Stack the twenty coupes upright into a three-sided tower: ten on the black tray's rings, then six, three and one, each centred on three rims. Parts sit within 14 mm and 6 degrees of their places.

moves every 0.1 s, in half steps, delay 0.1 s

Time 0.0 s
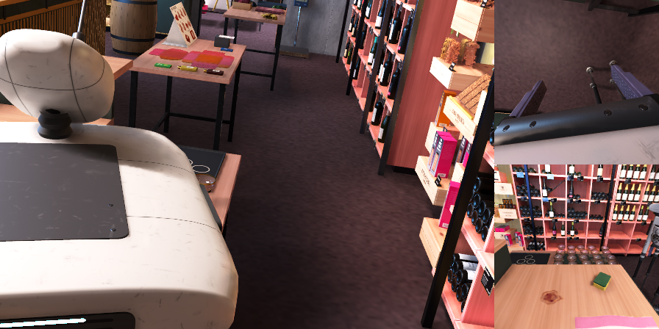C522 R348666551500600499597501526110e338631464

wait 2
B500498502
B499495504
B499491506
B498489507
B498487509
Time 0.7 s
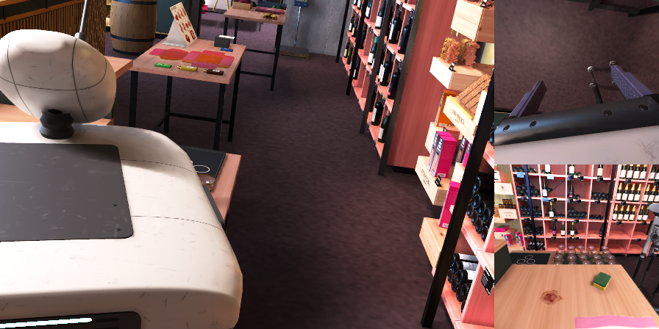C522 R349666550500600499596500527110e341631463

B498484511
B498481513
B497479515
B497477517
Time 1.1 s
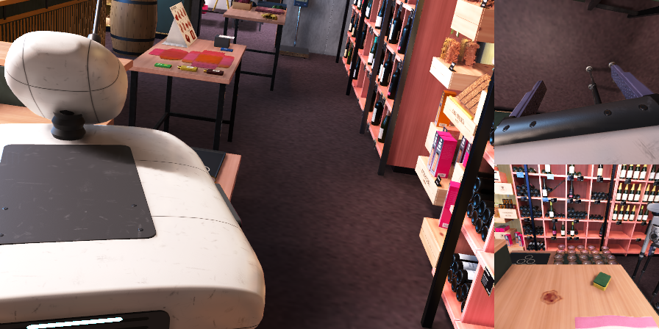C522 R352666548500600499595500530110e347631461

B497474518
B497472520
B496470521
B496468523
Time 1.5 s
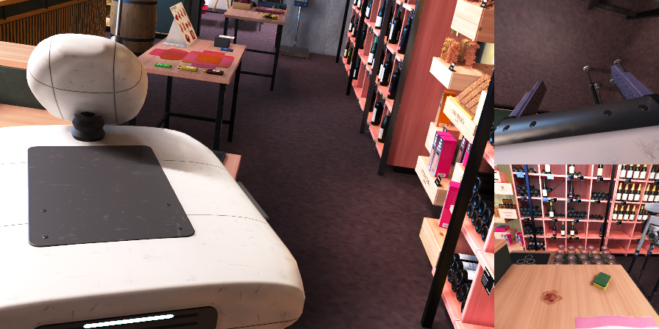C522 R356666545500600499594501535110e356631457

B495465524
B495463526
B495462527
B496460529
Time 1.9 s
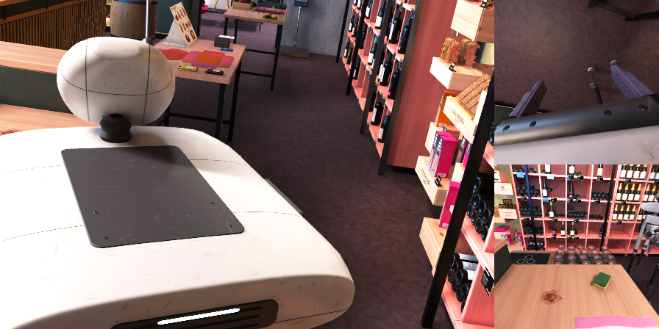C522 R362666541500600499591501541110e368631453

B496458530
B495457530
B495456531
B495454532
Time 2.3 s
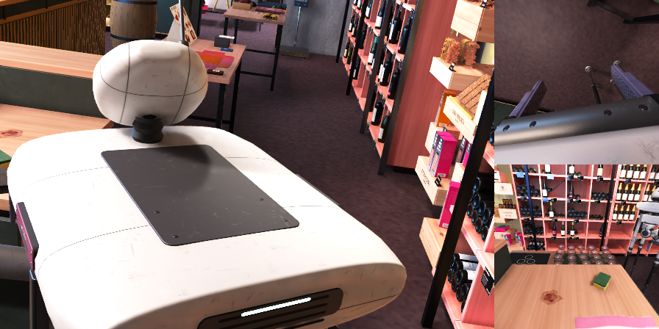C522 R369666537500600499587501548110e382631450

B495453533
B494452534
B494452534
B494451535
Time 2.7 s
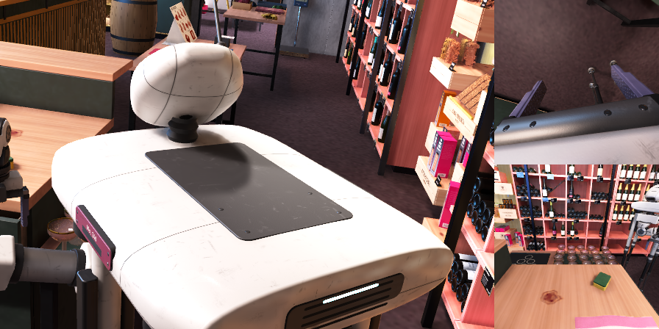C522 R377666533500600499583500556110e399631447

B495450535
B495450536
B494450535
B494450535
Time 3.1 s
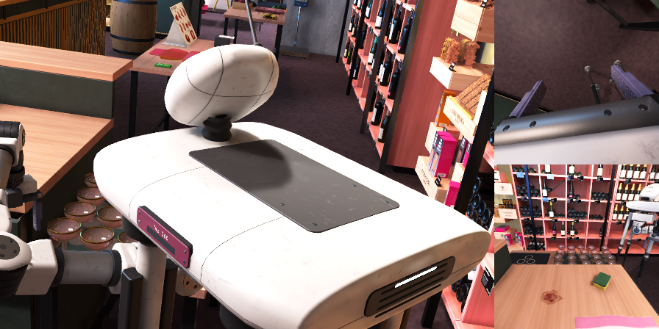C522 R388666529500600499576500565110e417631446

B494449535
B495450536
B495450535
B495451535
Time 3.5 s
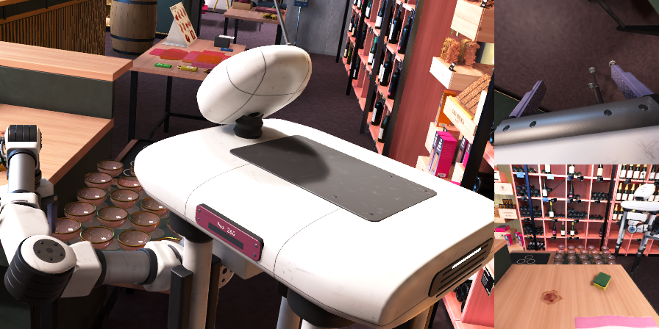C522 R396666527500600499570501572110e434631448

B494451534
B494452534
B494453533
B495455532
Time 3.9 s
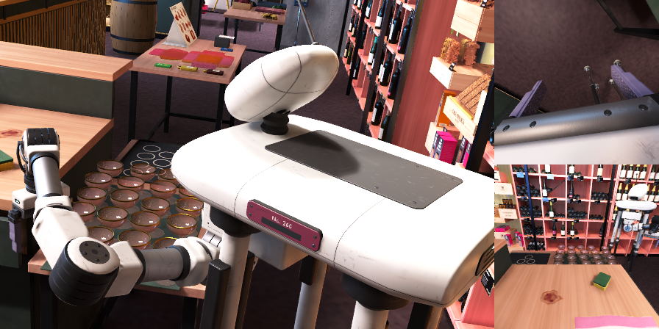C522 R406666525500600499563500578110e451631450

B495456531
B495457531
B495458530
B495460528
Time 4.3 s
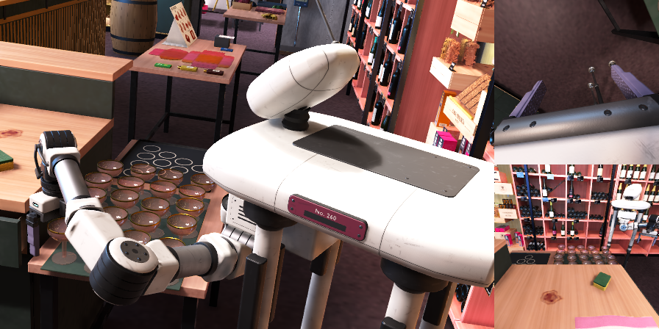C522 R415666525500600499556500583110e466631454

B496462527
B496464526
B496465525
B496467523
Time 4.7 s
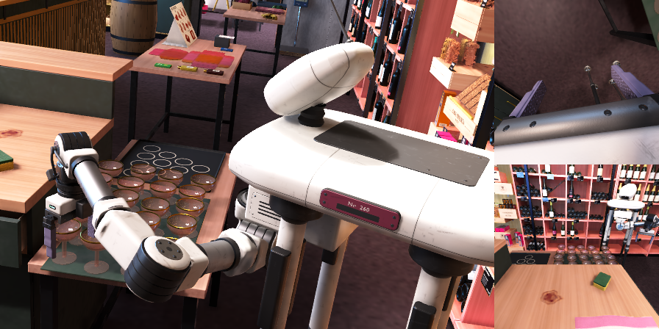C522 R422666525500600499549500587110e479631458

B496470521
B496472519
B496474518
B497476517
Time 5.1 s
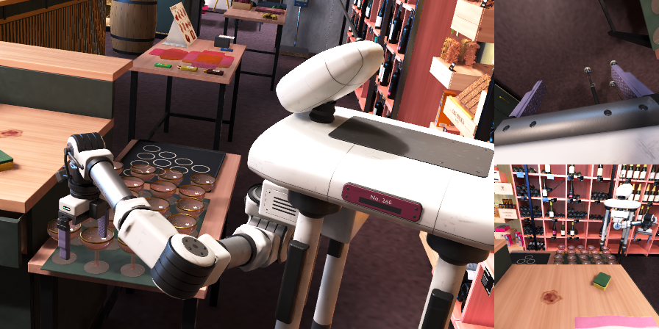C522 R428666525500600499544500590110e488631462

B498479515
B498482513
B498485511
B498487509
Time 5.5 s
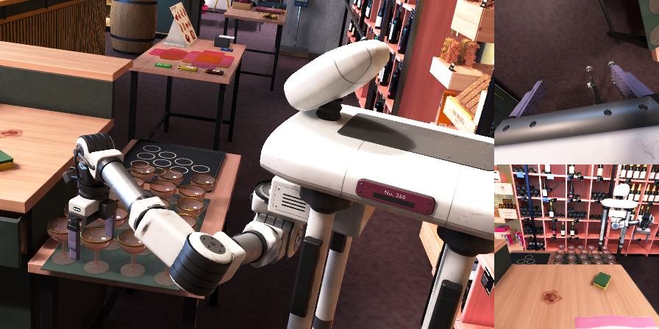C522 R432666526500600499540501591110e494631464

B498489508
B499492506
B499495504
hold
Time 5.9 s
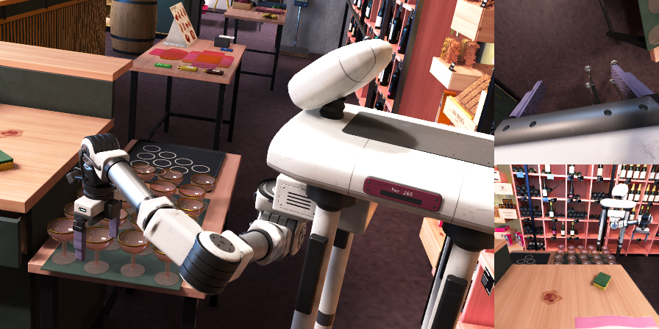C522 R434666526500600499539501592110e497631466

B500498500
B501497500
B501495501
B501492502
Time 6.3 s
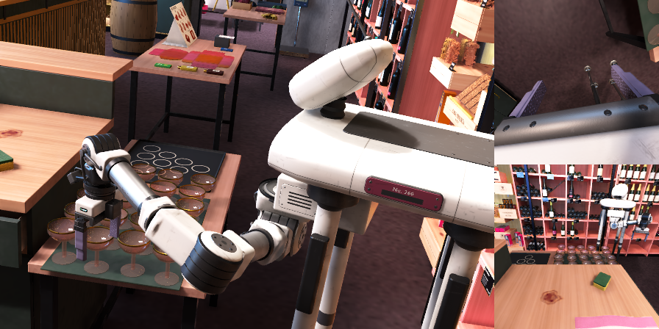C522 R434666527500600499538500592110e498631467

B501489503
B502486503
B502484504
B502482504
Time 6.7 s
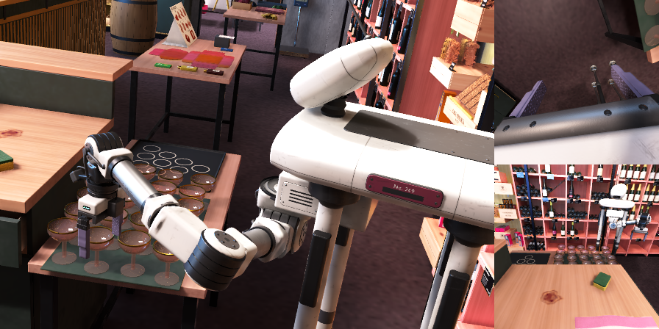C522 R436666530500600499538500593110e499631471

B502480505
B503477505
B504475505
B504472506
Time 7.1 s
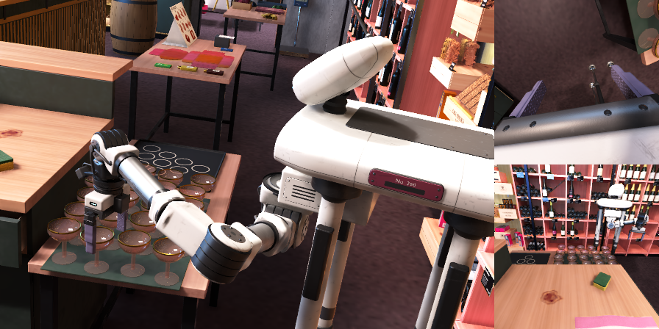C522 R438666536500600499536500593110e502631478

B504470506
B504468507
B504467507
B505465508
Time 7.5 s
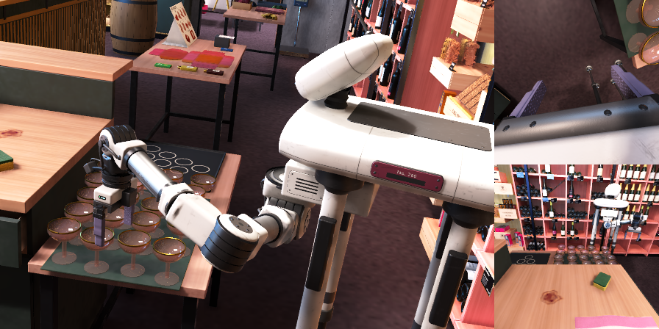C522 R441666545500600499535501594110e506631489

B505463508
B505461509
B505459509
B506458509
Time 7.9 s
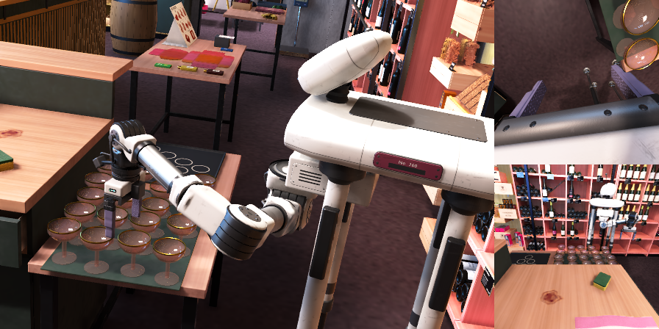C522 R444666556500600499533501595110e511631502

B506456509
B506455510
B506454511
B507453511
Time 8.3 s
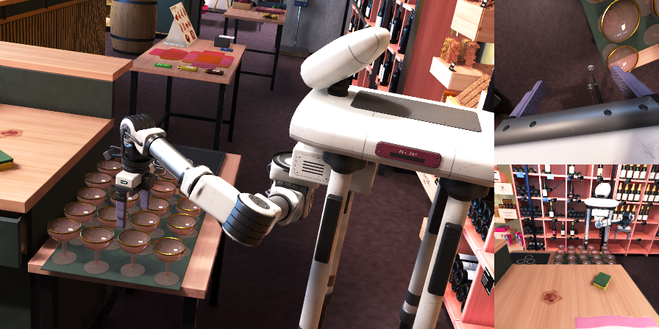C522 R448666570500600499530501595110e516631517

B507452510
B507452510
B506451511
B506451511
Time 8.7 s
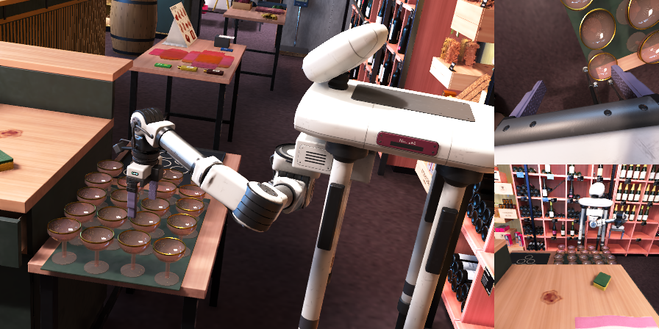C522 R451666584500600499527501596110e521631534

B507450511
B507450511
B507449511
B507450511
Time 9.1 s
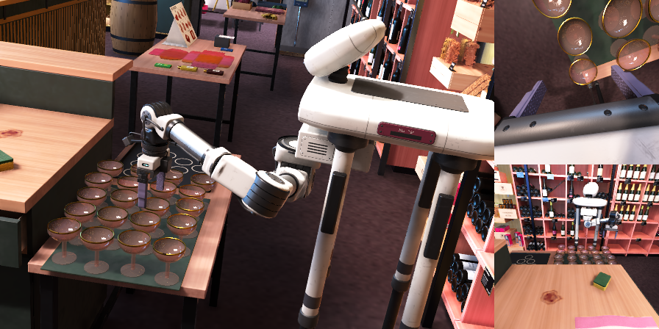C522 R454666599500600499524501597110e526631551

B507450511
B507451511
B506451511
B506451511
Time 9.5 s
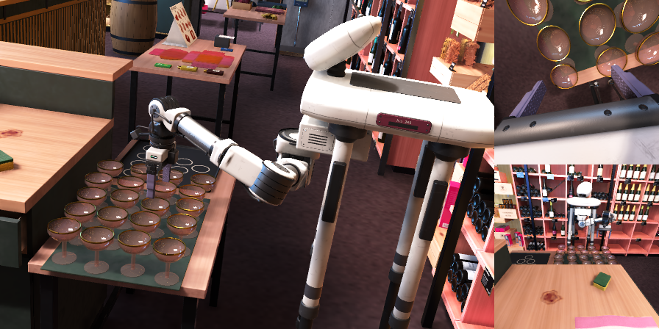C522 R457666616500600499521501598110e530631568

B506452510
B507453510
B507454510
B506455510
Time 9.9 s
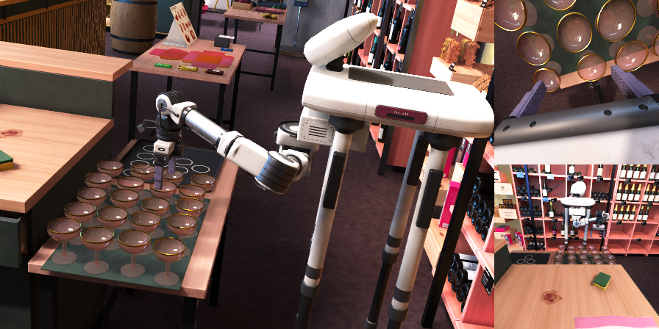C522 R459666629500600499518501598110e534631585

B506456510
B505458509
B506459509
B505461508
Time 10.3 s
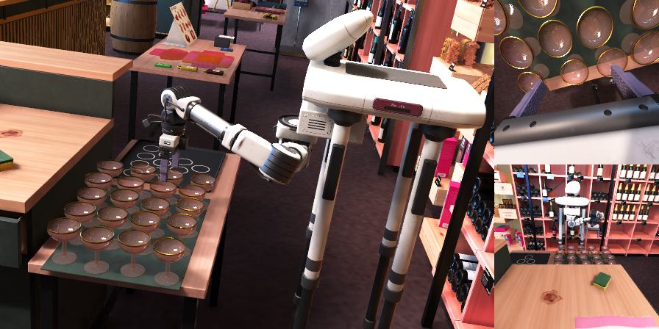C522 R461666644500600499516501599110e536631600

B505462508
B505464508
B505466508
B504468507
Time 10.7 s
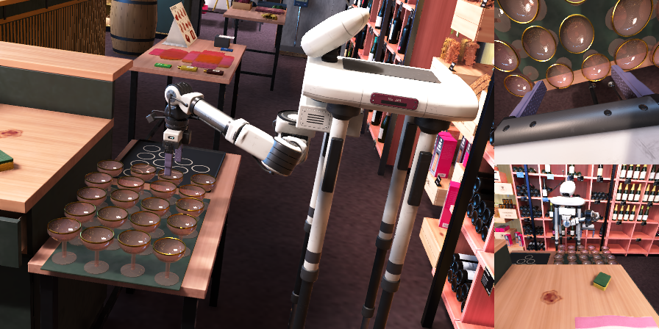C522 R462666654500600499514501599110e538631613

B504470507
B504472506
B503474506
B503477505
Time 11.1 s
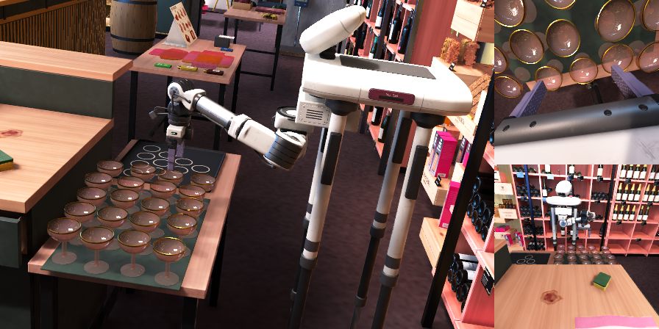C522 R462666663500600499512501599110e540631624

B503479505
B503481504
B502484503
B501487503
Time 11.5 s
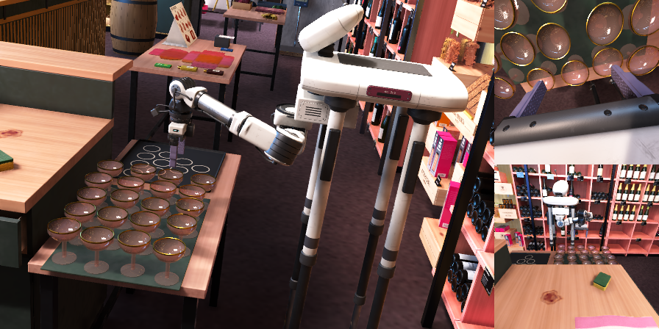C522 R463666671501600499510501599110e540631631

B501489502
B501491502
B501494501
B500497501
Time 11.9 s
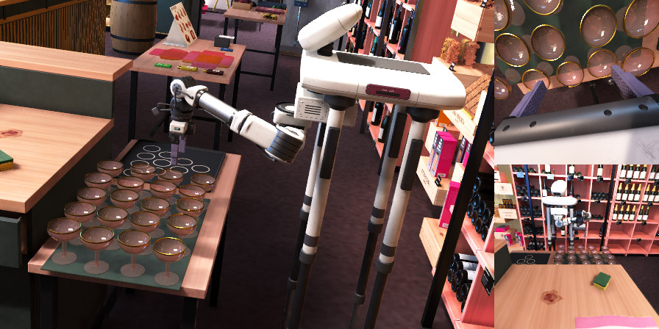C522 R463666673500600499510501600110e541631634

hold
hold
hold
hold
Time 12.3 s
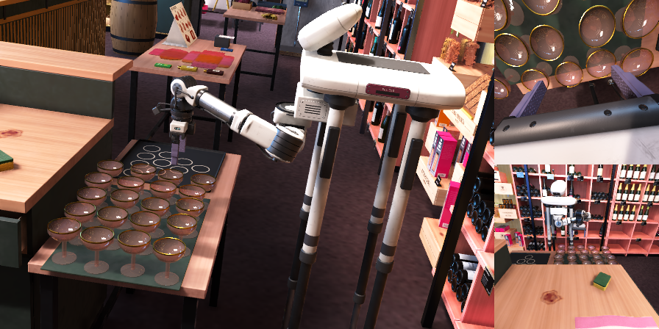C522 R463666673500600499510501600110e541631634

R505506510
R510512521
R520522538500496498500
R525530552499490494490
R530534559501480488500
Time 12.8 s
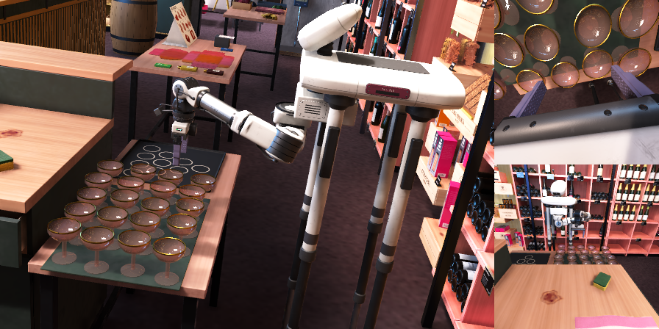C522 R466669679501600499508501600110e541632634

R530534559500470484500
R530532557502464482500
R530532557504462481500
R530532555506464481500e479490508
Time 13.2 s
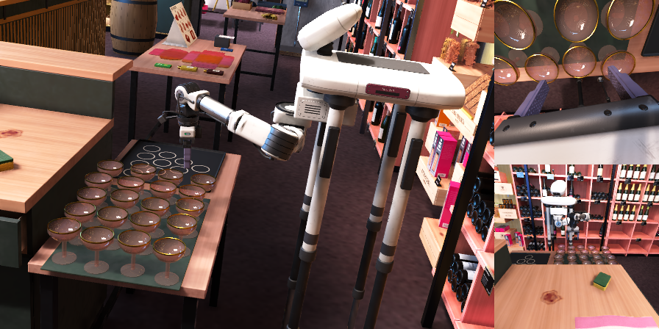C522 R472676690512599501487501599100e536630635

R530532555506464481500
R528530556506464481500
R528530558508464481500
R528532558510464483500
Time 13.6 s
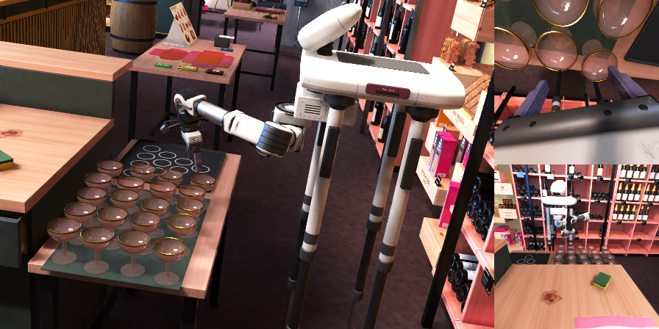C522 R478682701523597509463501593100e532629637

R528534558510464483500
R526538556511466485500
R523540550511470487500
R517536534507480491500
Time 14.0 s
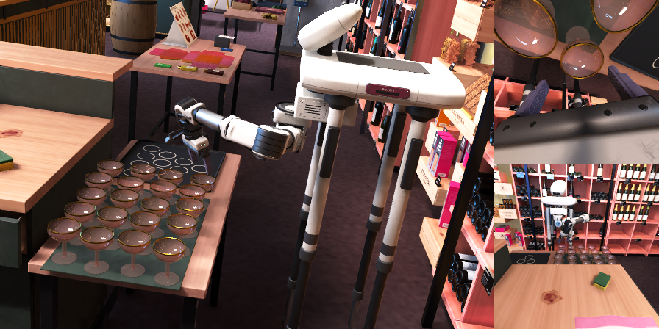C522 R484691714531592523439500580100e530633636

R510528519504490496500e498510498
R505516508e500498500
Re502498500
hold
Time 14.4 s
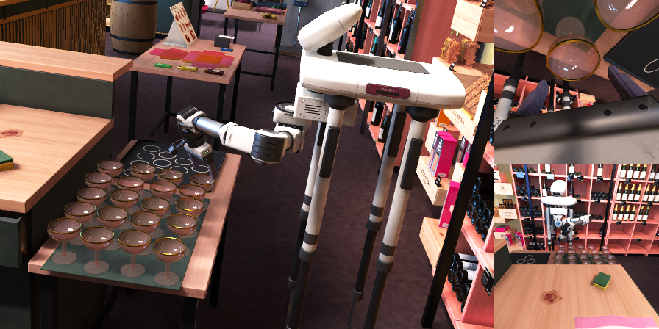C522 R486695716531591526436500577100e530634636

hold
hold
R500516500
R500532498
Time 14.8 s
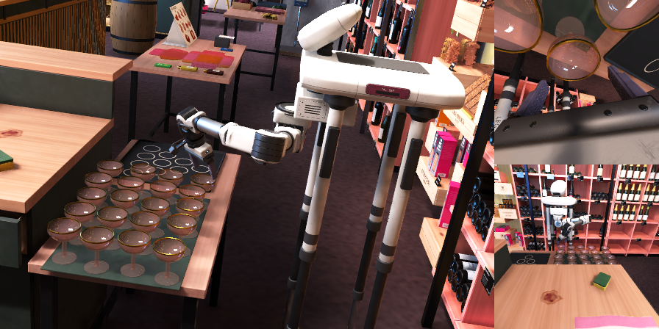C522 R486695716531591526436500577100e530635636

R500544498
R498544500500500500486
R500532500
R500518500
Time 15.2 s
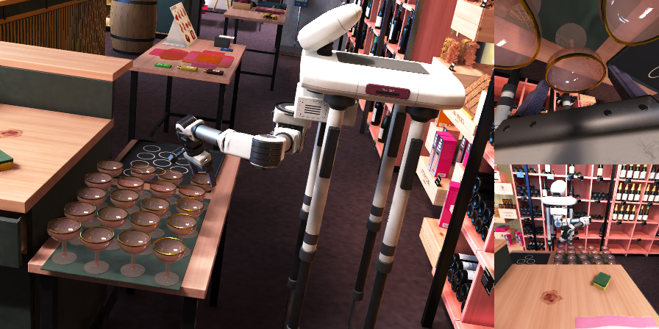C522 R486704716532591526436500577100e529639635

R500508500
hold
R500504500500500500494
hold
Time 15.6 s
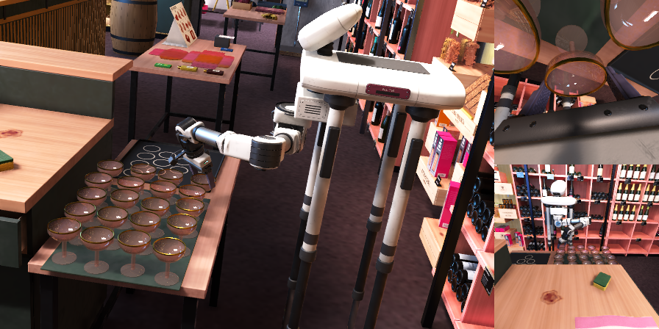C522 R486704716532591526436500577089e529639635

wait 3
R500492500
R498480502
R493460515
R485448530500498500500
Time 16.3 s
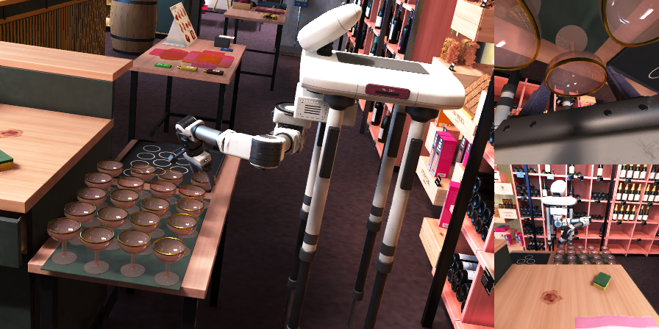C522 R485700717531591526436500577089e528638636

R470452559500492500500
R458464585500486500500e423468538
R450478603500484500500
R446490608502484500500
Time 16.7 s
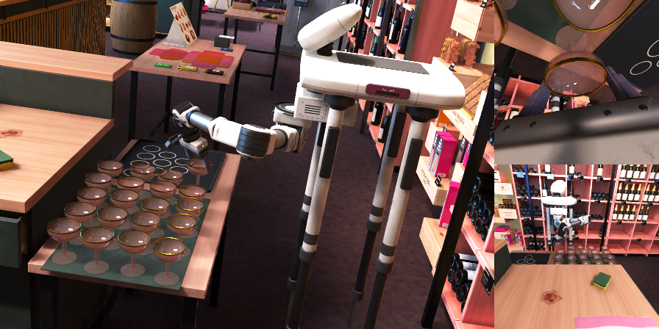C522 R477692735529591528429501571089e514632643

R444498608502482500500
R444500608502482502500
R445500610500482502500
R445502610500482502500
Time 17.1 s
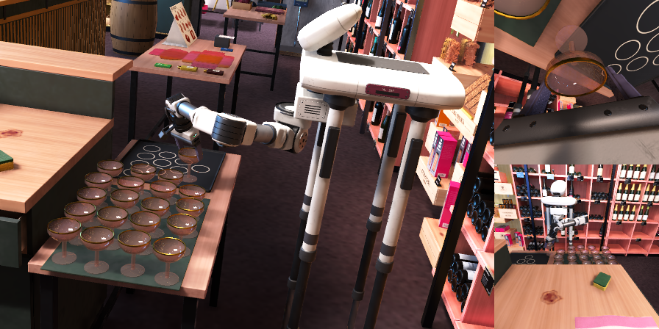C522 R467692754526591531422500563089e496630656

R444502608500482500500e426490582
R444502608500482500500e432490585
R444502608500482500500e436496589
R444502608500482502500e443498592
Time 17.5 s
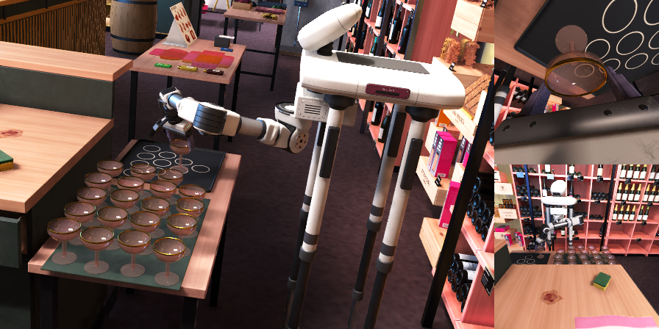C522 R457692776522591534415501553089e482629674

R444504608502482502500e449500593
R442502608502482502500
R444504606500482500500
R444502606500484500500
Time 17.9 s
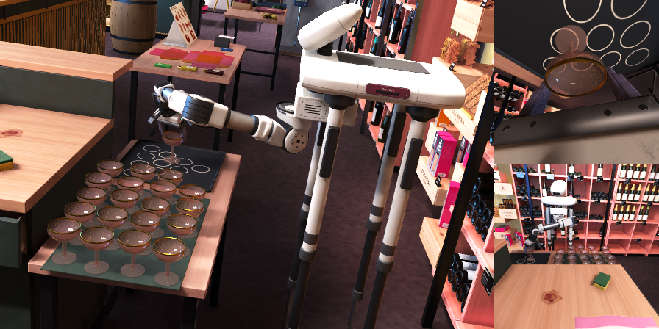C522 R445693800518591537409501541089e472629694

R444504608500484502500
R442502608500482502500
R442504606500482502500
R442504606500482502500
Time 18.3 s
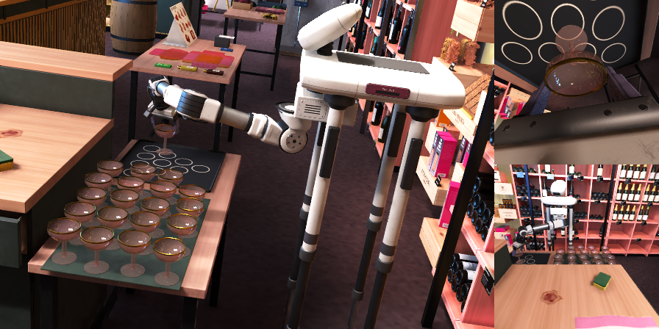C522 R435693819514591538405501532089e468632716

R442506606500482502500
R444506604500482502500
R449510593500484500500
R457516577500488500500
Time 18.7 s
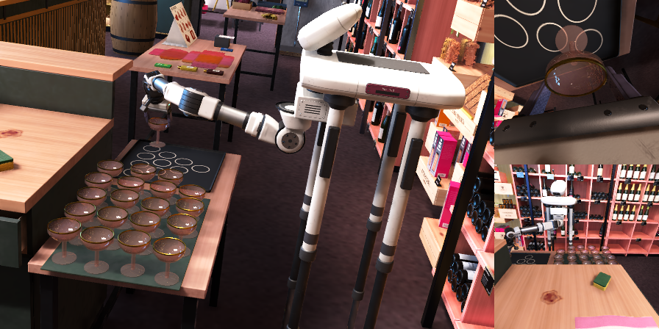C522 R425694840509591540402500521089e469638741

R471522549500492502500
R482524526
hold
R496506500
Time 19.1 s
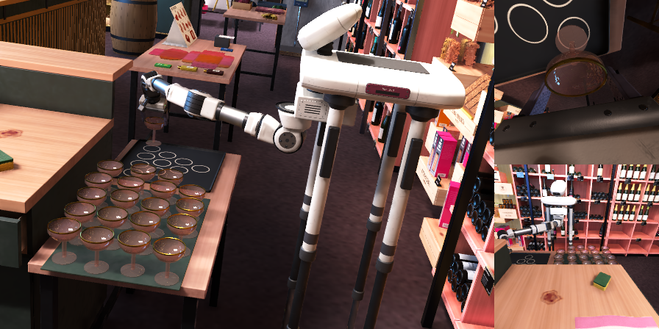C522 R421697848507591540402500518089e471642751

hold
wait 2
R496510500
R494520503
R494528503
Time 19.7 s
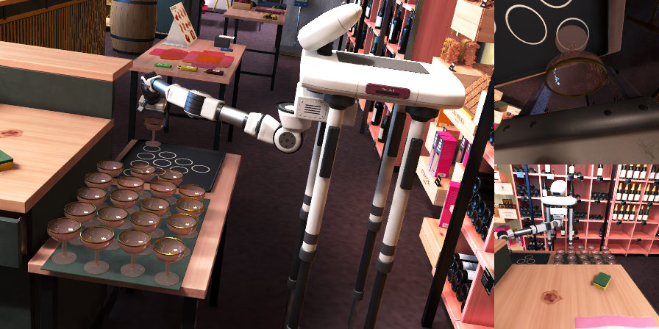C522 R421699848507591540402500518089e471644752

R496526500
R498516500
R500508500500500500511
hold
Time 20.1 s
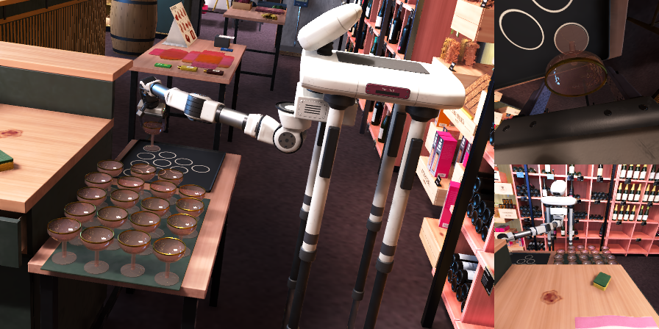C522 R420703848507591540402500518089e471646753

hold
hold
hold
hold
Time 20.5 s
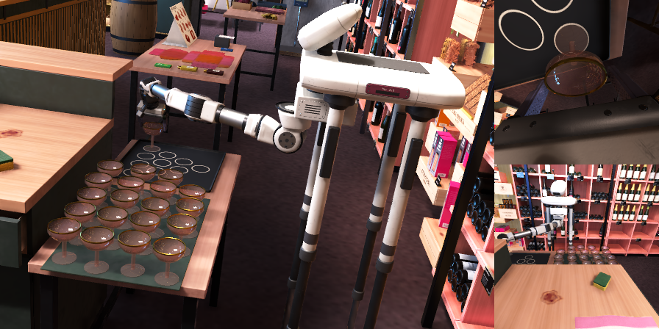C522 R420703848507591540402500518100e471646753

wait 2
R500490500
R500476500
R501456494
R504444483498502500500
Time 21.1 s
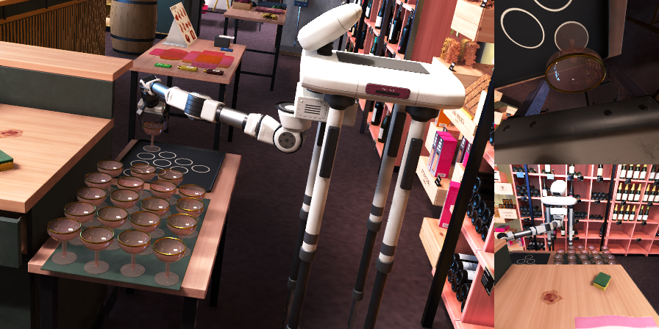C522 R420699848507591540402500518100e471644752

R513448452496508500500
R523464423492514501500
R528482397490518501500e484458397
R533490386490522503500e489458391
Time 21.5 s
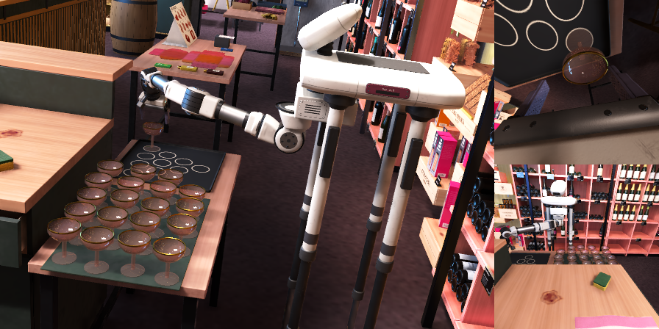C522 R424691834509593536403500526100e468636738

R534498380488522503500e497462388
R534500378488522503500e503468391
R534500378488522503500e510472397
R534500378490522503500e516472398
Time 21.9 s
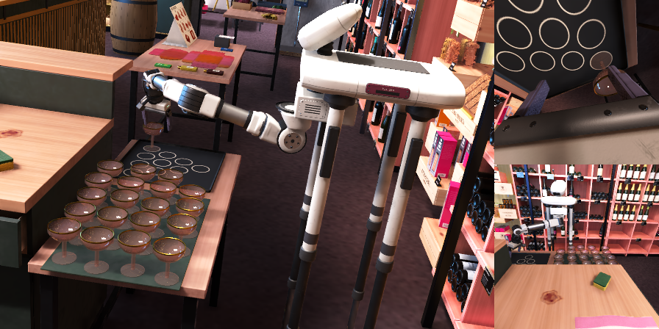C522 R430691810510596527408499540100e469628716

R536500378490522503500
R534500378490522503500
R534500378488522503500
R534500378488522505500e533500404
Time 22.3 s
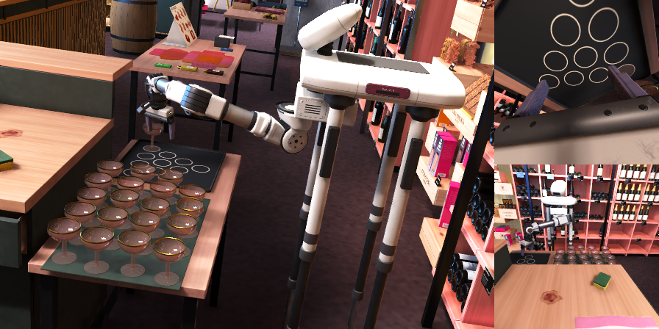C522 R437691786511598519415499553100e474623696

R534500378490522505500e537506404
R532502378490522505500e545500405
R532500378491522507500e551492410
R534500380491522507500e553516406
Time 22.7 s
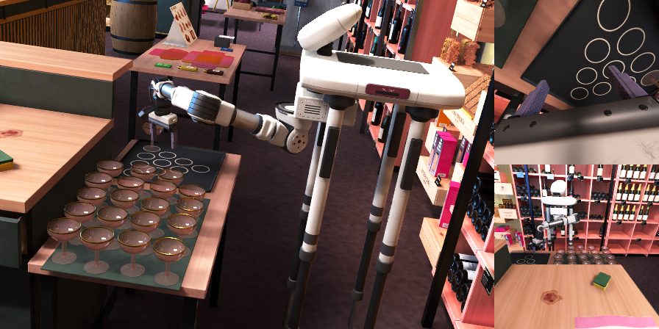C522 R443691762508599511424499565100e482623677

R534500380491522507500e559520408
R532502378491522507500
R532500378491520507500
R533500382493520507500
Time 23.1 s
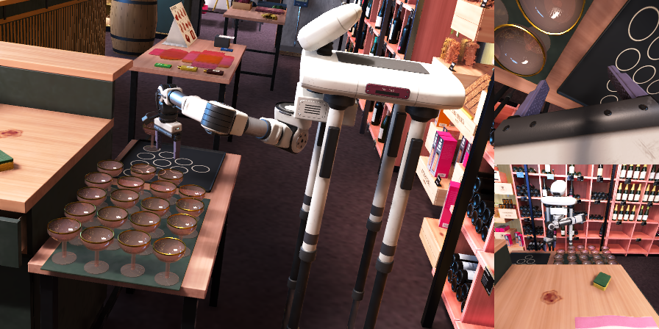C522 R450691735503600504436499577100e496625659

R528506395493518507500
R523514411495516507500
R516520442
R509520467
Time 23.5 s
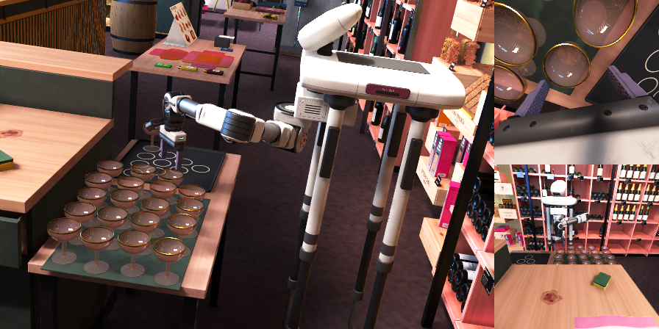C522 R454694719500600501443499582100e509627647

R503514488498500500500
hold
hold
hold
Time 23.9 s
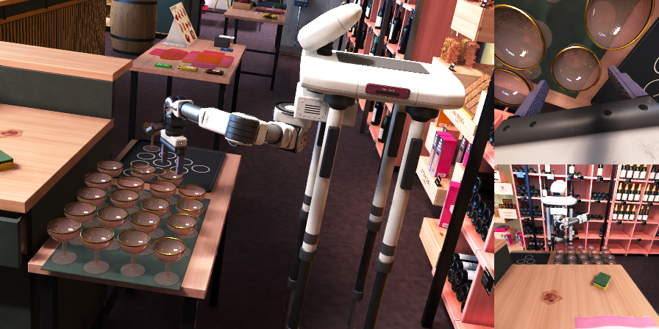C522 R455695718500600500443500582100e510627647

R500516500
R500532500
R500544502
R500542502500500500486
R500532500
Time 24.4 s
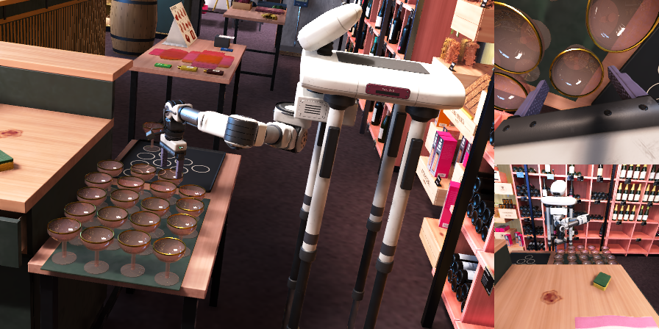C522 R455701718500600500443500582100e509630647

R500518500
R500508500
hold
hold
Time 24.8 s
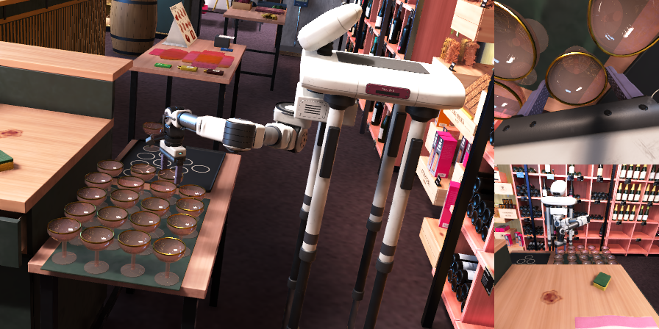C522 R455705718500600500443500582091e508632646

hold
hold
R500490500500500500490
R500476502
R497454508500502500500
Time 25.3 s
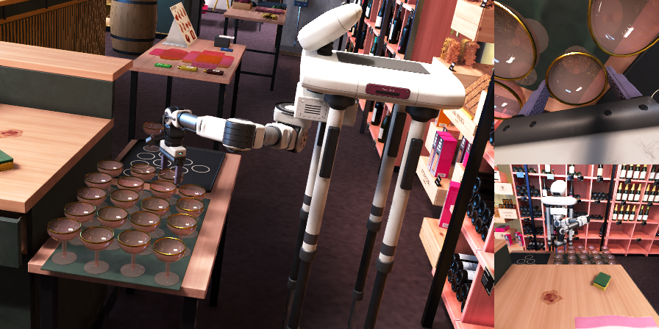C522 R455704718500600500443500582091e509631647

R496438520
R493436549500508500500
R489446575500512500500
R486466600500514500500
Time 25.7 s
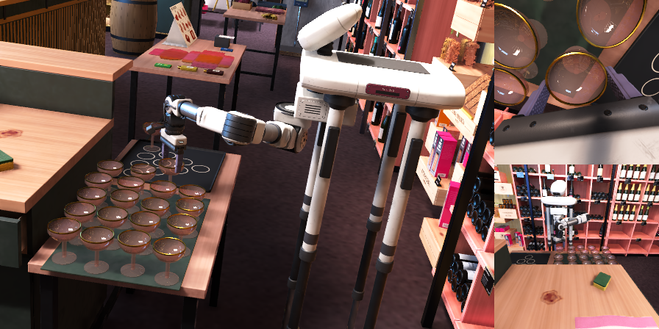C522 R454692724500600500446500584091e504625652

R483482610500514500500
R483496616500516500500
R483502616500516500500
R484504618502516500500
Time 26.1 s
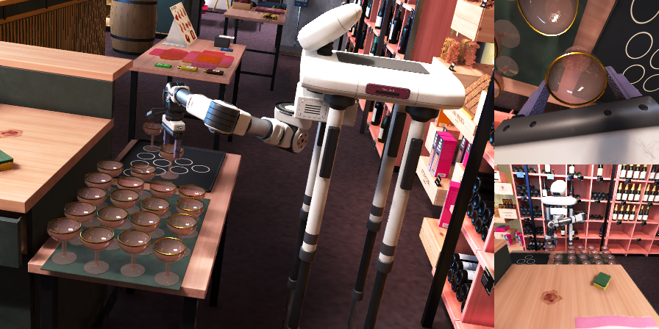C522 R451689746500600499455501589091e488624668

R484504618502516500500
R483506616500516500500
R483506616500516502500
R483506616500514502500
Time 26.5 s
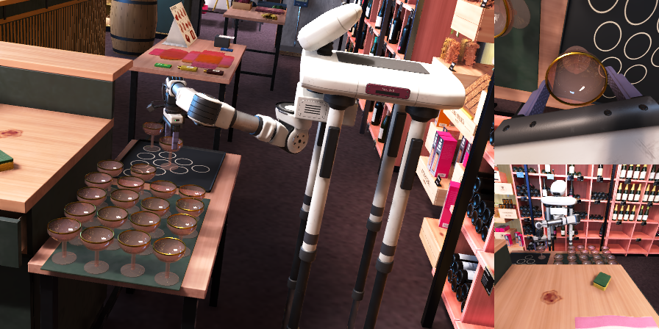C522 R447690773500600500466501594091e476626687

R483506616502514500500
R483506616502516500500
R483506616500516502500
R483506614500516502500
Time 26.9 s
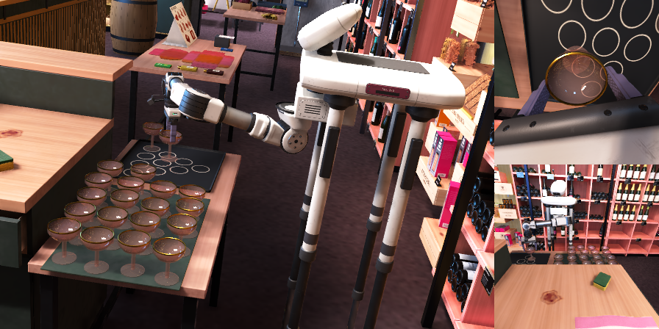C522 R445691793501600500475500597091e469629709

R483506614500516502500
R481506614500516500500
R483508614500514500500
R484514600502512502500
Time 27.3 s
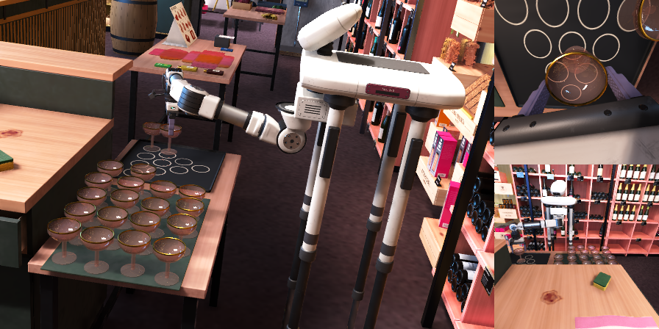C522 R442693817501600499486501599091e468634734

R488518582502510502500
R491520551
R495518529
R495514511
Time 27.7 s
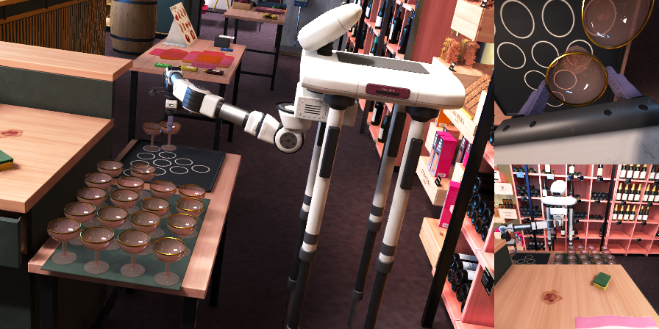C522 R440696832500600500491500600091e470638746

hold
hold
hold
hold
hold
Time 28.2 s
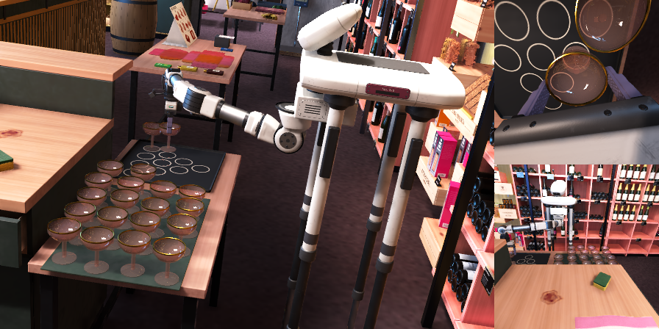C522 R439697832500600500491500600091e470638747

R500510498500502500500
R500522498
R500530498
R500528500
R500520500
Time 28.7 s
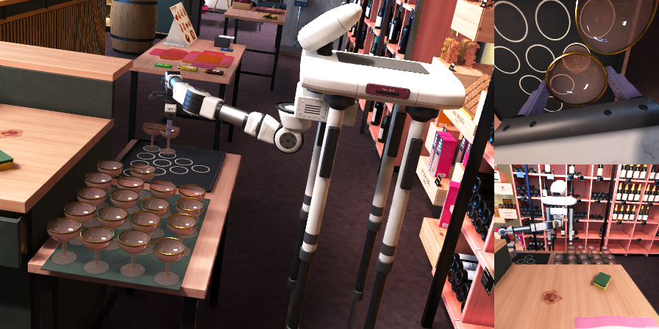C522 R439702832500600500492500600091e470640747

R500512500500500500510
R500504500
hold
R500500500
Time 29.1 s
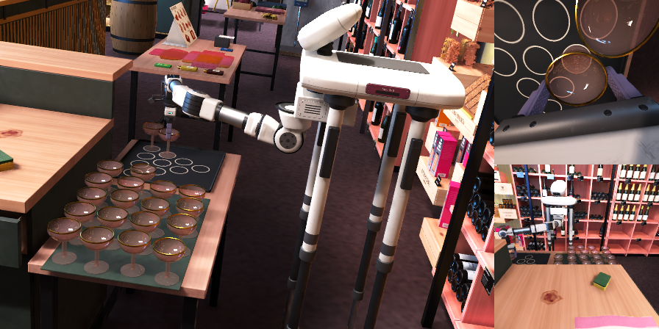C522 R439704832500600500492500600101e470641747

hold
hold
R500490500
R500476500
R500456496500498500500
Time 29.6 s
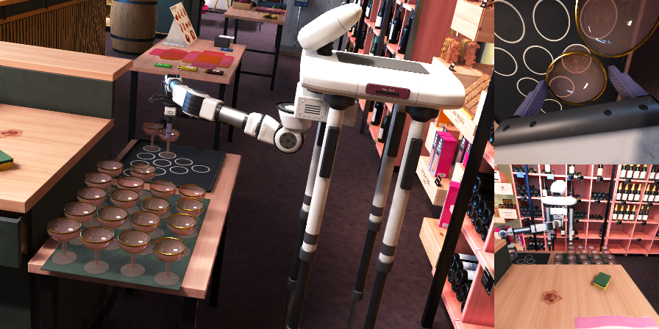C522 R439702832500600500492500600101e470640747

R499446488
R497446466500494500500
R494454438500488500500
R493470410500484500500e489466413
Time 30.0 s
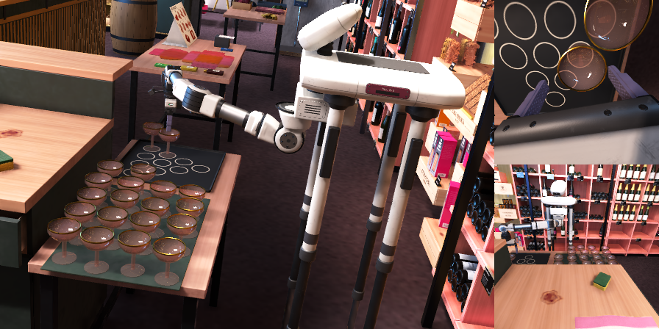C522 R439692826500600500488500599101e469635740

R492482394500482500500
R491492388500482500500
R491498386500482498500
R491500386500482498500
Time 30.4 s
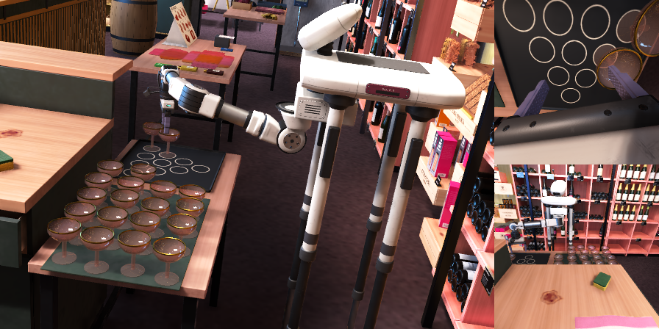C522 R436690801500600501474499597101e468630719

R491500386500482498500
R491500386500480500500
R491502386498480500500
R491502386498482500500
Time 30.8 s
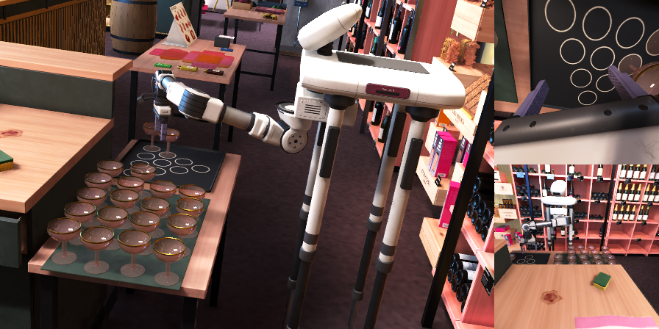C522 R435690781499600501463499593101e472628698

R491502388500482498500
R491502386500482498500
R491502386500482500500
R491502386500482500500
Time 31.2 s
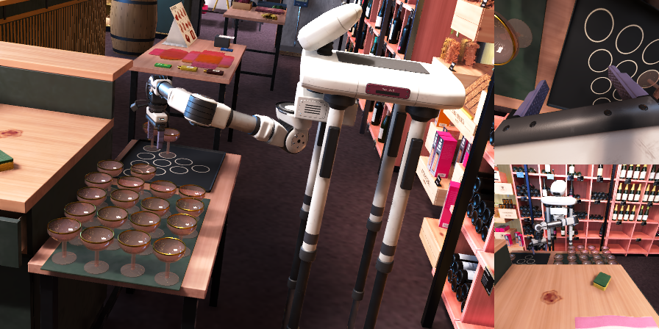C522 R432690756500600501450499587101e479627680

R491502386500480500500
R491504386498480498500e548494435
R491504390498482500500e548494441
R492508402500486500500e543500449
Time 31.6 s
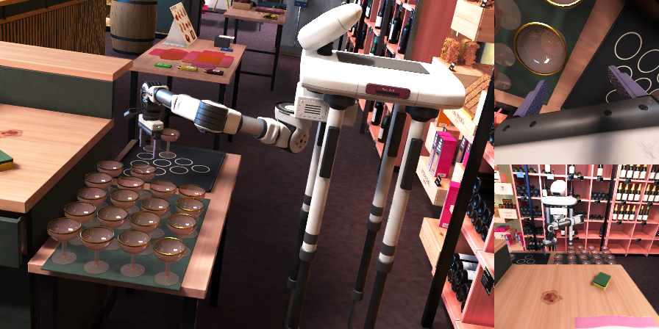C522 R430691736500600500440500580101e488627666

R494514420500490500500
R495520448500494500500
R497520472
R499514490
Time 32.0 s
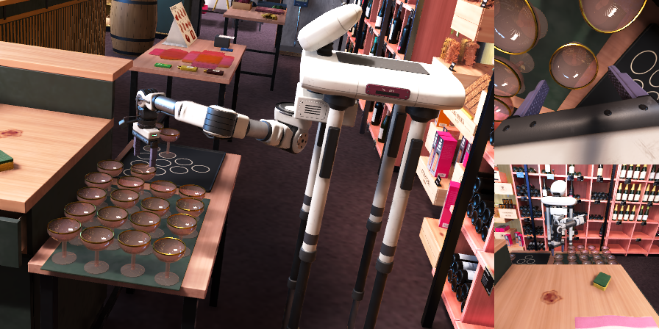C522 R429694724500600501436499577101e493628660

hold
hold
hold
R500514502
R500530500
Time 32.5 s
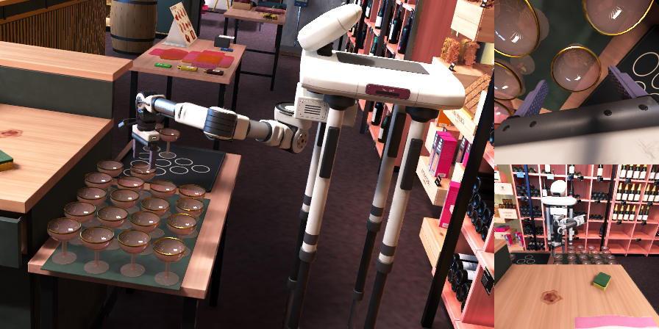C522 R429696724499600500436499577101e493629660

R502544500
R500544500500498500485
R500532502
R500518500
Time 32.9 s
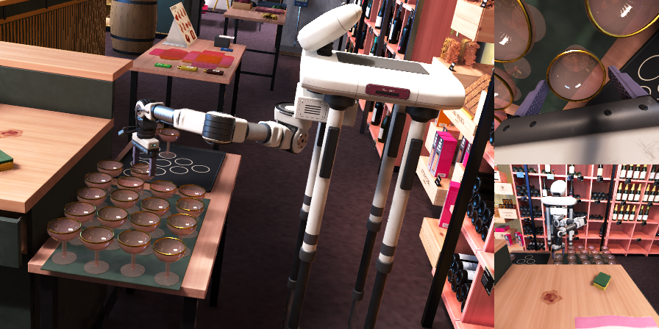C522 R429704724500600501436499577101e492633659

hold
R500502500
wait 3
R500500500500500500490
hold
hold
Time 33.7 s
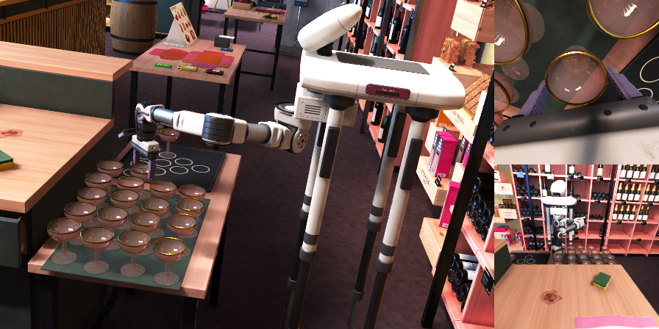C522 R429704724500600501436499577092e492633659

R500490500
R500476502
R497456514
R495446535
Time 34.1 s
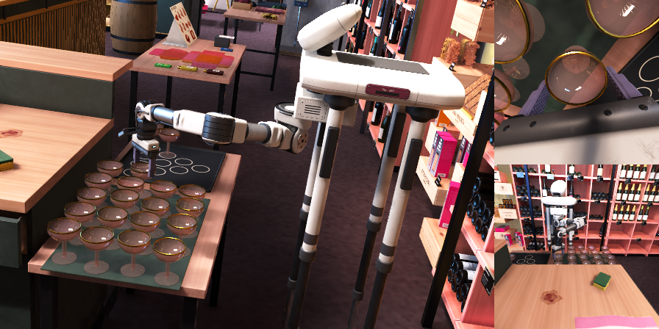C522 R429700725500600501436499577091e492631660

R491452569
R486466598
R485482616
R484490620
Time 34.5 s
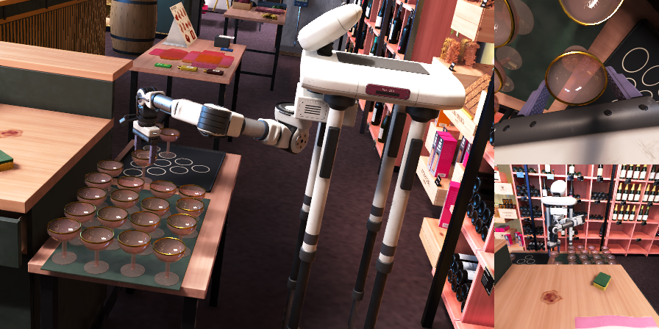C522 R427693742500600500436500577091e484628671

R484496620500500500500
R484500620
R484502622
R484502622
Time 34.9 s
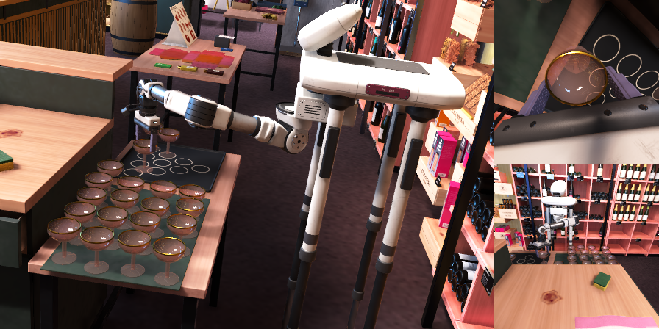C522 R424693763500600500436500577091e474629691

R484502622
R484502620
R484502620
R484500620
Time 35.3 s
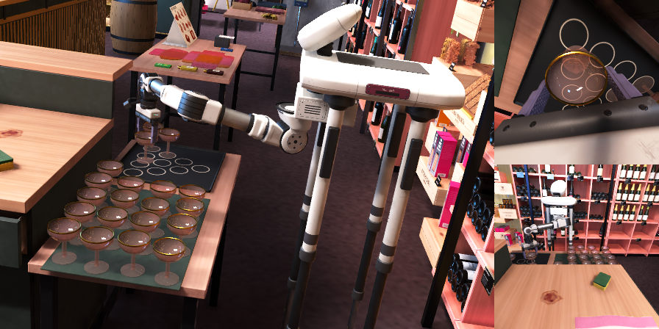C522 R422693787500600500436500577091e468632713

R484502620
R484502618
R486508606
R489514590498500500500
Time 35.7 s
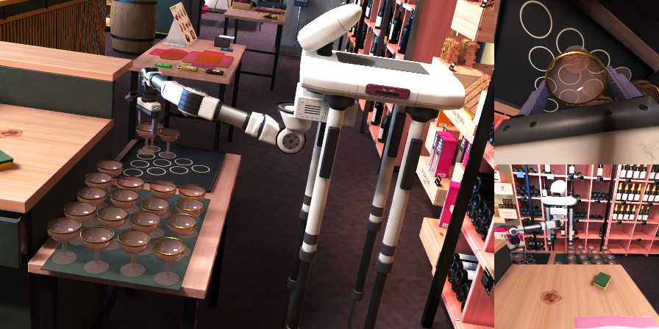C522 R419693811500600500436500577091e468636738

R492520559
R495520533
R495512511
R498504502
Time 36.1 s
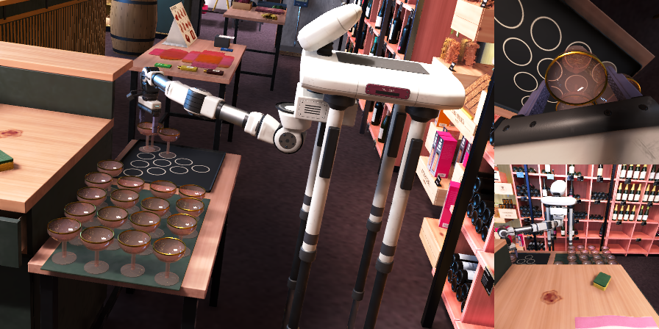C522 R418697823500600500436500577091e471640750

hold
hold
hold
R500510500
R500522500
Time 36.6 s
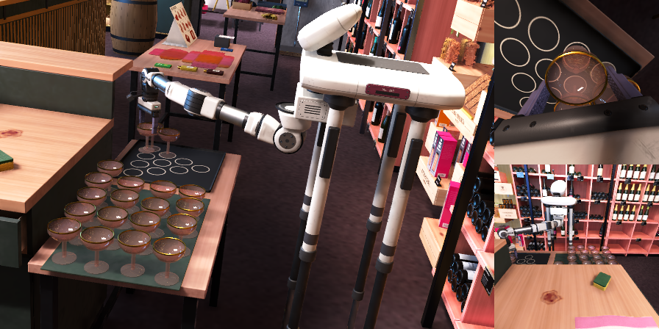C522 R417697823500600500436500577091e471640750

R500532500
R500528500
R500520500
R500510500500500500510
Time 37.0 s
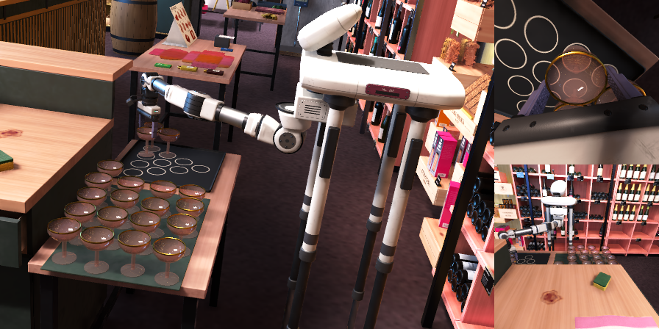C522 R417703823500600500436500577091e470643750

R500504500
hold
R500500500
hold
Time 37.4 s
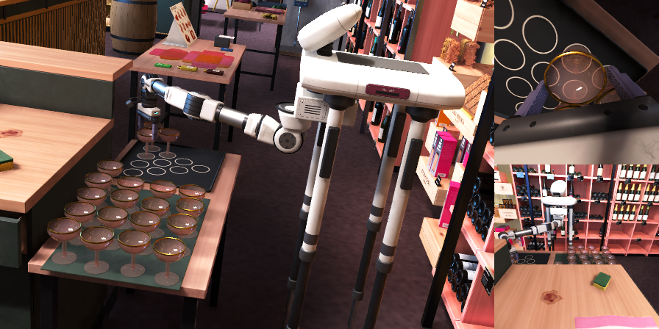C522 R417704823500600500436500577101e470643750

hold
R500490500
R500476500
R502452498
R503436492
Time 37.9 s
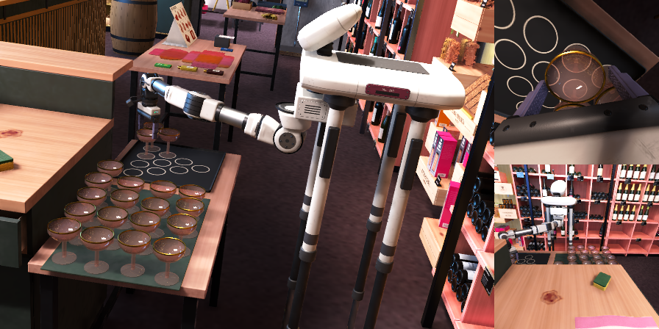C522 R417701823500600500436500577101e471641750

R511430471
R523440443
R534456418502500500500
R543472403e493456366
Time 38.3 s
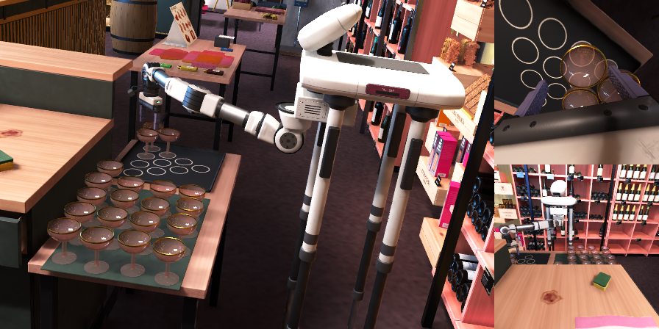C522 R420688815500600500436500577101e469633736

R548486395
R549494391
R550498393
R547500391
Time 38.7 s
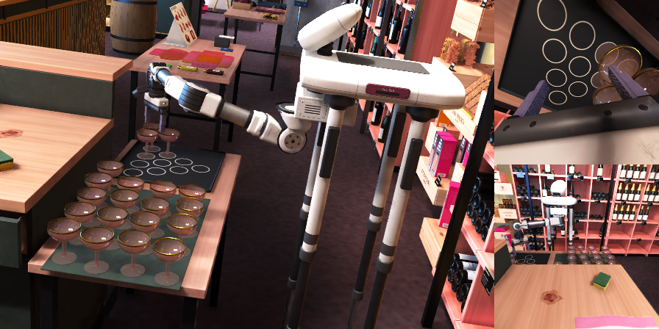C522 R430686794499600500436499577101e470626709

R550502393
R550504393
R550506393
R550506393
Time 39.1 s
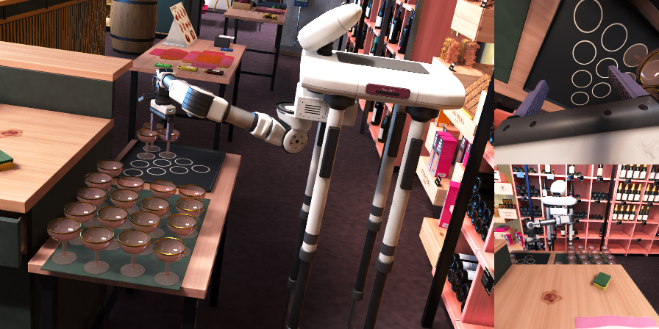C522 R439686773500600500436500577101e477623687

R550506393
R550506393e558522396
R550506393e562532397
R548508393500502500500
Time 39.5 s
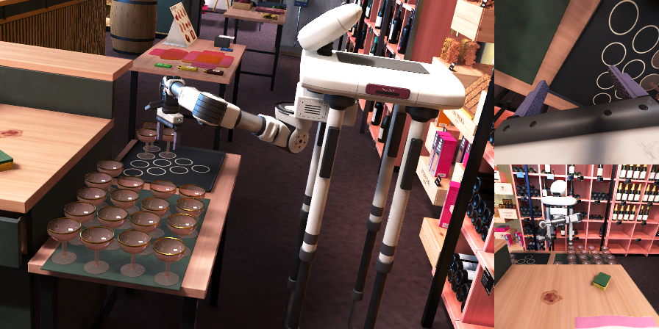C522 R449688751500600500436500577101e488626666

R548506393
R550506393
R550506393
R548506393
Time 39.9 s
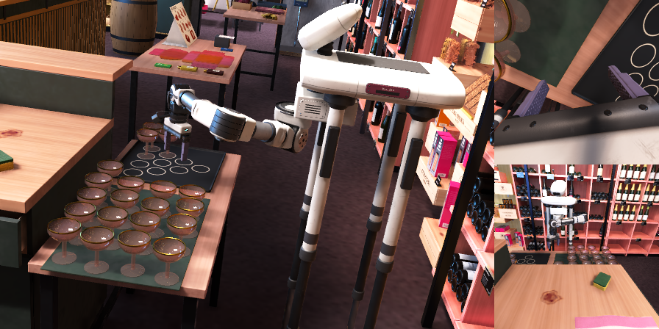C522 R458689729499600501436499577101e506628649

R548506393
R548506393
R550506393
R548508397
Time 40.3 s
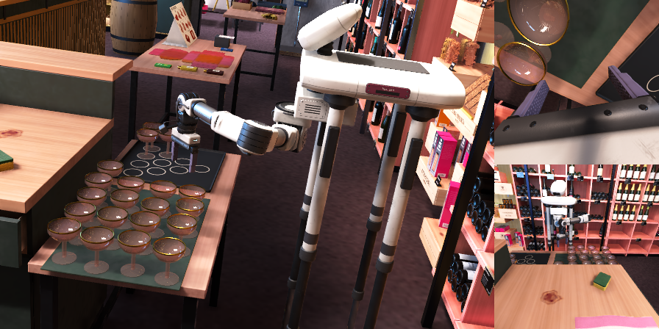C522 R467690708500600501437499577101e529632637

R543512407
R535518424
R521522450
R512520475
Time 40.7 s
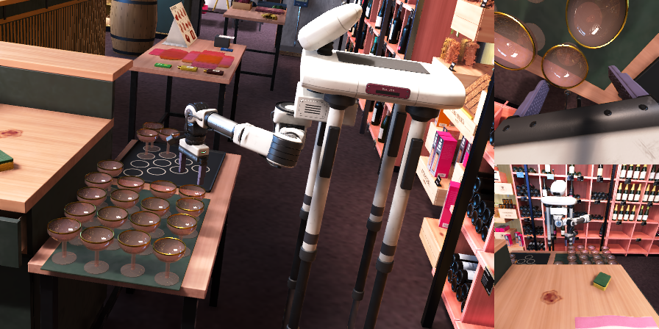C522 R475693690500600501437499577101e546636632

R503514492
hold
hold
hold
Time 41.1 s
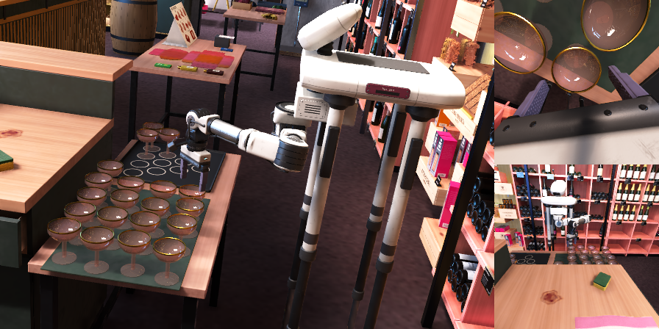C522 R476695688500600500437500577101e547637632

R502514500
R502530500
R502542502
R500542502500500500485
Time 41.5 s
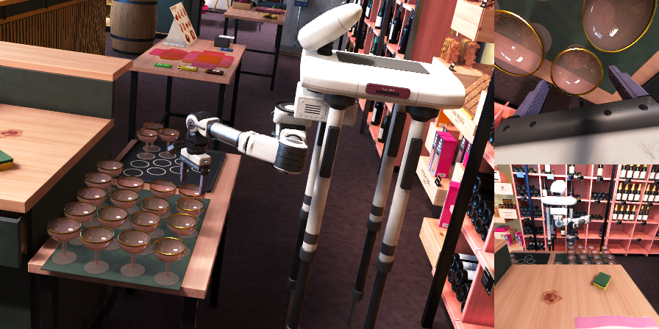C522 R476701689500600500437500577101e547640632

R500532500
R500520500
hold
hold
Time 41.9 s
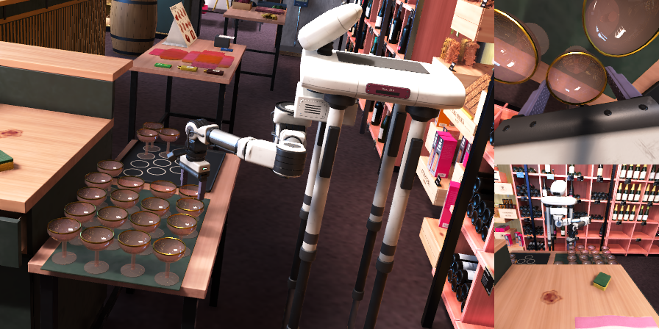C522 R476704689500600500436500577091e546642631

hold
R500504500500498500494
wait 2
R500494500
R500480502
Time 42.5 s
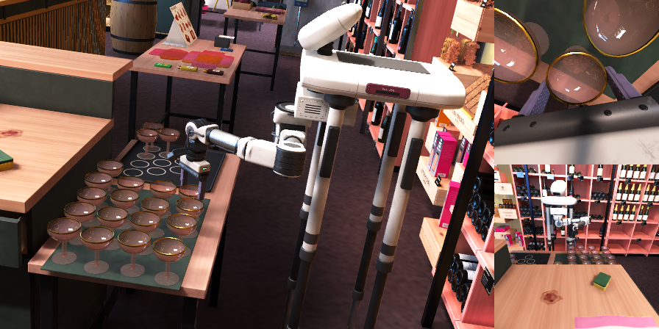C522 R476704689500600500436500577090e547641631

R499456506
R496438519500496500500
R488438545500488500500
R483450572500480500500
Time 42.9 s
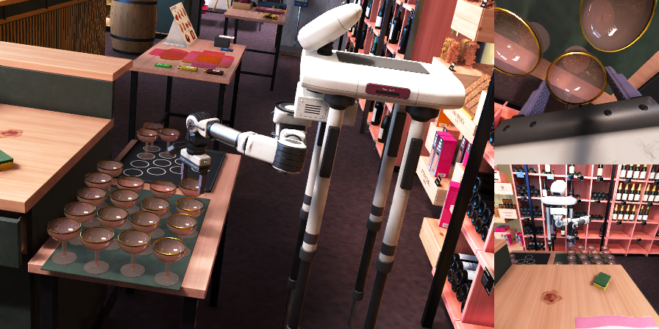C522 R476695691500600500434500575090e543636633

R477472595500476500500
R475488609500474500500
R471500615500472500500
R469504614502472500500
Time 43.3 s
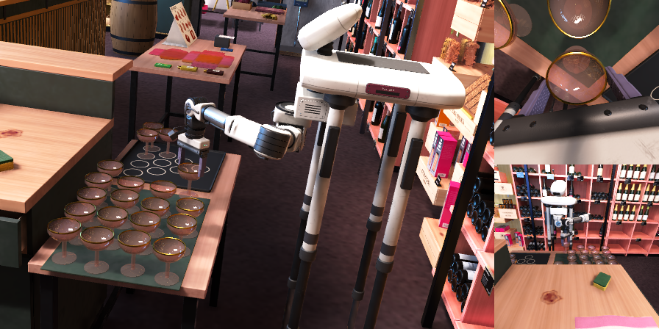C522 R472690710500600499423500563090e523628640

R467506612502472500500
R465506612502472500500
R463504612500472500500
R461502610500472500500
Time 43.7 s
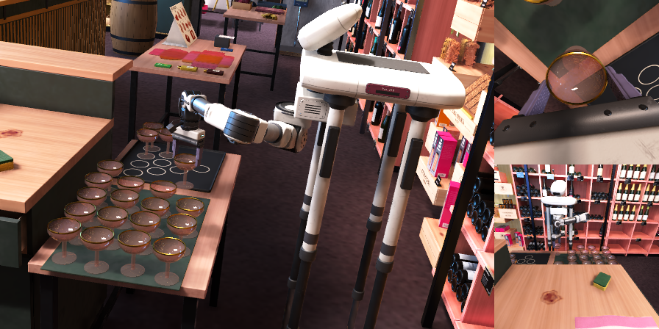C522 R464692736500600500411500545090e502624654

R459502611500472500500e408504586
R457502609502472502500e412524587
R457504609502472500500e421522590
R457504609500472500500e431508597
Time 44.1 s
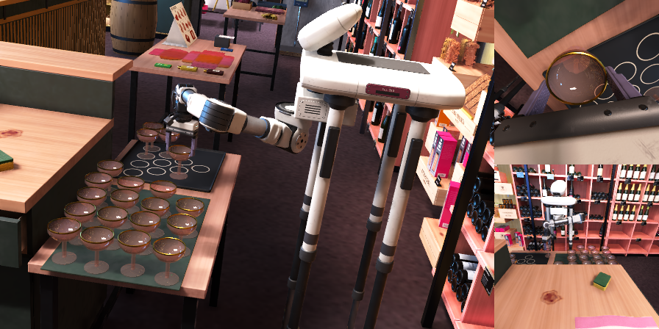C522 R457692755500600500404500529090e484626672

R457502609500472500500
R457502609500472502500
R455502609500470502500
R455502609500472502500
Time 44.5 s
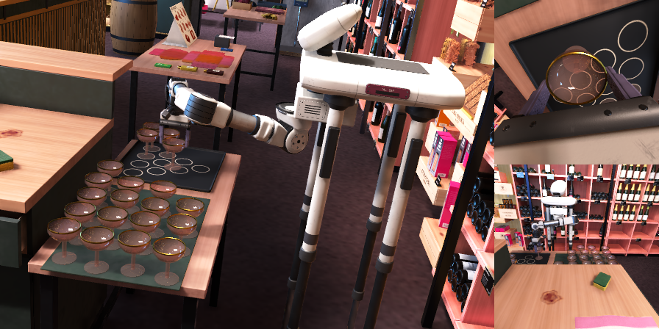C522 R448693780500600500400500507090e473627694

R454504607500472502500
R456504605500472502500
R463510592500476500500
R469514577502482500500
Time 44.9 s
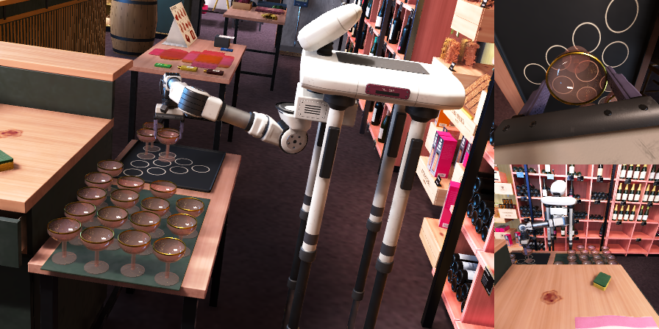C522 R440693799500600499401500489090e468629716

R479520548
R486518525500496502500
R493514507
R498506502
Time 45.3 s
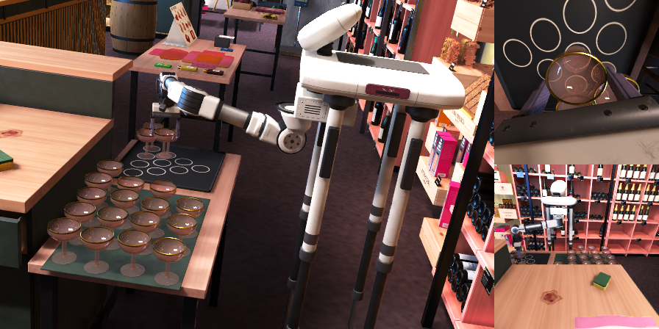C522 R437697808500600500401500483090e468632723

R500500500
hold
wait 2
R500510498
R502522498
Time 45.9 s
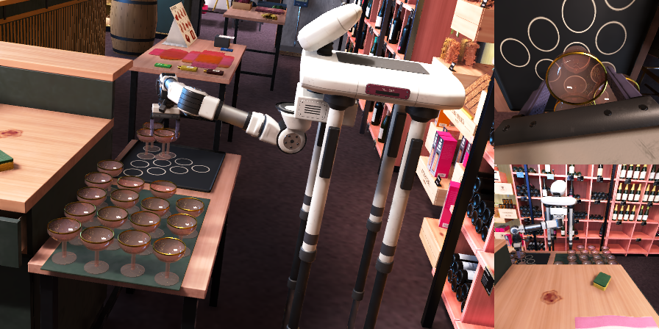C522 R437697808500600500401500483090e467633723

R502530500
R500526500
R500518500
R500512500500500500511
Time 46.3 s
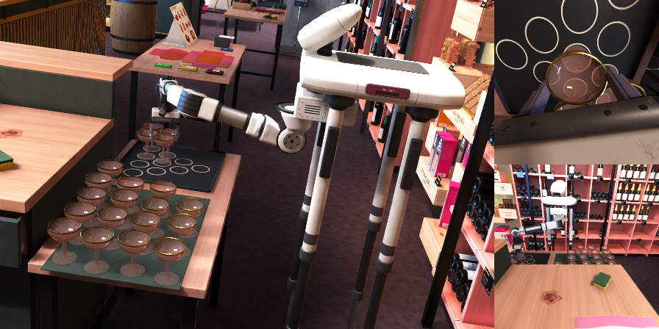C522 R437703808500600500401500483090e467635723

hold
R500502500
hold
hold
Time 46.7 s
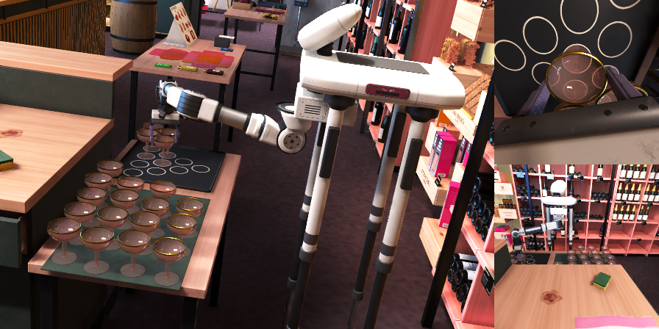C522 R437704808500600500401500483101e467636723

hold
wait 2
R500488500
R500474500
R499456494
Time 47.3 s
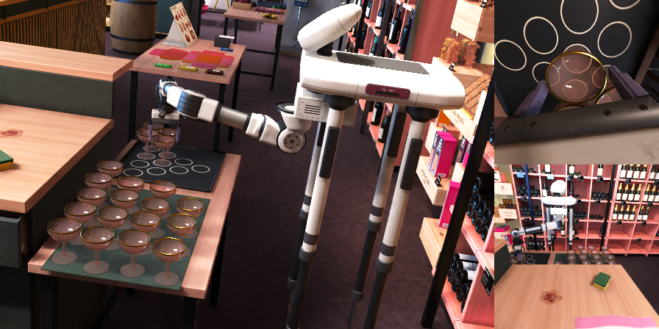C522 R437702808500600500401500483101e467634723

R502448482500498500500
R506450455502496500500
R511464425500494500500
R512480398500492500500
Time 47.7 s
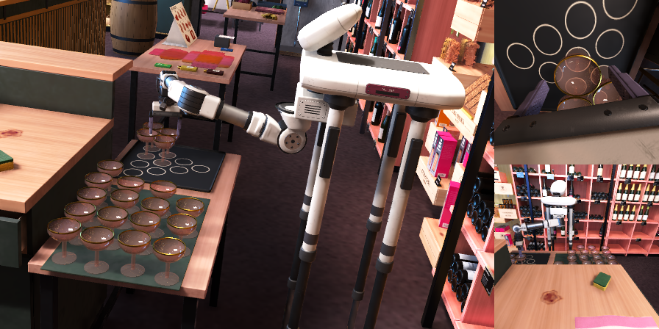C522 R438693800500600500402500481101e469629715

R515490388500490500500
R516496382500488498500
R516498380500488498500
R516500380500490498500
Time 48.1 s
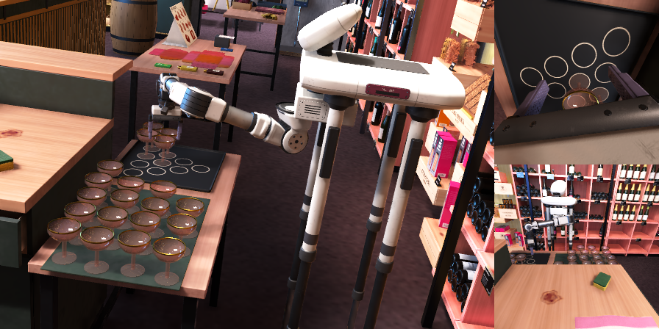C522 R441691777500600500404500474101e474625693

R516500380500490500500
R516500380500490500500
R516500380498488500500
R516500380498490498500
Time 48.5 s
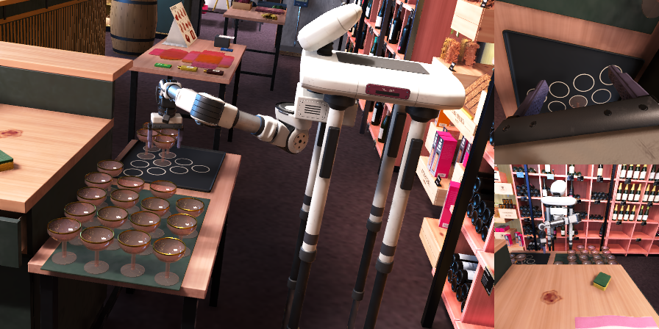C522 R444691752500600500406500467101e485624672

R516498382500490500500
R516498380500490500500
R516500380500490500500
R516500380500490498500
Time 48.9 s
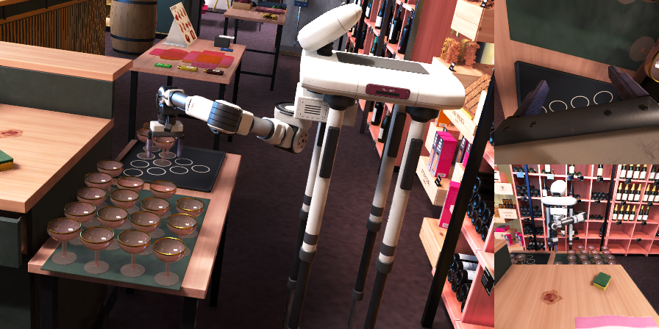C522 R447691728499600500408500460101e500623656

R516500380500488498500
R516500380498488500500
R516502382498490500500
R516506394500492500500
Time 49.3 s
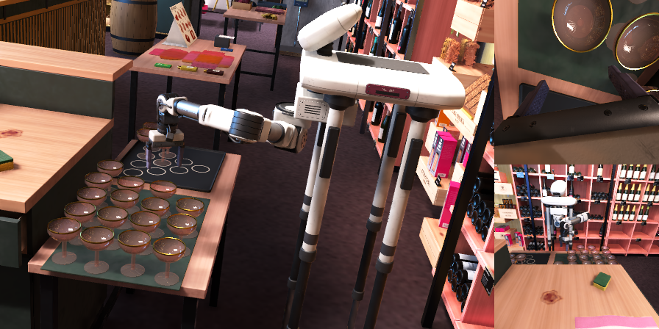C522 R450691704499600500411500454101e517624644

R513512412500492498500
R508518443
R505520469
R501514488
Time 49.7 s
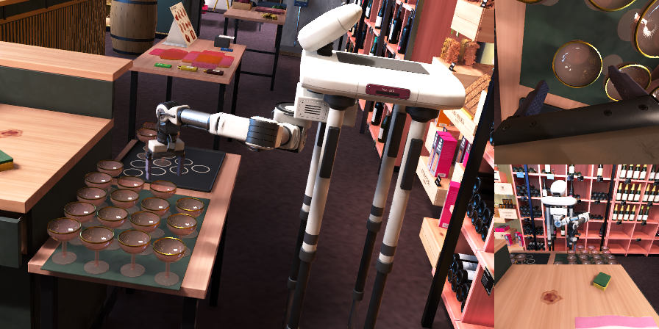C522 R451694692500600501413501451101e525627640

hold
hold
hold
R500516502
R502532502
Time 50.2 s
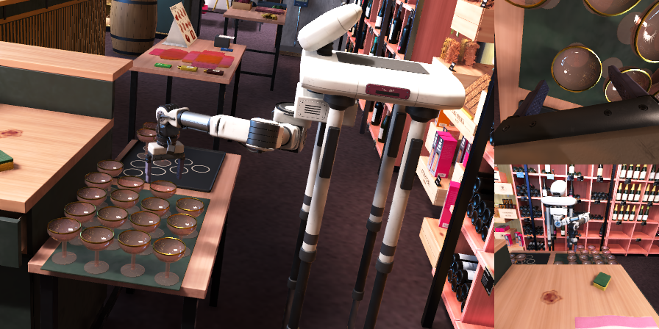C522 R451696691500600500413500451101e525627639

R502544502
R500542500500500502486
R500532500
R500518500
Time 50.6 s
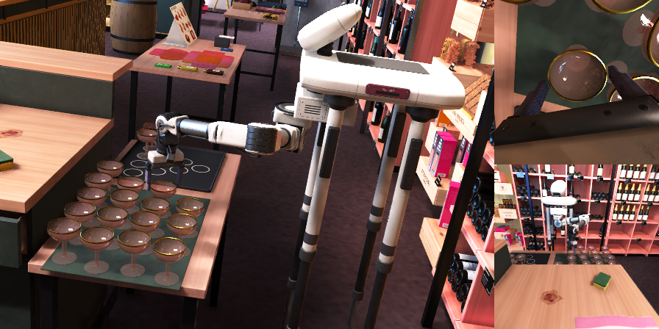C522 R452704691500600500413500450101e524631639

R500508500
hold
R500504500500500498494
R500504500500500500494
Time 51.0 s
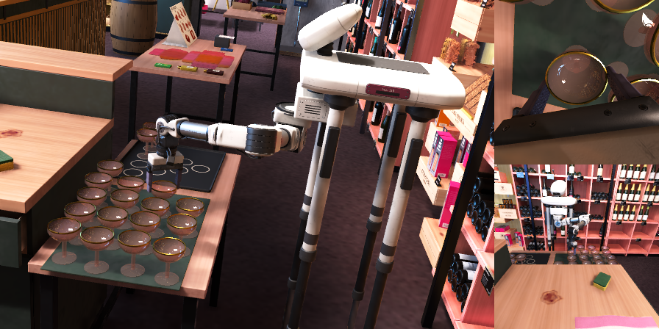C522 R451704691500600500413500450091e524631639

R502504500500500500500
hold
hold
R500492500
R500478502
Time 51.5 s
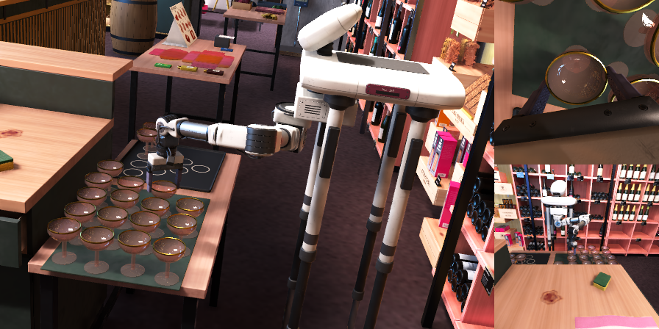C522 R452704691500600500413500450091e524631639

R501452508500498500500
R506434520500496500500
R511432545500492500500
R517444575500486500500e474480517
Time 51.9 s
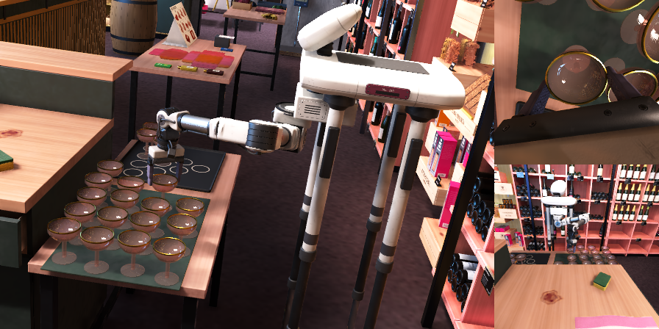C522 R452695694500600500414500449091e524625640

R520462601500484500500e456498518
R519478613500482498500e438498528
R516490617500482498500e432484541
R510494620500482500500e422496546
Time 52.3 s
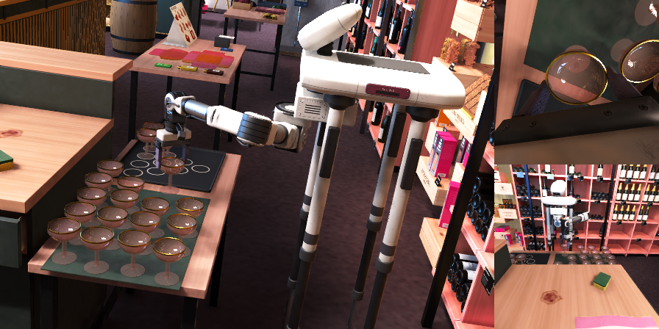C522 R456688713500600500421500439091e513623646

R508498620502482500500e415514551
R504500620502480500500e413510559
R500502619502480500500
R500502621500482500500
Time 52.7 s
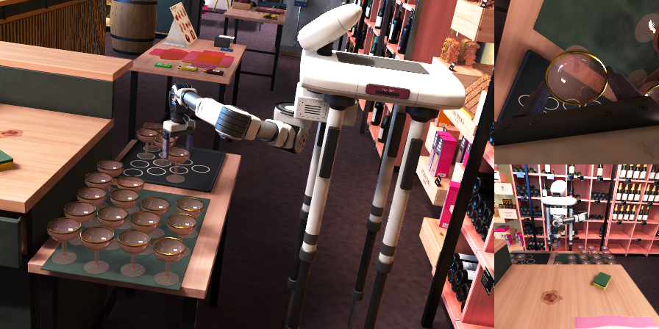C522 R458688737500600500429500429091e497624658

R500502621500482500500
R500502621500482500500e422518586
R498502619502480500500e427528590
R500504619502482500500e435518599
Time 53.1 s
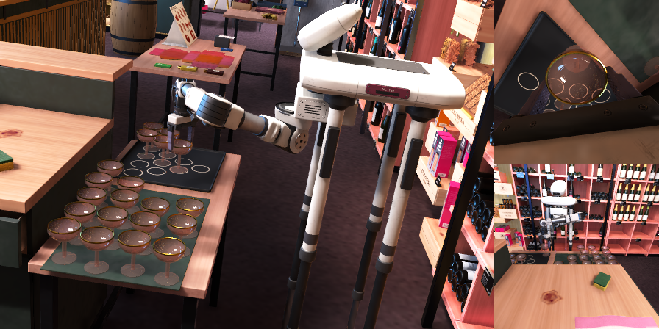C522 R458688764500600500440500420091e481625677

R500504619500482500500
R500502621500482500500
R498502621500480500500
R500504621500482502500
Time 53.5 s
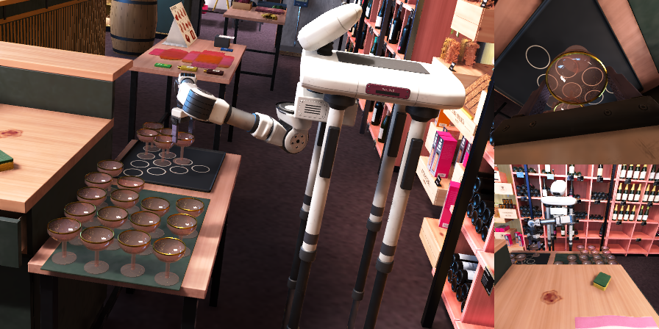C522 R458689785501600500450500414091e472625699

R500510619500482502500
R499516615502482502500
R500526599502484500500
R500534578500488500500
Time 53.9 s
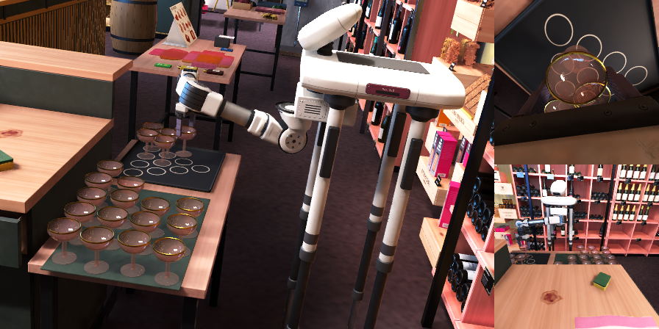C522 R459692811500600500462500407091e469627721

R499536548
R500528524
R500516504
R500504500502498500500
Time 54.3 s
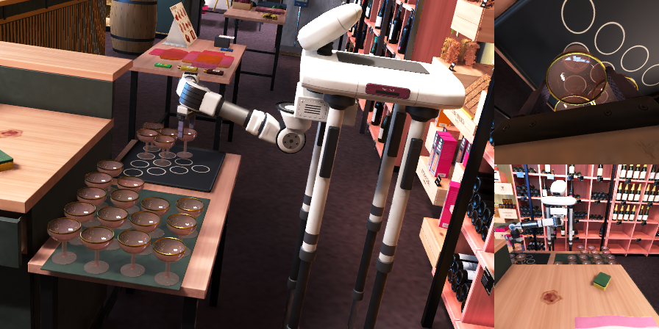C522 R459697818500600500465500406091e468630728

hold
R500500500500500500500
hold
R500506500
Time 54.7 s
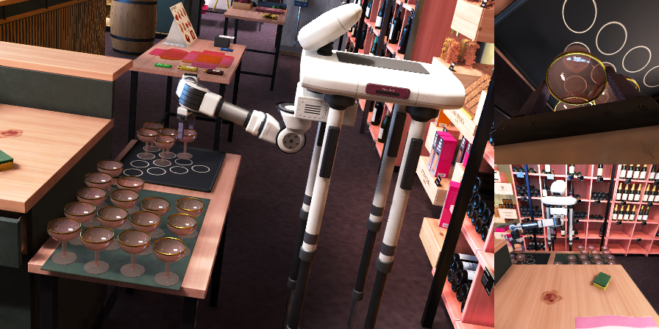C522 R459698818500600500465500406091e468630728

R500516500
R502526500
R502530500
R500526500
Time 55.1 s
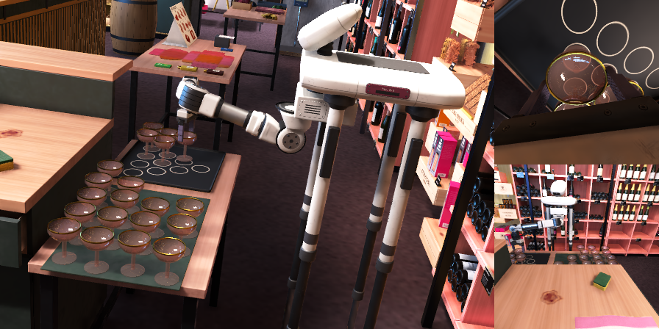C522 R459702818500600500465500406091e468632728

R500516500
R500508500500500500511
hold
hold
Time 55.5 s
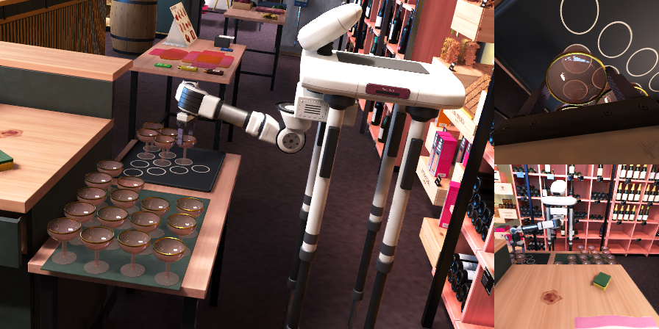C522 R459704818500600500465500406091e468633728

hold
hold
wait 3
R500488500
R500474500
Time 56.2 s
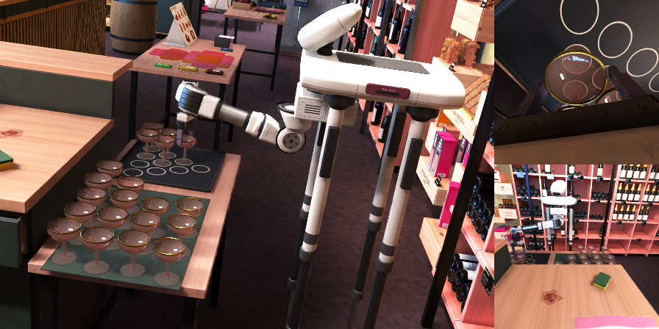C522 R459704818500600500465500406102e468633728

R497454494
R494442484500502500500
R488444457500506500500
R481456428500512500500
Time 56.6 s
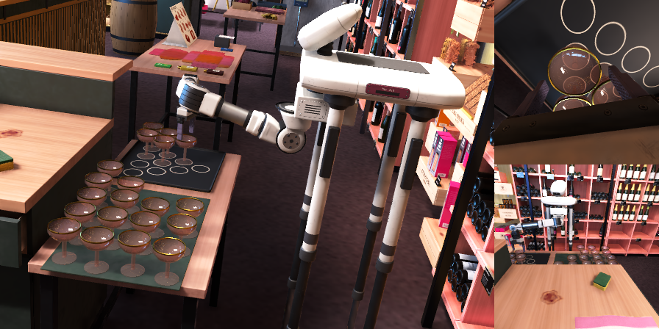C522 R458695816500600500464500407102e469628724

R472474402500514500500
R469484391500516500500
R468494385500516500500
R468498385500516500500
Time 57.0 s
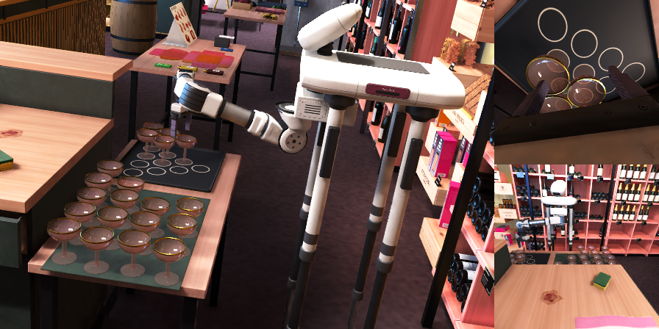C522 R452690796500600500455500411102e471625705

R468502383500516500500e524512399
R468502383500516500500
R468502383500516500500
R468502385498516500500
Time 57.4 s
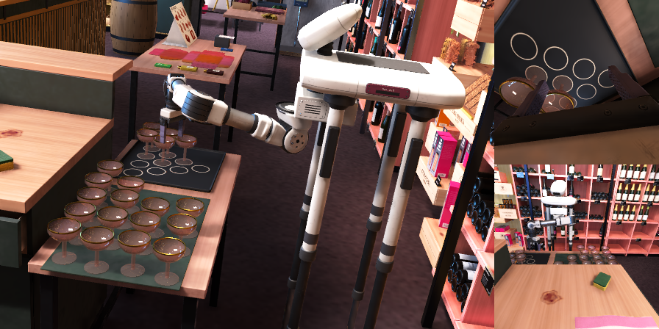C522 R446690773500600501445500416102e477627685

R468502385498518500500
R470502384500518500500
R470502382500516500500
R470502382498516500500
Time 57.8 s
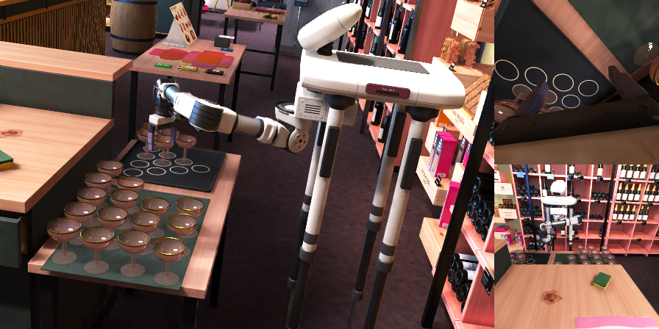C522 R439690750500600501436500423102e485630669

R468502383498516500500
R468502385500516500500
R468500385500516500500
R470500384498516500500
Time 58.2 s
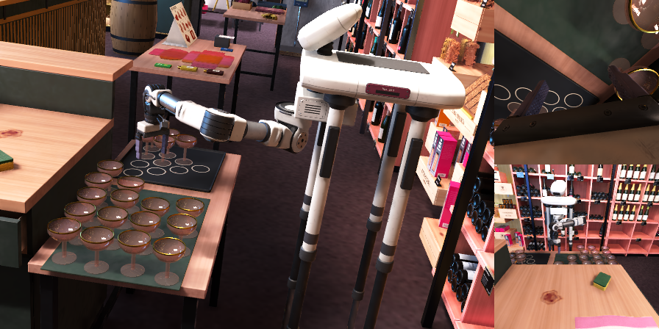C522 R433691726500600501428500431102e494632657

R470502384498516500500
R471504386500516500500
R472510398500514500500
R477514414498512500500
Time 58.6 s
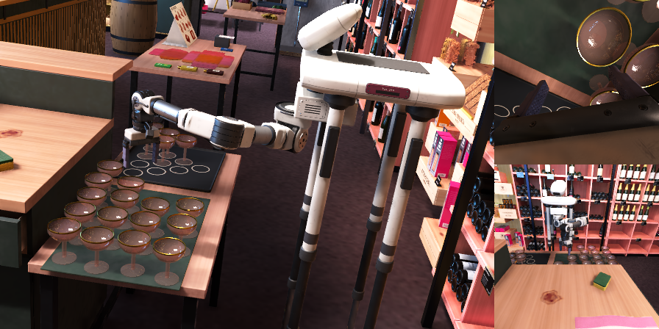C522 R426691701500600501420500440102e501635651

R486520443
R493520471
R497514490500500500500
hold
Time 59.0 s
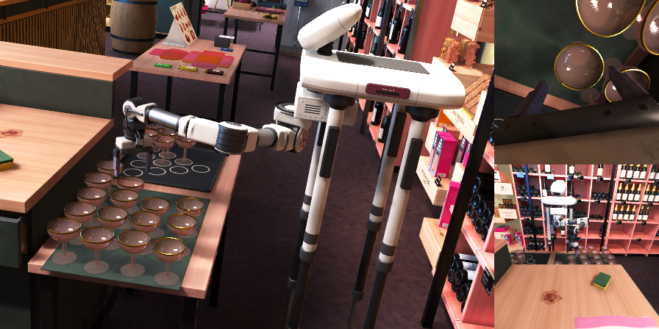C522 R424695693500600500418500443102e503637649

hold
hold
R498514500
R498530498
R498542498
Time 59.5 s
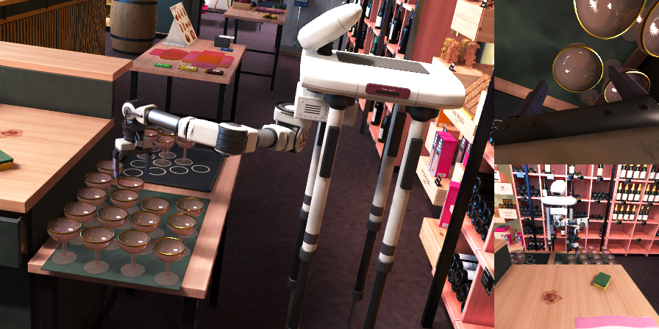C522 R424697693500600500418500443102e502638649

R500542500500500500485
R500532500
R500520500
hold
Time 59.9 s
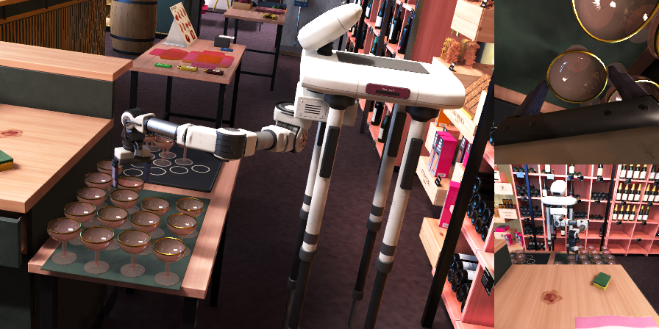C522 R423704693500600500418500443091e502641649

hold
hold
R500504500500500500494
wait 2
R500494500
R502480502
R503456508
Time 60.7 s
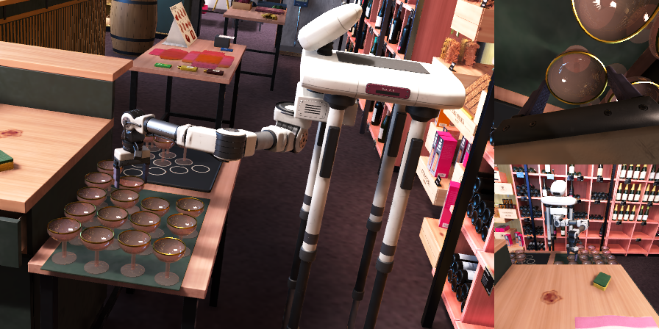C522 R423702693500600500418500443091e502640649

R508440519500502500500
R516448545500506500500e495480509
R527468572500510500500
R534490595500512500500
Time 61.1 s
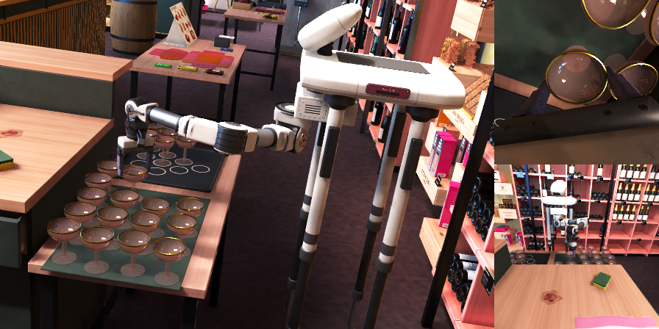C522 R427693701500600500416500446091e501636650

R537498609500514500500
R538504615500514500500
R536502617502516500500
R536502615502516500500
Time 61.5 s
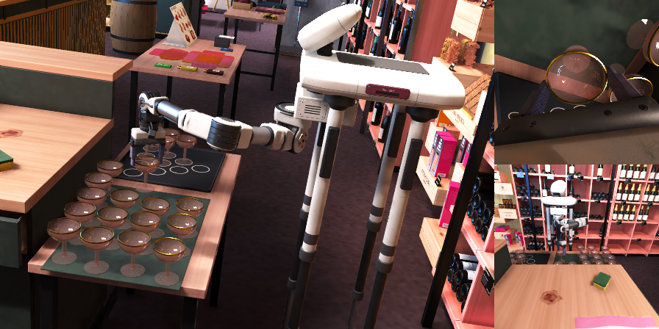C522 R434694723500600500411500455091e495635656

R536500615500514500500
R534500615500514500500
R534500617500514500500
R534502615502514500500
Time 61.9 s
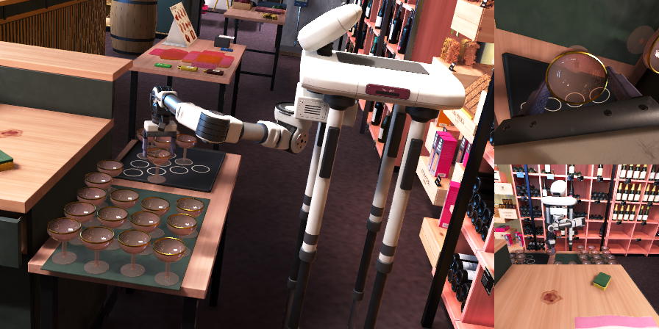C522 R441694746500600500407500464091e485633667

R534500615502514500500
R532500615500516500500
R532500617500516500500
R534500615500514500500
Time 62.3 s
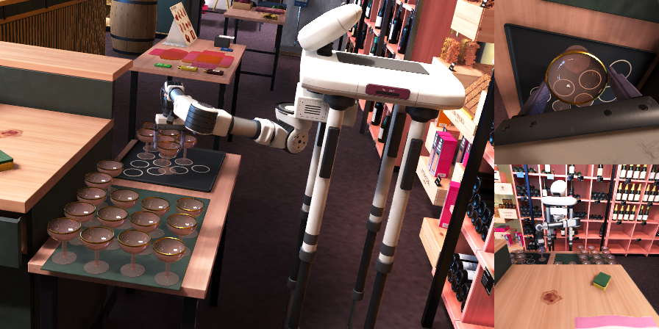C522 R448694769500600500404500474091e476633683

R533502613502514500500
R530506602500512500500
R525512586500510500500
R516518557
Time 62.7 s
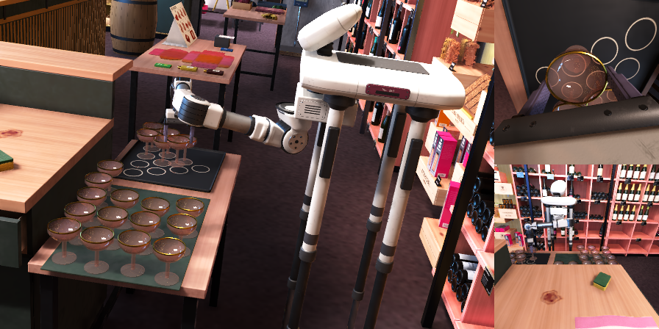C522 R455695790500600500402500482091e470633701

R509520529
R503514510
hold
hold
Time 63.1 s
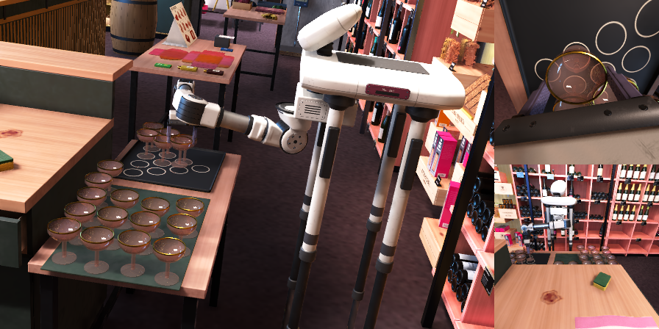C522 R456698794500600500402500483091e469634704

hold
R500508498
R502520500
R502528500
R500526500
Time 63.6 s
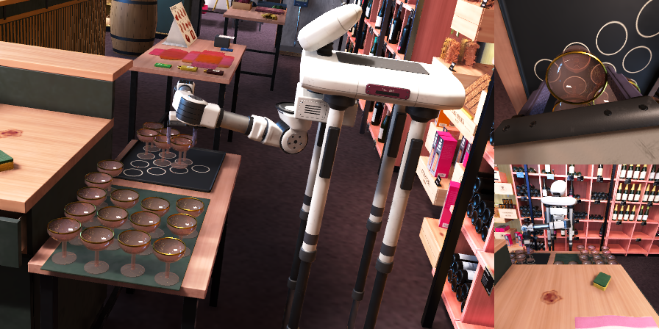C522 R456701794500600500402500483091e468636704

R500518498
R500510500500502500511
hold
hold
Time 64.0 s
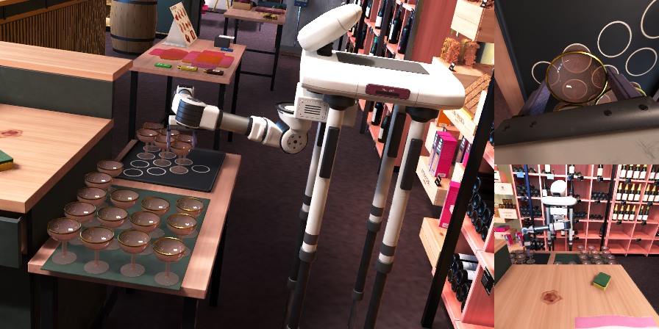C522 R456704794500600500401500483091e468637704

hold
hold
hold
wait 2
R500490500
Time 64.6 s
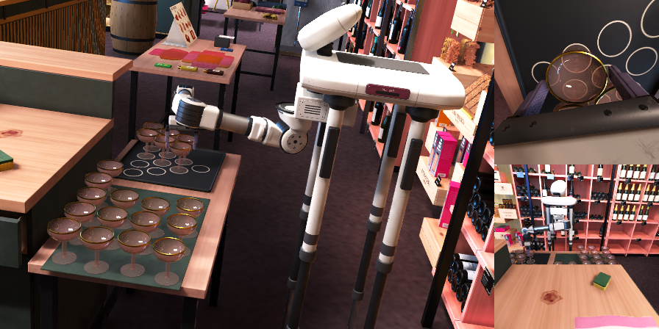C522 R456704794500600500401500483102e468637704

R500478500
R500458496
R503448486500502500500
R506450461500508500500e512484461
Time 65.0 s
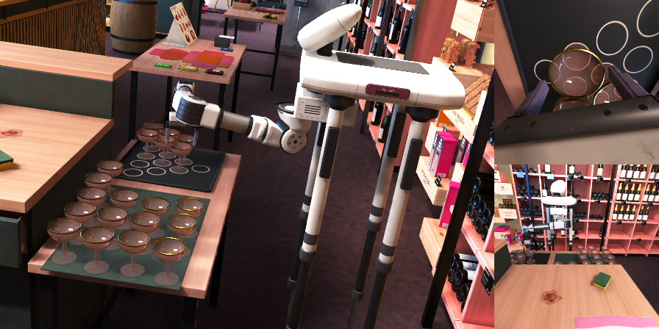C522 R456695792500600500401500484102e469634703

R512464437500516500500
R513480410500520500500
R518490396500524500500
R519494388500526500500
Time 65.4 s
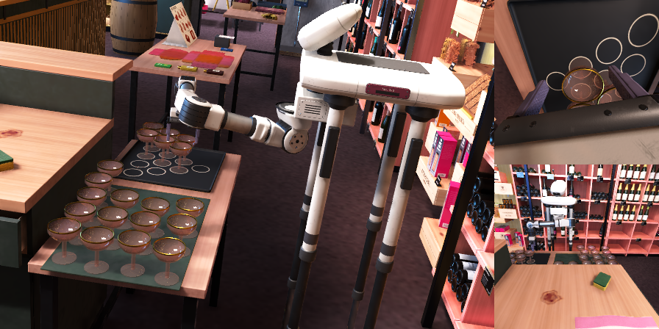C522 R459692774499600500400499499102e474632687

R521498385500526500500
R519500386500526498500
R519500386500526498500
R519500386498526500500
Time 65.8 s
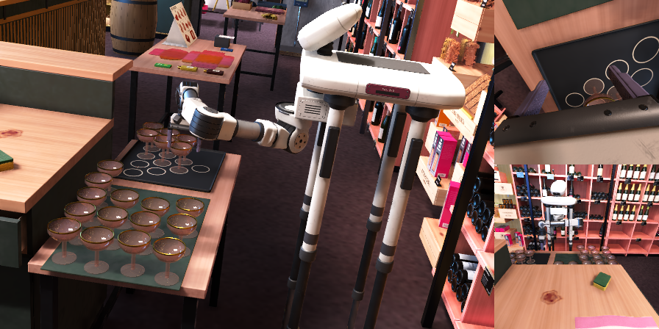C522 R462691754500600501401500515102e486634666

R521500387498526500500
R521500387498526500500
R519500386500526500500
R519500386500526500500
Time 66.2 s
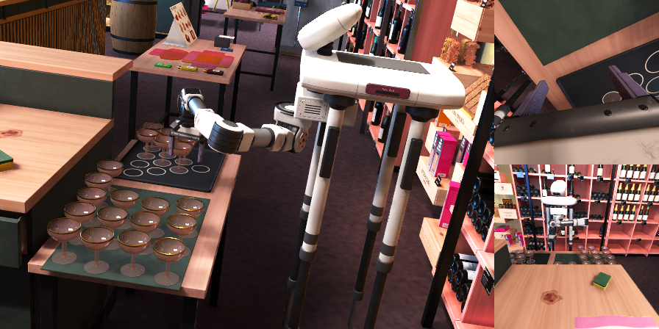C522 R466691728499600501406499535102e503638648

R519500386500526500500e600530438
R519500388498526500500e601528446
R519500388498528500500e602530454
R521500387498528500500
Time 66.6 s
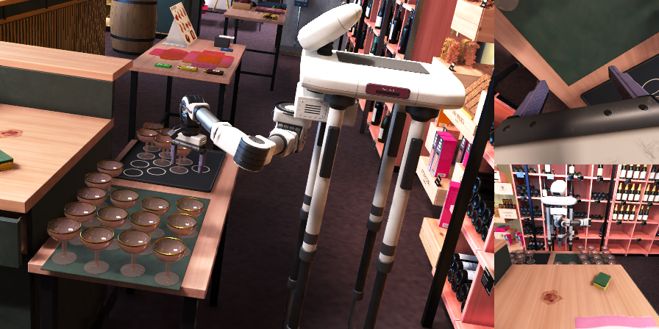C522 R470691705499600501415499552102e524644636

R521500385498526498500
R519498386498526500500
R519498386498526500500e599488486
R519500388500526500500e594480493
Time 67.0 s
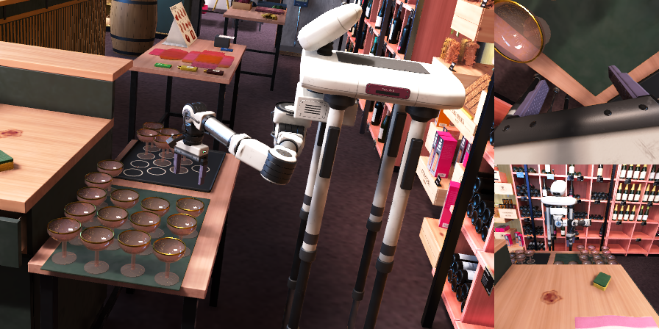C522 R473691685500600500424499565102e545647631

R519502390500526500500
R516508402500522500500
R514516420498518500500
R511518449
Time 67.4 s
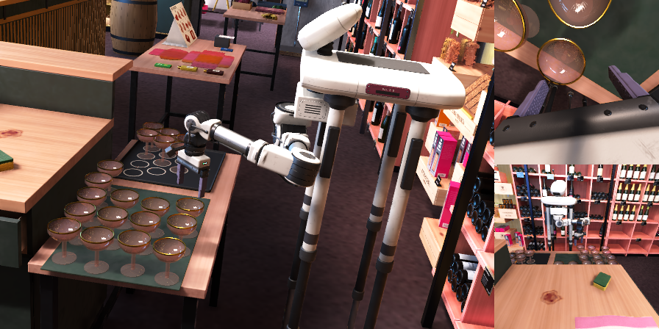C522 R476693666500600501435499576102e559648630

R505518471498504500500
R501512490
hold
hold
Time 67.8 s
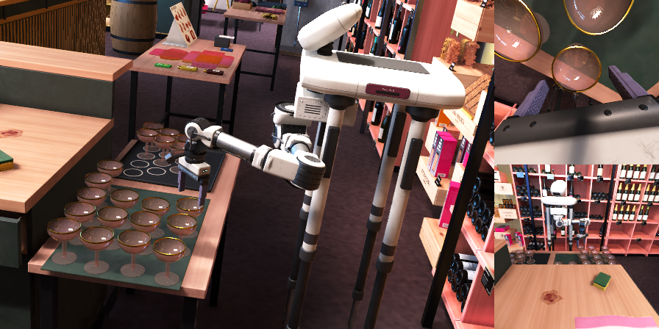C522 R477695662500600500436500577102e561649630

hold
R500516502
R500532502
R500544502
R498542500500500500486
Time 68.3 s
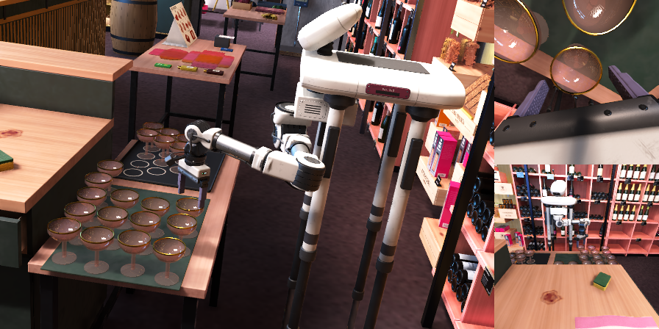C522 R477699662500600500436500577102e561652630

R500532500
R500518500
R500508500
hold
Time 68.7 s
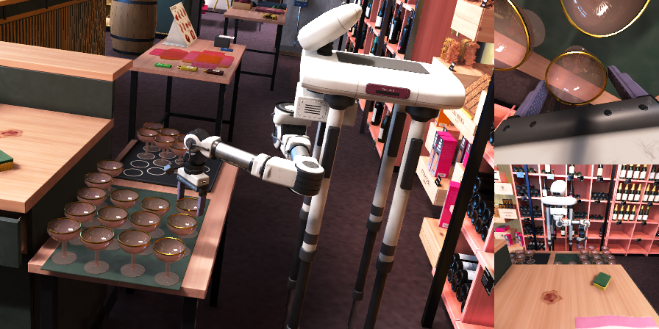C522 R477705662500600500436500577091e561654630

R500502500500500500494
hold
hold
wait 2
R500492500
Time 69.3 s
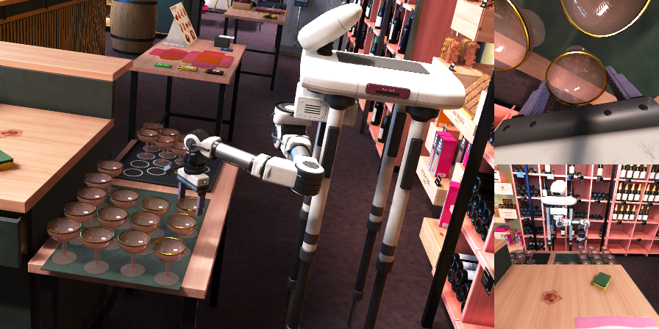C522 R477705662500600500436500577091e561654630

R498478502
R495456509
R490440523
R481442550
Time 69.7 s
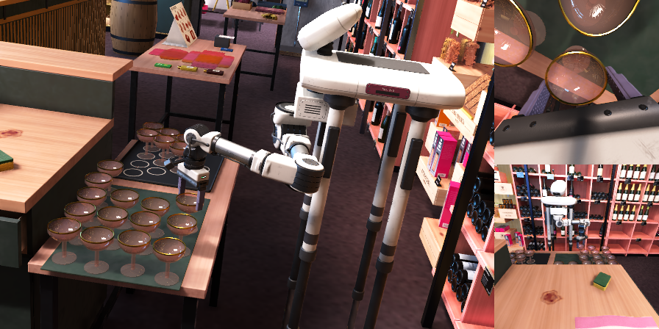C522 R476697664500600500436500577091e559650630

R471454577
R464472598
R460484606
R459494613
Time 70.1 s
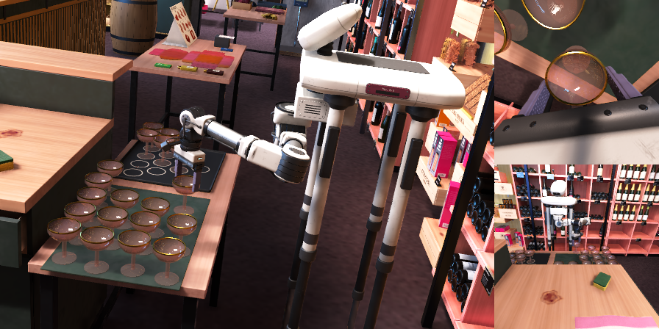C522 R470691682500600500436500577091e544644631

R459500613
R459504613
R459504613502500500500
R459504613
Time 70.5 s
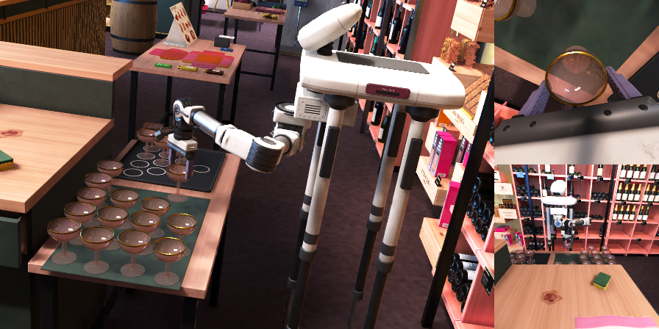C522 R462691705500600500436500577091e522641638

R459504613
R459504611
R461504610
R461504610
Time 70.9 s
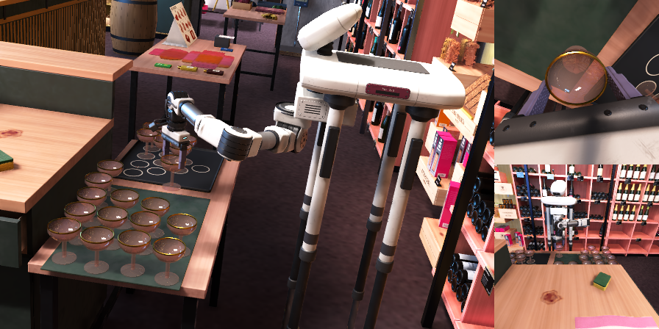C522 R454692727500600500436500577091e501639650

R459502613
R459502613
R459504611
R459504611
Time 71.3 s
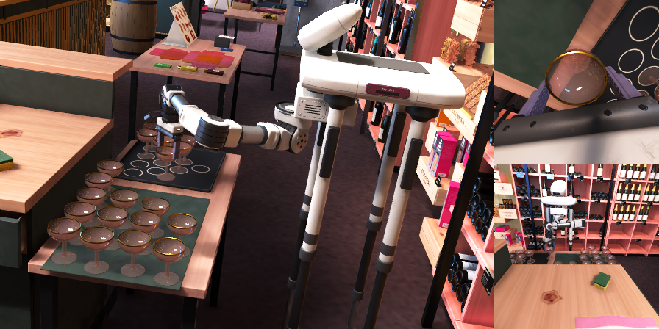C522 R446693750500600500436500577091e484637667

R459504611500500500500
R461504612
R461506608
R464510598
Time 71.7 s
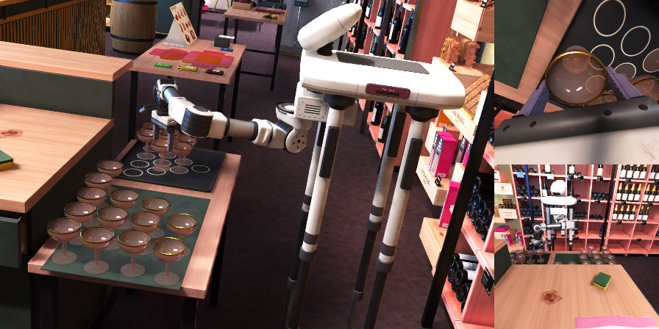C522 R438694772501600500436501577091e472638688

R470516579
R481520552
R491520527
R495512509
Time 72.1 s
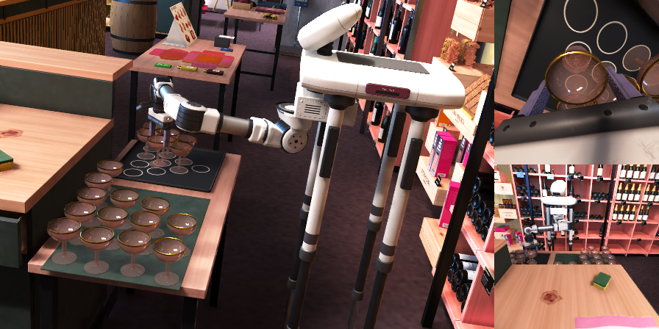C522 R434697784500600500436500577091e468640700

hold
hold
hold
R502510500
R502522500
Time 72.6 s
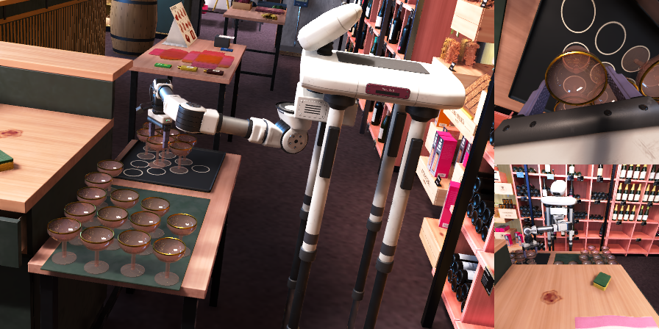C522 R434698784500600500436500577091e468640700

R502530500
R502528500
R502520500
R500512500500500500511
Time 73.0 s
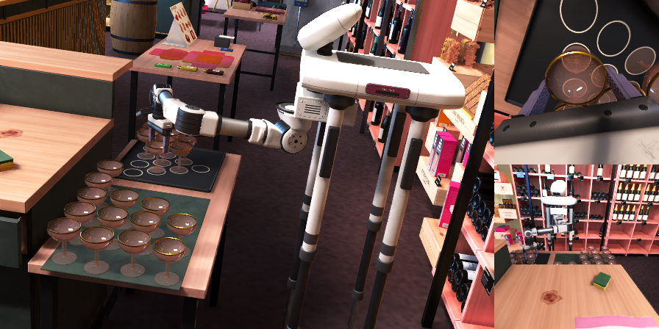C522 R434704784500600500436500577091e468643700

hold
hold
hold
hold
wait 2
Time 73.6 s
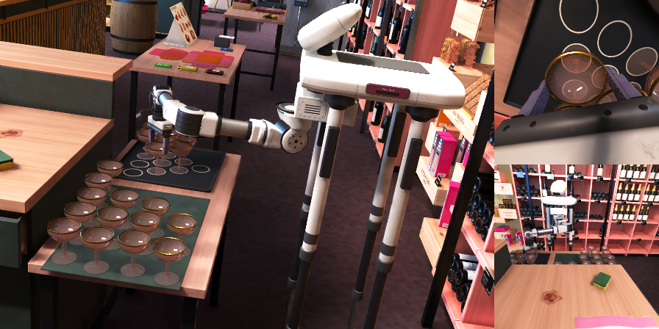C522 R434704784500600500436500577091e468643700

hold
hold
hold
R500490500
R500478500
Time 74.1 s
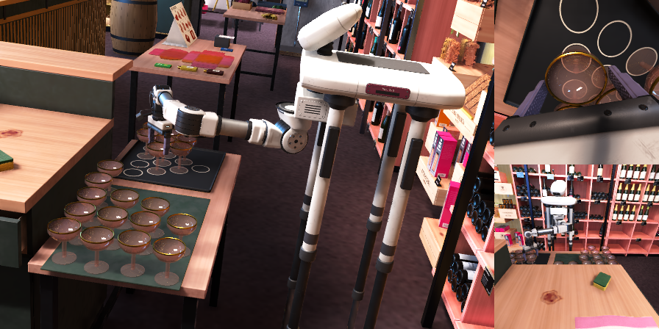C522 R434704784500600500436500577102e468643700

R500458496
R497446490
R493450469
R488466443e514492456
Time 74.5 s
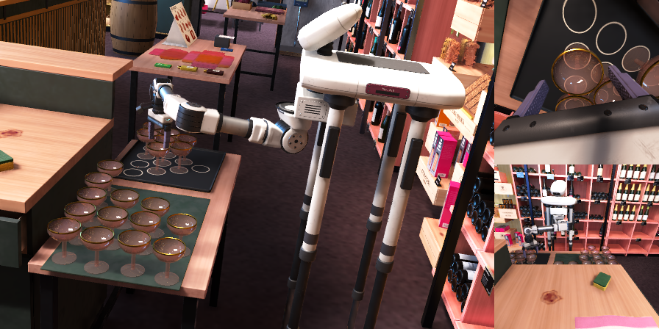C522 R433694780500600500436500577102e469638698

R485486413
R484498397
R485502387
R487502387
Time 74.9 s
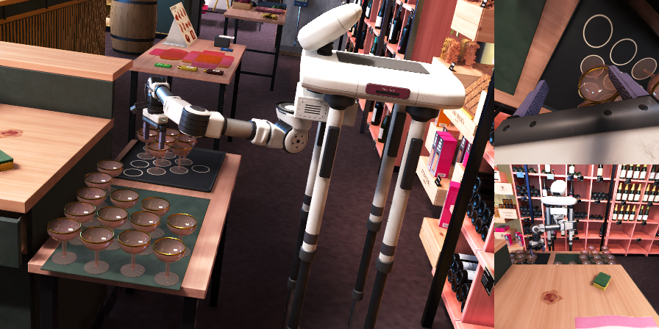C522 R430693763500600500436500577102e474639684

R489502387
R491500386
R493498386
R493496386
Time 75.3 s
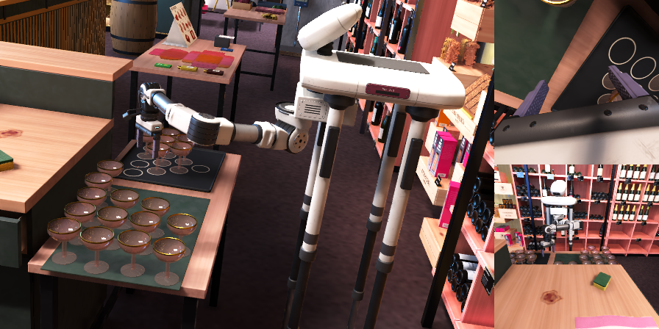C522 R428693740500600500436500577102e483639668

R493496386
R493496386
R493498386
R493498386
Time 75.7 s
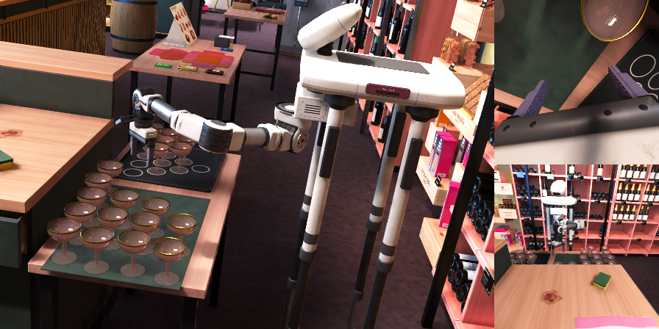C522 R426692717500600500436500577102e493640656

R493496386
R495496386
R495496386
R495498386
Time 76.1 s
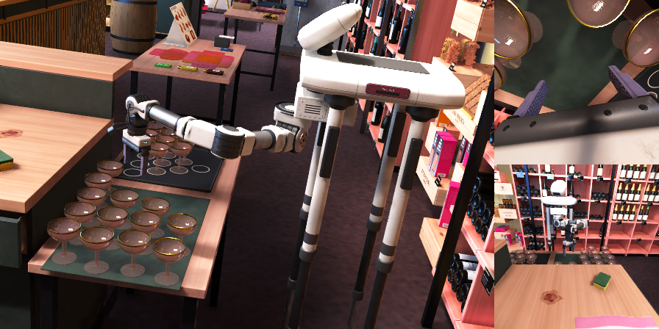C522 R425691692500600500436500577102e502640648

R493498388
R493500390
R494506402
R496512420
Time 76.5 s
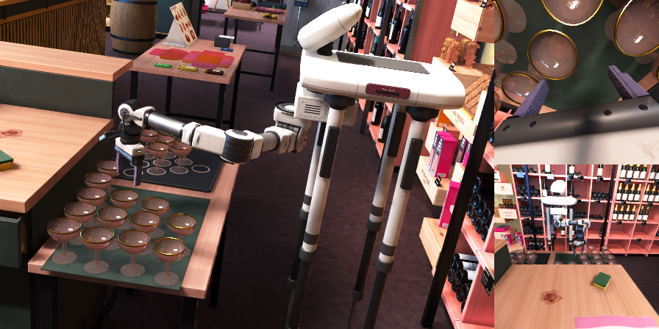C522 R423691673501600501436500577102e509641644

R497518448
R499518472
R499512490
R500504498
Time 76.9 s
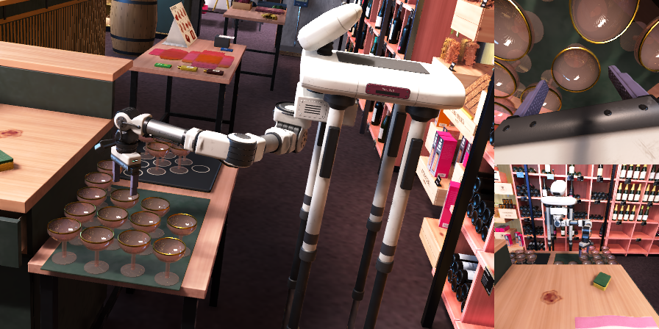C522 R423695665500600500436500577102e510643643

hold
hold
R500514500
R500530498
R500544498
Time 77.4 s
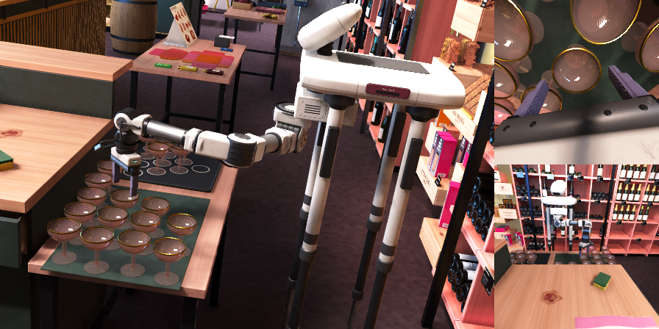C522 R423696665500600500436500577102e510644643

R500544500500500502486
R500534502
R500520500
hold
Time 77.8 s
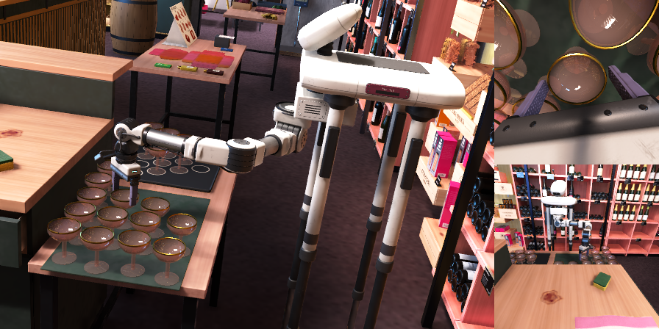C522 R423704665500600500436500577100e511648642

hold
R500500500500500500496
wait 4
R500488500
R500474502
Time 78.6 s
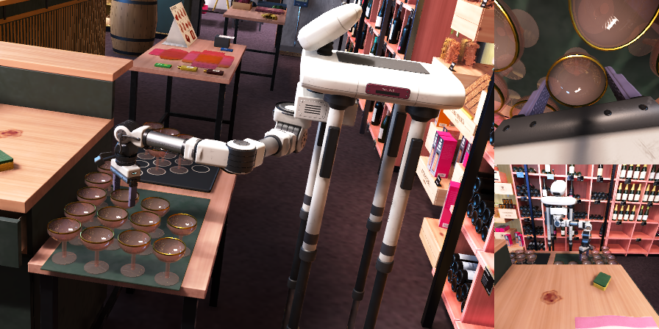C522 R423704665500600500436500577090e511648642

R499454512
R499440528
R500434558500504498500
R500438584500506500500
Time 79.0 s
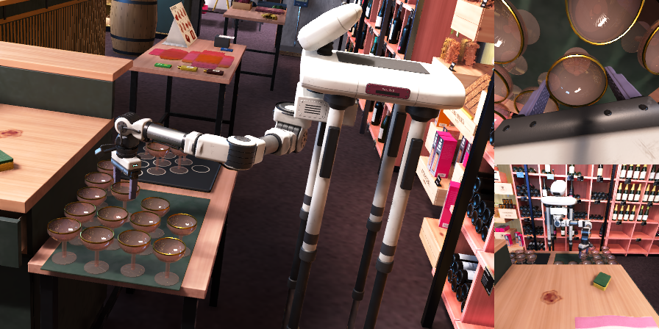C522 R423695669500600500436500577090e509642644

R502450604500506500500
R501460610500504500500e463482528
R501470614500506500500e457488532
R502474616500506500500
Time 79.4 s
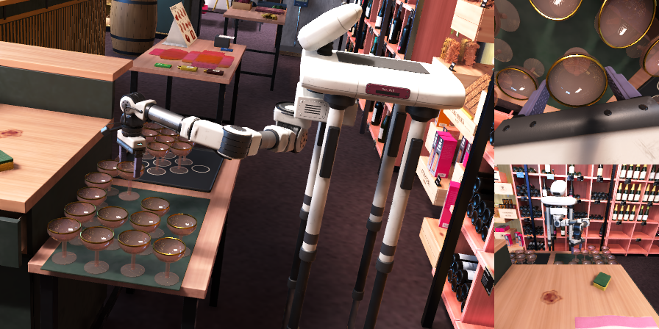C522 R423685692500600500440500580090e502638649

R502476616502506500500
R502474616502506500500
R502474616500506500500
R502474616500506500500
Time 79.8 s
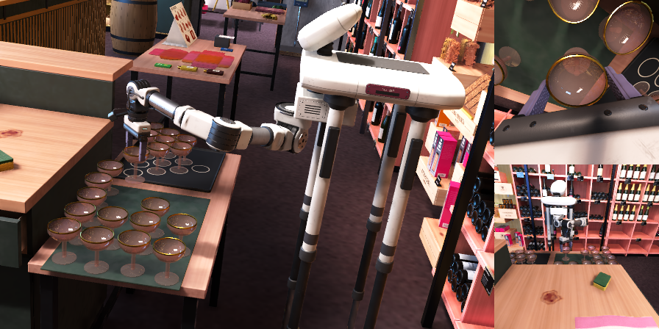C522 R424680713500600500443500582090e493634658

R502476616
R500476617502506500500
R502476616500506500500
R500474617500506500500
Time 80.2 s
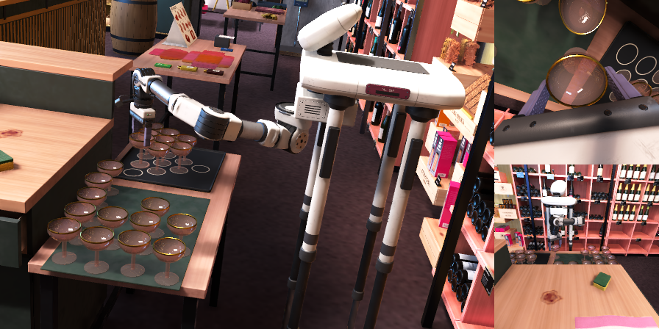C522 R424676736500600500446500584090e483631671

R498474617500506500500
R493474615502506500500
R489476616500506500500
R485474614500504500500
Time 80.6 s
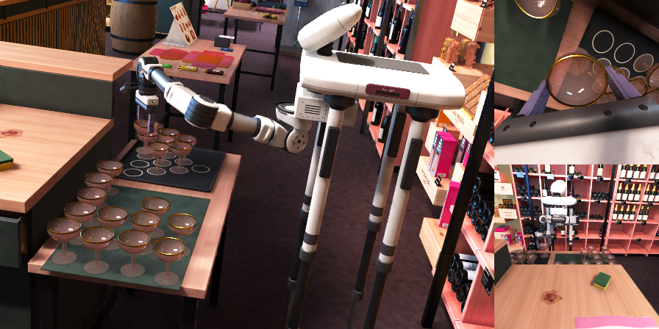C522 R424670762500600500449500586090e475627689

R477474615500506500500
R471476611500506502500
R466488602500506502500
R465506590500504502500
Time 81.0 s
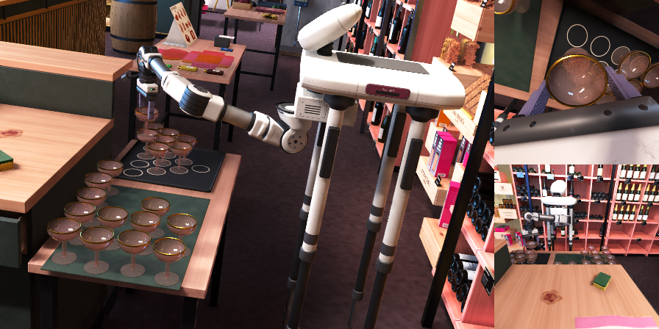C522 R420666782500600500452500588090e470626712

R469538571500504500500
R473570555500504502500
R483596536500506502500
R490608521
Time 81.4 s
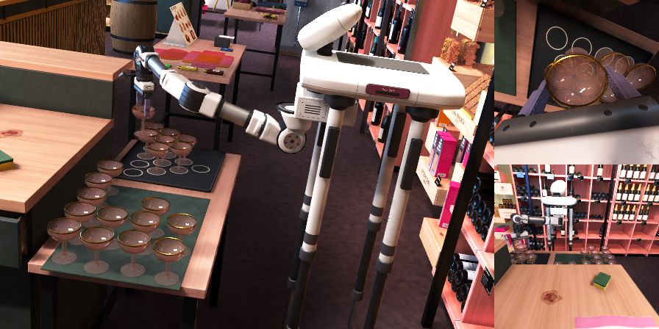C522 R414674796500600500455500589090e468632725

R497604510500504500500
R498588504502504500500
R500562500
R502538498
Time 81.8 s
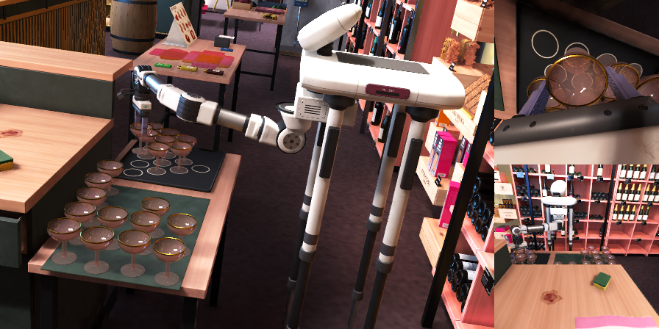C522 R413695798500600500458500591090e466641724

R500516500
R500506500
hold
hold
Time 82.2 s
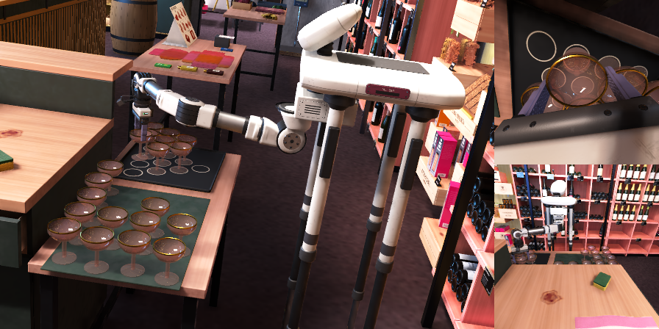C522 R413697798500600501458499591090e466642724

hold
R500512500
R500524500
R502532500
R500528500
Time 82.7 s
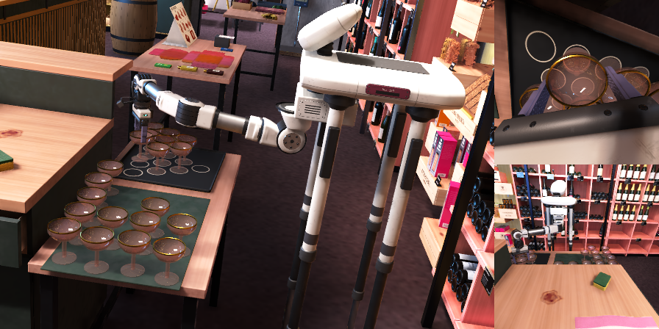C522 R413701798500600500458500591090e466644724

R500520500
R500512500500500500510
R500506500500500500506
hold
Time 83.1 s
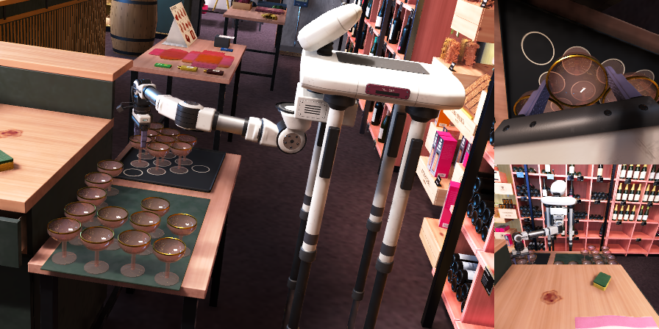C522 R413704798500600500458500591090e465646724

R500500500
hold
hold
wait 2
R500488500
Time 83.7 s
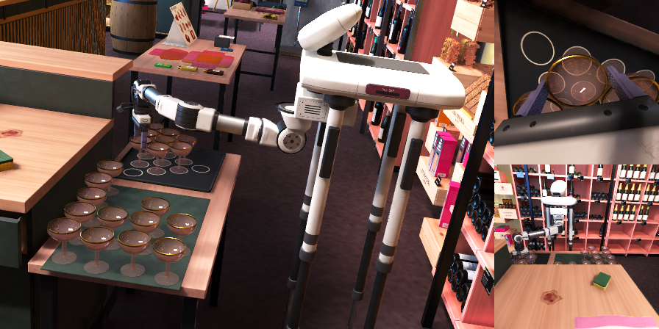C522 R413704798500600500458500591096e465646724

R500476500
R502454496
R503442490500500500506
R509438465500498500500
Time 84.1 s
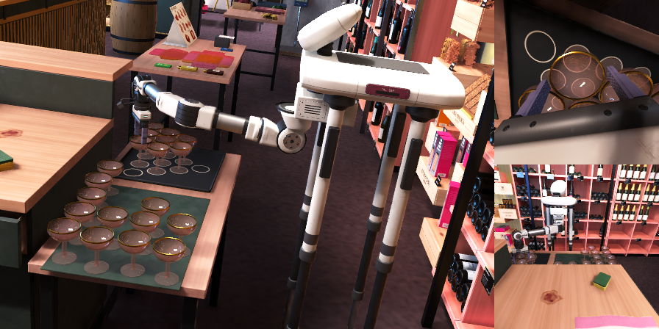C522 R414697797500600500458499591096e466642723

R516448438500496500500
R523462409500494500500
R528478397500494500500
R529490389500494498500
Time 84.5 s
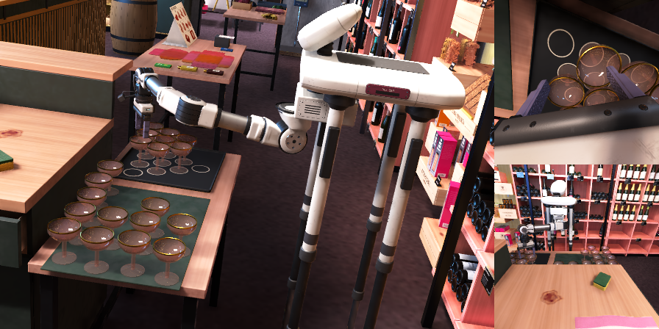C522 R418688779499600500455499589102e468637706

R531496388500494498500
R531502386500494498500
R531502388500494500500
R529502389500494500500
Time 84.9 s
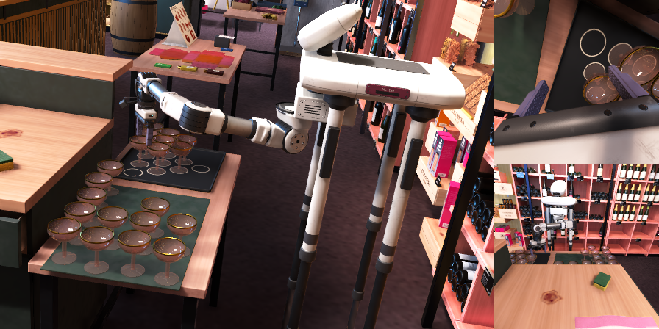C522 R424688759499600501451499587102e475636684

R531502388500494498500
R531504386500494498500
R531504386500494498500
R529502387500494500500
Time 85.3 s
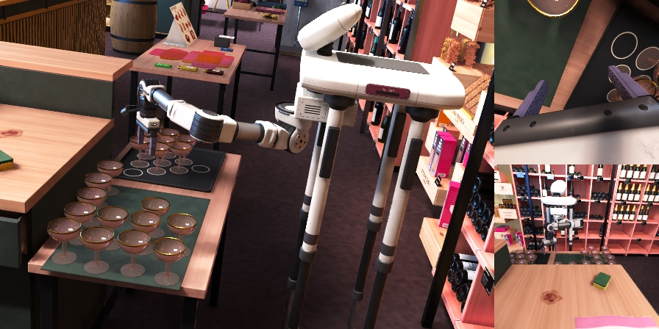C522 R429689736500600501448499585102e486636665

R529502389498494500500
R531502388498494500500
R531502388500494498500
R531502386500494498500
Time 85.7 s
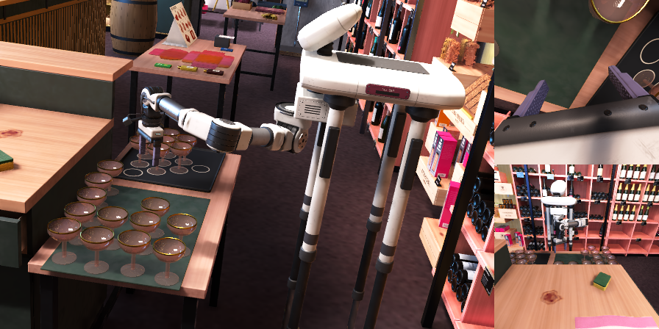C522 R435690714500600500444499583102e501637651

R529502389500494498500
R529502389500494500500
R529502389500494500500
R531504386498494500500
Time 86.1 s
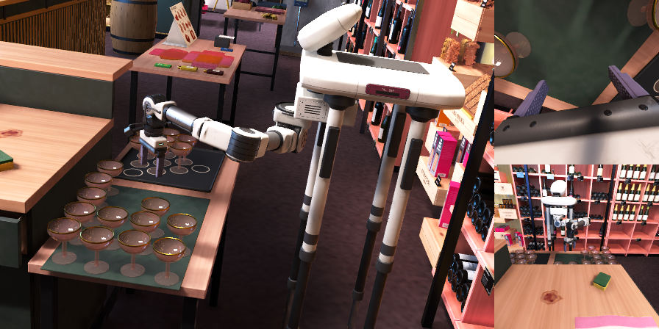C522 R441690691500600501441499581102e516638641

R531504388498494500500
R531504388500494500500
R529504391500494500500
R527510403500494498500
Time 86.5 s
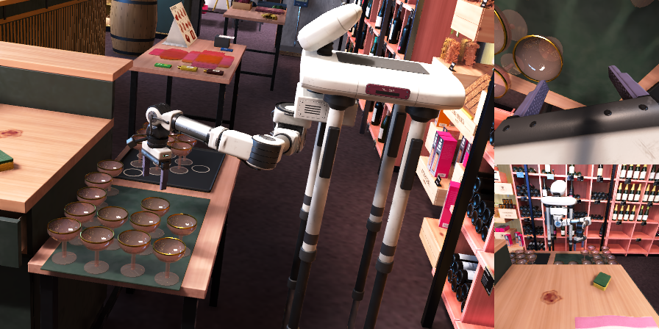C522 R447691669499600501438499578102e531640635

R522516419
R515520448498498500500
R507520471
hold
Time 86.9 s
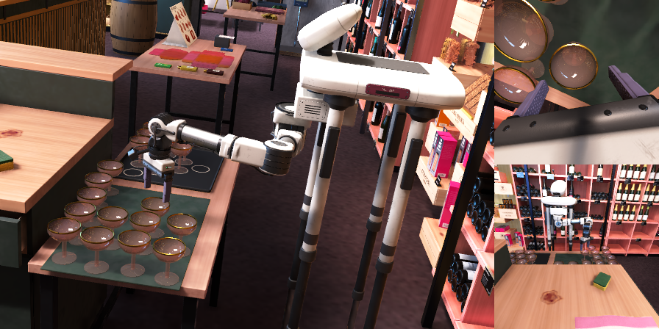C522 R450694657500600500436500577102e537642633

R500506498
hold
R500500500
hold
R500508500
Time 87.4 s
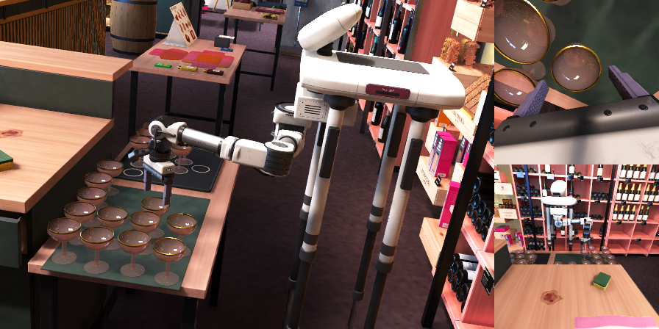C522 R450695657500600500436500577102e537642633

R498522498
R498536498
R498544500
R500540502500500500485
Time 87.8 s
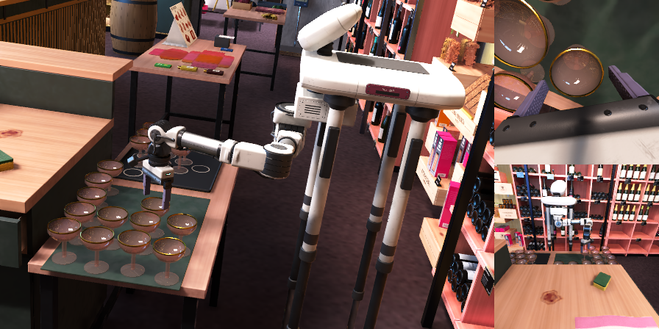C522 R450701656500600500436500577102e537645632

R500526500
R500512500
hold
hold
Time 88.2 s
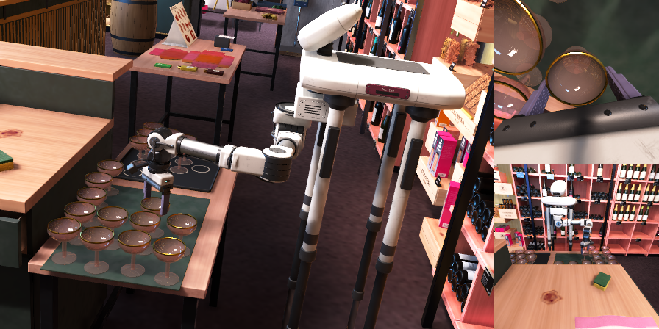C522 R450704656500600500436500577090e537647632

hold
R500502500500500500496
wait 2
R500490500
R500476502
R495458515
R489448533
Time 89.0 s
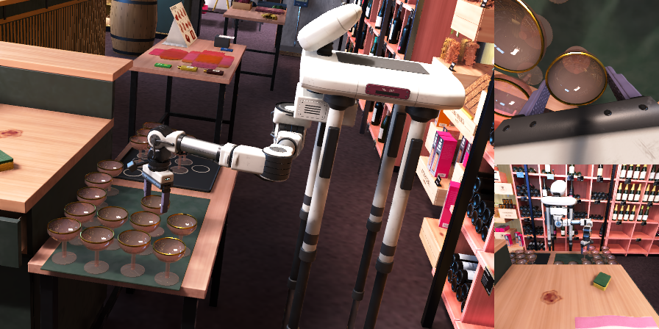C522 R449700657500600500436500577090e537645633

R476450565
R469464594
R463480610
R461492616
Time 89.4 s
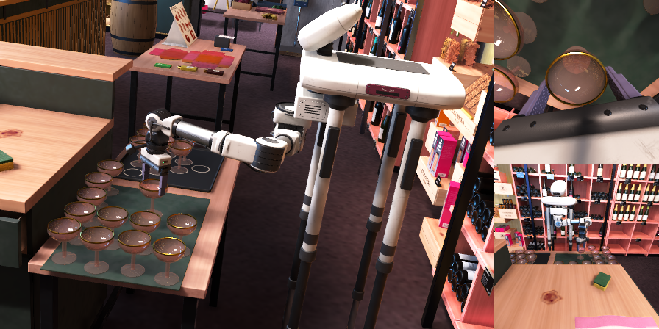C522 R443693677500600499436500577090e526640636

R461496616502500500500
R461500616
R461502616
R461502616
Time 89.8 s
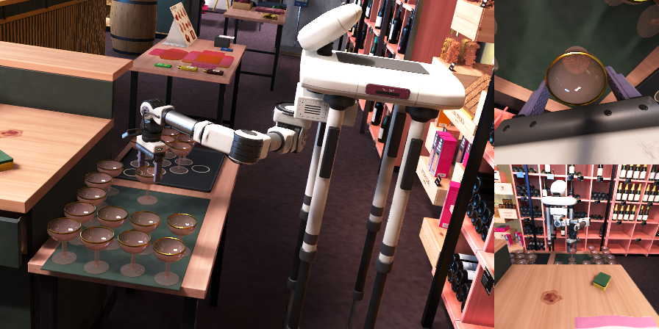C522 R436693700500600500436500577090e510639644

R461500616
R461500616
R461502616500500500500
R461502616
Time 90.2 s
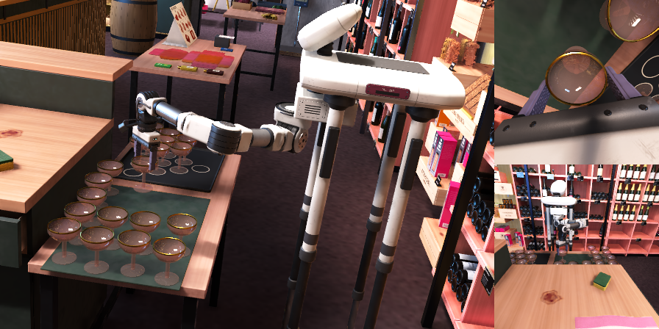C522 R429693721500600500436500577090e493638657

R461502616
R463500616
R463500616
R461500616
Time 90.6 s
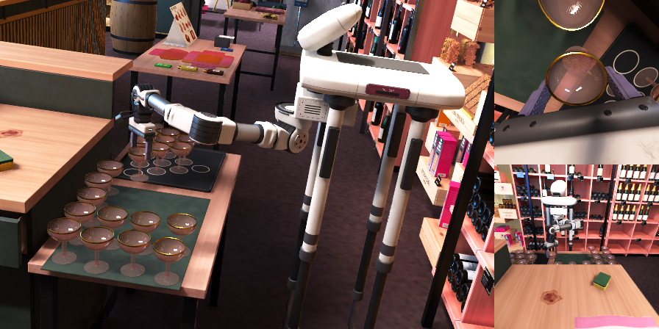C522 R422693744500600500436500577090e479638674

R461502614
R463504612
R466508602
R470514587
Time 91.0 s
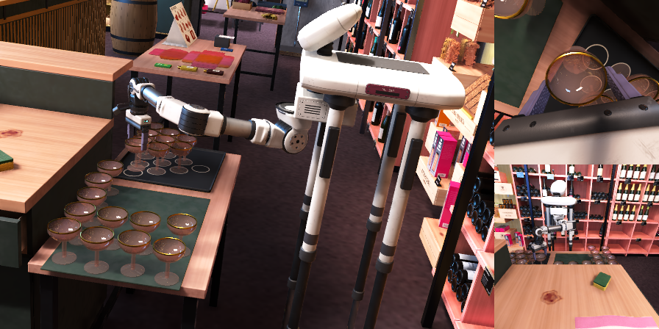C522 R415694767500600500436500577090e470639695

R479520556
R489520531
R497512510
hold
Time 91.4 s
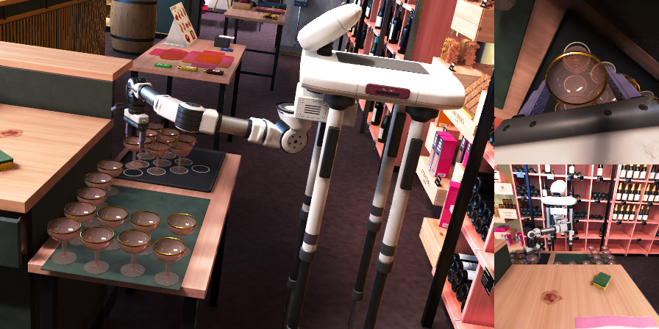C522 R412697775500600500436500577090e468641703

hold
hold
R498510498
R498522498
R498530500
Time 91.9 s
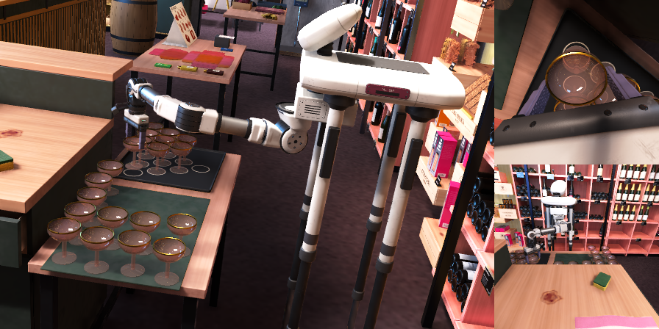C522 R412699775500600500436500577090e468642703

R500530500
R500520500
R500512500500500500512
hold
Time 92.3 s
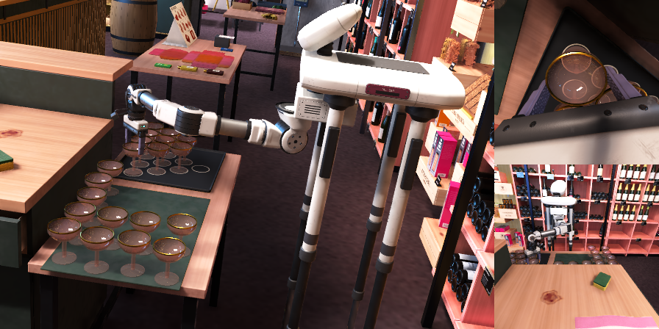C522 R412704775500600500436500577090e467644703

hold
hold
hold
hold
R500488500
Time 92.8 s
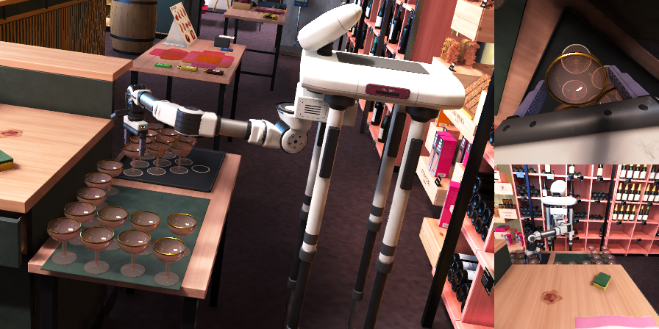C522 R412704775500600500436500577102e467644703

R500474498
R501454494
R507442485
R518444460
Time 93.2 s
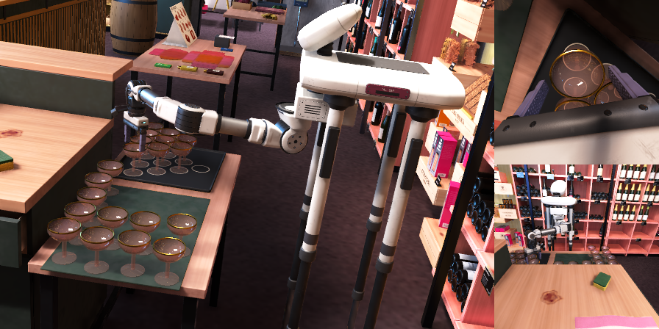C522 R413695773500600500436500577102e468640702

R531454431
R541472405e534490402
R548484395
R549494391
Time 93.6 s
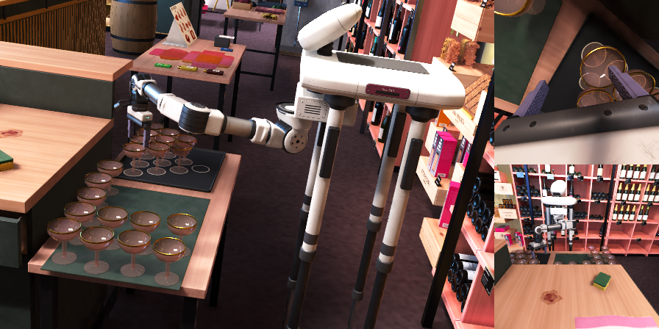C522 R420690757499600500436499577102e474637684

R549498389
R551500388
R551502388
R549502389
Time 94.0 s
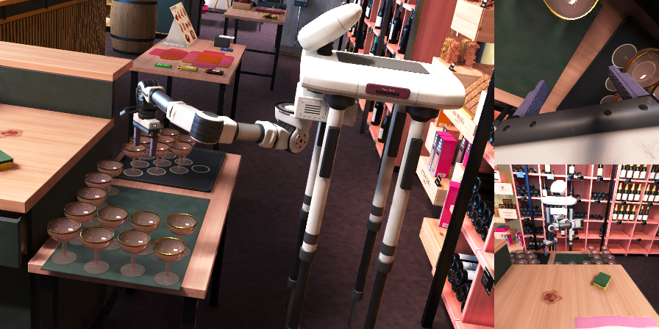C522 R429690734499600500436500577102e487637664

R549502389
R549502389
R549500391
R549500391
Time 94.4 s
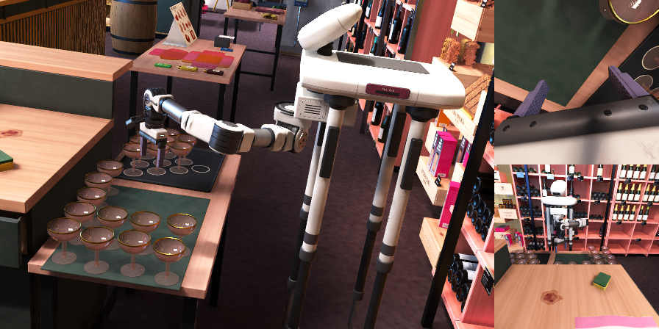C522 R440690709500600500436500577102e503638648

R549502389
R551502388
R549502389500500500500
R549502389
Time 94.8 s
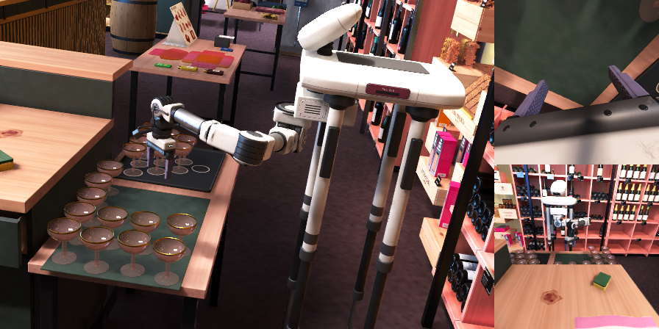C522 R449690690500600500436500577102e523639637

R549502389
R551502388
R549502389
R549502389
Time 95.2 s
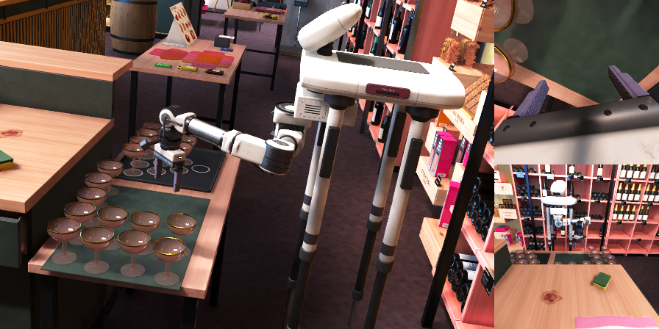C522 R458691667500600501436499577102e542642632

R549502389
R549502389
R549504391
R545510403
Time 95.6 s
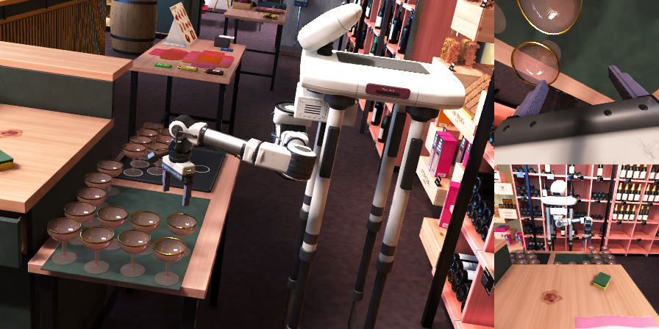C522 R469691642500600501436499577102e557644631

R536516418
R523518445
R513518471
R505514491
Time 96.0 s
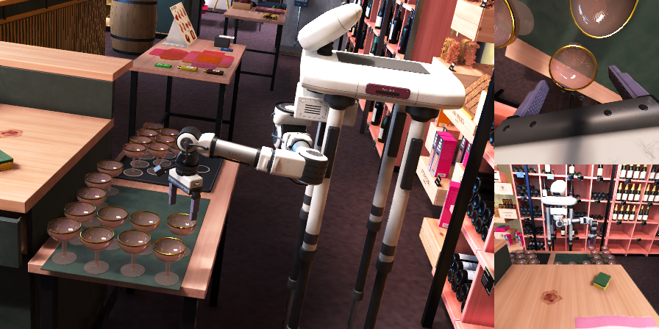C522 R473695633500600501436499577102e563646631

R502506498
hold
hold
R500514500
R500530498
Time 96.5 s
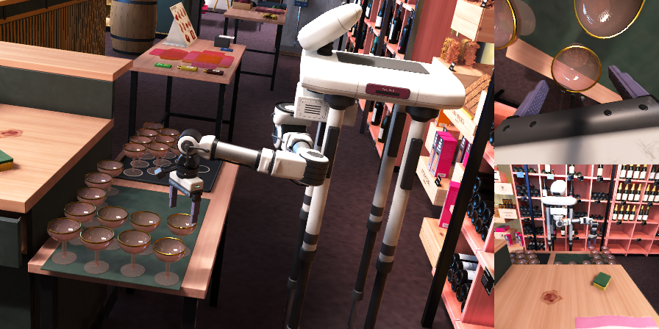C522 R473695632500600500436500577102e563646631

R500544498
R498542500500500500485
R500532500
R500518500
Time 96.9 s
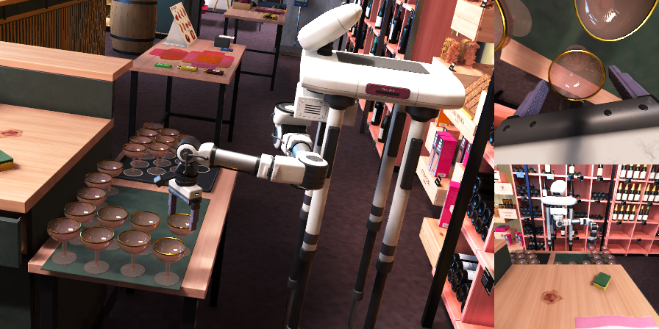C522 R473703632500600500436500577102e563650631

R500508500
hold
hold
hold
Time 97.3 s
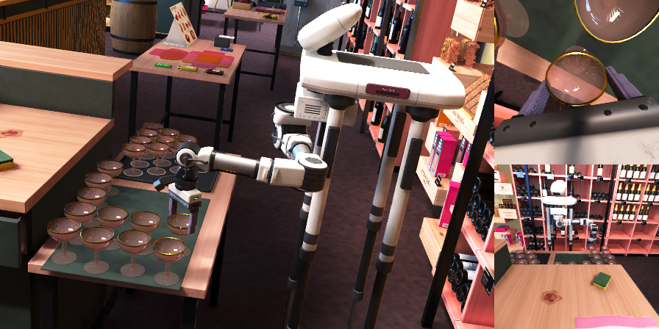C522 R473705632500600500436500577091e564651631

R500500500500500500493
R500500500500500500504
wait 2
R500488500
R500476502
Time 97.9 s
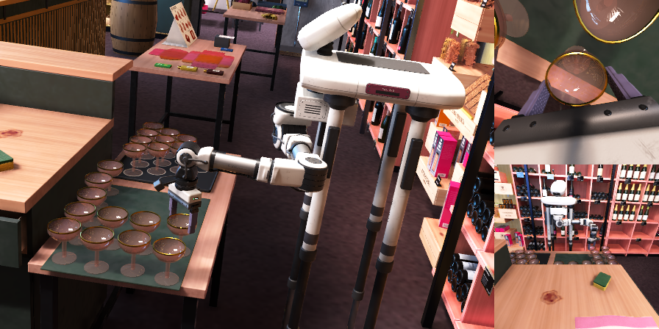C522 R473705632500600500436500577091e564650631

R499458514
R501446534500502500500
R503448568500506500500
R504460596500510500500
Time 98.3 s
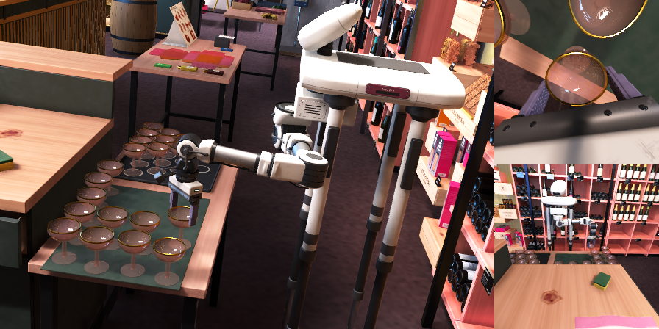C522 R473696637500600500437500577091e563645631

R505476616500512500500e486494499
R506486620500514500500e480498498
R506494624502514500500e468494499
R504496624502512500500e458486500
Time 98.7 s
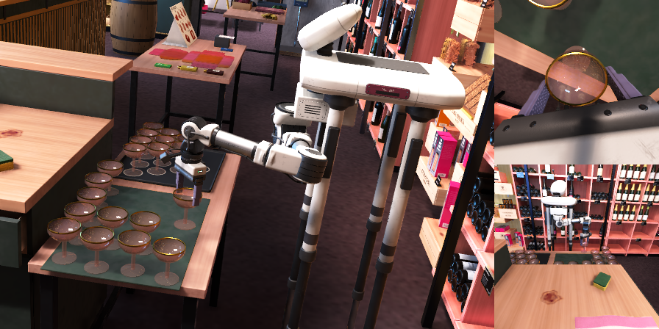C522 R475692659500600499444500583091e559644631

R504496624502512500500e448488501
R504496622502512500500
R504496622502514500500
R504498622500514500500
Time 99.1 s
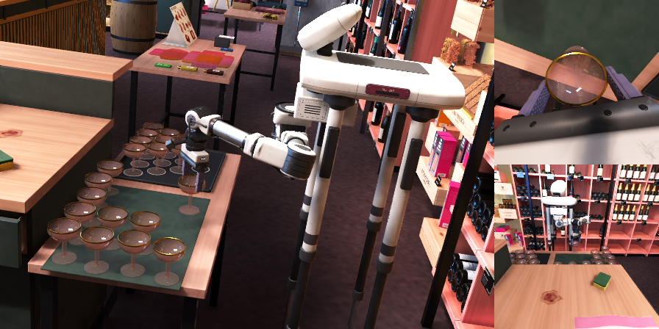C522 R476691684500600500451500587091e548641631

R504496622500514500500
R504496622502512500500
R504496622502512500500
R504496622502512500500
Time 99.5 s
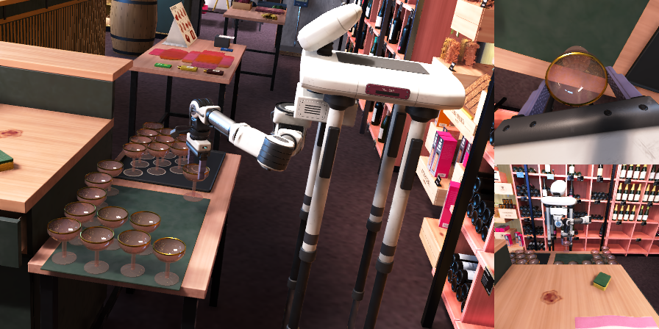C522 R477690708500600500459500591091e528637636

R506496622500514500500
R506496622502514500500
R506496622502512500500
R504496622502512500500
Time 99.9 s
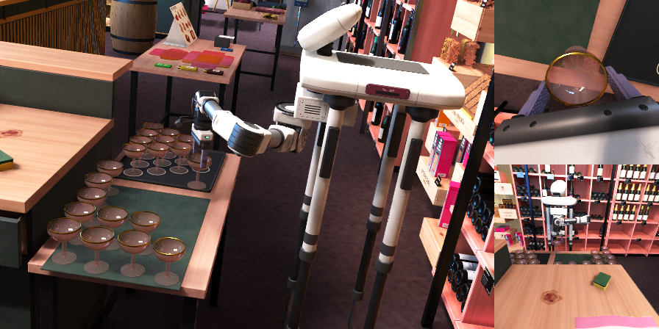C522 R479690732500600500467500595091e505632649

R504498622500512500500
R504498622500514500500
R504498622500514500500
R502500622502512500500
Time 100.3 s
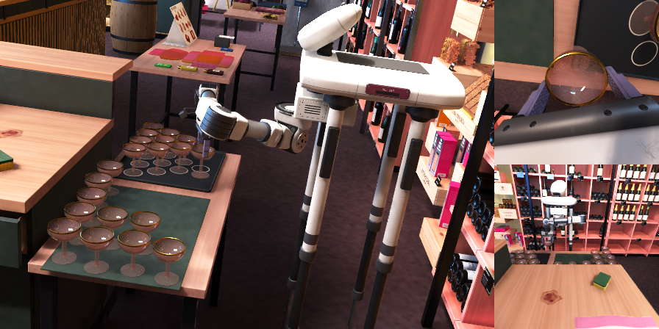C522 R480689757500600500476500597091e485628670

R500502623502512500500
R496506621502512500500
R494512621500514502500
R490518618500512502500
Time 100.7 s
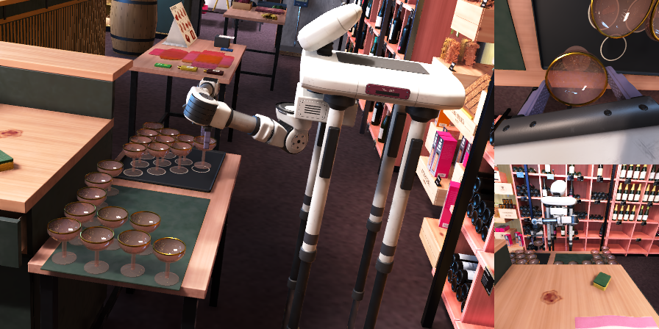C522 R480690781501600500484500599091e473627694

R488524606500512500500
R488530586502508500500
R491530553
R495526527502502502500
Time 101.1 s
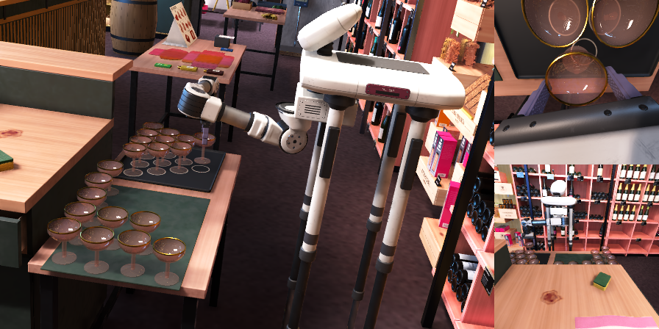C522 R478696802500600500491500600091e468630712

R497514508
hold
hold
hold
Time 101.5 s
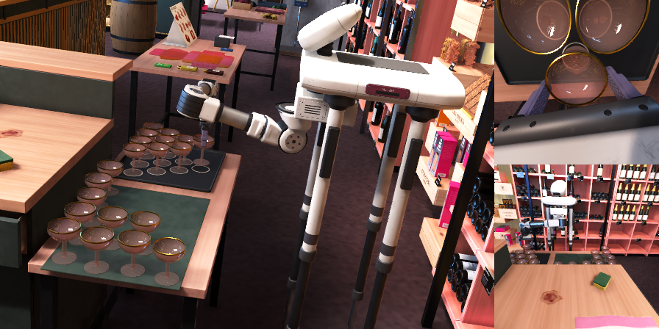C522 R478698803500600500492499600091e468632713

R500512500
R500524500
R500532498
R500530498
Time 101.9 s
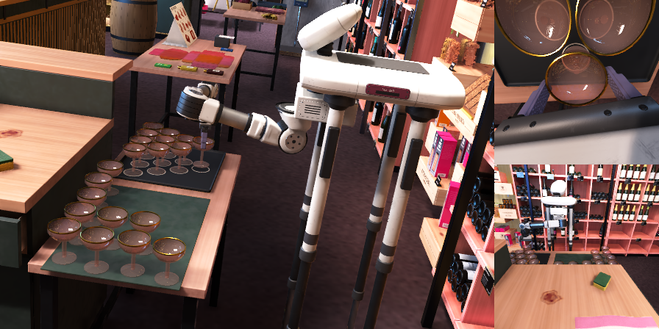C522 R478702803500600501492499600091e468633713

R500522498
R502512500500500500511
hold
hold
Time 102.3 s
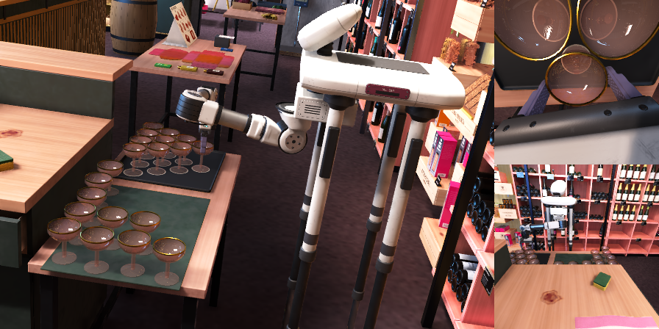C522 R478705803500600500492500600091e467635714

R500500500
hold
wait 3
R500488500
R500474500
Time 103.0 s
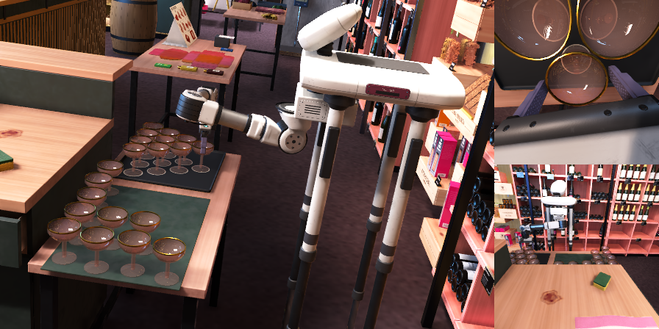C522 R478705803500600500492500600102e467635714

R498452496
R497436486
R492432459498498502500
R487438431
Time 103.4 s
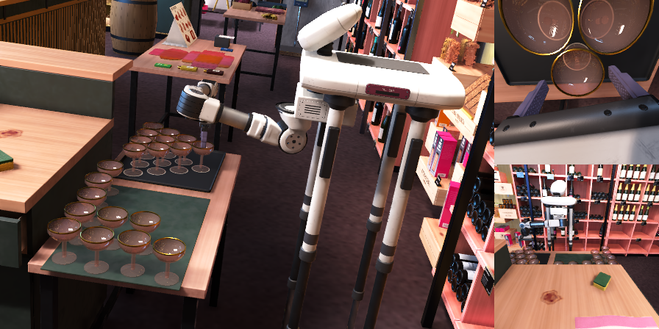C522 R477695801499600500492499600102e469629710

R483454405500496504500
R481468391500496504500
R478480384
R478486382498498502500
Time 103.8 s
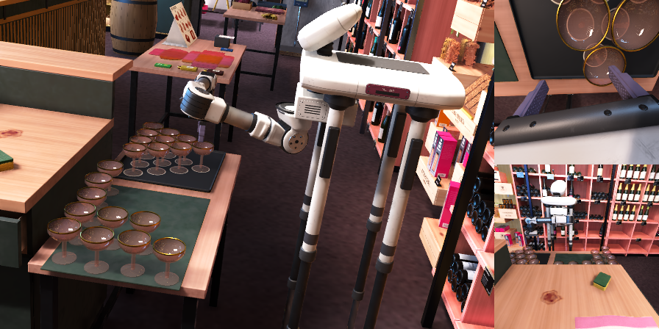C522 R474686782497600500489499599102e476625688

R478490382498496504500
R480492379498496504500
R478490380498496504500
R478492380498496504500
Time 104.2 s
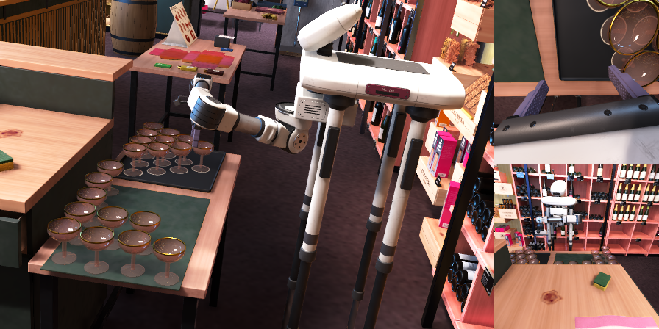C522 R469684755494600500487499599102e488627666

R478492382498496504500
R478492382498496504500
R480492381498496504500
R480494381498496504500
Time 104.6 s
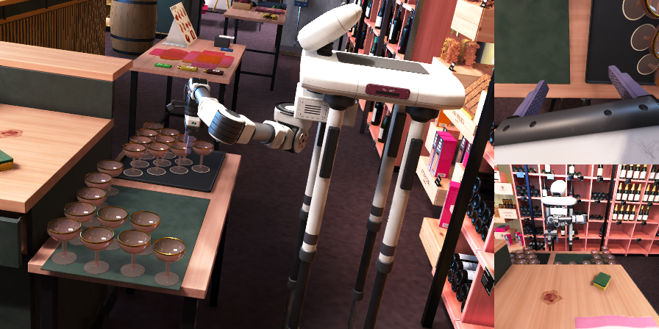C522 R465682735491600499484499599102e505631649

R478496382498498504500
R478498382498498504500
R478502382498496504500
R480504381496496504500
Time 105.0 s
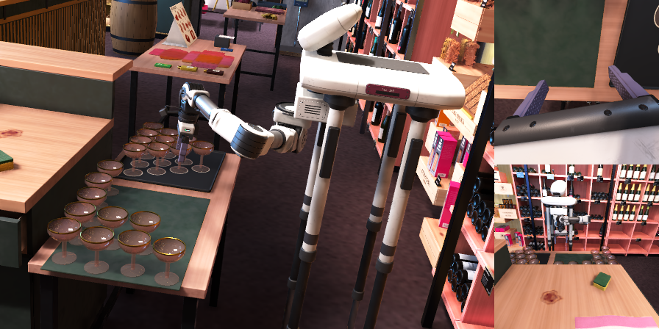C522 R460682711489599499483499598102e522636638

R480508381496496504500
R480510381498496504500
R478514382498496504500
R478514382498496504500
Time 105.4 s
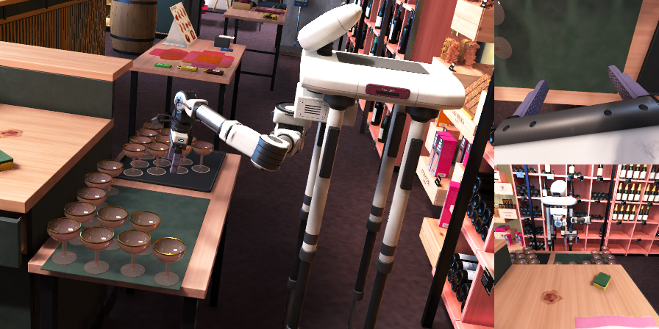C522 R456683687486599498480499598102e536641633

R478516382498496504500
R480516381498496504500
R480518381496496504500
R478516382496496504500
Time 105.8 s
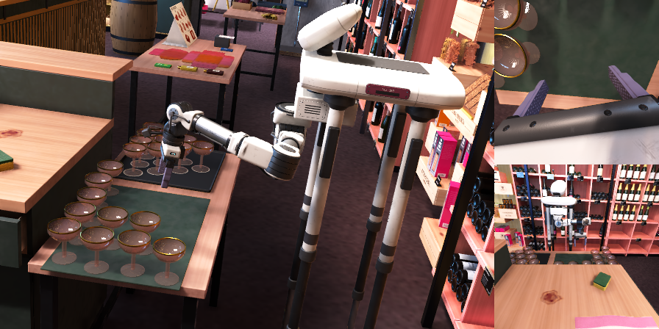C522 R451686664483599497478499597102e544645631

R478518382498496504500
R478518384498496504500
R482522397
R486524415498498502500
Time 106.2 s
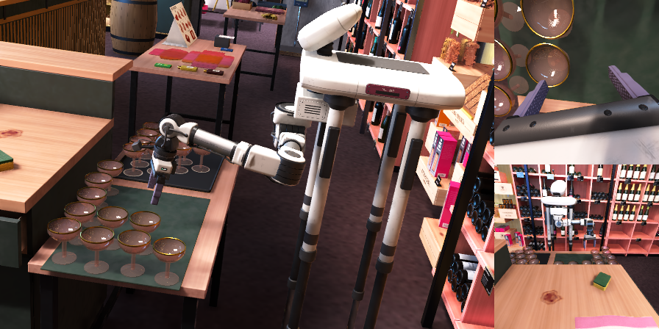C522 R447690640481598496475499597102e546648631

R490526445498498502500
R495522470
R497514490
hold
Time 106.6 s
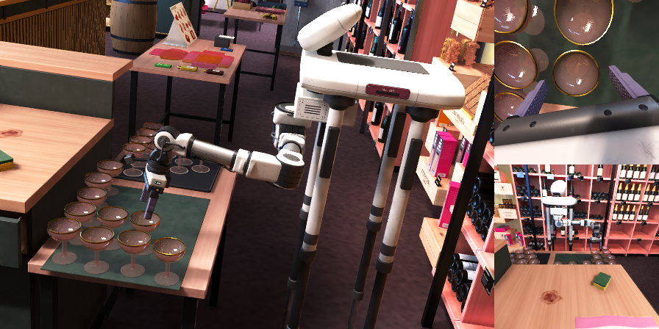C522 R445695630480598495474500597102e546651631

hold
hold
R500514500
R500530500
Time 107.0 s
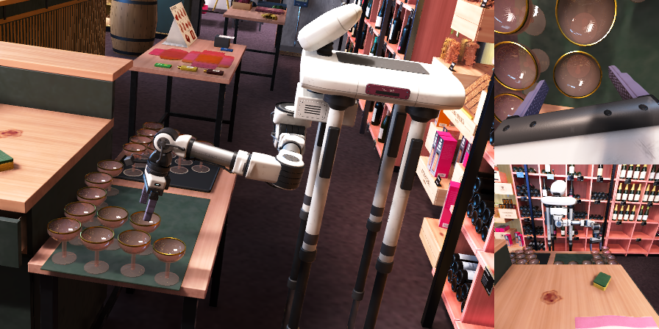C522 R445695630480598495474500597102e546651631

R500544500
R500544500500500500485
R500534500
R500518500
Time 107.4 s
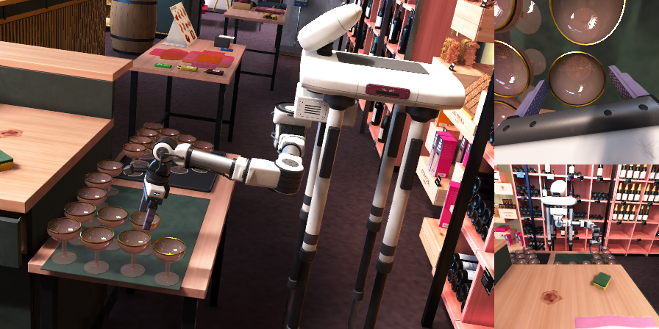C522 R445704630480598495474500597092e546655631

R500508500
hold
hold
R500506500500500500494
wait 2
R500494500
R500480502
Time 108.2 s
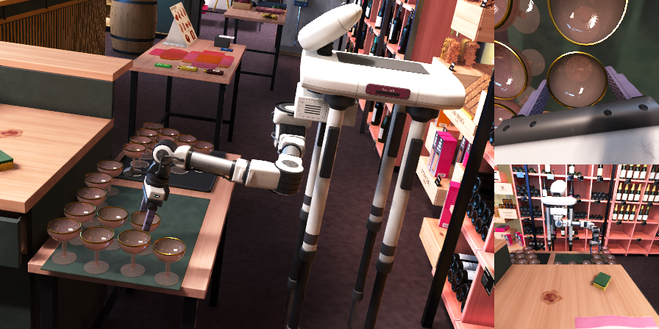C522 R445704630480598495474500597091e546655631

R501454514
R501434530
R498426560
R499432587
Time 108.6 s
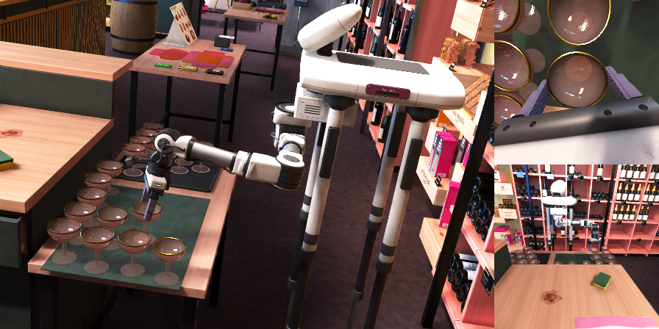C522 R445693636480598495474500597091e546649631

R498442605
R499452611
R495462615e463478508
R494466617
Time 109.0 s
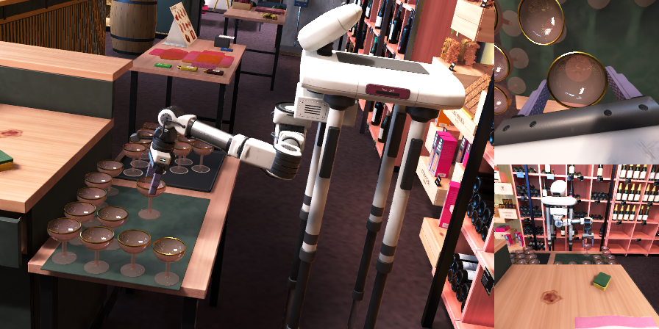C522 R445682661480598494474500597091e541642632

R492472619
R492476619
R490480620
R488482620
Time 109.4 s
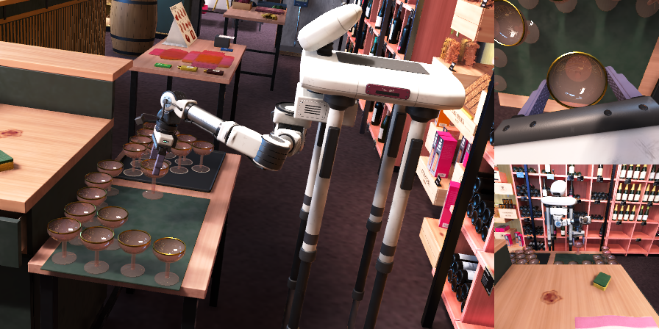C522 R443678681480598494474500597091e529637636

R484486620
R484488620
R484490620
R484490620
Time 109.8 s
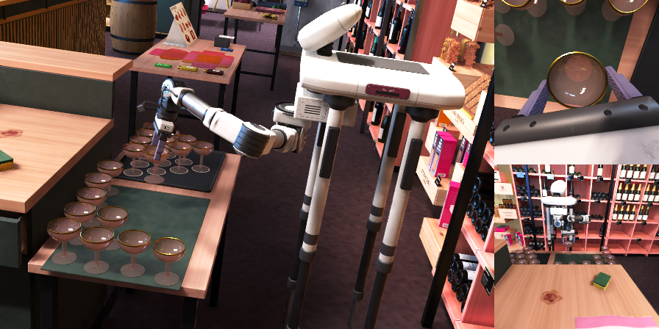C522 R440675708480598494474501597091e514632643

R482492618
R482492618
R484492618
R484490620
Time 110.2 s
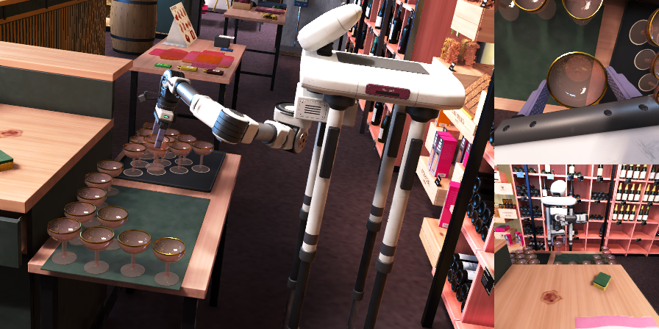C522 R438674729480598494474500597091e497627657

R484490620
R484490620
R484490618
R484490620
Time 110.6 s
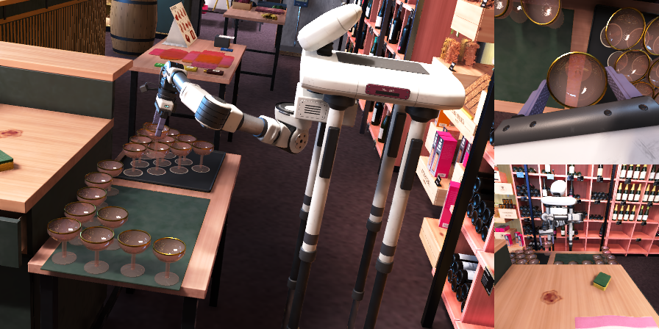C522 R435672753480598494474500597091e484623675

R484492620
R484490620
R482492618
R482490618
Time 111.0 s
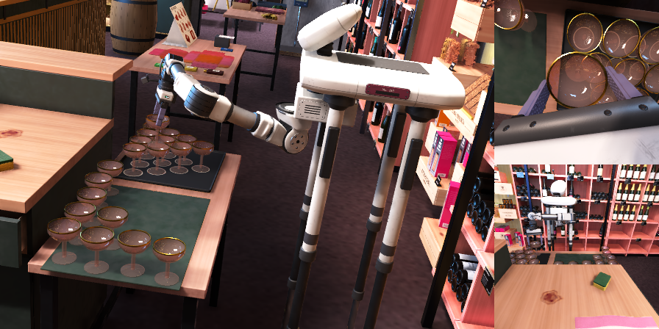C522 R432670777480598494474500597091e474621696

R484492618
R484490620
R484490620
R482492620
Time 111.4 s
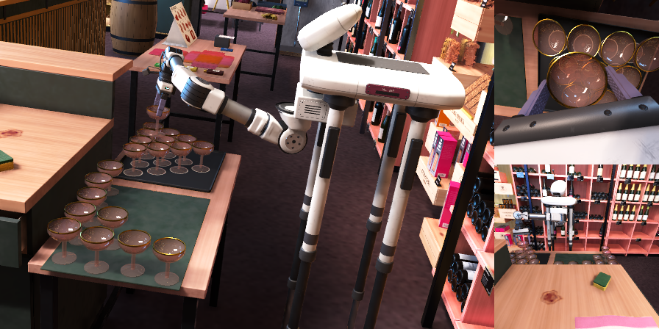C522 R428668805480598495474500597091e471622720

R482492618
R483494616
R484500604
R487508588
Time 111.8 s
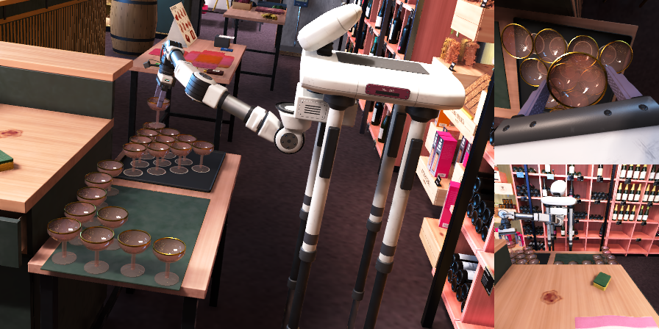C522 R426667825480598495474500597091e474625746

R490514557
R495516531
R495512511500500500500
hold
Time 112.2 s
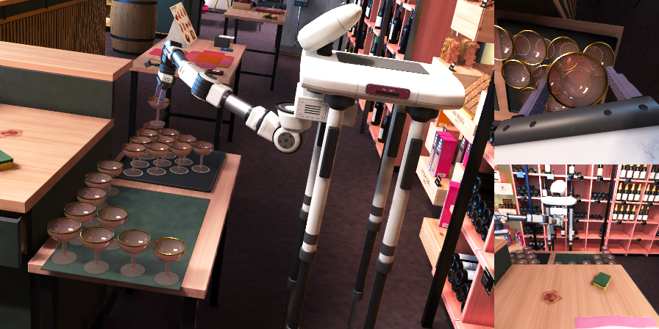C522 R425669833480598495474500597091e477627756

hold
hold
R502512498
R502522500
R500530500
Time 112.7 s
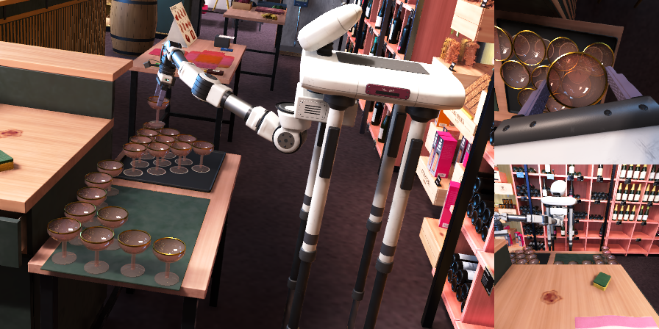C522 R425671833480598495474500597091e476628756

R500528500
R500520500
R500512500500500500510
hold
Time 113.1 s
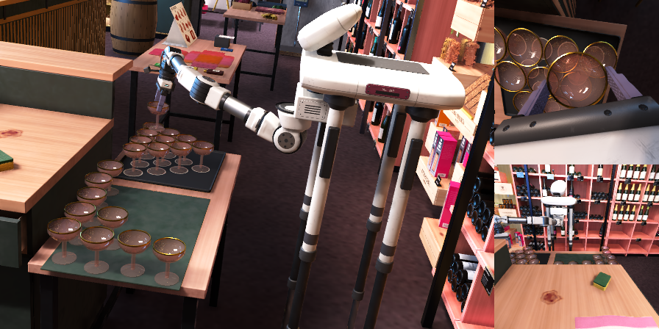C522 R424676833480598495474500597091e475630755

hold
hold
hold
hold
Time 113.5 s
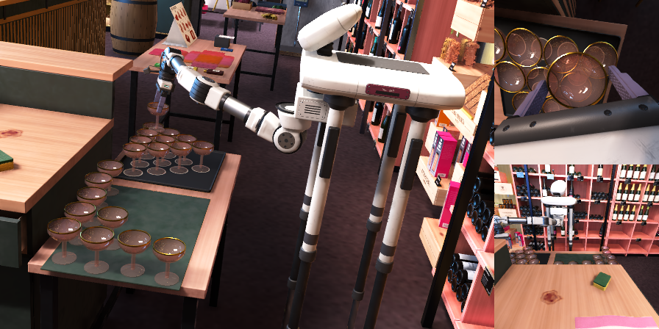C522 R425676833480598495474500597101e475630755

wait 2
R500488500
R500476500
R501456494
R500448484
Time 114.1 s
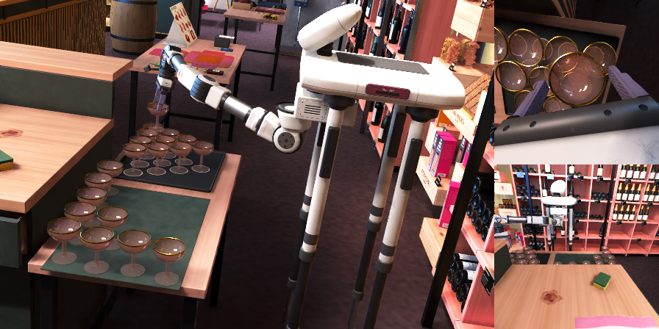C522 R425670833480598495474500597101e476628756

R500456456
R499474428
R498492398
R497504386
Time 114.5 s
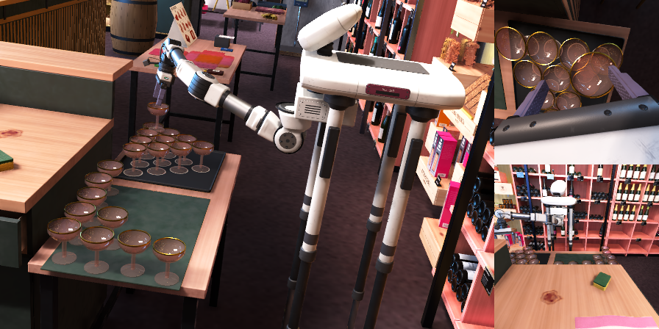C522 R424665820479598495474500597101e473623742

R498512380
R500516379
R500516377
R498516380
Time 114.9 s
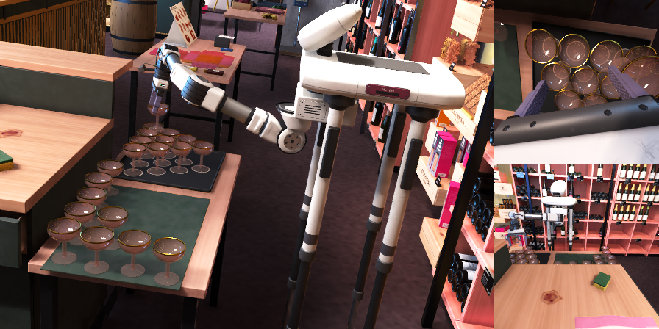C522 R424668796479598495474500597101e471622716

R498516380e513510386
R500516379
R498518378
R498516380
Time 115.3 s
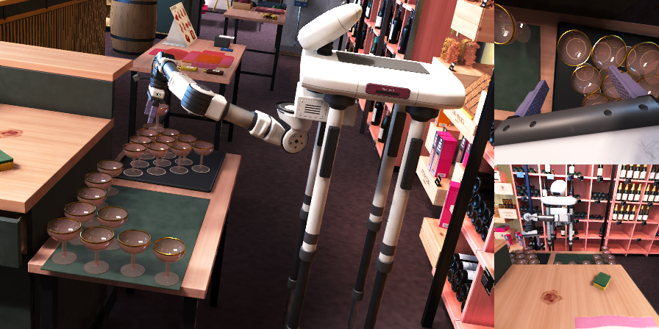C522 R423672772479598495474500597101e474624694

R498516382
R500516381
R500516379
R498516380500500500500
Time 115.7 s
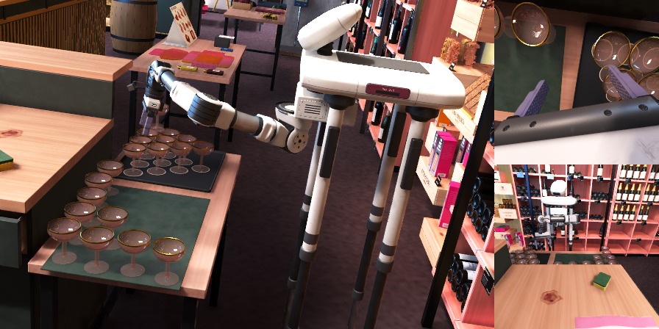C522 R423675748480598495474500597101e483626674

R498516380
R498516380
R498516380
R498516382
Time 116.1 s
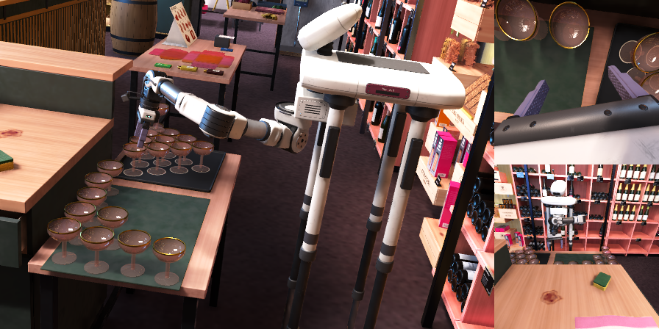C522 R422678724480598495474500597101e494629659

R500516381
R500516379
R498516380
R498516380
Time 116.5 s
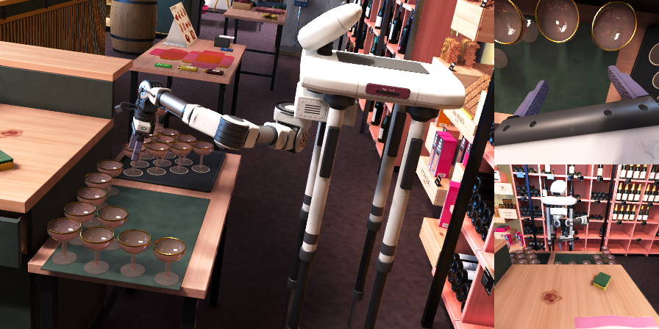C522 R422681700480598495474500597101e505633648

R498516380
R500516379
R500518379
R498518380
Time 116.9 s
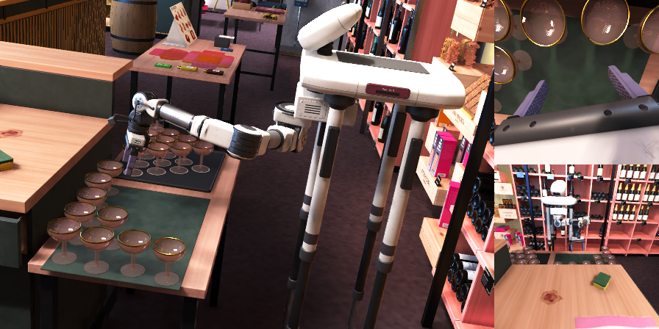C522 R421685676480598495474500597101e515637641

R498518380
R498516380e528526483
R498518380
R498518382
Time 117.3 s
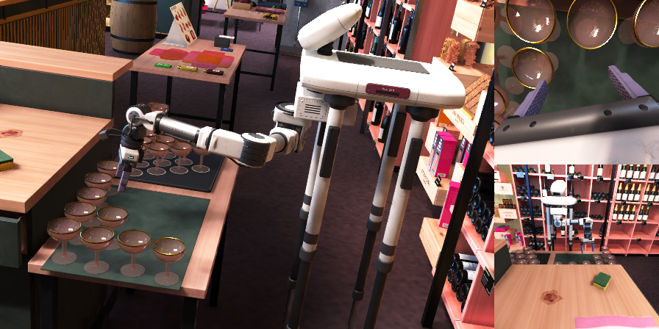C522 R420688648480598495474499597101e520641638

R500522396
R499524414
R500528444
R499524470
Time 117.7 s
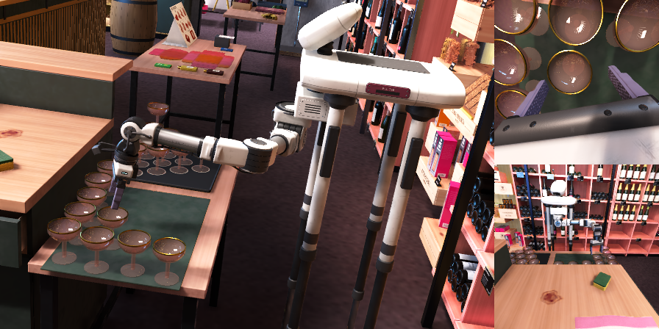C522 R420693634480598495474499597101e522645637

R499514490
R500504498
hold
R500500500
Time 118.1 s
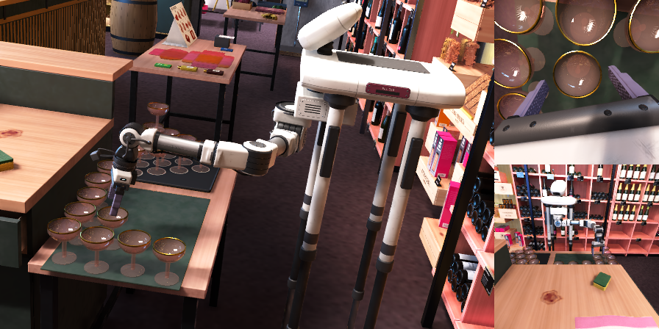C522 R420694632480598495474500597101e522645637

hold
R498508500
R498522500
R500536500
R500546500
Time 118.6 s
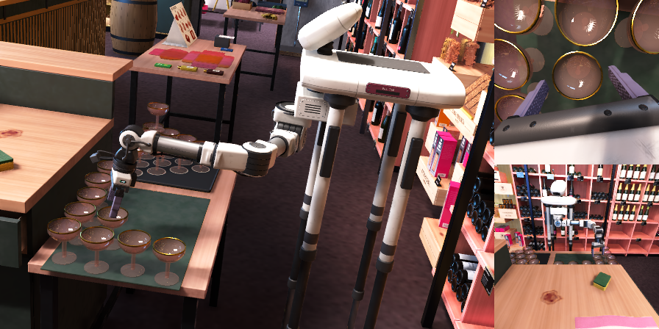C522 R420699632480598495474500597101e522647637

R500540500500500500486
R500526500
R500512500
hold
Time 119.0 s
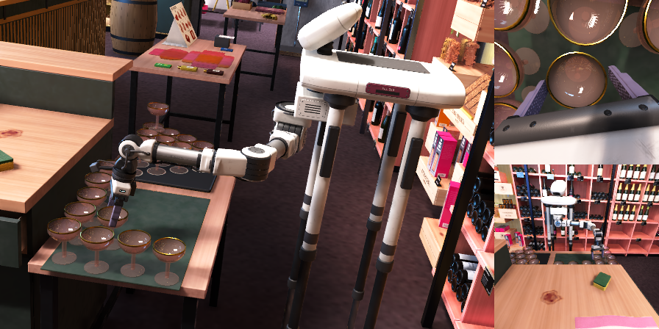C522 R420704632480598495474500597093e522650637

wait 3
R500500500500500500495
hold
hold
R500490500
R500476502
R501456512
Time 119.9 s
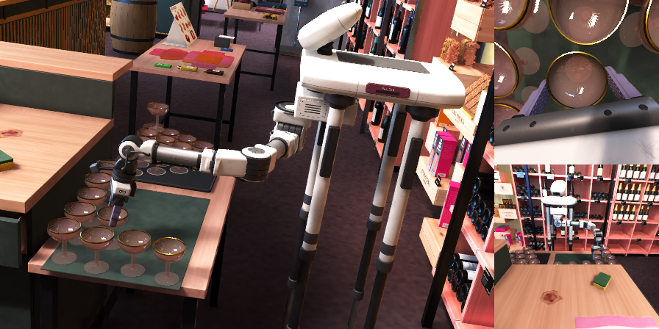C522 R419703632480598495474500597091e522649637

R505444530
R508440560500502500500
R513448589
R515458607500504500500
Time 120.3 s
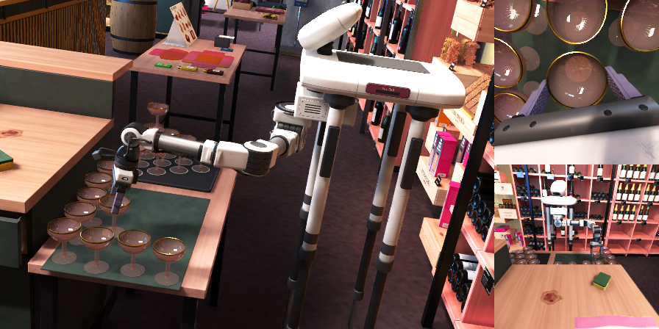C522 R421693641480598495475500597091e523643637

R515468613500504500500
R515474615
R516478617502504500500
R516480617
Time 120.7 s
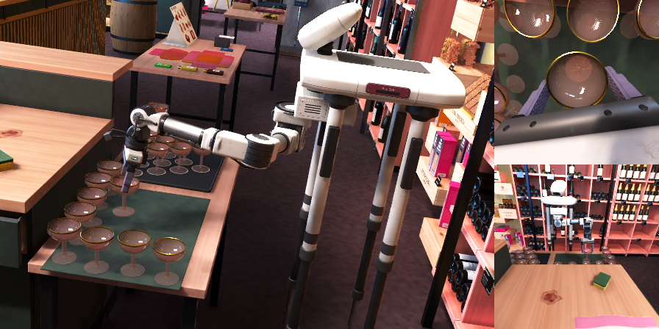C522 R424687663480598495477500597091e522638638

R518480617500504500500
R518480617500504500500e466484519
R518480617e462486522
R516480617502504500500
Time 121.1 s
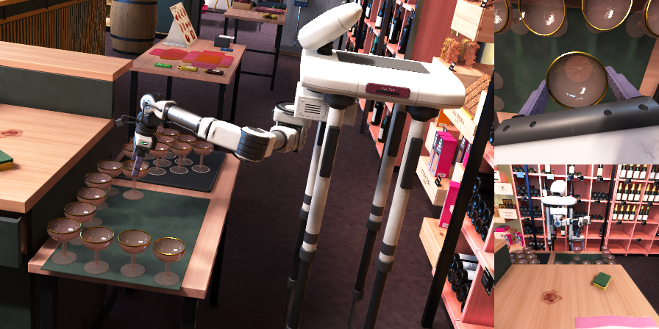C522 R428683686479598495479500598091e516635641

R516480617
R515480615500504500500
R515480615500504498500
R515480615
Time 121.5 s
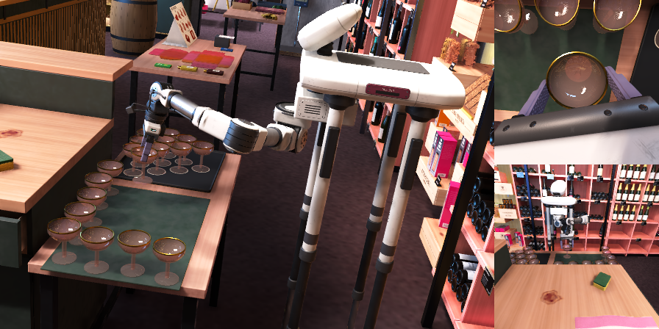C522 R432679709479598496482500598091e506630649

R515480615502504500500
R518482617
R515482615500504500500
R515482615500504500500
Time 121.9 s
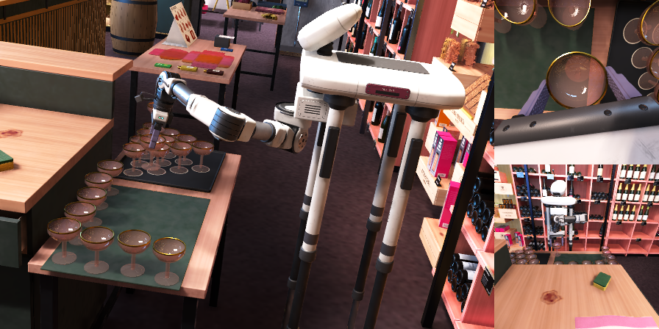C522 R435675733479598497484500599091e494625660

R513482615
R514484617500504500500
R512484617
R512486617500504500500
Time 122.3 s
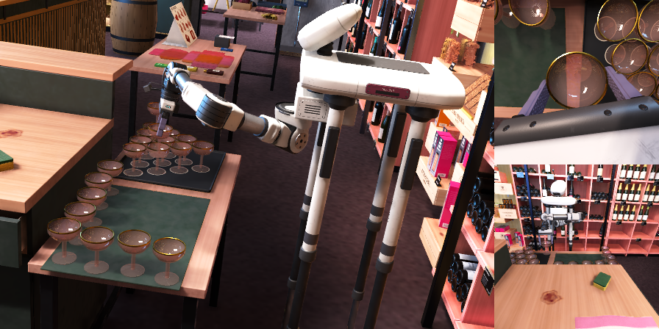C522 R438672756479598497486500599091e483621676

R512486617
R512488617502504500500
R510488618
R508490618500504500500
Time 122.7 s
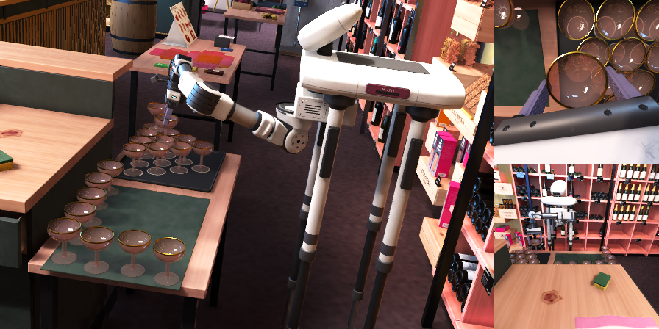C522 R441669779480598497488500599091e476619696

R508490618
R508492618500504502500
R507494616
R506500604
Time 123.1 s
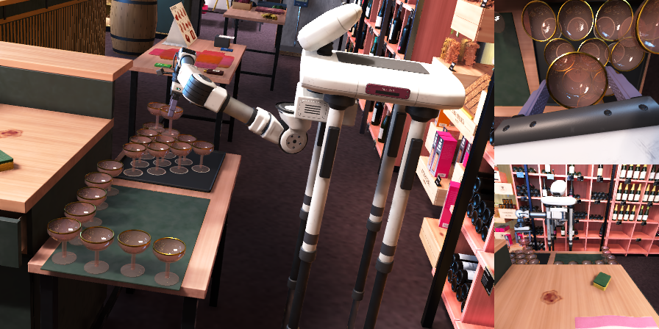C522 R443668803479598497490500600091e472618719

R505506586502502500500
R504512556
R503516530500502500500
R501512510
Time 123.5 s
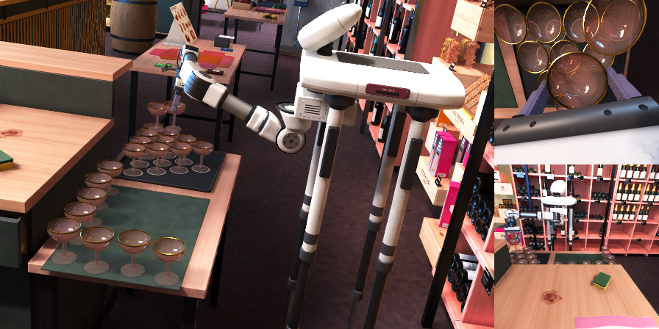C522 R444669818479598498491500600091e472620731

hold
hold
hold
R500512502
R500524502
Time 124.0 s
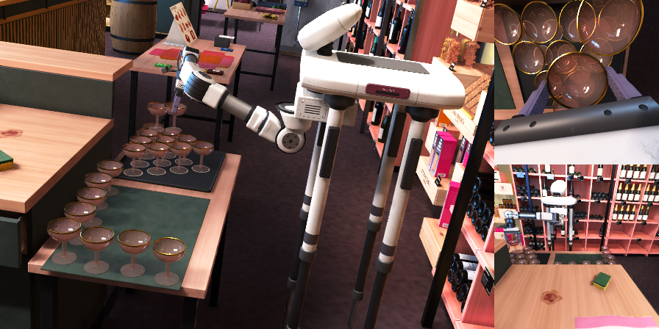C522 R444670819479598498492500600091e472621731

R500530502
R500528500
R500520500
R500512500500500500511
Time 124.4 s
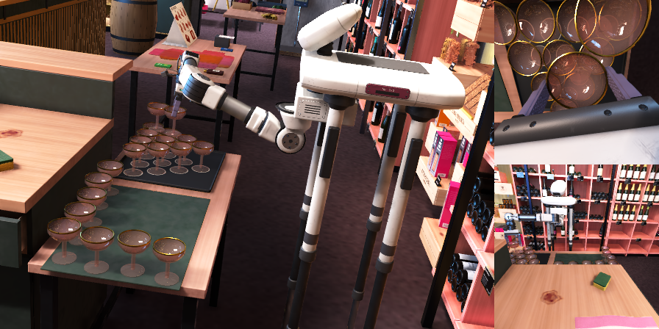C522 R444676819479598498492500600091e471623731

R500504500
hold
hold
hold
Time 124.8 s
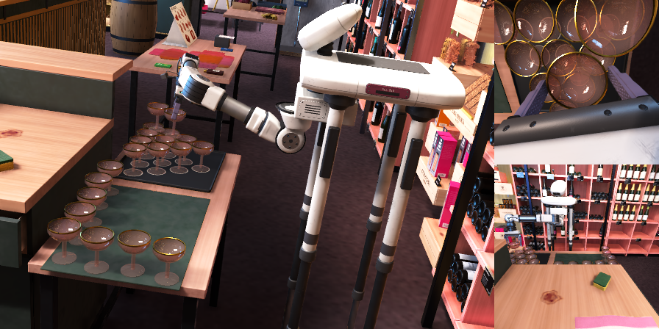C522 R444677819479598498492500600102e471624731

hold
R500488500
R500474500
R502450496
R503436488500498500500
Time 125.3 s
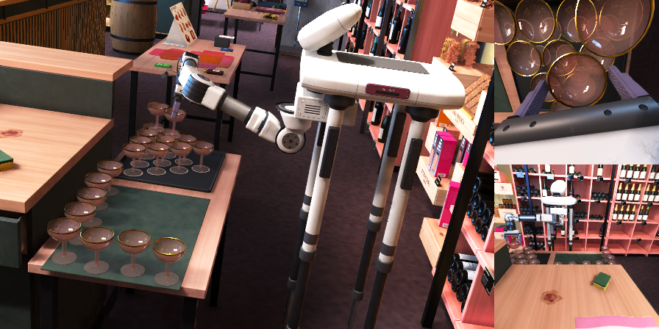C522 R444674819479598498492500600102e471621731

R504434461500496500500
R507448433500494500500
R510470402500492500500e501494407
R513488386500492500500e497518392
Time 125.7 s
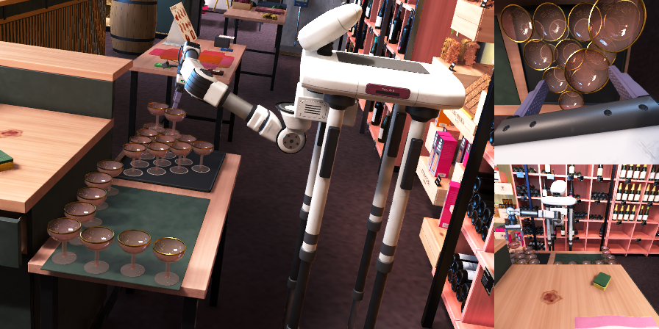C522 R445662810479598498489500599102e473616720

R514504378500492500500
R514512378500492500500
R514516378500492498500
R514518378500492498500
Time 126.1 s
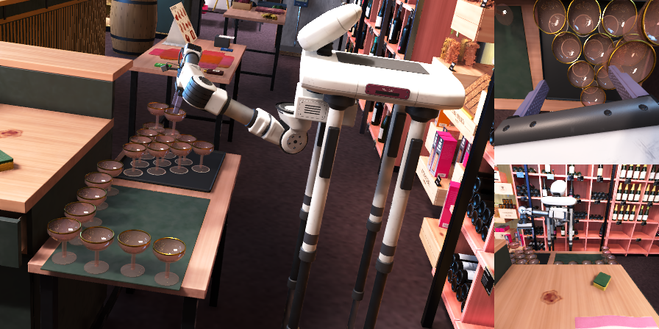C522 R448663786479598497483499599102e475619696

R514518378500492498500
R514518378500492500500
R514518378498492500500
R514518378498492498500e564512399
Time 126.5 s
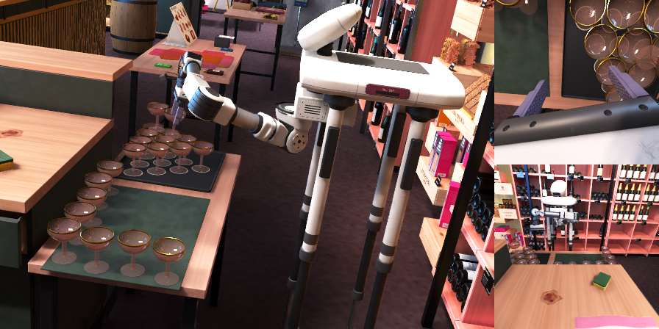C522 R450667758479598496477499597102e484623674

R514518378500492498500e575510402
R514518378500492500500
R516518378500492500500
R514518380498492500500
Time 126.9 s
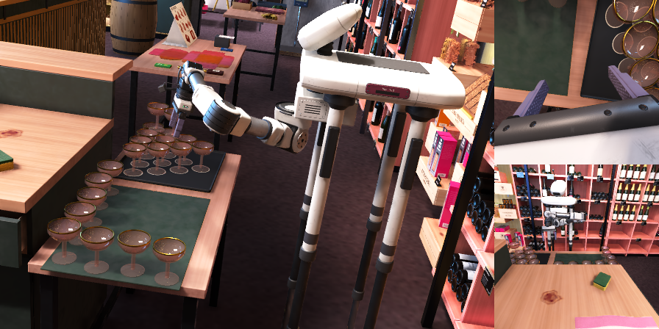C522 R453670734479598495472499596102e500626654

R514518380498490498500
R514518378498490498500
R514516378500492500500
R514518378500492500500
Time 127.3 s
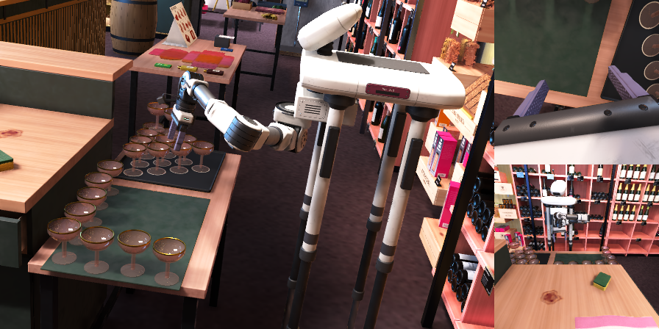C522 R456674710480598493467500594102e518633641

R514518380500492500500
R514518380498492500500
R514518378498492500500
R514518378500492500500
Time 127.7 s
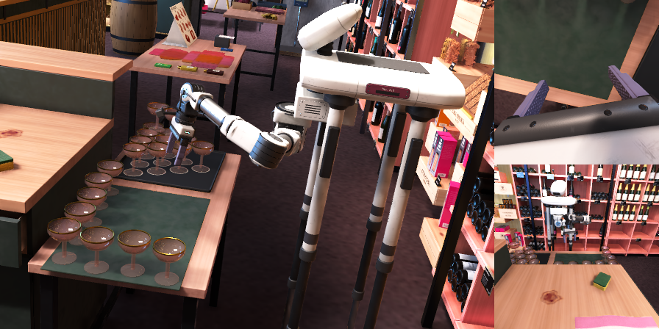C522 R458677689480598492462499593102e537640633

R514518378500492500500
R514516378498490500500
R514516378498490498500
R514518380500492500500
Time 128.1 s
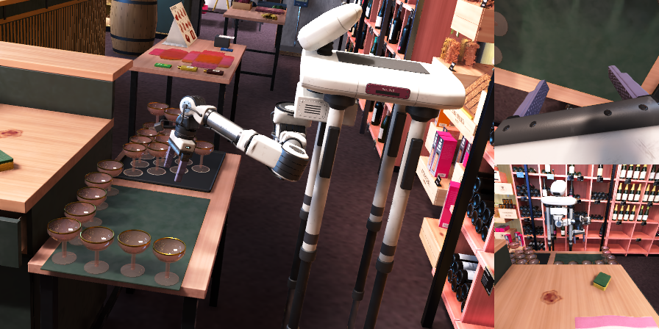C522 R460680664481598491457500590102e552645631

R514518380500492500500e546524499
R514518378498492500500e540524500
R514518378498492500500
R514518378498492500500
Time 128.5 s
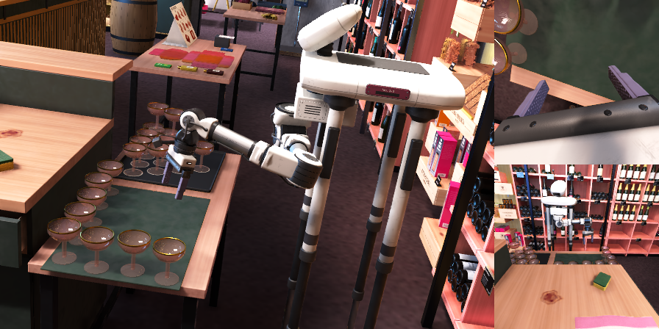C522 R463684640482598491452499588102e561650630

R514518378500492500500
R514518378500492500500
R514520380498490500500
R514520382498492500500
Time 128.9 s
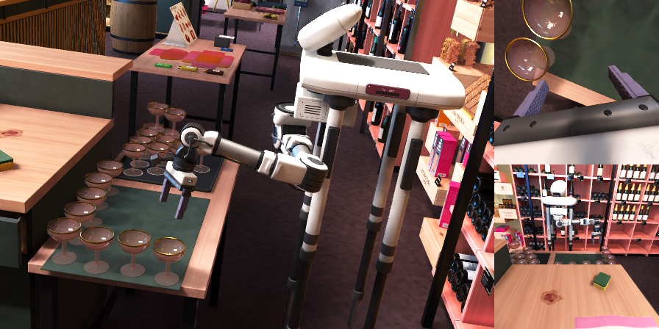C522 R465688615482598490447499585102e563651631

R512522394498492500500
R509526413
R504528443498496500500
R501524470
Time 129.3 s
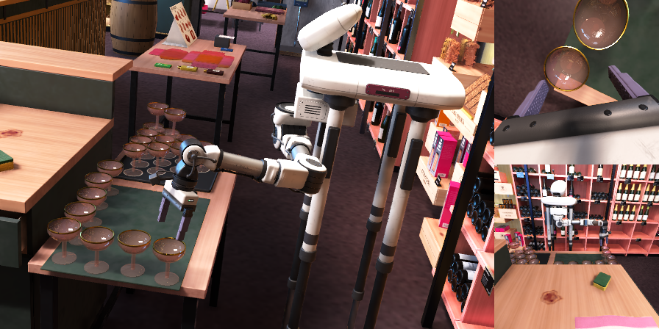C522 R467693595483598489443499582102e562653630

R501514488
hold
R500500500500500500500
hold
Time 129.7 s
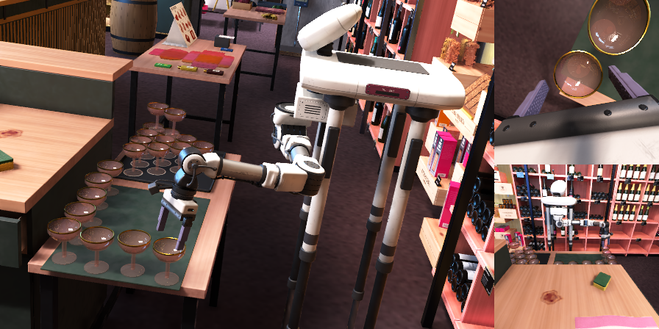C522 R467695593483598488443500582102e561654630

hold
R498514502
R498530502
R498544502
R498544500500500500486
R498532500e502522502
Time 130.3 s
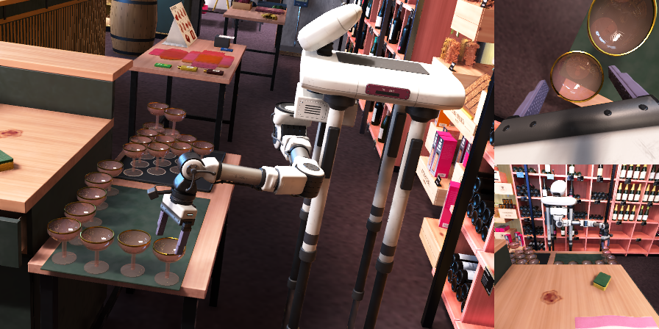C522 R467702593483598488443500582102e562657630

R500518500e502518502
R500508500
R500506500500500500493
hold
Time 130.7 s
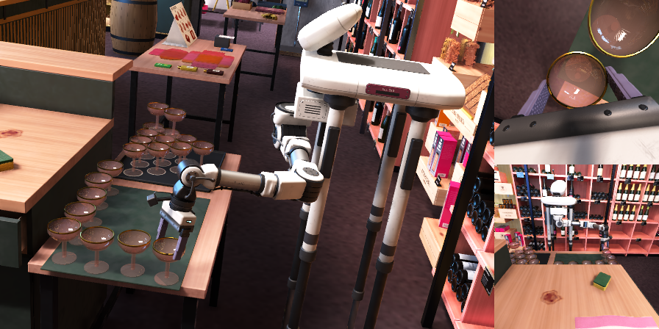C522 R467704593483598488443500582091e561659631

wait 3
R500496500
R500482502
R501454508
R500432520
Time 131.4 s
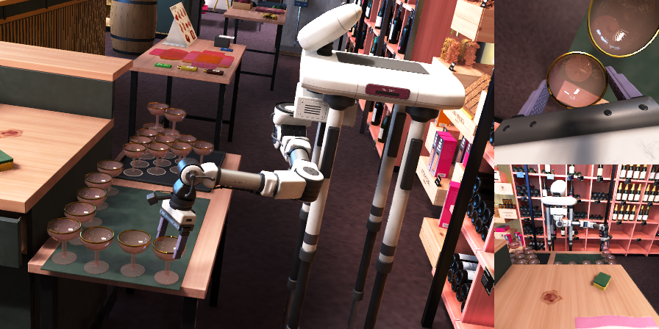C522 R467698594482598488443500582091e562657630

R495424547
R491432575
R490448598
R491462607502498500500
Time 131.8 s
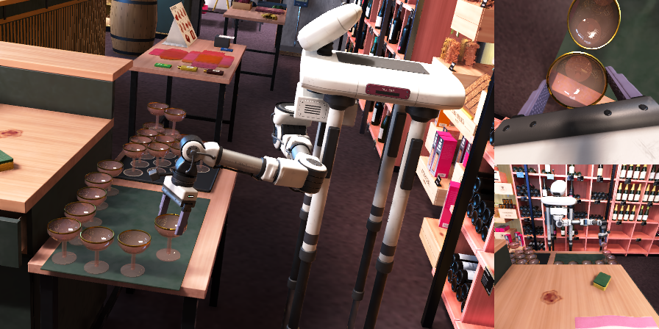C522 R466687607483598488443500582091e563650631

R489474614
R487478616e488494499
R484482618500498500500
R482484618
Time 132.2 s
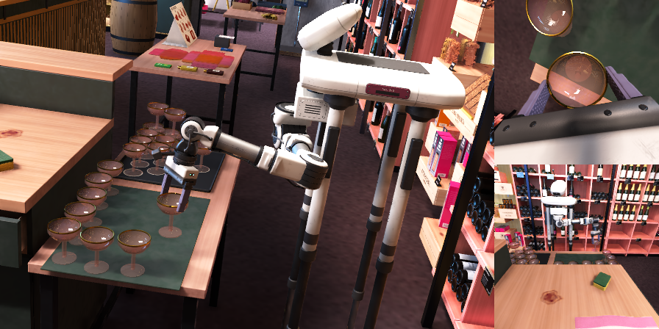C522 R464682630483598488442500581091e561648630

R479486617
R477486615502500500500
R473486615
R473488615502498500500
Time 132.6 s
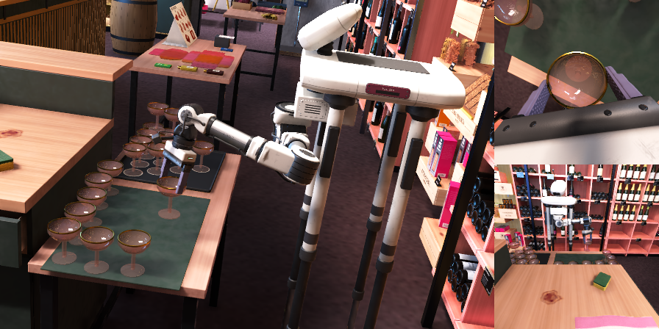C522 R460680653483598488441500581091e553644631

R473490615
R471490615
R471488615
R471488613
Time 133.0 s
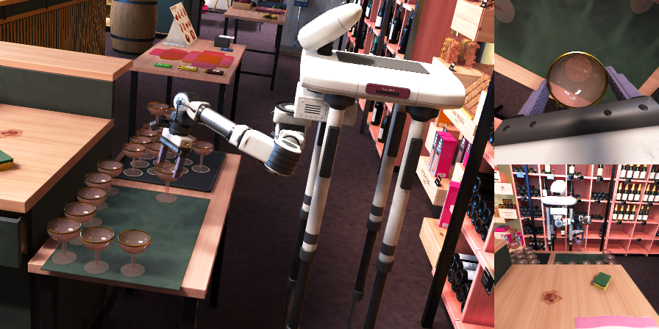C522 R455678676483598488440500580091e537639633

R471490613500498500500
R469490614
R469490614
R471490613
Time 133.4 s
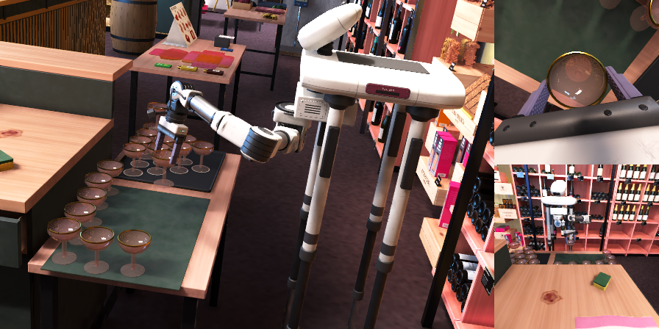C522 R449676699483598487439500580091e519633640

R471490613502498500500
R471490613e408482563
R471490613e412482569
R471490613500500500500e415484577
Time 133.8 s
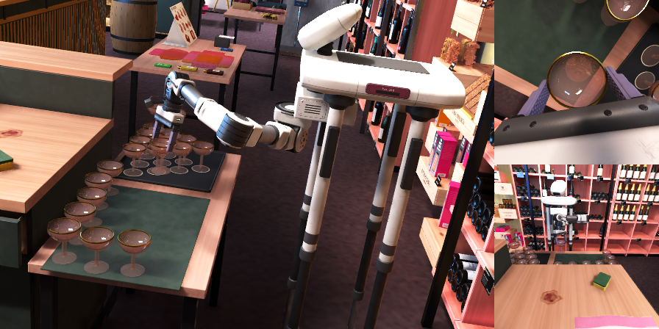C522 R443674722484598487439500579091e500629653

R471490615
R471490615
R471490613500498500500
R471490613
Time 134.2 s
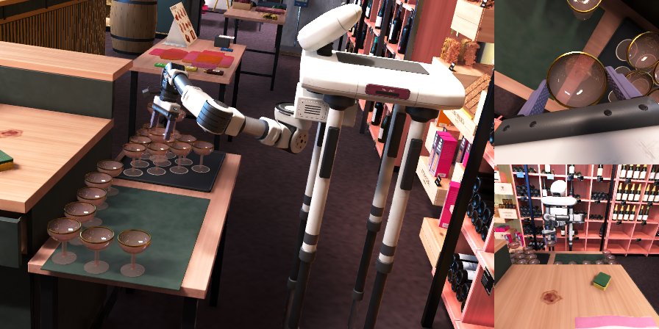C522 R438672745484598487438500578091e485625671

R471490613
R471490613
R471490613
R471490613500498502500
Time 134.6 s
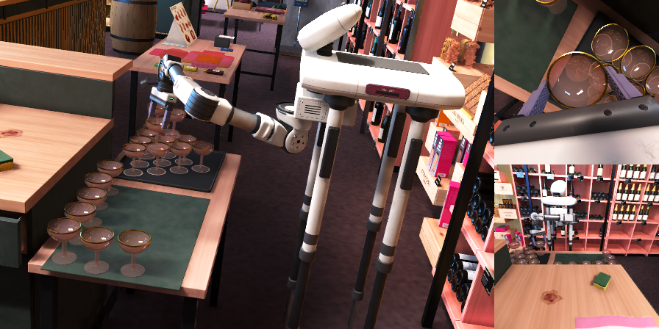C522 R432670768485598487437501578091e475623692

R471490613
R471490613
R471490613
R471492611500498500500
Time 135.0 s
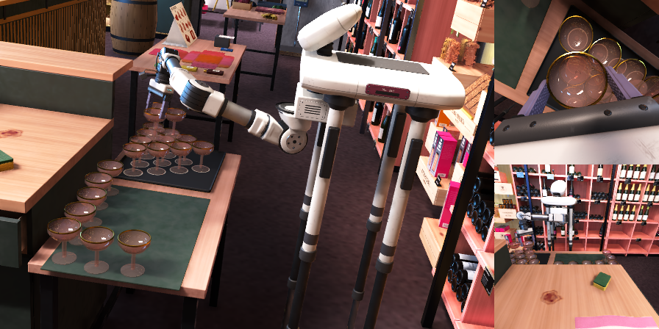C522 R427668791484598487437500577091e470623716

R474498599
R478506583
R485514552
R491516527
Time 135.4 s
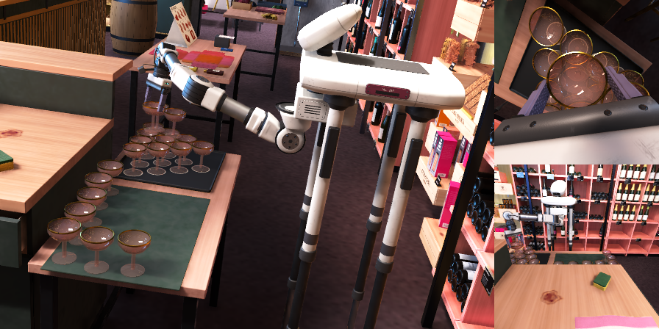C522 R423668808485598486436501577091e471625735

R495512509
hold
hold
R500500500
hold
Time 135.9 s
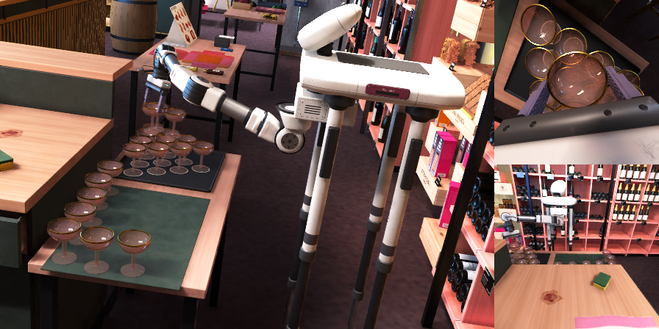C522 R422670809484598487436500577091e471626736

R500506500
R498516500
R498524500
R498526500
R500522500
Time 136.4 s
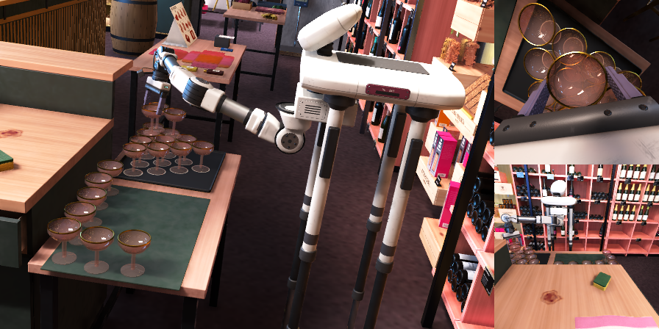C522 R422674809484598487436500577091e470628736

R500514500
R500508500500500500511
hold
hold
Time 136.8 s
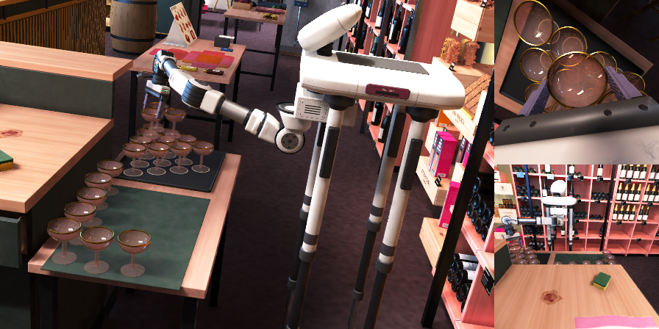C522 R422676809484598487436500577091e470629736

hold
hold
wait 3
R500490500
R500476498
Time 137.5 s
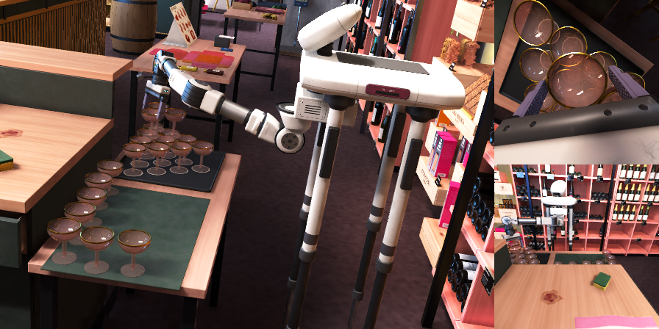C522 R422676809484598487436500577102e470629736

R501456494
R503446486
R504450459
R507466429
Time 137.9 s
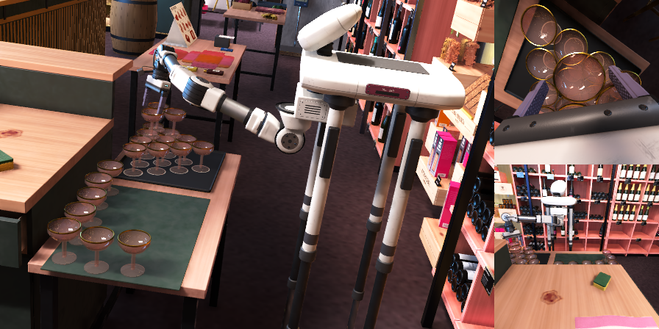C522 R422668807484598487436500577102e471624733

R508486403
R511500388
R512510382500500500500
R514514380
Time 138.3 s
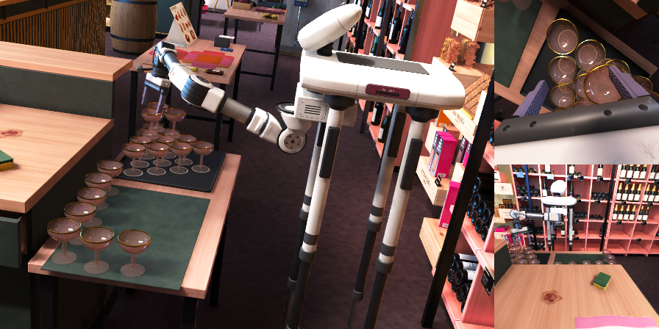C522 R424665788484598487436500577102e471622711

R514514380e521510383
R514516382
R512516382
R512516382
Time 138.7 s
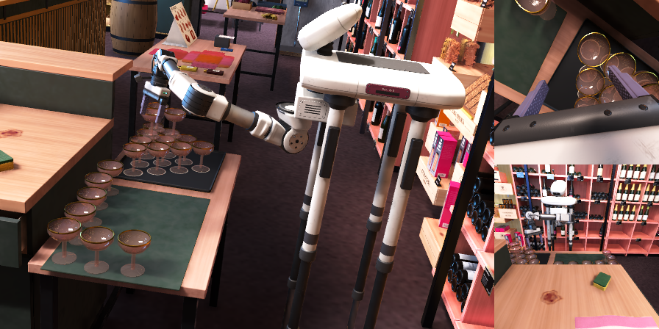C522 R427668764484598487436500577102e476624688

R512516382
R514516382
R512516380
R512514380500500500500
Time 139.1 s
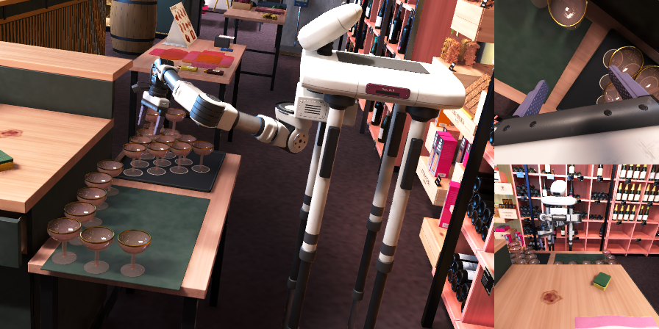C522 R429672740484598487436500577102e487626669

R512516382
R514516382
R514516382
R512516382
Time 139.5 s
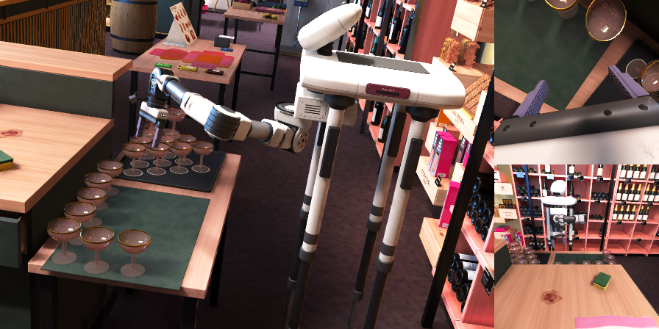C522 R431675716484598487436500577102e500629653

R512516382
R512516382
R514514382
R514516382e568528459
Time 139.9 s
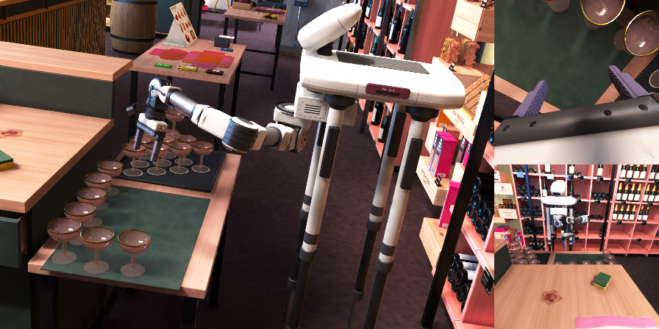C522 R433678693484598487436500577102e514633643

R512516380
R512516380
R512516380
R514516382
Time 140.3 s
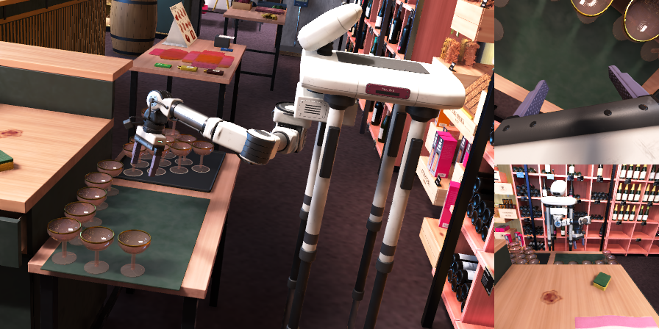C522 R436681669484598487436500577102e527638636

R512516382
R512516382
R512518382
R512518380
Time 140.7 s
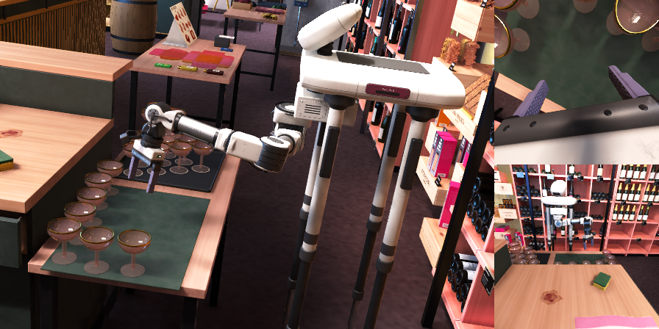C522 R438684645484598487436500577102e535641633

R512516380
R512516380
R514516382
R513518384
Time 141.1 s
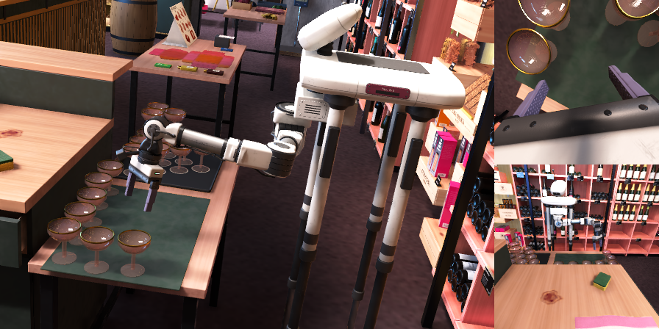C522 R440688618484598487436500577102e539644632

R510522399
R508526417
R505526445
R503522470e500520500
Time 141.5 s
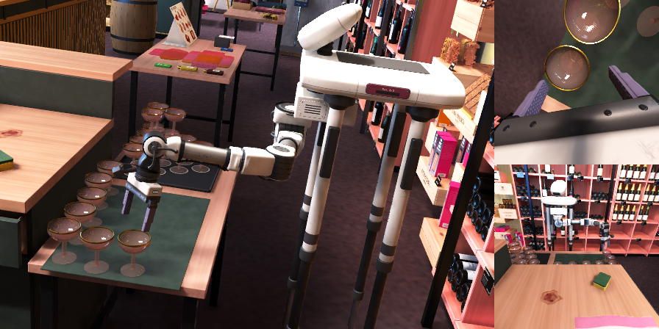C522 R442692602484598487436500577102e538646632

R501514490
hold
R500500500
hold
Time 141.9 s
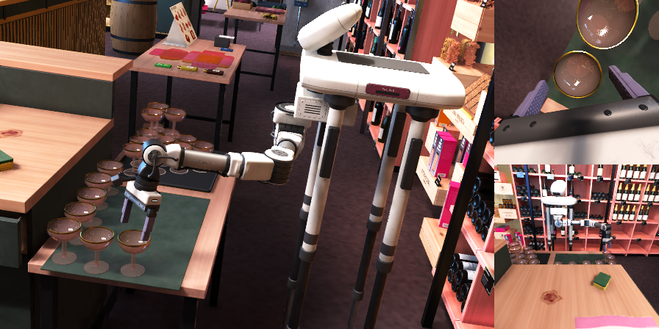C522 R442695599484598487436500577102e538648632

hold
R500516500
R500530500
R500544500
R498544500500500500485
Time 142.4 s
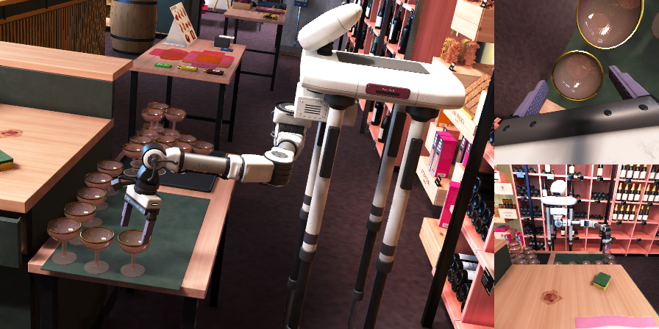C522 R442701599484598487436500577102e538651632

R500534500
R500520500
hold
hold
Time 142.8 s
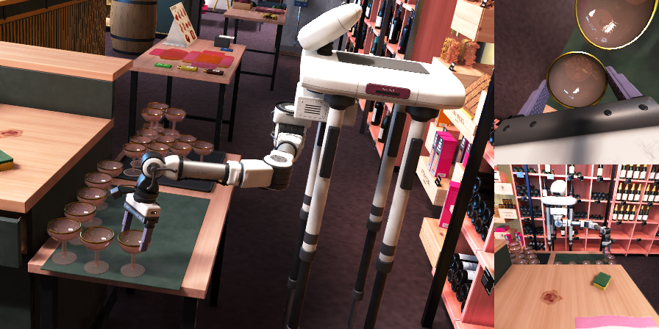C522 R442704599484598487436500577091e538653632

hold
R500506500500500500494
hold
hold
R500494500
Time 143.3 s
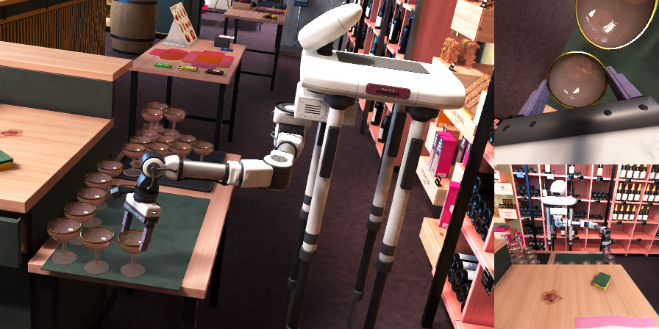C522 R442704599484598487436500577091e538653632

R500480502
R499458514500498500500
R499442534500496500500
R499440566500490500500
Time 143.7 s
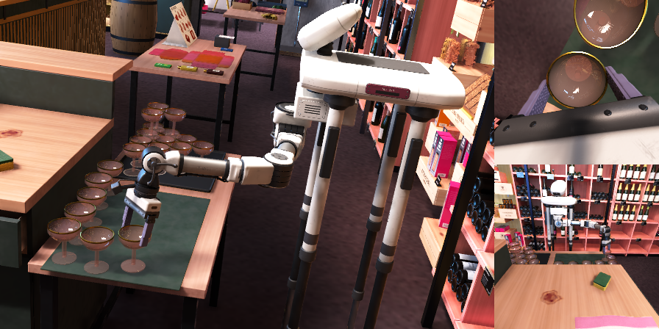C522 R442697602484598487435500576091e539649632

R497450595500486500500
R497462613500482500500
R498472619502482500500
R500478623502482500500
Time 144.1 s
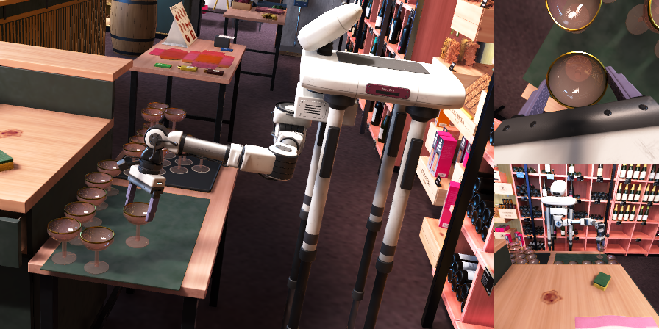C522 R442689623486598484427500568091e540643632

R500482623502482500500e486490503
R498482623500480500500
R498482623500480500500
R498484623502480500500
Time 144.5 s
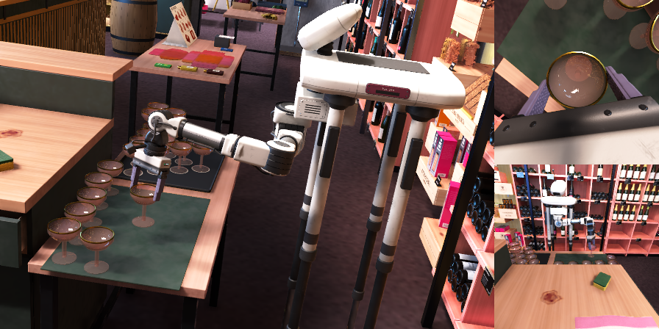C522 R442685647488598482418500558091e536640633

R498484623502482500500
R498484623502482500500
R498482623500482500500
R498484621502480500500
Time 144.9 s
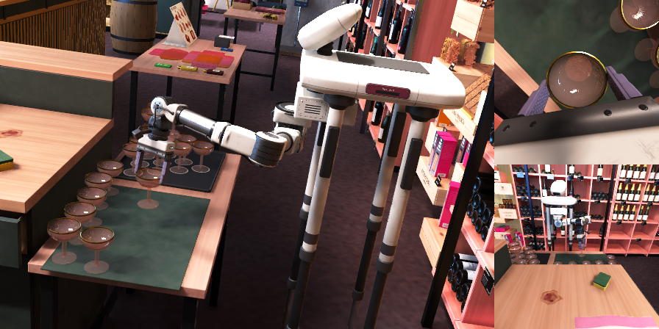C522 R442682672490598481412500547091e526636637

R498484621502480500500
R498484621502482498500
R498484623500482498500
R498484621500482500500
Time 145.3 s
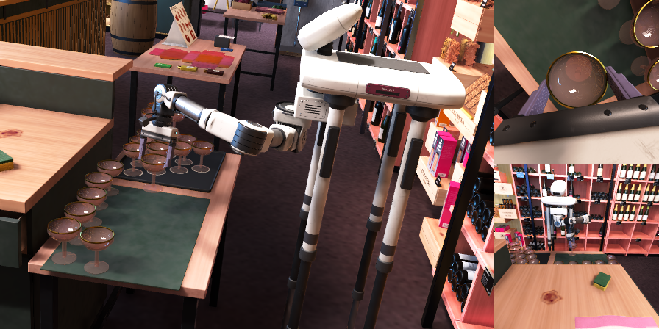C522 R442679696493598481406500535091e512630645

R500484621500480500500e423484556
R500484621502480500500e424486562
R498484621500482500500
R496484619500482500500
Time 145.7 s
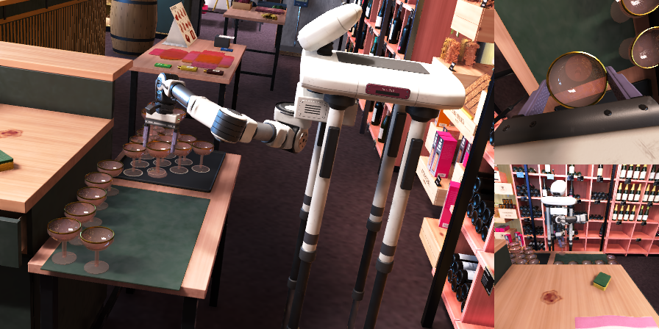C522 R443676723496598479402500521091e496627658

R498484621500482500500
R500484621502480500500
R500484621500482500500
R498484621500482500500
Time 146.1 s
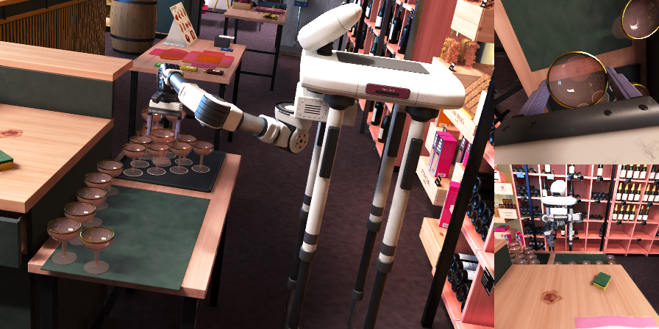C522 R443673744499598479400500509091e483622675

R498484621500482500500
R498484621502480502500
R498484621502480500500
R498484621500482500500
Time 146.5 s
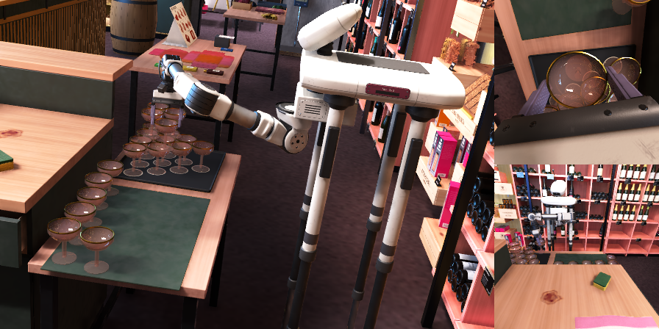C522 R442670768501598479400500495091e475620696

R500486619500482500500
R499494609500484502500
R499500591500488502500
R500510560500494500500
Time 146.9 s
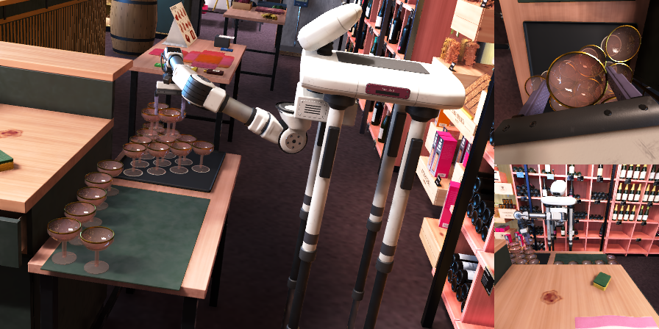C522 R443668792503598479401500484091e471620718

R499516534
hold
hold
R500500500
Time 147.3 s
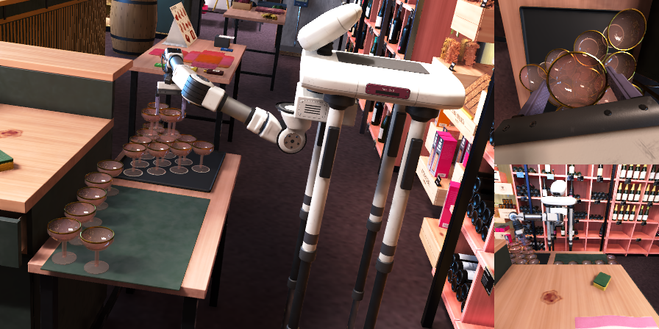C522 R443670795504598479401500483091e471621722

R500500500
hold
R500506498
R500516498
R500524500
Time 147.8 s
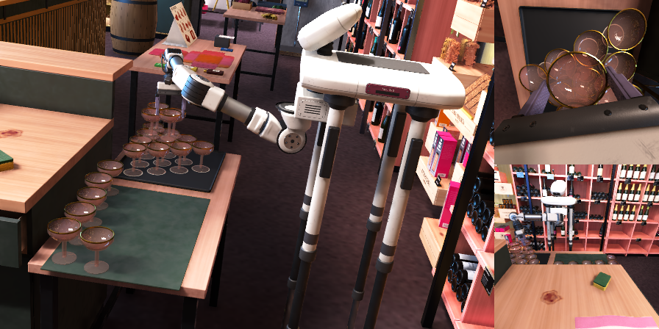C522 R443672794504598479401500483091e471622721

R500528500
R500524500
R500514500
R500506500500500500511
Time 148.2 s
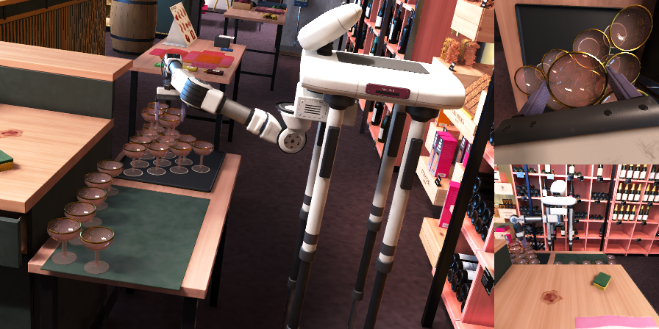C522 R442676794504598479401500483091e470624721

hold
hold
hold
hold
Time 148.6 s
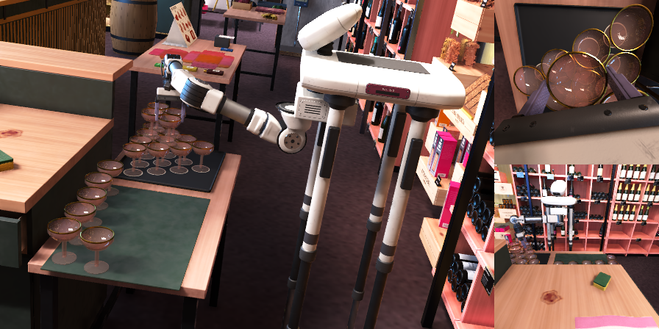C522 R442677794504598479401500483102e470624721

hold
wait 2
R500490500
R500476500
R500458496
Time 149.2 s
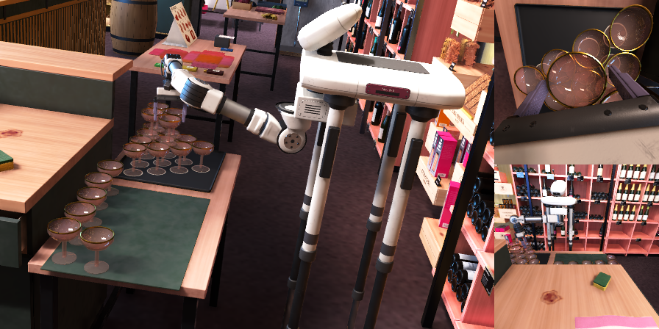C522 R442675794504598479401500483102e470623721

R499450486500502500500
R496458458500506500500
R491474429498512500500
R486492401496516500500
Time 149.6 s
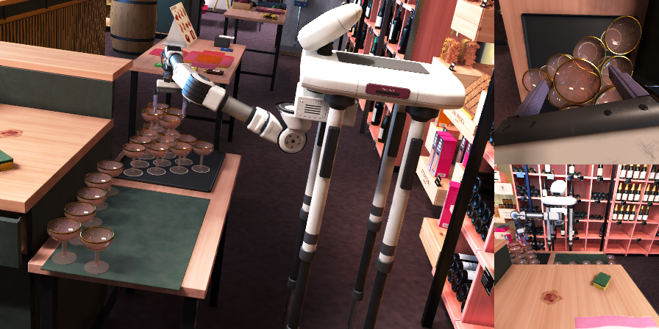C522 R442667787503598479401500488102e472619715

R485504387496520500500
R486512383496522500500
R486514381496522498500
R486516381496520498500
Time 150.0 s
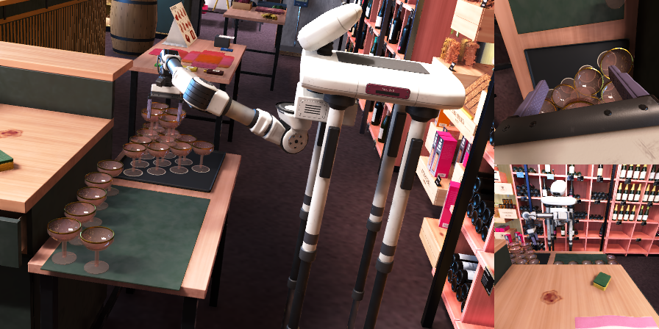C522 R438669761499597476400500504102e475619696

R486516381496520500500
R486516383496522500500
R486514383496522500500
R486514383496520500500
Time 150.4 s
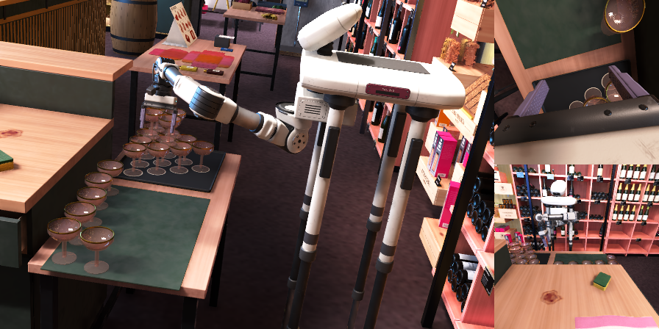C522 R435672740496597474401500517102e483621677

R484514381496520500500
R484516383496520500500
R486516383496522500500
R486516383496522502500
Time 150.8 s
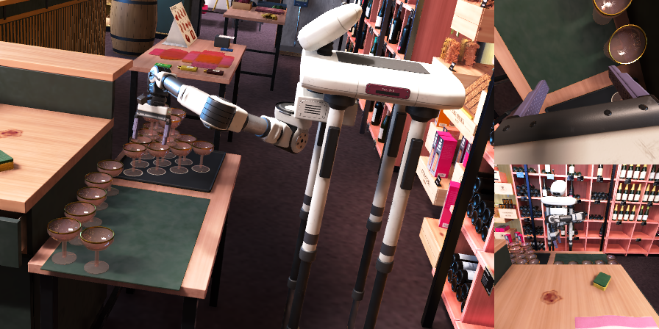C522 R432675717491596473405500531102e493623662

R486514381496520502500
R486514381496520502500e557522444
R486514383496520502500
R484516383496522502500
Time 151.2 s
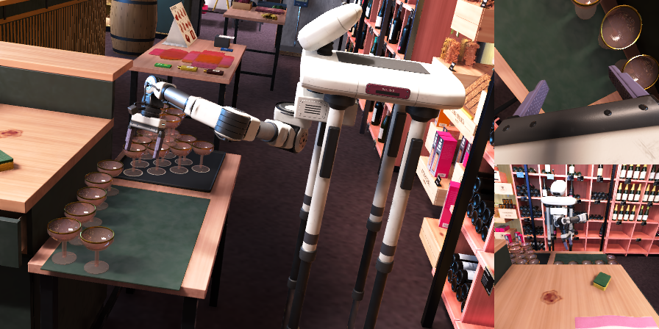C522 R429678693486595473410500545102e505627650

R484516383496522502500
R484516383496522502500
R486514381496520502500
R486516381496520502500
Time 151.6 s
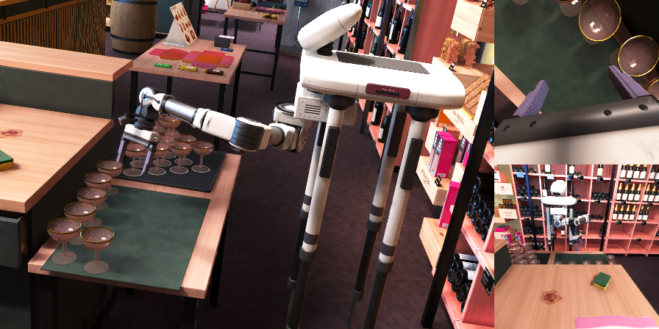C522 R425681670481594473418499557102e516631642

R486516381496520502500
R484516383496522502500
R484516383496522502500
R484516383496522502500e525528485
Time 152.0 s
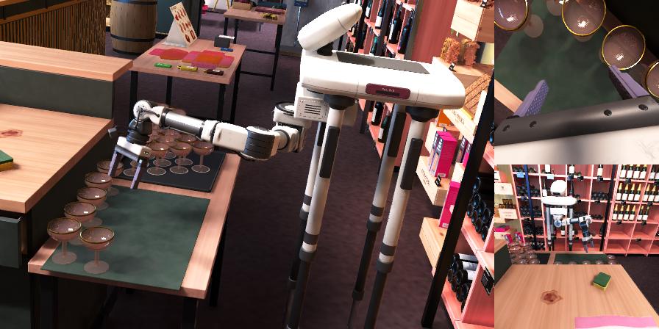C522 R422684646475594475428500569102e524635638

R486516381496520504500e521534486
R486516381496520504500
R484516383496522504500
R485518385496522502500
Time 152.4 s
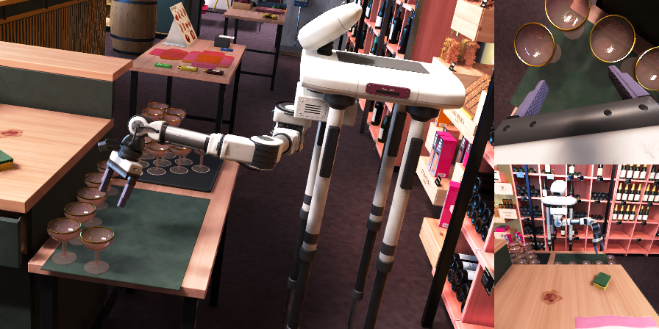C522 R419687622470593477438499579102e527641636

R485520387496520502500
R486522399496518502500
R488524417498514502500
R493524446498508502500
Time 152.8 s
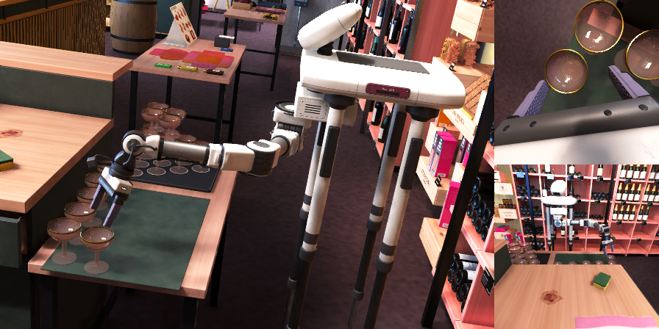C522 R416691602466592480449500586102e523646636

R495522472498504502500
R497514492
hold
hold
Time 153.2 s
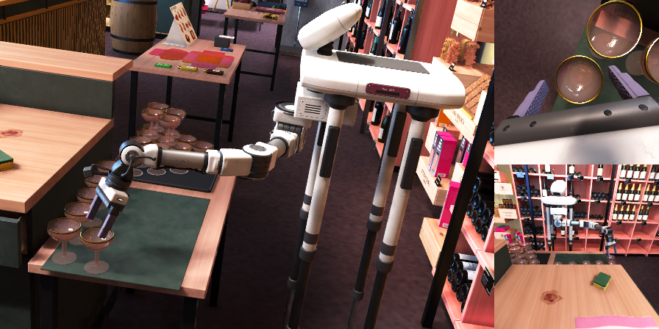C522 R415694598465591480451500587102e522648637

R500500500
hold
R500508500
R500522500
R500536500
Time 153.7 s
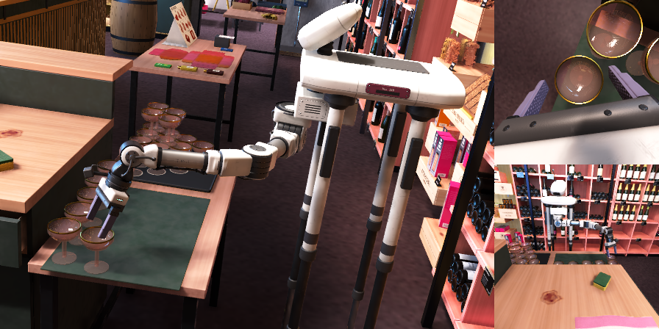C522 R415697598465591480450500587102e522649637

R500544500
R500540500500500500485
R500526500
R498512500
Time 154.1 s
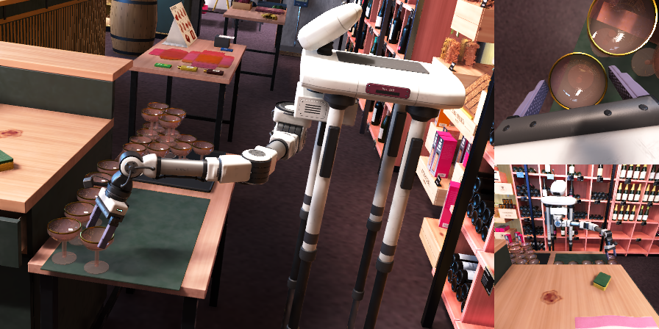C522 R415704598465591480451500587102e522652636

hold
hold
hold
hold
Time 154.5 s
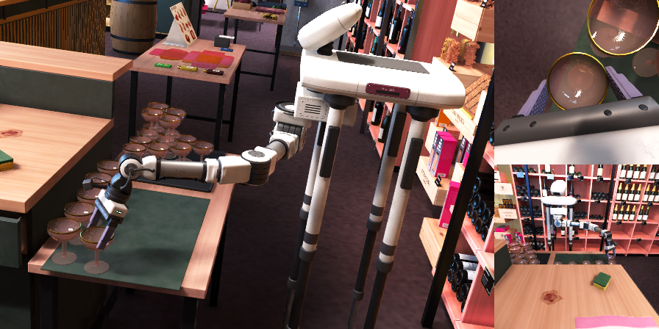C522 R415704598465591480450500587092e522653637

R500500500500500500493
R500500500500500500504
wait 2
R500490500
R502476502
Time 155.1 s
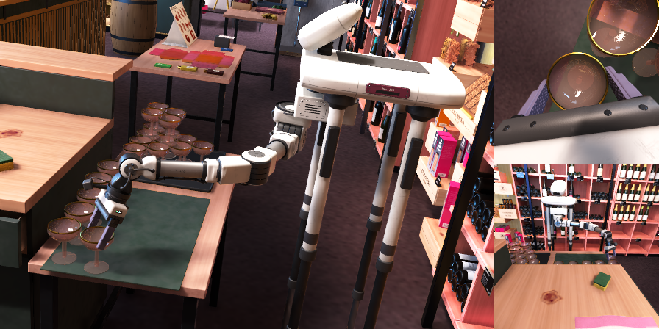C522 R415703598465591480450500587091e522653636

R503454514
R507440531
R514436561500504500500
R523446586502508500500
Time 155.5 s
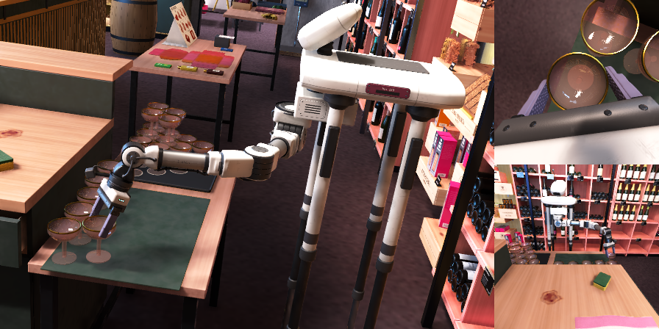C522 R417693604464591480451500587091e526647635

R529458606502510500500e543482488
R529466612500508500500
R530472616500508500500
R530474616502508500500
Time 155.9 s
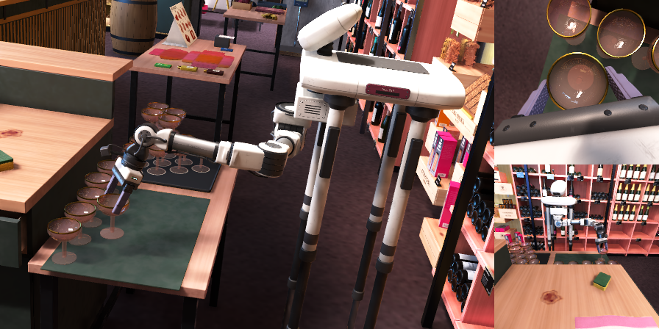C522 R423686626463591481456500590091e534643633

R530476618502510500500
R530476616502510500500
R528478618500510500500
R528476618500508500500
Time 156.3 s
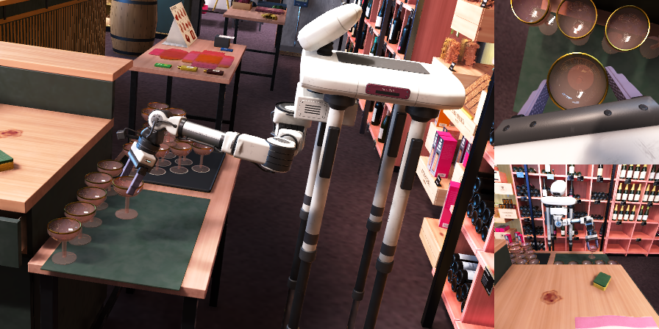C522 R429681649462591484462500592091e538638633

R530476618502508500500
R530478616502508498500
R530478616502510498500e481482508
R528476616500510500500
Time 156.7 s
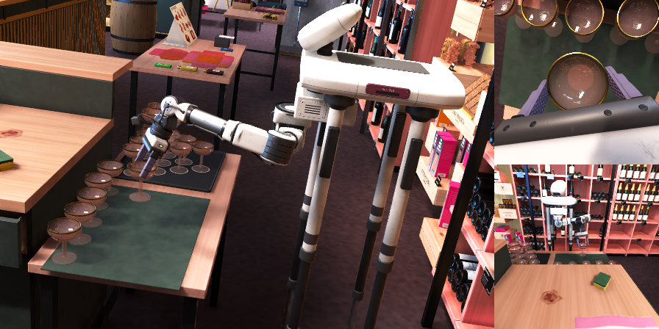C522 R435677672462591486467500594091e536633635

R528476616500510500500
R528476616500508500500
R528478616502508500500
R527478614502508500500
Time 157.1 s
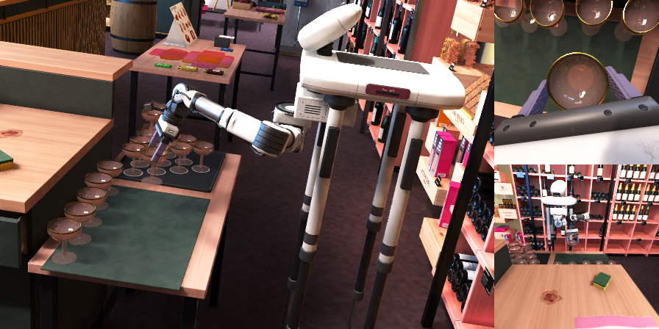C522 R442672697461591489473500596091e529627638

R527478614502510500500
R528478616500510500500
R530478616500510500500e434472541
R529478614500508500500e418496544
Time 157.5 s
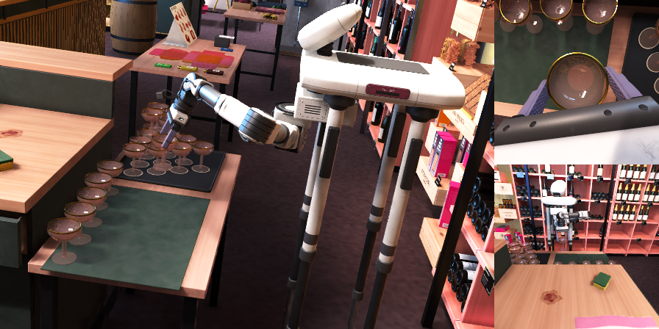C522 R447668718460591491479500598091e518621645

R527476614502508500500e415500551
R527478614502508498500
R530478616500510500500e421482570
R530478616500510500500e415494577
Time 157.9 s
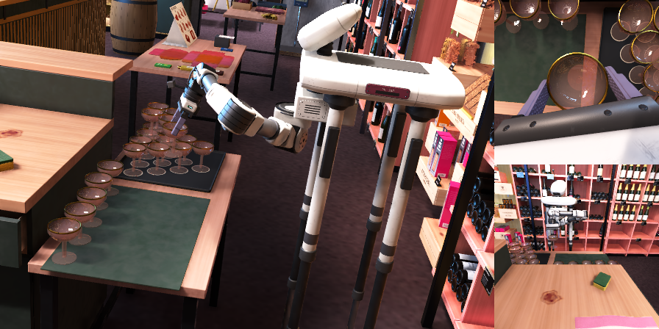C522 R454664740460591493484500599091e501618657

R528480616500510500500e420490584
R526482616502508498500
R524488618500508500500e431486599
R522492618500508500500e430502607
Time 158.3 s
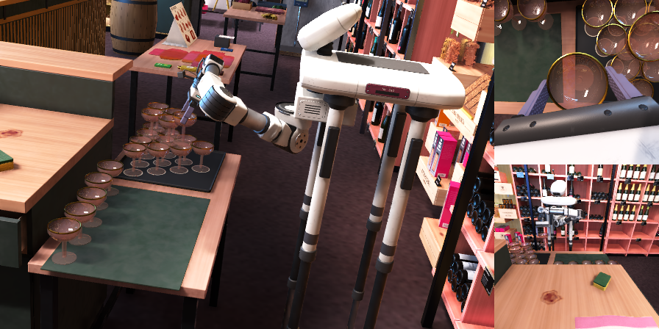C522 R459660763460591496490500600091e487616676

R518500619500508500500e439504611
R514508617500508500500
R508516618502510500500
R503526614502510500500
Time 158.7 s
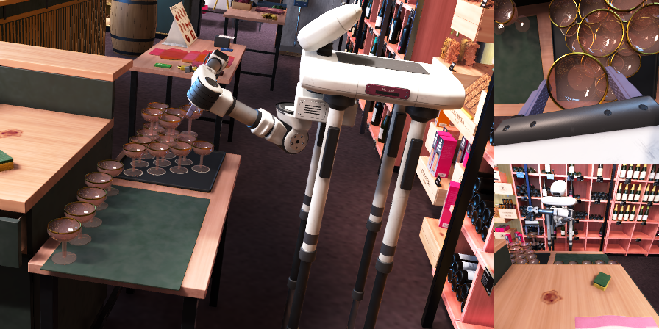C522 R462661787460591498496500600091e477615698

R502534600502508500500
R500538580500506502500
R499534552
R501528526
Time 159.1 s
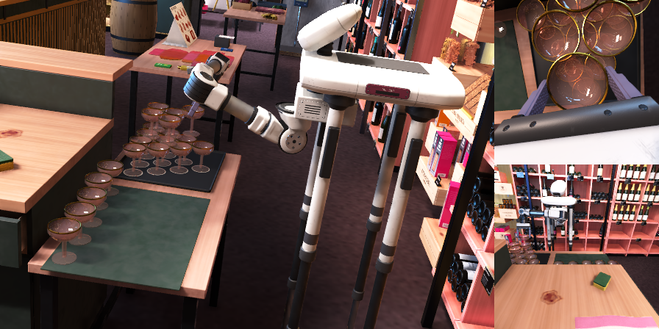C522 R463669805459591500500500600091e473617714

hold
R500506500
hold
R500500500
hold
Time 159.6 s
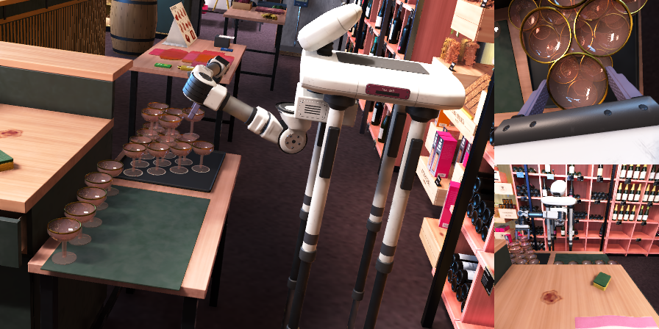C522 R463670805459591500500500600091e472618715

R500506500
R498518500
R498528500
R498530500
R500526500
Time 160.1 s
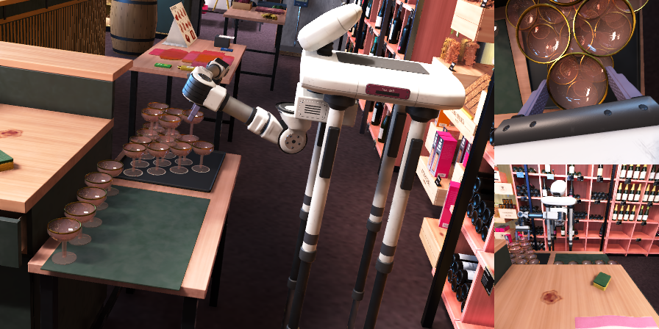C522 R462674805459591500500500600091e472620716

R500516500
R500508500500500500510
hold
hold
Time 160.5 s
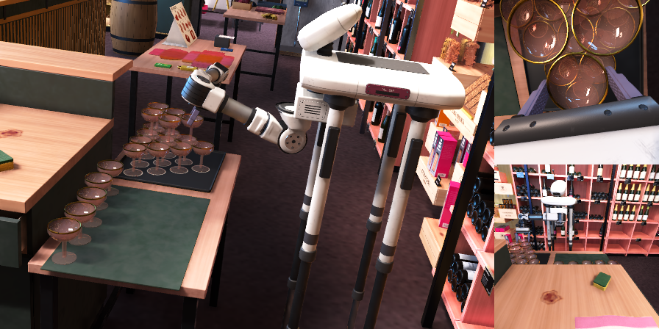C522 R462677805459591500500500600091e471621716

hold
hold
hold
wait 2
R500490500
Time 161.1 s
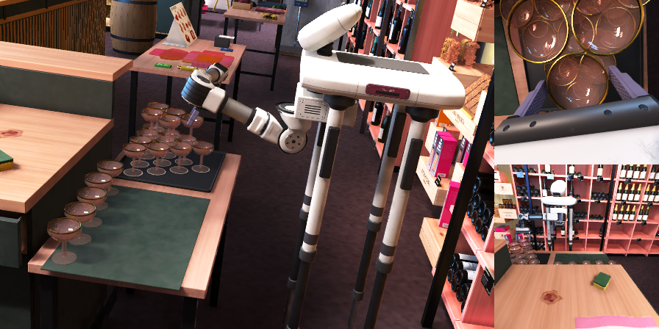C522 R462677805459591500500500600101e471621716

R500478500
R498460496
R491448491
R475450472500496498500
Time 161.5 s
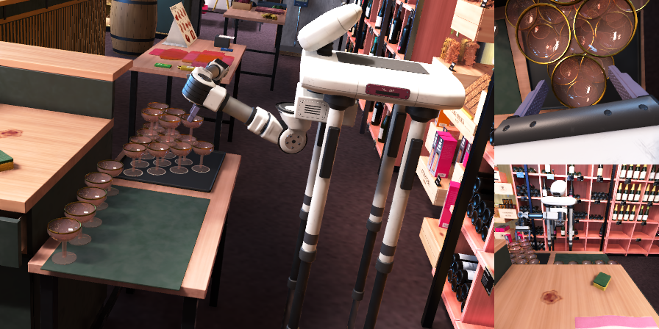C522 R462670804459591500500500600101e473618714

R457462450500494496500
R441476430501492494500e505510433
R430486419501490494500
R425496413501488494500
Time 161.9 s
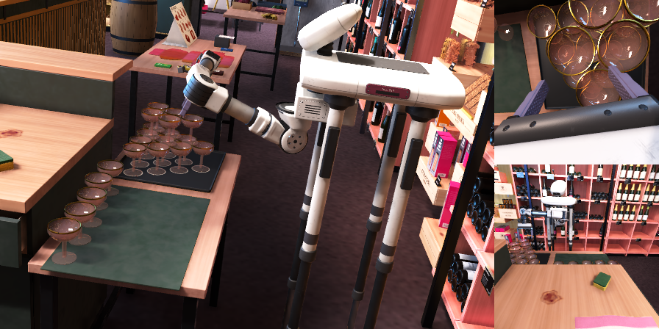C522 R451664792462593499495499600101e474618703

R425504413499488494500
R427510413499490494500
R431516412499490494500
R431524410501490494500
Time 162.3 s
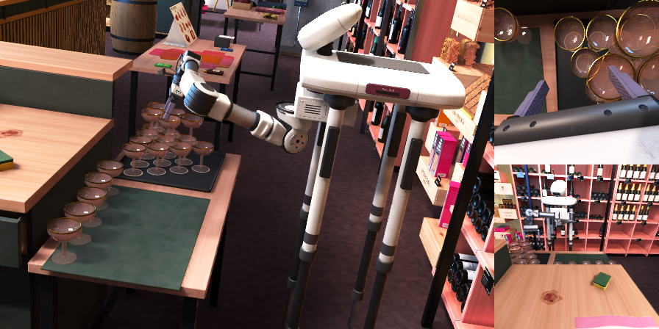C522 R436666775467594496488500599101e476622690

R433530412501488494500
R435536412501488494500
R437538414499490494500
R439542414501490494500
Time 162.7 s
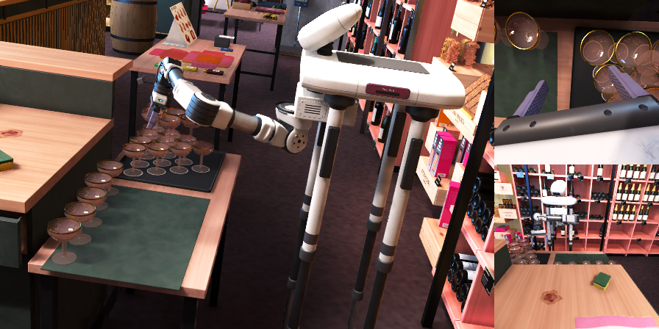C522 R423673757472596495480500598101e479628680

R441544413501490494500
R441546413501488494500
R439546416500488496500
R442546417502490496500e502538482
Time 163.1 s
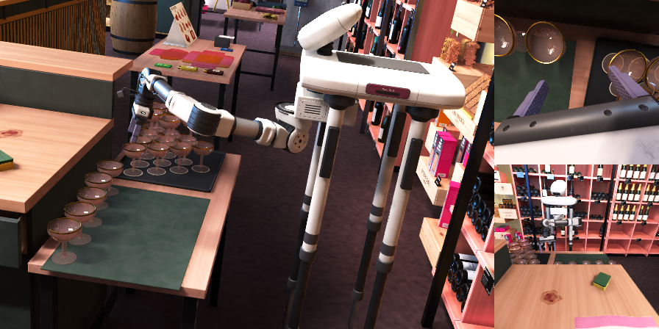C522 R410681740476597494473500596101e481634674

R444546417501490494500
R451546429502492496500
R460544444500492498500
R477538466
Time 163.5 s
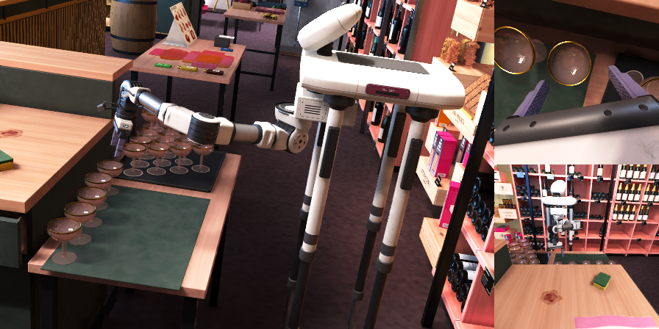C522 R400691726480598493467500594101e481640672

R488528481
R495514494500500500500
hold
hold
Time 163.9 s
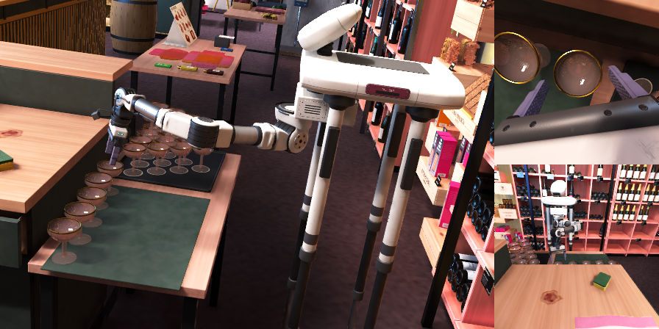C522 R399694724480598493466500594101e480642671

hold
R500516500
R498532498
R498546498
R498544500500500500486
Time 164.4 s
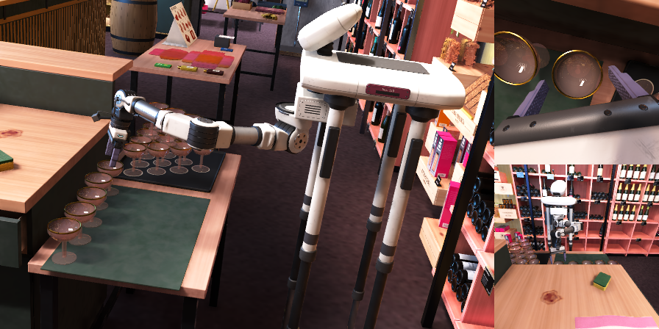C522 R398698724480598493466500594101e480645671

R500534502
R500520500
hold
hold
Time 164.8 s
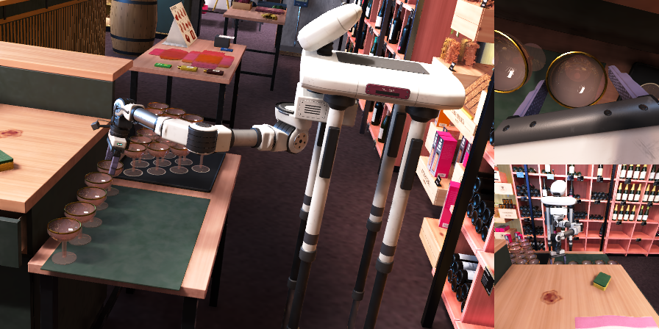C522 R398704724480598493466500594096e480647671

R500500500
R500500500500500500494
hold
hold
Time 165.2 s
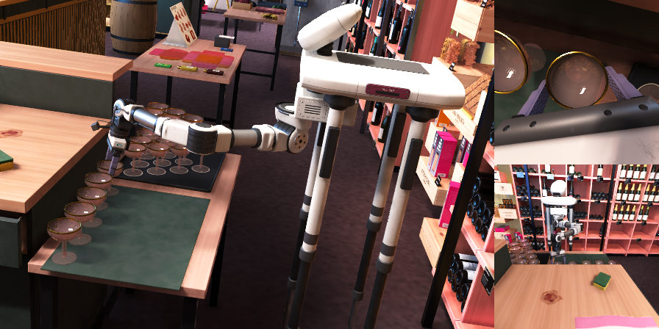C522 R398704724480598493466500594091e480647671

hold
R500488500
R500474502
R503448510500498500500
R508430523500496500500
R514414545500492500500
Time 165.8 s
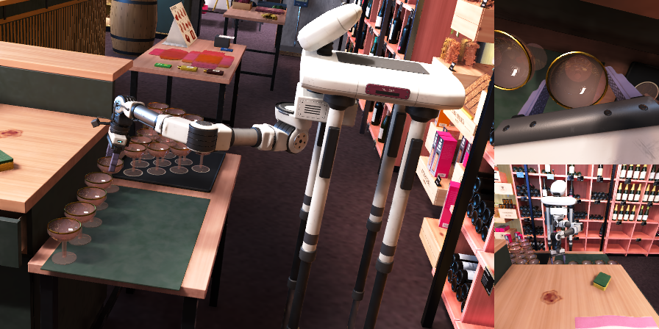C522 R399696726480598493465500594091e480642672

R521412566500486500500
R524416582500484500500
R527424590500484500500
R530432596500484500500
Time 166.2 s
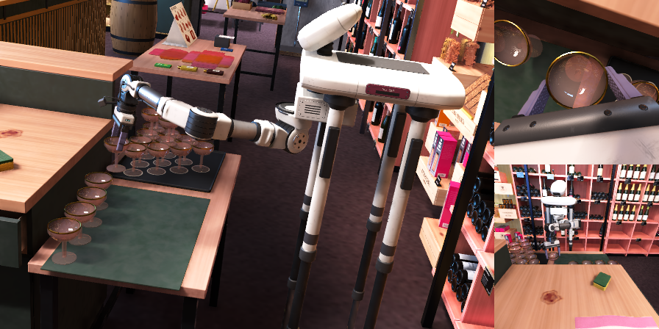C522 R403681738481598491457500590091e477633681

R532438599500482500500
R535450605500482500500
R535460609500484500500
R537474613500484500500
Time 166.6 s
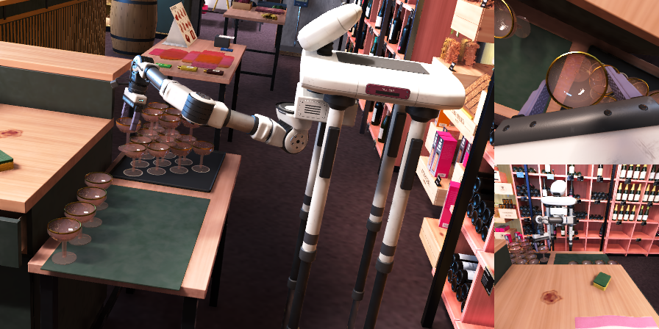C522 R410669758482598489446500584091e473626695

R537486613500484500500
R536500601500486500500e483504574
R531510585502488500500
R520518556
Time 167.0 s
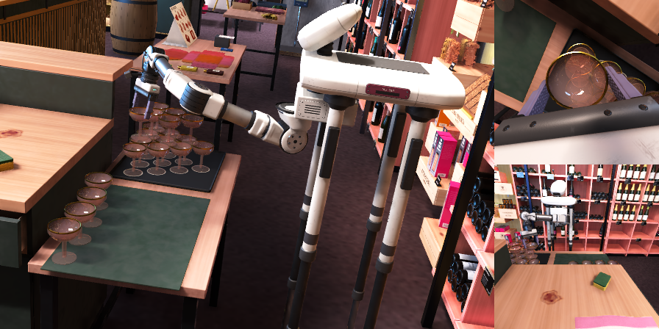C522 R417667779483598487438500578091e470626710

R509518531
R503512512
hold
hold
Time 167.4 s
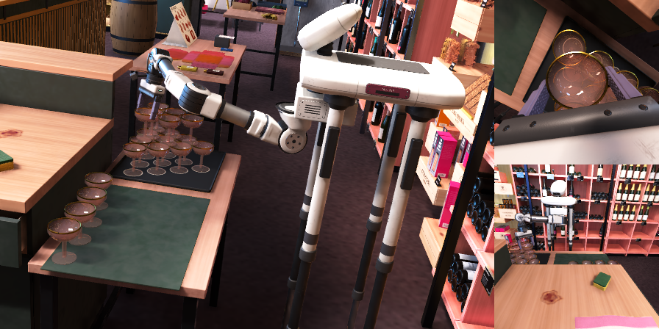C522 R419670786484598487436499577091e469627713

hold
R500512498
R500524498
R500532498
R500528500
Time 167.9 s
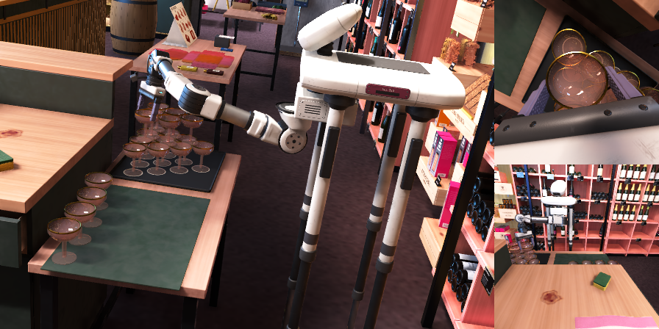C522 R420673785484598487436499577091e469629712

R500520500
R502512500500500500511
hold
R500502500
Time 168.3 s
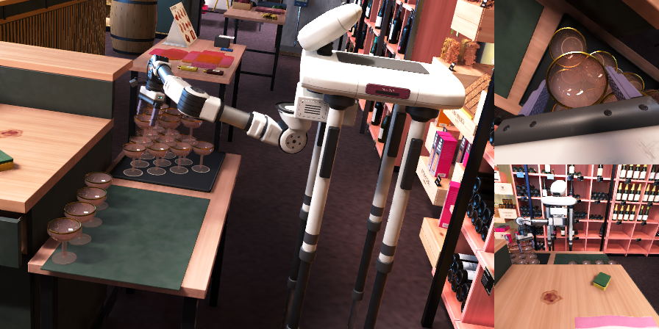C522 R420677785484598487436499577091e468630712

hold
hold
hold
R500488500
R500476498
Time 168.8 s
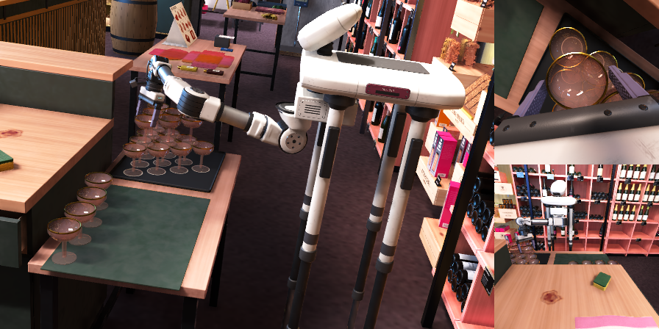C522 R419677785484598487436499577102e469630712

R500458496
R497450486
R490456463500504500500
R482472436500508500500
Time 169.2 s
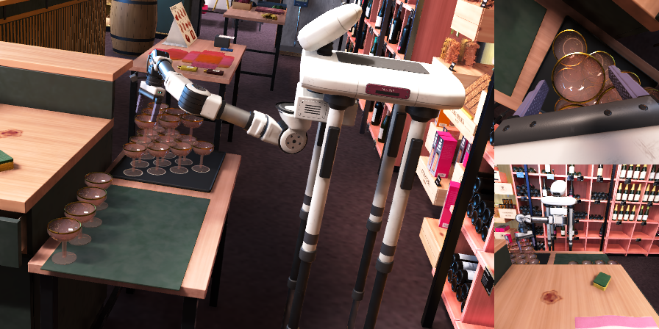C522 R419669784484598487436499577102e470626710

R475488408500512500500
R471500394500514500500
R471510388500516500500
R471514388500516500500
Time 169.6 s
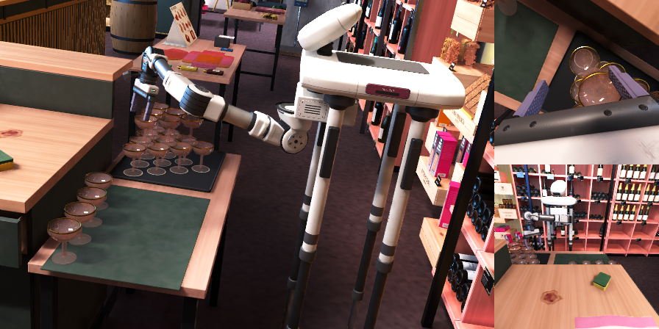C522 R414667765482598489443499582102e473626695

R471520388498514500500
R473524390498514500500
R473530392500514500500
R473532392500514500500
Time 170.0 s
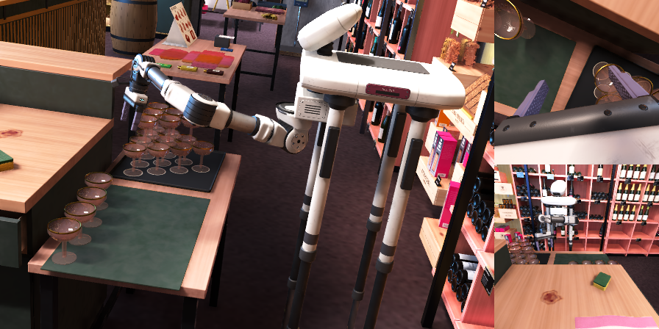C522 R407672741481598491453499588102e478629680

R473538394500514500500
R473540394498516500500
R474542396500516500500
R474542396500514500500
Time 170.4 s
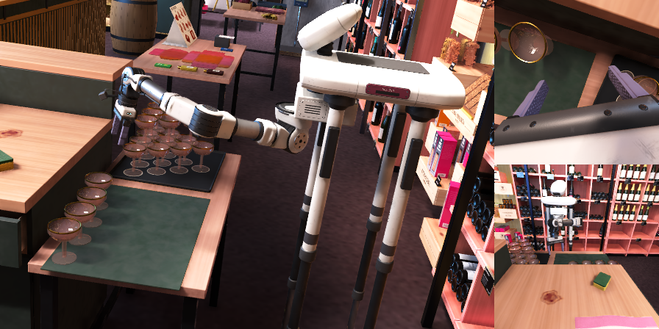C522 R402679722481598492462500592102e484635669

R476544396500514500500
R476546400500514500500
R479546414500512500500e517536472
R483544431498510500500
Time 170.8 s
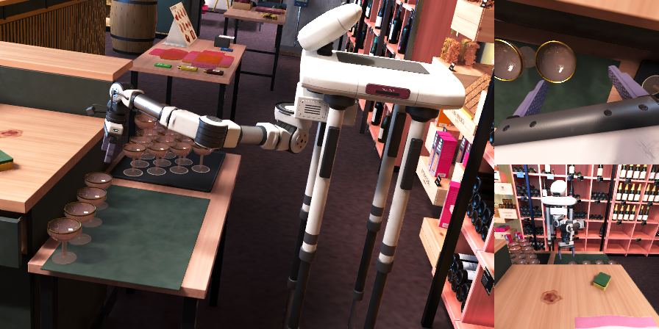C522 R397689700480598495472499596102e488641662

R490536457
R494528479
hold
R500506498
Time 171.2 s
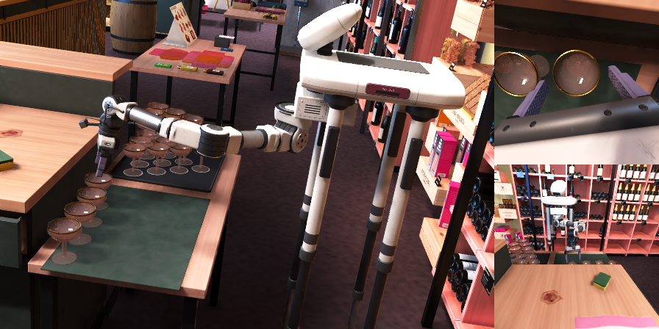C522 R395694694480598495475500597102e489645660

R500500500
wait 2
R500516500
R498532500
R498544498
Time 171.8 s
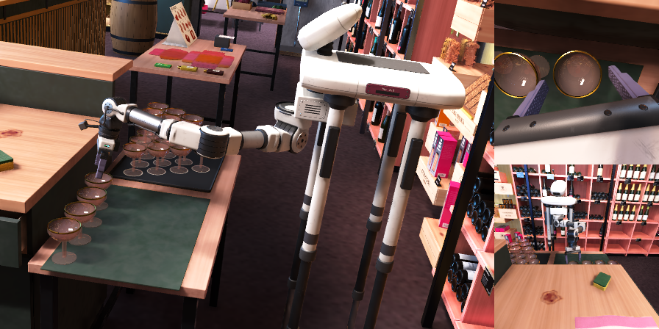C522 R395696694480598495474500597102e489646660

R498544500500500500486
R500534500
R500520500
hold
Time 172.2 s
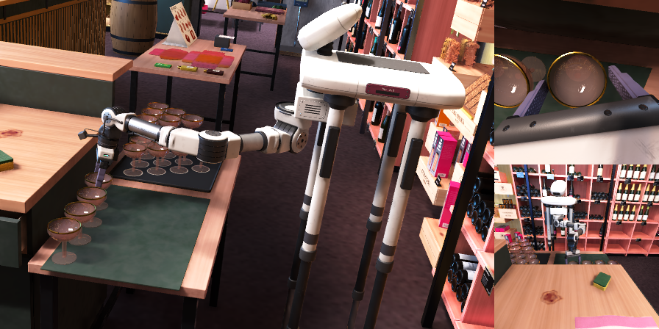C522 R394704694480598495474500597102e489649660

hold
hold
R500500500500500500497
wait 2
R500490500
R502476502
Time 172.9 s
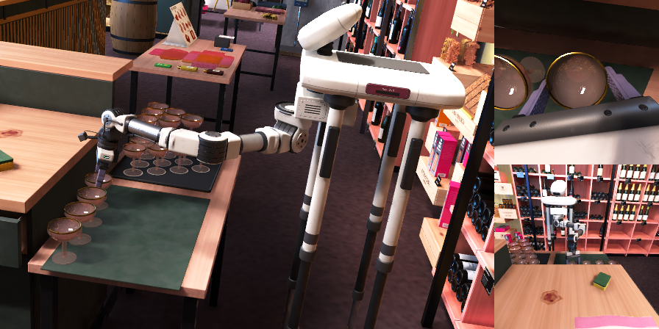C522 R394704694480598495474500597089e489649660

R505452510
R510434519
R522420540500502500500
R534418559500504500500
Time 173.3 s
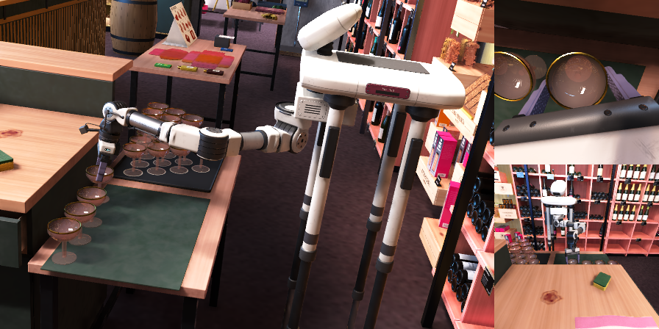C522 R397692698480598495475500597089e489643660

R541420572500504500500
R544426578502504500500
R546430582502504500500
R547434584500504500500
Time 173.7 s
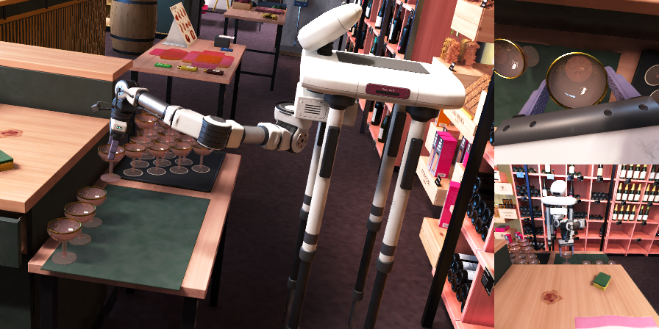C522 R405679711480598496477500597089e489635662

R547434586500506500500e490468523
R547434586
R547436586502504500500
R547434586500504500500
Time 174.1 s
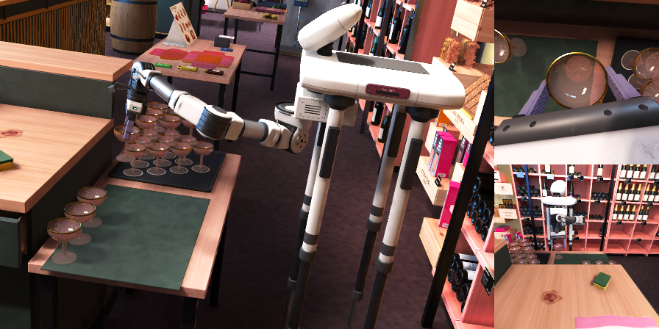C522 R414666728479598496480500598089e487627667

R547438586500504500500
R547442590500506498500
R547448594
R546452596500504500500
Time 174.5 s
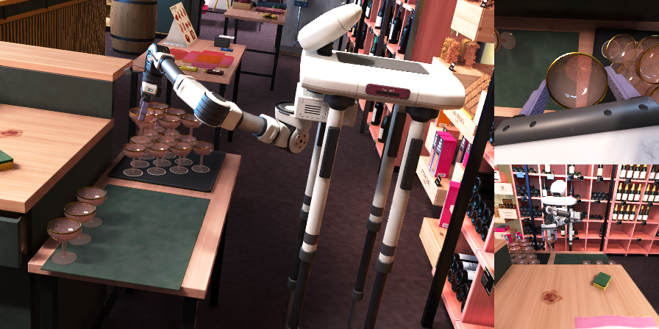C522 R424654745479598496484500599089e484620676

R544458598500504500500
R544462602502506500500
R543468604
R543474606500504500500
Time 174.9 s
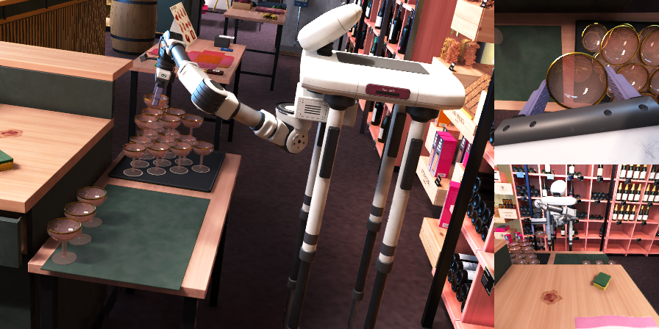C522 R435645767479598498487500599089e481613689

R541480608500504500500
R541484610500506500500
R539486609
R539488607500504500500
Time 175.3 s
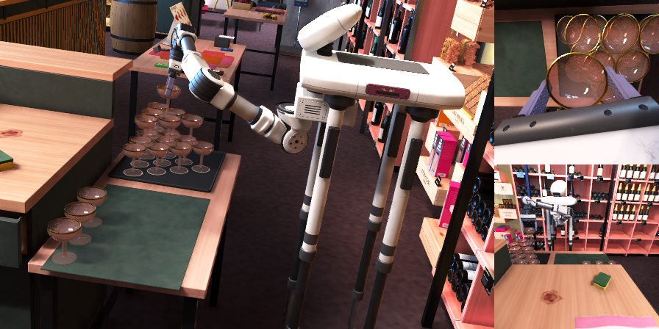C522 R442642786479598498489500599089e478609706

R534494595500504500500
R530502579
R519510552
R511514529
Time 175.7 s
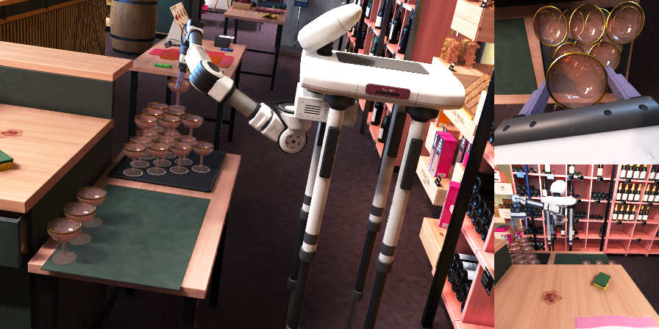C522 R449641804479598498491500600089e477608721

R503512510
R500506504502502500500
R500500500
hold
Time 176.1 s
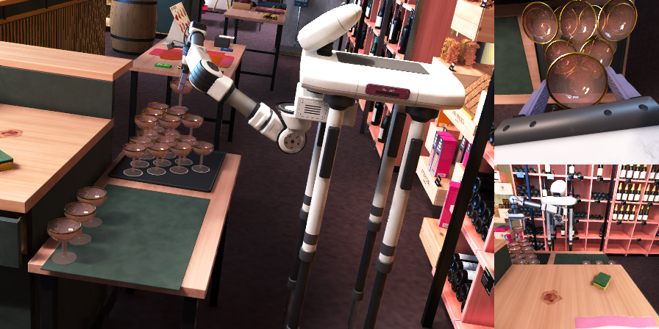C522 R450643807479598499492500600089e477609721

hold
R500510500
R500522500
R500530500
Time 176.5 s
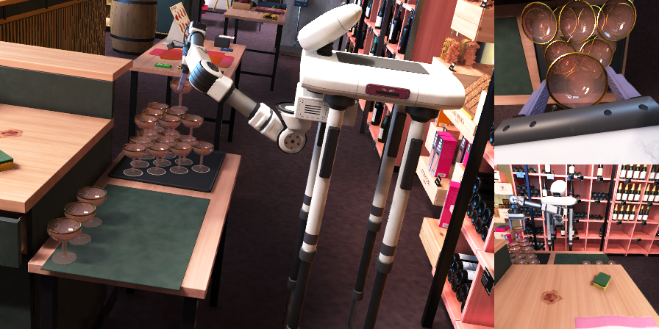C522 R450644807479598499492500600089e476610721

R500528500
R500520498
R500512498500500500513
hold
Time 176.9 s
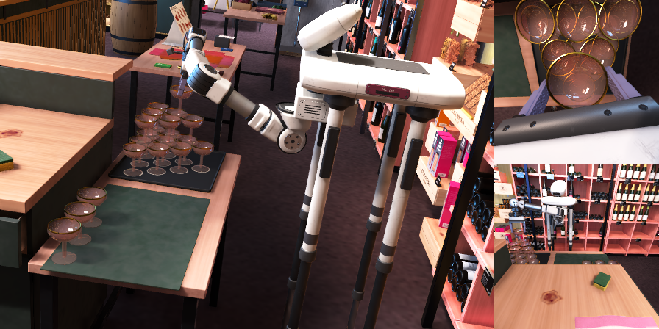C522 R450649806479598499492500600089e475612720

R500502500
hold
hold
hold
R500488500
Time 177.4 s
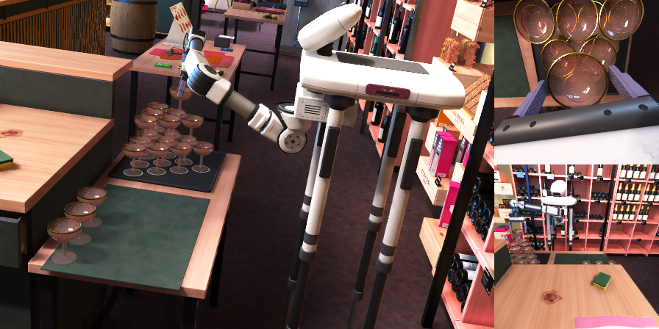C522 R450650806479598499492500600102e475612720

R500474500
R500454496500498500500
R497442486
R488446463500496500500
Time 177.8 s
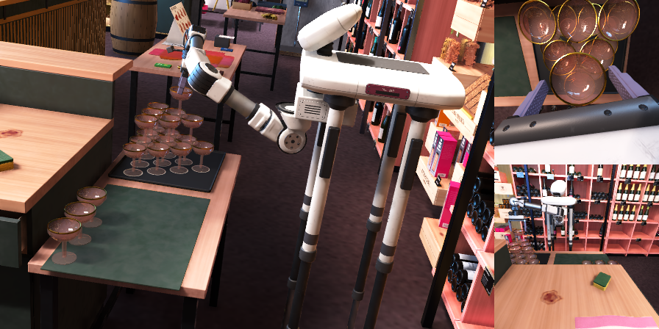C522 R449642805479598499491500600102e477609720

R478464436500494500500
R467490409500492500500
R461506393500492500500
R459520388500492500500
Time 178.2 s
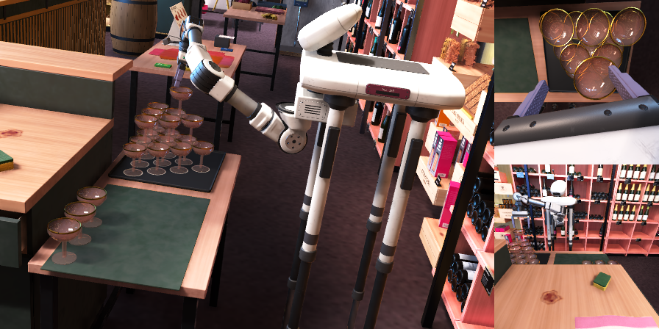C522 R443638789479598498487499599102e478608707

R461526387500490500500
R461530389498490500500
R461530389498490500500
R461530389500492500500
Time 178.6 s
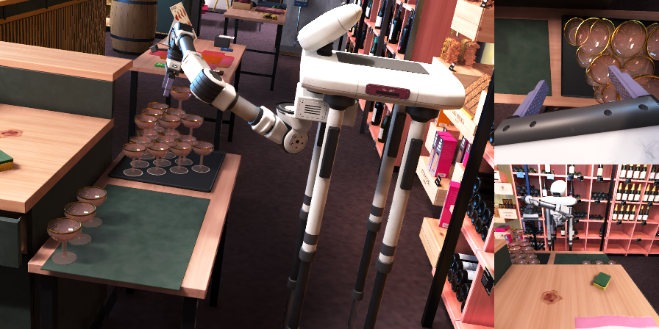C522 R436643770479598496481500598102e481612690

R461530389500490500500
R461532389500490500500
R461534391500490500500
R461536391500490500500
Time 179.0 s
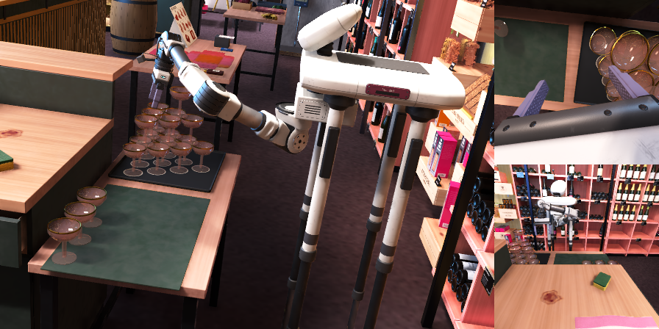C522 R428649748480598496475499597102e486618675

R461538391498490500500
R463542393498492500500
R463544395500492500500
R463546395500490500500
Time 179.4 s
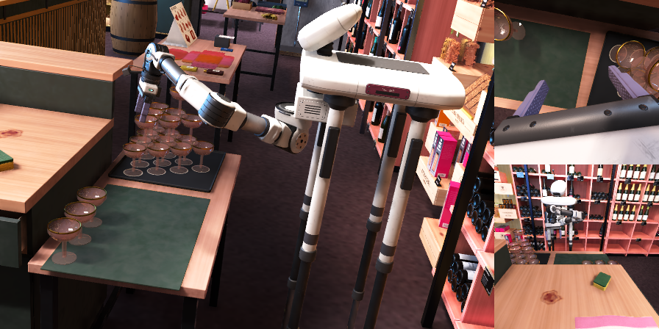C522 R420657727480598494469500595102e491624664

R463548395500490500500
R464552397498490500500
R464556399500490500500
R464556401500490500500
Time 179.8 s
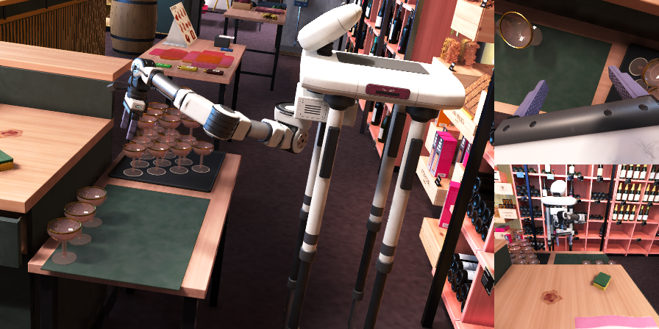C522 R412667706481598493462500593102e495630657

R466556399500490500500
R466556401498492500500
R464556399498492500500
R464556401500492500500
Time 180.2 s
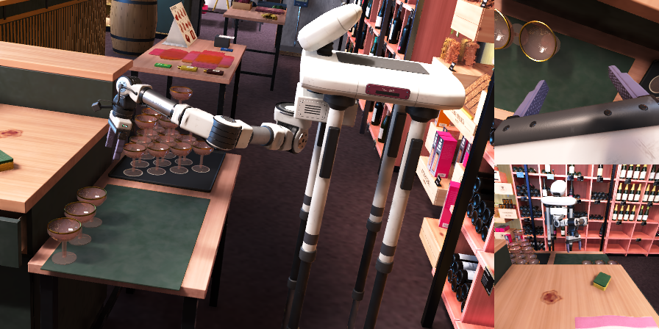C522 R405678686482598491457500590102e497637654

R466556401500490502500
R471556414498492502500
R477552430498494500500
R484542457500496500500
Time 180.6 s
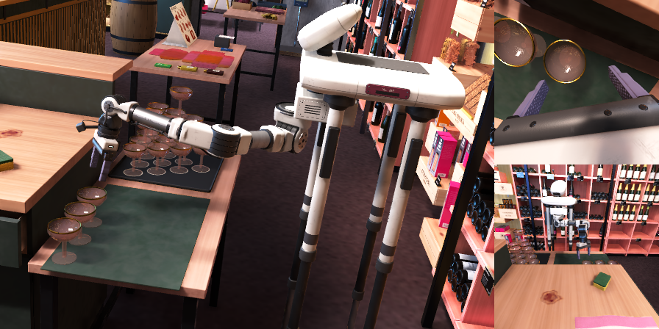C522 R398689667482598490452500588102e496643653

R490530479
R497516494
R500506498
hold
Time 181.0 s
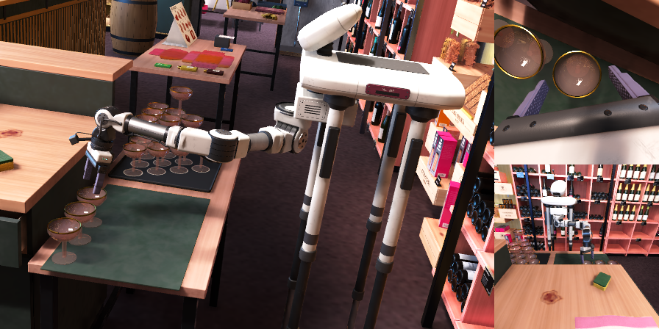C522 R397695663482598490450499587102e496645653

hold
hold
R500514502
R500530500
R500544500
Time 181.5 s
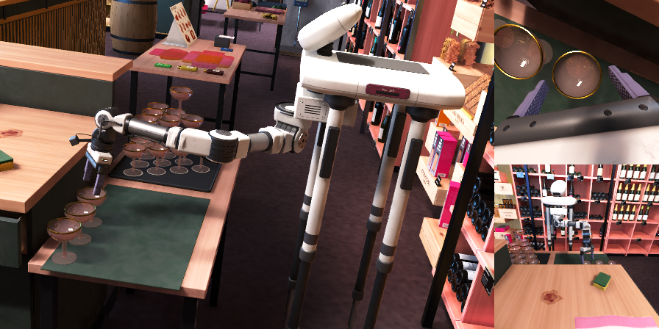C522 R396697663482598490450499587102e496646653

R500544500500500500485
R500534500
R500520500
hold
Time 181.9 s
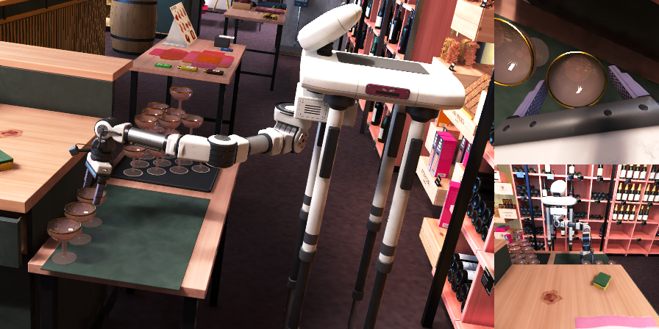C522 R396704663482598490450499587096e496649653

hold
R500500500
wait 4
R500490500
R500476502
R501454512
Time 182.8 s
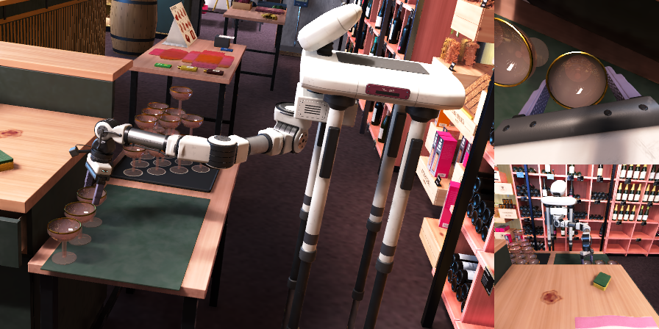C522 R396703663482598490450499587089e496649653

R503436526500502500500e498476504
R507426552500504500500
R511426575500506500500
R513432593500508500500
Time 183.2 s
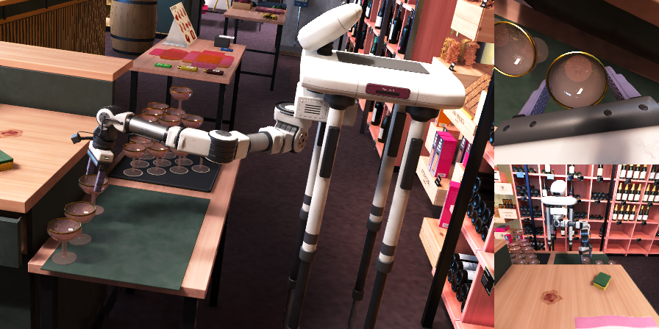C522 R398691670482598491452499588089e495643654

R514440599500508500500
R514446603500508500500
R514448605500508500500
R514450605500510500500
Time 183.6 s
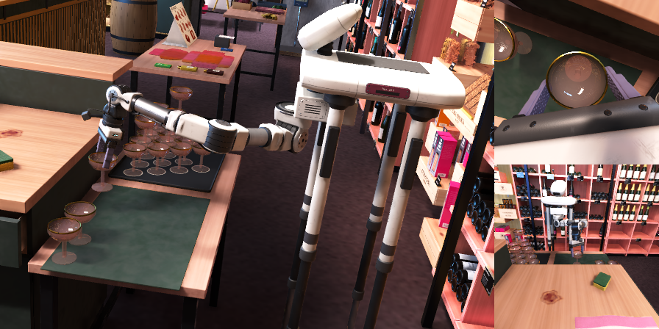C522 R401679690481598491457500590089e492636658

R516450605500510500500
R516450605500508500500
R516450603500508500500
R514450605500508500500
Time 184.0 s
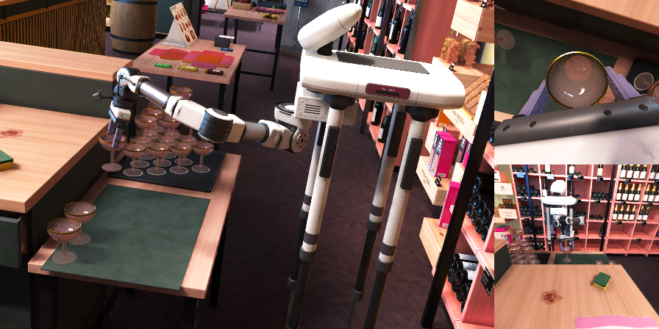C522 R404669711480598492462500593089e488630665

R514450603502510500500
R514450605502508498500
R514450603500508500500
R516450605500508500500
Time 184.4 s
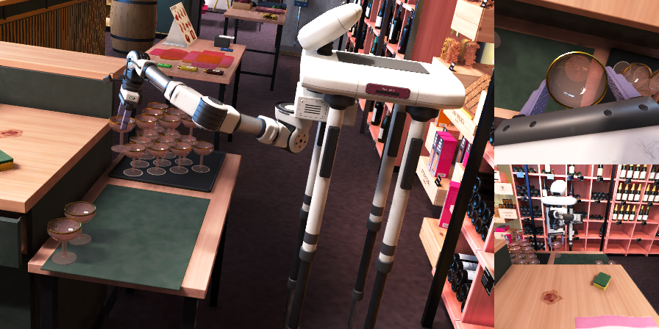C522 R408659732481598494468500595089e482624677

R516450605500510500500
R516450605500510500500
R514450605500508500500
R514450605500508500500
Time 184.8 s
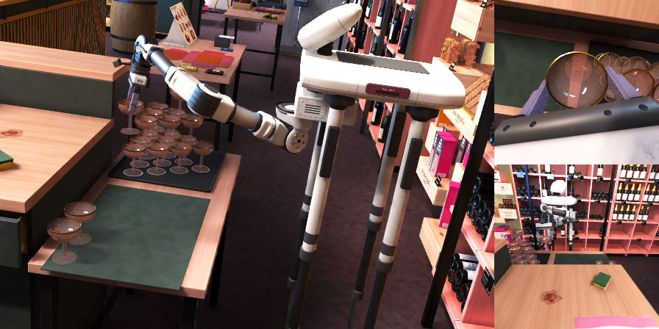C522 R411649753480598495474500597089e478618691

R516452605500508500500
R519454607500508500500
R519458607500508500500
R521464610500510502500
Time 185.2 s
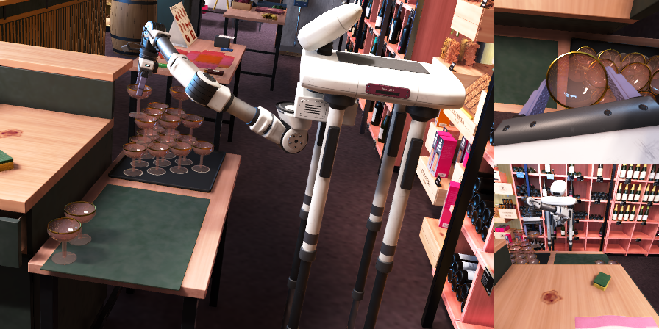C522 R415640774480598496479500598089e475613709

R525472610500510502500
R531482611500508500500
R535492611500508500500
R539508611500508500500
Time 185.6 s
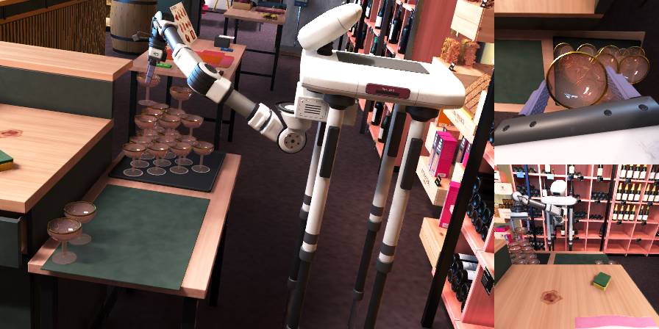C522 R421635796480598497485500599089e476611728

R539518605500508500500
R535526593502508500500
R530530575
R521528548500504502500
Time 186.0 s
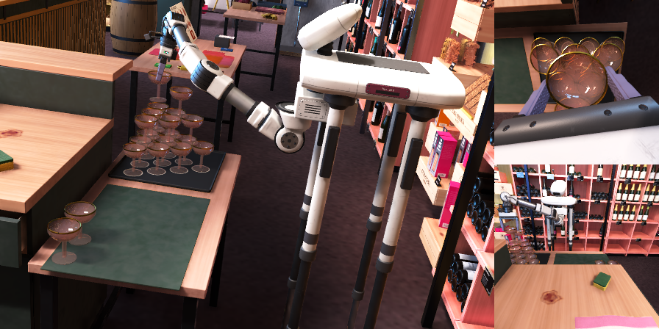C522 R428639816480598498491500600089e477613741

R511522525
R503512508
hold
hold
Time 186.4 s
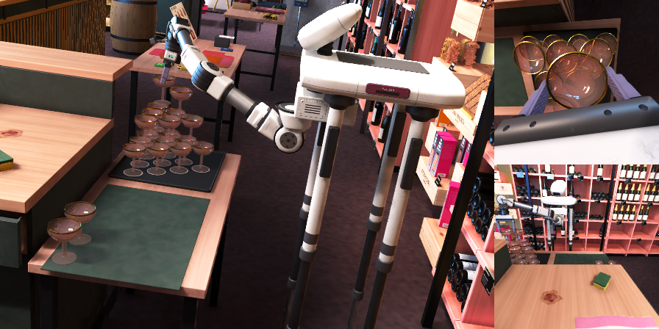C522 R430642821479598498492500600089e477614743

hold
R500512500
R500524500
R500532498
R500528498
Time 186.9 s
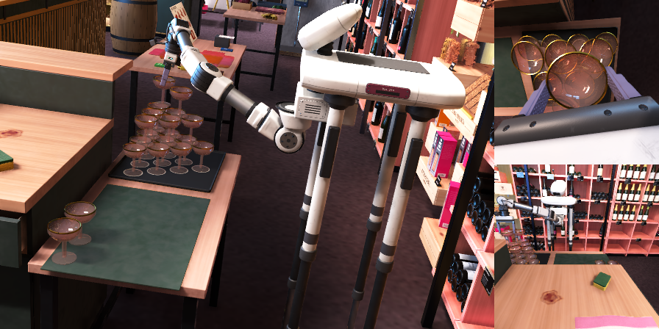C522 R430646821479598498492500600089e476616742

R502520500
R502512502500500498513
hold
hold
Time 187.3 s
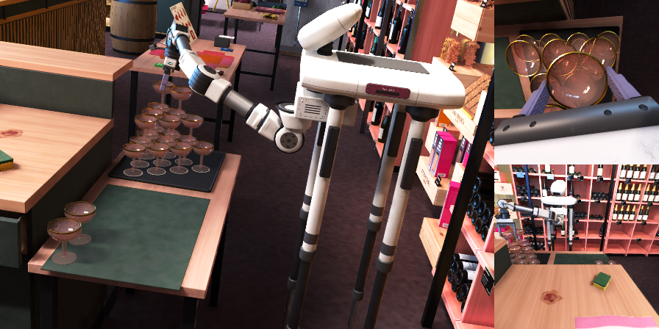C522 R431649821479598498492500600089e475617741

R500500500
hold
hold
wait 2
R500490500
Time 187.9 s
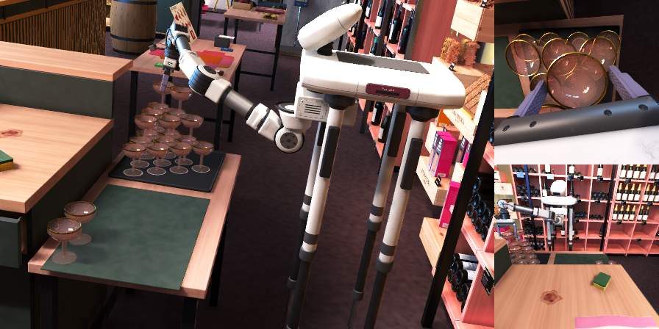C522 R431649821480598498492500600102e475617741

R500474498
R500450496
R499434488500498500500
R495434468500494502500
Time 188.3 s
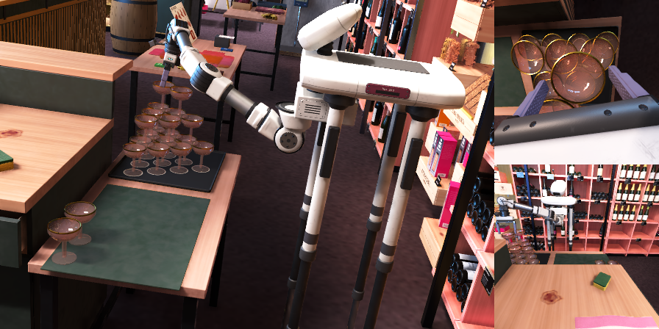C522 R430641820480598498492500600102e477614743

R490448443500492500500
R483474413500492500500
R479500394500492500500e484502401
R478520384500490500500
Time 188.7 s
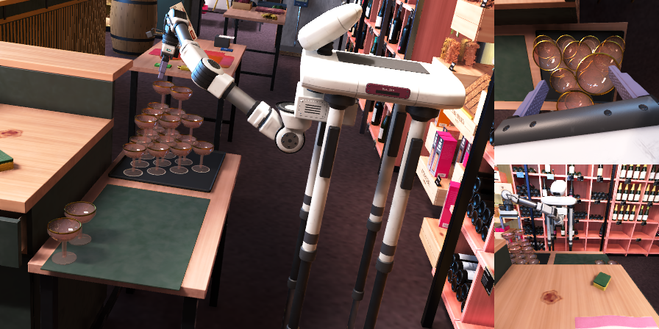C522 R427635805479598497486500599102e476610730

R478530384500488500500
R479536386500488500500
R481536387500490500500
R481538387500490498500
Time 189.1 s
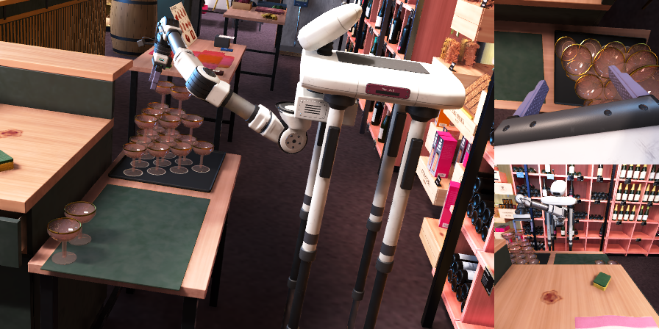C522 R423641782479598496479499598102e475614708

R481538385500490498500
R479538388500488498500
R479538388500488500500
R481538387500490500500
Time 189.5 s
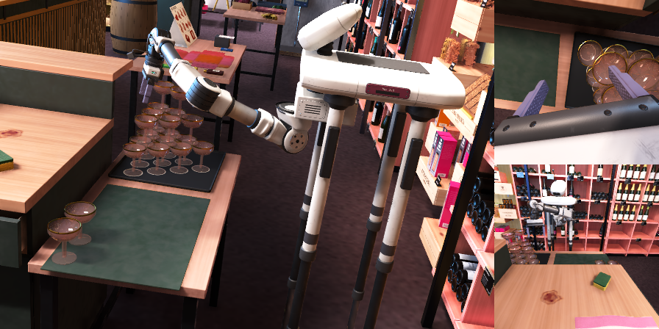C522 R419649759480598494471500596102e478618690

R481538385500490500500
R481538387500490500500
R479538388500490500500
R479538388500490500500
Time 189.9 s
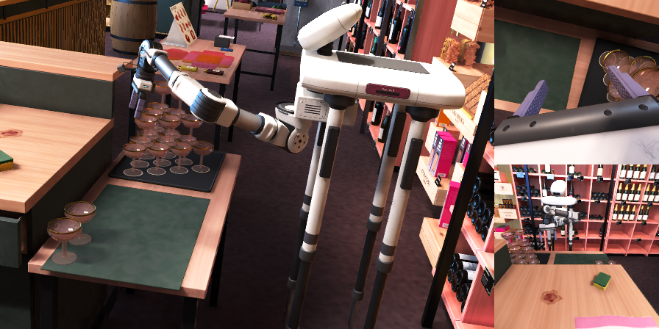C522 R414657737480598494465499594102e484623675

R481536387498488500500
R481538387498488500500
R481538387500488500500
R481538387500490498500
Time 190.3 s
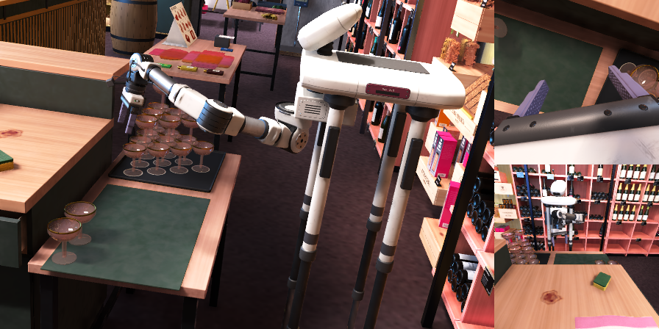C522 R410664714481598492457499590102e490628664

R481536387500490500500
R479538388500490500500e525530465
R481538387500488500500e521532470
R481538387498490500500
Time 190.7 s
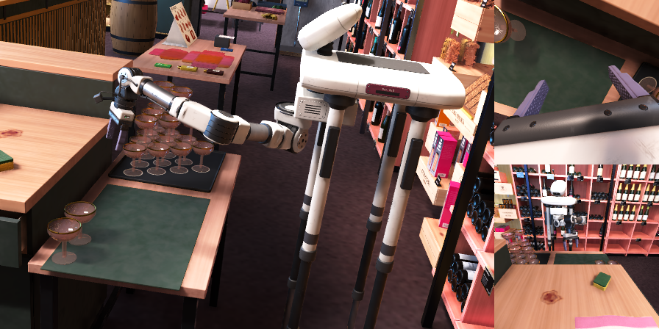C522 R406672691482598491451499587102e495633657

R481538387498490500500
R479538388498490500500
R481538387500488500500
R481538387500488500500
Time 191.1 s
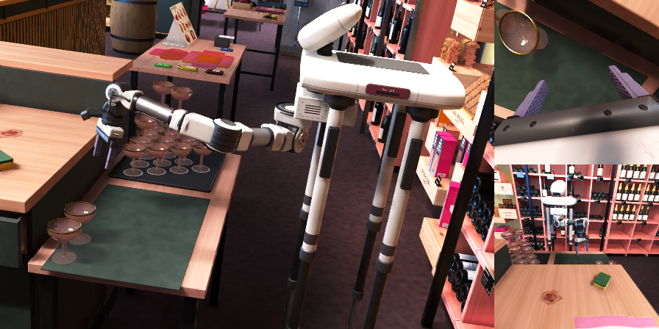C522 R401679669483598489445500583102e497638653

R481538387500490500500
R481538387498490500500
R479538390498490502500
R482540403498490500500
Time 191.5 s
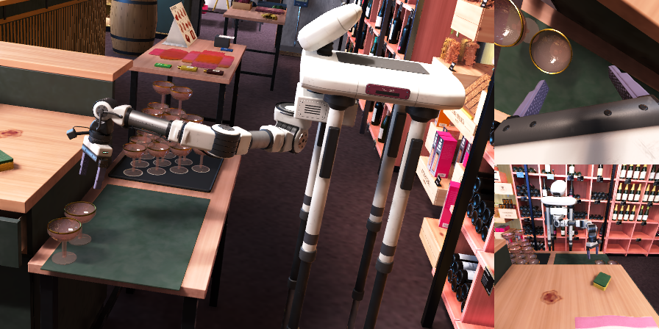C522 R397687646484598488439500579102e496642653

R486542421500492500500
R491536451
R495528474
R497514492
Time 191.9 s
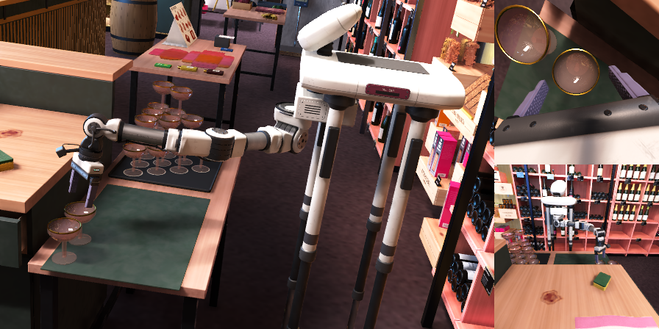C522 R395694635484598488436499577102e493646656

hold
hold
R500500500
hold
R500508500
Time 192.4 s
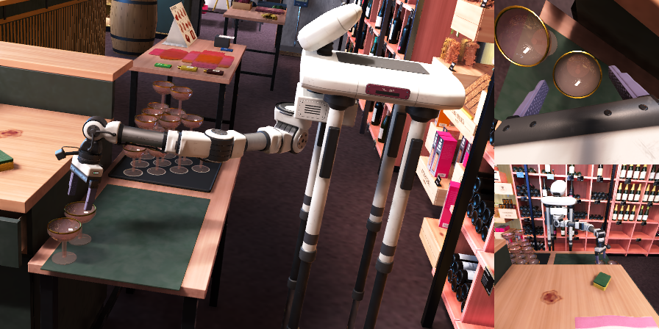C522 R395695634484598487436500577102e493646656

R500522500
R500536500
R500544498
R500538500500500500485
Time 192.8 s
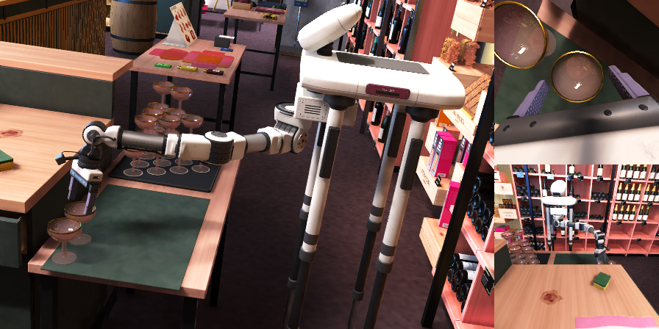C522 R394702634484598487436500577102e493649655

R500526500
R500512500
hold
hold
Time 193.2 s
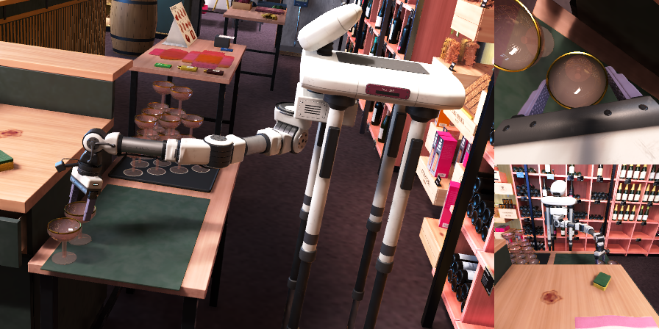C522 R394704634484598487436500577091e493650655

hold
R500502500500500500494
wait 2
R500492500
R500478502
R503454512
R507438527
R511428553
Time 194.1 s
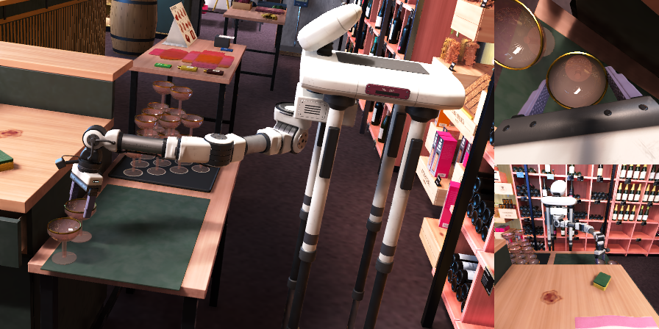C522 R395698636484598487436500577091e494647654

R516432577
R519438595
R520446603e512476495
R521452606
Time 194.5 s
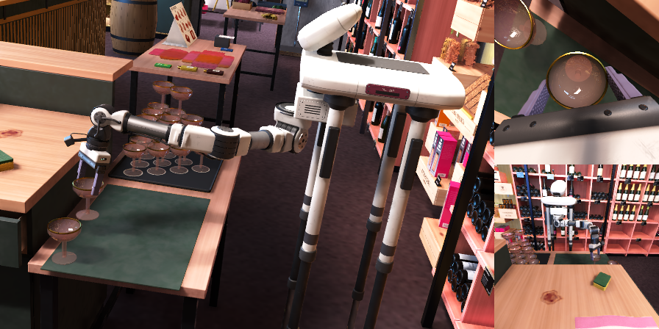C522 R399685651484598487436500577091e498640652

R523456606
R523458606
R523458608
R523458608
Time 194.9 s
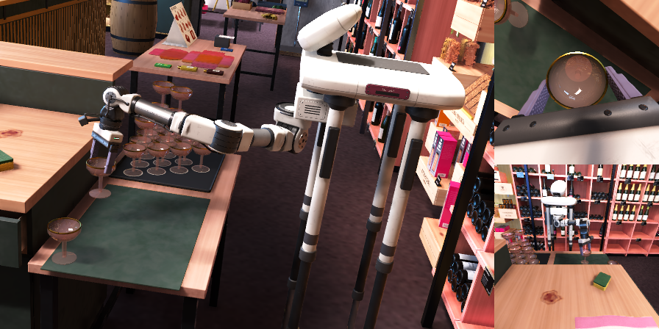C522 R403677672484598487436500577091e498635654

R523458608
R523458606
R523458606
R521458606
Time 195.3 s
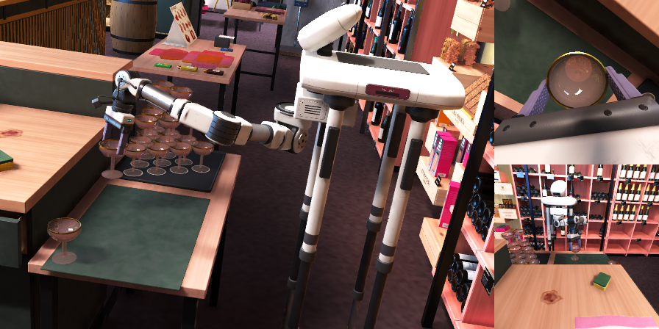C522 R408669694484598487436500577091e494629659

R521458606
R523458606
R523458606e472478543
R523458606e469478549
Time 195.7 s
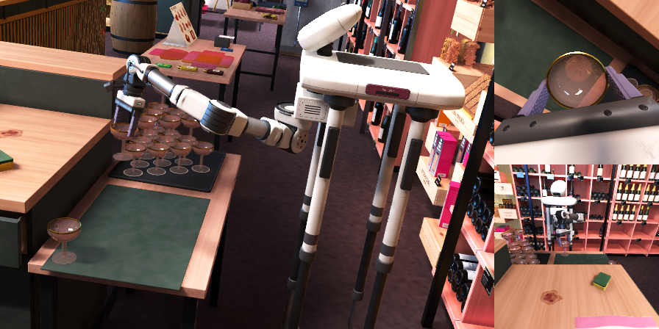C522 R413660715484598487436500577091e489624667

R523460606
R523460606
R521460606
R521462608
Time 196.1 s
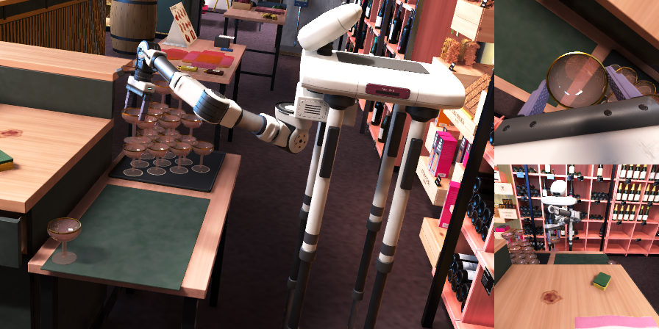C522 R418652736484598487436500577091e483618679

R521464608
R519468611
R519470611
R517474613
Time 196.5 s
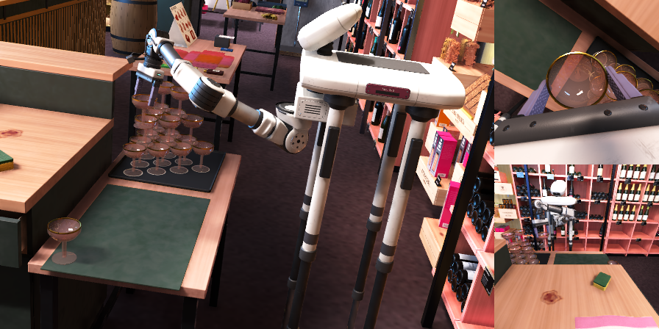C522 R423645761484598487436500577091e478614695

R515478613
R513482615
R513486611
R512492601
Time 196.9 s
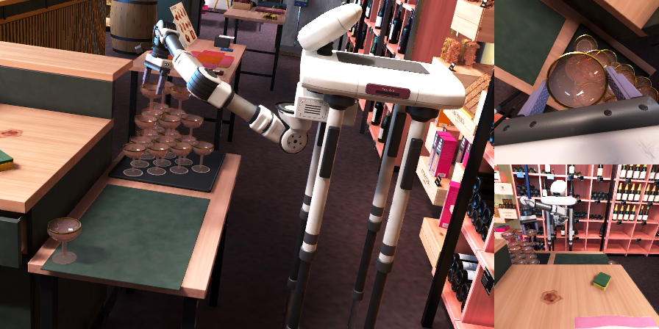C522 R426641781484598487436500577091e475611715

R510502583
R506510556
R503516530
R501512510
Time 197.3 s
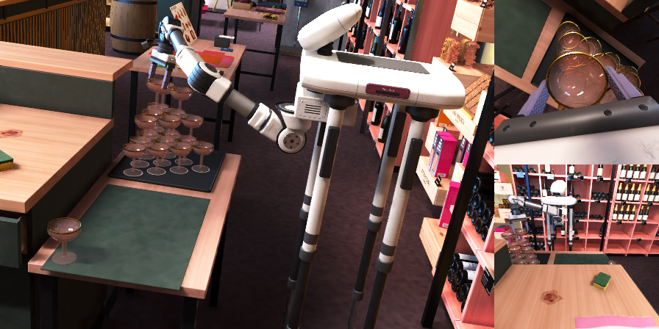C522 R428641796484598487436500577091e475612726

hold
hold
hold
R500510500
R500522502
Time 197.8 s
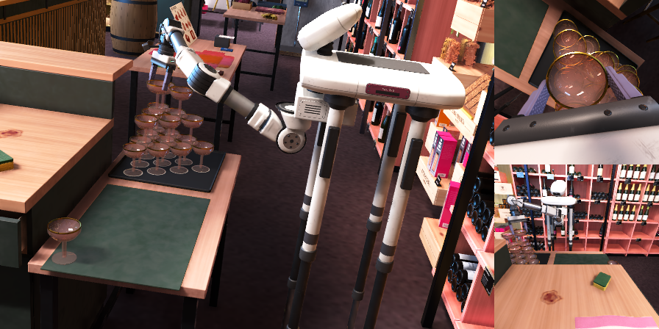C522 R428643796484598487436500577091e475613726

R500530502
R500528500
R500520500
R500512500500500500511
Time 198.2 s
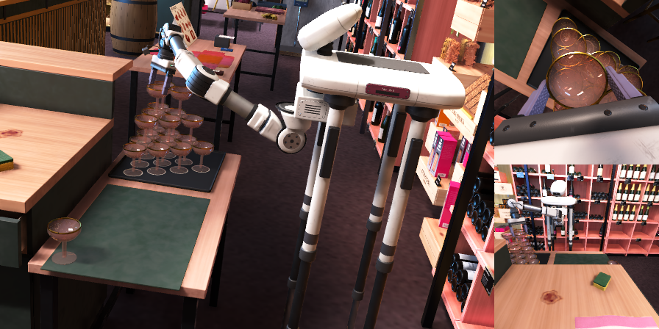C522 R428648796484598487436500577091e474615725

R500504500
hold
hold
hold
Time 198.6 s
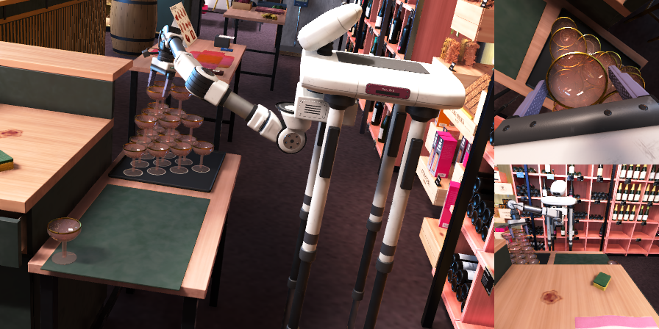C522 R428649796484598487436500577102e473615724

hold
R500488500
R500474500
R500454496
R497444486
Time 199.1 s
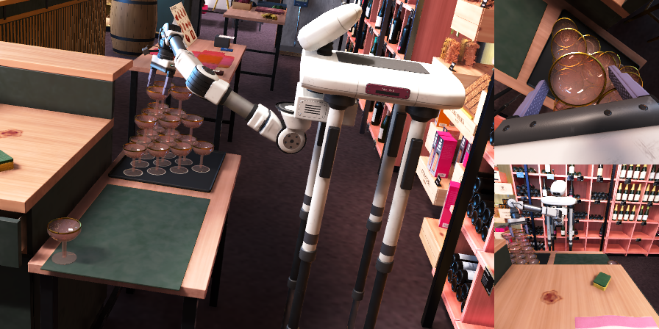C522 R428644796484598487436500577102e474613725

R490452461498500502500
R483472433496502504500
R477498406496502504500
R473514390496504504500
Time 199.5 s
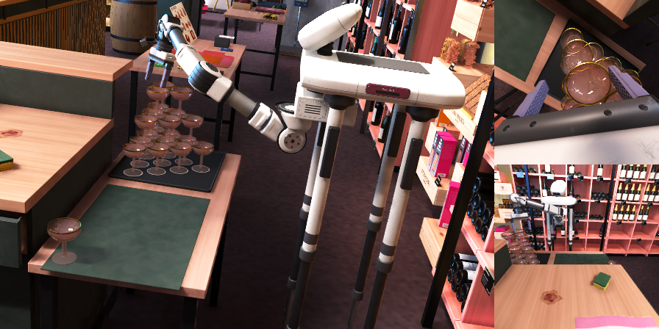C522 R425638785482597486437499578102e476610717

R472526384496502504500
R472530384494502505500
R475532386494504505500
R475534386495504507500
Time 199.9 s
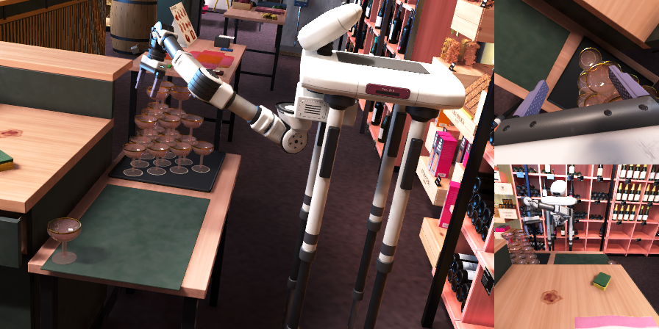C522 R418645759477596483439500579102e478612698

R477534386497502506500
R479534386496502504500e526524415
R478534384494502505500e530526419
R478534384495502507500
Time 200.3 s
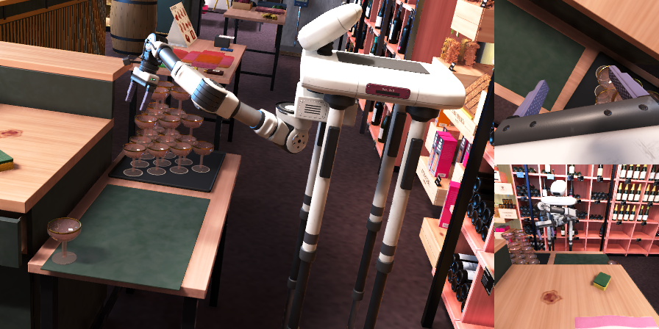C522 R414651739474595481440500580102e483616680

R479534386495502507500
R481532385496504504500
R481534385496504504500
R481534385497502506500
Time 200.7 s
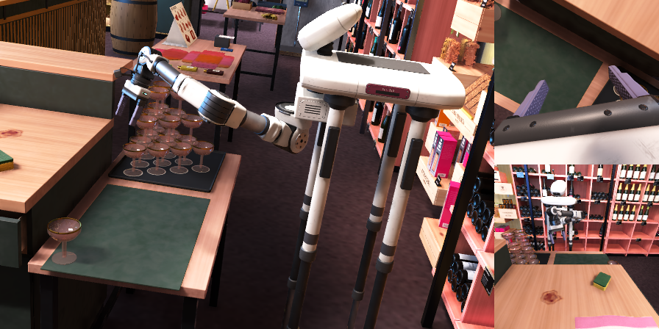C522 R410658716470593479442499582102e491621666

R481534385495502507500
R481534385495504507500
R480534383495504507500
R481534385497502506500
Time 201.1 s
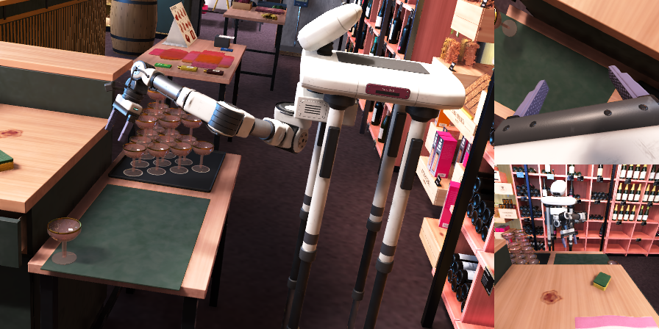C522 R405664693465591477444499583102e499626655

R481534385494502505500e532534463
R481534385494502505500
R481534385497502506500
R482532383497502506500
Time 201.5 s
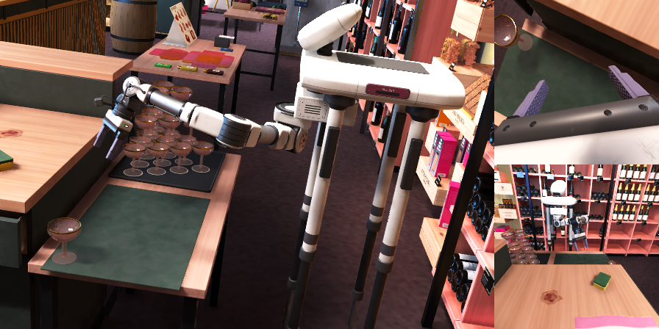C522 R401671670462589475445500584102e506632648

R482532383495504507500
R481534385495504507500
R481534385495502507500
R481534385497502506500
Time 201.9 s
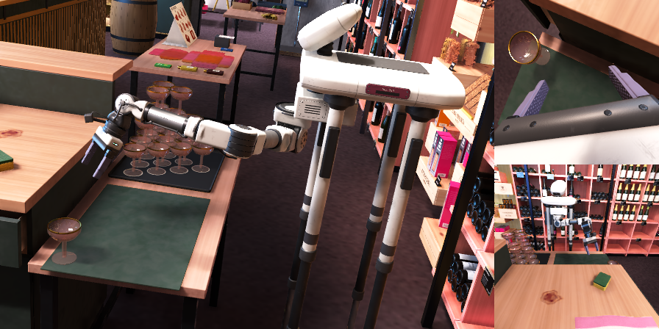C522 R397678647457587474447500585102e510638644

R480532383497502506500
R481534385497504506500
R481536385495504507500
R481538389495502507500
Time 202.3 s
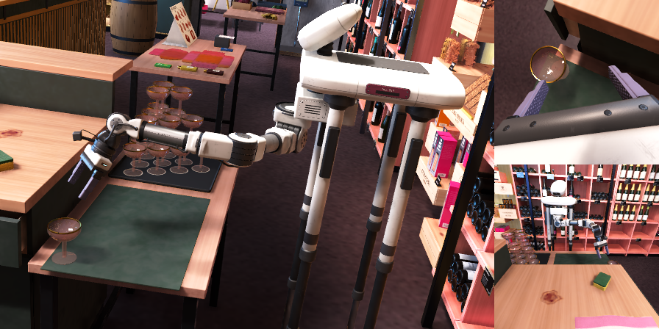C522 R393685623453584473449500586102e510644643

R482538401497502506500
R486538419496502504500
R491532449
R493526475
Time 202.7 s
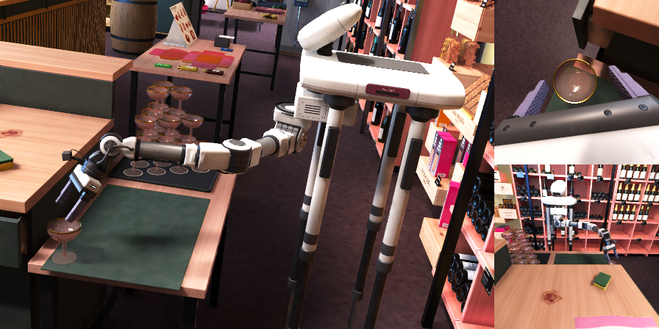C522 R389692606450582472451500587102e506650645

hold
R500506498
hold
hold
R498514502
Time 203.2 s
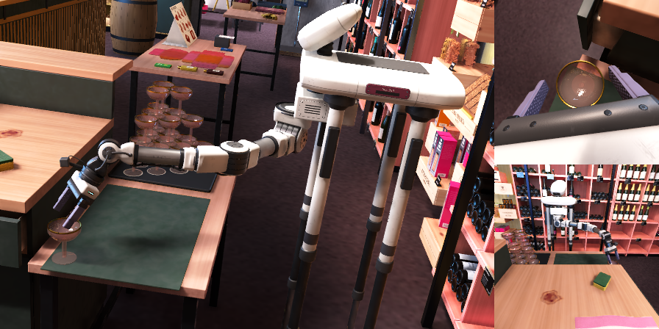C522 R389694606450582472450500587102e506651645

R498530502
R498542502
R500542500500500502485
R502532500
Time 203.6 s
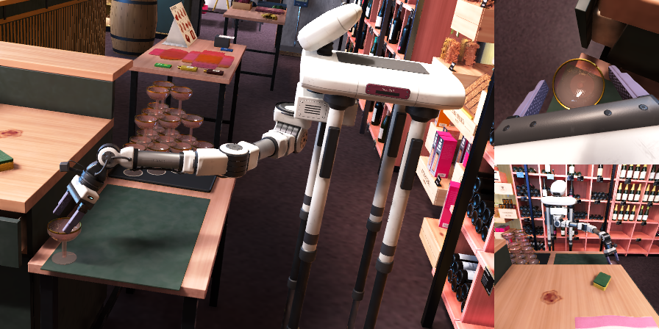C522 R389700606450582472450500587102e506654645

R502520498500500500500
hold
hold
hold
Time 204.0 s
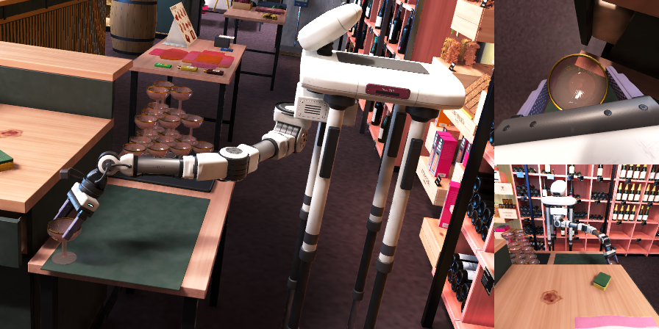C522 R389703606450582472450500587089e506655645

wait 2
R500488500
R500474504
R502448516500502500500e508482495
R507432531500504500500
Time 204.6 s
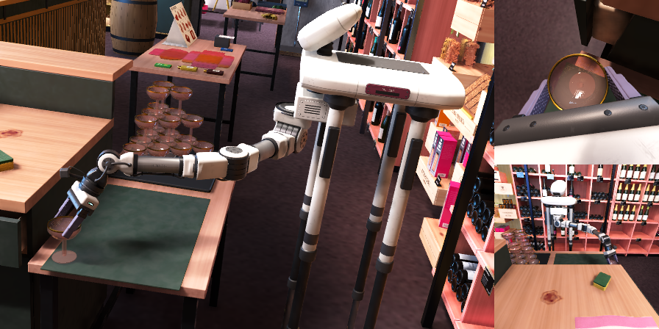C522 R389700606450582472451500587089e507653645

R512422557500508500500
R516424583500512500500
R520430601500514500500
R521438606500516500500
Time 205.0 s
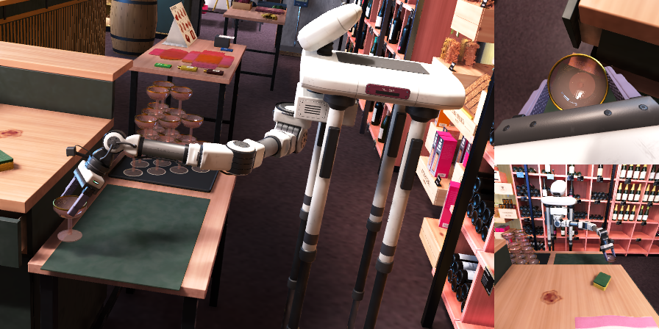C522 R392685619448582475456500590089e513646641

R523444608502516500500
R523446610502516500500
R523446612502516500500
R521448612500516500500
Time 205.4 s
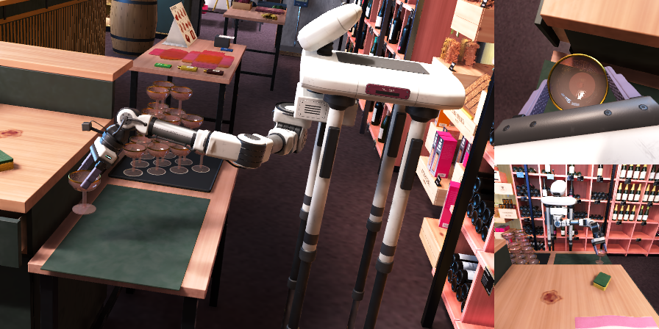C522 R397674640446582480466500594089e518639640

R521448612500516500500e502474504
R521448612500516500500
R523446610502516500500
R523448610502516500500
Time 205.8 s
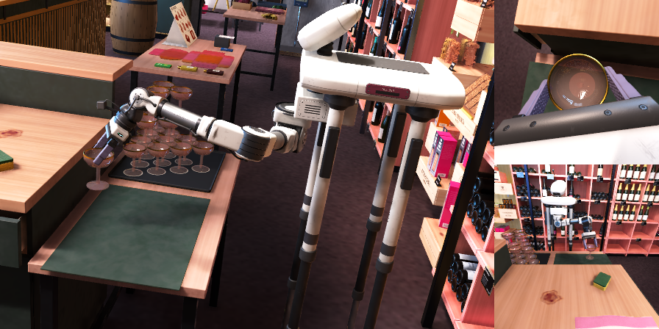C522 R402664662444582486476500597089e518633641

R521446612500516500500
R521448612500516500500
R523446610500516500500
R523448610502516500500
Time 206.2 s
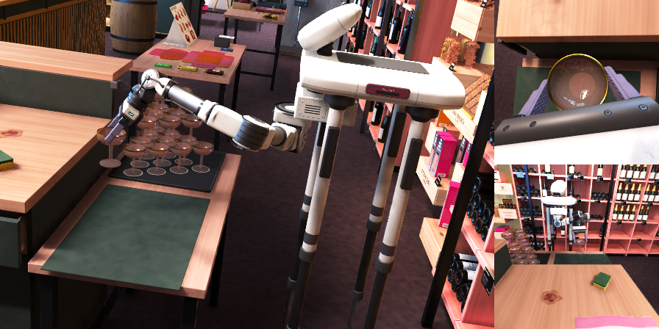C522 R407654685443582492487500599089e515626644

R523448610500516500500
R523448610500516500500
R523448610500516500500e465476532
R523446610502516500500e451496533
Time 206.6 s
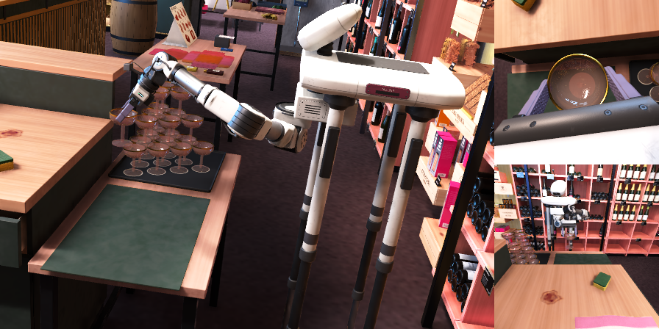C522 R412643707443582498497500600089e510619650

R523448610502516500500e448496539
R521448608500514500500e444498544
R523448608500514500500e441494552
R523448610500516500500e447484557
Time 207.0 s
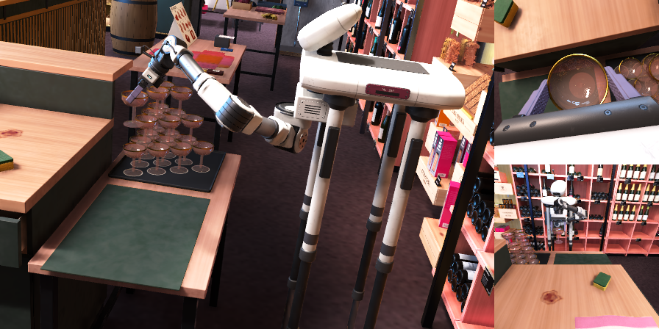C522 R417633728443582505508500600089e499618659

R523450610500516500500e456474561
R523452612500516500500e447486570
R523454614500516500500e447488574
R524460616500516500500e457480577
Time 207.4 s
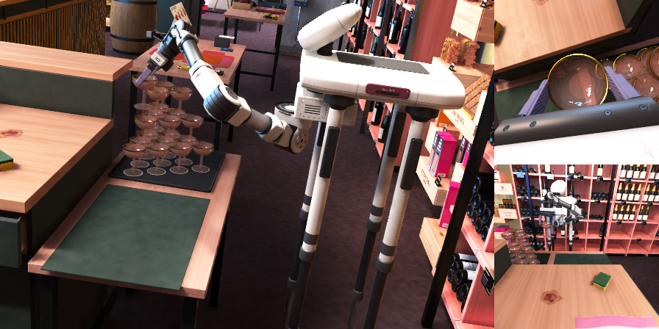C522 R423622754444582512520500598089e489615673

R524462616500516502500e469468577
R526466618500516502500e462482586
R524472618500514500500e457496593
R524478620502514500500e463494596
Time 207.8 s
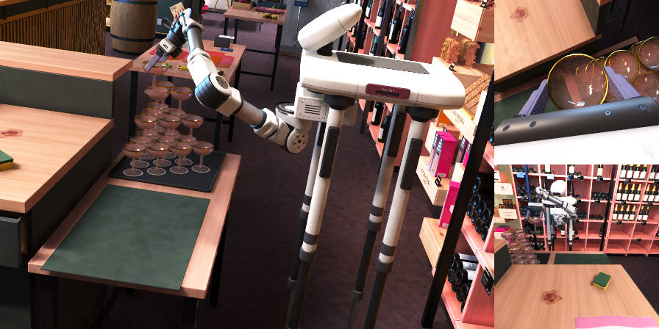C522 R428615774445582517529500596089e481611690

R524482620502516500500e477484593
R524484618500516500500e485484592
R521492608500514500500e479502593
R517500593500510502500e480514580
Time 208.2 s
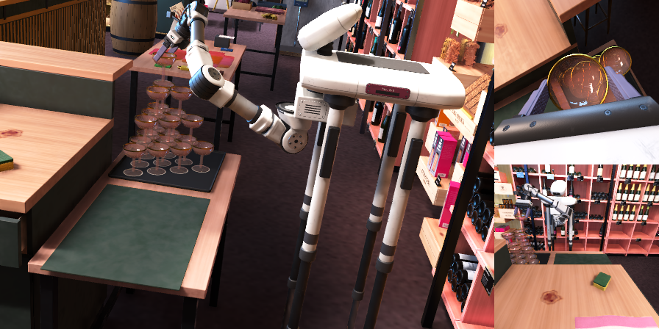C522 R433612800448582523540500592089e477609709

R512510561500506500500e487516550
R507514533
R503512512
hold
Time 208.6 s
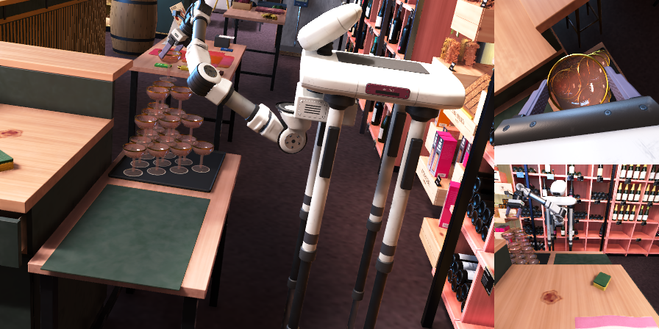C522 R435614809448582524542500591089e475611717

hold
hold
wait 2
R500510500
R502522500
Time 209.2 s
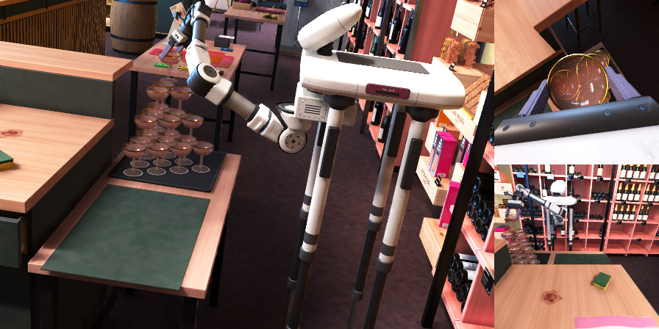C522 R435614809448582524542500591089e475611716

R500530500
R500528500
R500518500
R502512502500500500513
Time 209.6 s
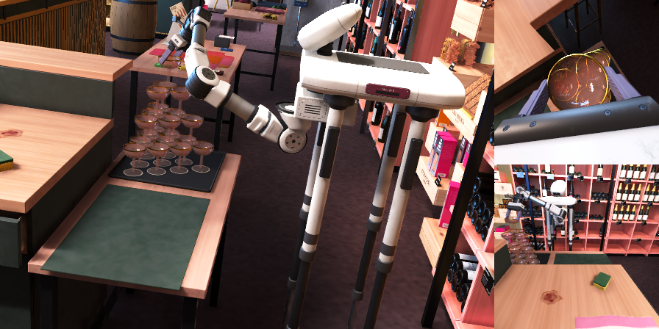C522 R435620809448582524542500591089e474614715

hold
R500502500
hold
hold
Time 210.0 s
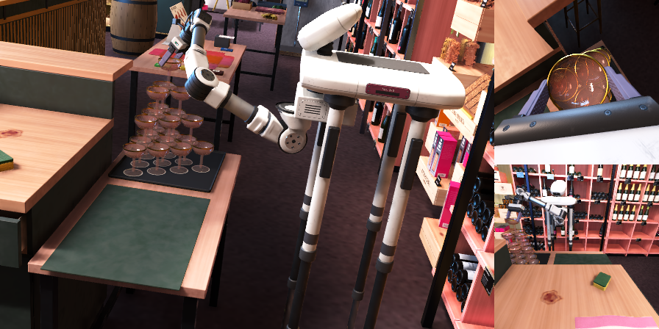C522 R435621809448582524542500591101e474614715

hold
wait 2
R500488500
R502476500
R506456497
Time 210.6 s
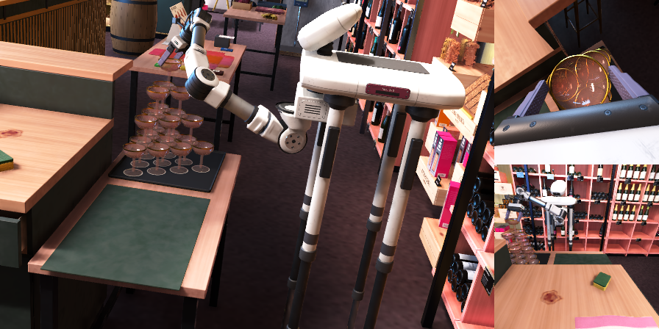C522 R435618809448582524542500591102e475613715

R513444493500502500508
R534442479
R559452464e513480473
R579468450e514486456
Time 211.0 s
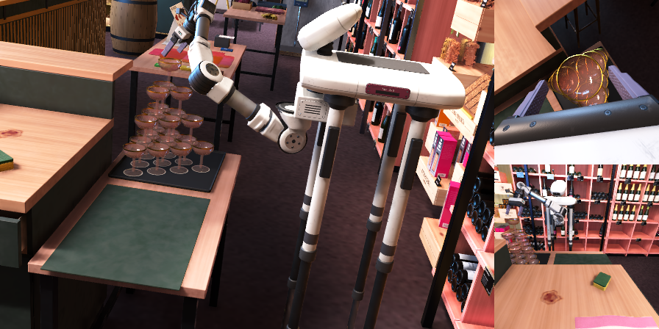C522 R443607804448582525543500590110e477608714

R591482445e513492448
R587492447e511496451
R576496454
R555500466
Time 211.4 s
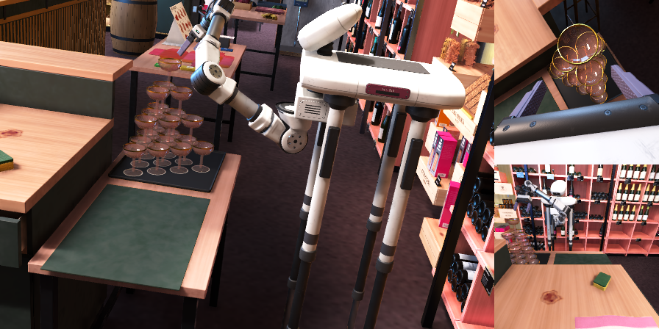C522 R458605795448582525543500590110e480606704

R534502479
R515502490
R506502497500500500500
hold
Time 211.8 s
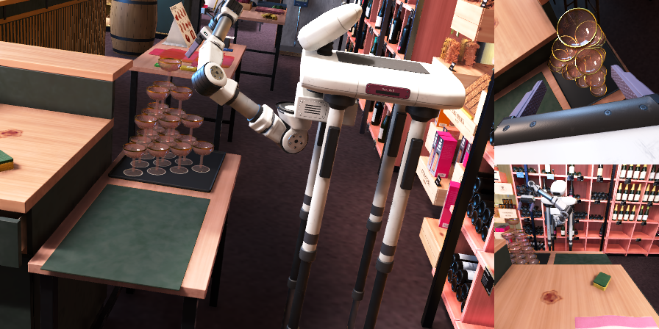C522 R463606792448582525543500590110e480606702

hold
hold
hold
hold
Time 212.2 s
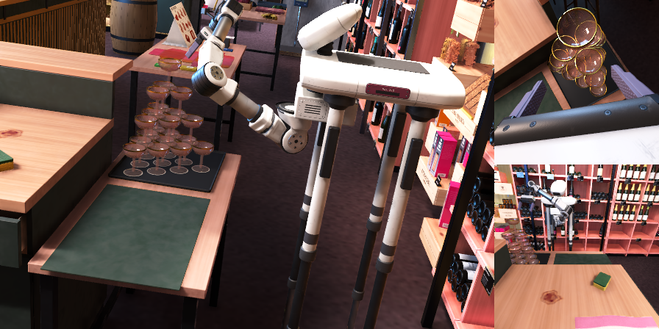C522 R463606792448582525543500590110e480606702

hold
hold
hold
hold
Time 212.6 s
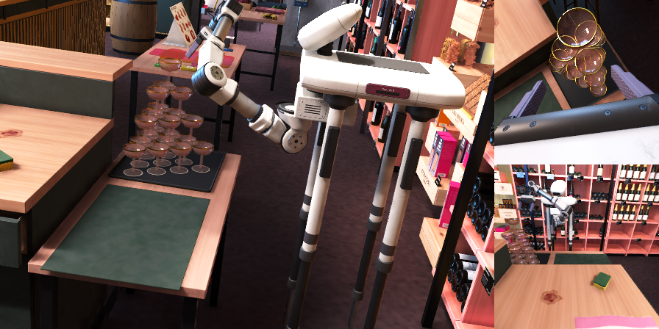C522 R463606792448582525543500590110e480606702

done
